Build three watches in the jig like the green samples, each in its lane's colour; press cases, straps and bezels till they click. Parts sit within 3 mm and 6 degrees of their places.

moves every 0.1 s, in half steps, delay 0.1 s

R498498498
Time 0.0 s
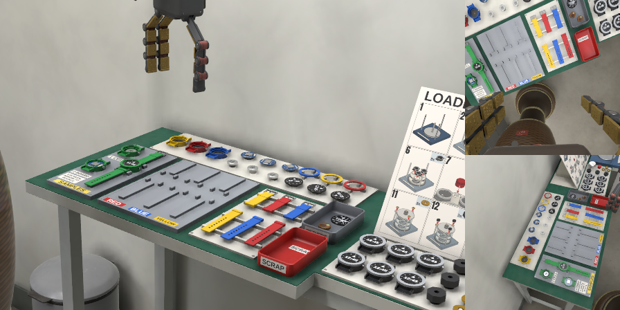C522 R477594577500600500555500416132e399460550

B502497505
B507490518
B514481535
R505498497 B520473551
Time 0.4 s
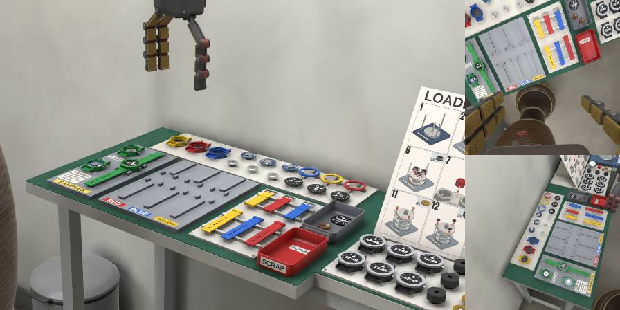C522 R479594581500600500559500419132e404460550

B525468562
B528465568
B528464568
B526466563
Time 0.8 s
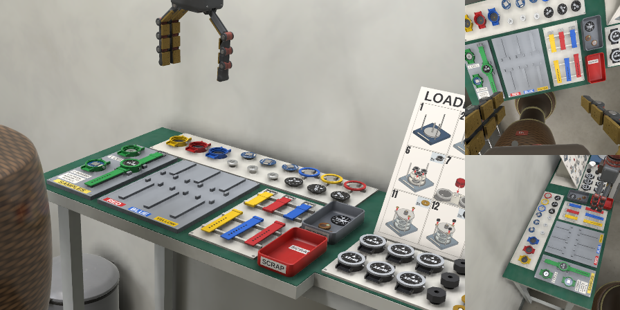C522 R486594597500600500573500432132e417460553

B522472553
R494496498 B516480538
B508489520
hold
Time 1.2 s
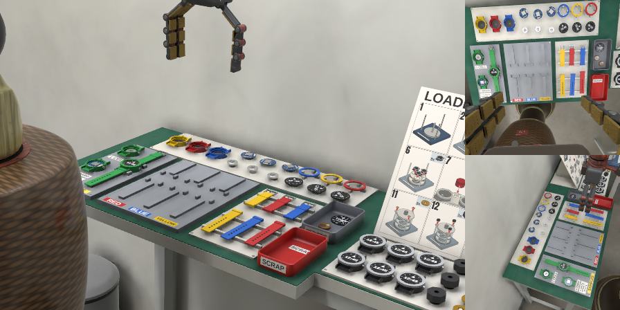C522 R489595608499600500580500441132e424460555

hold
hold
hold
hold
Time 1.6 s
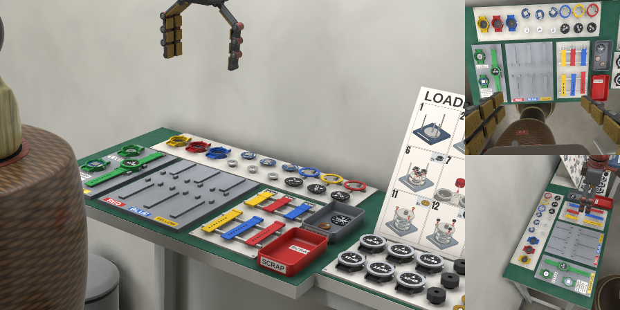C522 R488594607500600500580500440132e425460555

hold
hold
hold
R500504509500500500460
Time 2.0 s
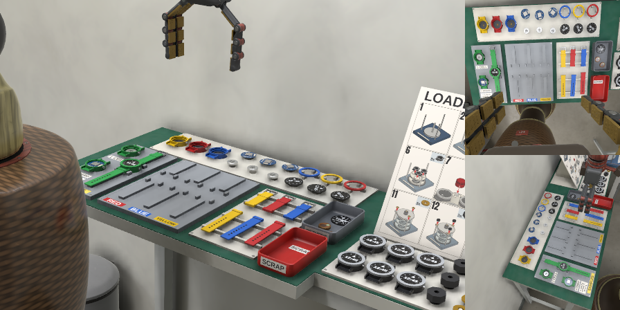C522 R489594608500600500580500440132e425460555

R501514523500500500460
R506532546500500500460
R511544566
R510554580
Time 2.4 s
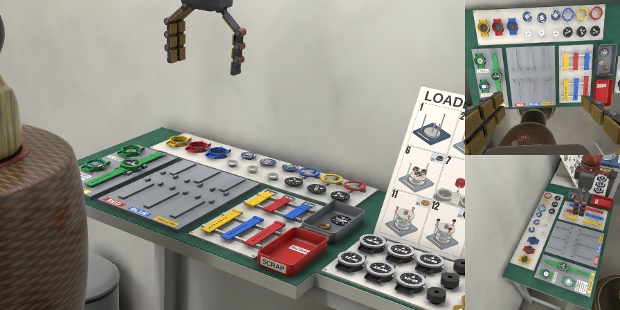C522 R490601617499600499580500440129e431464563

R511558587503500499460
R508560588503500499460
R508558588503500499460
R511558587503500499460
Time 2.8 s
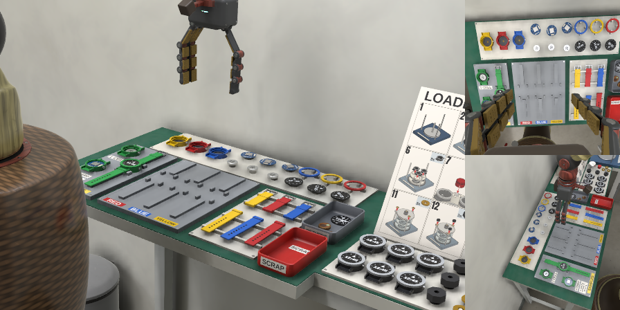C522 R493614635499600499580500440097e440474579

R513560588503500499460
R512560590503498499467
R512560590
R511560587
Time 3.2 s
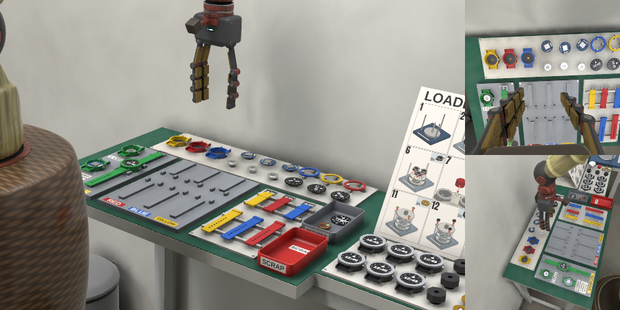C522 R496627654499600499581500441060e446487594

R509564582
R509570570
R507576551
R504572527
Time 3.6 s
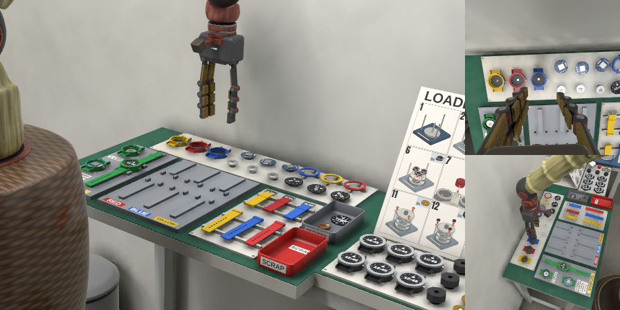C522 R498642669499600499581500441054e451502607

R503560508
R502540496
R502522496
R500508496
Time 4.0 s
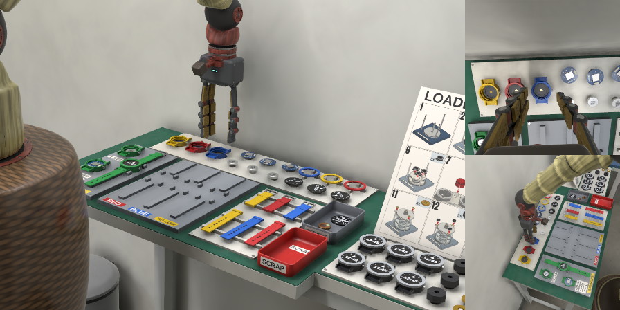C522 R498652671500600500581500441054e453509610

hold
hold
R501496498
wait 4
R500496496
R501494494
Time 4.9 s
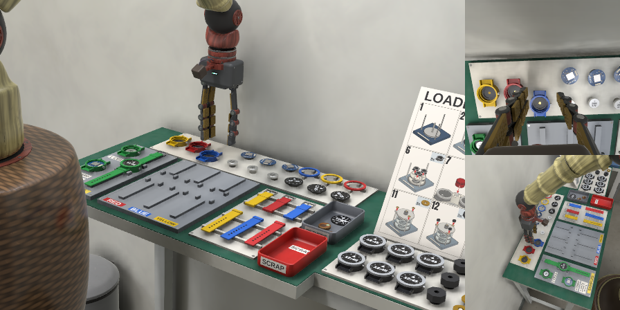C522 R498653671500600500581500441054e453509610

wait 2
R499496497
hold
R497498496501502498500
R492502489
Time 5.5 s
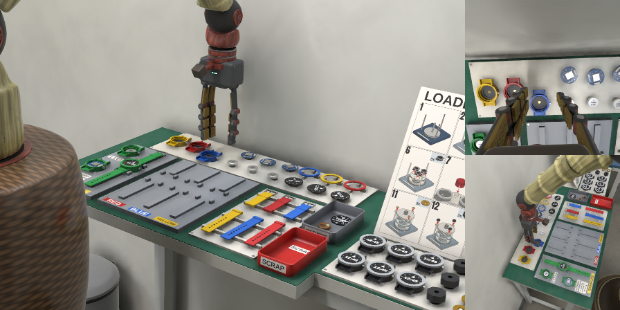C522 R498652670500600500581500441054e453509610

R486504484500502500500
R480508478500504500500
R480510478500506500500
R485508481
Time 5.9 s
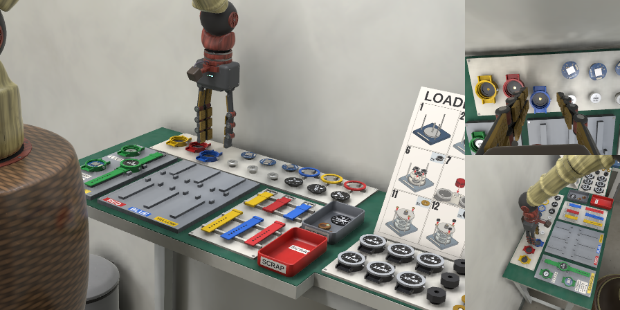C522 R495654667500600500579500439054e452507609

R490502488
R495500493
hold
hold
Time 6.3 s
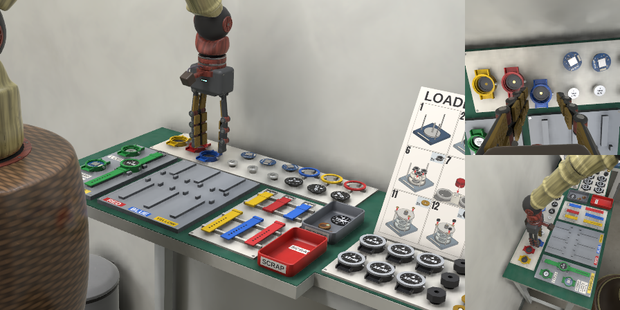C522 R493656666501600500578500438054e451507609

R502508496
R502518496500502500500
R500524496
R501516498500500500500
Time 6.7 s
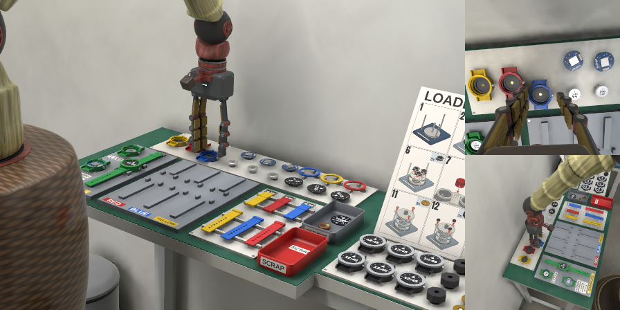C522 R493659665500600500578499437054e452510610

R499508497
R500504496
R500504496
hold
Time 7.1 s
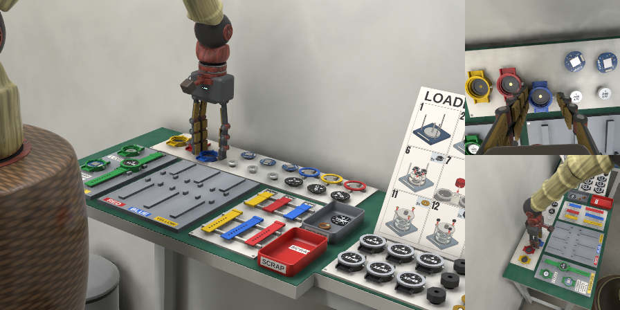C522 R493660666500600500578500438054e453510610

hold
hold
hold
hold
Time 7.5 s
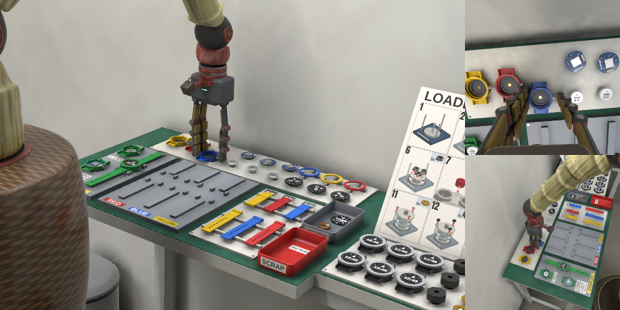C522 R493661665500600500578499437054e453511610

hold
R499496497
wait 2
R500496496
hold
R502496496500500500460
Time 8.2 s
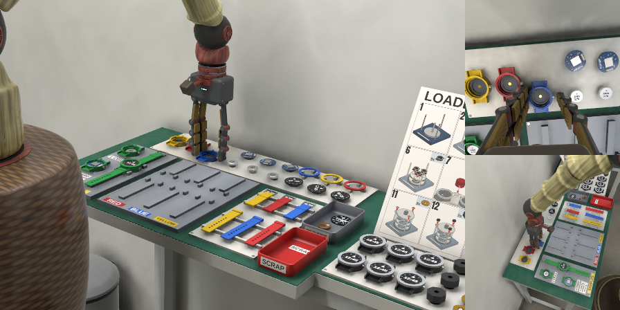C522 R493660665500600499578499437054e453510610

R501496498500500500460
R501496498500500500460
R499498497
R499498497500500500460
R499498497500500500490
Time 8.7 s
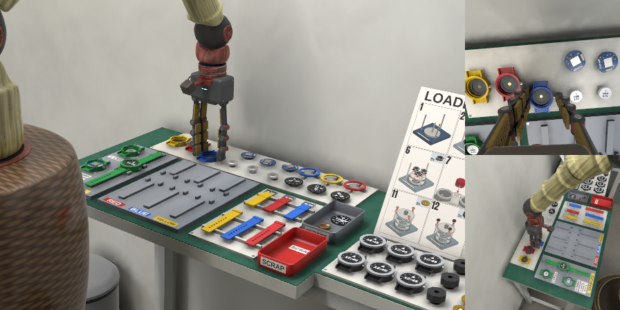C522 R493660665500600499578499437048e453511610

R499498497502500501490
R499498497502500501490
hold
hold
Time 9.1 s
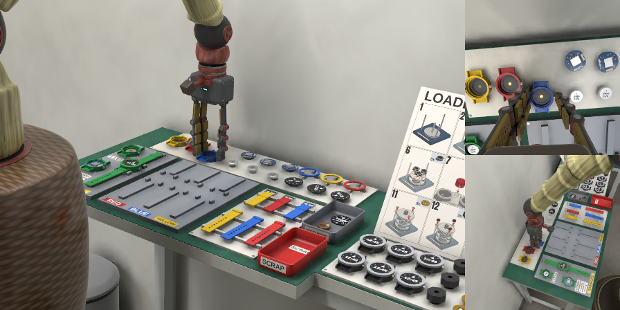C522 R493660665500600500578500437048e453510610

R499492497
R500480496
R499460493500500500500
R498442486
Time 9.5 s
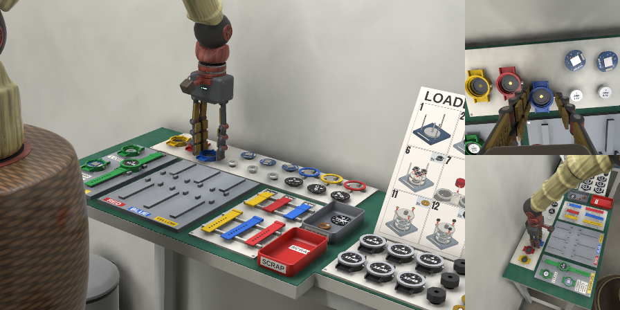C522 R493658665500600500578500437047e452508609

R493442462
R484458431500498500500
R478476408
R477488398499498502500
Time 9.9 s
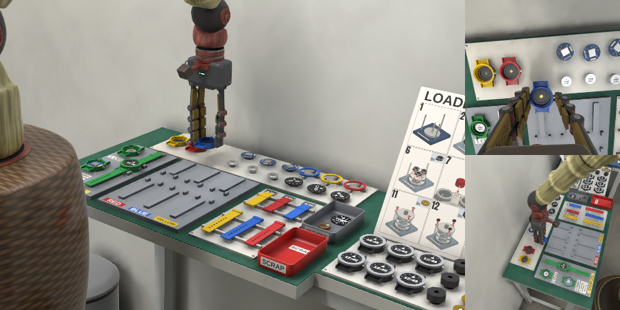C522 R490649655501600500578500438047e449497600

R474496394497498501500
R474500394
R474502399497498501500
R476504407499498502500
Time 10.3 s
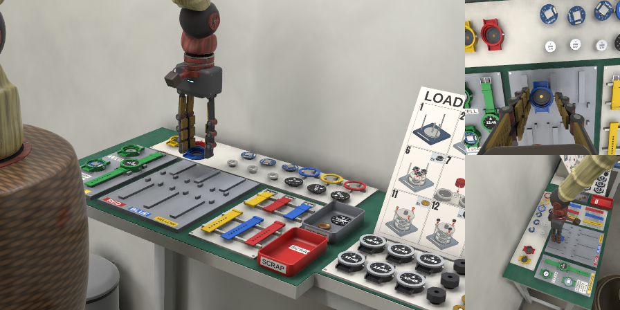C522 R485648634501600500579500439047e448489591

R482516425500498500500
R489530452
R495534475
R497526492
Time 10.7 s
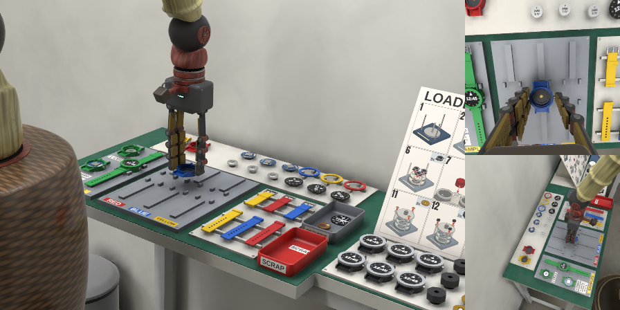C522 R481653620500600500580500440047e450490588

R499514497
hold
R499498497
hold
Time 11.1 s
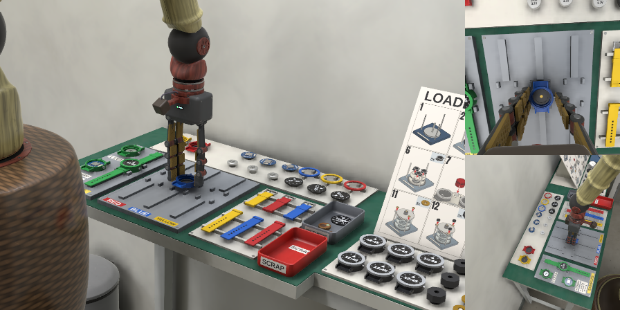C522 R481656620500600500580500440047e450492589

hold
hold
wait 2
R500498500
hold
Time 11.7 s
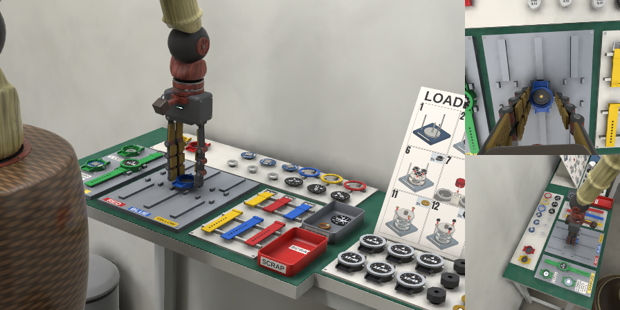C522 R481656620500600500580500440047e451492589

hold
hold
R498500499500498500500
R498504499
R498508499
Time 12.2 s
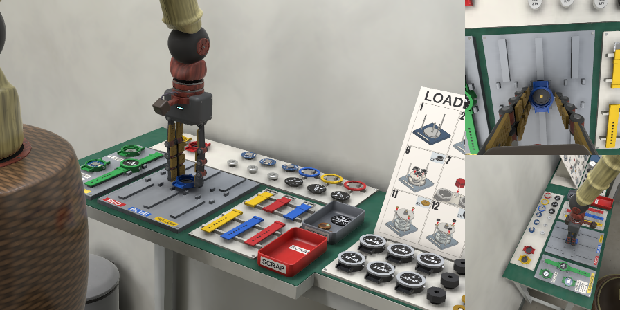C522 R481657620500600500580500441047e451492589

R500510500
R501514498
R500514500
R498520499
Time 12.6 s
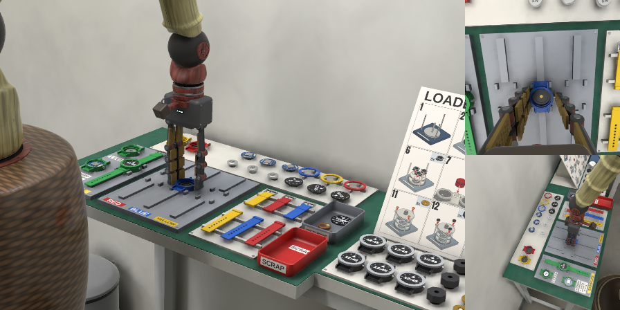C522 R481659620500600499580499441047e452494590

R500524500
R500526500
R500524500
R500516500
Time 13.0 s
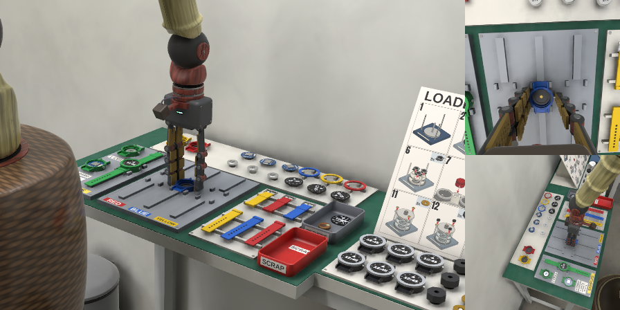C522 R481659620500600499580499441048e452495591

R498508499
R498506499
hold
hold
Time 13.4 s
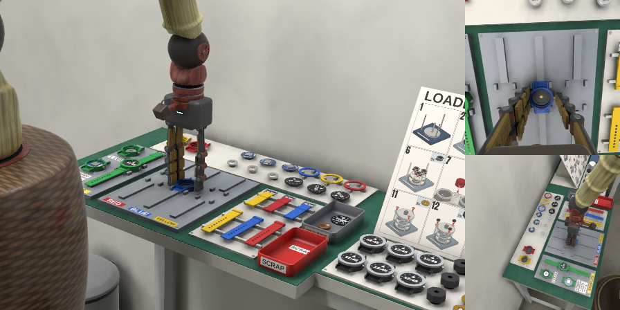C522 R481659620500600499580499441047e452494591

R499496497500500500500
hold
hold
hold
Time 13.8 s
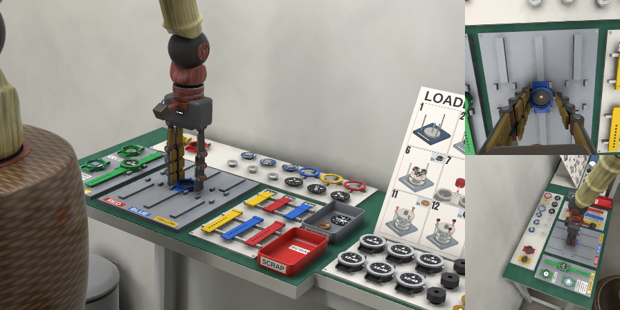C522 R481659620500600499580499441047e452494591

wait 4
R499496497500500500510
R499496497500500500507
hold
hold
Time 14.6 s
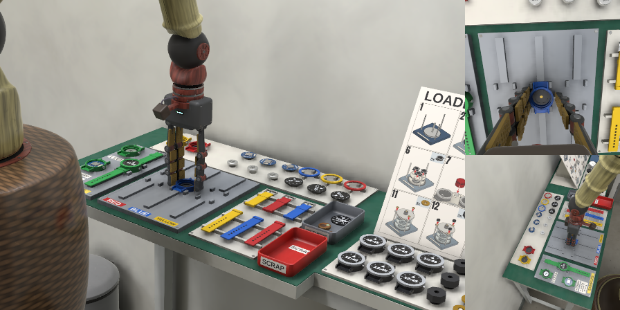C522 R481659620500600499580499441051e451494590

hold
hold
R499496497
R498488499502500501500
R499478502
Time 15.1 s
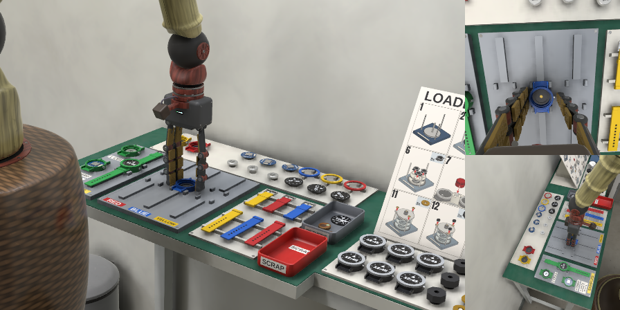C522 R481659620500600499580499441054e451493590

R501458512
R502444526
R504450556
R507472582
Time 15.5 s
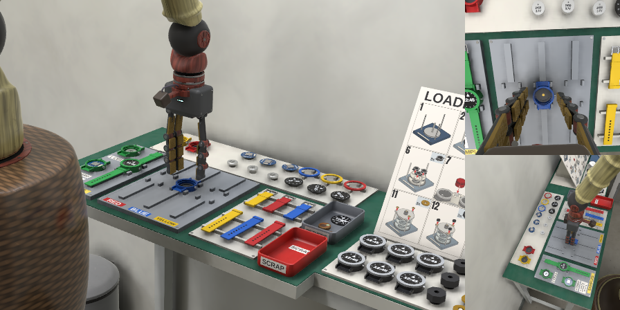C522 R481650624500600500580500441054e447489589

R508488601
R508496606
R505496607
R506496605
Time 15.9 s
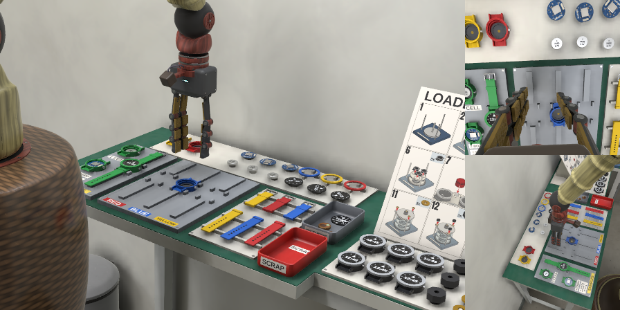C522 R483649646500600499580499441054e446495599

R506496605
R508498601
R508500597503502499500
R508506585
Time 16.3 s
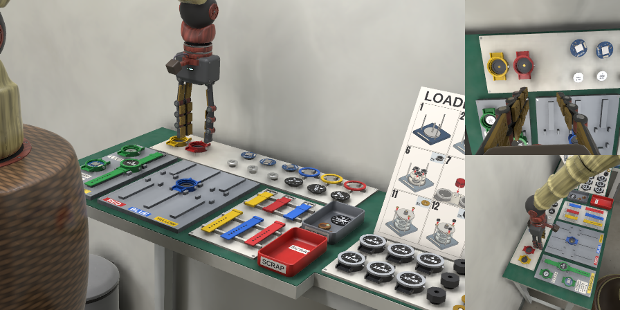C522 R485649668500600498580499440054e446504610

R505520559
R503528533
R501526512
R500516500
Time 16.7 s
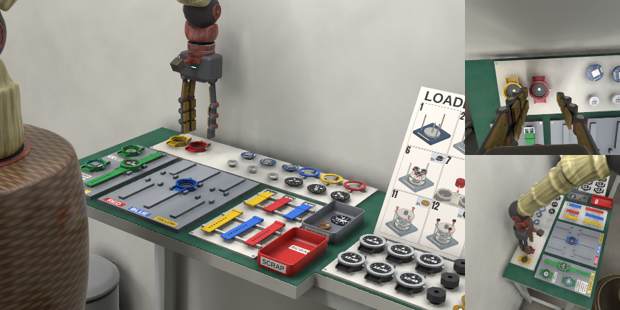C522 R486654680500600499580499440054e447511615

R500506496
R500502496
R501498498
hold
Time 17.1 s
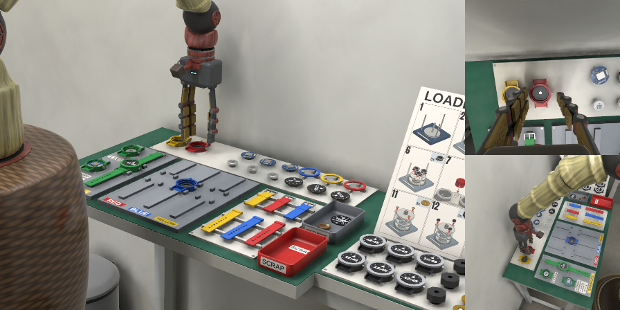C522 R486656680500600499580500440054e447512616

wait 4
R500496496
hold
hold
R500498496
R499508497500498500500
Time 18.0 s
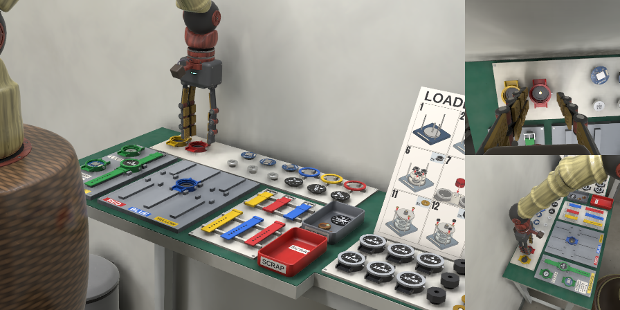C522 R486656680500600499580500440054e447512616

R499518497
R499522497
R501516498
R501508498
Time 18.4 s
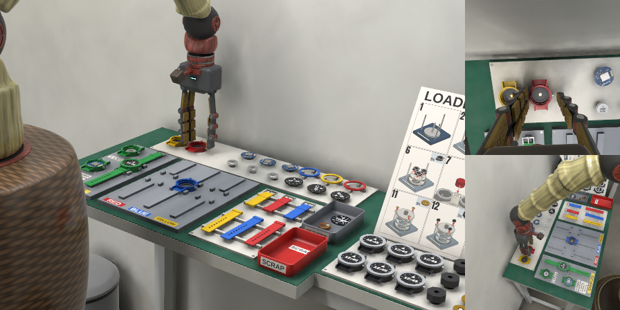C522 R486660680500600499580499441054e448515617

hold
hold
hold
R501496498500500500460
R501496498500500500460
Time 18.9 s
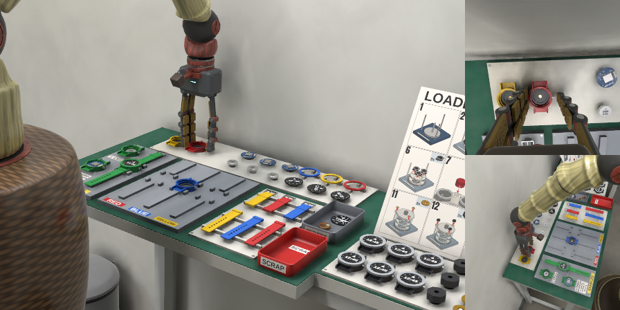C522 R486661680500600499580499441054e448516617

R501496498500500500460
hold
hold
R499496497500500500460
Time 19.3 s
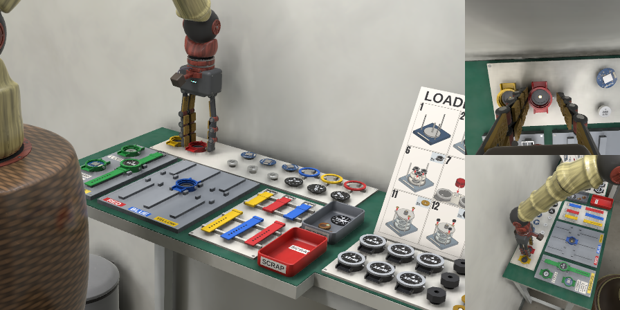C522 R486661680500600499580499441049e448516617

R499498497500500500490
R499498497502500501490
R500498496502500501490
R500498496500500500500
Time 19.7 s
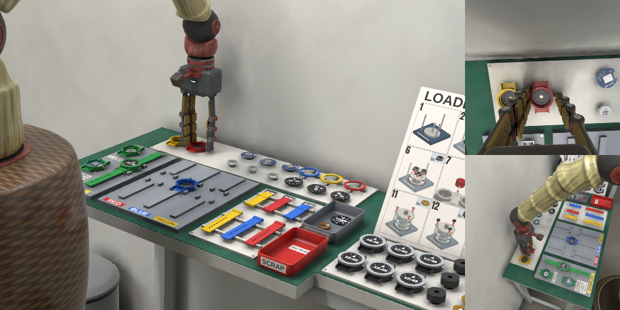C522 R486661680500600500580500441048e448516617

R499492497
R499480497
R501462494
R498446487
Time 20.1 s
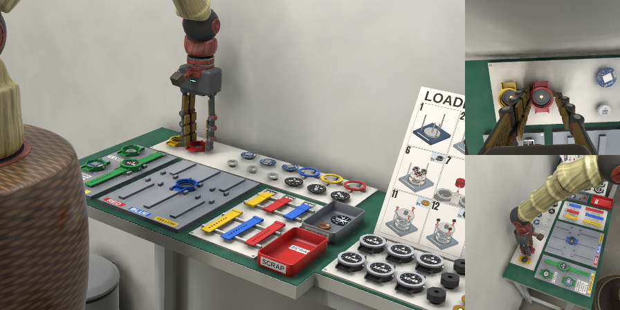C522 R486659680500600499580499441047e447513616

R489442469
R479456442
R472474420
R469488407
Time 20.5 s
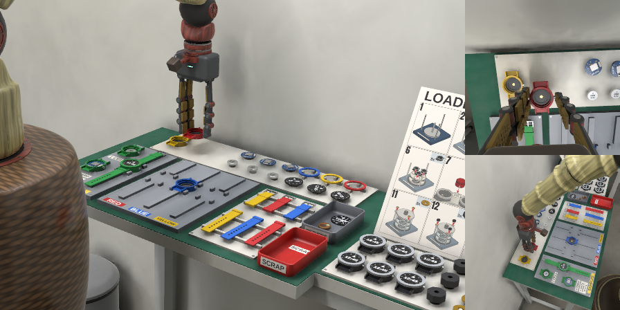C522 R483649672500600500580500441047e444502609

R467494404
R466498401
R465498403
R465496403
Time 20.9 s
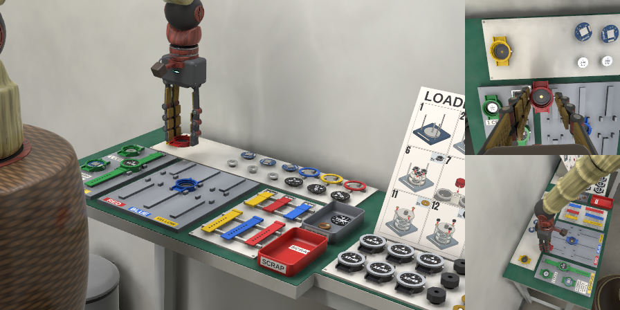C522 R476649652500600500580500441047e441493599

R467500408
R470508415
R478520434
R487530460
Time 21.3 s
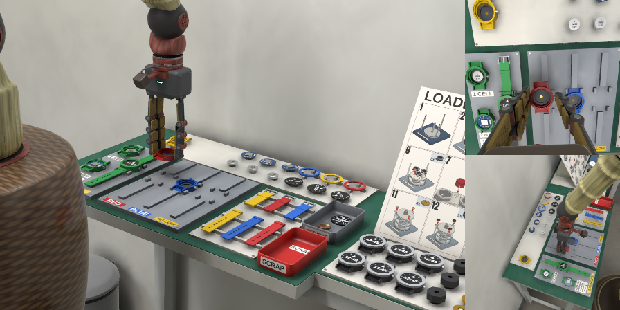C522 R468650634500600500580500440047e440488593

R494532481
R499524493
R501512498
hold
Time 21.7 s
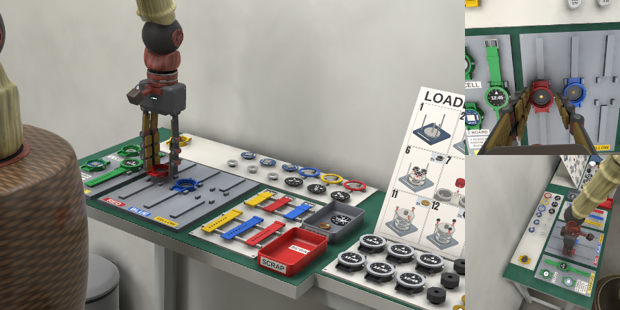C522 R467656631500600499580499441047e442492595

R499498497
hold
hold
hold
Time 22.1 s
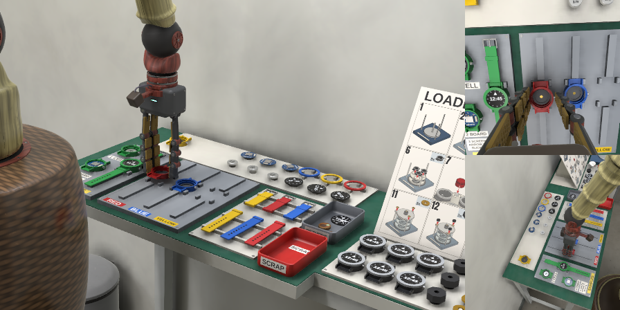C522 R467657631500600499580499441047e442492595

hold
R500500496
R500504496
R500508496
R501510498
R501514498
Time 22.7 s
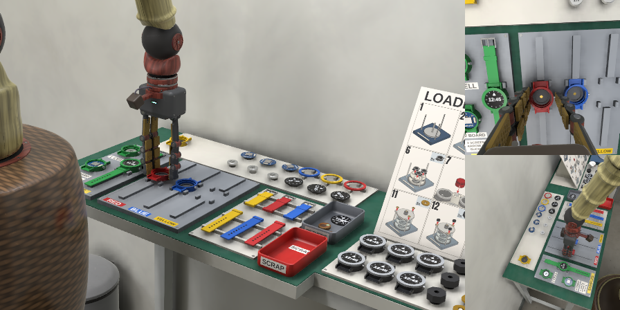C522 R467658630500600499580499441047e442494596

R501516498
R499518497
R499524497
hold
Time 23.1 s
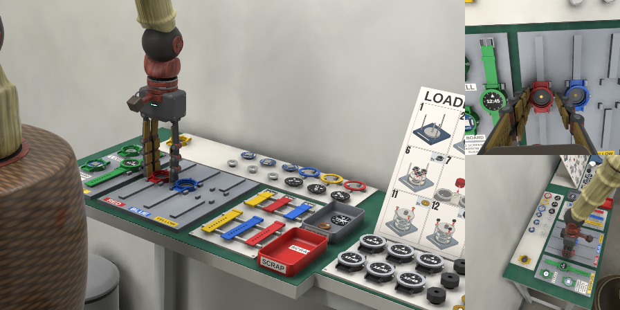C522 R467659630500600499580499441047e443495597

hold
R499516497
R499508497
R499506497
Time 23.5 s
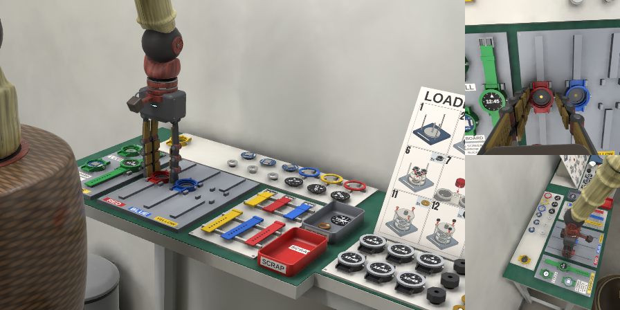C522 R467659630500600499580499441047e443495597

hold
hold
R499496497
hold
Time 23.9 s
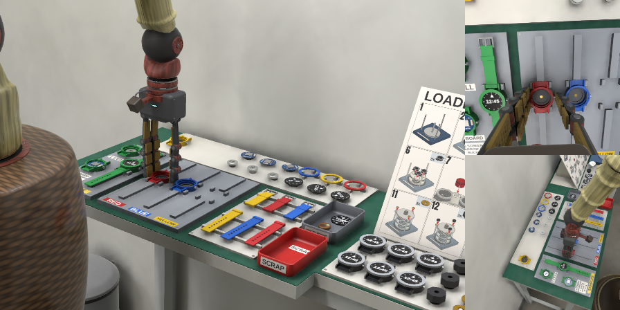C522 R467659630500600499580499441047e443494597

hold
hold
R499496497500500500510
R499496497500500500507
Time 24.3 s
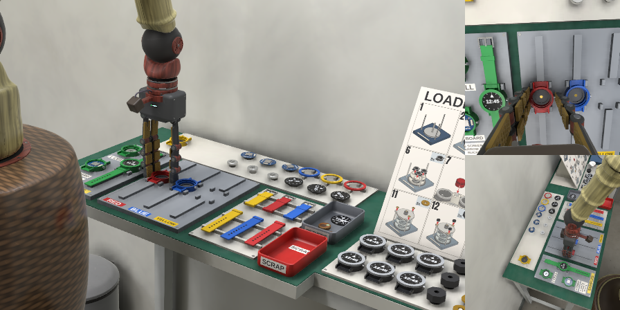C522 R467659630500600499580499441047e442494597

hold
hold
hold
hold
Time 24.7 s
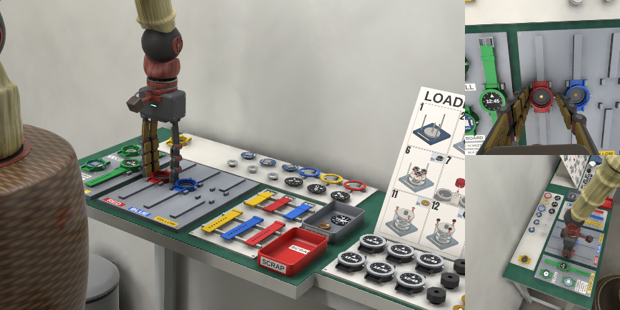C522 R467659630500600499580499441055e442494597

R501494498
R501488498502500501500
R502474501
R503454508
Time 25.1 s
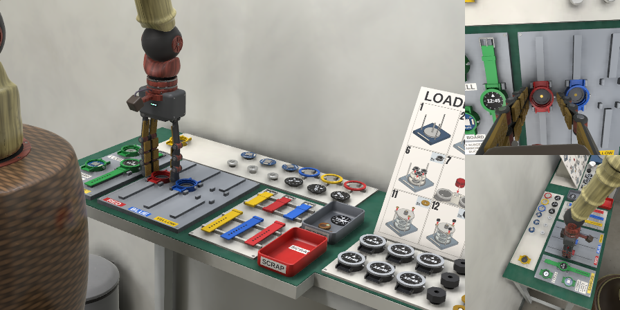C522 R467658631500600499580500440054e442492595

R503444529
R505456559
R509476583
R511490600
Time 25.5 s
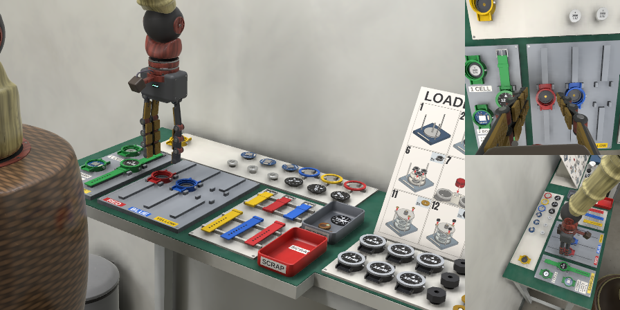C522 R468649639500600500580500441054e439490597

R513494606
R511496605
R510496602
R512496603
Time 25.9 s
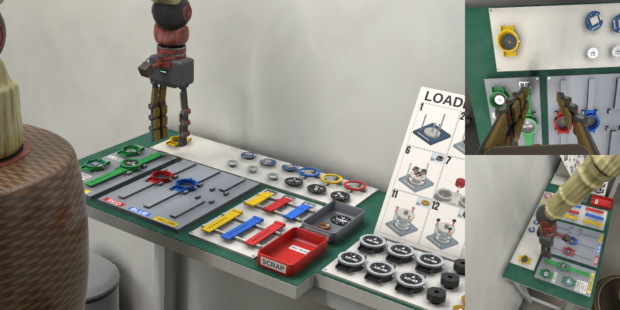C522 R471649662500600499580499441054e439498607

R511498600
R511502591
R510510577
R506520553
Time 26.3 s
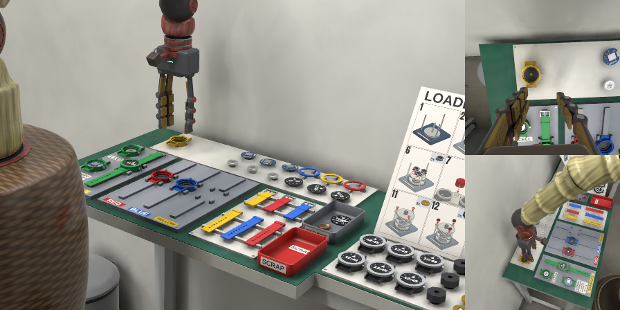C522 R474649683500600499580499441054e439508617

R503528529
R502524510
R500514500
hold
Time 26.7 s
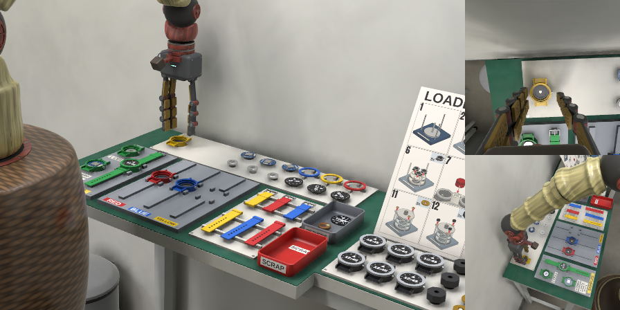C522 R474655689500600499580500441054e440514620

hold
hold
R501498498
hold
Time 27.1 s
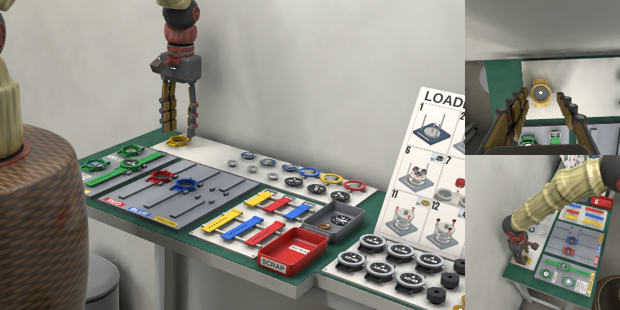C522 R474656689500600500580500441054e440514620

hold
R500508496500502500500
R500518496
R500524496
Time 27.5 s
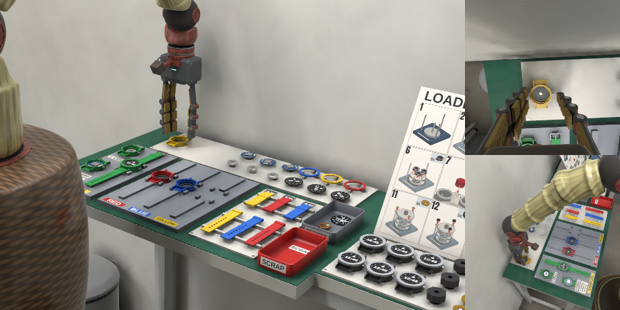C522 R474658688500600499580500440054e440515621

R503516499
R502508496
R500500496
hold
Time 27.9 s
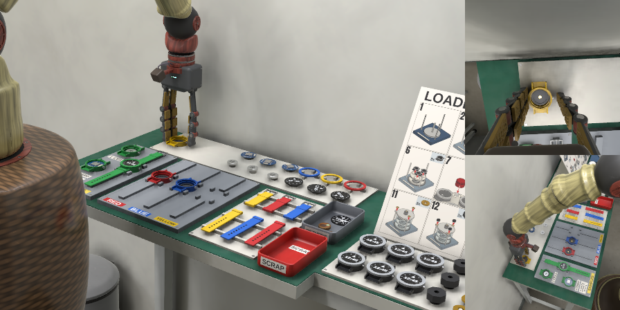C522 R475661689500600499580500440054e441517621

R499496497
hold
hold
R501496498500500500460
R501496498500500500460
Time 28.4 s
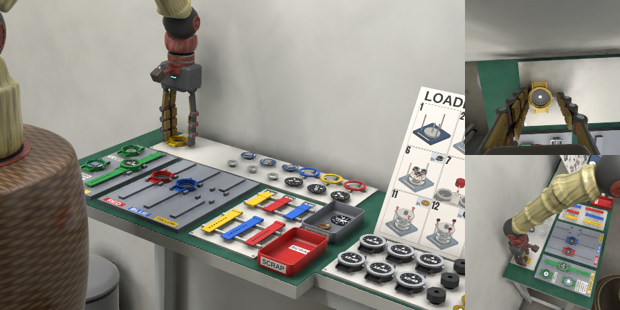C522 R475661689500600499580500440054e441517621

R499496497500500500460
hold
R500496496502500501460
R502496496502500501490
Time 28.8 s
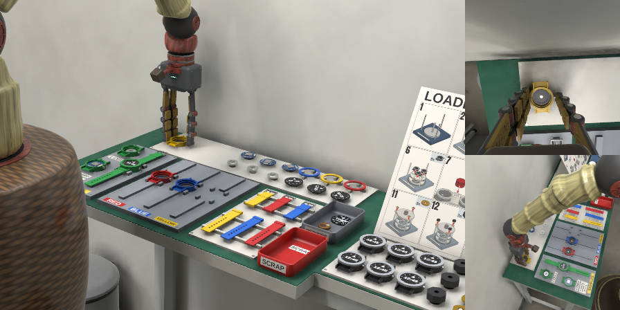C522 R474661689500600499580500440048e441517621

R502496496500500500490
R499496497500500500490
hold
hold
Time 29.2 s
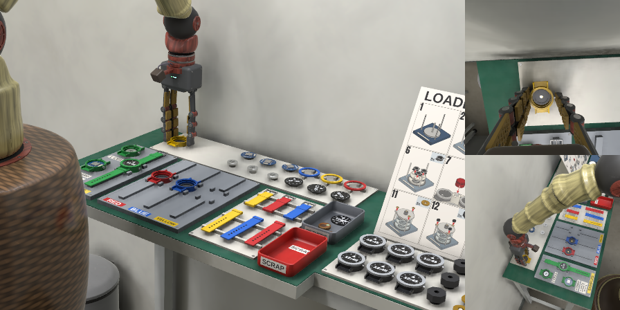C522 R474661689500600500580500440047e441517621

R501490498
R502478496
R502462492
R502444483
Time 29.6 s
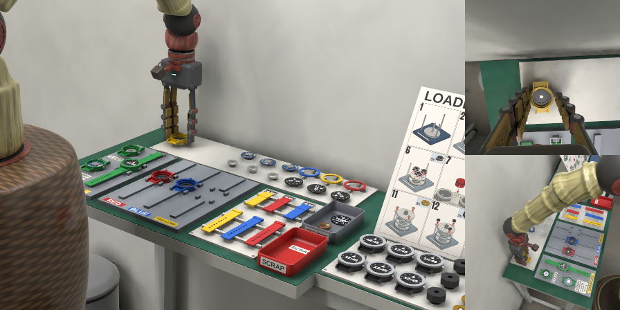C522 R475657688500600500580500440047e440514620

R509442462
R520456431
R526478407
R528490398
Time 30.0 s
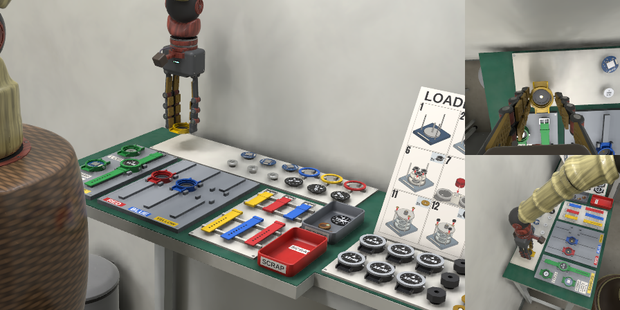C522 R478649676500600500580500440047e441504611

R529496396498500499500
R529498393
R529496393
R529496393
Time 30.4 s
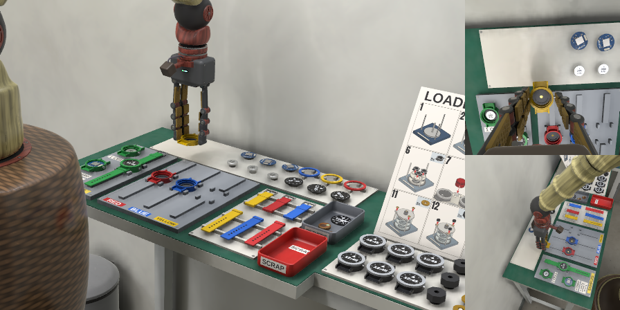C522 R483649654500600500580500440047e445496601

R529496393
R529496393
R529496393
R529496393
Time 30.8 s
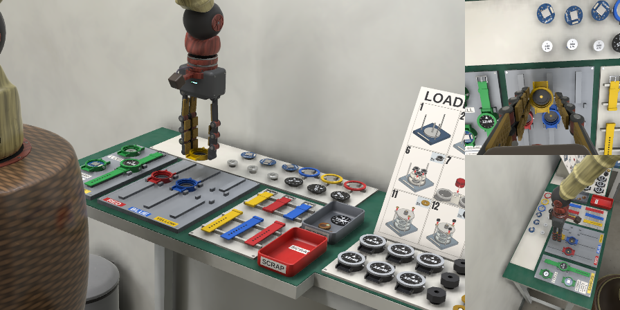C522 R489648632500600500580500440047e450491589

R526500398
R524506406
R520516427
R511530452
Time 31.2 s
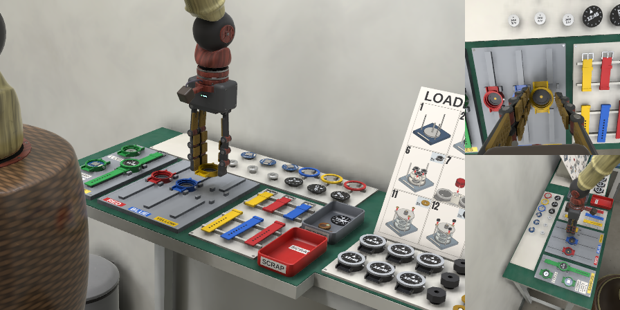C522 R494650613500600500580500440047e454489580

R506534476
R502526492
R498514499
hold
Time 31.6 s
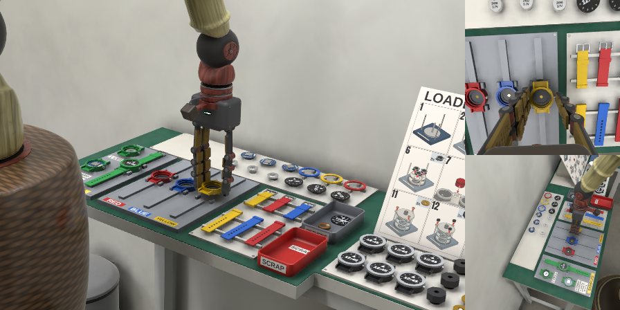C522 R495656610500600499580500440047e458493581

hold
hold
hold
R500498500
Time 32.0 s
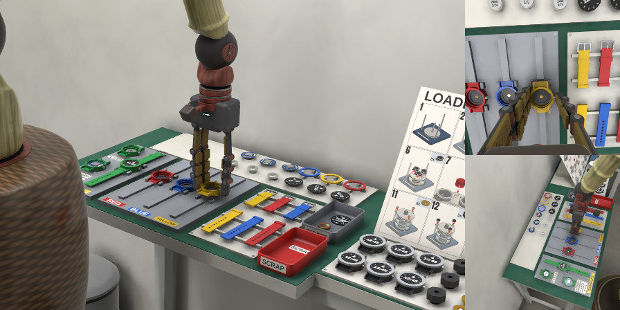C522 R495656610500600500580500440047e458493581

hold
hold
hold
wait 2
R496502500
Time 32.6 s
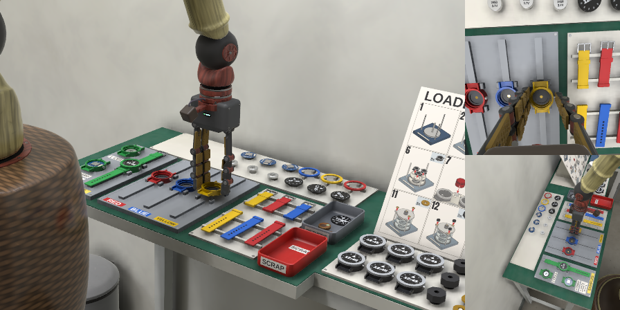C522 R495656610500600500580500440047e458493581

R496506500
R496508498500502500500
R498508499
R499512497
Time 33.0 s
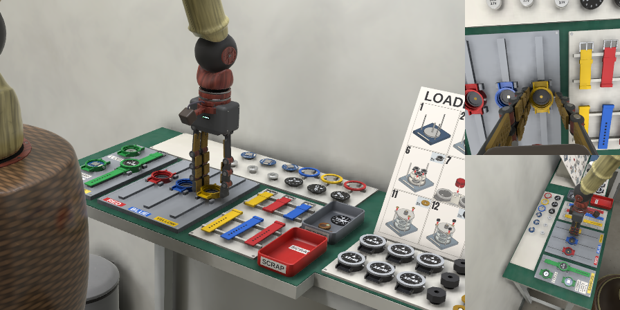C522 R494658610500600499579500439047e458495582

R499516497
R498516499
R498520499
R496522498
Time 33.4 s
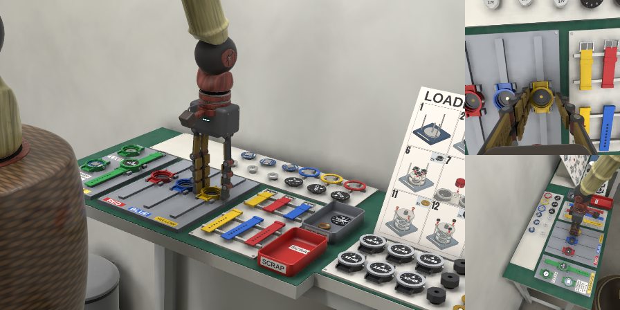C522 R495659610500600499579499439047e459496583

hold
R496516498
R496508498
R496506498
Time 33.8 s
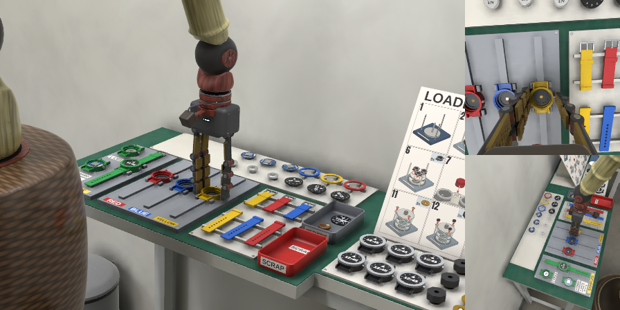C522 R495659610500600499579499439047e459496583

hold
hold
R499496497500500500500
hold
hold
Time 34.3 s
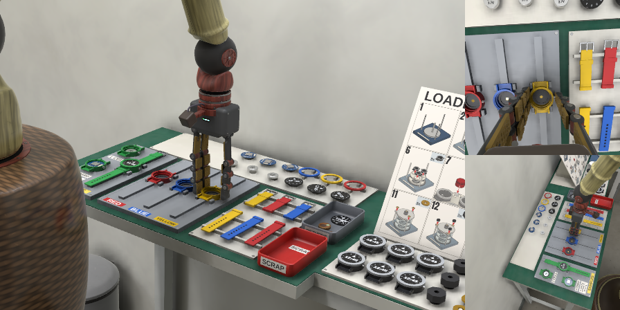C522 R495659610501600499579499439047e459495583

hold
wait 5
R498496499500500500510
R498496499500500500507
hold
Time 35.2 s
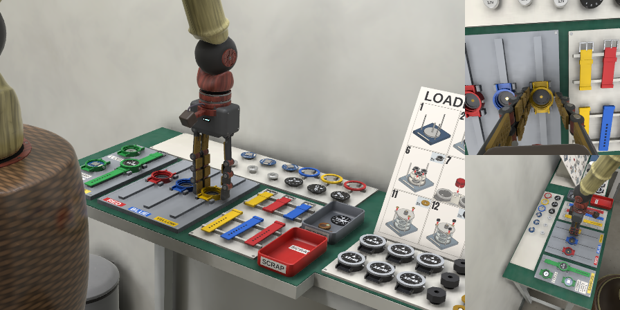C522 R495659610500600499579499439047e459495582

hold
hold
hold
R498494499
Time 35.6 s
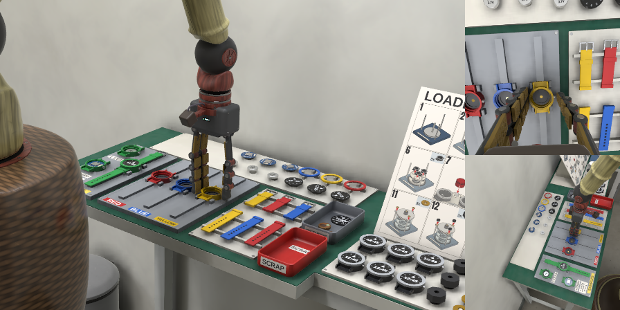C522 R495659610500600499579499439054e458495582

R496490498
R496486498502500501500
R496482498
R499484497
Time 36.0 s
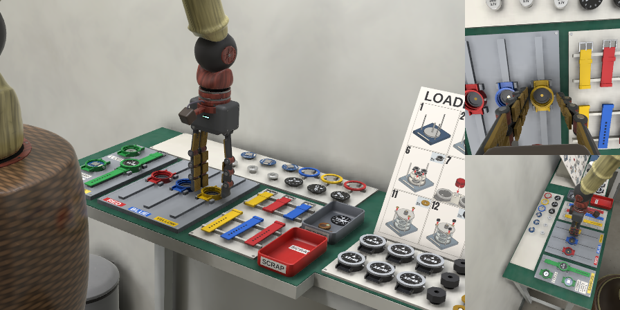C522 R494657610500600500579500439054e458494581

hold
hold
hold
hold
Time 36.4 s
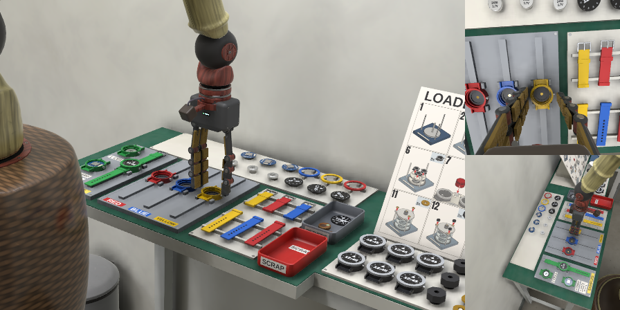C522 R494656610500600500579500439054e457493581

R498496499500500500480
hold
hold
hold
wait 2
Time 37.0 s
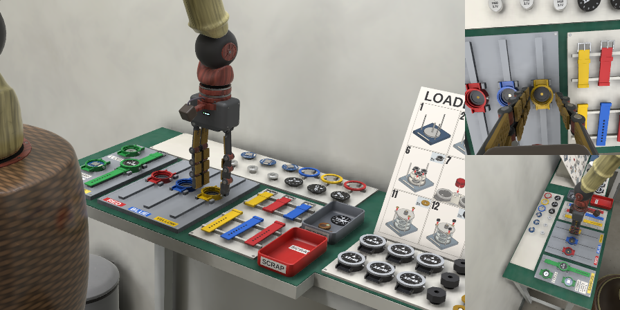C522 R494656610500600500579500439042e457493581

hold
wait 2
R498500499
R497506501
R497514501
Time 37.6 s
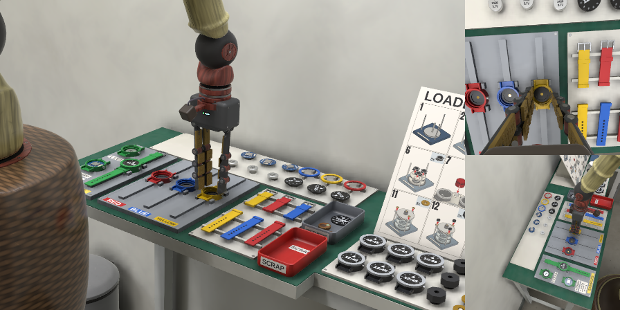C522 R494656610500600500579500439034e458494581

R497518501
R498526499
R498534499
R498534499500500500497
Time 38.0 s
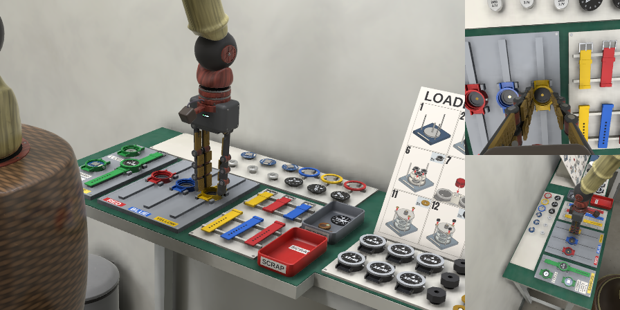C522 R494657610500600500579500439035e458495582

R498532499500500500508
R498526499
R498518499
hold
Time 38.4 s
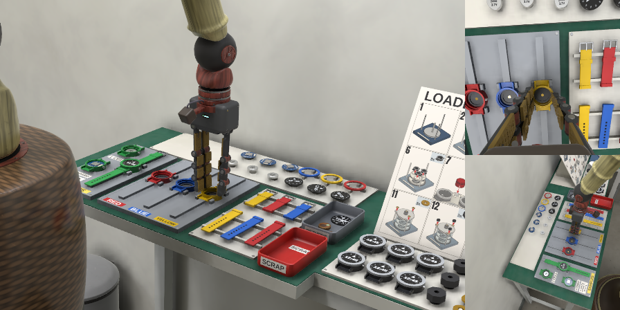C522 R494657611500600499579500439034e458495582

hold
hold
hold
R498506499500500500520
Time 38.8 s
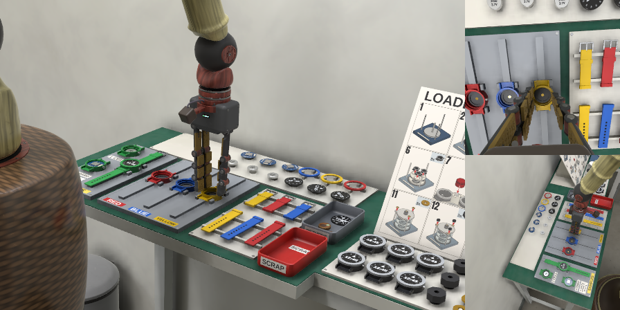C522 R494657611500600499579500439034e458495582

R500492500
R501468507
R503446520
R508448545
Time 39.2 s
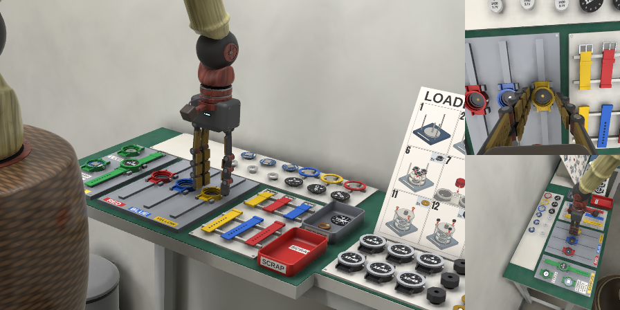C522 R495654612500600499579500439055e455491581

R514466573
R521486594
R523496602500498500500
R525498603
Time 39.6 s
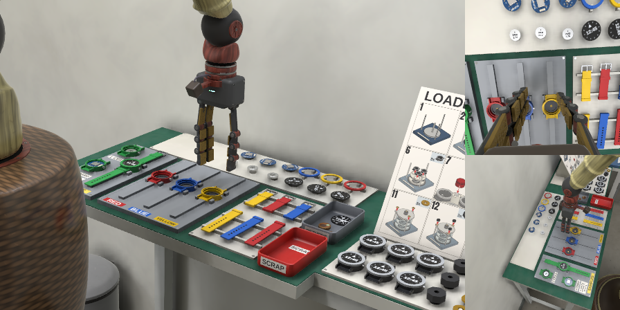C522 R498648628500600499579499439055e455494589

R524496598
R521498590
R518506579
R513520557
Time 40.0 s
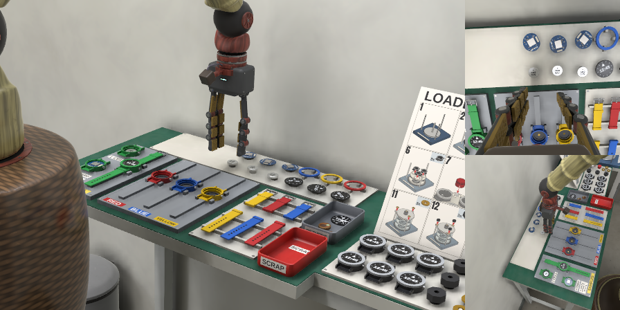C522 R504649649500600498580499440055e456502599

R508528536
R502528513
R500518500
R500506496
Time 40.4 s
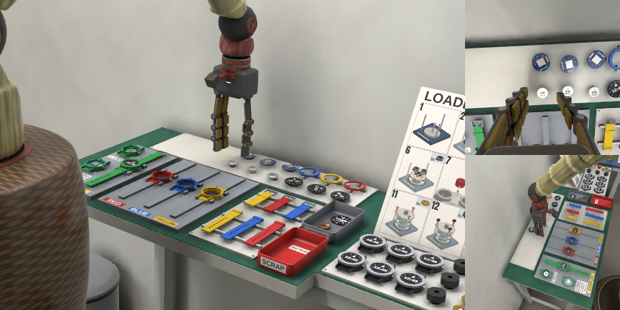C522 R505655656500600499580499440055e458508603

hold
hold
hold
hold
R499508497500500500477
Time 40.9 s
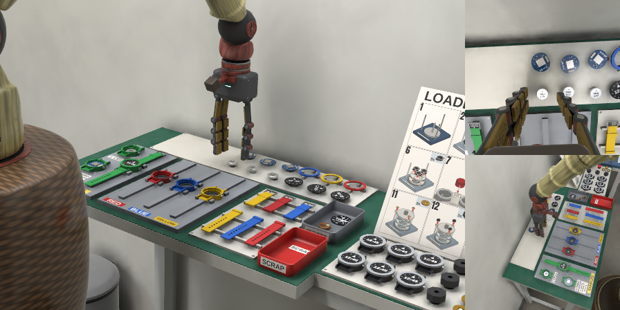C522 R506655655500600499580500440054e458508603

R499518497
R499520497
R500514500503498499500
hold
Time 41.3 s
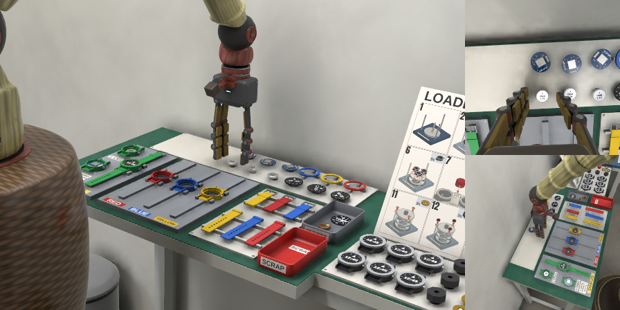C522 R506659656500600499580500440047e459511604

R499500497500500500500
hold
hold
hold
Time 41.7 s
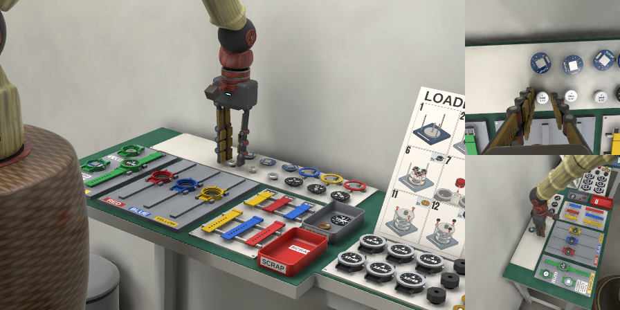C522 R506660656500600499580500440031e459511604

R499496497500500500491
hold
hold
R499498497
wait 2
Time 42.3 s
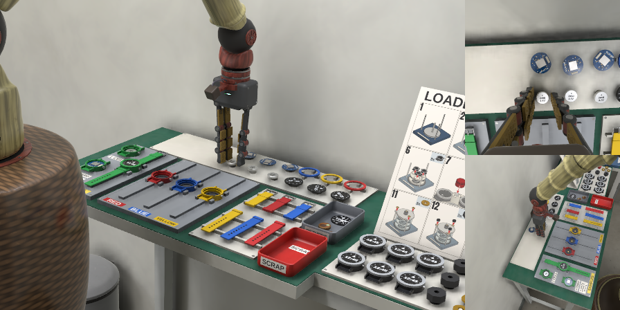C522 R506660656500600499580500440028e459511604

hold
R499496497500500500497
hold
R499496497500500500496
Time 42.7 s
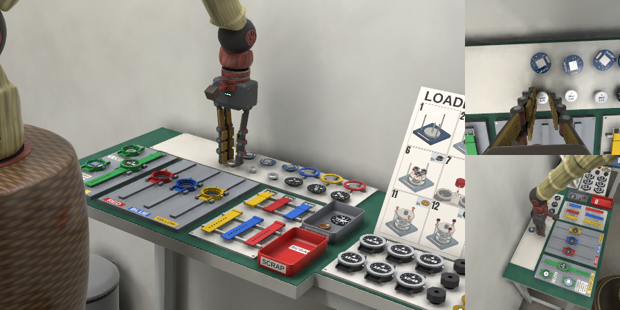C522 R506660655500600499580500440023e459511604

R499490497500500500509
R499480497
R496462495
R487446491
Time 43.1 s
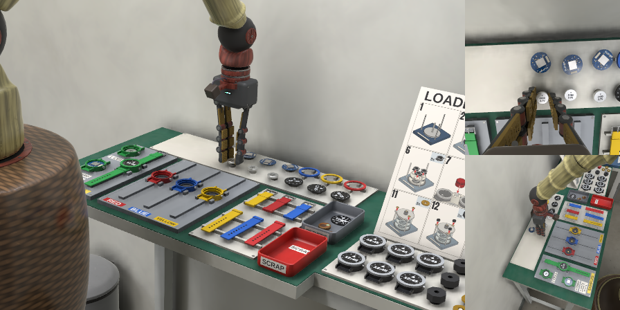C522 R505658655500600499580500440023e458509603

R466446478
R442462461
R421480448500500500500
R412492443
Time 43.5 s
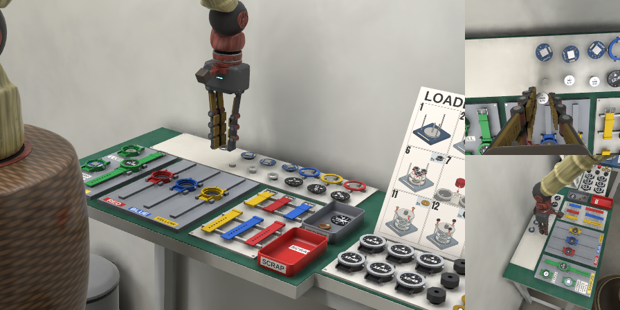C522 R497649650501600500580499440023e451498597

R410496440
R410498440
R415502442
R424508447
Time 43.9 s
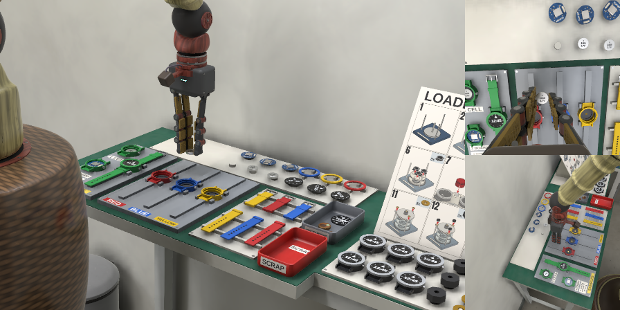C522 R478648638501600500580499440023e442490593

R443520459
R465534475
R484536487
R496528495
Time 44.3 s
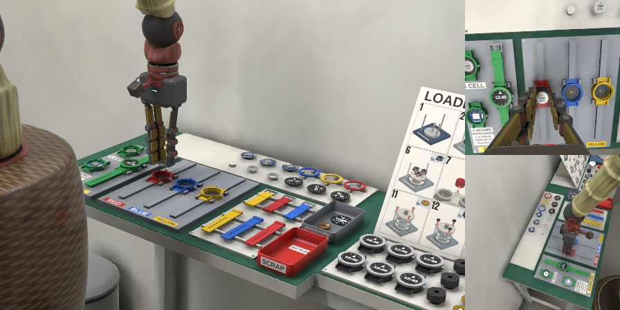C522 R467654631500600499580499440023e440492594

R499514497
hold
hold
hold
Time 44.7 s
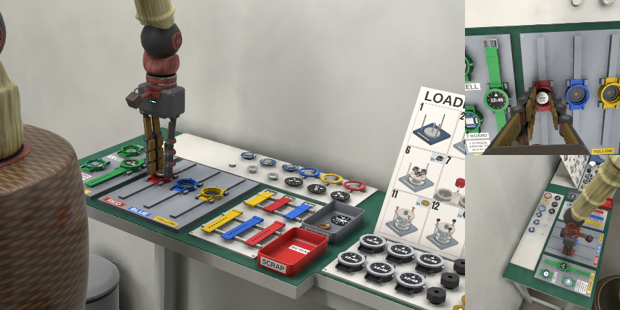C522 R467657631500600499580499440023e441493595

hold
hold
hold
hold
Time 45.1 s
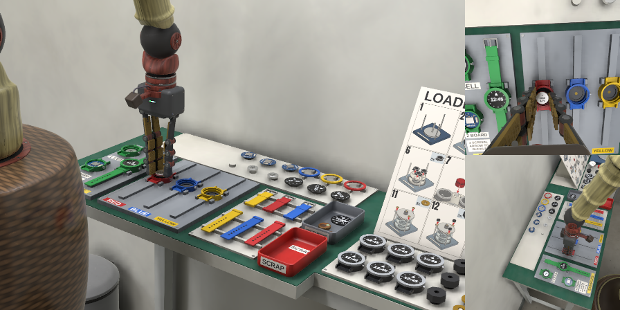C522 R467657631500600499580499440023e441493595

R502498496
hold
hold
R502496496
hold
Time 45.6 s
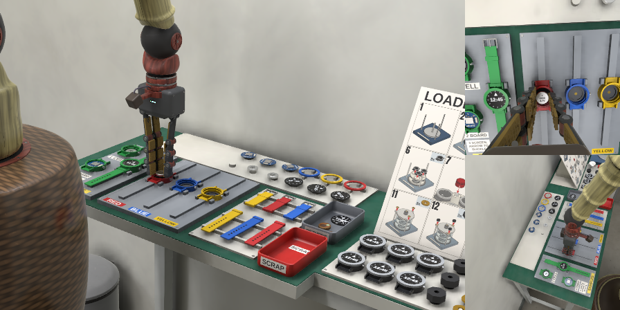C522 R467657631500600499580499440023e441493595

R501496498500500500510
R501498498500500500509
hold
hold
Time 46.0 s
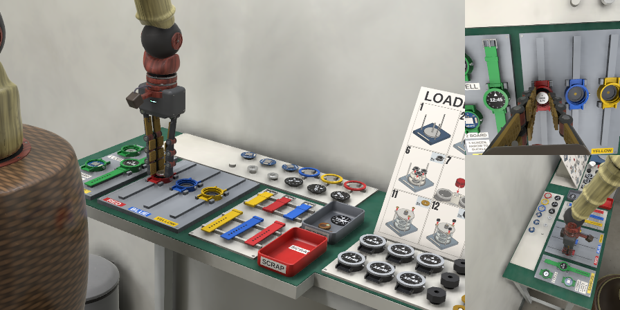C522 R467657631500600499580499440023e441493595

hold
hold
hold
hold
R499484497
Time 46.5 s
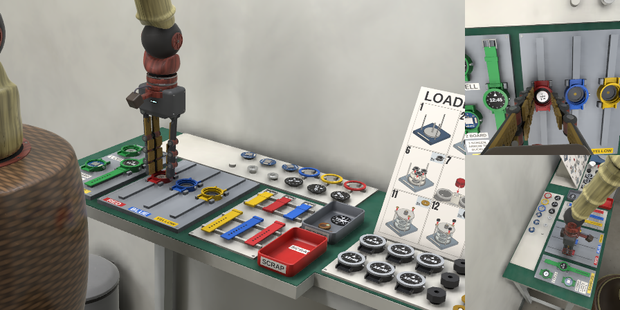C522 R467657631500600499580499440032e441493595

R501470498
R516458504
R537456510
R569468520
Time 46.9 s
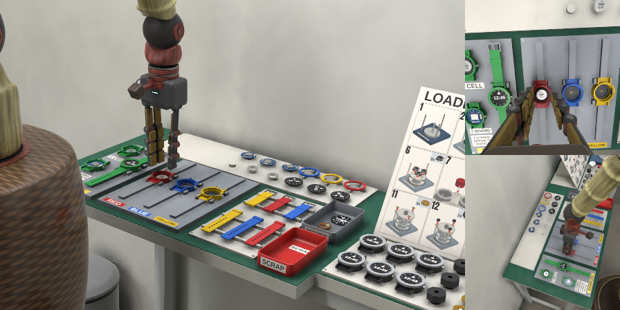C522 R470650632500600499580499440032e440489592

R593482528
R604494534
R606496535
R602498533
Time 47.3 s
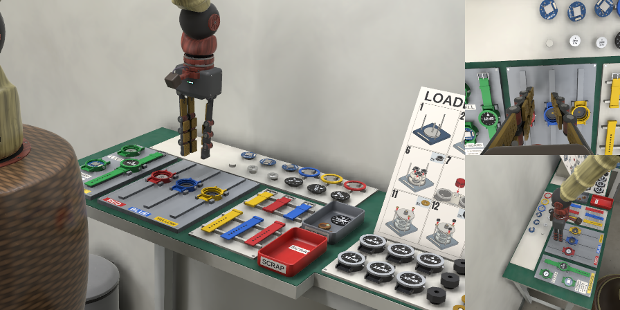C522 R491649639499600499580500440032e450494593

R602496533
R597500530
R587504527
R563518522
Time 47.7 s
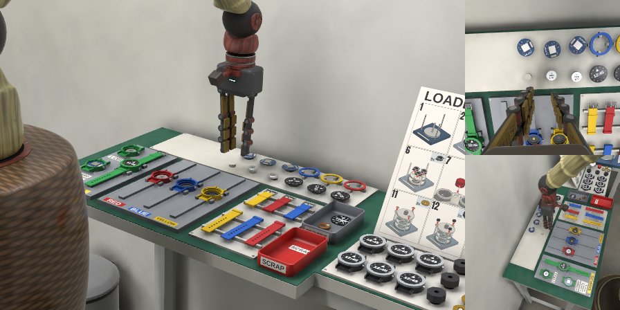C522 R512649646499600499580500440032e460503596

R539528511
R516528504
R503518499
R498508499
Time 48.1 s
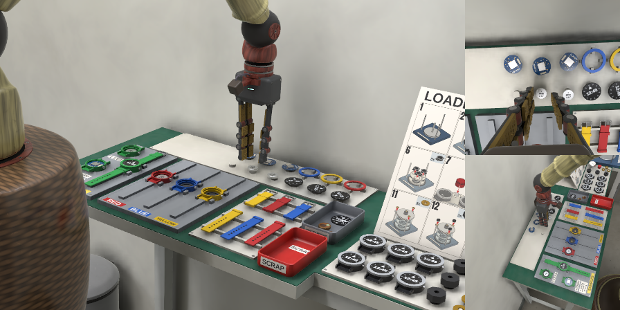C522 R517655647500600499580500440032e464509598

hold
hold
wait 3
R496496498
R496496500
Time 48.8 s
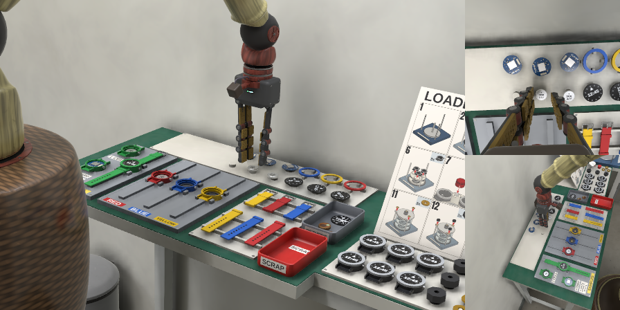C522 R517656647500600499580499440032e464510598

hold
hold
hold
R499506497
R499516497
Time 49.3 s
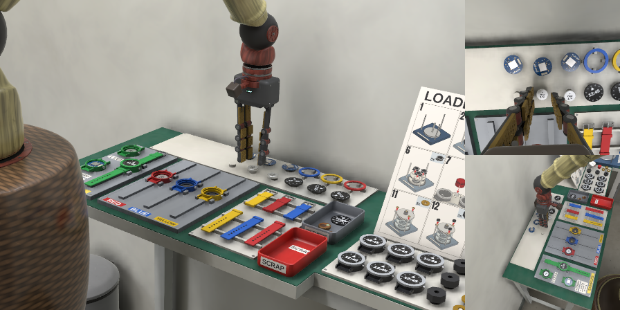C522 R517656648500600499580499440032e464510598

R498518499
R500512500
R498506499
hold
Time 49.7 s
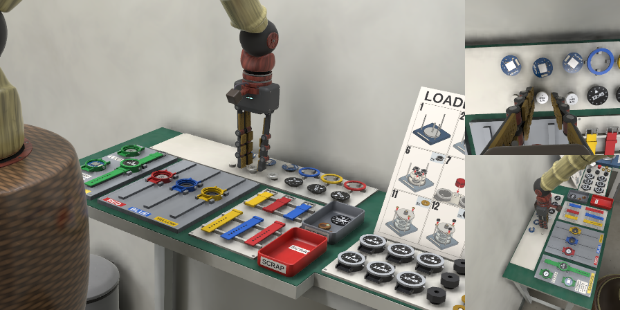C522 R517660648500600499580499440032e465512599

hold
hold
R499496497500500500490
hold
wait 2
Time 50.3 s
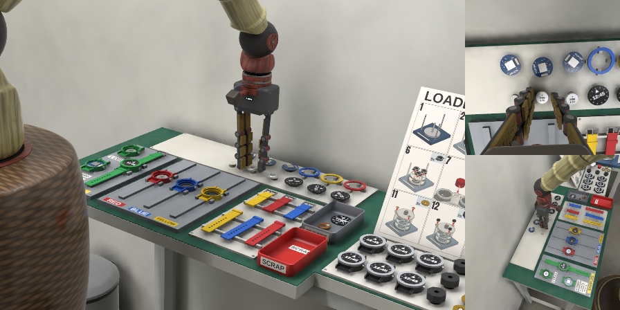C522 R517660648500600499580499440031e465512599

hold
hold
R498492499502500501497
R498480499
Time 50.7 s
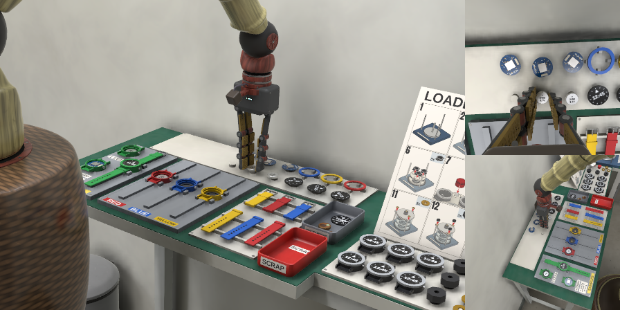C522 R517660648500600499580500440023e465512599

R494462495500500500496
R488446489500500500509
R469446477500498500500
R443462457
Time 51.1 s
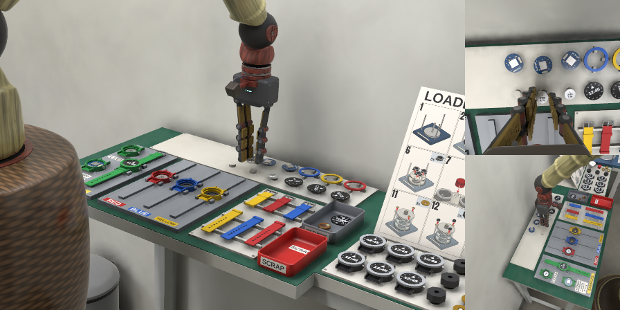C522 R515652646500600500580500440023e462504595

R424480442500498500500
R418490437500496500500
R416494436
R416498436497496501500
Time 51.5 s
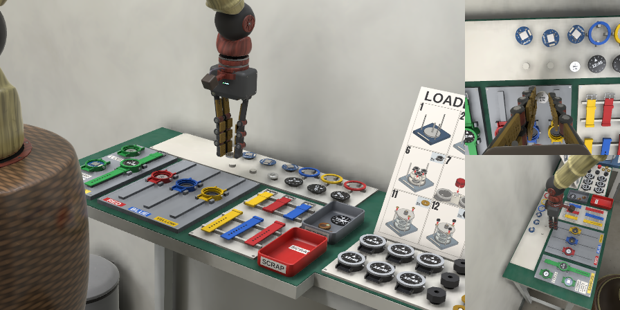C522 R500648635501600501582500442023e453494589

R420502438
R428510443499496502500
R444520455
R466534474
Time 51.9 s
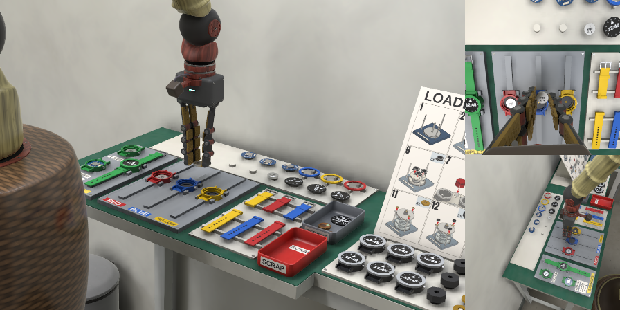C522 R484650623501600500583499444023e447489586

R484536487
R496528495
R501514498
hold
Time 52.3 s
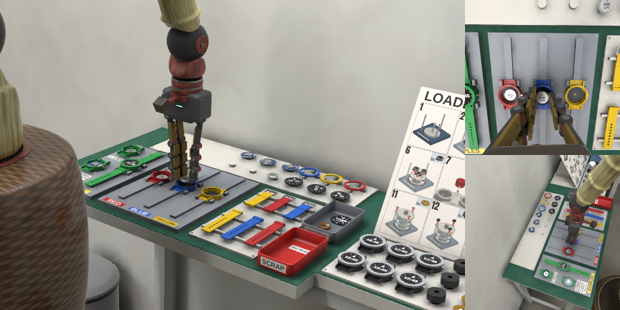C522 R481657621500600499583500444023e449493588

hold
hold
R499498497
hold
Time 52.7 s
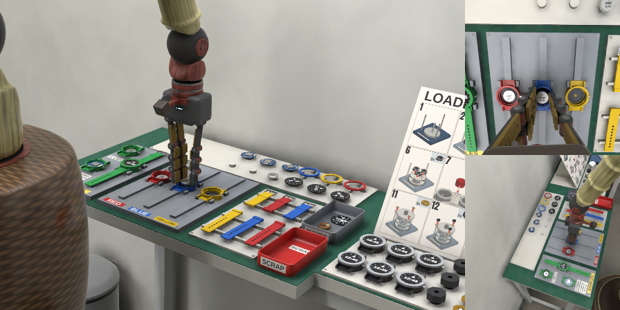C522 R481657621500600500583500444023e449493588

hold
hold
R499496497500500500510
R499496497500500500509
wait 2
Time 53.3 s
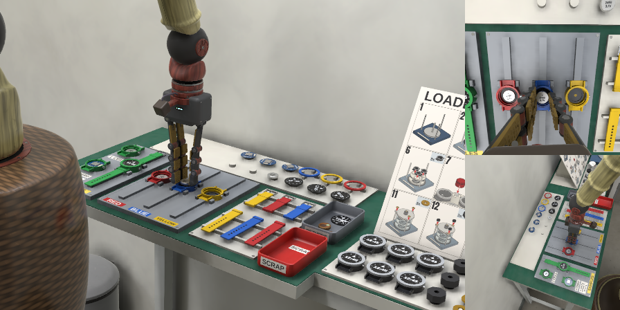C522 R481657621500600500583500444023e449493588

hold
hold
hold
hold
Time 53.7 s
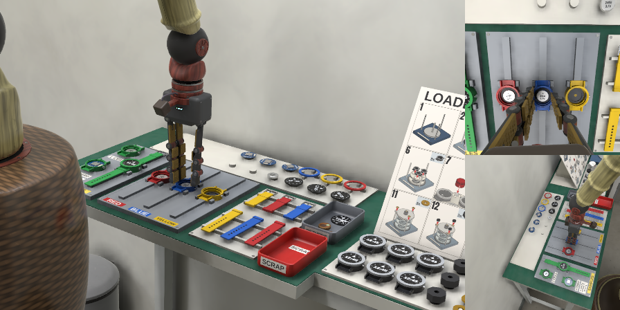C522 R481657621500600500583500444032e449493588

R499484497
R503472499
R515458506
R531456509
R560466522
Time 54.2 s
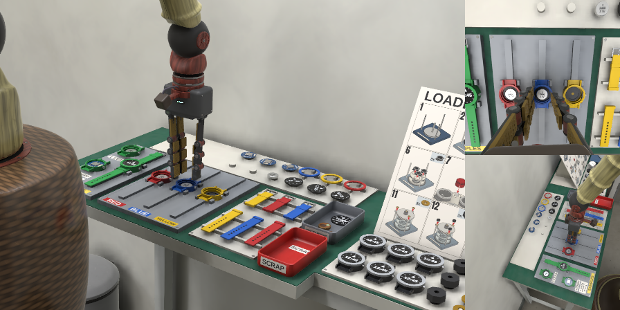C522 R482651621500600500583500445032e448489585

R585482531
R599494536
R601498536
R599498536
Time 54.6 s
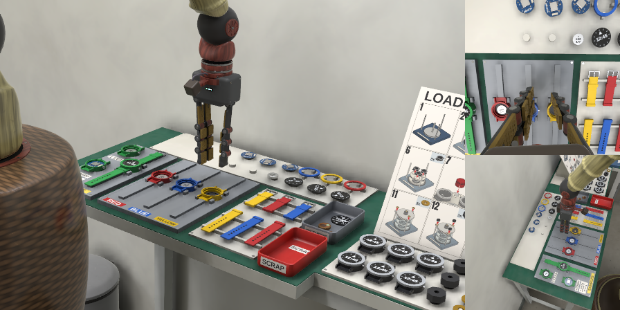C522 R500648628500600499583500445032e457495587

R597496535
R592498532
R582504529
R557518521
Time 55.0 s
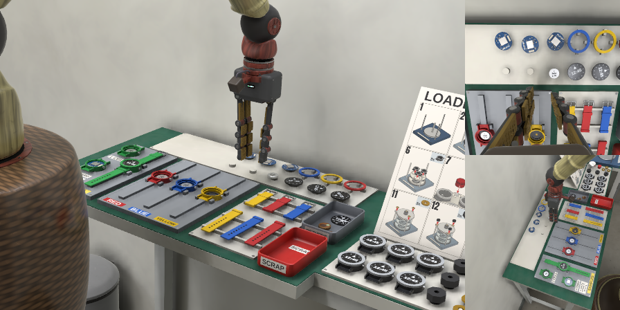C522 R521649635499600499583500445032e466504590

R535528511
R513528505
R504518502
hold
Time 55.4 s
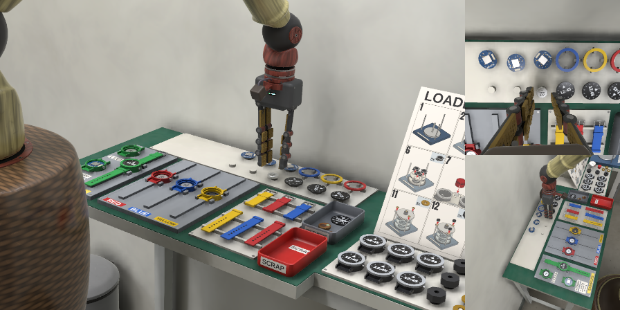C522 R528655638499600499583500444032e470510592

hold
R498496499
hold
hold
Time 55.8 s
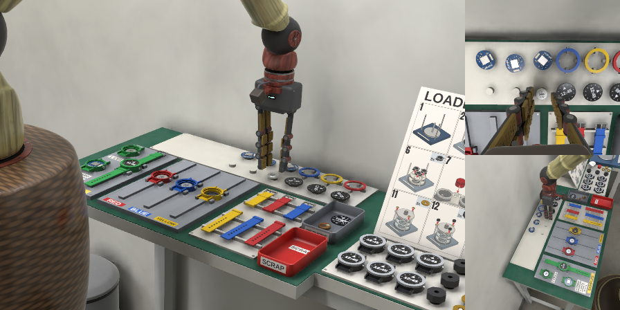C522 R528655638500600500583500444032e470511592

hold
R497506501500506500500
R496514500500510500500
R496518500500508500500
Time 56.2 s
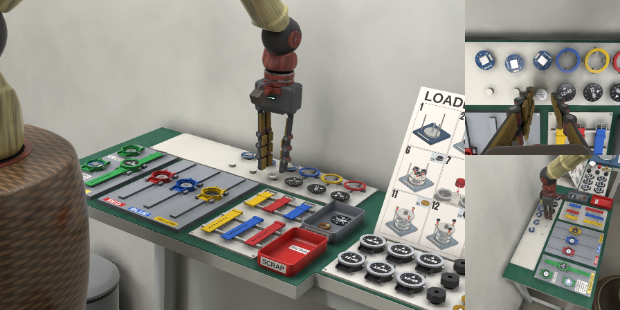C522 R528657638500600500582500442032e471512592

R498514499
hold
hold
R498496499
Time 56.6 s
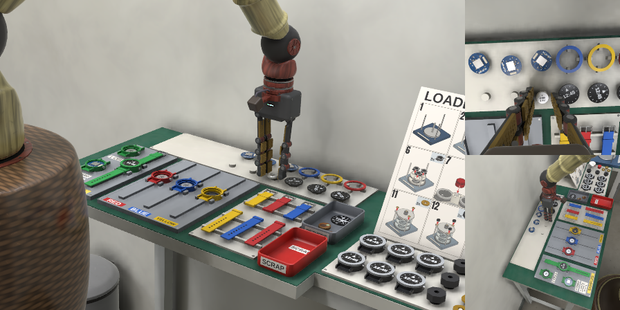C522 R528660638500600500580500440032e471513593

hold
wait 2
R498496499500500500490
hold
hold
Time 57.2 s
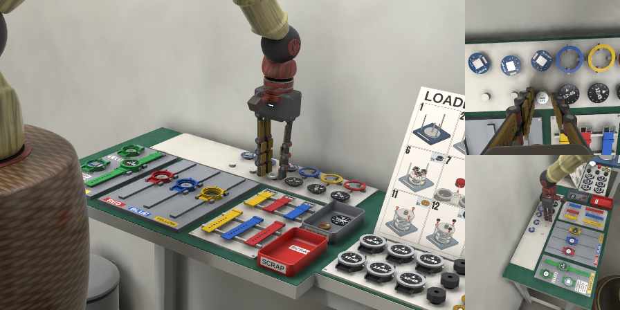C522 R528660638500600500580500440032e471514593

hold
hold
hold
R496494498500500500497
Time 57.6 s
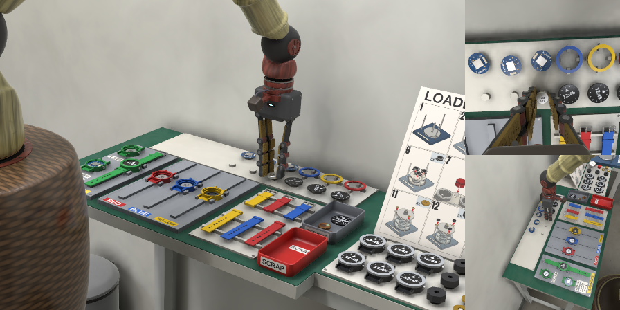C522 R528660638500600500580500440023e471514593

R496486498
R496474498
R492456494501500498496
R482444486501500498509
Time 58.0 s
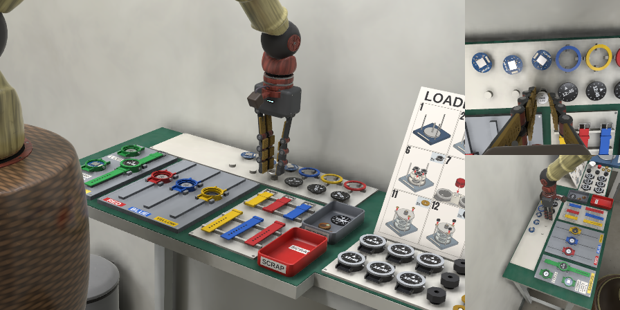C522 R527655638500600500580500440023e470510592

R460450468500502500500
R439468448
R425486436499504502500
R421492434
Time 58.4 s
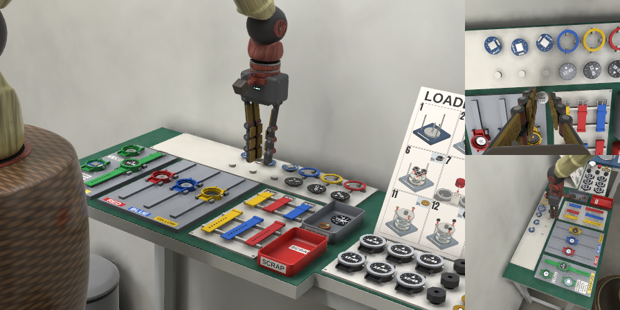C522 R516648629501600500579500439023e462498586

R420498433499504502500
R421500434499504502500
R428506440
R439516448499502502500
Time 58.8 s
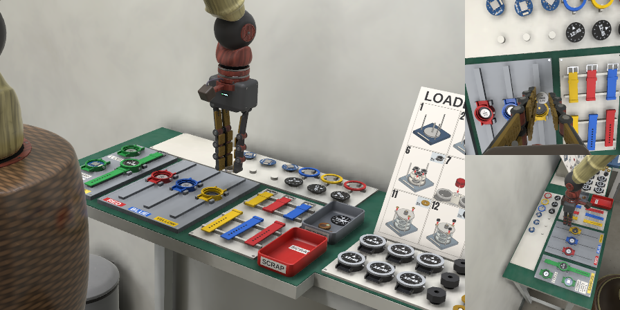C522 R500649615500600500578500437023e455491580

R459528465
R480536483
R492532494
R499520497
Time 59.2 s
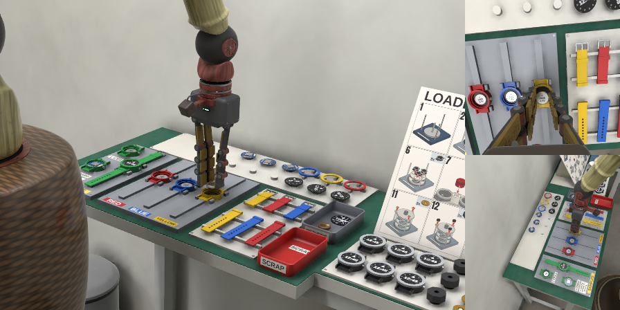C522 R494656611499600500577500437023e456494581

R499506497
hold
hold
hold
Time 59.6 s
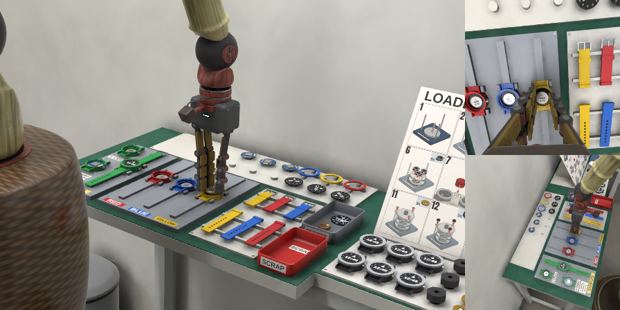C522 R494657611500600500577500437023e457494581

hold
R498498499500502500510
R498498499500502500509
hold
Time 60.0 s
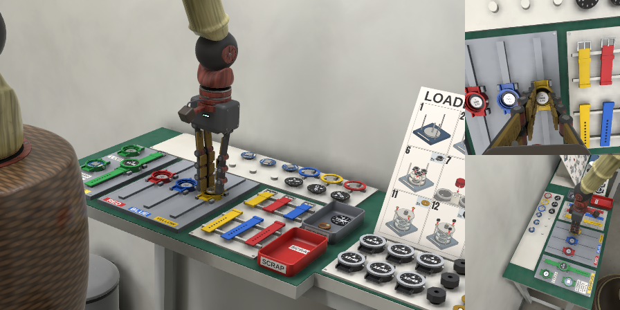C522 R494657611500600500577500436023e457494581

hold
hold
hold
hold
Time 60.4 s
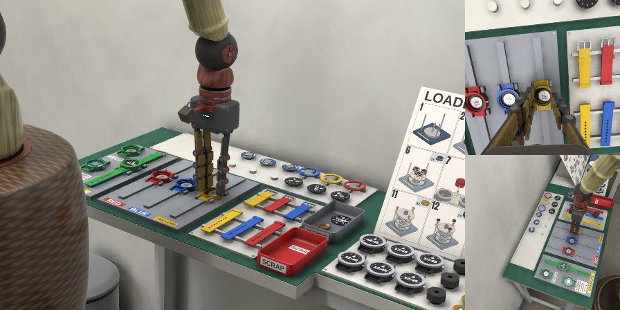C522 R494657611500600500577500436032e457494581

hold
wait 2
R498486499503488504506
R496476498506476510500
R490474502512460520500
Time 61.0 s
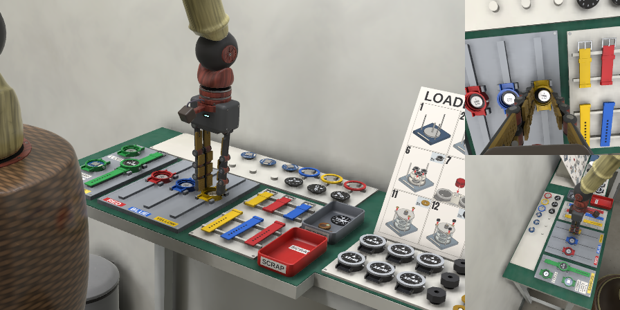C522 R494656611498600501580502440032e457493579

R483480502514450525500
R487494504511458522500
R492506503507476513500
R495510502503490506500
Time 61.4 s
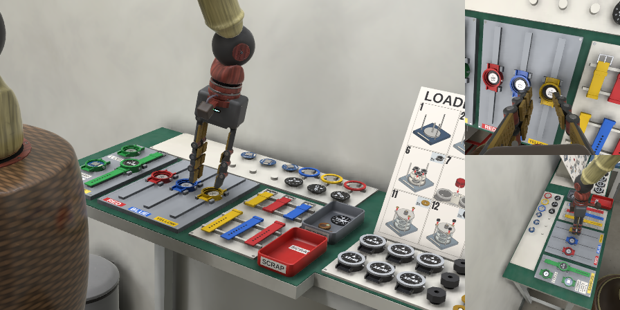C522 R492654611482598506592519467038e461495577

hold
hold
R497496496
hold
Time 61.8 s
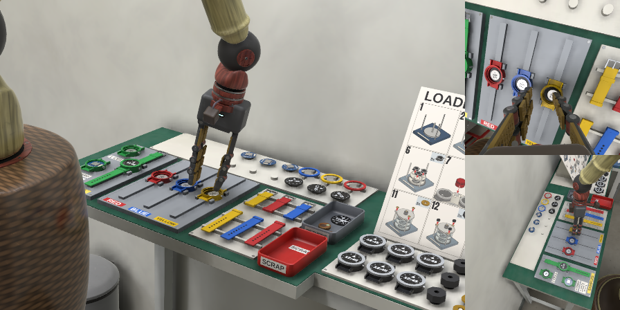C522 R491655612480598507593521469038e462496577

hold
R498500499
R498504499
R498506499
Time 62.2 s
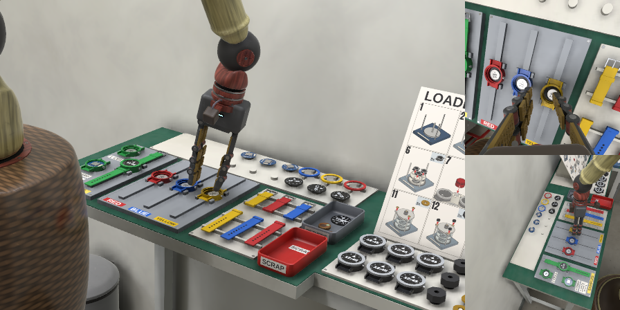C522 R491655611480598507593521469038e462496578

R498506499
R498504499
R498504499
R496500498
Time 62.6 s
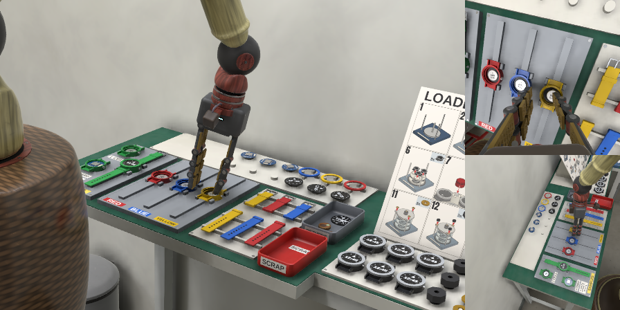C522 R491657612480598506593521469038e463497578

R494500499
R488500501
R486502502
R486502502
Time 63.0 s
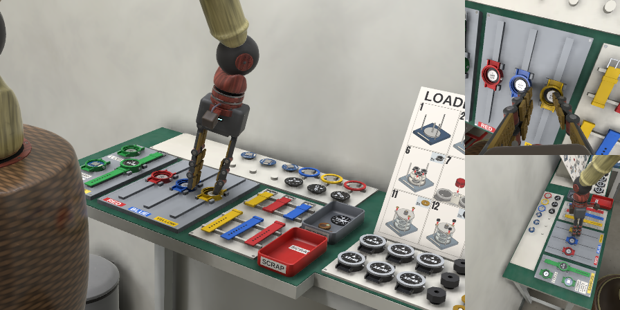C522 R491657612481598506593520469038e462497578

R485502503
R485502503
R485502503
R488500501
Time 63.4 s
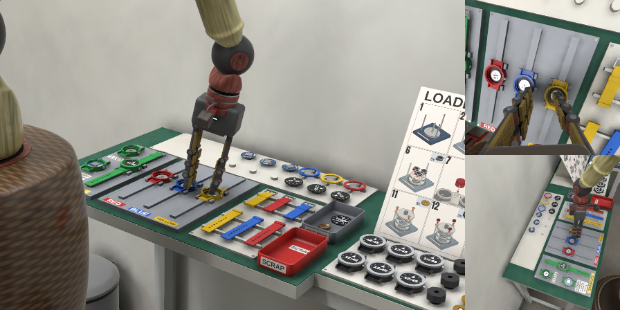C522 R489657612481598506593520469038e461497579

R494494499
R496488498
R498482499500500500500
R498484499
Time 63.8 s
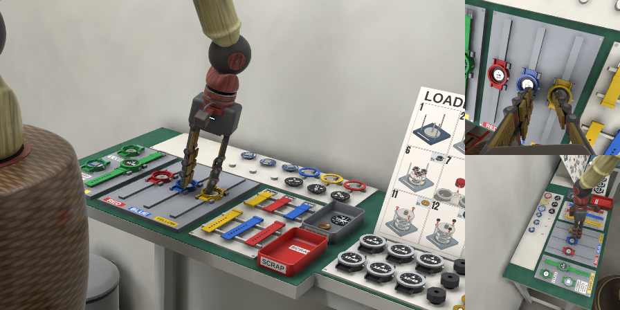C522 R487656613480598506593521469038e460496579

hold
hold
hold
hold
R508496497498512495497
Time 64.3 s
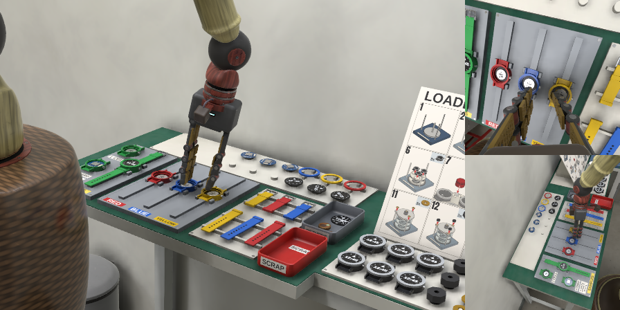C522 R487655613480598506593520469038e460495579

R517496493496524487500
R522494491490538479500
R523494490488546476500
R522494493488540480500
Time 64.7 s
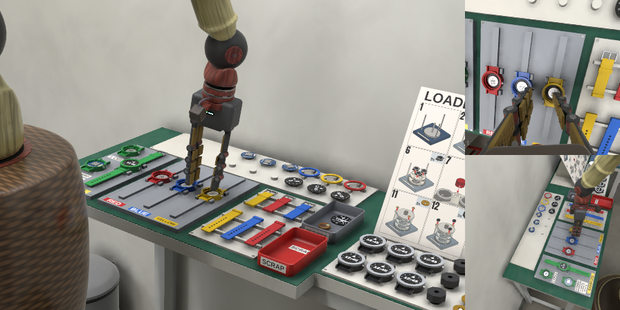C522 R491655611492600504586509450038e457493579

R515496497491526486500
R508496497
R502496496499504497500
hold
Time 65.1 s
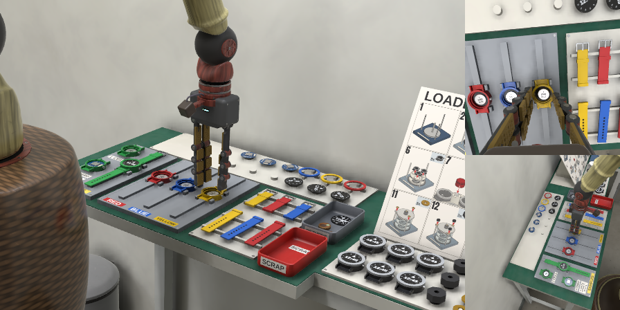C522 R494654611500600500577500437038e456492580

hold
hold
hold
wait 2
R496492498503496504503
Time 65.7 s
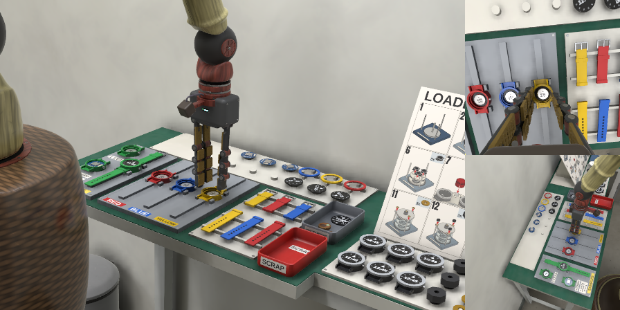C522 R494654611500600500577500436035e456492580

R493488501506492510500
R488490505512482520500
R485500508517474527500e540518489
R488506505516480522500e537522494
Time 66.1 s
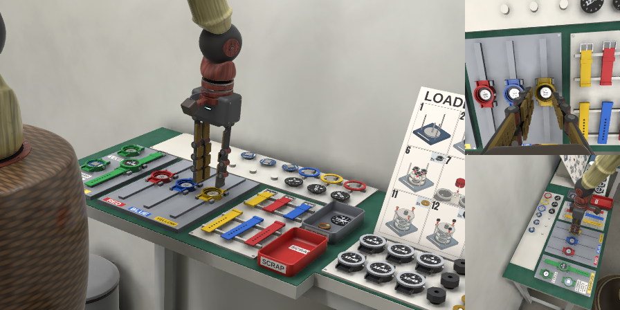C522 R492653611490599505582511444036e459493578

R495508502510490512500e525520499
Re512514502
hold
R496498498500500500500
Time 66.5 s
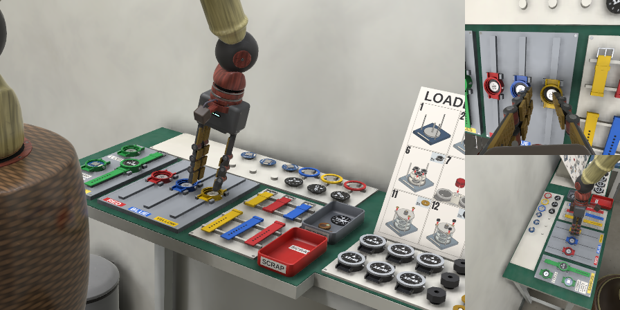C522 R492655612482598510585521451038e462495577

hold
R498498499
R500496500
hold
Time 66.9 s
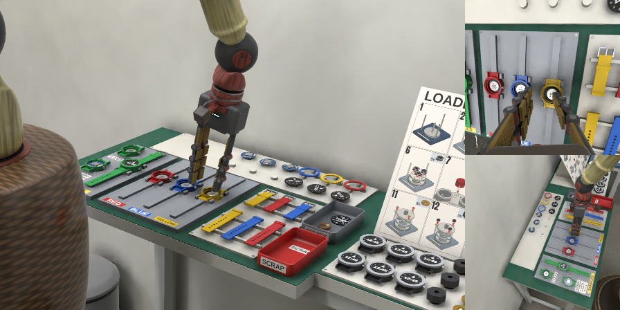C522 R492655612482598510585521451038e462495577

hold
R498502499
R498508499
R498510499
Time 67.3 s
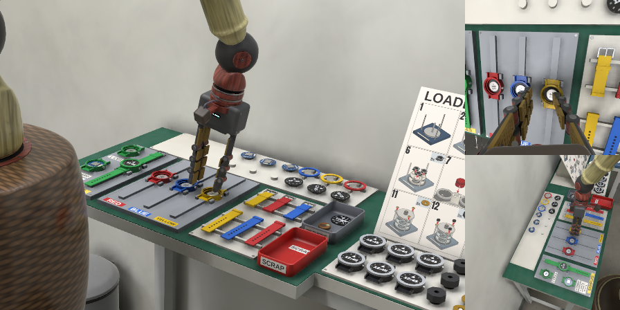C522 R492656612482598510585521451038e463496577

R498506499
R496502498
R493500501
R490500502
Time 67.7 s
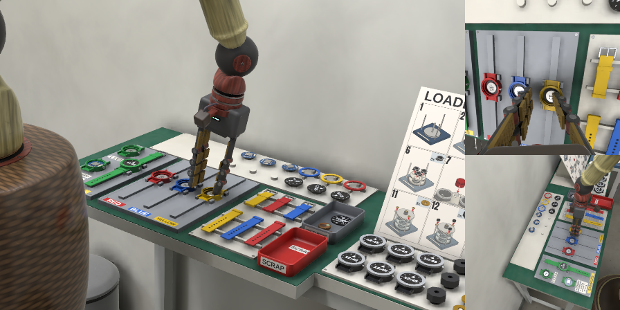C522 R492657612482598510585520451038e463496578

R489500503
R488500505
R486502506
R486502506
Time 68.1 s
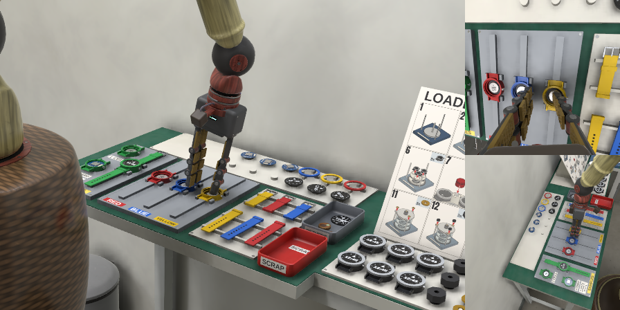C522 R490657613482598510585520451038e462496579

R487500504
R489498503
R495494502
R498486499
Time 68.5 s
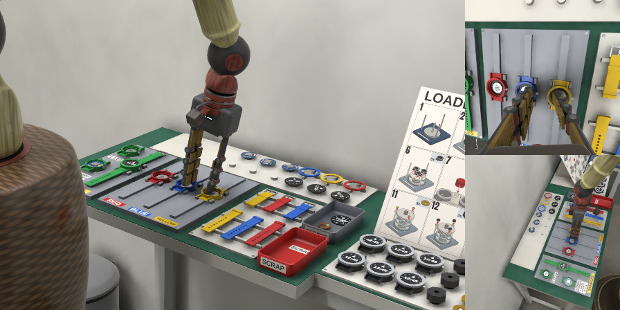C522 R488657614482598510585520451038e461496579

R501480498
R499484497
hold
hold
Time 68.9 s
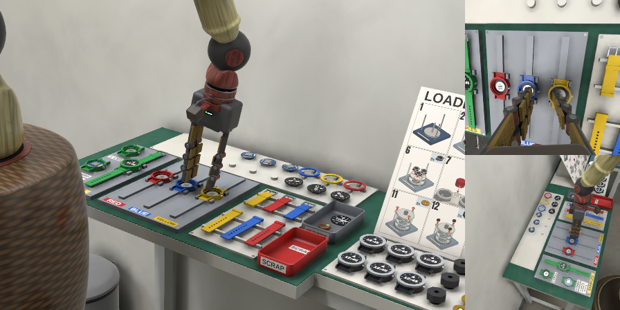C522 R488655614482598510585520451038e460494578

hold
hold
R505496494497504494497
R512496490493510487500
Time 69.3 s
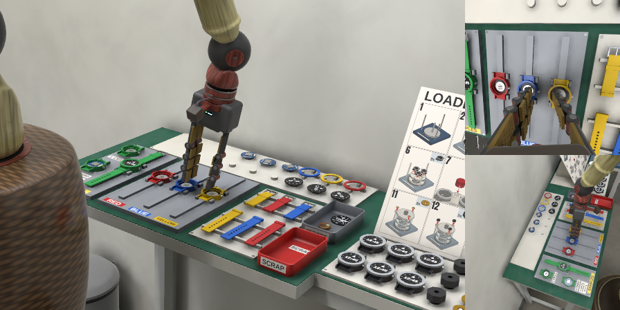C522 R489655614483598509584519450038e460494579

R521494486488518480500
R524494483483522476500
R522494489488518480500
R513496493492512489500
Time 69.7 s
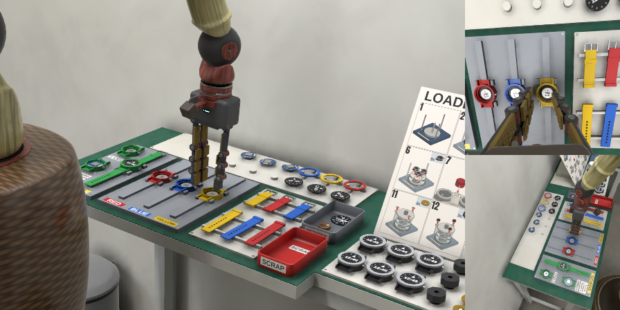C522 R493654611498600501579503438035e457492580

R506496497496506495500
R502496496
hold
hold
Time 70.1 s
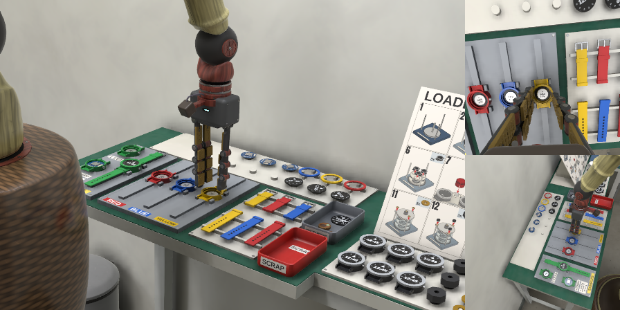C522 R494654610500600499577500436035e457492581

hold
R498486499500500500509
R500474504
R507468522
R514472543500502500500
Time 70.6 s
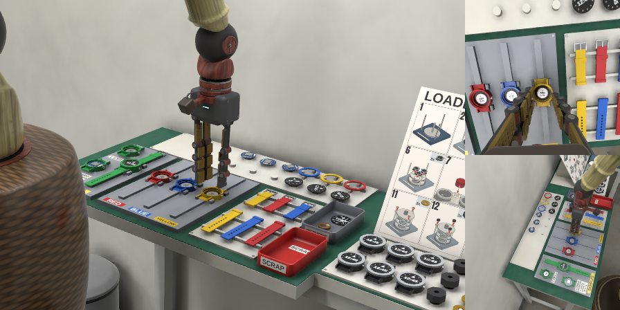C522 R494651611500600500577500436035e455490580

R522482570500504500500
R531492588500504500500
R534496599500506500500
R534496599501506498500
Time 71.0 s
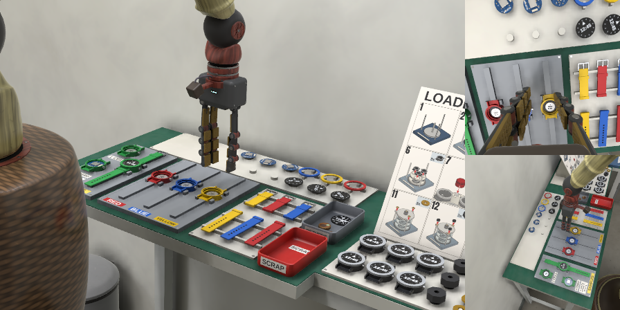C522 R500649627500600499575500434044e456494588

R532496598503506499500
R533496596503506499500
R535496597503508499500
R533498596501508498500
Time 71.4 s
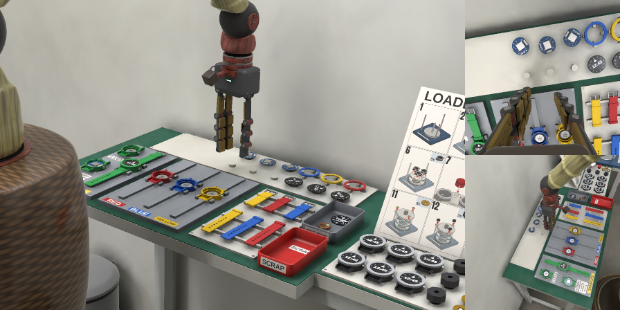C522 R508649648500600499572499431044e459503598

R530502590
R527508577503504499500
R519520555
R512530529503502499500
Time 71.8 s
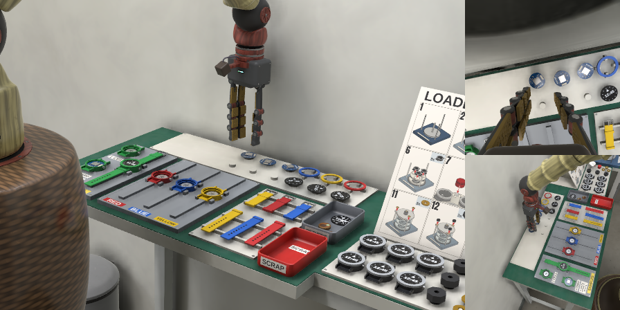C522 R514650666500600499569499428044e461514607

R504528509
R500518500
R499506497
hold
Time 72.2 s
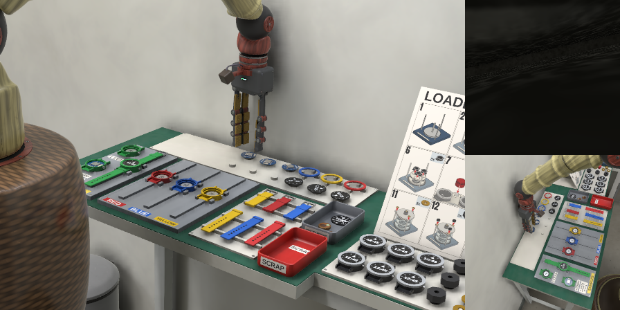C522 R515656669500600499569499427044e462518608

R499498497
hold
hold
R499508497
R499518497
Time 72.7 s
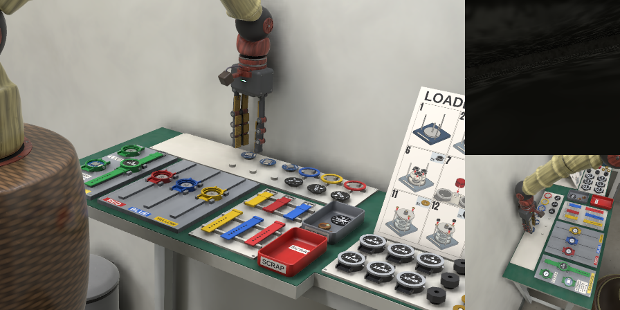C522 R515656669500600500569500428044e462518609

R499520497
R501514498
R499506497
hold
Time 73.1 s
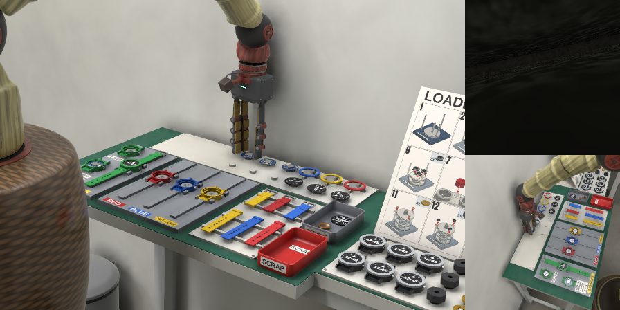C522 R516661669500600500569500427044e463521609

hold
hold
hold
R501496498500500500492
hold
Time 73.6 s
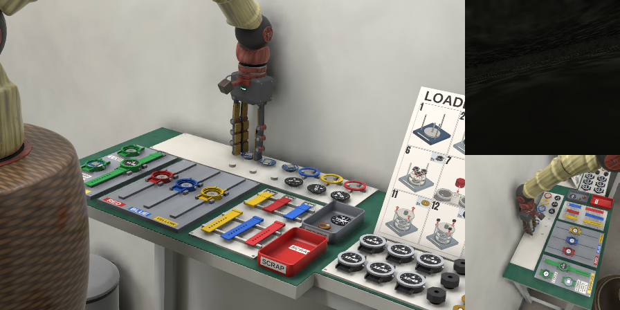C522 R515661669500600500569500428044e463521609

hold
hold
hold
hold
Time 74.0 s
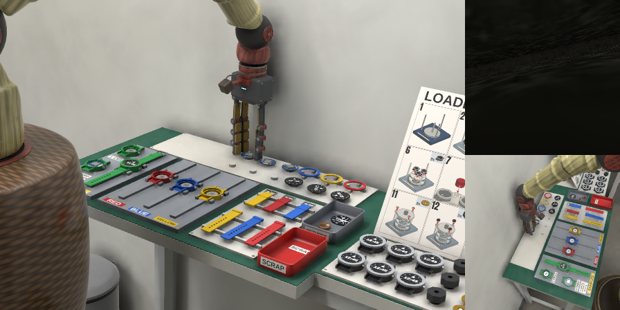C522 R516661669500600500569500428039e463521609

hold
R499498497500500500497
hold
R499498497500500500496
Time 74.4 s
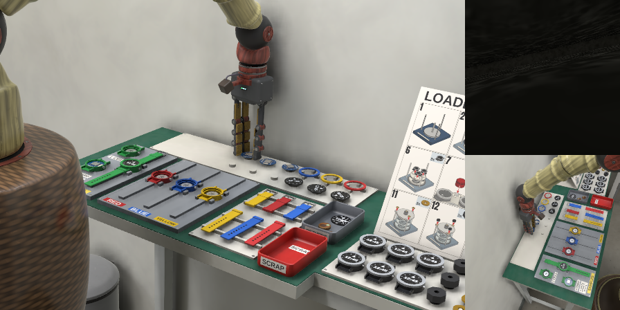C522 R516661669500600500569500428037e463521609

R499490497500500500509
R499478497500500500490
R494458495500502500500
R484442487500506500500
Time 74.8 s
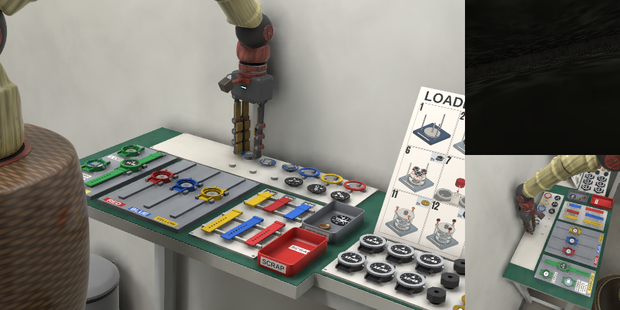C522 R515658669500600500569499427037e462518608

R465442473500510500509
R442458452500514500500
R422478437499518502500
R414490431499522502500
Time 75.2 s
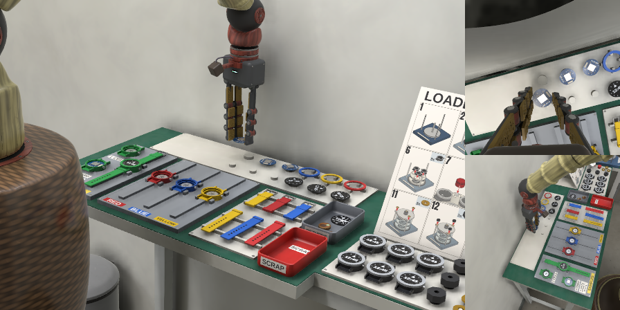C522 R506649662501600500563499422037e455505603

R413496428499524502500
R413498428499524502500
R412498427499524502500
R412498427499524502500
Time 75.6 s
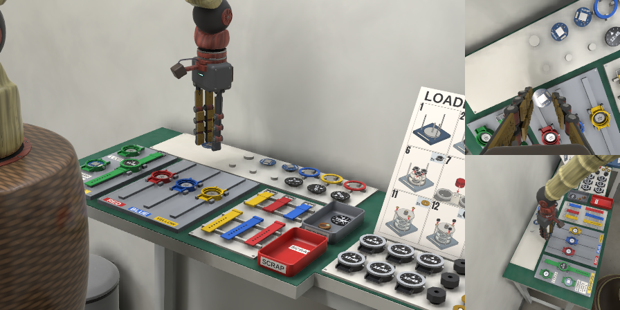C522 R488648647501600500548500412037e447494596

R415500429499522502500
R421506434499518502500
R438518450499514502500
R463532467499510502500
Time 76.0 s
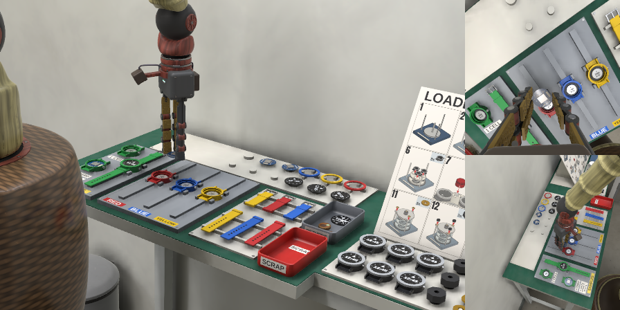C522 R470650634501600500535500406037e440489592

R482538482499506502500
R493530492
R499516497
hold
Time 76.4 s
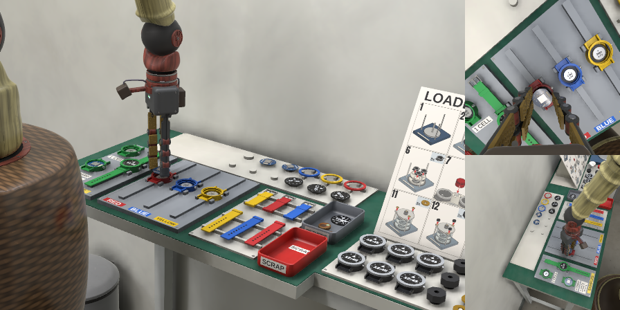C522 R467657631500600499531499405037e441493595

hold
hold
hold
hold
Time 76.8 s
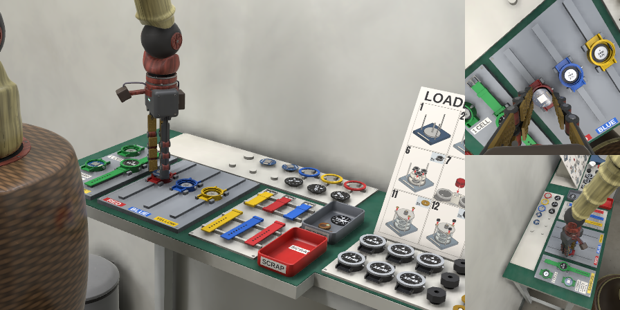C522 R467657631500600499531500405037e441493595

hold
hold
R502498496
hold
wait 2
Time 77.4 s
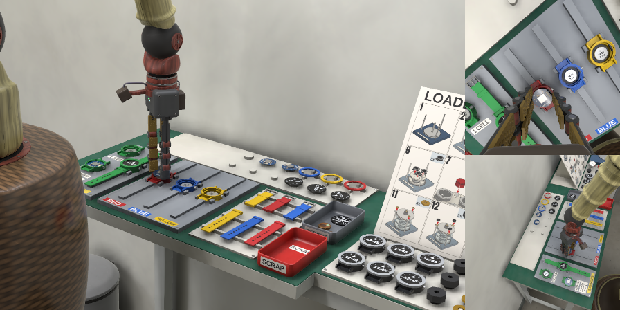C522 R467657631500600500531500405037e441493595

R499498497500500500510
R499496497500500500507
hold
hold
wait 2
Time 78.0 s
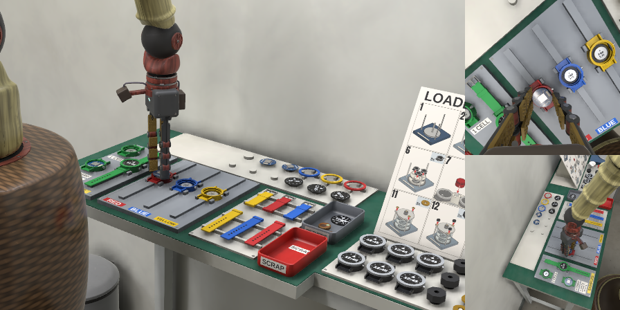C522 R467657631500600499531499405044e441493595

hold
hold
R501484498
R503470499
R518458505
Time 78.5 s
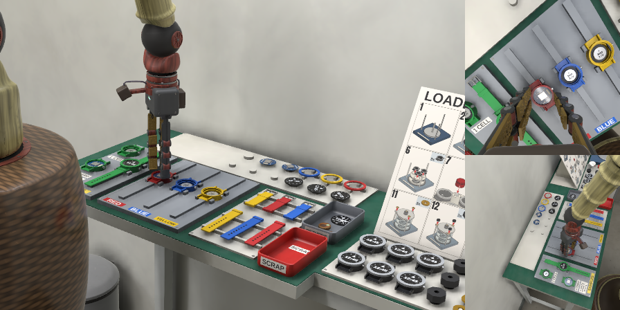C522 R467655631500600499531499405044e440491594

R537456515
R568468531
R590484540
R600496545
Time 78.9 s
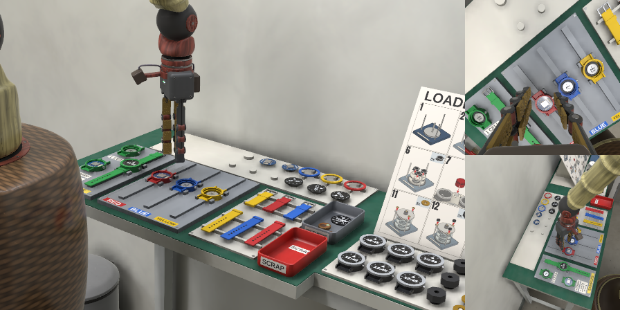C522 R480649637500600499531500405044e445491593

R602496546
R600496545
R600496545
R599496547
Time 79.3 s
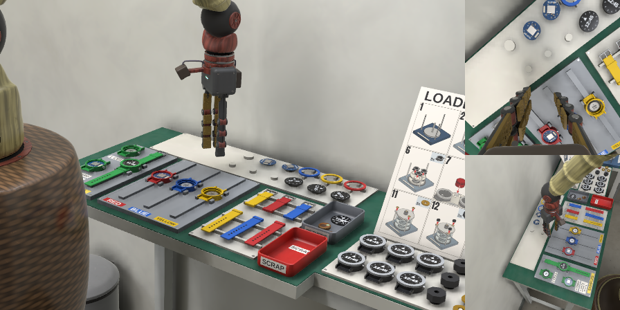C522 R501649647499600499531499405044e455500596

R599498547
R594500544
R583506539
R560518527
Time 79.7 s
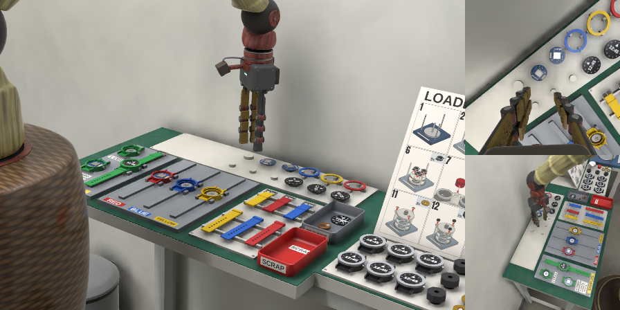C522 R521650656499600499531499405044e465511601

R537530515
R515530506
R504520502
hold
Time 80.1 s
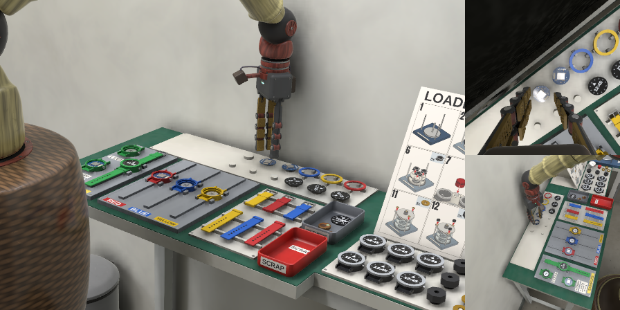C522 R527656659499600499531500405044e468518603

R496500498
hold
hold
hold
hold
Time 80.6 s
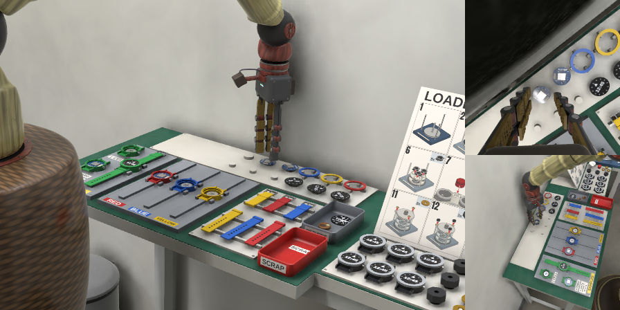C522 R526656659500600500531500405044e468519603

R496498498
hold
hold
R498496499
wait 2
R498506499
R498516499
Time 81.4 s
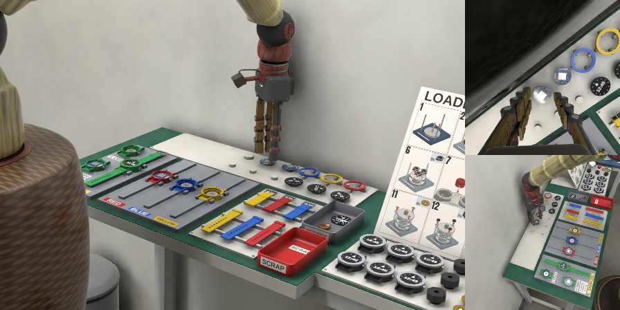C522 R526656659500600500531500405044e468519603

R498520499
R498514499
R498506499
hold
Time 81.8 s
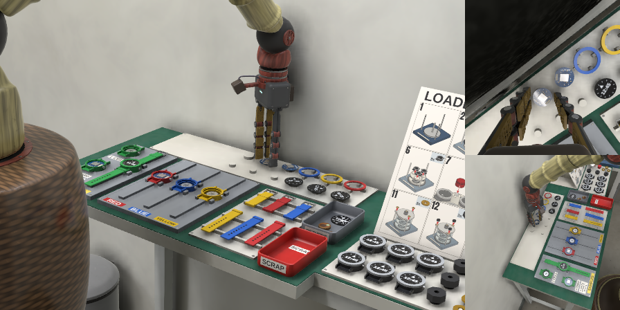C522 R526661659500600499531500405044e469522604

hold
R499496497
hold
hold
R498496499500500500492
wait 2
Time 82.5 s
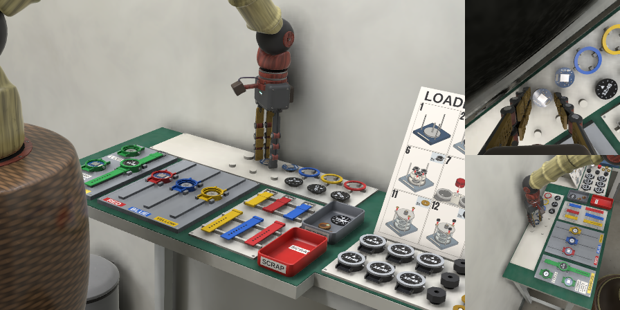C522 R526661659500600499531500405044e469522604

hold
hold
hold
R499494497
R499484497
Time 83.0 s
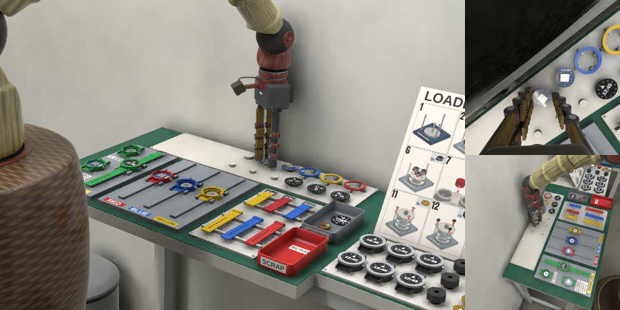C522 R526661659500600499531500405037e469521604

R497470496500498500500
R490450493501490498500
R480440483500478500500
R457450462500462500500
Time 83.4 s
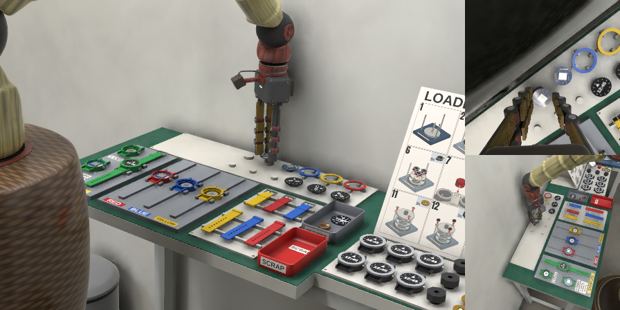C522 R525654658500600500536500407037e466514601

R435470444500450500500
R419486431500438500500
R418492428499430502500
R416498427497426501500
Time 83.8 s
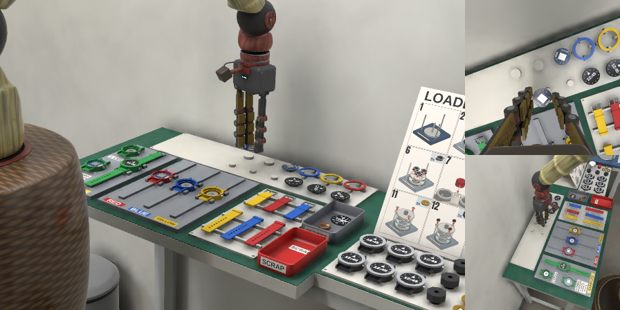C522 R511648646501600500569500427037e458501594

R416498427497426501500
R416498427499426502500
R418498428499430502500
R422504433499440502500
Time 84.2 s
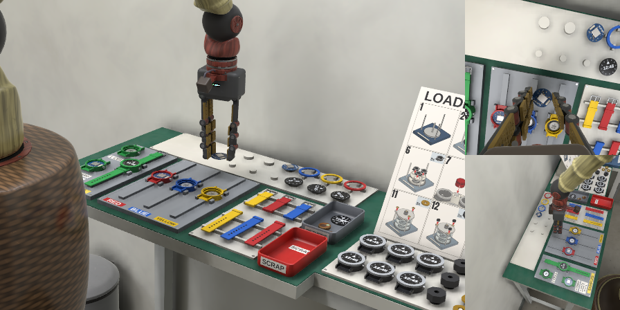C522 R494649632501600501596500473037e450492588

R431512442497450501500
R453526460497462501500
R475536478499474502500
R490534488499488502500
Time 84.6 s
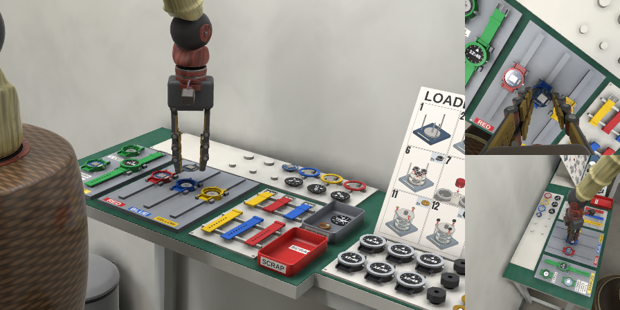C522 R481653621501600500600499506037e448491587

R498522495500496500500
R499508497
R499500497
hold
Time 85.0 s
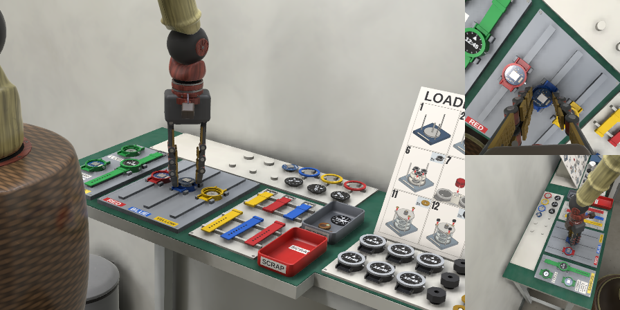C522 R480657621500600500600500510037e449493588

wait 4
R501498498
hold
hold
R500498496
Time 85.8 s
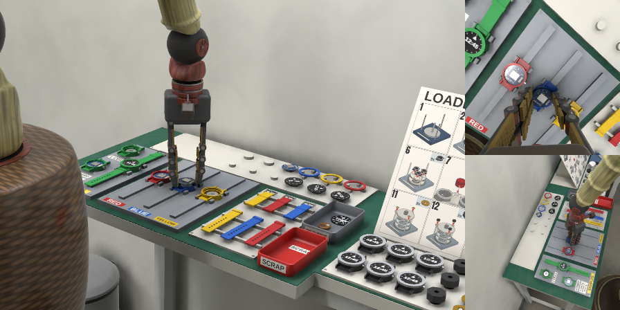C522 R481657621500600500600500509037e449493588

hold
hold
hold
R499498497500500500507
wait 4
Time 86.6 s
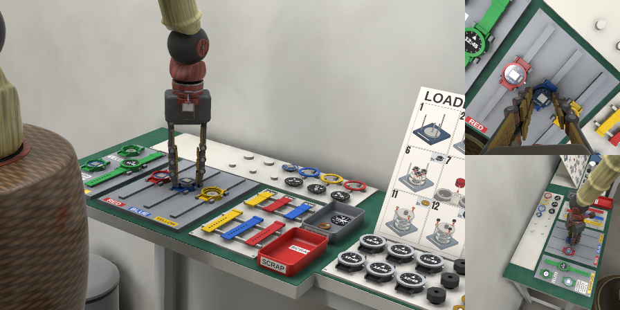C522 R481657621500600500600500509037e449493588

hold
hold
hold
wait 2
R501484498
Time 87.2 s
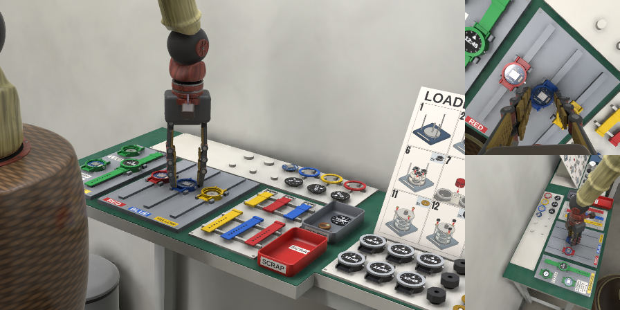C522 R481657620500600500600500509044e449493588

R503470499
R516456508
R535454518
R563466535500498500500
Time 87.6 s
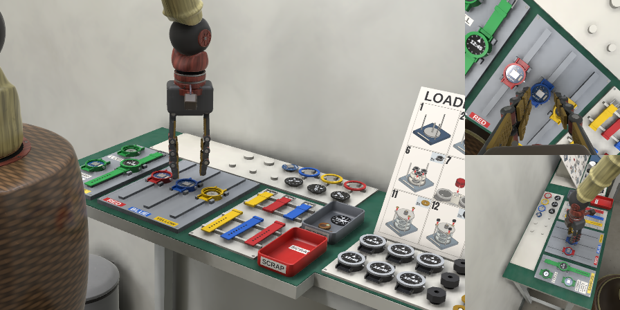C522 R484650622501600500600499509044e448489585

R584484546
R597496552500498500500
R601498553500498500500
R598496551501496498500
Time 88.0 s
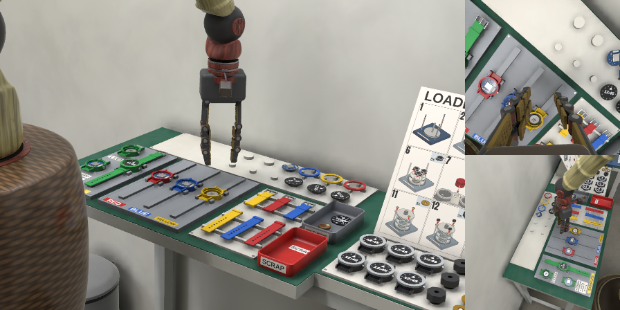C522 R504649633500600499599501511044e457496589

R596494550
R595496552501498498500
R596498554501498498500
R591502550
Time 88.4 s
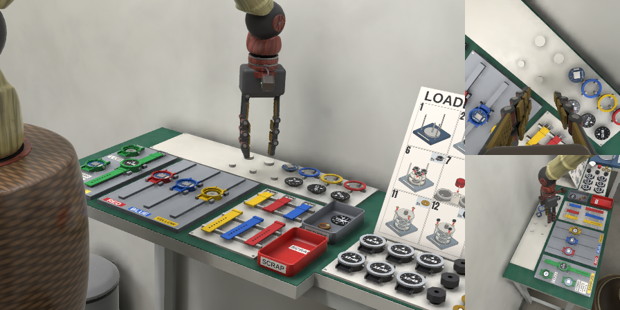C522 R524649644499600499599501513044e466507594

R581506544501498498500
R559518530
R535528520
R514530507
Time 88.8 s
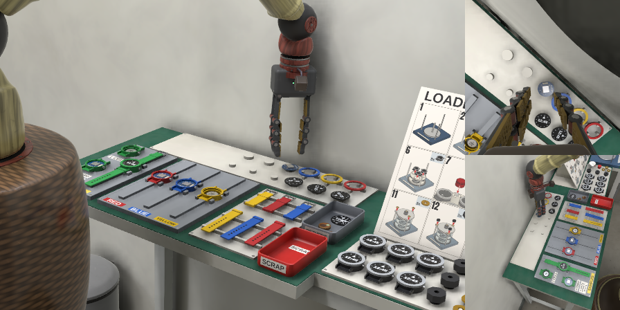C522 R538653651499600499599501514044e474519598

R504520502
R498508499
hold
hold
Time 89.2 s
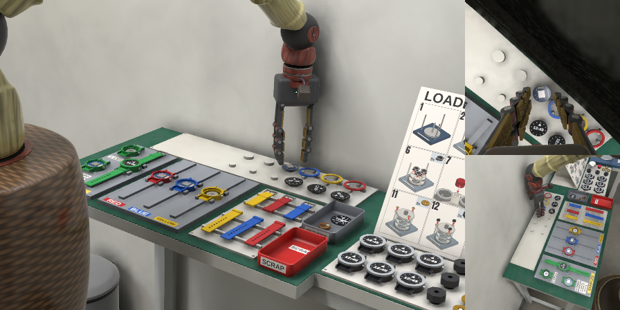C522 R539656652500600500599500514044e474522598

hold
hold
hold
R494496499
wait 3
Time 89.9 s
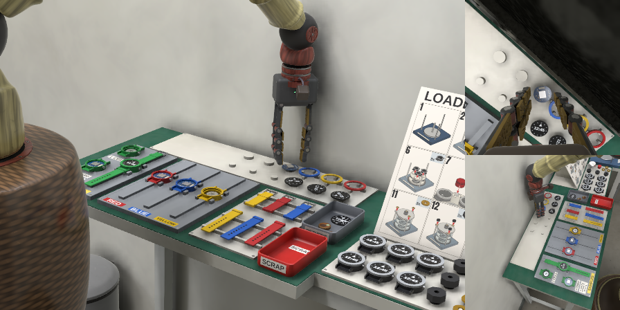C522 R538656652500600500599500514044e474521598

R498506499
R498516499
R498520499
R498514499
R498506499
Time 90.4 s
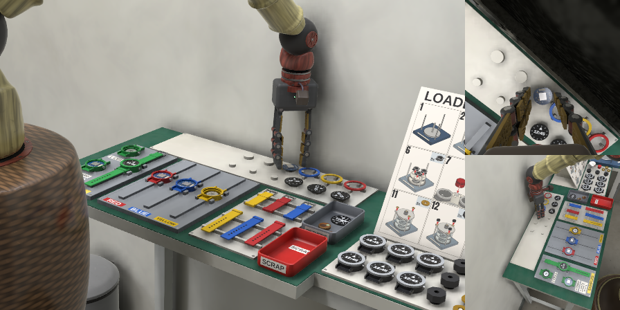C522 R538660652500600499599500514044e475524599

hold
hold
hold
R498496499500498500492
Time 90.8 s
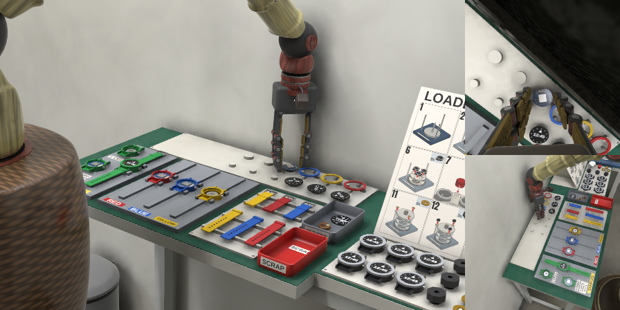C522 R538661652500600500599500514044e475525599

hold
hold
hold
hold
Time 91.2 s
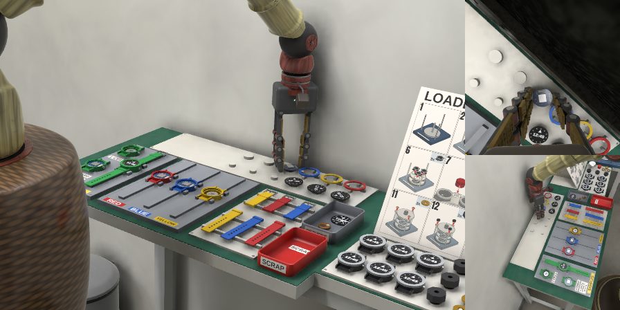C522 R538661652500600499599500515037e475525599

hold
R498490499
R498478499
R494460495502512501500
R486442488502530501500
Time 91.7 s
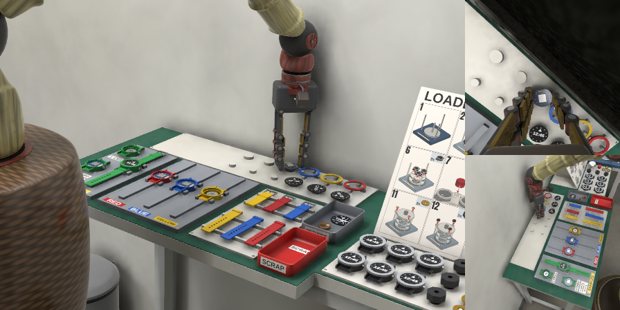C522 R538658652500600500599500514037e474522598

R470442471500554500500
R449458451500576500500
R435478439500590500500
R434490436500598500500
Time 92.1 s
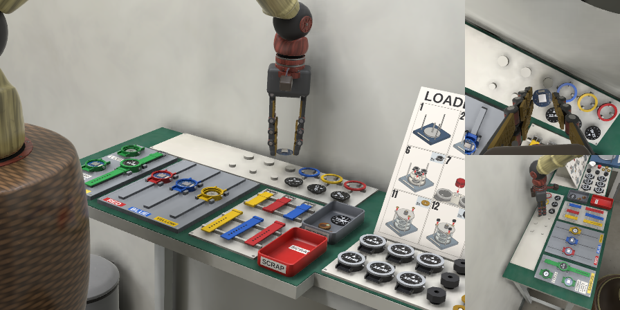C522 R531649645500600501596500471037e468508593

R435496439500602500500
R437500440499602502500
R440498442499602502500
R440496442499602502500
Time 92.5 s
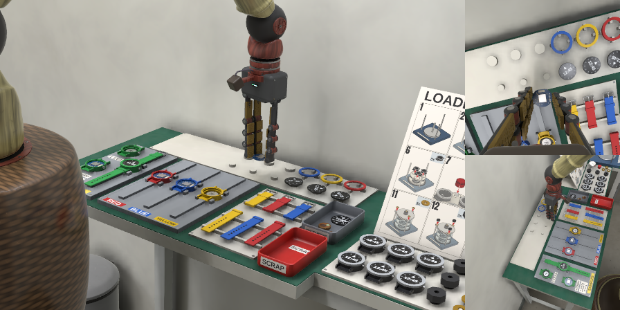C522 R517649632501600500552500415037e462499587

R438496441499602502500
R436496437499602502500
R434500436499598502500
R434506436499590502500
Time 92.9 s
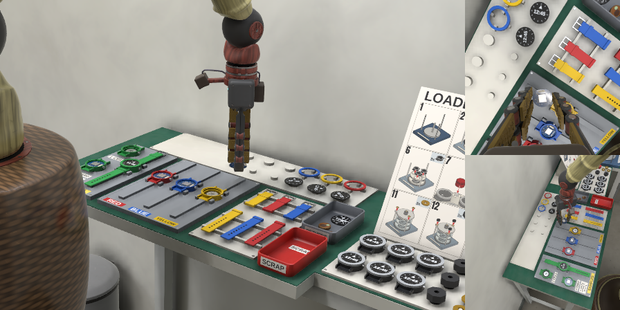C522 R504648620500600500481500402037e456492581

R444520448499576502500
R465534468500556500500
R483538485500534500500
R493530492499516502500
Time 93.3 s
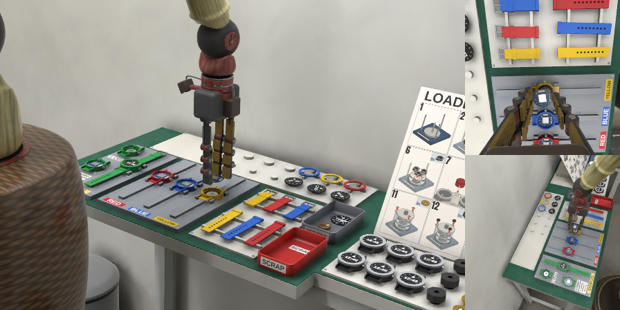C522 R494654611500600500437500423037e456493580

R497514496
R498502499500502500500
R498498499
hold
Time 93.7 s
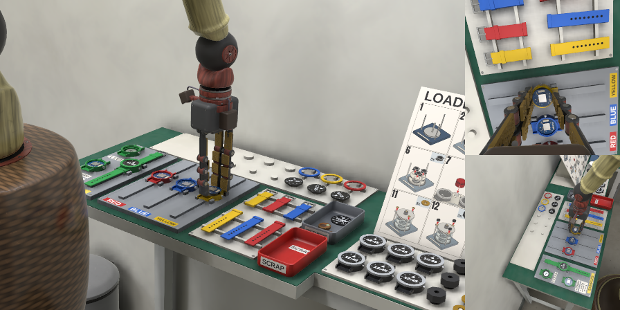C522 R494657611500600499433499426037e457495581

hold
hold
hold
R498498499500500500507
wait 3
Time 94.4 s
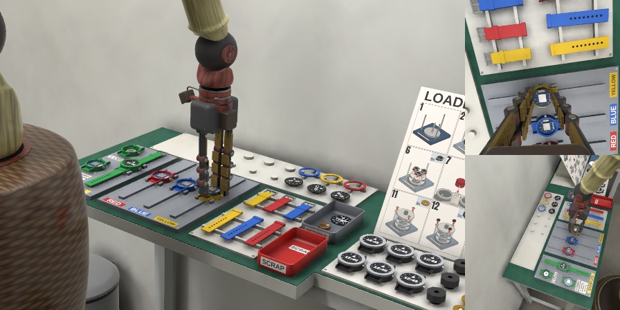C522 R494657611500600499433499426038e457495581

hold
hold
hold
R499496497
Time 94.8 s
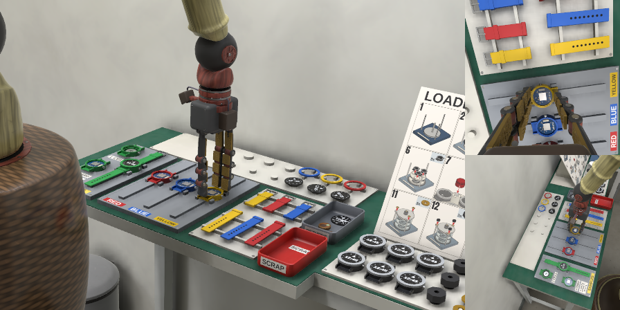C522 R494657611500600499433499426044e457495581

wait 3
R498484499500500500503
R500472500500498500500
R512458506500490500500
R529456513500480500500
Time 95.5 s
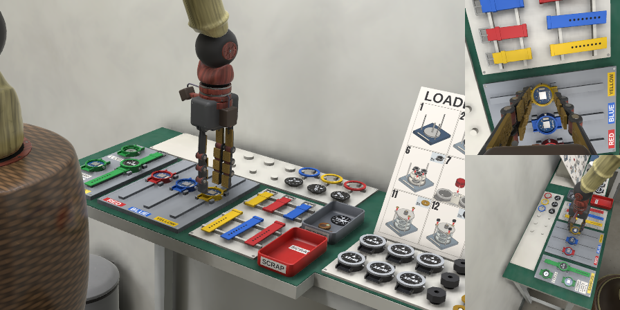C522 R494654611500600499434499425044e455492580

R556466527500468500500
R580482537500454500500
R592492543500444500500
R596496545500438500500
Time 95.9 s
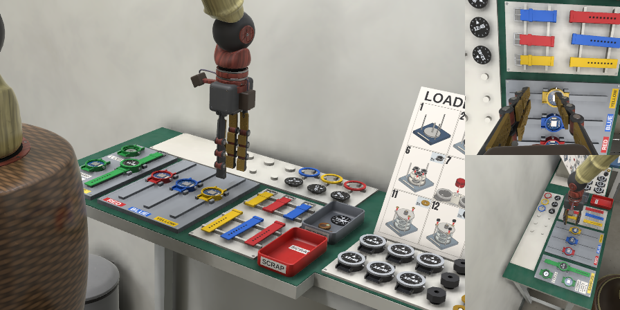C522 R508648617500600499456499410047e461495581

R594496544500436500500
R592496543501436498500
R585500540501444498500
R575508534501454498500
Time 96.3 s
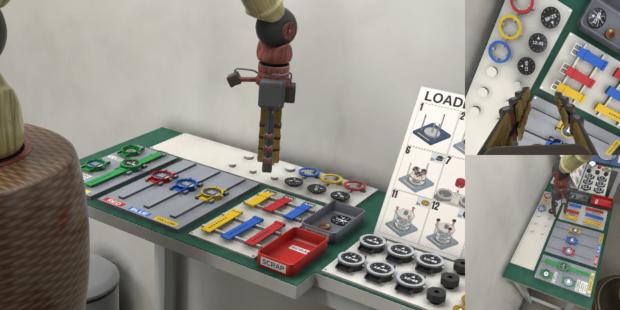C522 R528649627499600499501499400047e470505585

R552520525501468498500
R528530515501478498500
R511528506502488496500
R500518500
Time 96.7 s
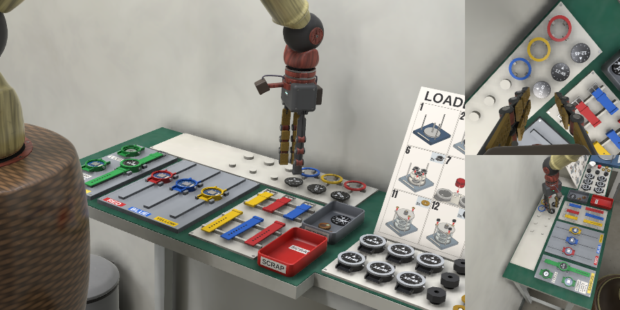C522 R538654631499600499522499403047e475513588

Re512510511
R496498498500500500500
hold
R497500501
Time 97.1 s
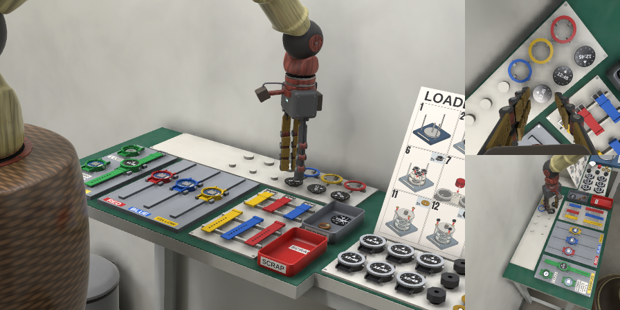C522 R538656631500600499523499403047e476513588

R497498501
hold
hold
R498506499
R498516499
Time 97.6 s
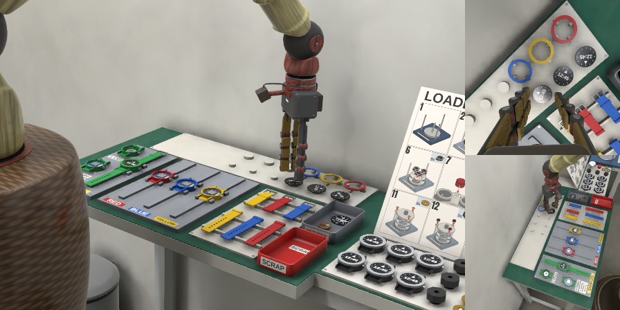C522 R538656631500600499523499403047e476514588

R498520499
R498512499
R498506499
hold
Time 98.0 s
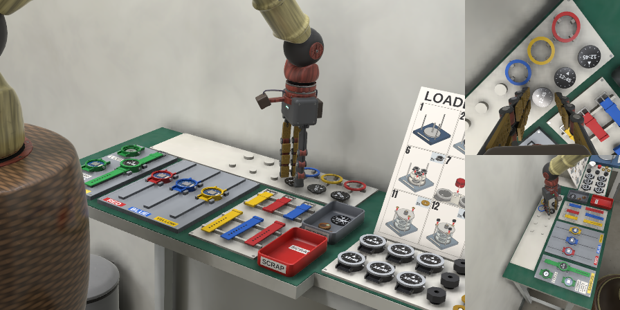C522 R538660631500600499523499403047e477516589

hold
hold
R496496498501500498492
hold
hold
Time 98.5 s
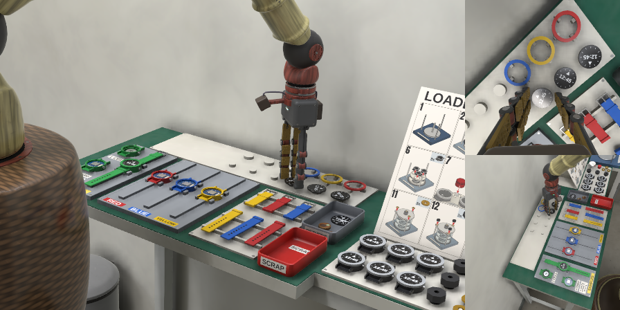C522 R538661631500600500523500403047e477516589

R497496501
hold
hold
hold
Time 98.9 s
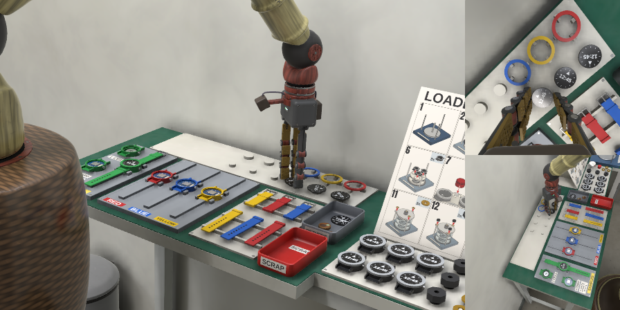C522 R538660631500600500523500403040e477516589

R498496499500500500497
hold
R498496499500500500496
R496490498500500500509
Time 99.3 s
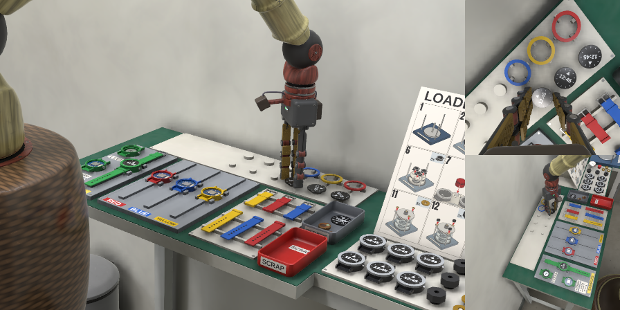C522 R538660631500600500523500403039e477516589

R496476498
R491460500
R482442500500504500500
R455444499500508500500
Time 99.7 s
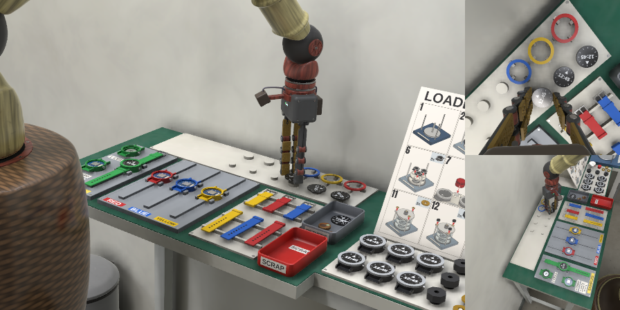C522 R538655631500600500523500403039e474511588

R426458500500512500500
R400480498499514502500
R391490497499518502500
R389496496499520502500
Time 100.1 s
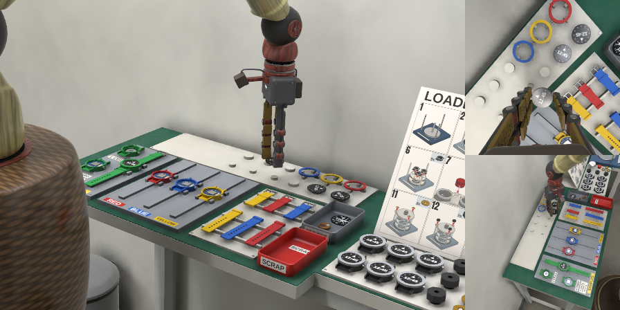C522 R522648631501600500514500401040e464500587

R389498496499520502500
R387498496499520502500
R388498498501520503500
R388498498502520501500
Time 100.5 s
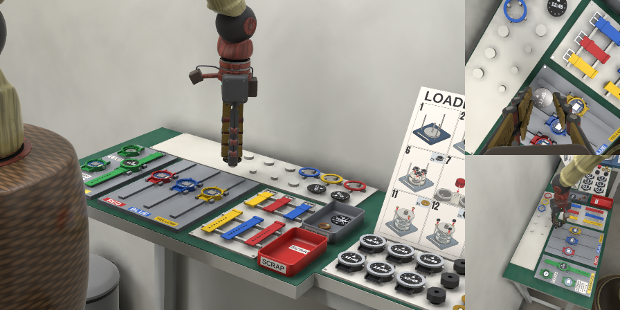C522 R498648631501600499499499400040e452493589

R389496496502520501500
R394500497499518502500
R403506497499514502500
R425520497501510503500
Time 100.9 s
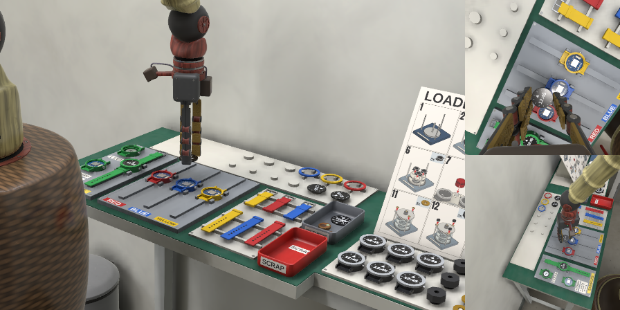C522 R476649631501600499485499401040e441489590

R453534496501508503500
R479538496
R495528497
R499514497
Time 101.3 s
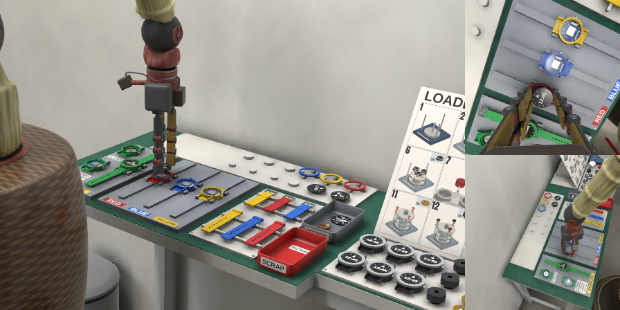C522 R467656631500600499481499402040e441493594

R499504497
hold
R499498497500502500500
hold
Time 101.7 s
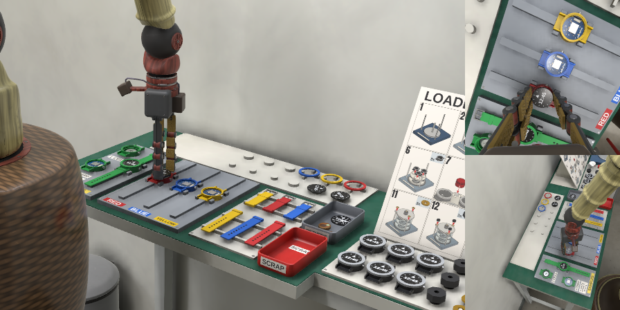C522 R467657631500600499481499402040e441493594

hold
hold
R501498498
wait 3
R503498499
hold
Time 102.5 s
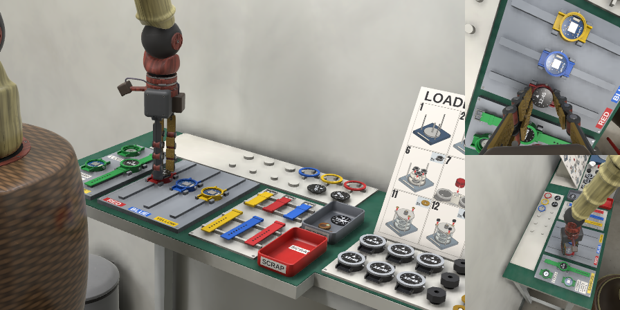C522 R467657631500600499480499402040e441493594

R501498498500502500500
hold
hold
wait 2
R501498494
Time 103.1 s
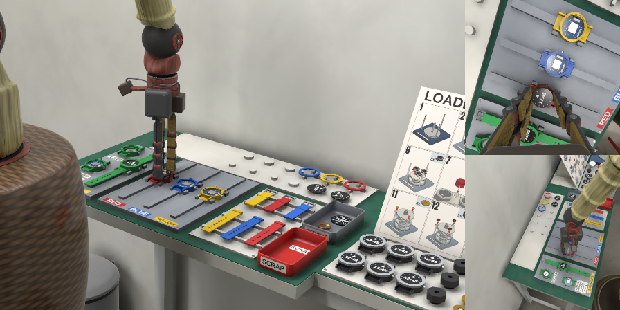C522 R467657631500600499479499402040e441493595

hold
hold
R502498496500500500500
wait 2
R501498498500500500510
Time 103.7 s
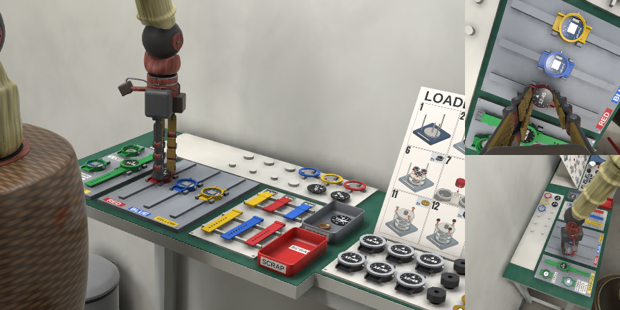C522 R467657631500600499480499402040e441493594

R501498498500500500507
hold
hold
hold
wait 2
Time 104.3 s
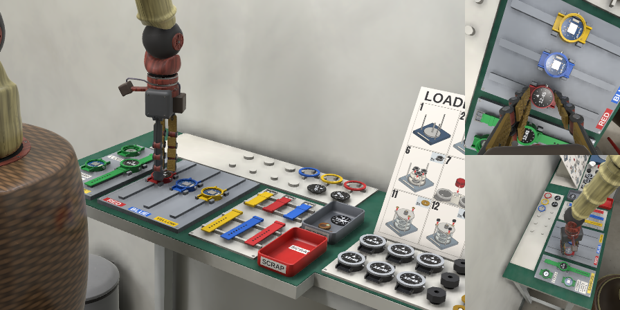C522 R467657631500600499480499402047e441493594

hold
R500496496
hold
hold
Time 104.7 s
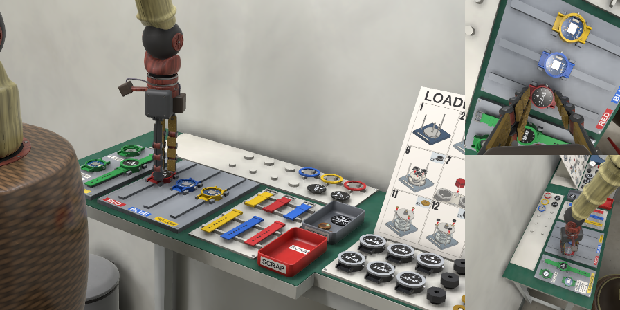C522 R467657630500600499480499402047e441493594

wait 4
R501496498
hold
hold
R501498498
R501496498
R499486497
R502472496
R515460497
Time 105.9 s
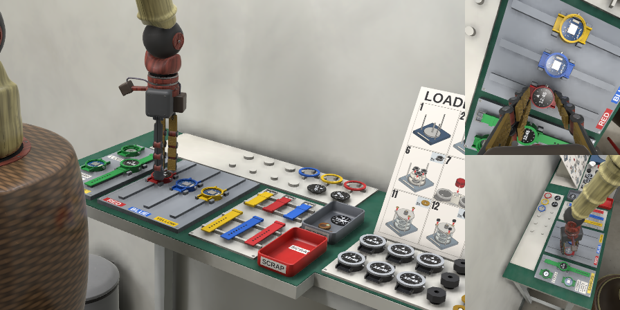C522 R467656631500600499480499402047e440491593

R535456493500502500500
R565466491500504500500
R592480492500504500500
R605494489500506500500
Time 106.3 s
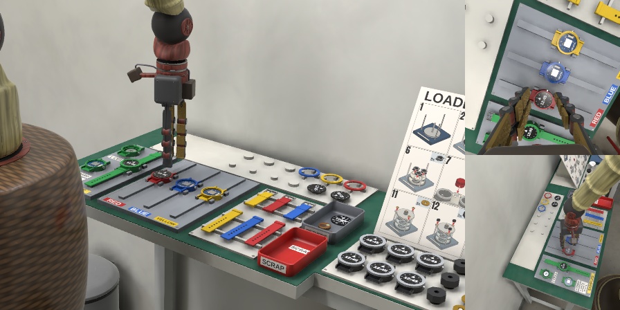C522 R477649630500600500478500402047e445489589

R608498488500506500500
R606496487501506498500
R606496487499508497500
R605496489499508497500
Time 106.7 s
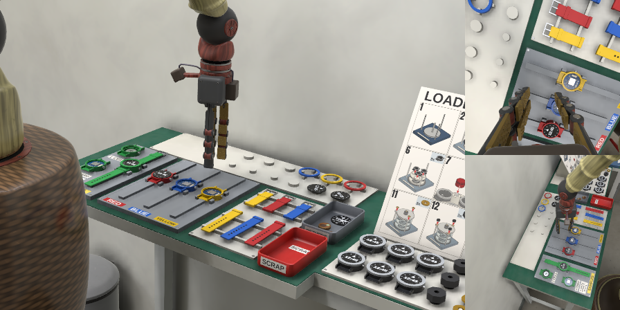C522 R499649628499600500474500404047e456494586

R605496489501506498500
R605496489501506498500
R607498490499508497500
R607498490499508497500
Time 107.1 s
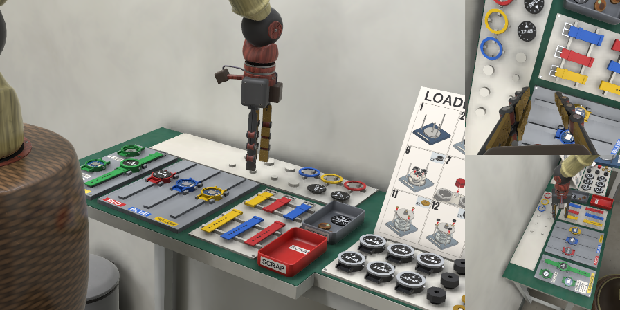C522 R522648625499600500469500405047e468501584

R602498490501506498500
R595500491501504498500
R583506491499504497500
R558520492
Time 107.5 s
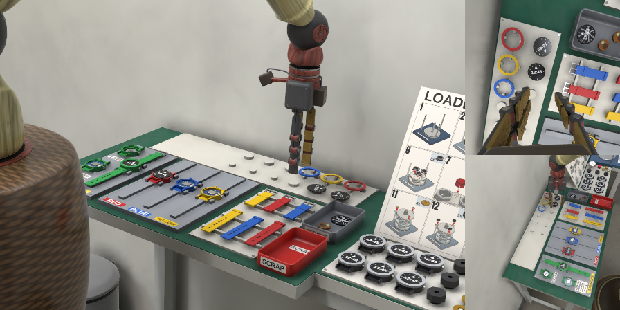C522 R543649623499600500465499406047e478511582

R533530497501502498500
R510528498
R500516500
R496506500
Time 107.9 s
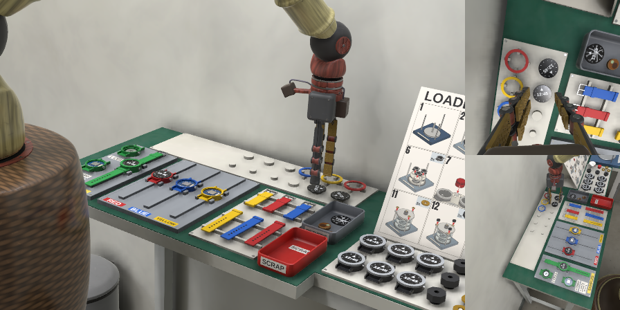C522 R550655622499600500463499407047e482516583

hold
R498498499
hold
hold
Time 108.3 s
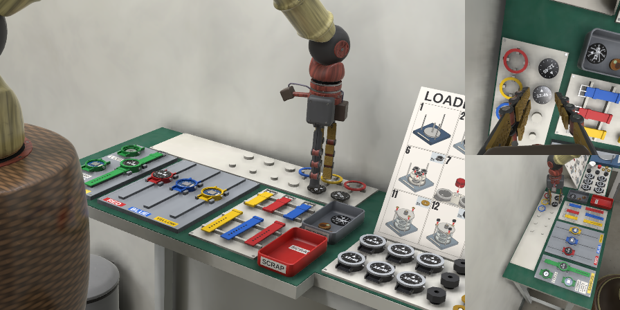C522 R550656622500600500463500407047e482517583

hold
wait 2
R495496502
R493494501
hold
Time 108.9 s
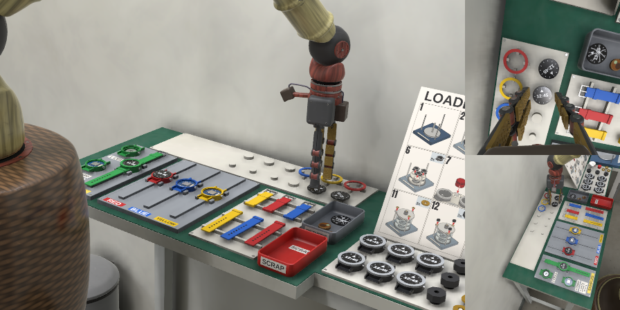C522 R550656623500600500463500407047e482517583

hold
hold
R498508499
R498516499
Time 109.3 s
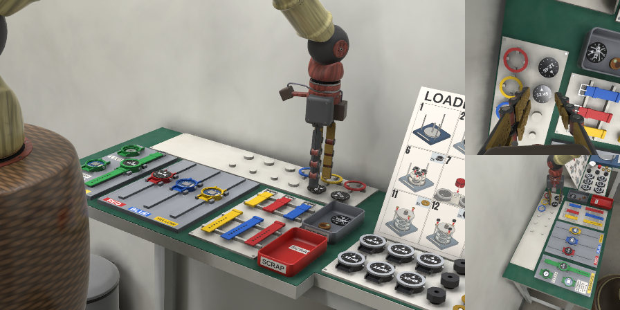C522 R550656623500600500463500407047e482517583

R496520498
R497512501
R496506500
Re511510510
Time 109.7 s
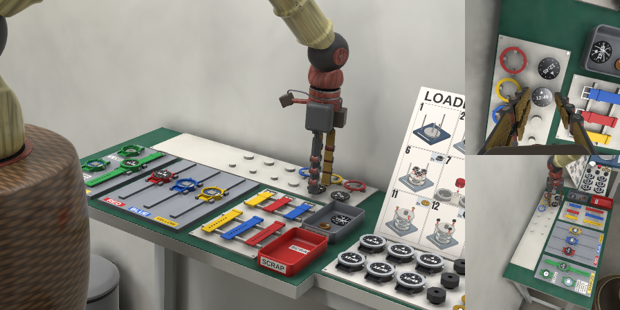C522 R550660623500600500463500407047e483519584

R498496499
R498496499
hold
hold
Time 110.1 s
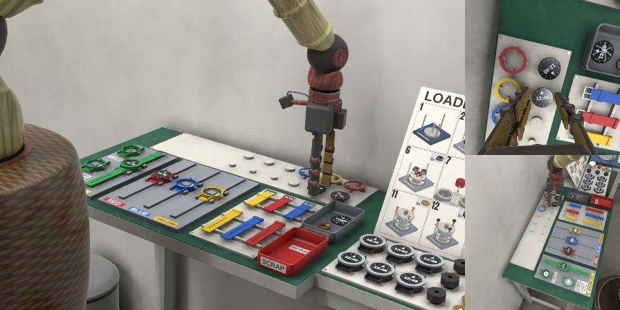C522 R550660623500600500463500407047e483519584

R498496499500500500492
hold
hold
hold
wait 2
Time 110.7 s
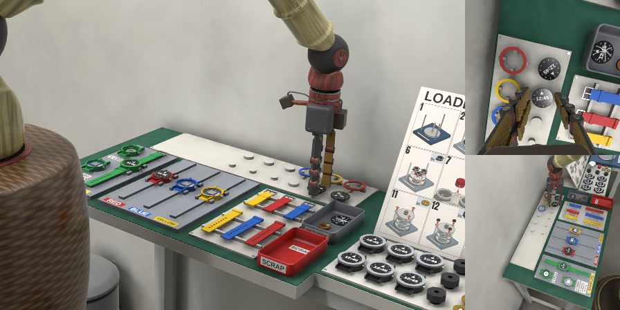C522 R550660623499600500463500407042e483519584

hold
hold
R496490500
R496478500
R491460500500496500500
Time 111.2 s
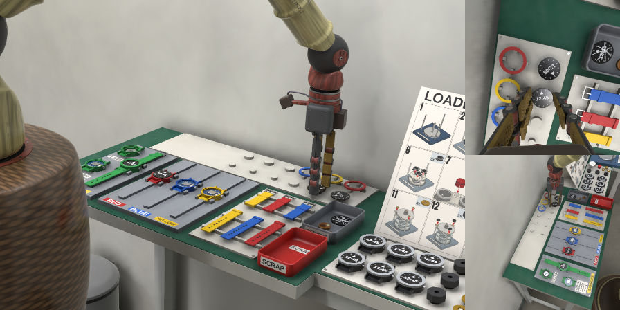C522 R550660623499600500463500407040e482518584

R483444498500488500500
R461444498500478500500
R429458497500468500500
R403478497498460499500
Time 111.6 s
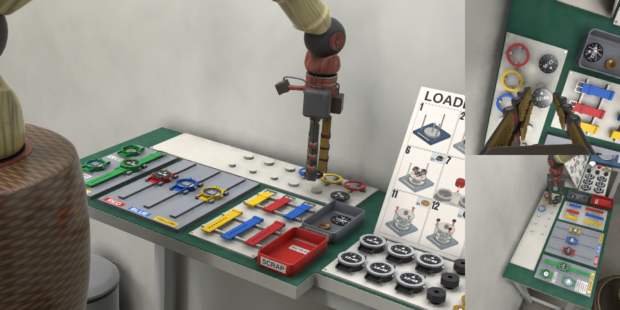C522 R544650622500600500474500403040e476508582

R392490496498452499500
R390494495499446502500
R390496495499442502500
R390498495499440502500
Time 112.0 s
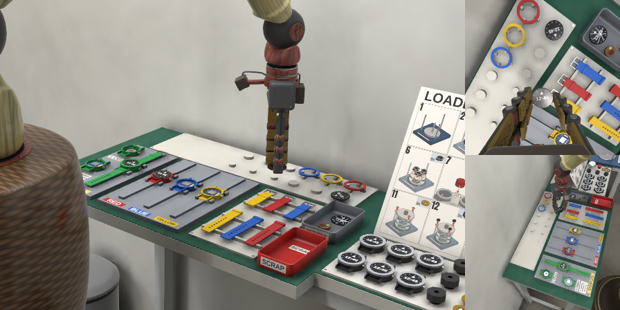C522 R522648622500600500510500400040e465498583

R390498495499440502500
R390496495499444502500
R390496495499446502500
R395500495499452502500
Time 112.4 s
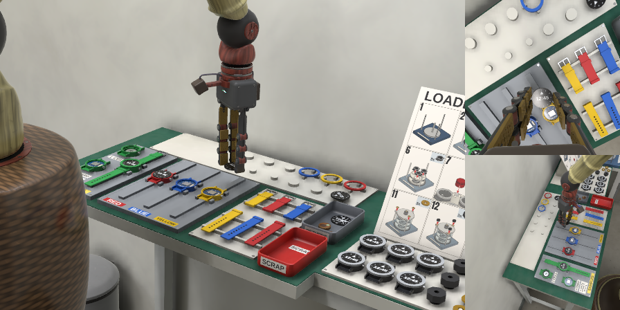C522 R500648621501600499550499413040e453491584

R405508496501460503500
R428522496501470503500
R456534498501478503500
R479536496499486502500
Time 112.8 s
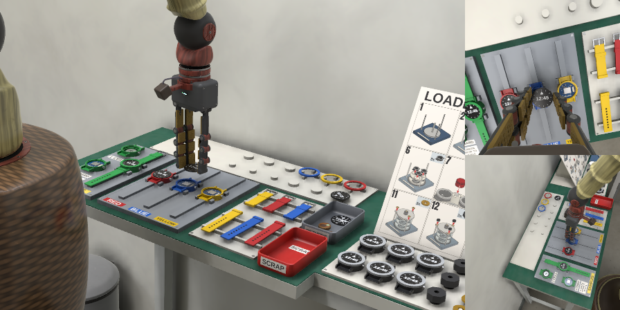C522 R482652621501600500571499430040e448490586

R493528496
R499514497502498501500
R501504498
hold
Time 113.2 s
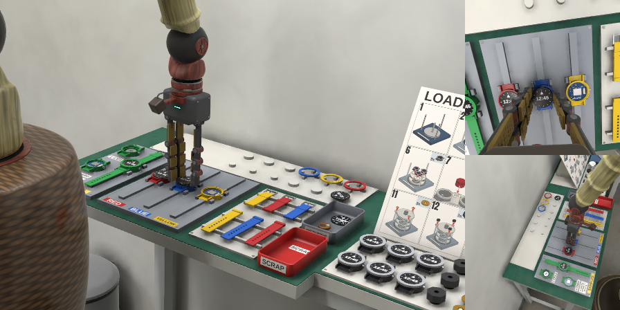C522 R480657621500600500575500434040e449493588

hold
hold
hold
R501498498
R504498497
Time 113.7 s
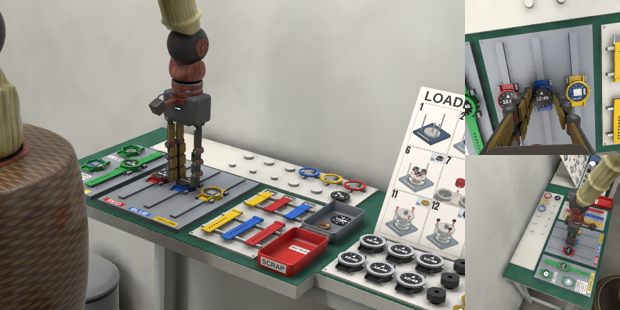C522 R480657621500600500575500434040e449493588

hold
Re507500513
hold
hold
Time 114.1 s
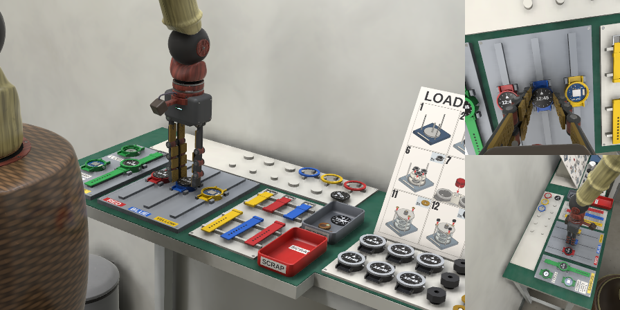C522 R481657621500600500575500434040e450493589

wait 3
R497498496500500500507
hold
hold
R499498497
hold
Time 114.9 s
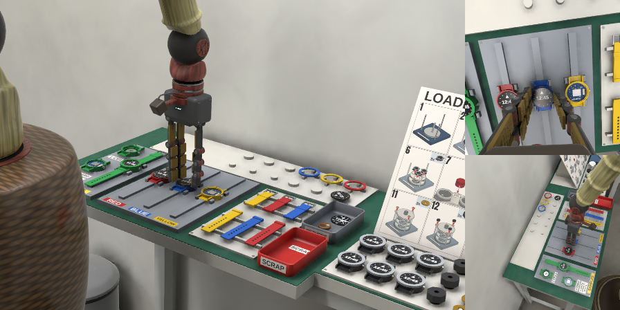C522 R481657620500600500575500434047e450493589

hold
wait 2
R498486499
R501472498
R515460497500496500500
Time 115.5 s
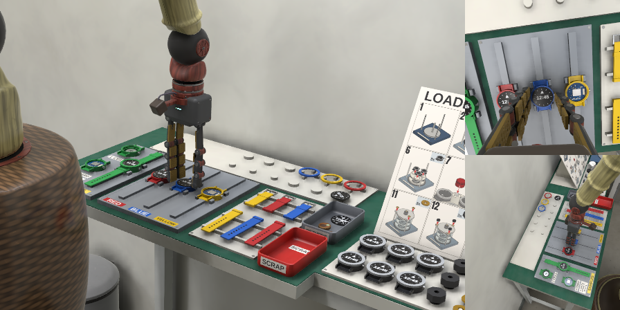C522 R481656621500600500575500434047e449491587

R532456494500492500500
R563464497500486500500
R587480493500480500500
R602494490500474500500
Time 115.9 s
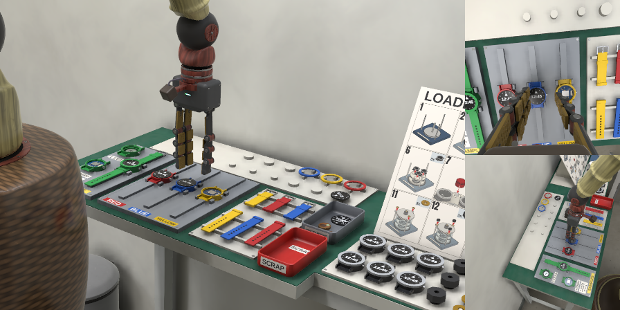C522 R490649620500600500580500440047e452490583

R607496490501472498500
R605496489499470497500
R604496491499468497500
R602496490499466497500
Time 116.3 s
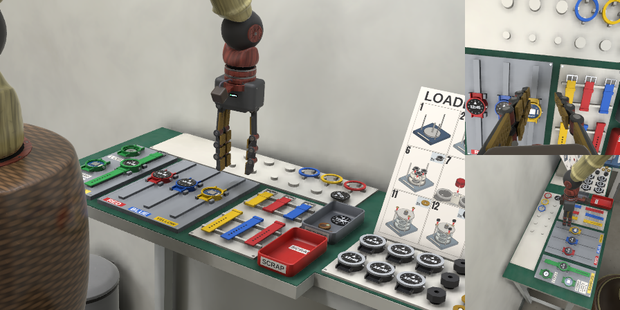C522 R512648618500600500591500458047e463495581

R603498493501466498500
R603498493501468498500
R603496493501468498500
R602496490499470497500
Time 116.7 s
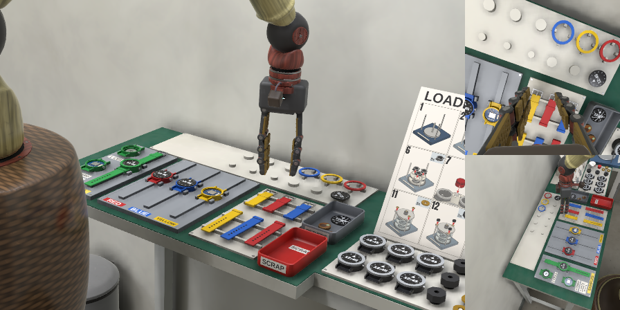C522 R534649616499600500598501480047e474503579

R599496491499472497500
R591502493499476497500
R580508494501480498500
R555520495501486498500
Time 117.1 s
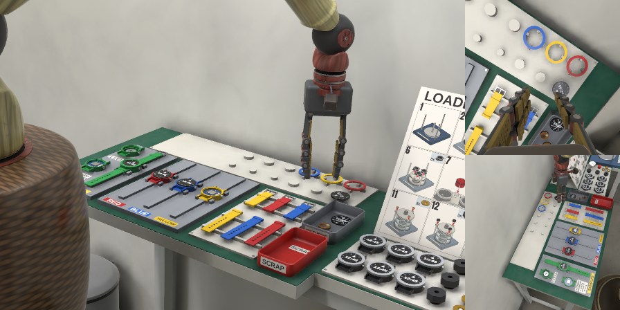C522 R555649615499600500600501500047e484514578

R531528496501492498500
R510528498499496497500
R499518502
R496506503
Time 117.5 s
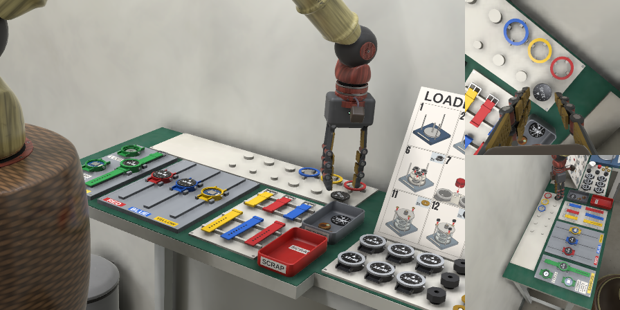C522 R562655614500600500600500506047e487520578

hold
hold
hold
hold
hold
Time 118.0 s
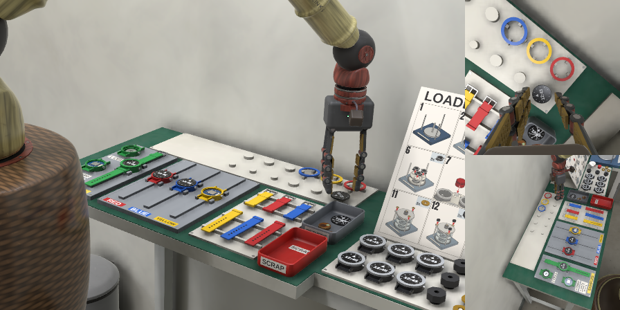C522 R562656614500600500600500506047e487520578

R494496499
hold
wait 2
R497504501
R497514501
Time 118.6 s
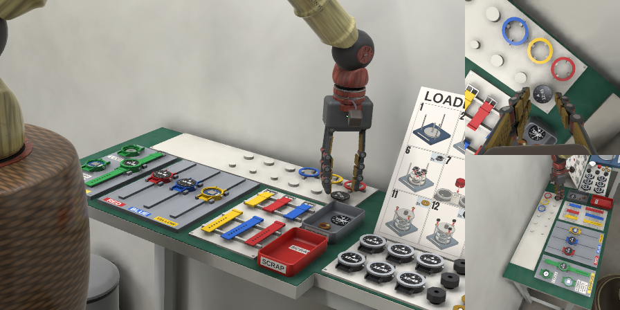C522 R561656614500600500600500506047e487520578

R496518500
R498514499
R498504499
R498498499
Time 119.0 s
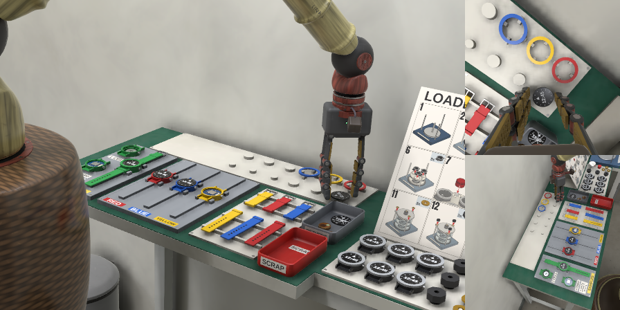C522 R561660614500600500600500506047e488523579

hold
hold
R497496501500500500492
hold
hold
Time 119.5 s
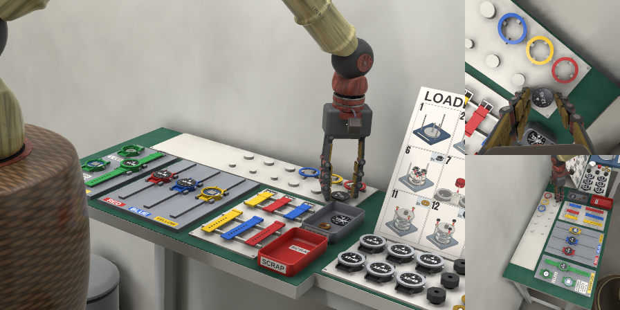C522 R561660614500600500600500506047e488523579

R496496498
hold
R496496498501500498497
R498494499
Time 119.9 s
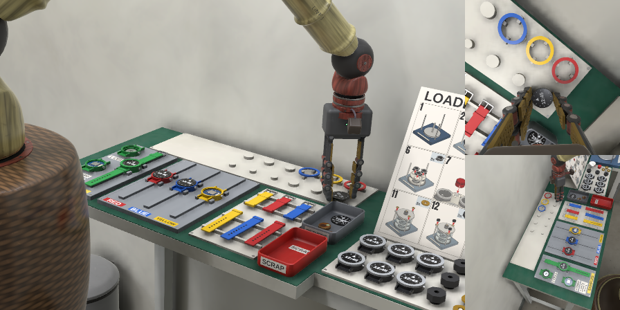C522 R561660614500600500600500506040e488523579

R498482499500500500500
R496468500500502500496
R485450499500518500508
R468442497500538500500
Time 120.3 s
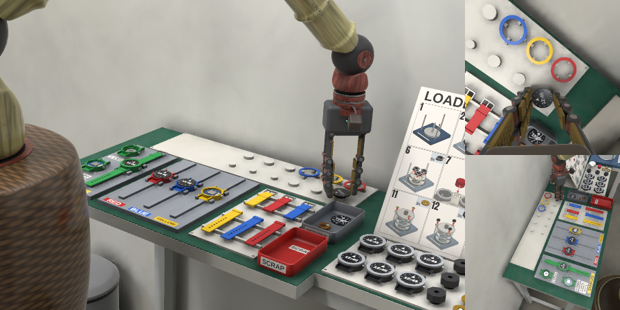C522 R561657614501600500600499504039e486518578

R439450495500562500500
R411470494500582500500
R395488493499594502500
R397492494501600503500
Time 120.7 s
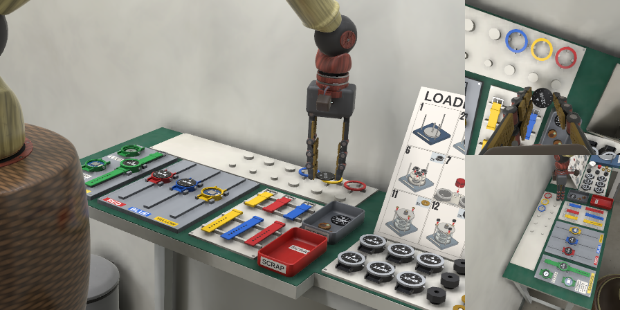C522 R547649613501600500590499456040e477505577

R403496492501604503500
R405498491502606501500
R406498494500606500500
R404496493499604502500
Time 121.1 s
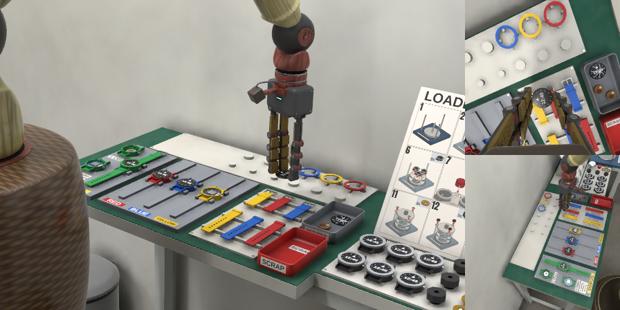C522 R527649612501600500536500407040e468497577

R402496494501604503500
R398498492502604501500
R398502492501594503500
R406510494501582503500
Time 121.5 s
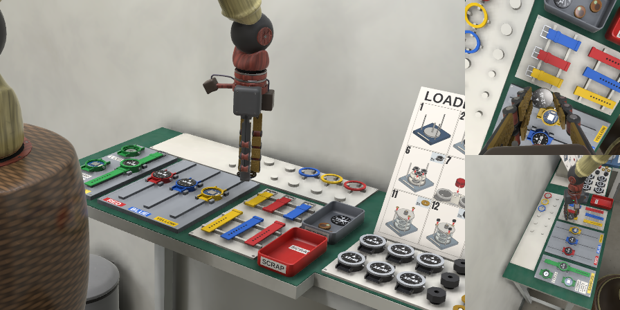C522 R506649611501600500463500407040e458491578

R435526495499562502500
R462538496499544502500
R485534499502524501500
R494522499502510501500
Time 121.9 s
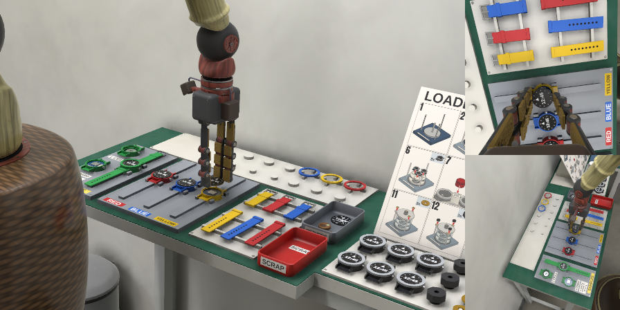C522 R494655611500600499429499429040e457493581

R499508497
R499500497
hold
hold
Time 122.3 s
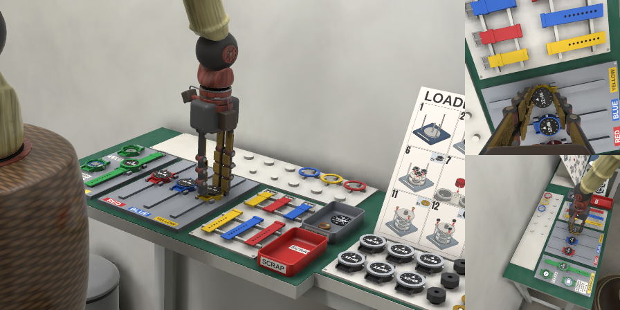C522 R494657611499600500428499431040e457494581

hold
hold
R501498498
hold
hold
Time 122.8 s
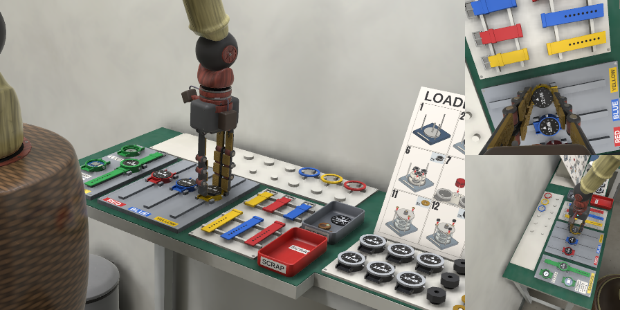C522 R494657611499600500428499431040e458494581

hold
R501498498500502500500
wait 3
R499496497500500500510
R499496497500500500507
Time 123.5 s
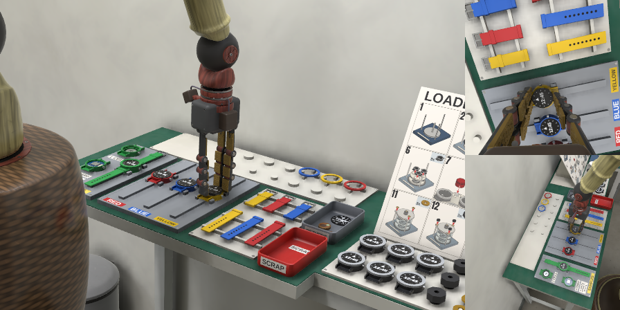C522 R495657611499600500427499431040e458494581

hold
R498498499
hold
hold
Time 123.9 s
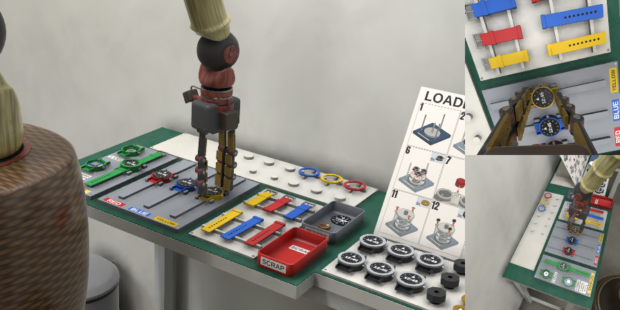C522 R495657610499600500427499431047e458495581

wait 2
R498484499501500498481
R501470498501494498500
R514456498500464500500
R530456495500432500500
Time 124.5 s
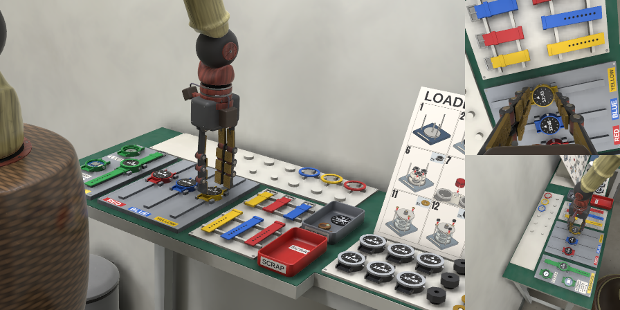C522 R495654610500600500430500428047e456491579

R546468494500410500500
R553484494498402499500
R553494494498398499500
R551498493500396500500
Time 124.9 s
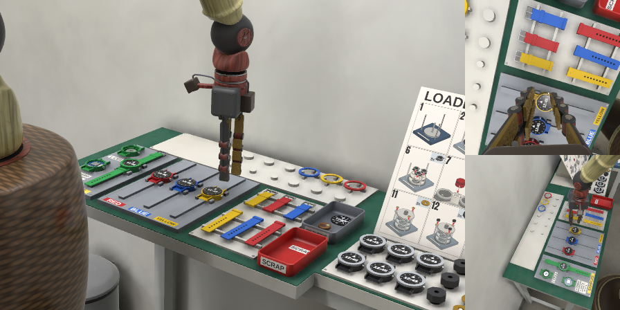C522 R505648610500600500488500401028e459491577

R549502492500396500500
R551504493501398498500
R543518495498406499500
R531530496498422499500
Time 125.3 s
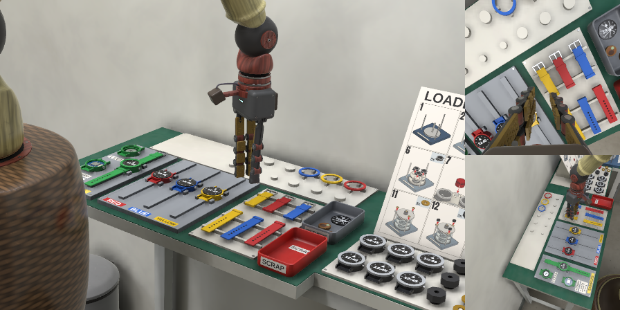C522 R516650608500600500558500419028e465496576

R517530498501450498500
R504520497501478498500
R496508498
hold
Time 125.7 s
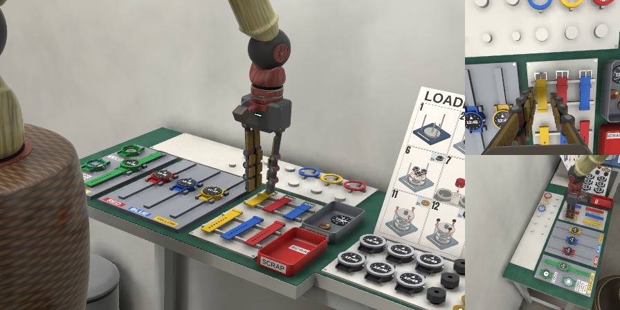C522 R519656608500600500580500440028e469500577

R497496501501498498500
hold
R498496499500500500500
hold
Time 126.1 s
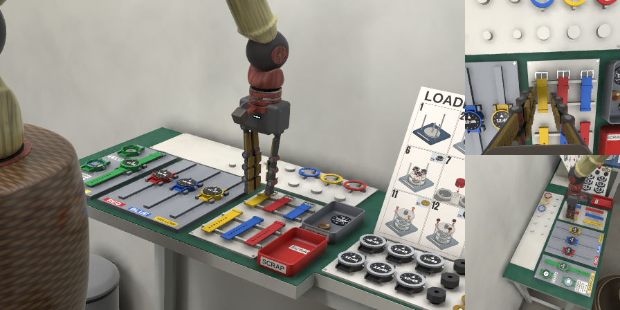C522 R519656608500600500581500441028e468500577

hold
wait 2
R496496500
hold
hold
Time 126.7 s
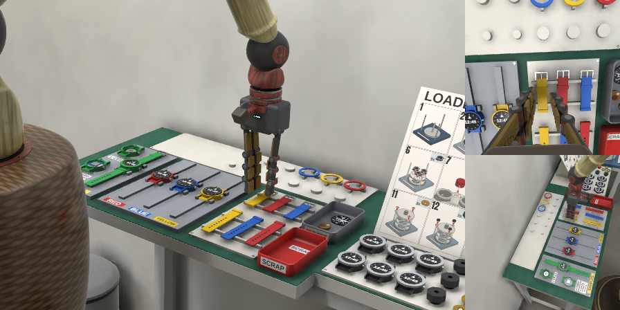C522 R519656608500600500580500440028e468500577

hold
R496508498
R496516498
R496520498
R499512502
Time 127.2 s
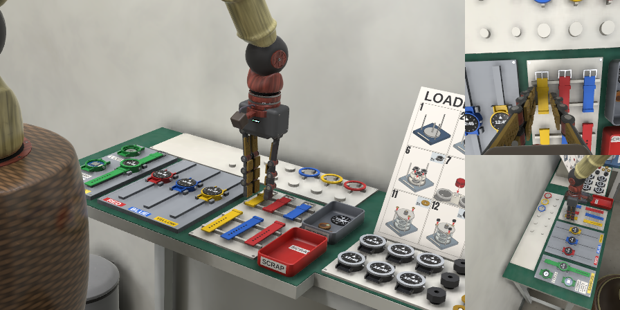C522 R519659608500600500580500440028e470502578

R498506499
R498500499
hold
hold
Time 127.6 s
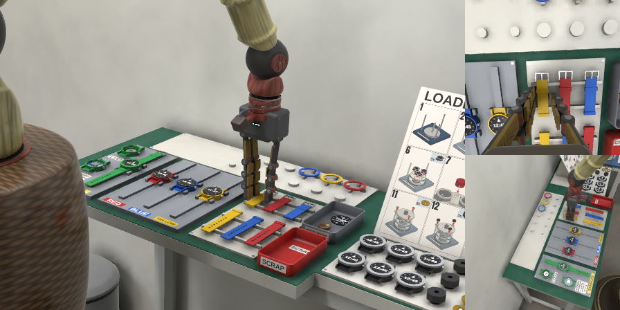C522 R519660608500600500580500440028e470502578

R498500499500500500472
Re508500511
hold
hold
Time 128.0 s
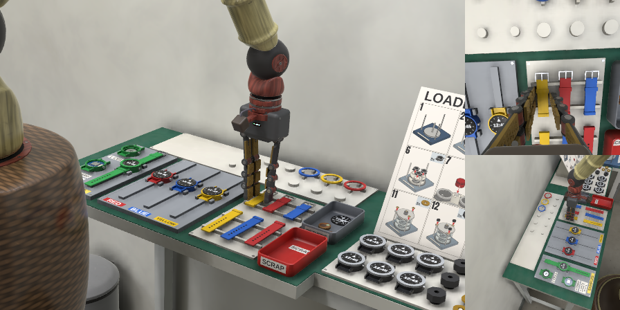C522 R519660608499600500580500441028e471502579

hold
hold
hold
hold
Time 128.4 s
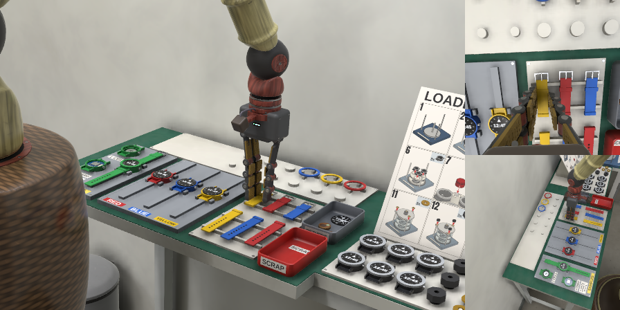C522 R519660608499600500580500440020e471502579

hold
hold
R498492499
R498482499
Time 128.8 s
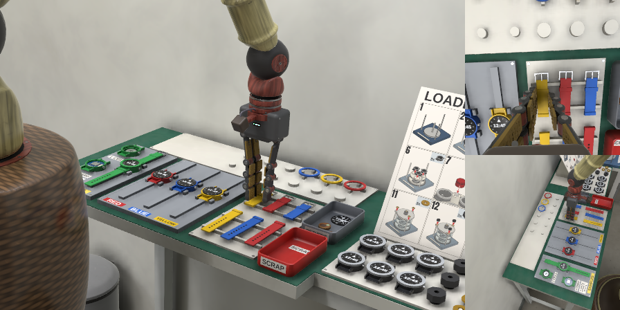C522 R519660608500600500580500440020e470502579

R495462502
R487444507
R472444524
R454458546
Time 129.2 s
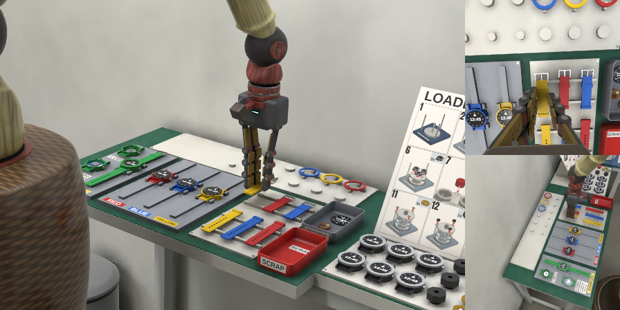C522 R517651610500600500580500440020e465495577

R440482559
R438502563500500500500
R450520548
R470534527
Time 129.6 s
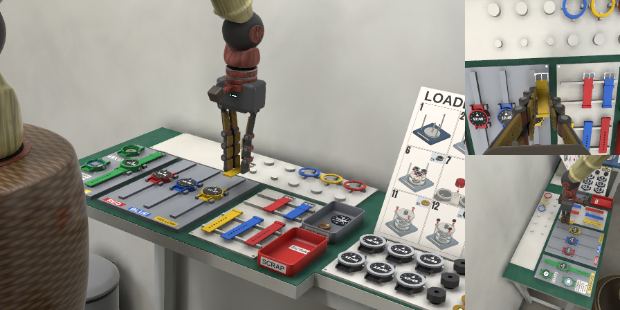C522 R505651622500600499580499440020e459495585

R488536510
R496526500
R499512497
R497504496
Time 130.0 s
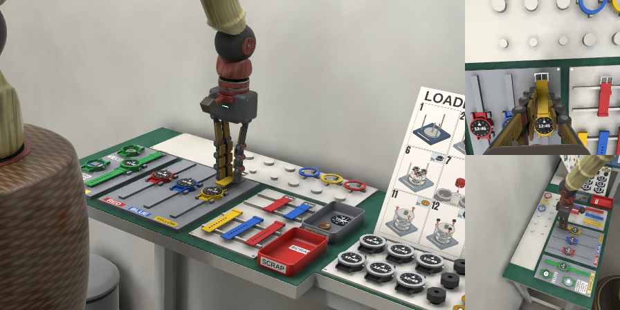C522 R504657624500600500580500440020e460499587

hold
hold
R498500499
R498504499
R498506499
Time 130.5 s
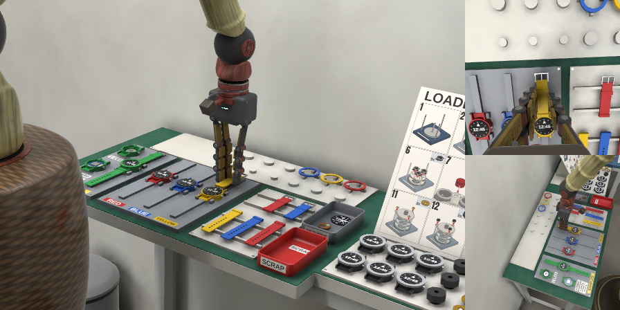C522 R504658624500600500580500440020e461500588

R499504497
hold
R498504499
R498498499
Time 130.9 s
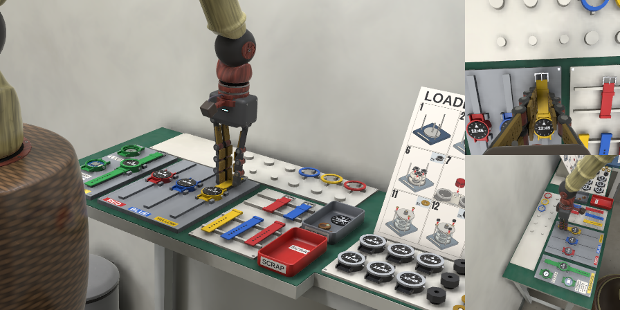C522 R504659624500600500580500440020e461500588

hold
R498498499501500498510
R498498499500500500508
hold
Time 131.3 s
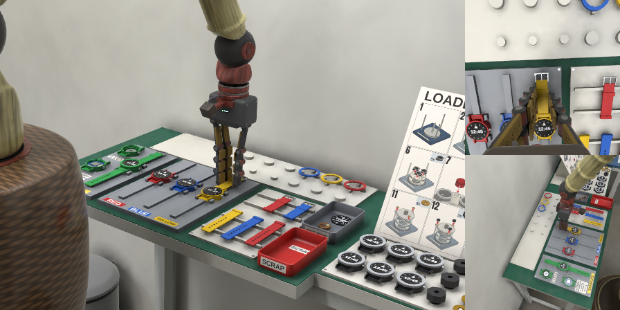C522 R504659624500600500580500441020e461500588

hold
hold
hold
hold
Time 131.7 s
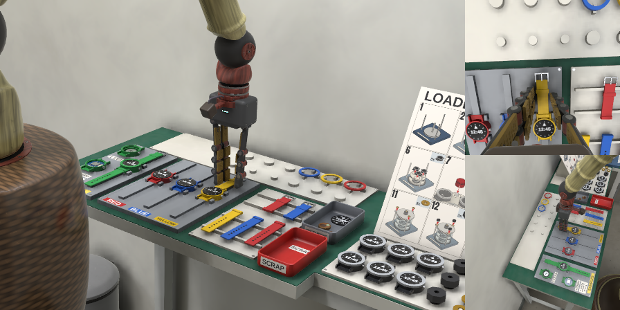C522 R504659624500600499580500441030e461500588

R499488497
R498482499
R498484499
hold
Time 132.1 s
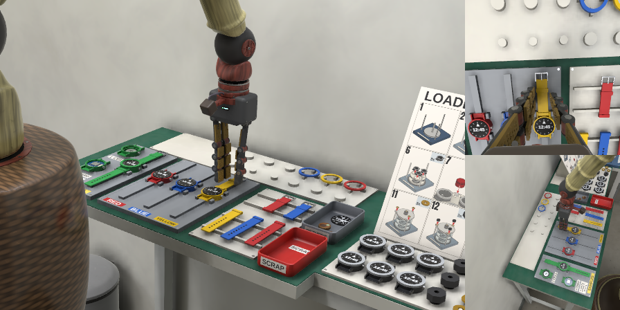C522 R504657624500600500580500441028e460499587

hold
hold
hold
hold
R497496494500500500472
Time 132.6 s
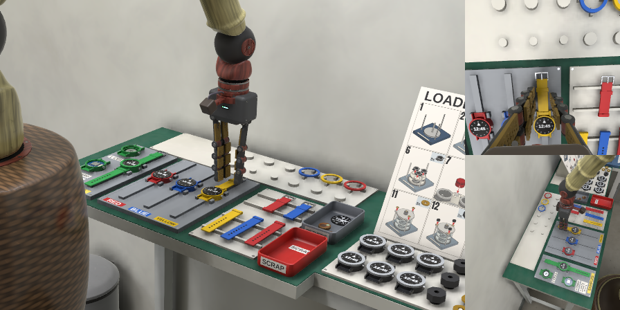C522 R504657624500600500580500441028e460499587

R497496489
R497498485
R495498484
R495498484
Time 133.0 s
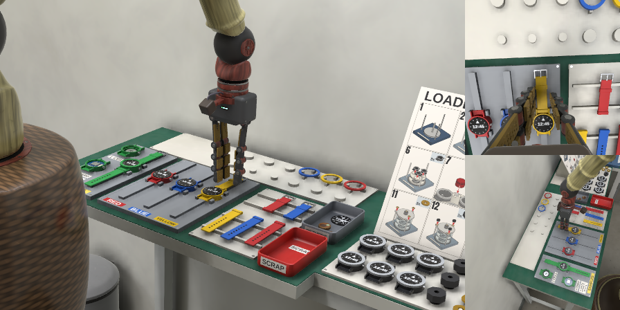C522 R503657622500600499580500441026e461498586

R496498487
R497502489
R497506494
R497512496
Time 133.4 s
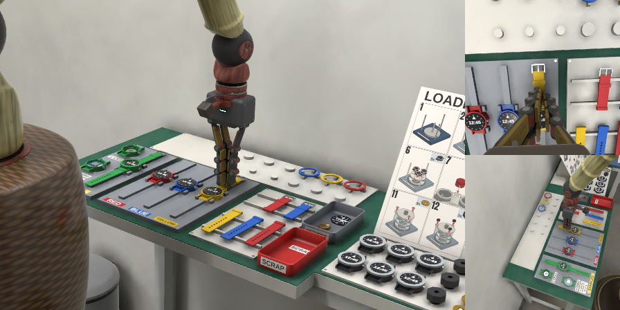C522 R502658619500600500580500440000e461498586

R499518497
R499524497
R499532497
R498532499501500498500
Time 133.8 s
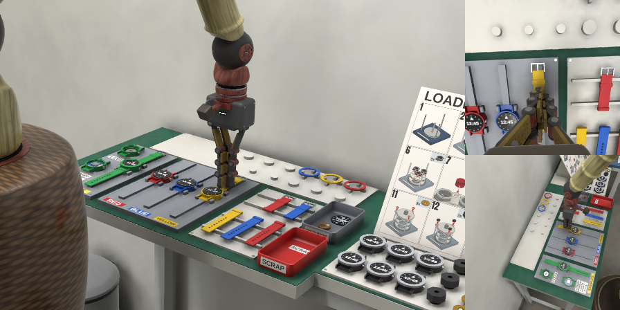C522 R502659619499600499580500441000e462500586

R499528497
R499512497
R499494497
R499490497
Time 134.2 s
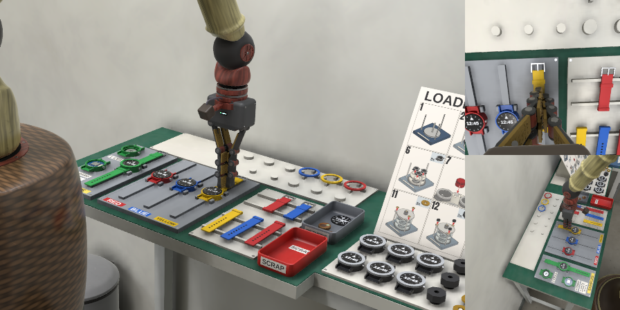C522 R502659619499600498580500441000e462500586

hold
hold
hold
hold
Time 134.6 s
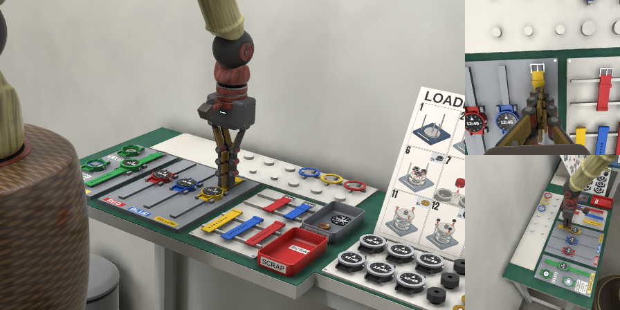C522 R502658619500600500580500441000e461498585

R498496499
R498490499500500500528
R498476499
R508462493
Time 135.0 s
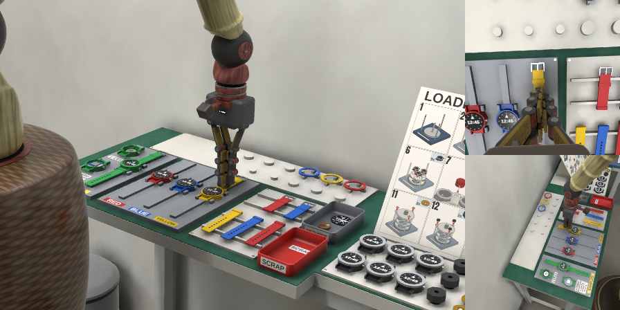C522 R502657619500600500580500440000e460497585

R523452482
R546458468500502500500
R569474450
R583492440500502500500
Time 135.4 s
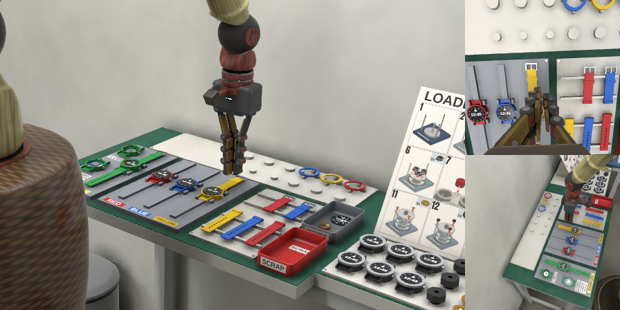C522 R509649614500600500580500440011e462493578

R586502439500502500500
R571512449
R548526464
R524530481
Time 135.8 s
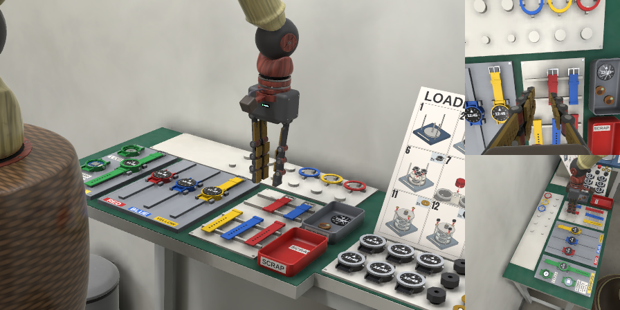C522 R525651603499600500579501439028e471498573

R505526494
R498514499499502497500
R496506500
hold
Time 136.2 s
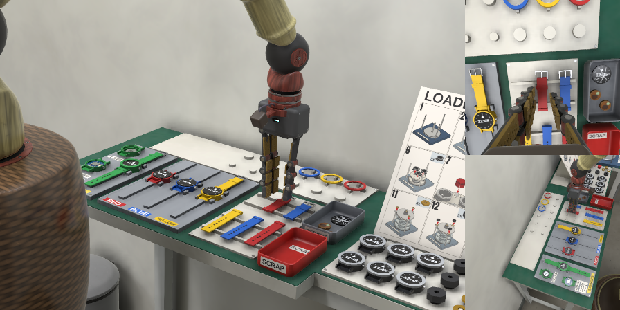C522 R527656601500600500579500438028e473501573

hold
hold
R496506498
R496516500
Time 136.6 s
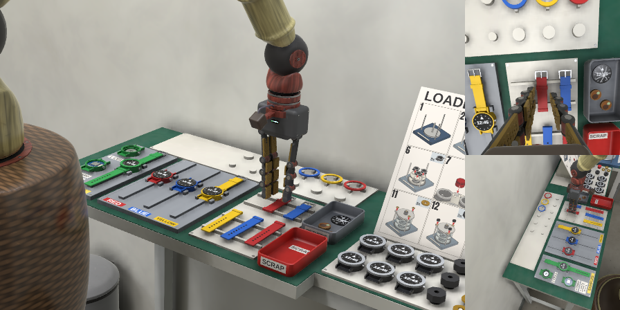C522 R527656601500600500579500438028e473501573

R496520500
R500514500
R498506499
hold
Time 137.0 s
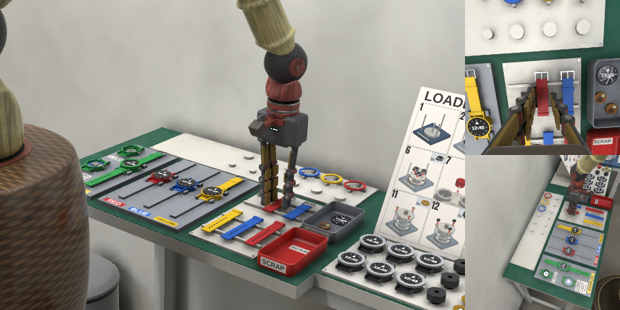C522 R527660601500600500579500438028e475504574

hold
R498500499500500500472
hold
hold
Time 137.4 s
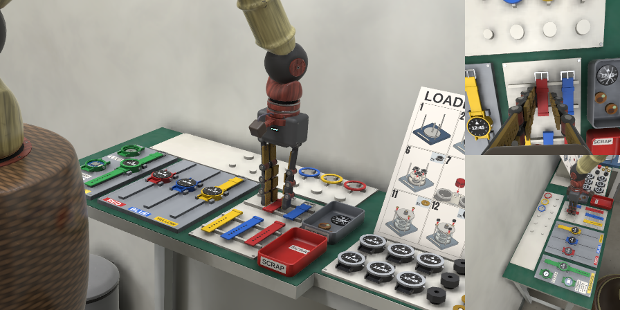C522 R527660601500600500579500438028e475504574

hold
hold
hold
hold
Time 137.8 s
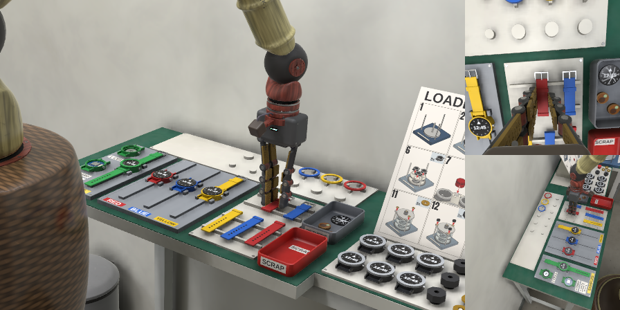C522 R527660602499600500579500438021e475504574

hold
hold
hold
R500492496
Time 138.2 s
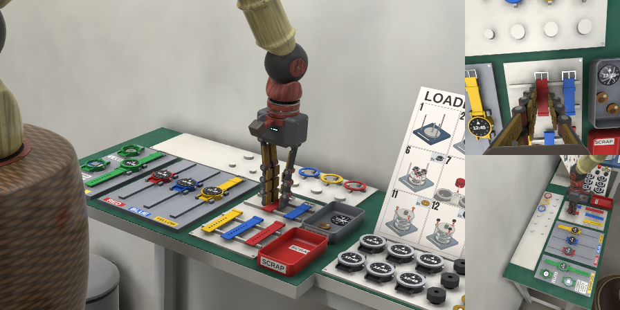C522 R527660602499600500579500438020e475504574

R499480497
R496462500
R487444507
R469444520
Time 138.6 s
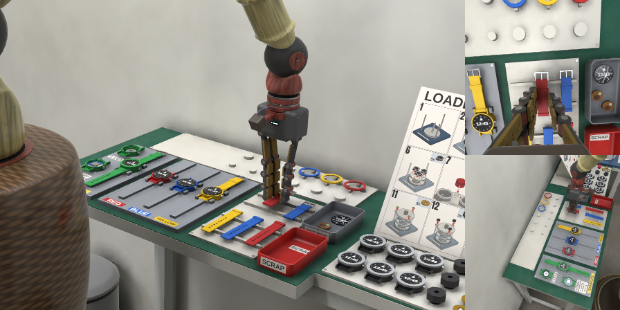C522 R527654602500600500579500438020e472499573

R448458540500498500500
R428476555
R419490564
R416496567
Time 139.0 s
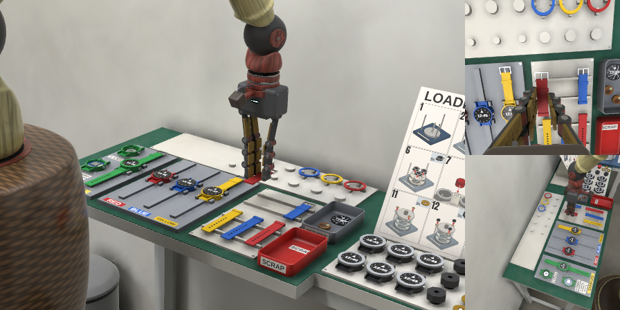C522 R514648613501600499579499439020e462494578

R416498567
R417496565502498501500
R415496564
R415496564
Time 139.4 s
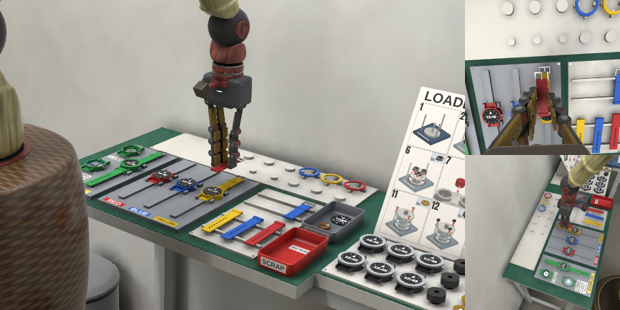C522 R497648627501600499580499440020e453492586

R415498564
R421504561
R430510556
R447522540
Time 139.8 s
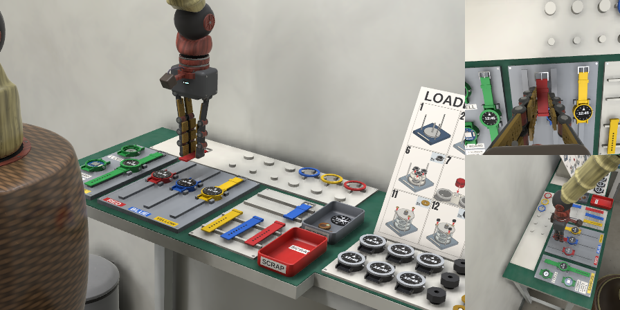C522 R480650640501600499580499440020e444493595

R470534523
R487536507
R497526501
R501512498502498501500
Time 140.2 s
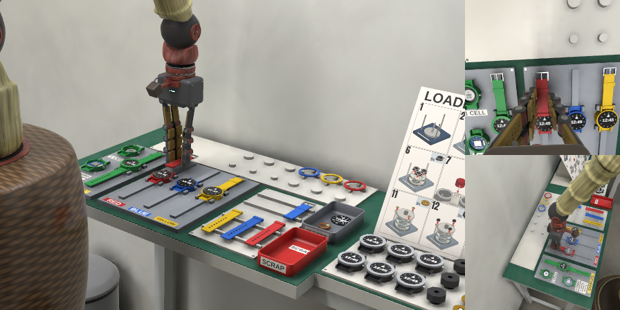C522 R476657644500600500580500440020e444497599

R499502497
hold
R499498497
hold
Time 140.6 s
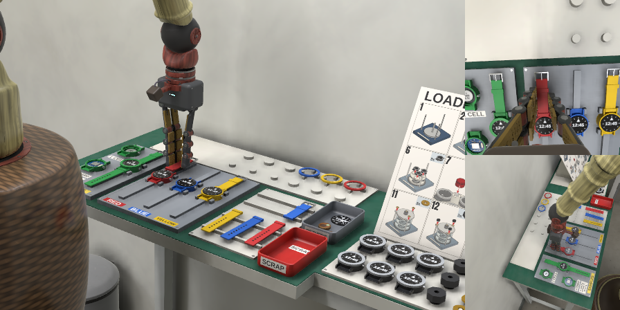C522 R476657644500600500580500440020e444498600

hold
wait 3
R503496495
hold
hold
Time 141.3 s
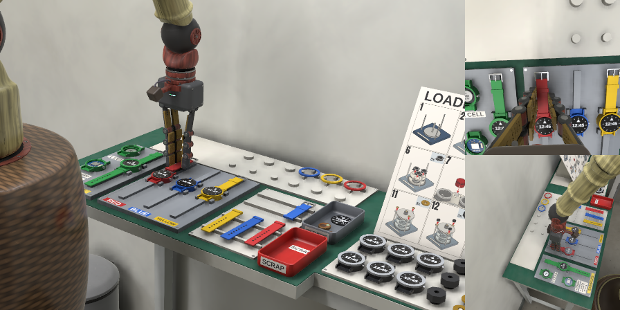C522 R476657643500600500580500440020e445498599

hold
R499502497
R499504497
R500506496
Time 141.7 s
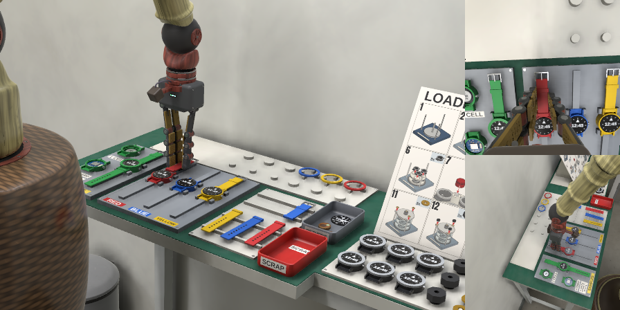C522 R476658643500600500580500440020e445499600

R501502498
R501500498
hold
hold
R499498497500500500510
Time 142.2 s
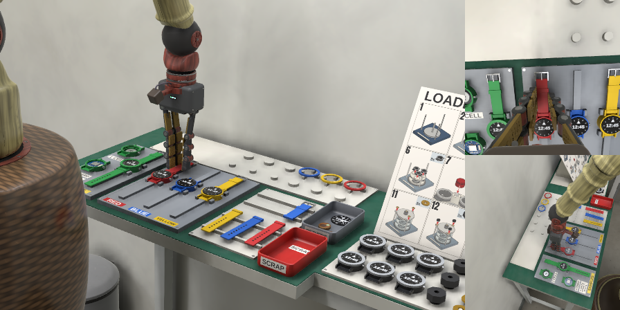C522 R476659643500600500580500440020e445499600

R499498497500500500508
hold
hold
hold
R502496496
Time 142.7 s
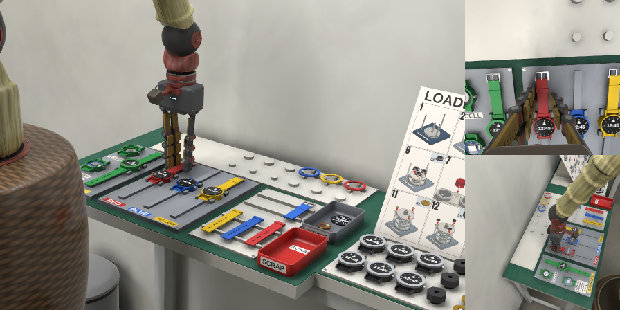C522 R476659643500600499580500440030e445499600

R502492496
R501486498
R501484498
R499488497
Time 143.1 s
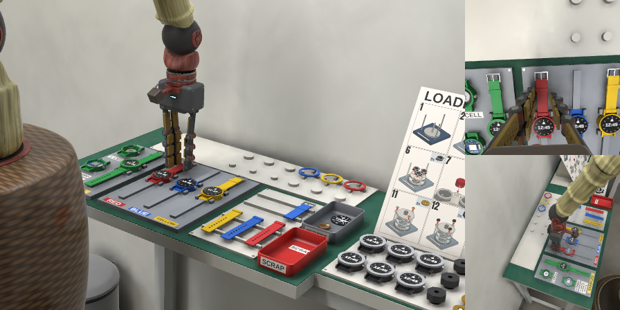C522 R476658643500600500580500440028e445498599

hold
hold
hold
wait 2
R499498493500500500472
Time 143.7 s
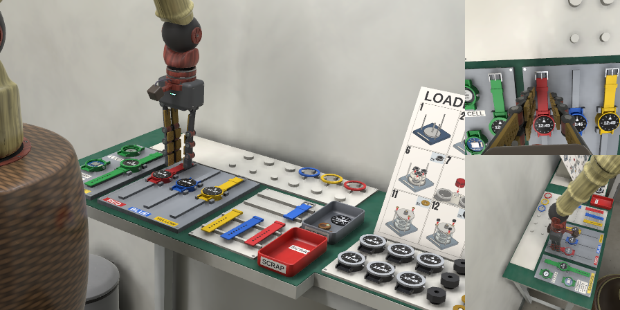C522 R476657643500600500580500440028e445498599

R498498487
R497498485
R497496485
R498496486
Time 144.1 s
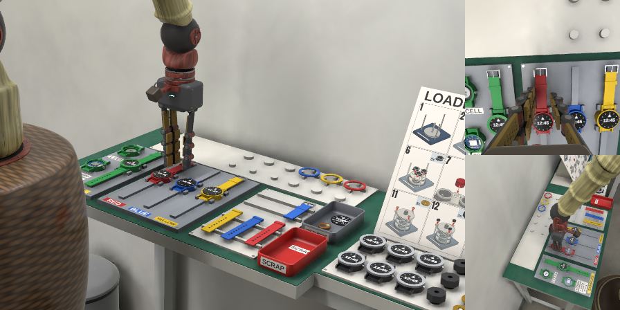C522 R476657641500600499580500440027e444497598

R498498486
R499502488
R499508493
R500514496
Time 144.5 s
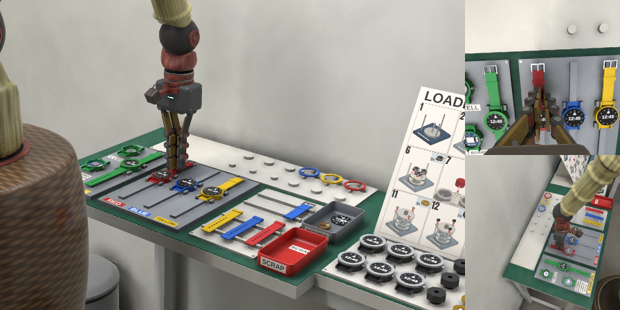C522 R475658639500600499580500440000e445497598

R500518496
R500526496
R500532496
R500534496
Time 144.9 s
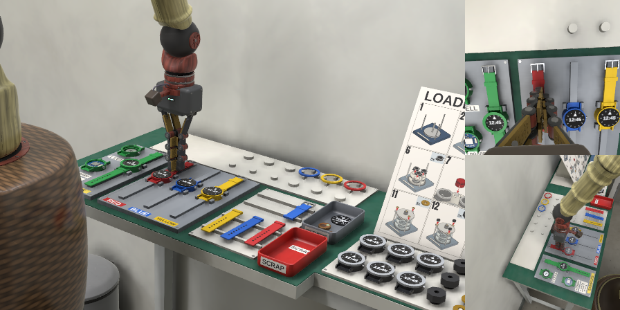C522 R475659639499600499580500440000e446499599

R500528496
R500512496
R498494495
R498490495
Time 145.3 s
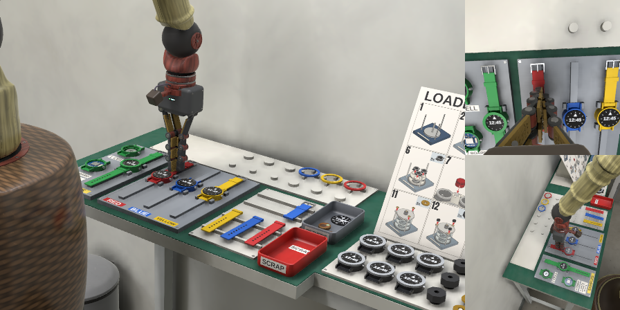C522 R475659639498600498580500440000e446498599

hold
hold
hold
hold
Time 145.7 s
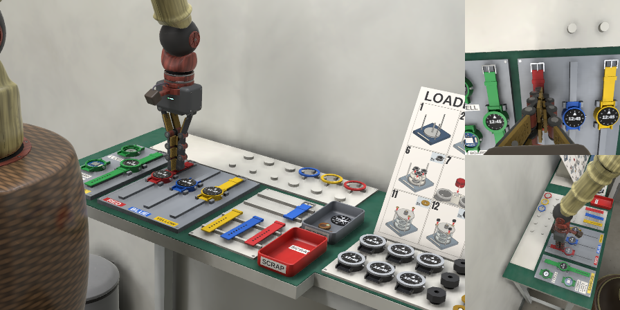C522 R475658639500600499580500440000e445497598

hold
R501484498500500500528
R504470497
R515456488
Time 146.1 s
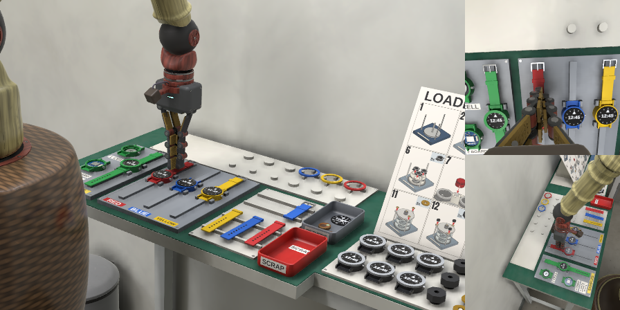C522 R475655639500600499580500440000e444495597

R532452474
R558462458
R580482442
R590496434
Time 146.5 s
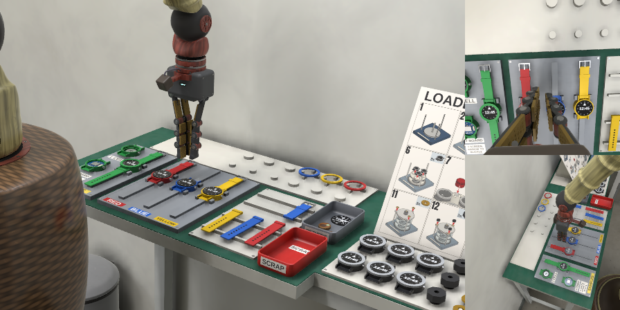C522 R486648631500600500580500440019e448491589

R591498433
R591496433
R591496433
R591496433499500497500
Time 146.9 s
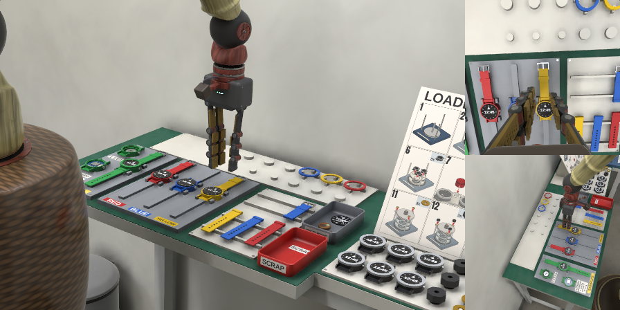C522 R505648617499600500580501440028e459493581

R591496433
R591496433
R590498434
R586502439
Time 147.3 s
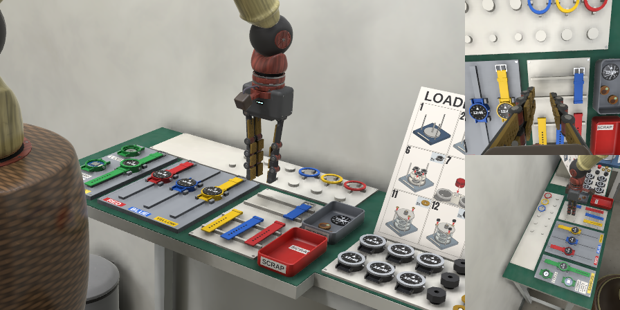C522 R524648603499600500580501440028e468496572

R576506445
R553520460
R531530475
R512530490
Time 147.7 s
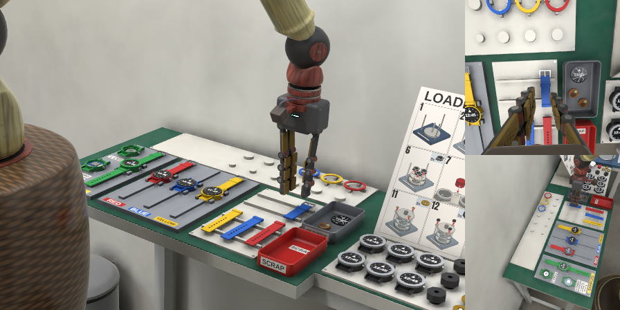C522 R537653594499600500580501440028e476502568

R502520496
hold
R497500501
hold
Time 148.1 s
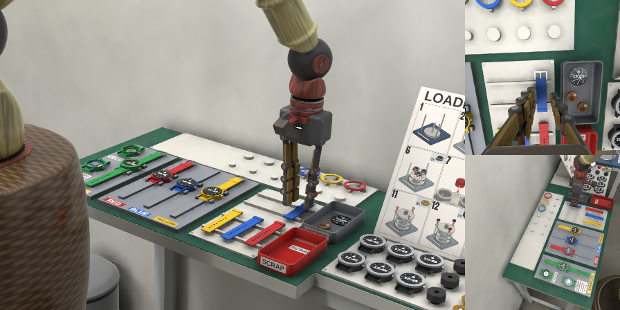C522 R538656594500600500580500440028e478504568

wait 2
R496496498
hold
R494496499
hold
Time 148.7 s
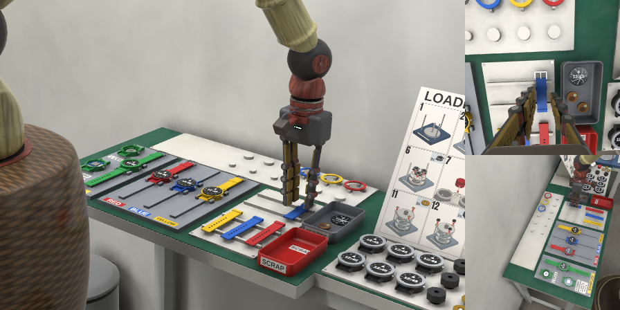C522 R537656594500600500580500440028e478504568

hold
R497496501
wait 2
R498506499
R498514499
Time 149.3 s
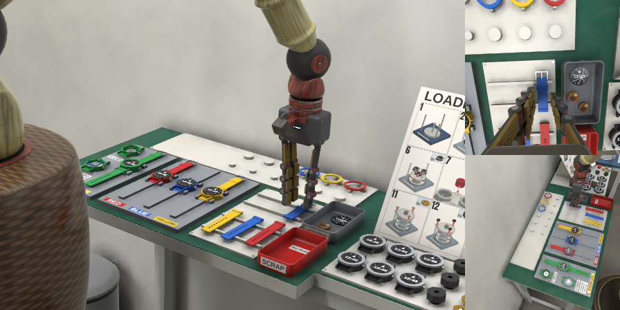C522 R537656594500600500580500440028e478504569

R496518500
R497514501
hold
R498500499
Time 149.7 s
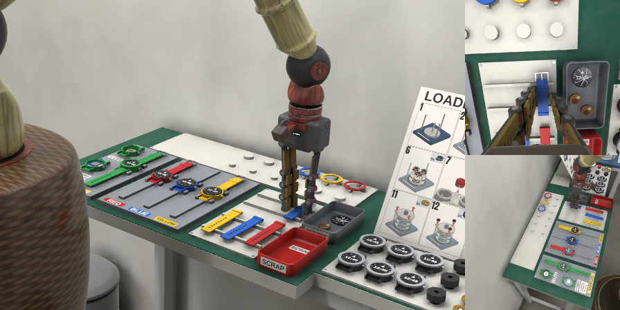C522 R537660594500600499580500440028e479506569

hold
hold
R498498499501500498472
hold
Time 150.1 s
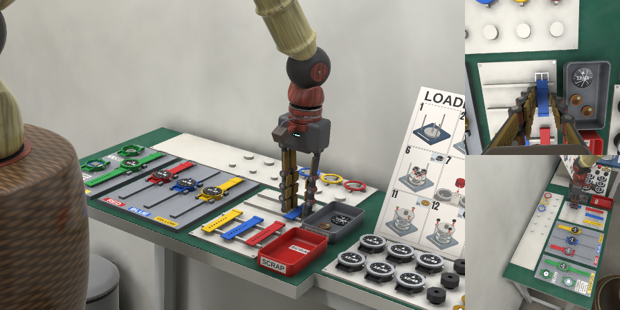C522 R537660594500600500580500440028e479507569

hold
hold
hold
R496498498
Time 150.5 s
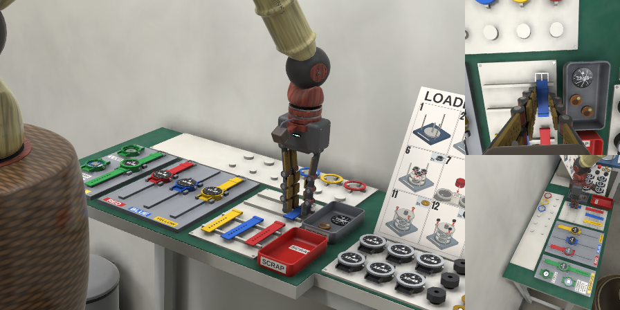C522 R537660594500600500580500440021e479506569

hold
hold
Re513504509
hold
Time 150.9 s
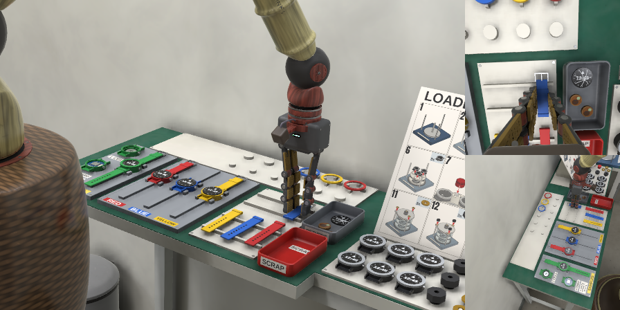C522 R537660594500600500580500440020e479506569

R498490499
R498478499
R492460503
R483442511
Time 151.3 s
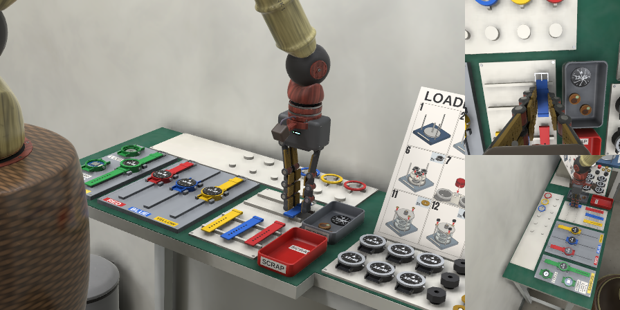C522 R537657594501600500580500440020e478503569

R463444528
R439460547
R420482562
R414492570
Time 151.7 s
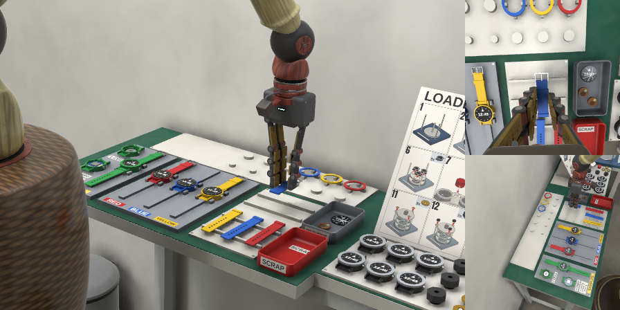C522 R526648603501600500580499440020e469496573

R413496572
R411496571
R409498570501500503500
R409496570
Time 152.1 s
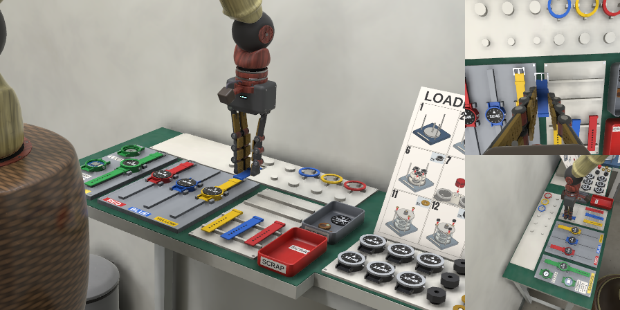C522 R508648618501600499580499440020e459493582

R413500568
R420506562
R438518549
R462534530
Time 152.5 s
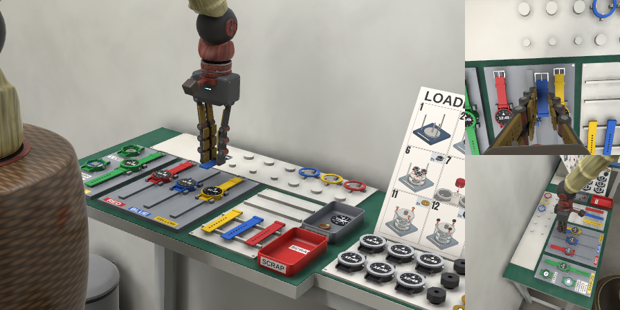C522 R492650632501600499580499440020e451493590

R482538513
R495530502
R499514497
R500504496
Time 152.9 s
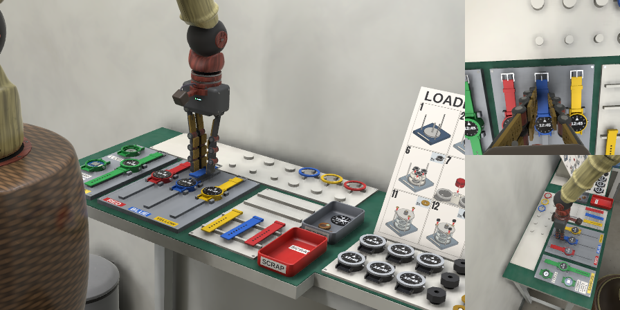C522 R490657634500600499580500440020e453498594

hold
hold
hold
hold
R501498498
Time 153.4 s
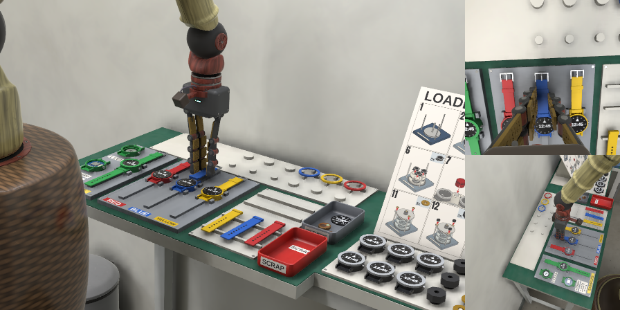C522 R490657633500600500580500440020e453498594

R503498499
hold
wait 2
R499500497
R499504497
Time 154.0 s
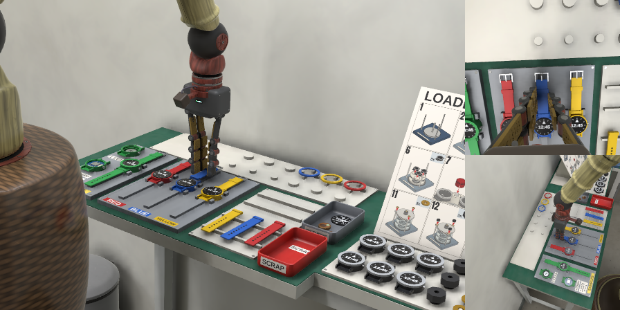C522 R490658634500600500580500440020e453498594

R499506497
R501504498
hold
hold
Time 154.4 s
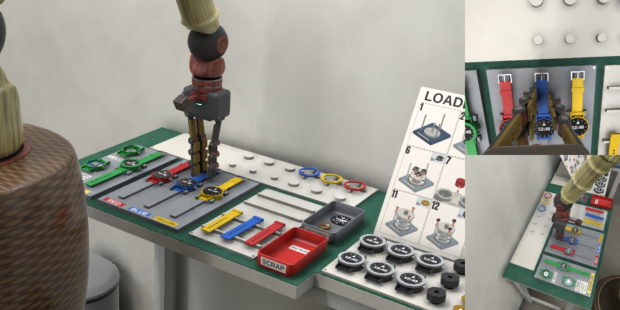C522 R490659634500600499580500440020e453499594

R499498497500498500510
R499498497500498500508
hold
hold
hold
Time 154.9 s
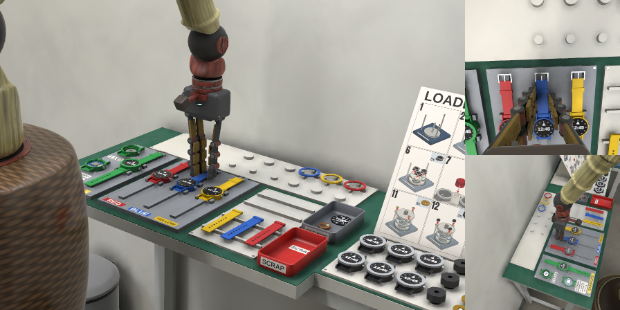C522 R490659633500600499581500441030e454499594

hold
hold
R501490498
R501484498
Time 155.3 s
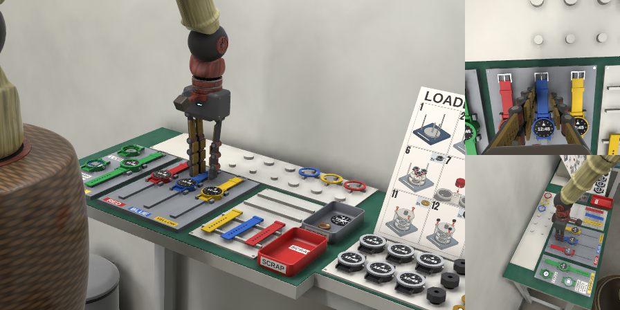C522 R490659633500600499581500441028e453499594

R498484499
hold
hold
R501498498
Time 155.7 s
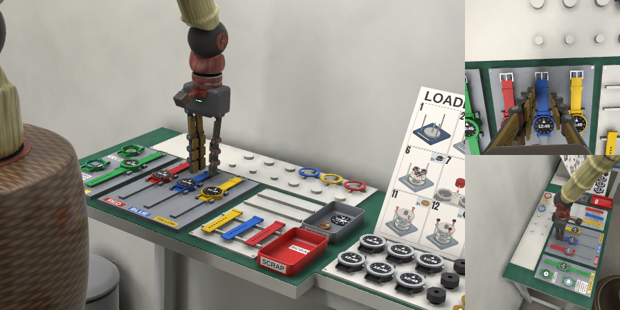C522 R490657633500600499581500441028e453498594

R501498498500500500472
R499496493
R497496489
R497496485
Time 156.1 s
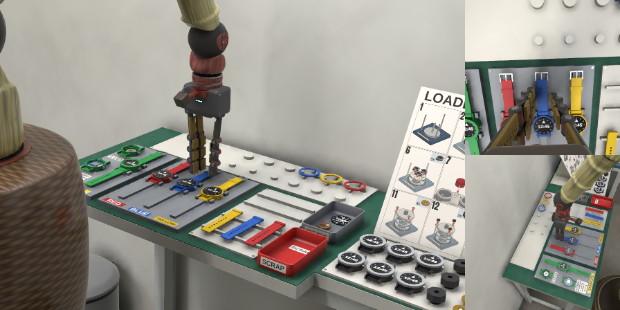C522 R490657633500600499581500441027e453498593

R495498484500502500500
R495498484
R495500484
R498502487
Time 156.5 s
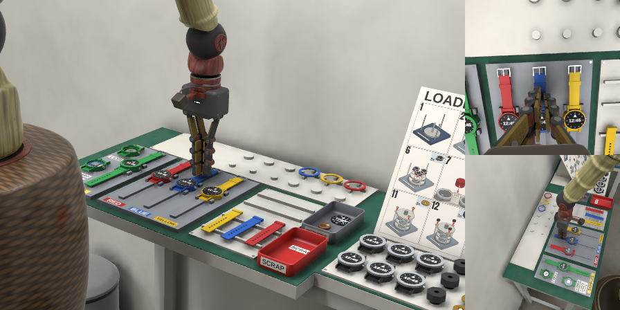C522 R489657630500600499580500440000e453497592

R497508492
R498514495
R499518497
R499524497
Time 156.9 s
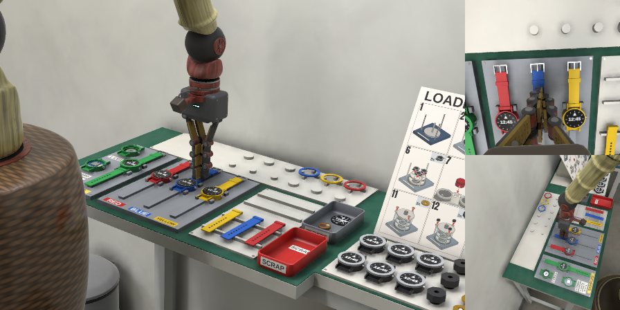C522 R489659629500600499580500440000e453498592

R499530497
R499532497
R499528497
R500512496
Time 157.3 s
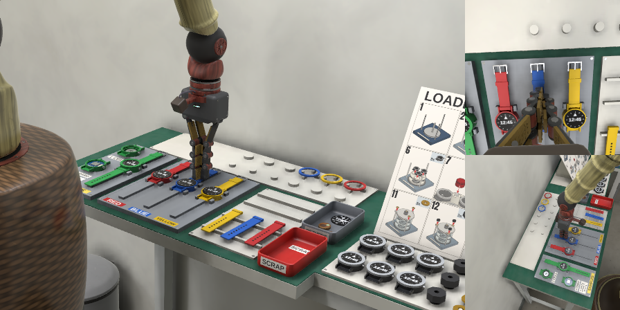C522 R489659629499600498580500440000e454499593

R500494496
R500490496
hold
hold
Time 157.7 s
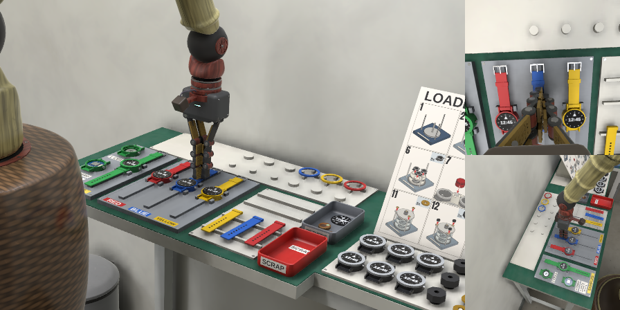C522 R489658629499600499580500440000e453498592

hold
hold
hold
R498484499501500498528
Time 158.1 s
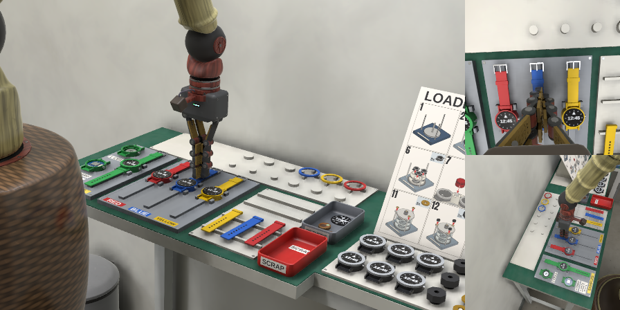C522 R489658629500600499580500440000e453497592

R499472497
R501458485
R507454465
R514462438
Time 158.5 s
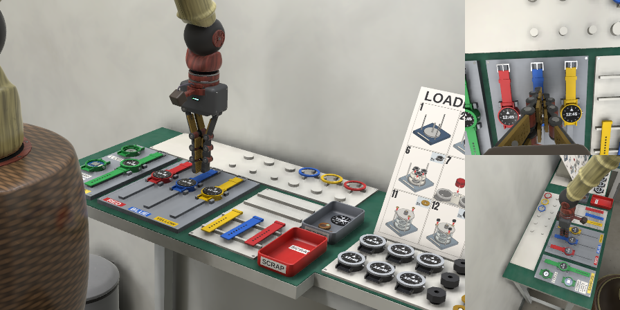C522 R489652627501600500580499440007e451492587

R519480411
R522492397499500502500
R526496394
R526496394
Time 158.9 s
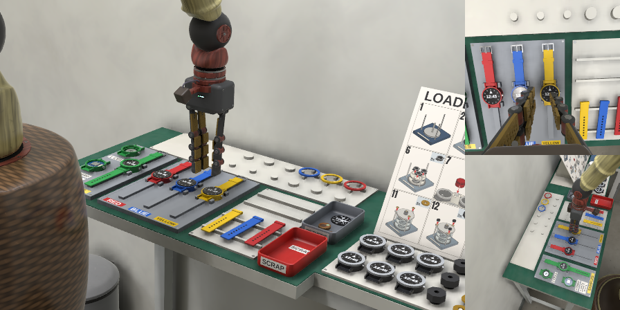C522 R493648609500600500580500440028e453487576

R523498395
R521502403
R517510414
R512522438
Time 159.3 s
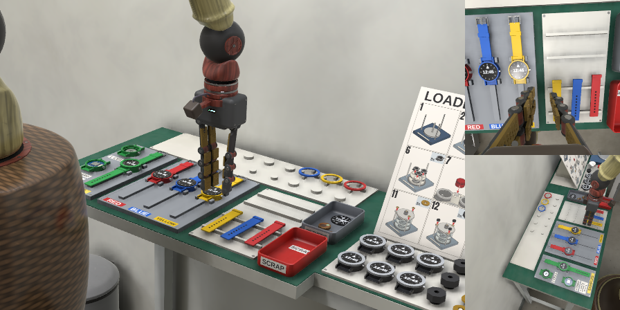C522 R498649588500600500580500440028e458486565

R508530463
R504530484
R500520496
hold
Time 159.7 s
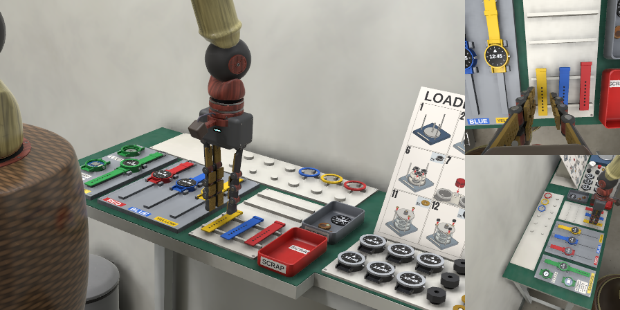C522 R500655581500600500580500440028e462490564

R496500500
hold
hold
hold
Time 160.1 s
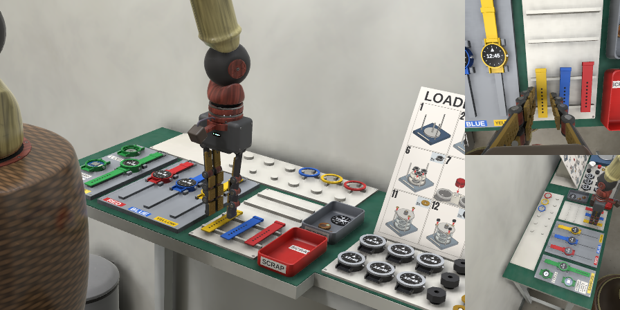C522 R499656581500600500580500440028e462490564

hold
hold
R496496500
hold
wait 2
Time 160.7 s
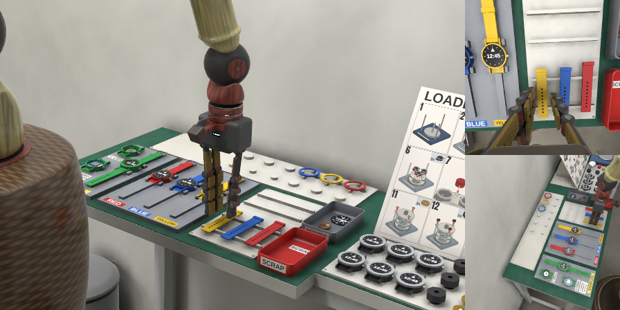C522 R499656581500600500580500440028e462490564

R496508498
R496516498
R496520498
R498514499
R496506498
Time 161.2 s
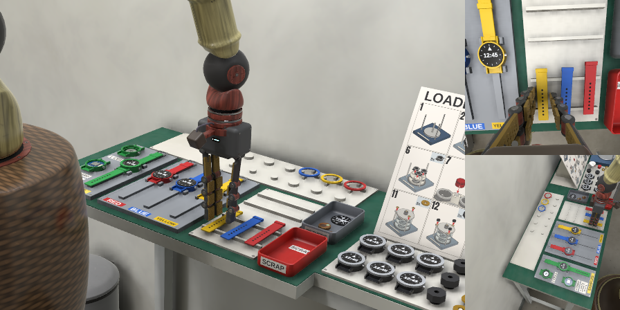C522 R499660581500600499580500440028e464493565

R496500498
hold
hold
hold
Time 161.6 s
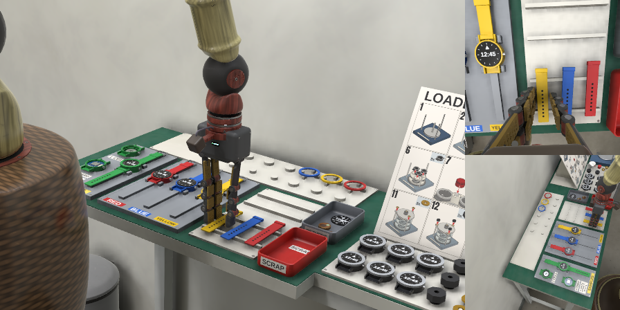C522 R499660581500600500580500440028e464493565

R500496500500500500472
hold
hold
R496498500
hold
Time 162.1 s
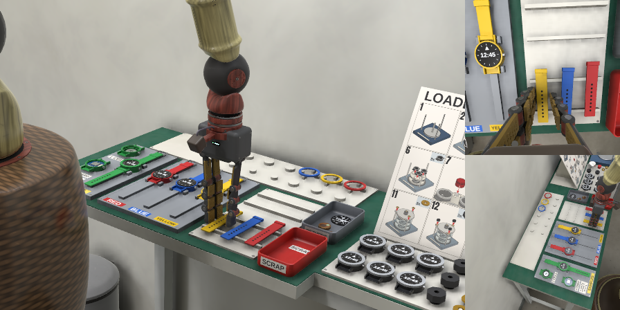C522 R499660581500600500580500440028e465493565

hold
hold
hold
hold
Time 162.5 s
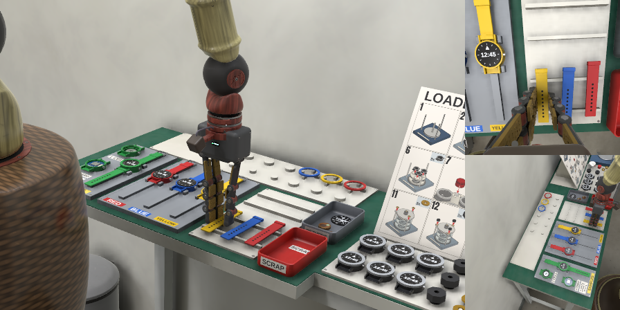C522 R499660581500600500580500440020e465493565

hold
R498490499
R498478499
R495462502
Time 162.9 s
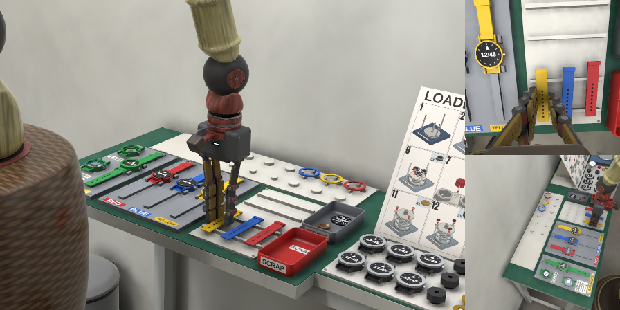C522 R499660581500600500580500440020e464492565

R487446507
R469446520
R447458540
R431482550
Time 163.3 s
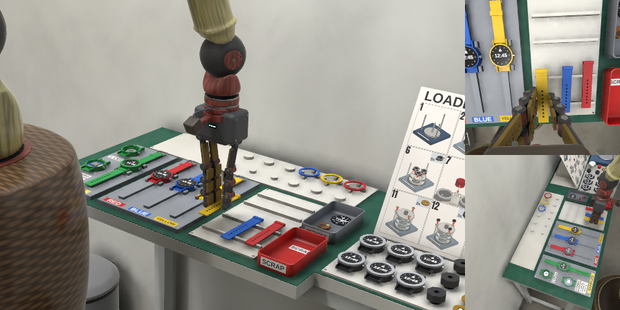C522 R495650584500600500580499440020e455485565

R432502553
R446522539
R467536524
R485540508
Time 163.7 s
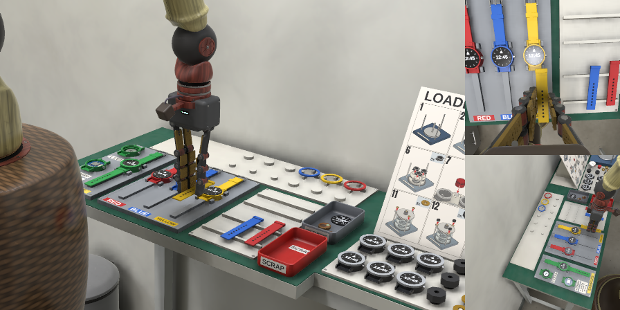C522 R483652594501600499580499440020e451486573

R496528500
R498514499
hold
hold
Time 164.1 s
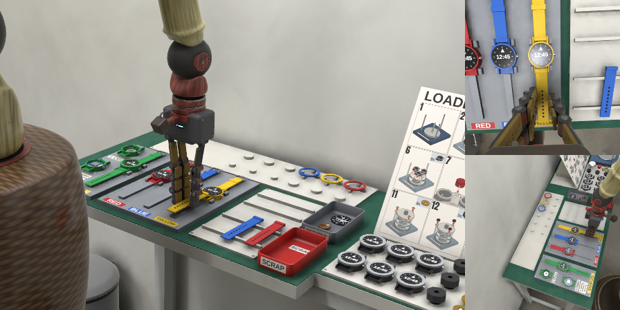C522 R482658595500600499580500440020e454490574

R499498497
hold
hold
hold
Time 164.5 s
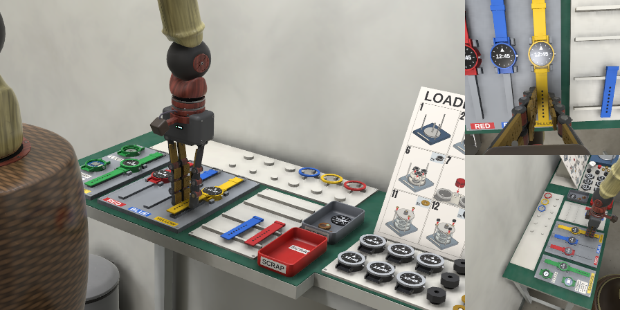C522 R482658595500600499580500440020e454490574

R498496499
hold
R498500499
R498504499
R498506499
R501504498
R499504497
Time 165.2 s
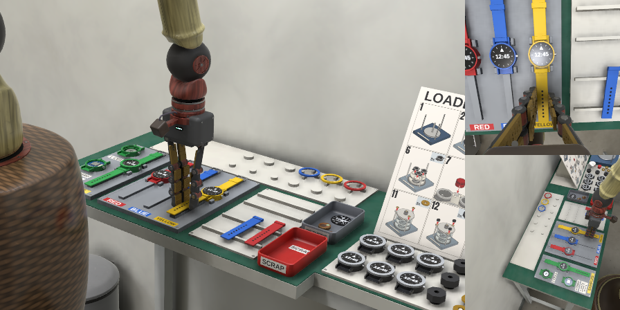C522 R482658595500600500580500440020e454490575

hold
hold
R500498500500500500500
hold
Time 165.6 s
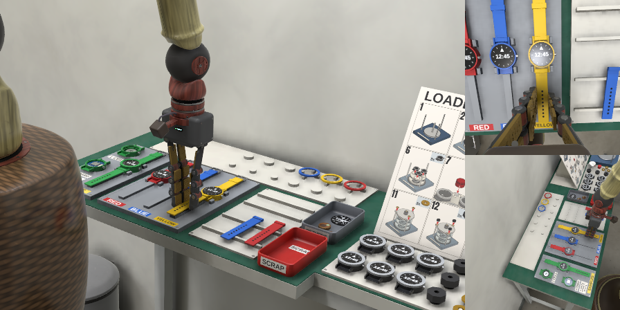C522 R482658595501600501580500441020e454490575

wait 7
R498496499500500500510
R498496499500500500508
hold
hold
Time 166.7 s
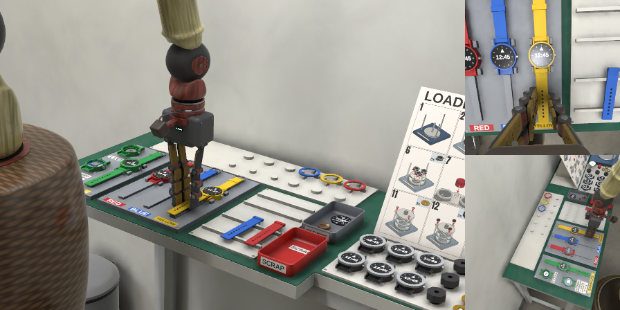C522 R482658595501600501580500441020e454490574

hold
R499498497
R499494497
R497488496497500501500
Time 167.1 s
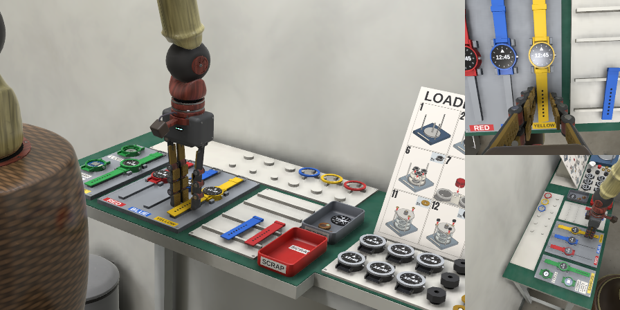C522 R482658595501600501580500441028e454490574

R499486497
hold
R498496499
hold
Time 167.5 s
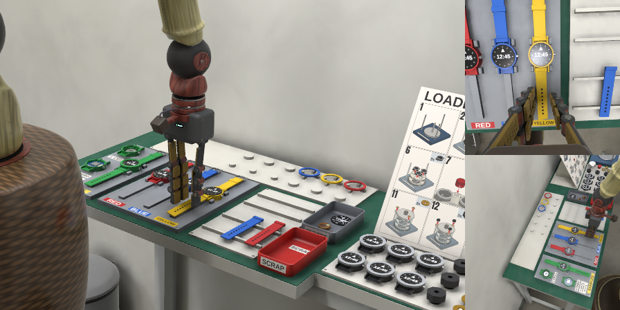C522 R482657595500600499580499441028e453489574

hold
R498502499
R498508499
R497510501
R499506502
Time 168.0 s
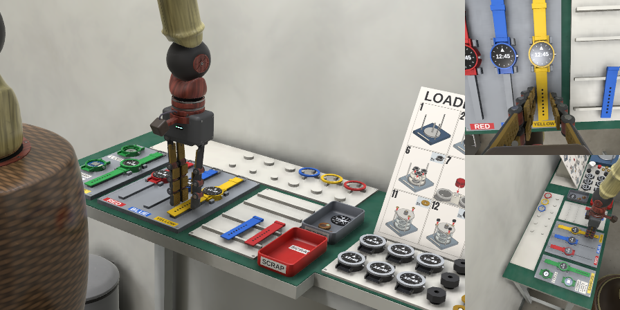C522 R482659595500600499580499441028e454490575

R500502500
hold
hold
hold
hold
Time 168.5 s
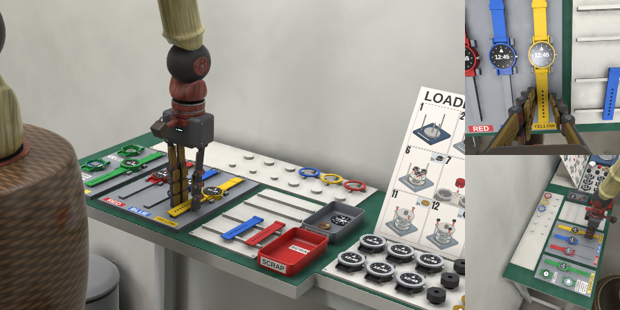C522 R482659595500600499580499441028e454491575

R498498499500500500472
hold
hold
hold
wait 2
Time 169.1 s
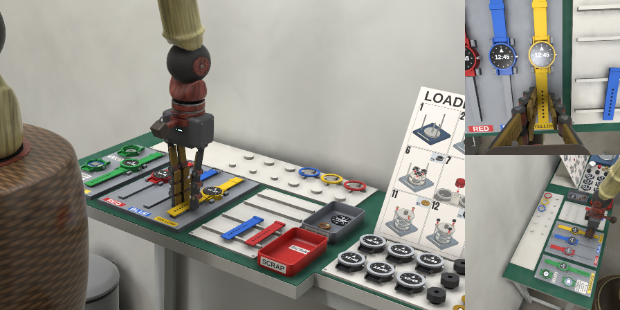C522 R482659595500600499580499441020e454491575

hold
hold
hold
R499492497
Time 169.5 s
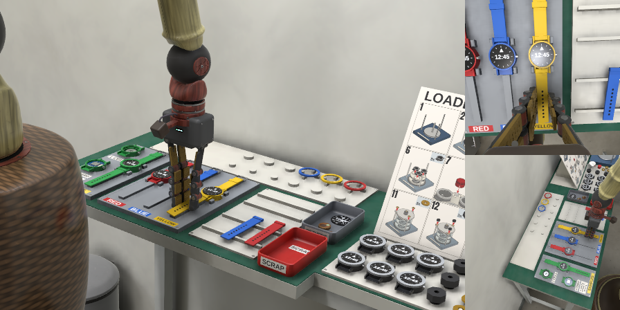C522 R482659595500600499580499441020e454491575

R500490496
R500490496
hold
hold
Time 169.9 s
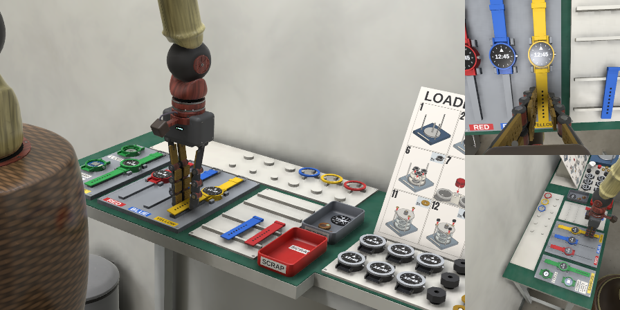C522 R482658594500600499580499441019e454490575

hold
hold
R499502497
R499506497
hold
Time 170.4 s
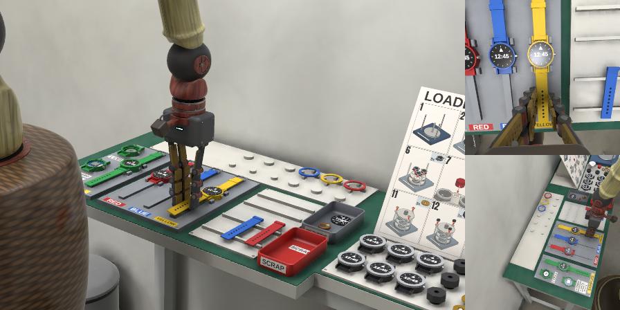C522 R482659594500600499580499441019e454491575

hold
R499498497
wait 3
R499498497500502500510
R499498497500502500508
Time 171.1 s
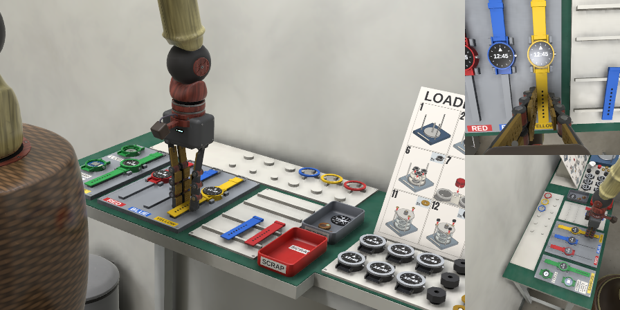C522 R482659594500600500580499441019e455491575

hold
hold
hold
hold
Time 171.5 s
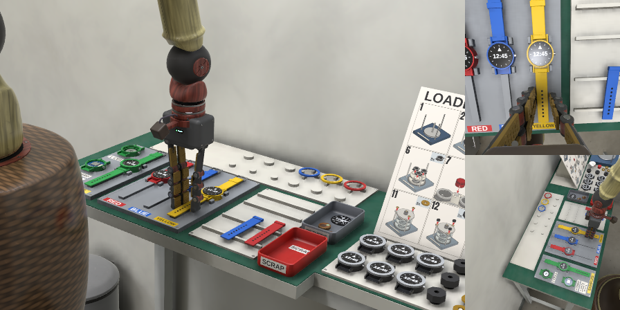C522 R482659594500600499580499440028e455491575

R498492499
R498482499
R498480499
R498486499
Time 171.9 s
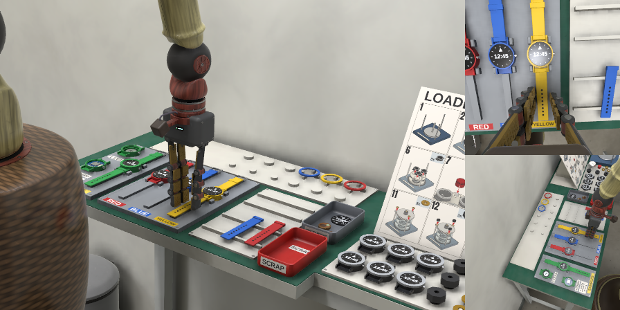C522 R482657594500600500580499440028e453489574

hold
hold
hold
hold
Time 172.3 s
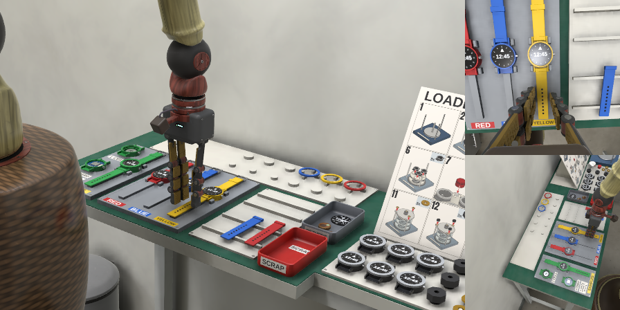C522 R482657594500600499580499440028e453489574

hold
R499498497
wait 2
R499496497
hold
R500496500500500500472
R503498504
R505498507
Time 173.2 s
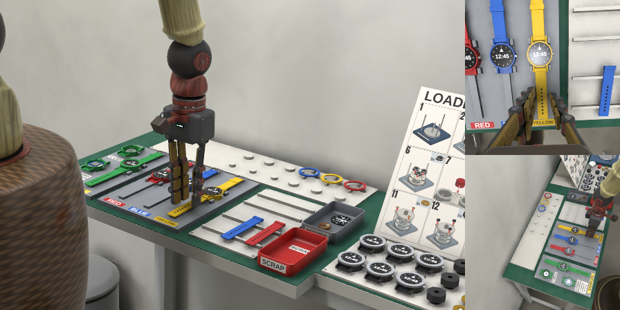C522 R483657594500600499580499440028e453489574

R509498509
R511496510
R511496510
R511496510
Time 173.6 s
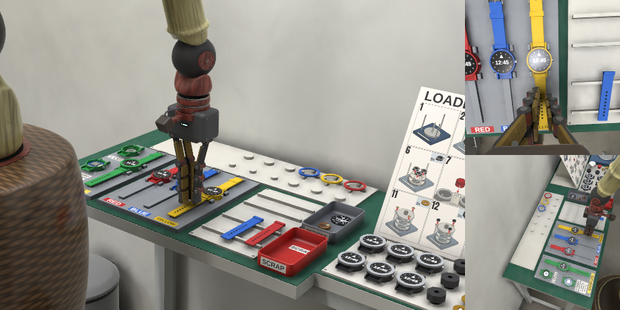C522 R485657597500600499580499440000e454490575

R511498510
R511498510
R511498510
R509498509
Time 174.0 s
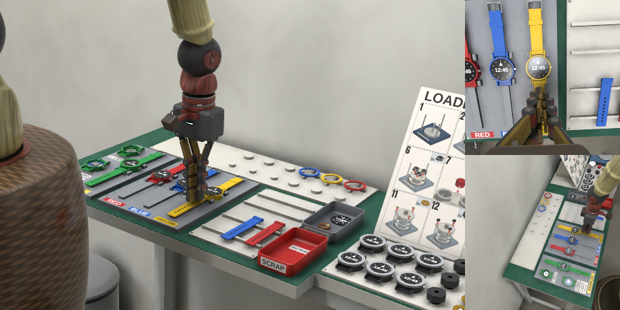C522 R487657599500600499580499440000e455491576

R505502507
R503508504
R502514501
R500518500
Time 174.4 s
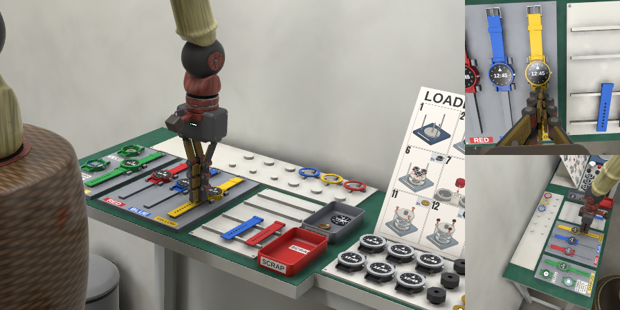C522 R488659600500600499580500440000e456492577

R498524499
R500530500
R500532500
R500528500
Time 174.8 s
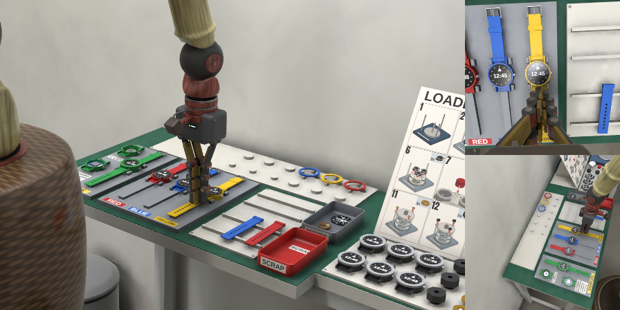C522 R488659600501600501580500440000e457493577

R500512500
R500494500
R500490500
hold
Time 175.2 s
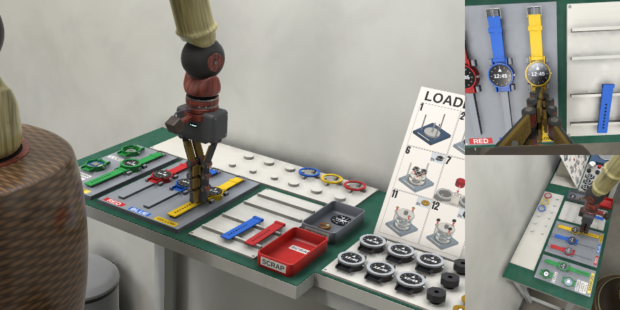C522 R489658601500600500580500440000e456492577

R496494495
hold
hold
hold
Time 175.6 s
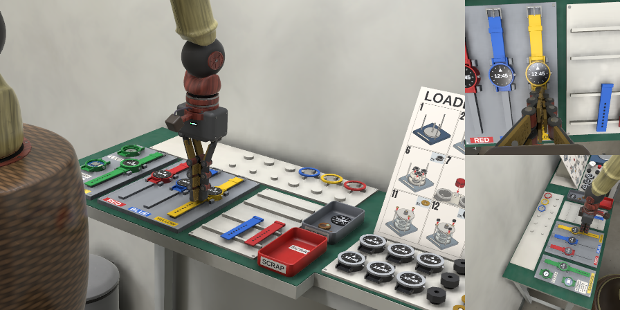C522 R488658600500600499580499440000e456492577

R500488500500500500528
R501474498
R506460489
R512454477
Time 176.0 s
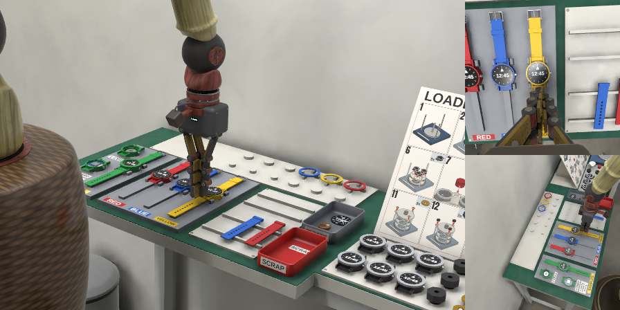C522 R489654600500600499580499440000e454489575

R531462458
R547476439
R559490425
R561496421
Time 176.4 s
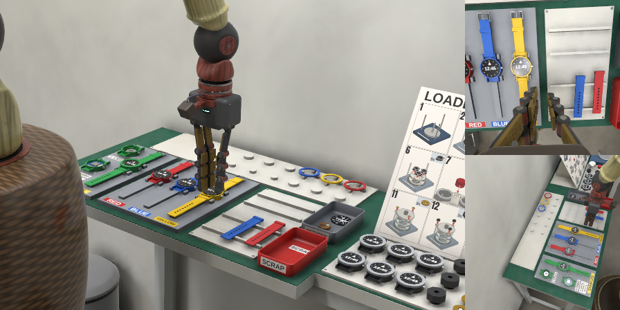C522 R498648588500600500580500440026e456485566

R556504428
R546510438
R530522459
R514530478
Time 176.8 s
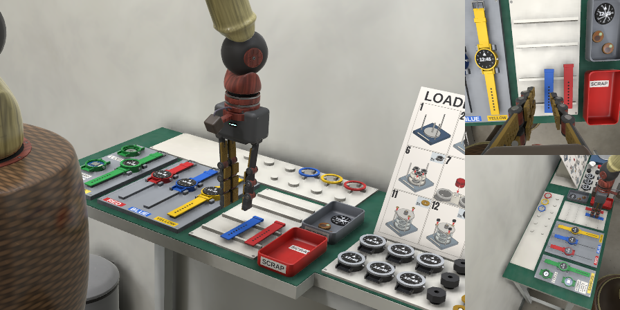C522 R508651576500600500580500440028e463488559

R503528490
R499518497
R498506499
R496500500
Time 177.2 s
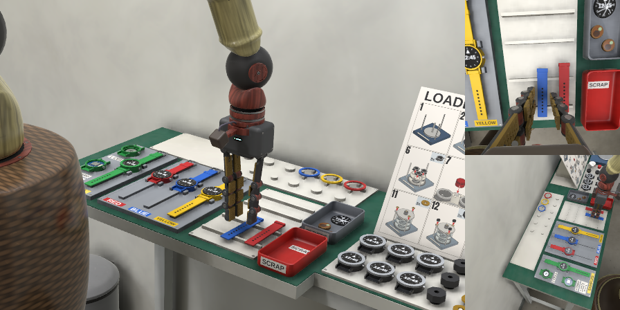C522 R509656575500600500580500440028e466492559

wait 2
R498498499
hold
R498498499
R498506499500504500500
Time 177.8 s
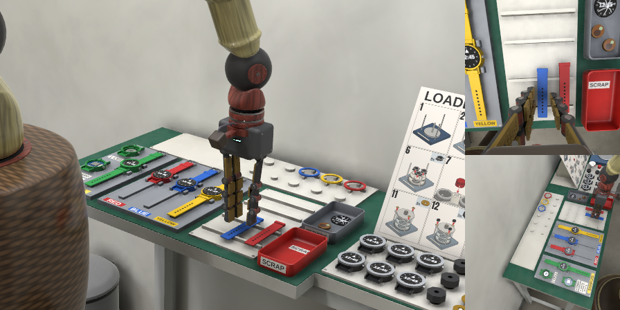C522 R509656574500600499580500440028e466492559

R497516496500508500500
R497520496
R498514499
R500506500501502498500
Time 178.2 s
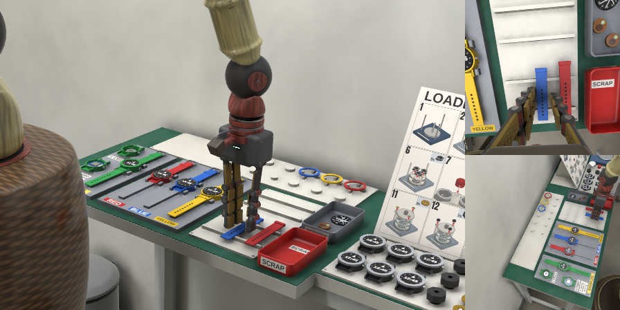C522 R509660574500600499578500437028e469495560

hold
hold
hold
hold
R496496500500500500472
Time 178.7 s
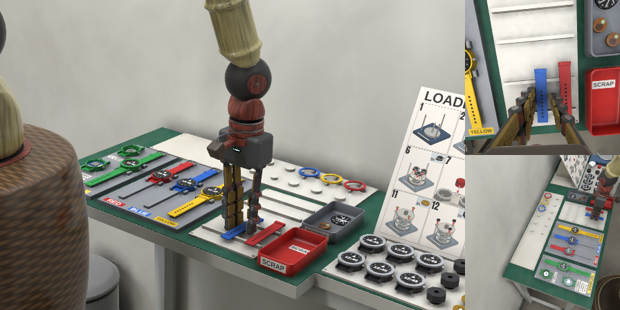C522 R509660574500600500577500437028e469495560

hold
hold
R498498499
hold
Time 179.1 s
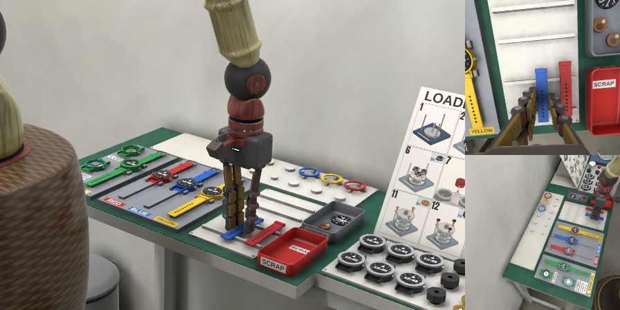C522 R508660574500600500577500437021e469495560

hold
hold
hold
R498496499
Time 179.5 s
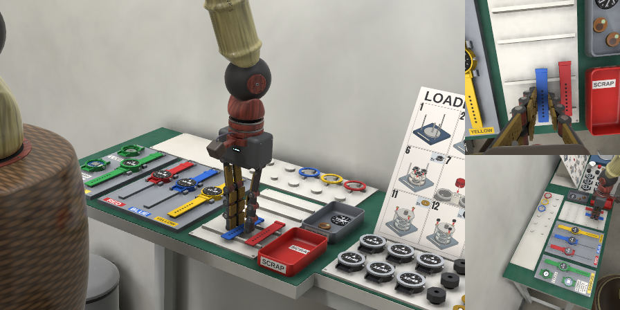C522 R509660574500600500577500437020e469495560

R498484499
R496468500
R487450507500498500500
R473440517
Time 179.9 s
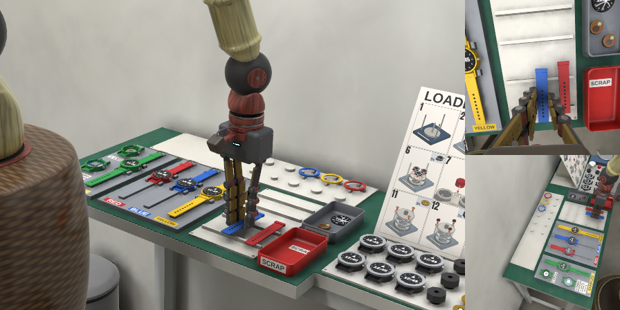C522 R508655575500600500578500437020e465491559

R449452537
R425472553500498500500
R410488564
R409494567501498503500
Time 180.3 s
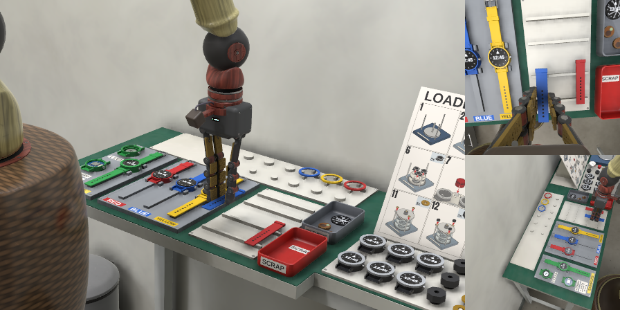C522 R495648585501600499578499438020e455484564

R408498569501496503500
R407500567
R411504562
R420512553504498502500
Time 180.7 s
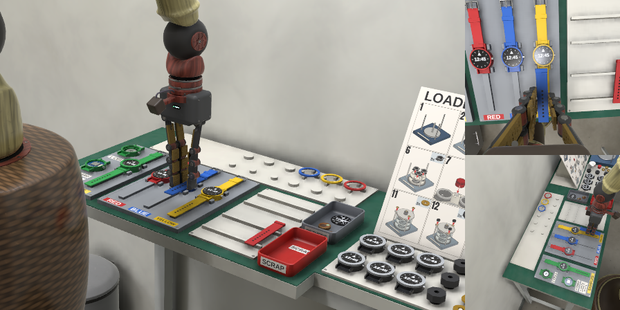C522 R476649599501600498580498439020e445483574

R447528538
R471540521
R489538508
R497524501
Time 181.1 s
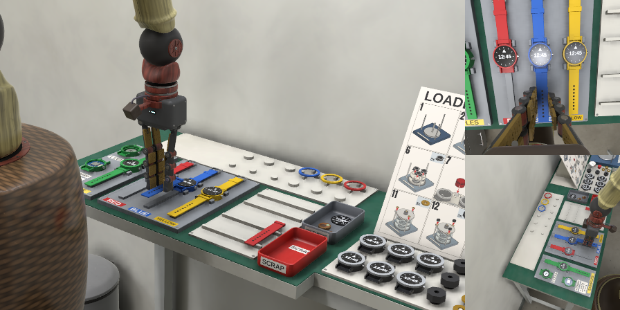C522 R468656605500600500580500440020e444488581

R500510496
hold
hold
hold
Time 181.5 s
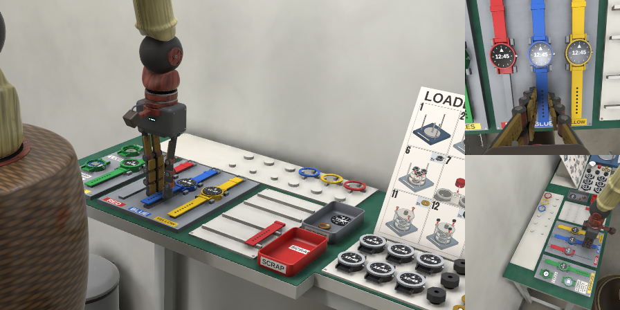C522 R468657604500600500580500440020e445489581

hold
hold
hold
R498500499
R498504499500498500500
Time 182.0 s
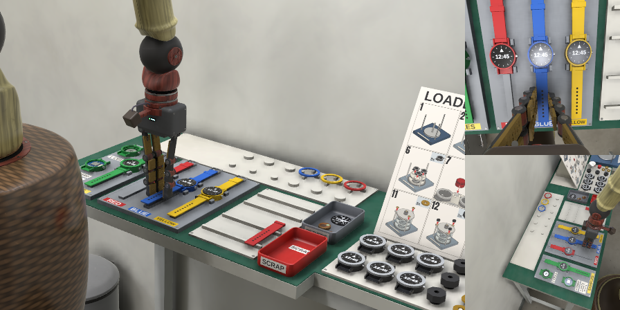C522 R469658604500600500580500440020e445489581

R499506497
R501504498
hold
hold
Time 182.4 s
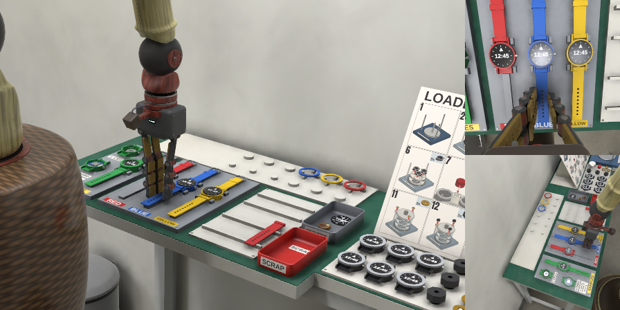C522 R469659604500600500580500441020e446490582

hold
R499498497500500500510
R499498497500500500508
hold
hold
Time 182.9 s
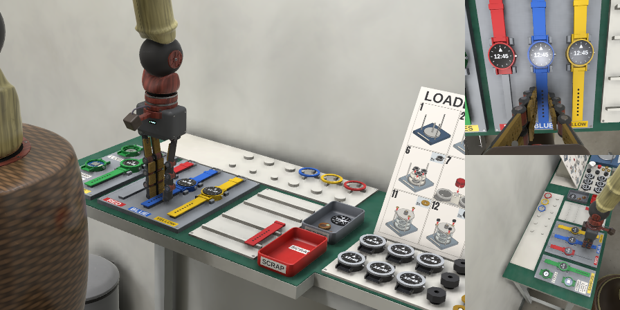C522 R469659604500600500580500441020e446490582

hold
hold
R498496499
R498488499
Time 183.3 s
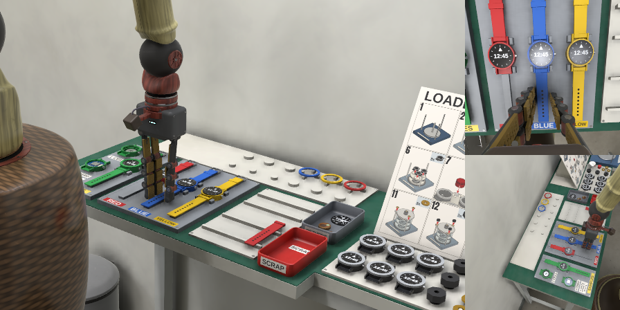C522 R468659604500600500580500441028e446490582

R499482497
R501484498
hold
hold
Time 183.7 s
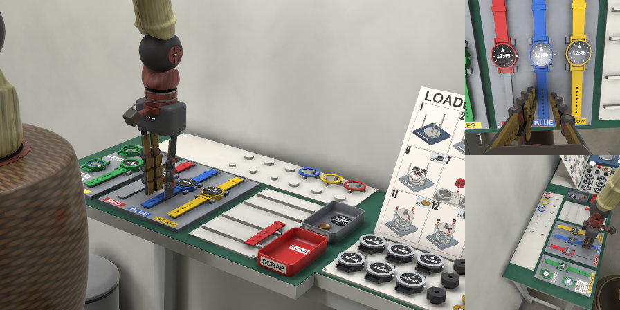C522 R468657604500600500580500441028e445488581

hold
hold
R504496502500500500472
R506496505
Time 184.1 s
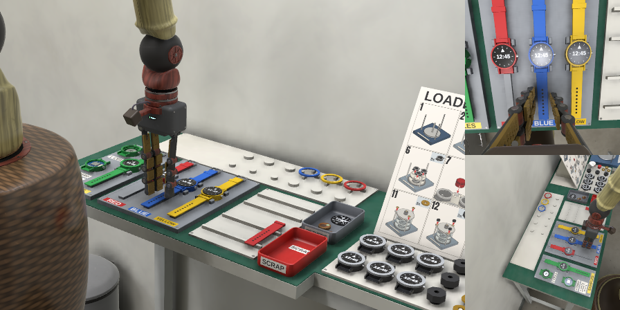C522 R469657605500600500580500441028e445488581

R511496508
R511498508
R511498508
R509498509
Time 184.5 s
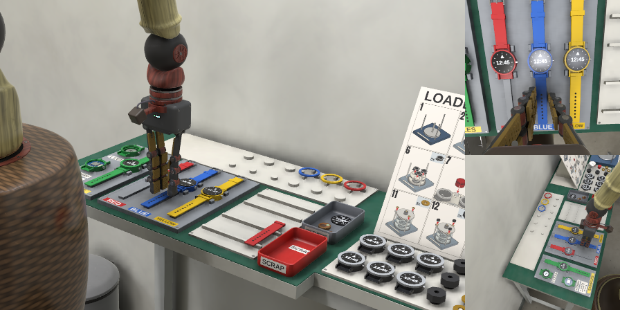C522 R471657607500600500580500441015e446489582

R511496510
R511496510
R511498508
R511500508
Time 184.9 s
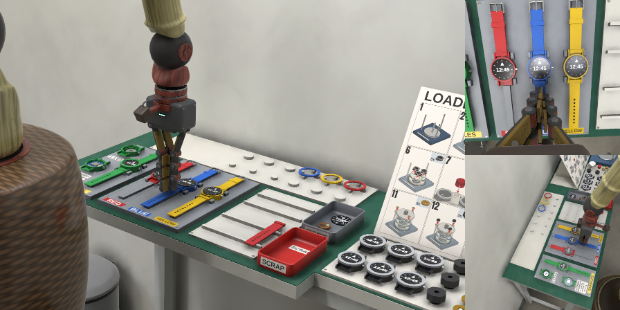C522 R473657609500600500580500441000e447490583

R508502506
R505508503
R501514498
R499518497
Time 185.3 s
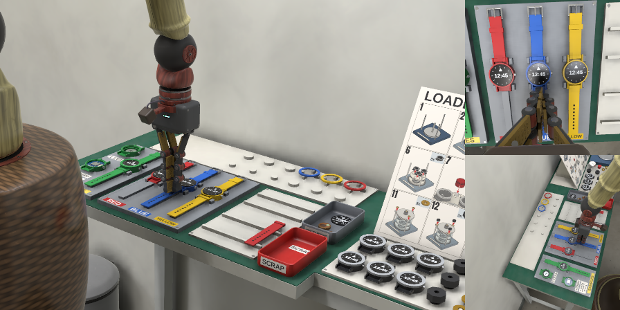C522 R475659610500600500580500441000e448492584

R499524497
R499530497
R499532497
R499528497
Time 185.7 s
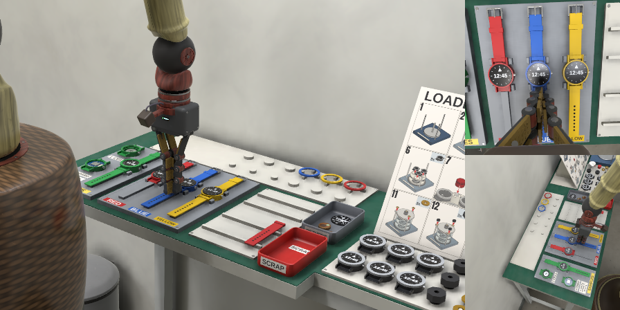C522 R475659610501600502581500441000e449492584

R499510497
R499494497
R499490497
hold
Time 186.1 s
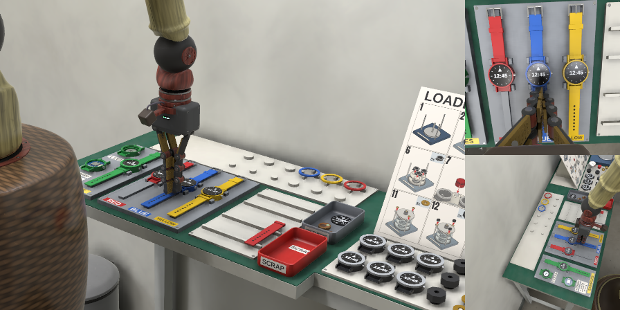C522 R475658611500600500580500441000e448491584

hold
R497494496
R499490497500500500528
R498480499
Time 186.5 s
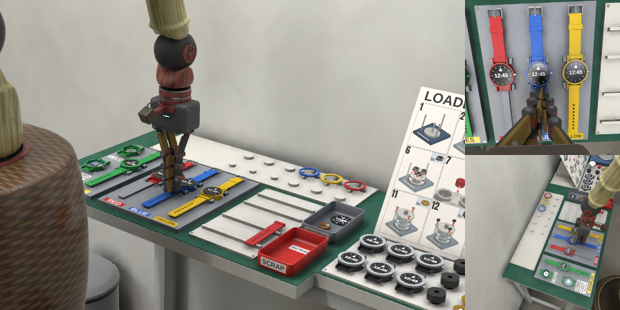C522 R475657610500600500581500441000e447491583

R505466494
R515454483
R535456467
R555470445
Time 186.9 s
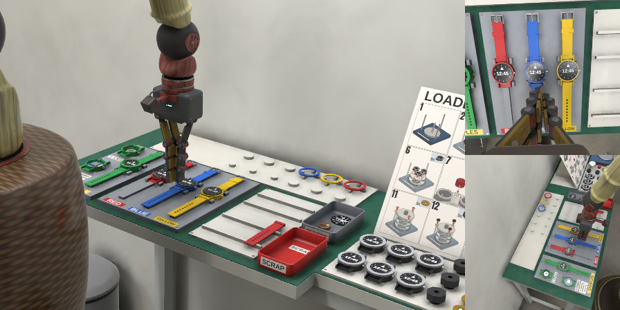C522 R478650607500600500581500441006e446485578

R573486430
R580496424
R580500424
R580498424
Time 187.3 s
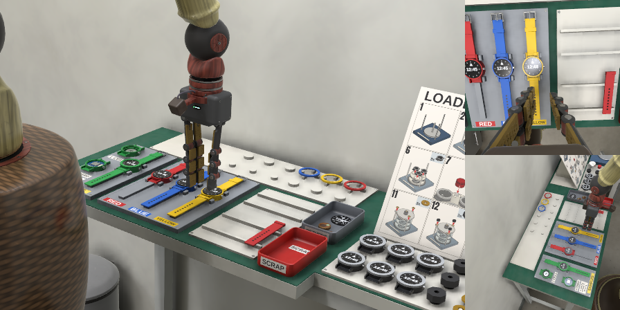C522 R494648592499600500580501441028e454485568

R580496424
R576498422
R574500428
R568504434
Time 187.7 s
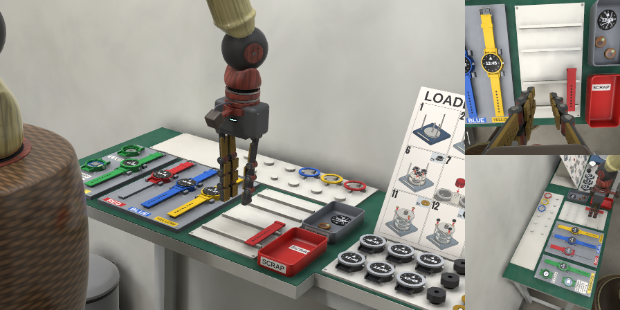C522 R510648577499600501580501441028e463488558

R555514447
R535528467
R517532484
R505524494
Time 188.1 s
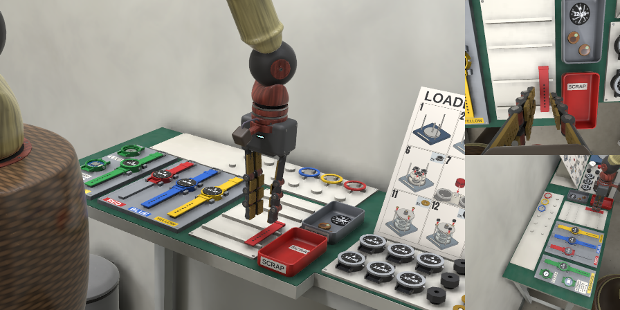C522 R518654569499600500580501441028e470493555

R501512498499502497500
R496504500
hold
hold
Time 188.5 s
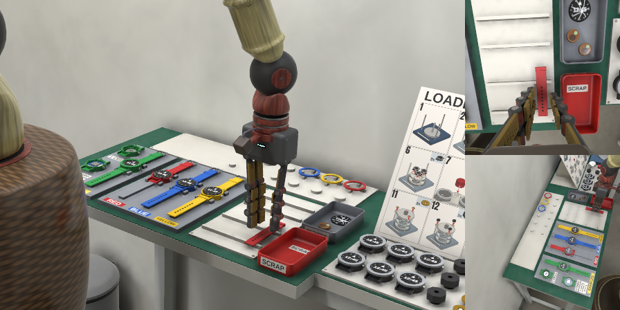C522 R519656569500600500580500440028e471494555

R498498499
hold
hold
R498506499
R496516500
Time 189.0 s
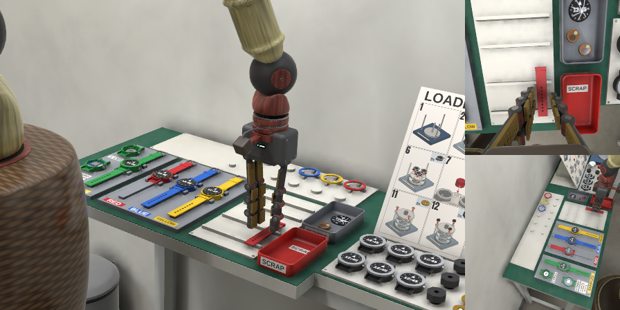C522 R519656569500600500580500440028e471495555

R496520500
R498514499
R498506499
hold
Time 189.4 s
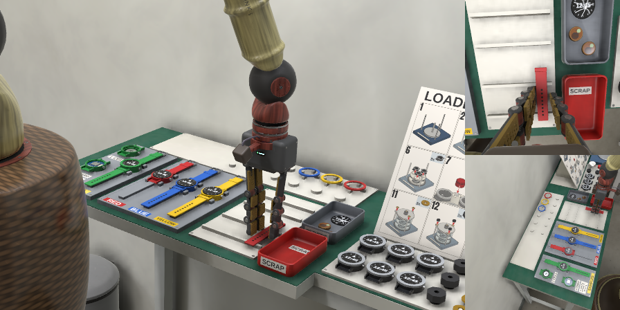C522 R519660569500600500580500440028e473497556

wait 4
R497496501
hold
hold
hold
R496498498500500500472
hold
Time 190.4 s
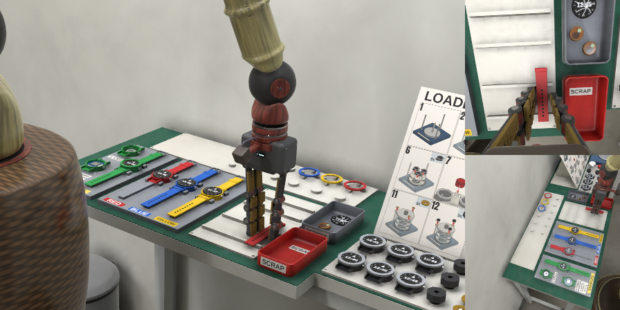C522 R519660569500600500580500440028e473497556

hold
hold
R497496501
hold
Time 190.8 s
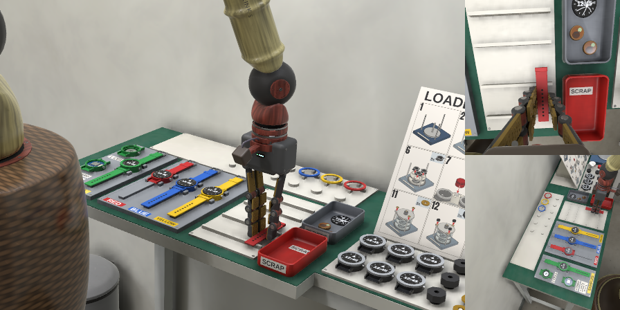C522 R519660569500600500580500440021e473497556

hold
R498496499
R498490499
R498478499
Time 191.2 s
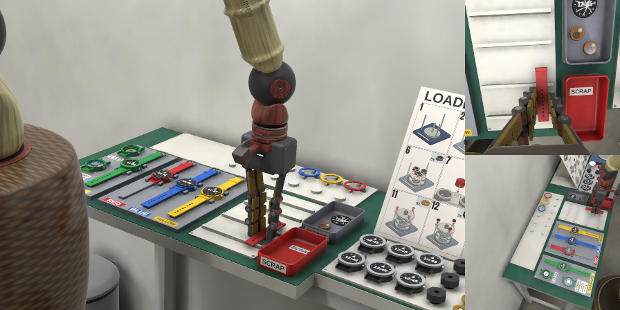C522 R519660569500600500580500440020e473497556

R492462503
R485446508
R467444519
R444458538
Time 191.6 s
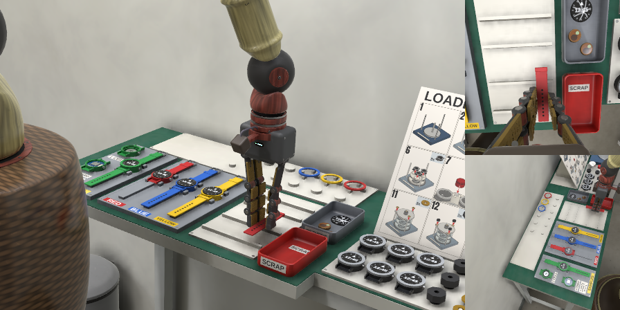C522 R517652570501600500580500440020e466490556

R423478552
R413490559
R411496559
R410498561
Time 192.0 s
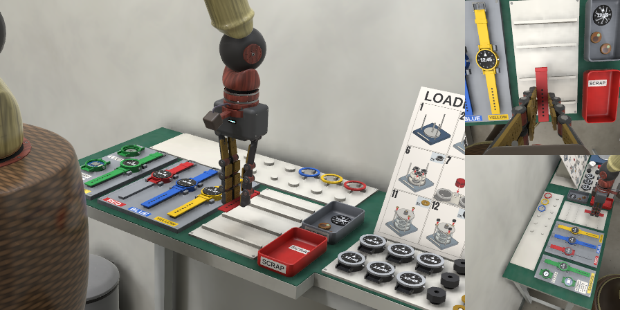C522 R502648581501600499580499440020e457485563

R410498561
R408498560
R411498559
R410498561
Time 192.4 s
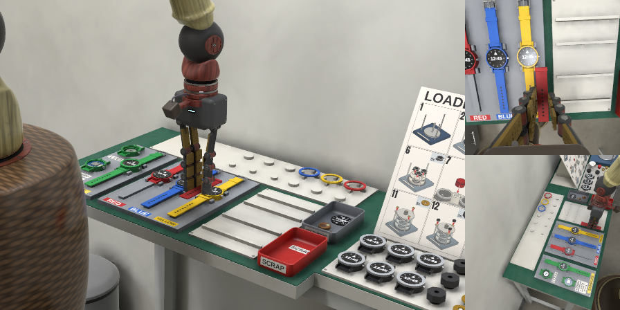C522 R483648594501600499580499440020e447483571

R410498561
R410498561
R414502557
R424508551
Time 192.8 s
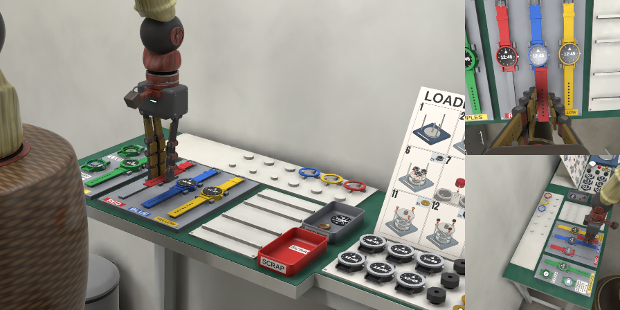C522 R465648607501600499580498440020e437482579

R442522538
R466536523
R486538511
R496528503
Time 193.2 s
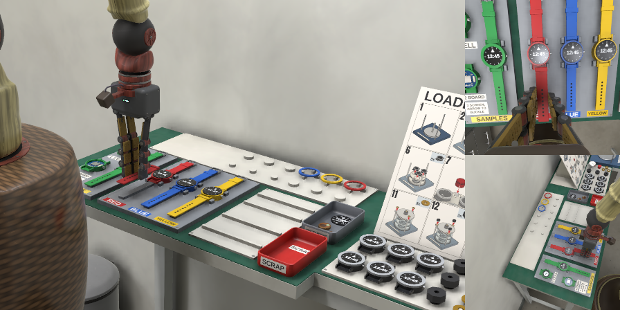C522 R455654614500600499580499440020e435487587

R499514497
hold
R501498498
R501498498
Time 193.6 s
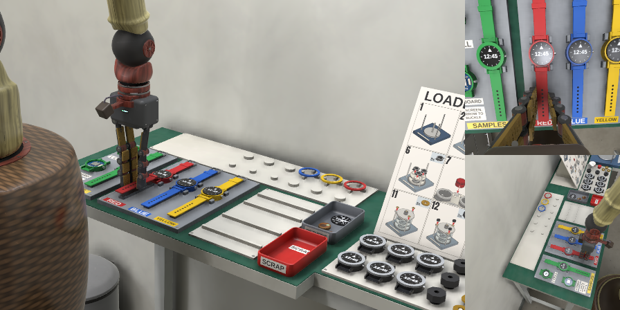C522 R454657614500600500580500440020e435489588

hold
hold
hold
hold
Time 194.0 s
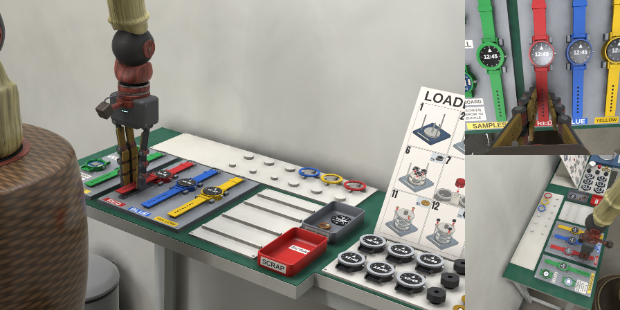C522 R454657615500600500580500440020e435489588

R502498496
R503498495
hold
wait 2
R499500497500498500500
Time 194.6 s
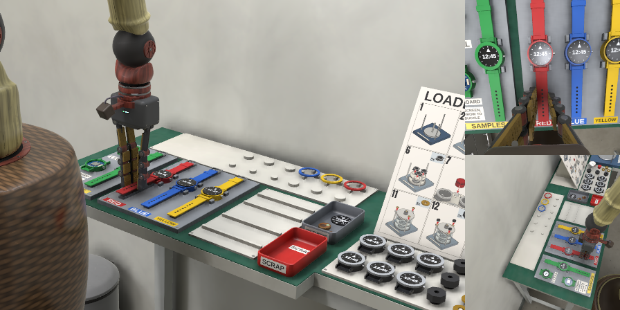C522 R455657614500600500580500440020e436489588

R500504496
R500506496
R499504497
hold
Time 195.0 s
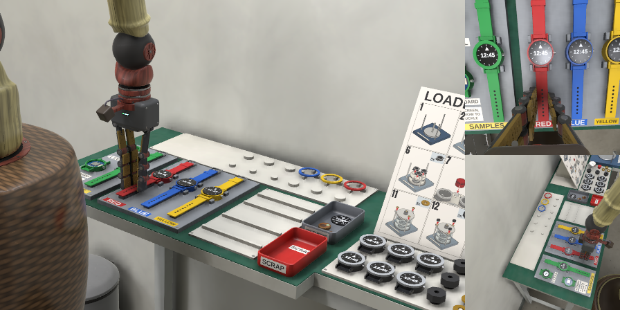C522 R455659614500600499580500441020e436490588

hold
hold
R499498497500500500510
R499498497500500500508
hold
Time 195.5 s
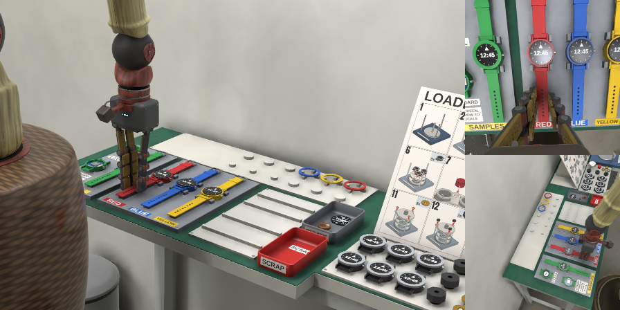C522 R455659614500600499580499440020e436490589

hold
hold
R502496496
R502492496
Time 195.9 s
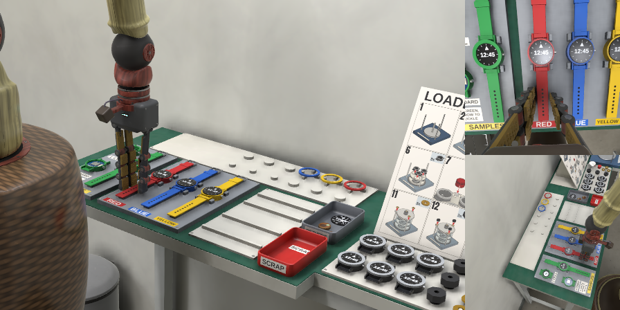C522 R454659614500600499580499441028e436490589

R501484498
R501482498
hold
hold
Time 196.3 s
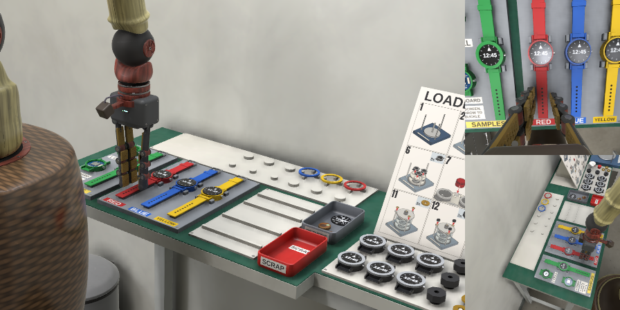C522 R455657614500600499580499441028e435488587

hold
hold
hold
R504496502502500501472
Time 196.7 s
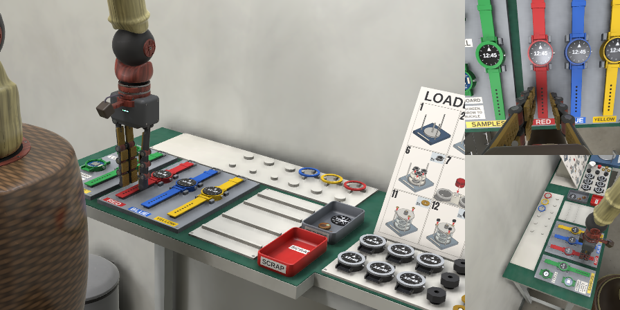C522 R455657614500600499580499441028e435488587

R507496504
R510496507
R512498508
R511498508
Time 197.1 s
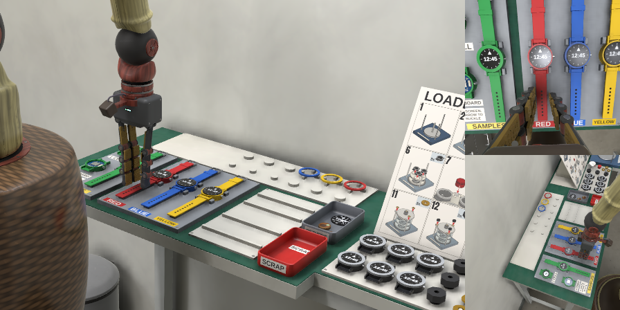C522 R457657616500600500580500441019e436489588

R510498507
R510496507
R510496507
R510498507
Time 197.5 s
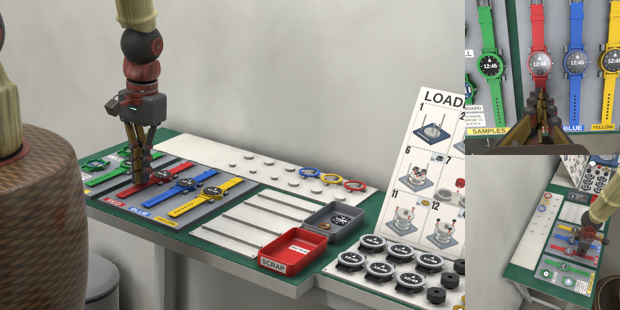C522 R459657618500600500580500441000e437489588

R511498508
R512498506
R511498506
R507502504
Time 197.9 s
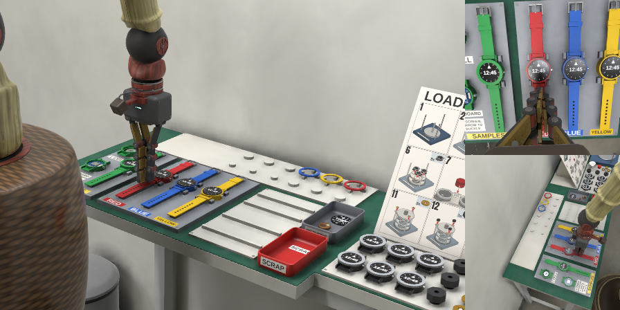C522 R461657620500600500580500441000e438490589

R504508502
R503514499
R501518498
R499524497
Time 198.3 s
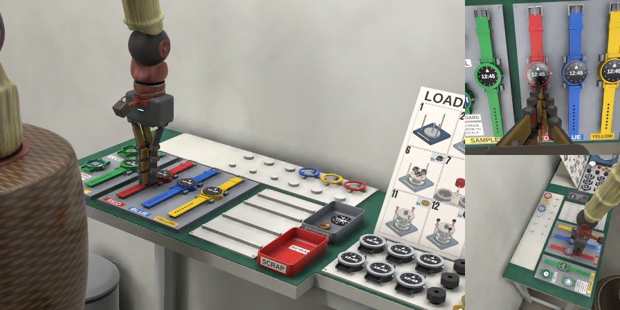C522 R461658620500600501580500441000e439492590

R499532497
R501532498
R501528498
R501510498
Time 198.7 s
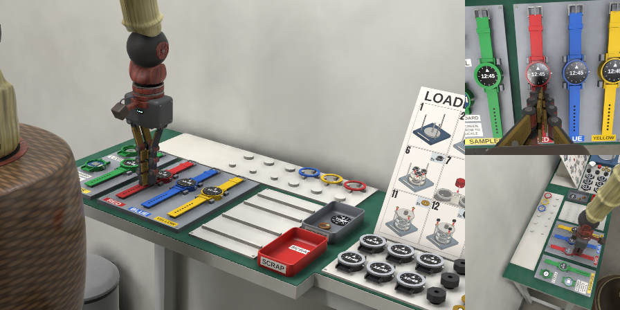C522 R461659620501600502581501441000e440492590

R501494498
R499490497
hold
hold
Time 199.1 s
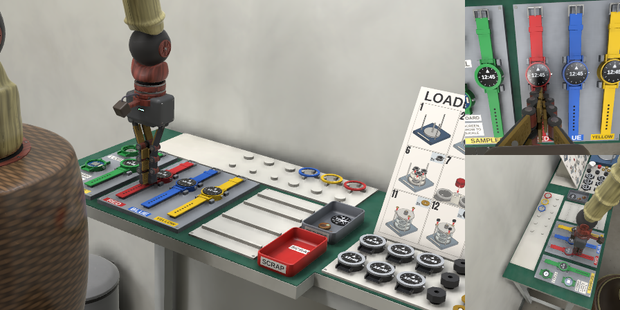C522 R462658621500600500580500441000e439491590

hold
hold
R501496498
R501490498500500500540
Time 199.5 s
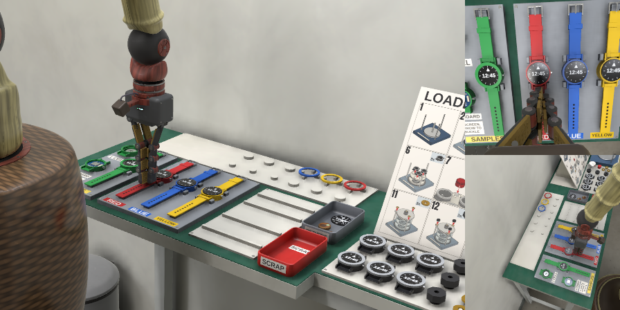C522 R461658620500600500580500441000e439491590

R501476498500500500540
R511462501500504500540
R527454505500508500540
R556460513500514500540
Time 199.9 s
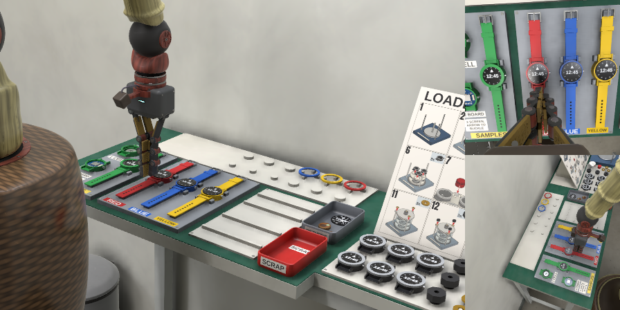C522 R464651621500600500579500438000e438487586

R586474522500520500540
R605488528500526500540
R609496529500528500540
R609498529500532500500
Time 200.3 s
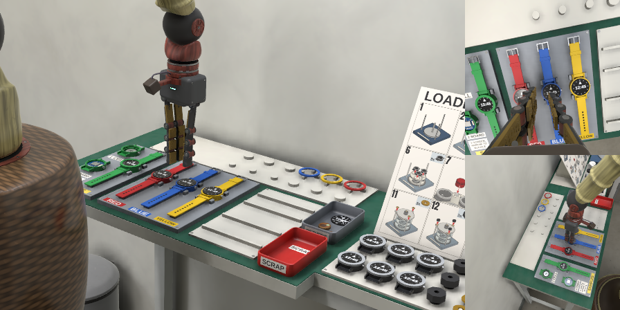C522 R484648627499600500567500426032e447490586

R608496527499534497500
R608496527499536497500
R607496529501536498500
R607498529501536498500
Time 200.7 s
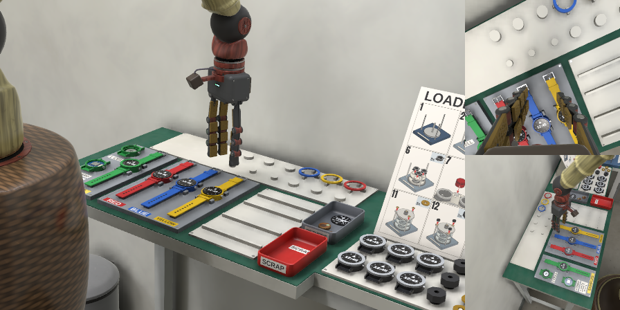C522 R507648633499600499546500411054e458497589

R609498529501536498500
R609496529501534498500
R606496530501532498500
R604498529502528496500
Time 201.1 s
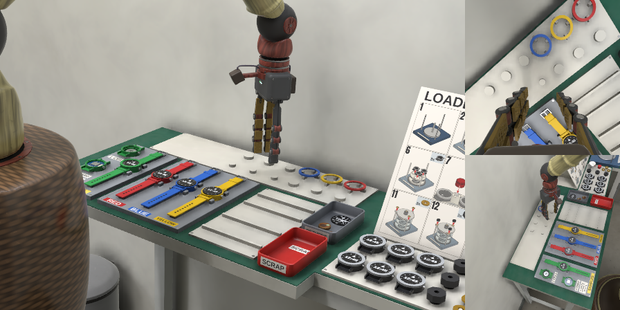C522 R530648639499600499523500403054e469508591

R596502527502524496500
R579510521499520497500
R553524514499514497500
R528532508501508498500
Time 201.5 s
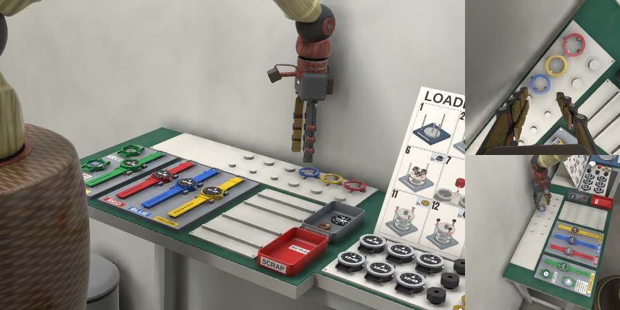C522 R547652644499600499508499400054e478521593

R507526504
R499512502
R496504500
hold
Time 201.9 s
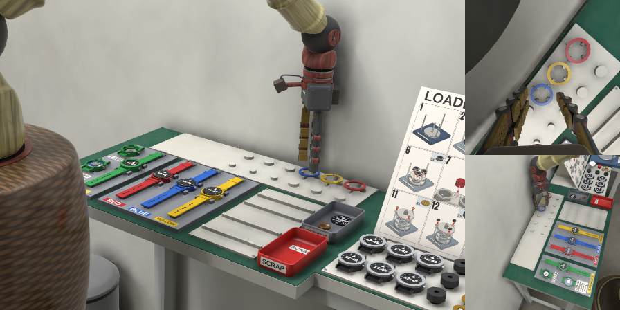C522 R549656644500600500506500400054e480525594

hold
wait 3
R495496502
hold
hold
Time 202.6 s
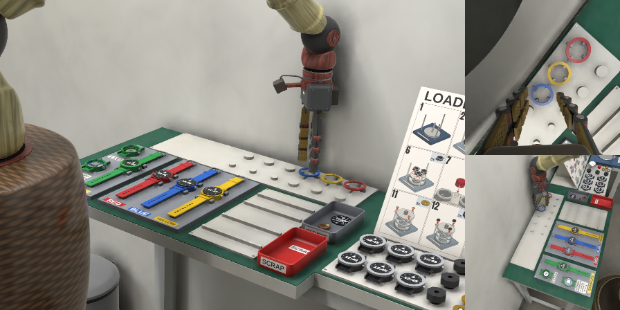C522 R548656644500600500506500400054e479524594

hold
R496506500
R496516500
R496520500
R498514499
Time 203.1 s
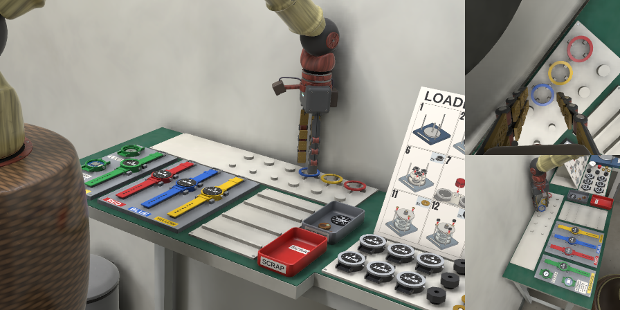C522 R548659644500600500506500400054e480527595

hold
R496498498
hold
hold
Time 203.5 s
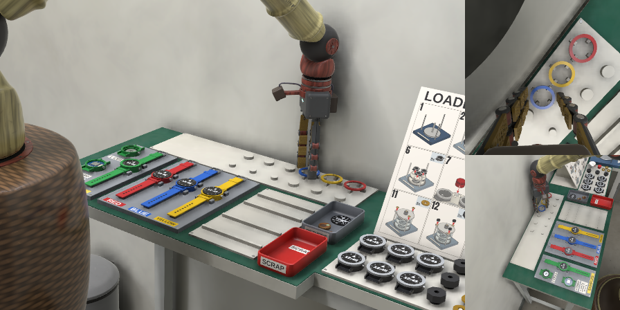C522 R548660644500600500506500400054e480527595

hold
R498496499500502500460
R498496499500502500460
R498496499500500500460
hold
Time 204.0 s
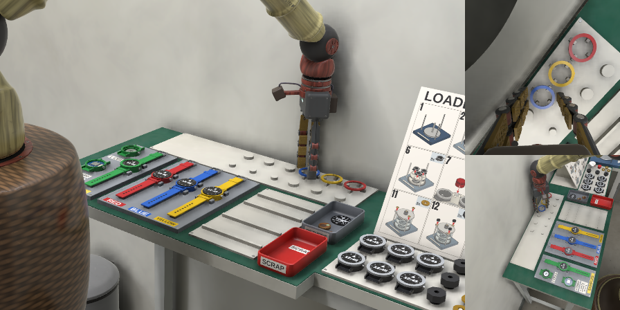C522 R548660644499600500506500400054e480527595

R496496498501500498460
R496496498501500498460
R496496500500500500490
R497496501500500500490
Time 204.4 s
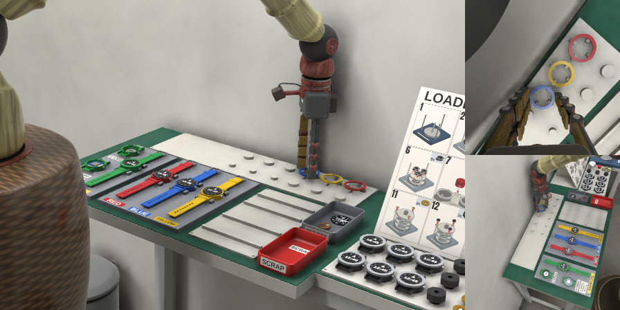C522 R548660644500600500506500400046e480527595

R498496499500500500490
R498496499
R498494499
R498484499
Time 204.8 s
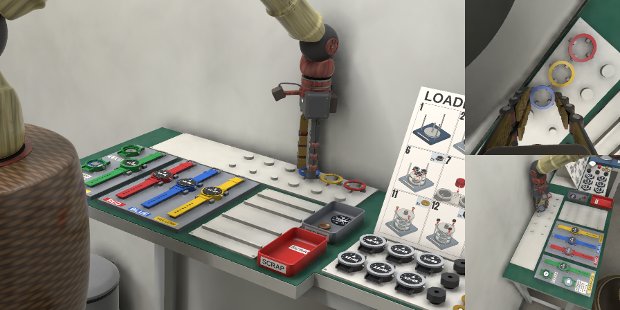C522 R548660645500600500506500400046e480527595

R496470498
R487452495
R472442490
R443450479
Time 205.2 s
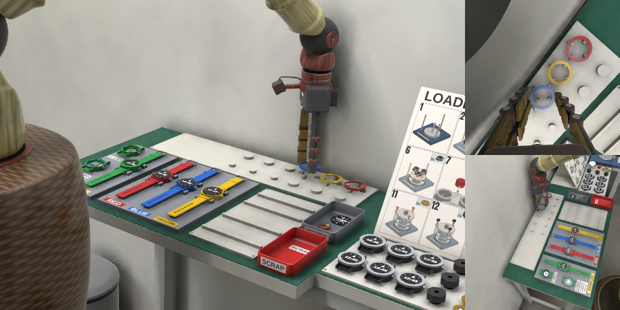C522 R547654644500600500506500400046e477520593

R416468470
R400486466
R397494464
R396498462
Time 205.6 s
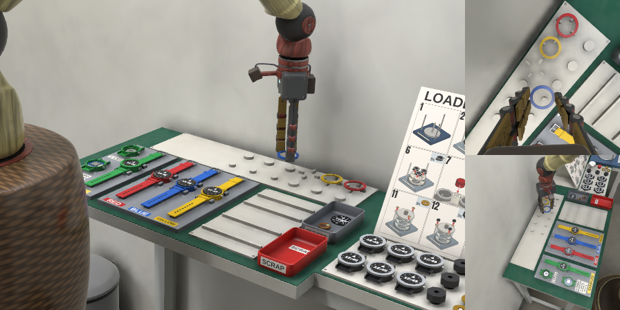C522 R530648638501600500506500400046e467506590

R396498462
R396496462
R394496461
R394496461
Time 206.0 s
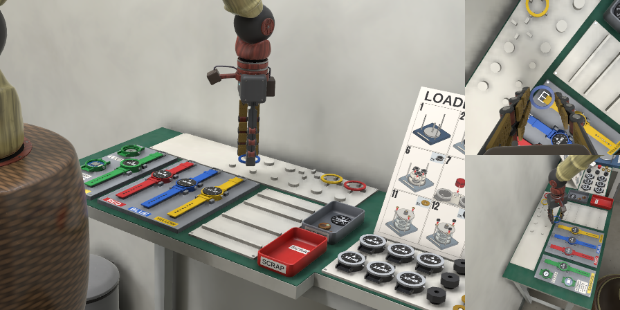C522 R508648631501600500506500400046e457496587

R399498461
R404502464
R416508467
R438522477
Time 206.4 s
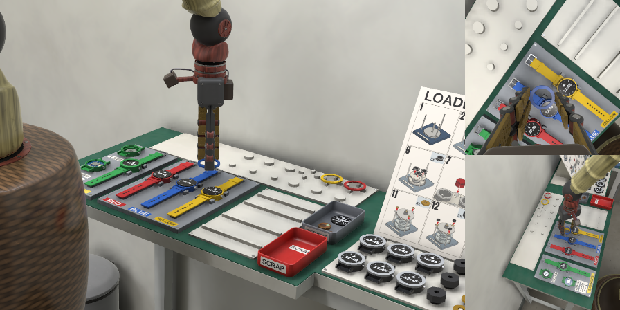C522 R487649623501600500506500400046e447490584

R463532485
R484530492
R497520496
R501508498
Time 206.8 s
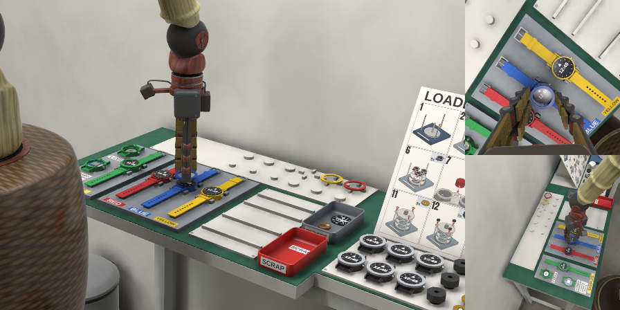C522 R480655621500600499506499400046e448493587

hold
R499496497
hold
hold
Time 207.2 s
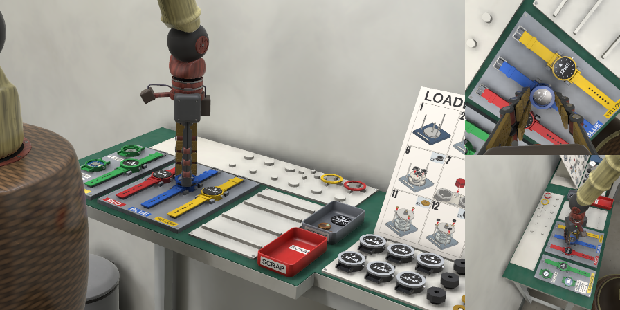C522 R480656621500600500506500400046e448493587

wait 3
R501498498
R502498496
hold
hold
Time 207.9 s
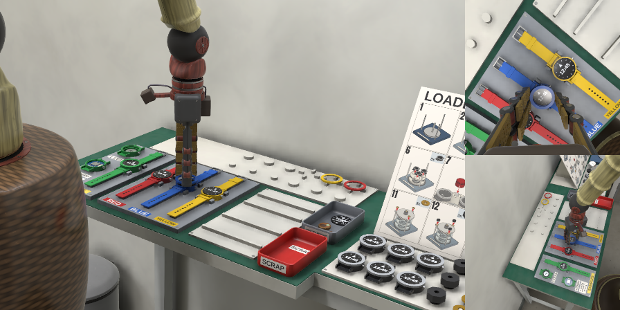C522 R481656621500600500506500400046e448493587

hold
R500502500
R498506499
hold
R501500498
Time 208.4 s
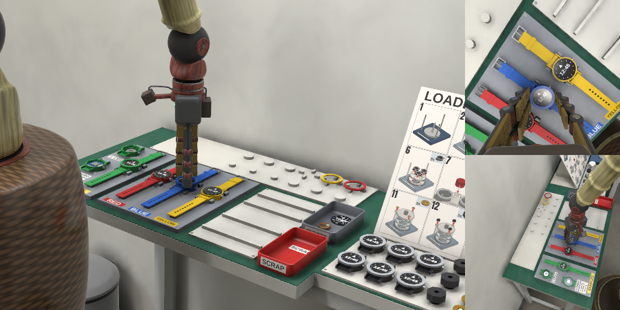C522 R481657621500600500506500400046e448494587

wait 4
R499498497500500500510
R499498497500500500508
hold
hold
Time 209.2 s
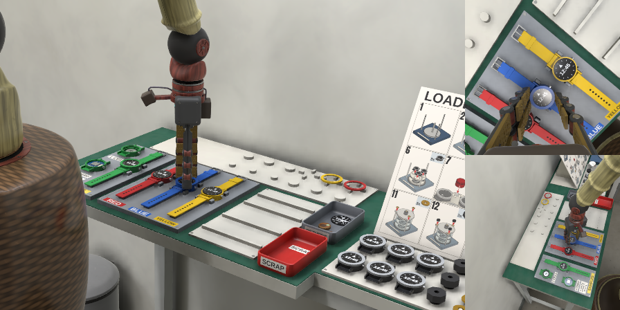C522 R481657621500600500506500400046e449494587

hold
hold
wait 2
R500494500
R500490500
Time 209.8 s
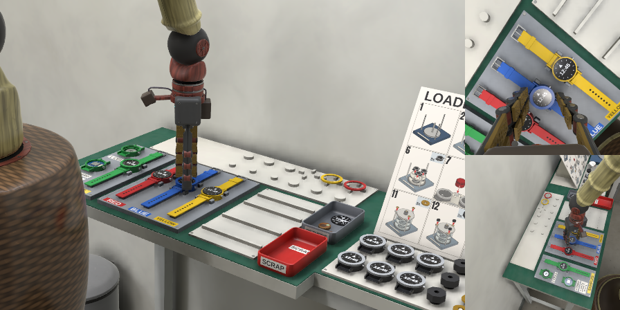C522 R481657620500600500506500400054e449494587

R500486500
R499486497
R499490497
R499494497
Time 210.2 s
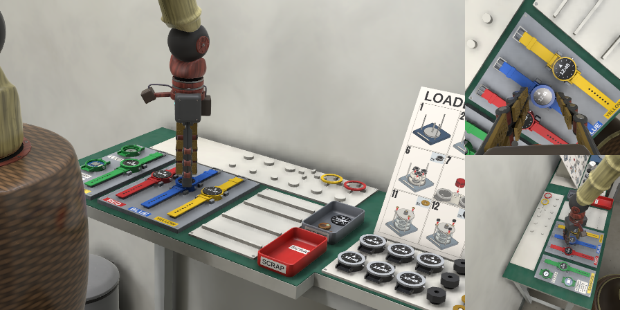C522 R481655621500600500506500400054e448493586

hold
hold
R501496498500500500480
hold
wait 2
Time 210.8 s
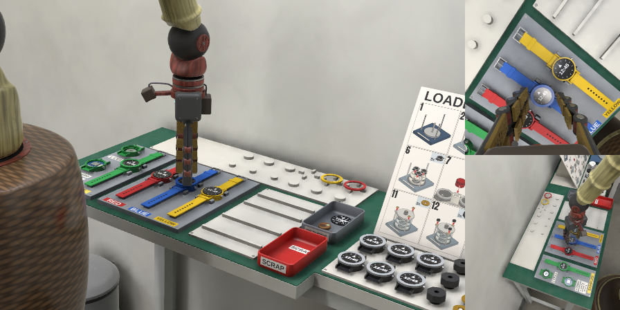C522 R481655621500600499506499400054e448492586

hold
hold
hold
hold
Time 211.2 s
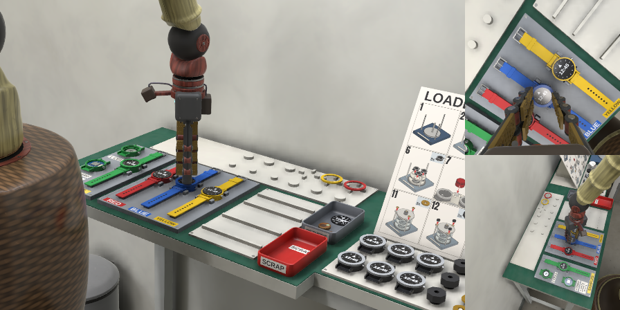C522 R481655621500600499506499400034e448492586

R499500497
R499504497
R501508498
R501514498
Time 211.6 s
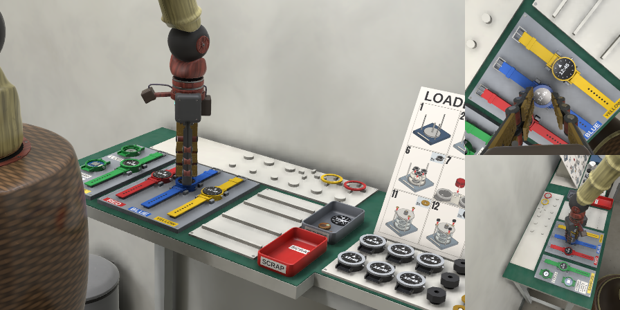C522 R481656621500600499506499400034e448493587

R499522497
R499532497
R499536497
hold
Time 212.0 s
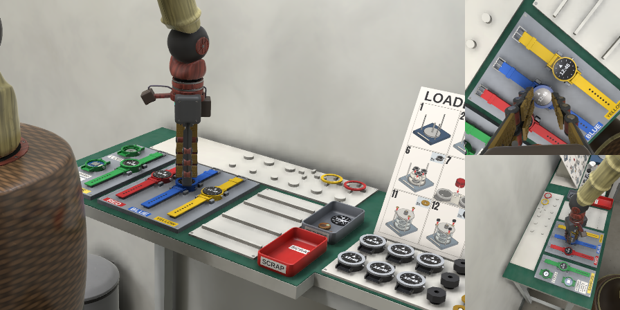C522 R481657621500600500506500400035e449494588

R501530498
R502522496
R500518496
hold
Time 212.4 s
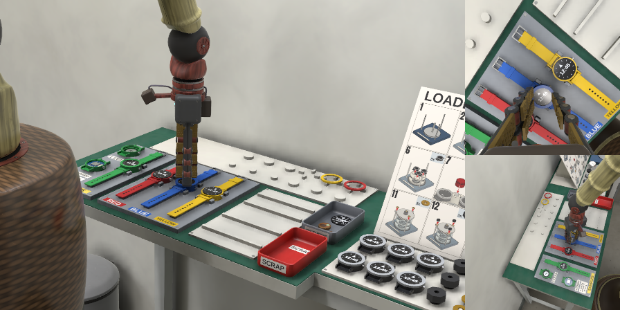C522 R481657621499600499506499400035e449494588

hold
R501506498501500498519
R502492496
R512472499
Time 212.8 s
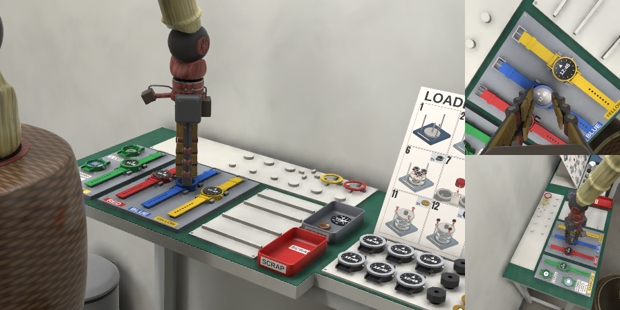C522 R481656621500600499506499400035e448494587

R524452501
R553452507
R578470511
R597488517
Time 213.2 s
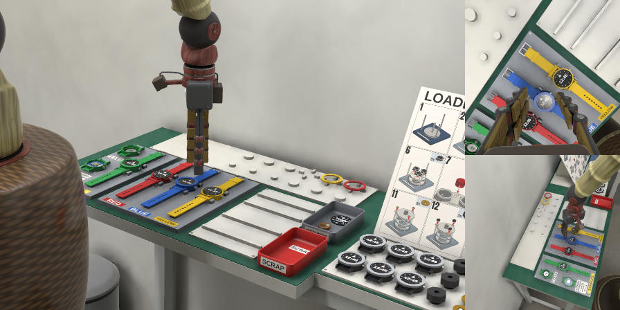C522 R491648623500600500506500400054e450491584

R604496520
R604498520
R603496519
R601496519
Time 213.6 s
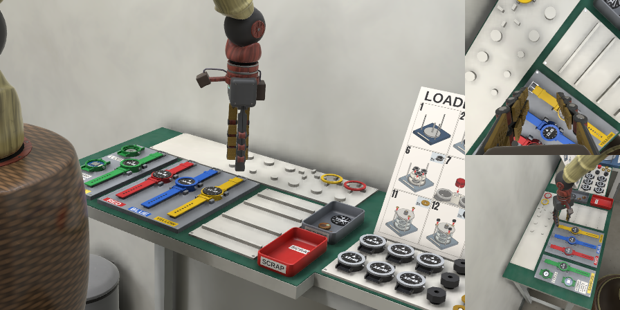C522 R513649627499600499506499400054e461498585

R603496520
R601498519
R603496520
R603496520
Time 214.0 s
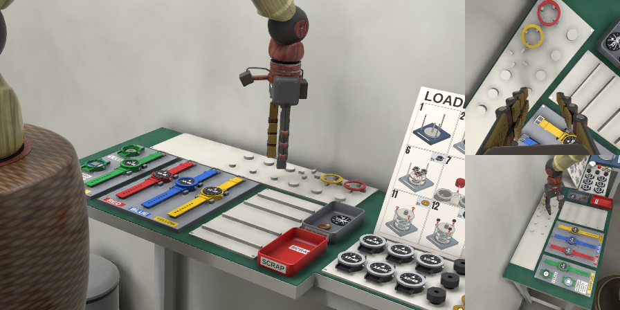C522 R535649631499600499506499400054e472508587

R600496520
R592502518
R579508516
R555520511
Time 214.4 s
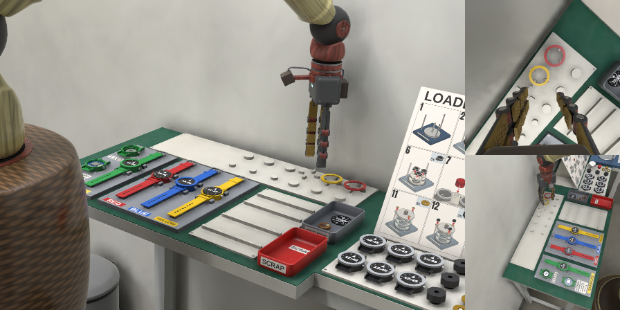C522 R555650635499600499506499400054e482521588

R530528507
R511526501
R502516501
R497508501
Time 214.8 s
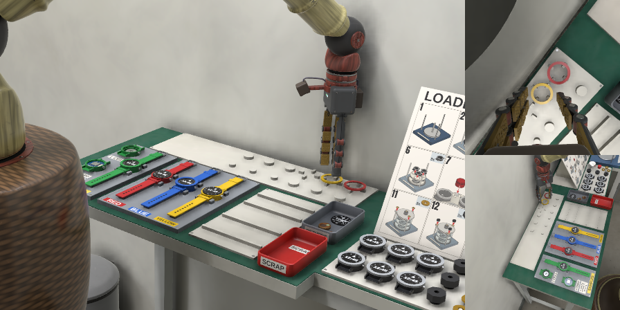C522 R560655636500600500506500400054e485528589

hold
hold
hold
hold
hold
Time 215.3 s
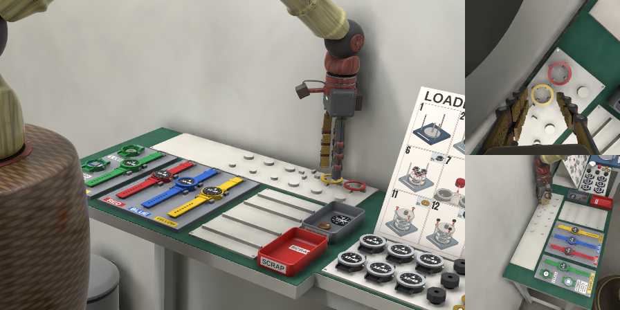C522 R560656636500600500506500400054e485528589

hold
R496496500
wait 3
R496506498
R496514498
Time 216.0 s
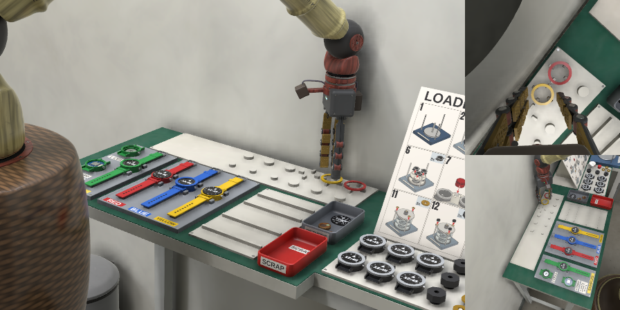C522 R560656636500600500506500400054e485529589

R496518498
R497514501
R496508500
hold
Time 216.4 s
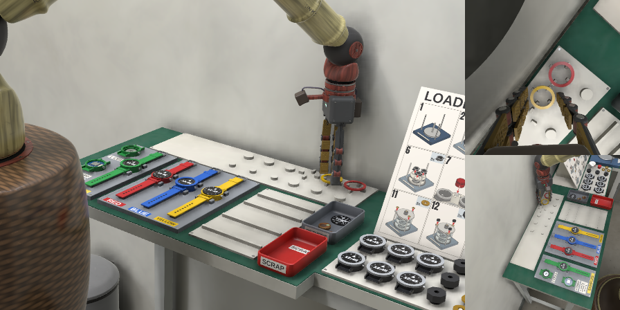C522 R560660636500600500506500400054e486531590

R496496498
hold
R496496498
hold
R496496498500500500460
R496496498500500500460
R498496499500500500460
hold
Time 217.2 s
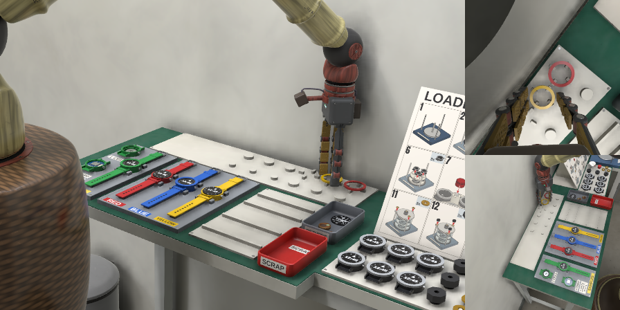C522 R560660636500600500506500400050e486531590

R496496500500500500460
R496496500500500500490
R496496498500500500490
R498496499500500500490
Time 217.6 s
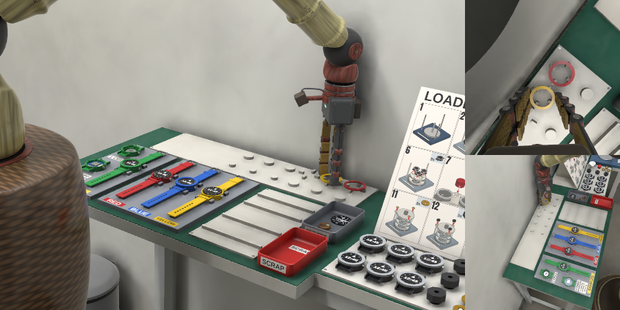C522 R560660636500600499506500400046e486531590

R498494499
R497484501
R496470500
R487450495
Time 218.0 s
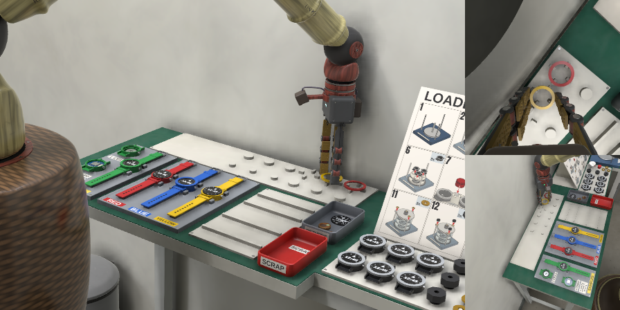C522 R560658636500600500506500400046e485529589

R474440489
R448448479
R422468468
R405486462
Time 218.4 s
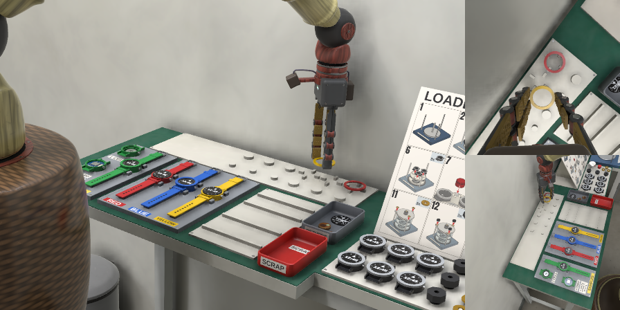C522 R550649632500600500506500400046e479515586

R399492461
R397498460
R397498460
R398498458
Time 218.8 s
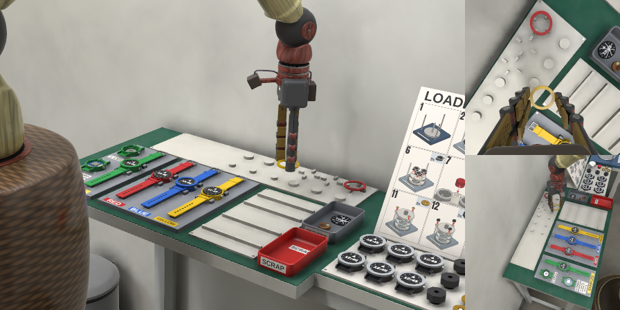C522 R529649624500600500506500400046e469503583

R397496460
R397496460
R400496459
R407502463
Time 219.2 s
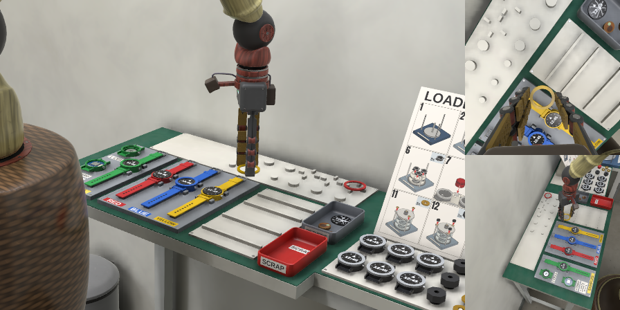C522 R508648616501600500506500400046e458493579

R418508467
R440522476
R465532484
R483530493
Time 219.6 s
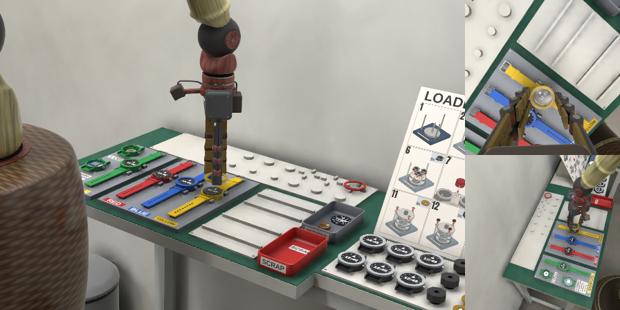C522 R494653611500600499506499400046e454492579

R495520497
R498508499
R499500497
hold
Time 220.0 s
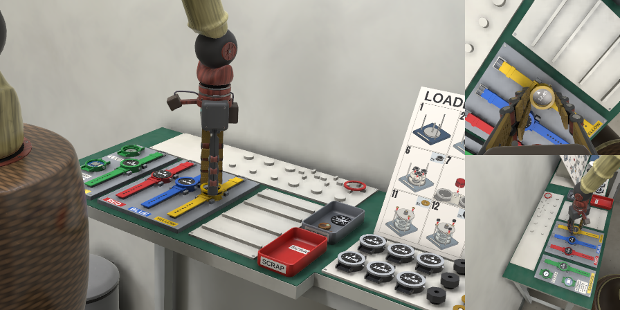C522 R494656611500600499506499400046e455494580

hold
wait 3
R499498497
R501498498
hold
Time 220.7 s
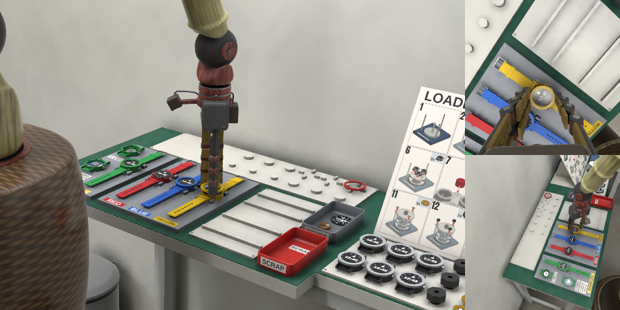C522 R494656611500600499506499400046e456494580

hold
hold
R496502498
R496506498
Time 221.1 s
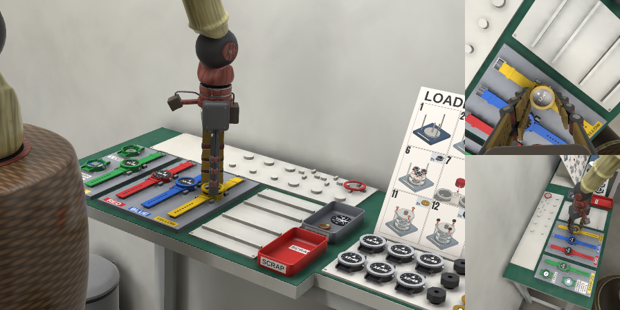C522 R494656611500600499506499400046e456494580

R498506499
hold
hold
Re510498507
hold
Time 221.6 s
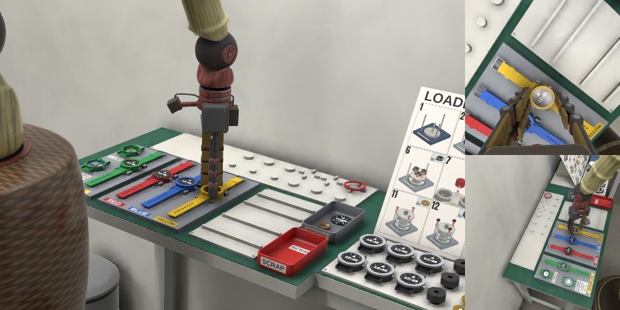C522 R494657611500600499506499400046e456495581

hold
R498498499500500500510
R498498499501500498508
hold
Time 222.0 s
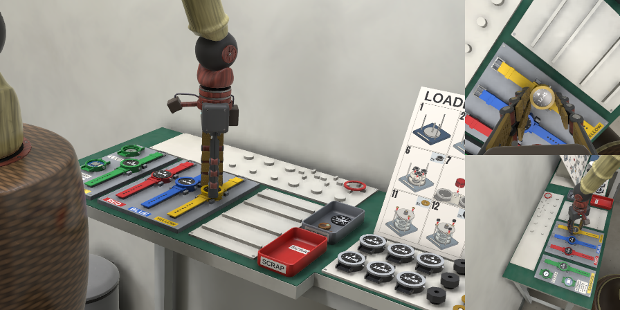C522 R494657611500600499506499400046e456495581

hold
hold
hold
R499496497
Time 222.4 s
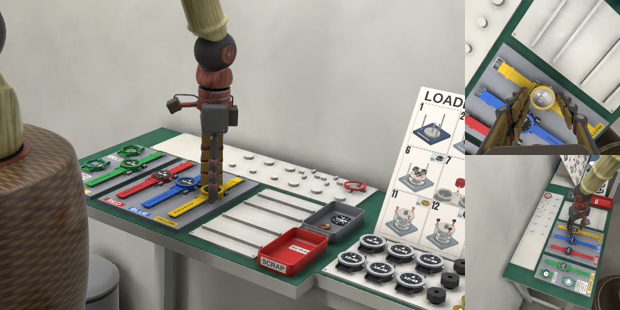C522 R494658611500600500506500400054e456495581

R499490497
R499486497
R498486499
R498488499
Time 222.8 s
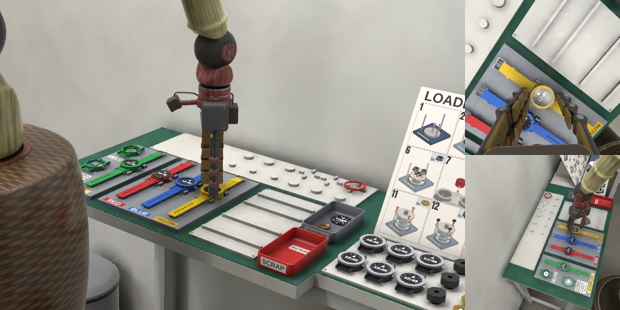C522 R494656611500600500506500400054e456494580

hold
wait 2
R498498499500500500480
hold
R499496497
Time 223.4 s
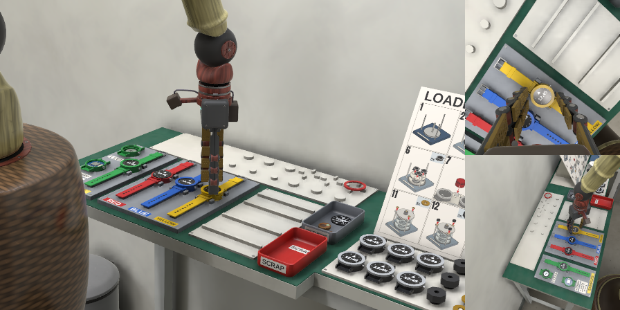C522 R494655611500600500506500400054e455493580

R499496497
hold
hold
hold
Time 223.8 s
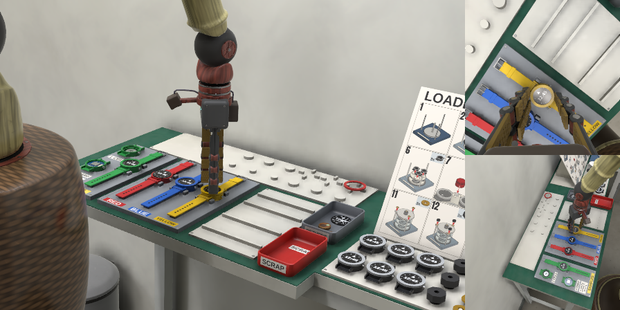C522 R494655611500600500506500400038e455493580

hold
R498498499
R498502499
R499510497
R499516497
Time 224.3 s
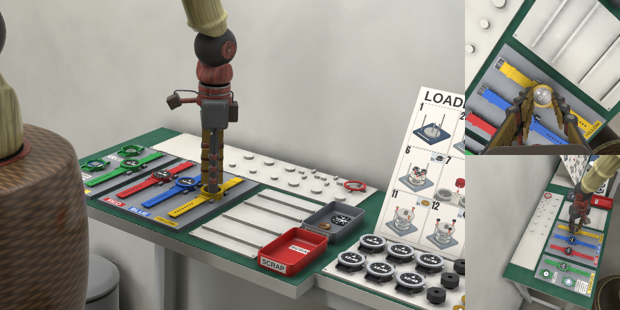C522 R494656611500600500506500400034e456494581

R499520497
R501530498
R501534498
hold
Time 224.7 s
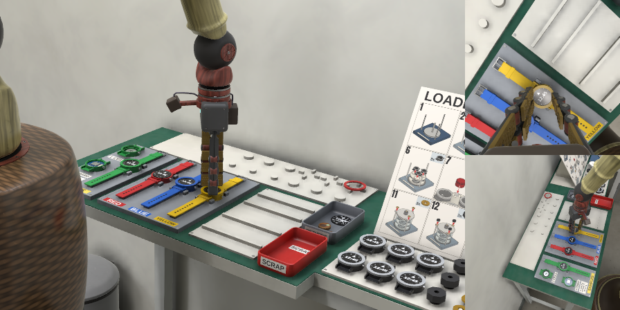C522 R494657611500600500506500400035e457495581

R499530497
R499522497
R499518497
hold
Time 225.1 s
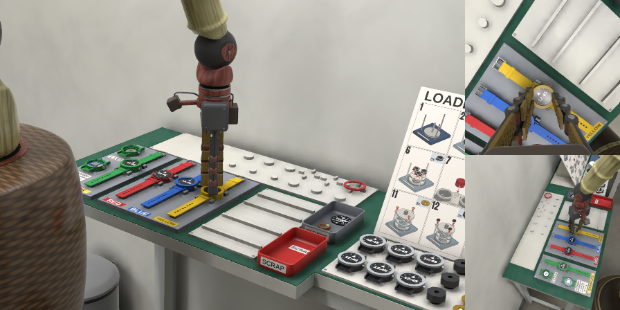C522 R494657611500600499506499400035e457495581

hold
R499506497502500501519
R501494498
R509472500
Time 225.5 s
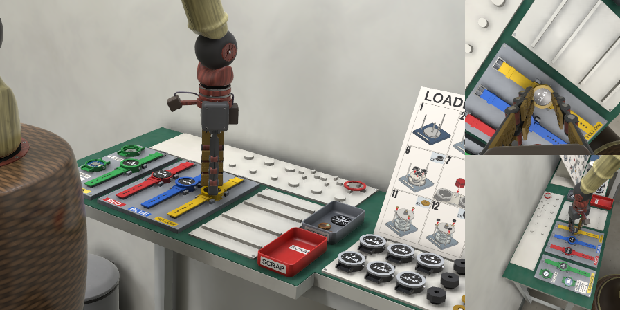C522 R494656611499600499506499400034e457495581

R523452503501500498500
R548452507
R574468514
R594488519
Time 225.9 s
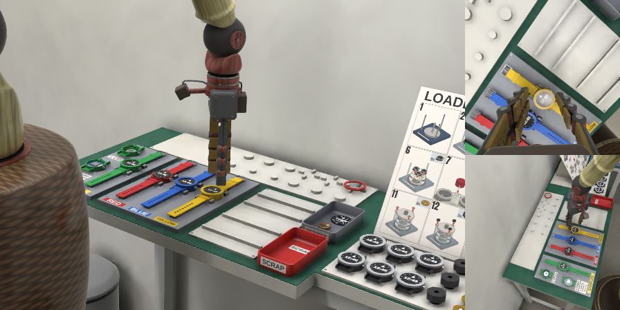C522 R502649612500600500506500400054e458492578

R602494524
R603498522
R599496522
R597496521
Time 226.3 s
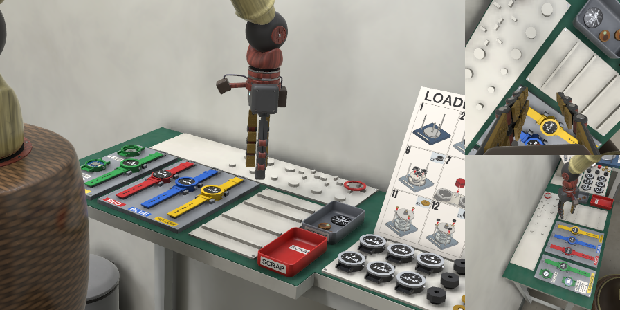C522 R523649617499600499506499400054e468500580

R599496522
R599496522
R599496522
R598496524
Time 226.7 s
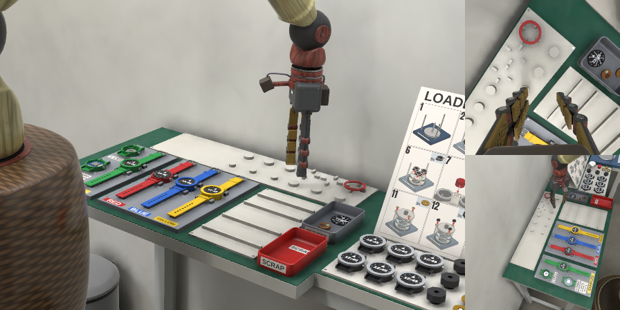C522 R545648622499600499506500400054e478511582

R596498523
R588502521
R577508517
R554518512
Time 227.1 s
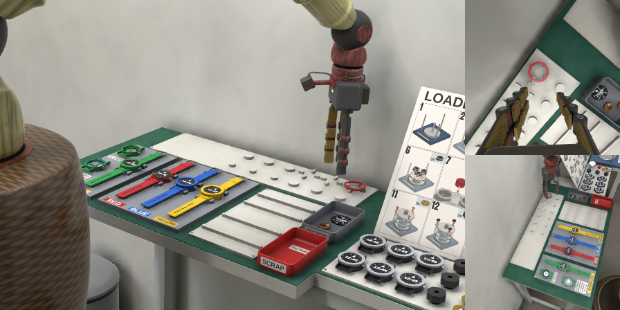C522 R565649626499600499506499400054e488526583

R530528507
R510526503
R500518500
R497508501
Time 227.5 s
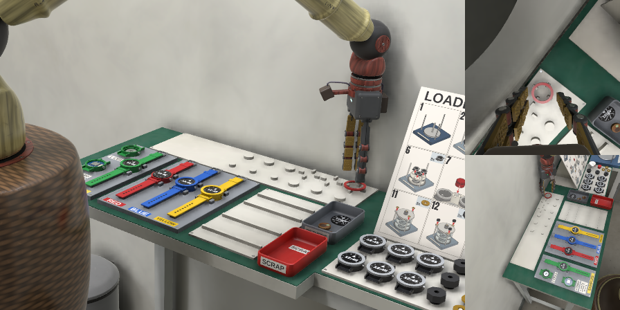C522 R571655627500600500506500400054e491533584

hold
hold
hold
hold
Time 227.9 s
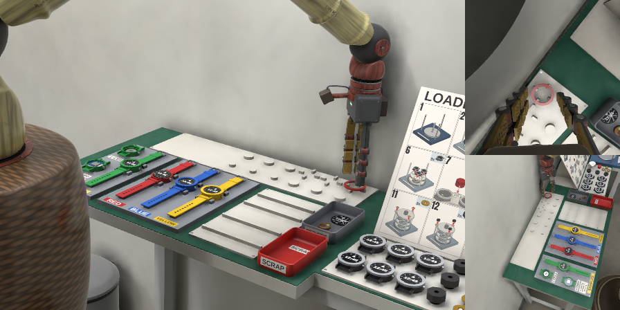C522 R571656628500600500506500400054e491534584

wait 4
R494496499
hold
hold
R498494499
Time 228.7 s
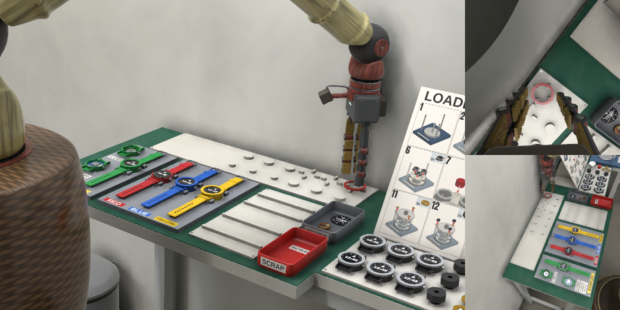C522 R571656628500600500506500400054e490533584

R498496499
R498506499
R496516498
R496518498
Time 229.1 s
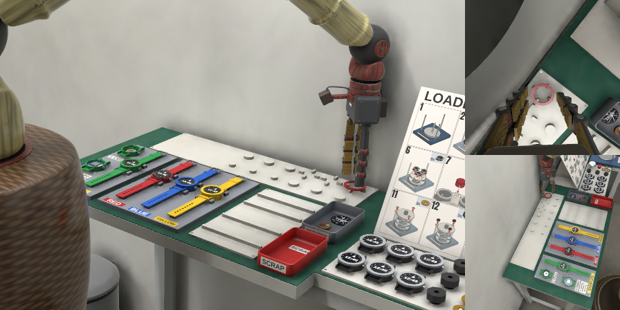C522 R571658628499600500506500400054e491535585

R498512499
R498504499
hold
hold
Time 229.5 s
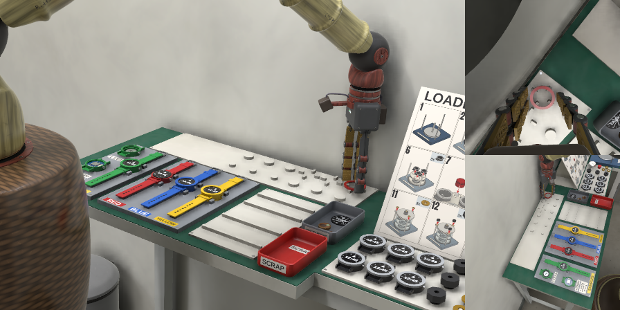C522 R571660628500600500506500400054e491536585

R496496498500500500460
R496496498500500500460
R496496498500500500460
R496496500
R496496500500500500460
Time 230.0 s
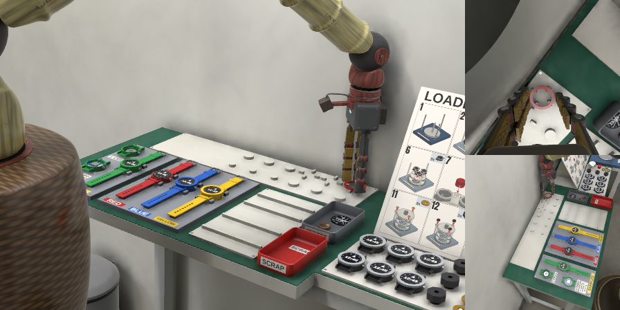C522 R571660627499600500506500400047e491536585

R496496500500500500490
R496496498501500498490
R496496498501500498490
R496494498
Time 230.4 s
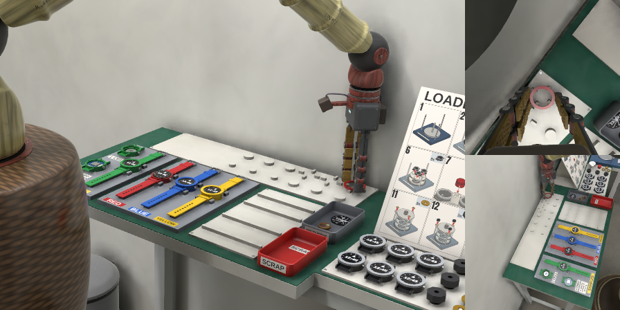C522 R571660627500600500506500400046e491536585

R498484499
R497470501
R488450501
R470442500
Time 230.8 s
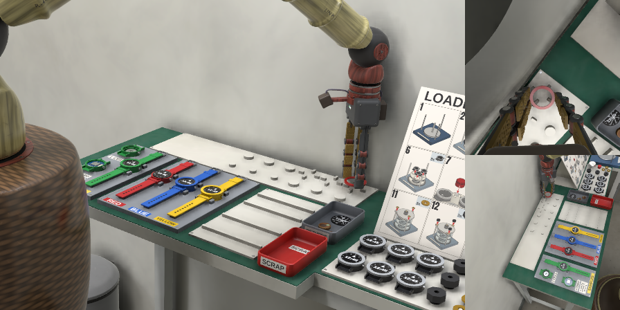C522 R571655628500600500506500400046e490532584

R442450499
R416468501
R398486501
R393492503
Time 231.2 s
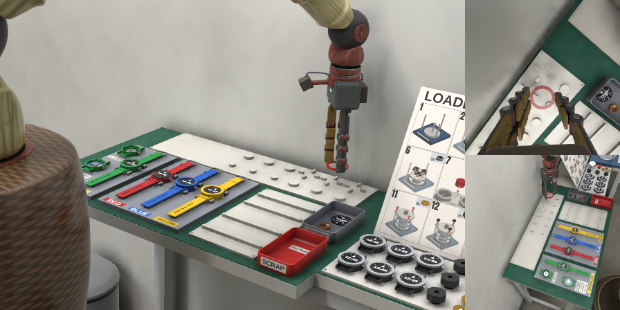C522 R555648628501600500506500400046e481517584

R389496501
R389496501
R389496501
R391496502
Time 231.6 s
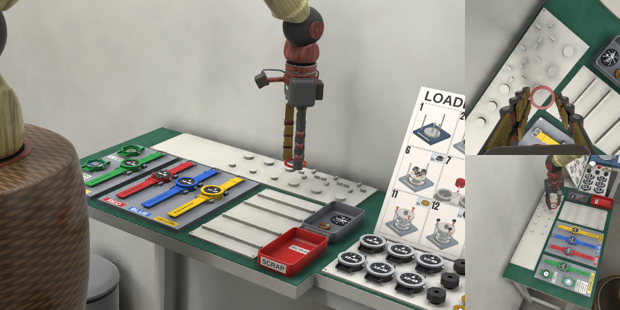C522 R532648629501600500506500400046e470505585

R390496504
R391498502
R389498501
R389496501
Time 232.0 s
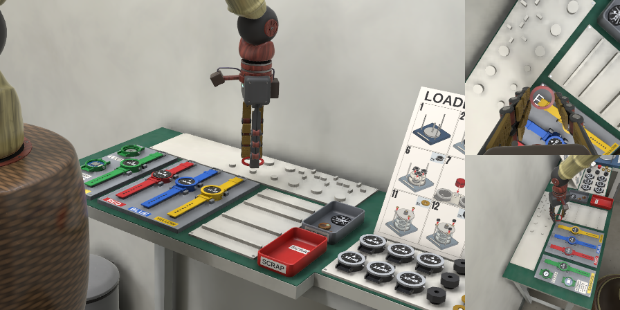C522 R510648629501600500506500400046e459497586

R391496502
R391498502
R392498500
R394498501
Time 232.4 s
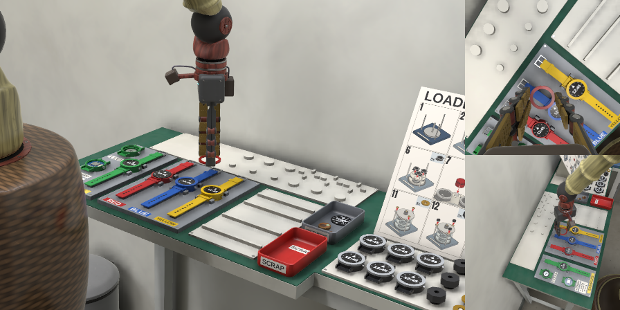C522 R487648630501600500506500400046e447491588

R401500500
R412508500
R437522499
R464532499
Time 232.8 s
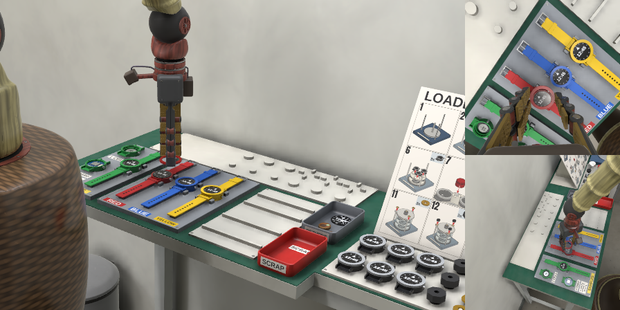C522 R469651631501600500506500400046e438489590

R485530499
R498518499
R499508497
hold
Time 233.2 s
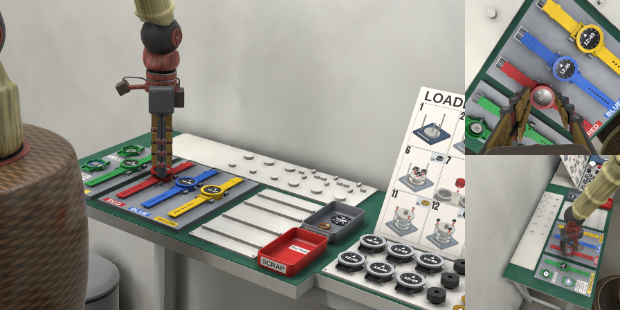C522 R467656631500600500506500400046e439493593

hold
hold
Re511504513
hold
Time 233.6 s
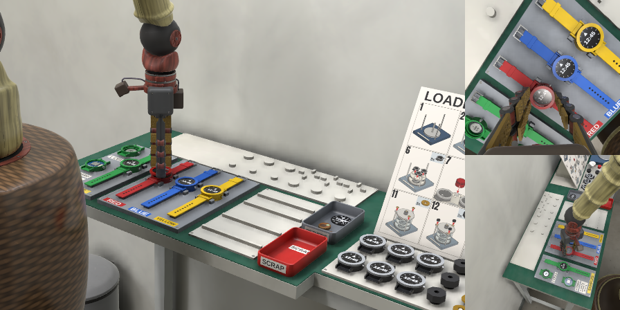C522 R467656631500600500506500400046e439493593

hold
R502502496
R502506496
R502504496
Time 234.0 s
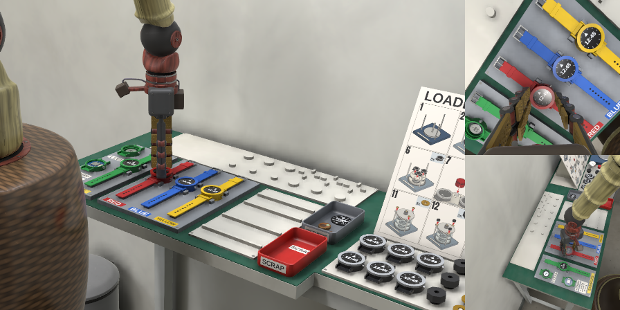C522 R467657631500600500506500400046e440493594

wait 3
R499498497500500500510
R501498498500500500508
hold
hold
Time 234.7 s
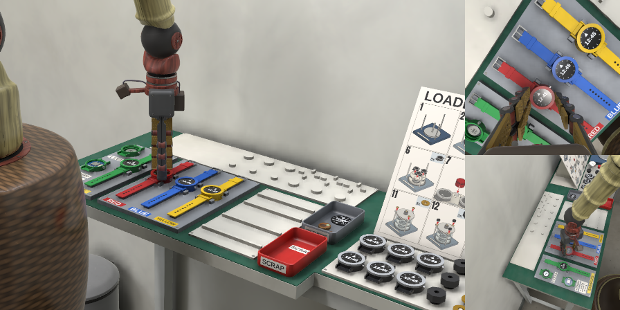C522 R467657631500600499506499400047e440493594

hold
R499498497
R499496497
R499492497
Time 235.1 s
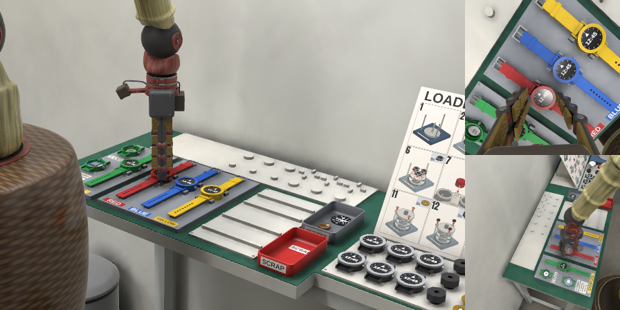C522 R467657631500600500506499400054e440493594

R499486497
R499486497
R501488498
hold
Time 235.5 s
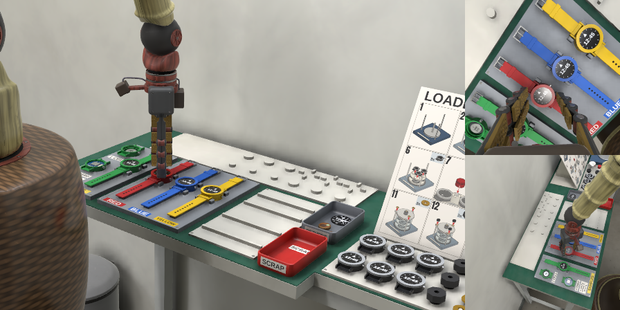C522 R467655631500600500506500400054e440492593

hold
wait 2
R500496496
R503496495
hold
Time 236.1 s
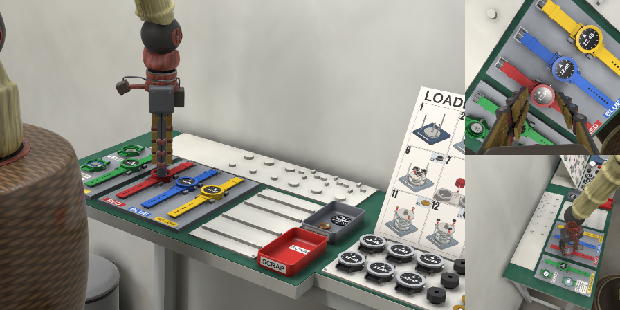C522 R467655631500600500506500400054e440492593

R502498496
hold
hold
R501498498500500500480
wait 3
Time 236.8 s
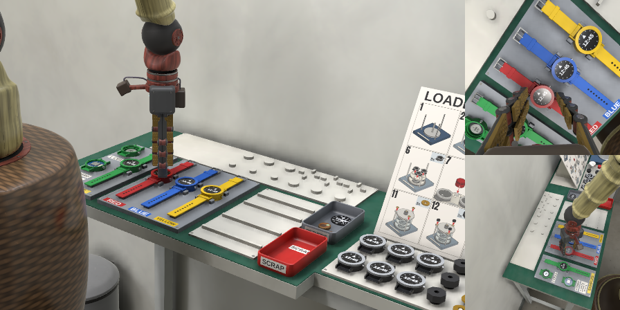C522 R467655631500600499506499400054e440492593

hold
hold
hold
hold
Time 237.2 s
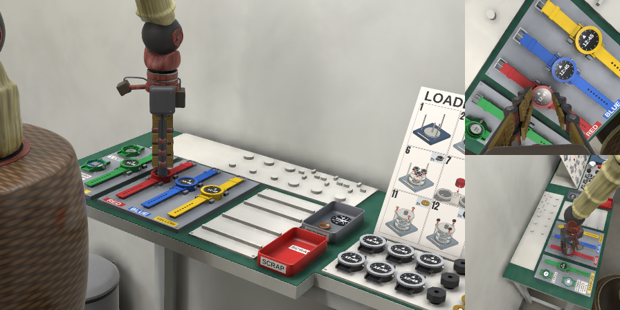C522 R467655631500600499506499400034e440492593

hold
R499500497
R499504497
R499512497
R499518497
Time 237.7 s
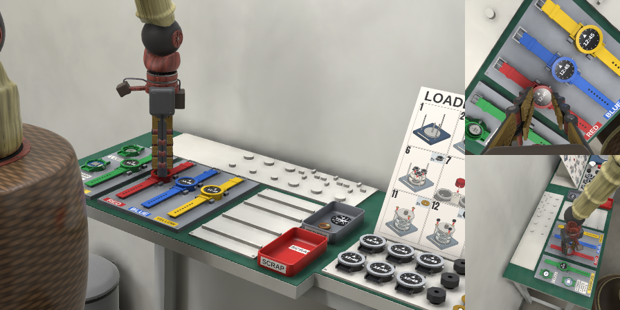C522 R467656631500600499506499400034e440493593

R499526497
R500534496
R500536496
hold
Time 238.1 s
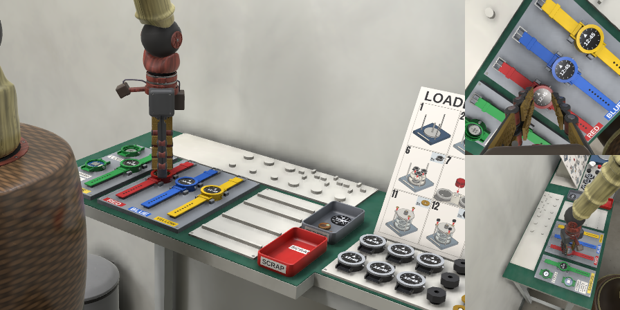C522 R467657631500600500506500400035e441494594

R500526496
R500520496
R500518496
hold
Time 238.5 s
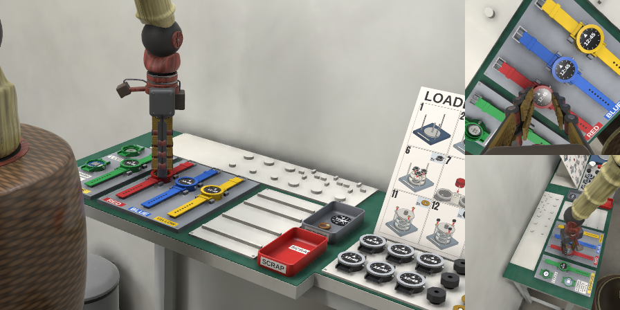C522 R467656631500600499506499400035e441494594

hold
R500508496502500501519
R500492496
R498462495
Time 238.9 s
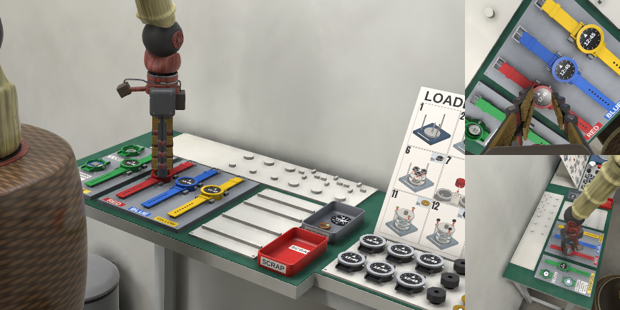C522 R467656631499600499506499400034e441493593

R496430491
R489410483
R485410477
R487424477
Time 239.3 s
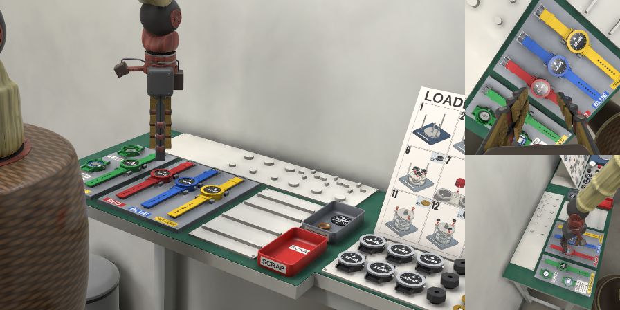C522 R465641628500600500506500400054e434482584

R490442481
R493464487
R497476494
hold
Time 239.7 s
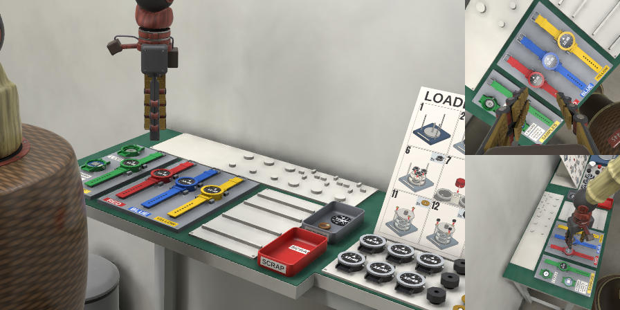C522 R464632626500600500506500400054e430476578

R499494497
hold
hold
hold
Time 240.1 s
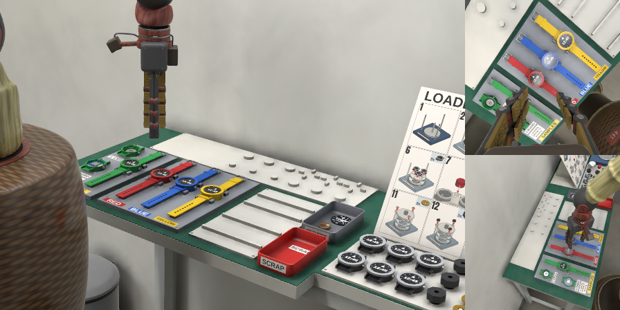C522 R463632626500600500506500400054e429476578

hold
hold
hold
hold
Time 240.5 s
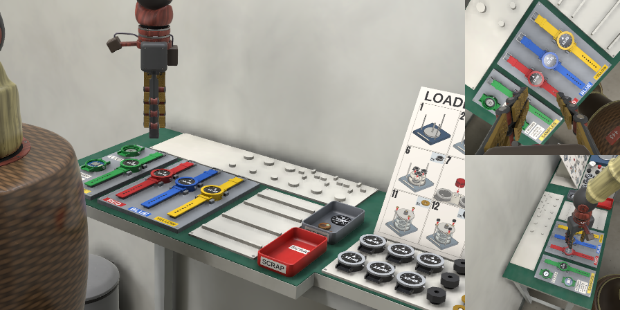C522 R463632626500600500506500400054e429476578

done
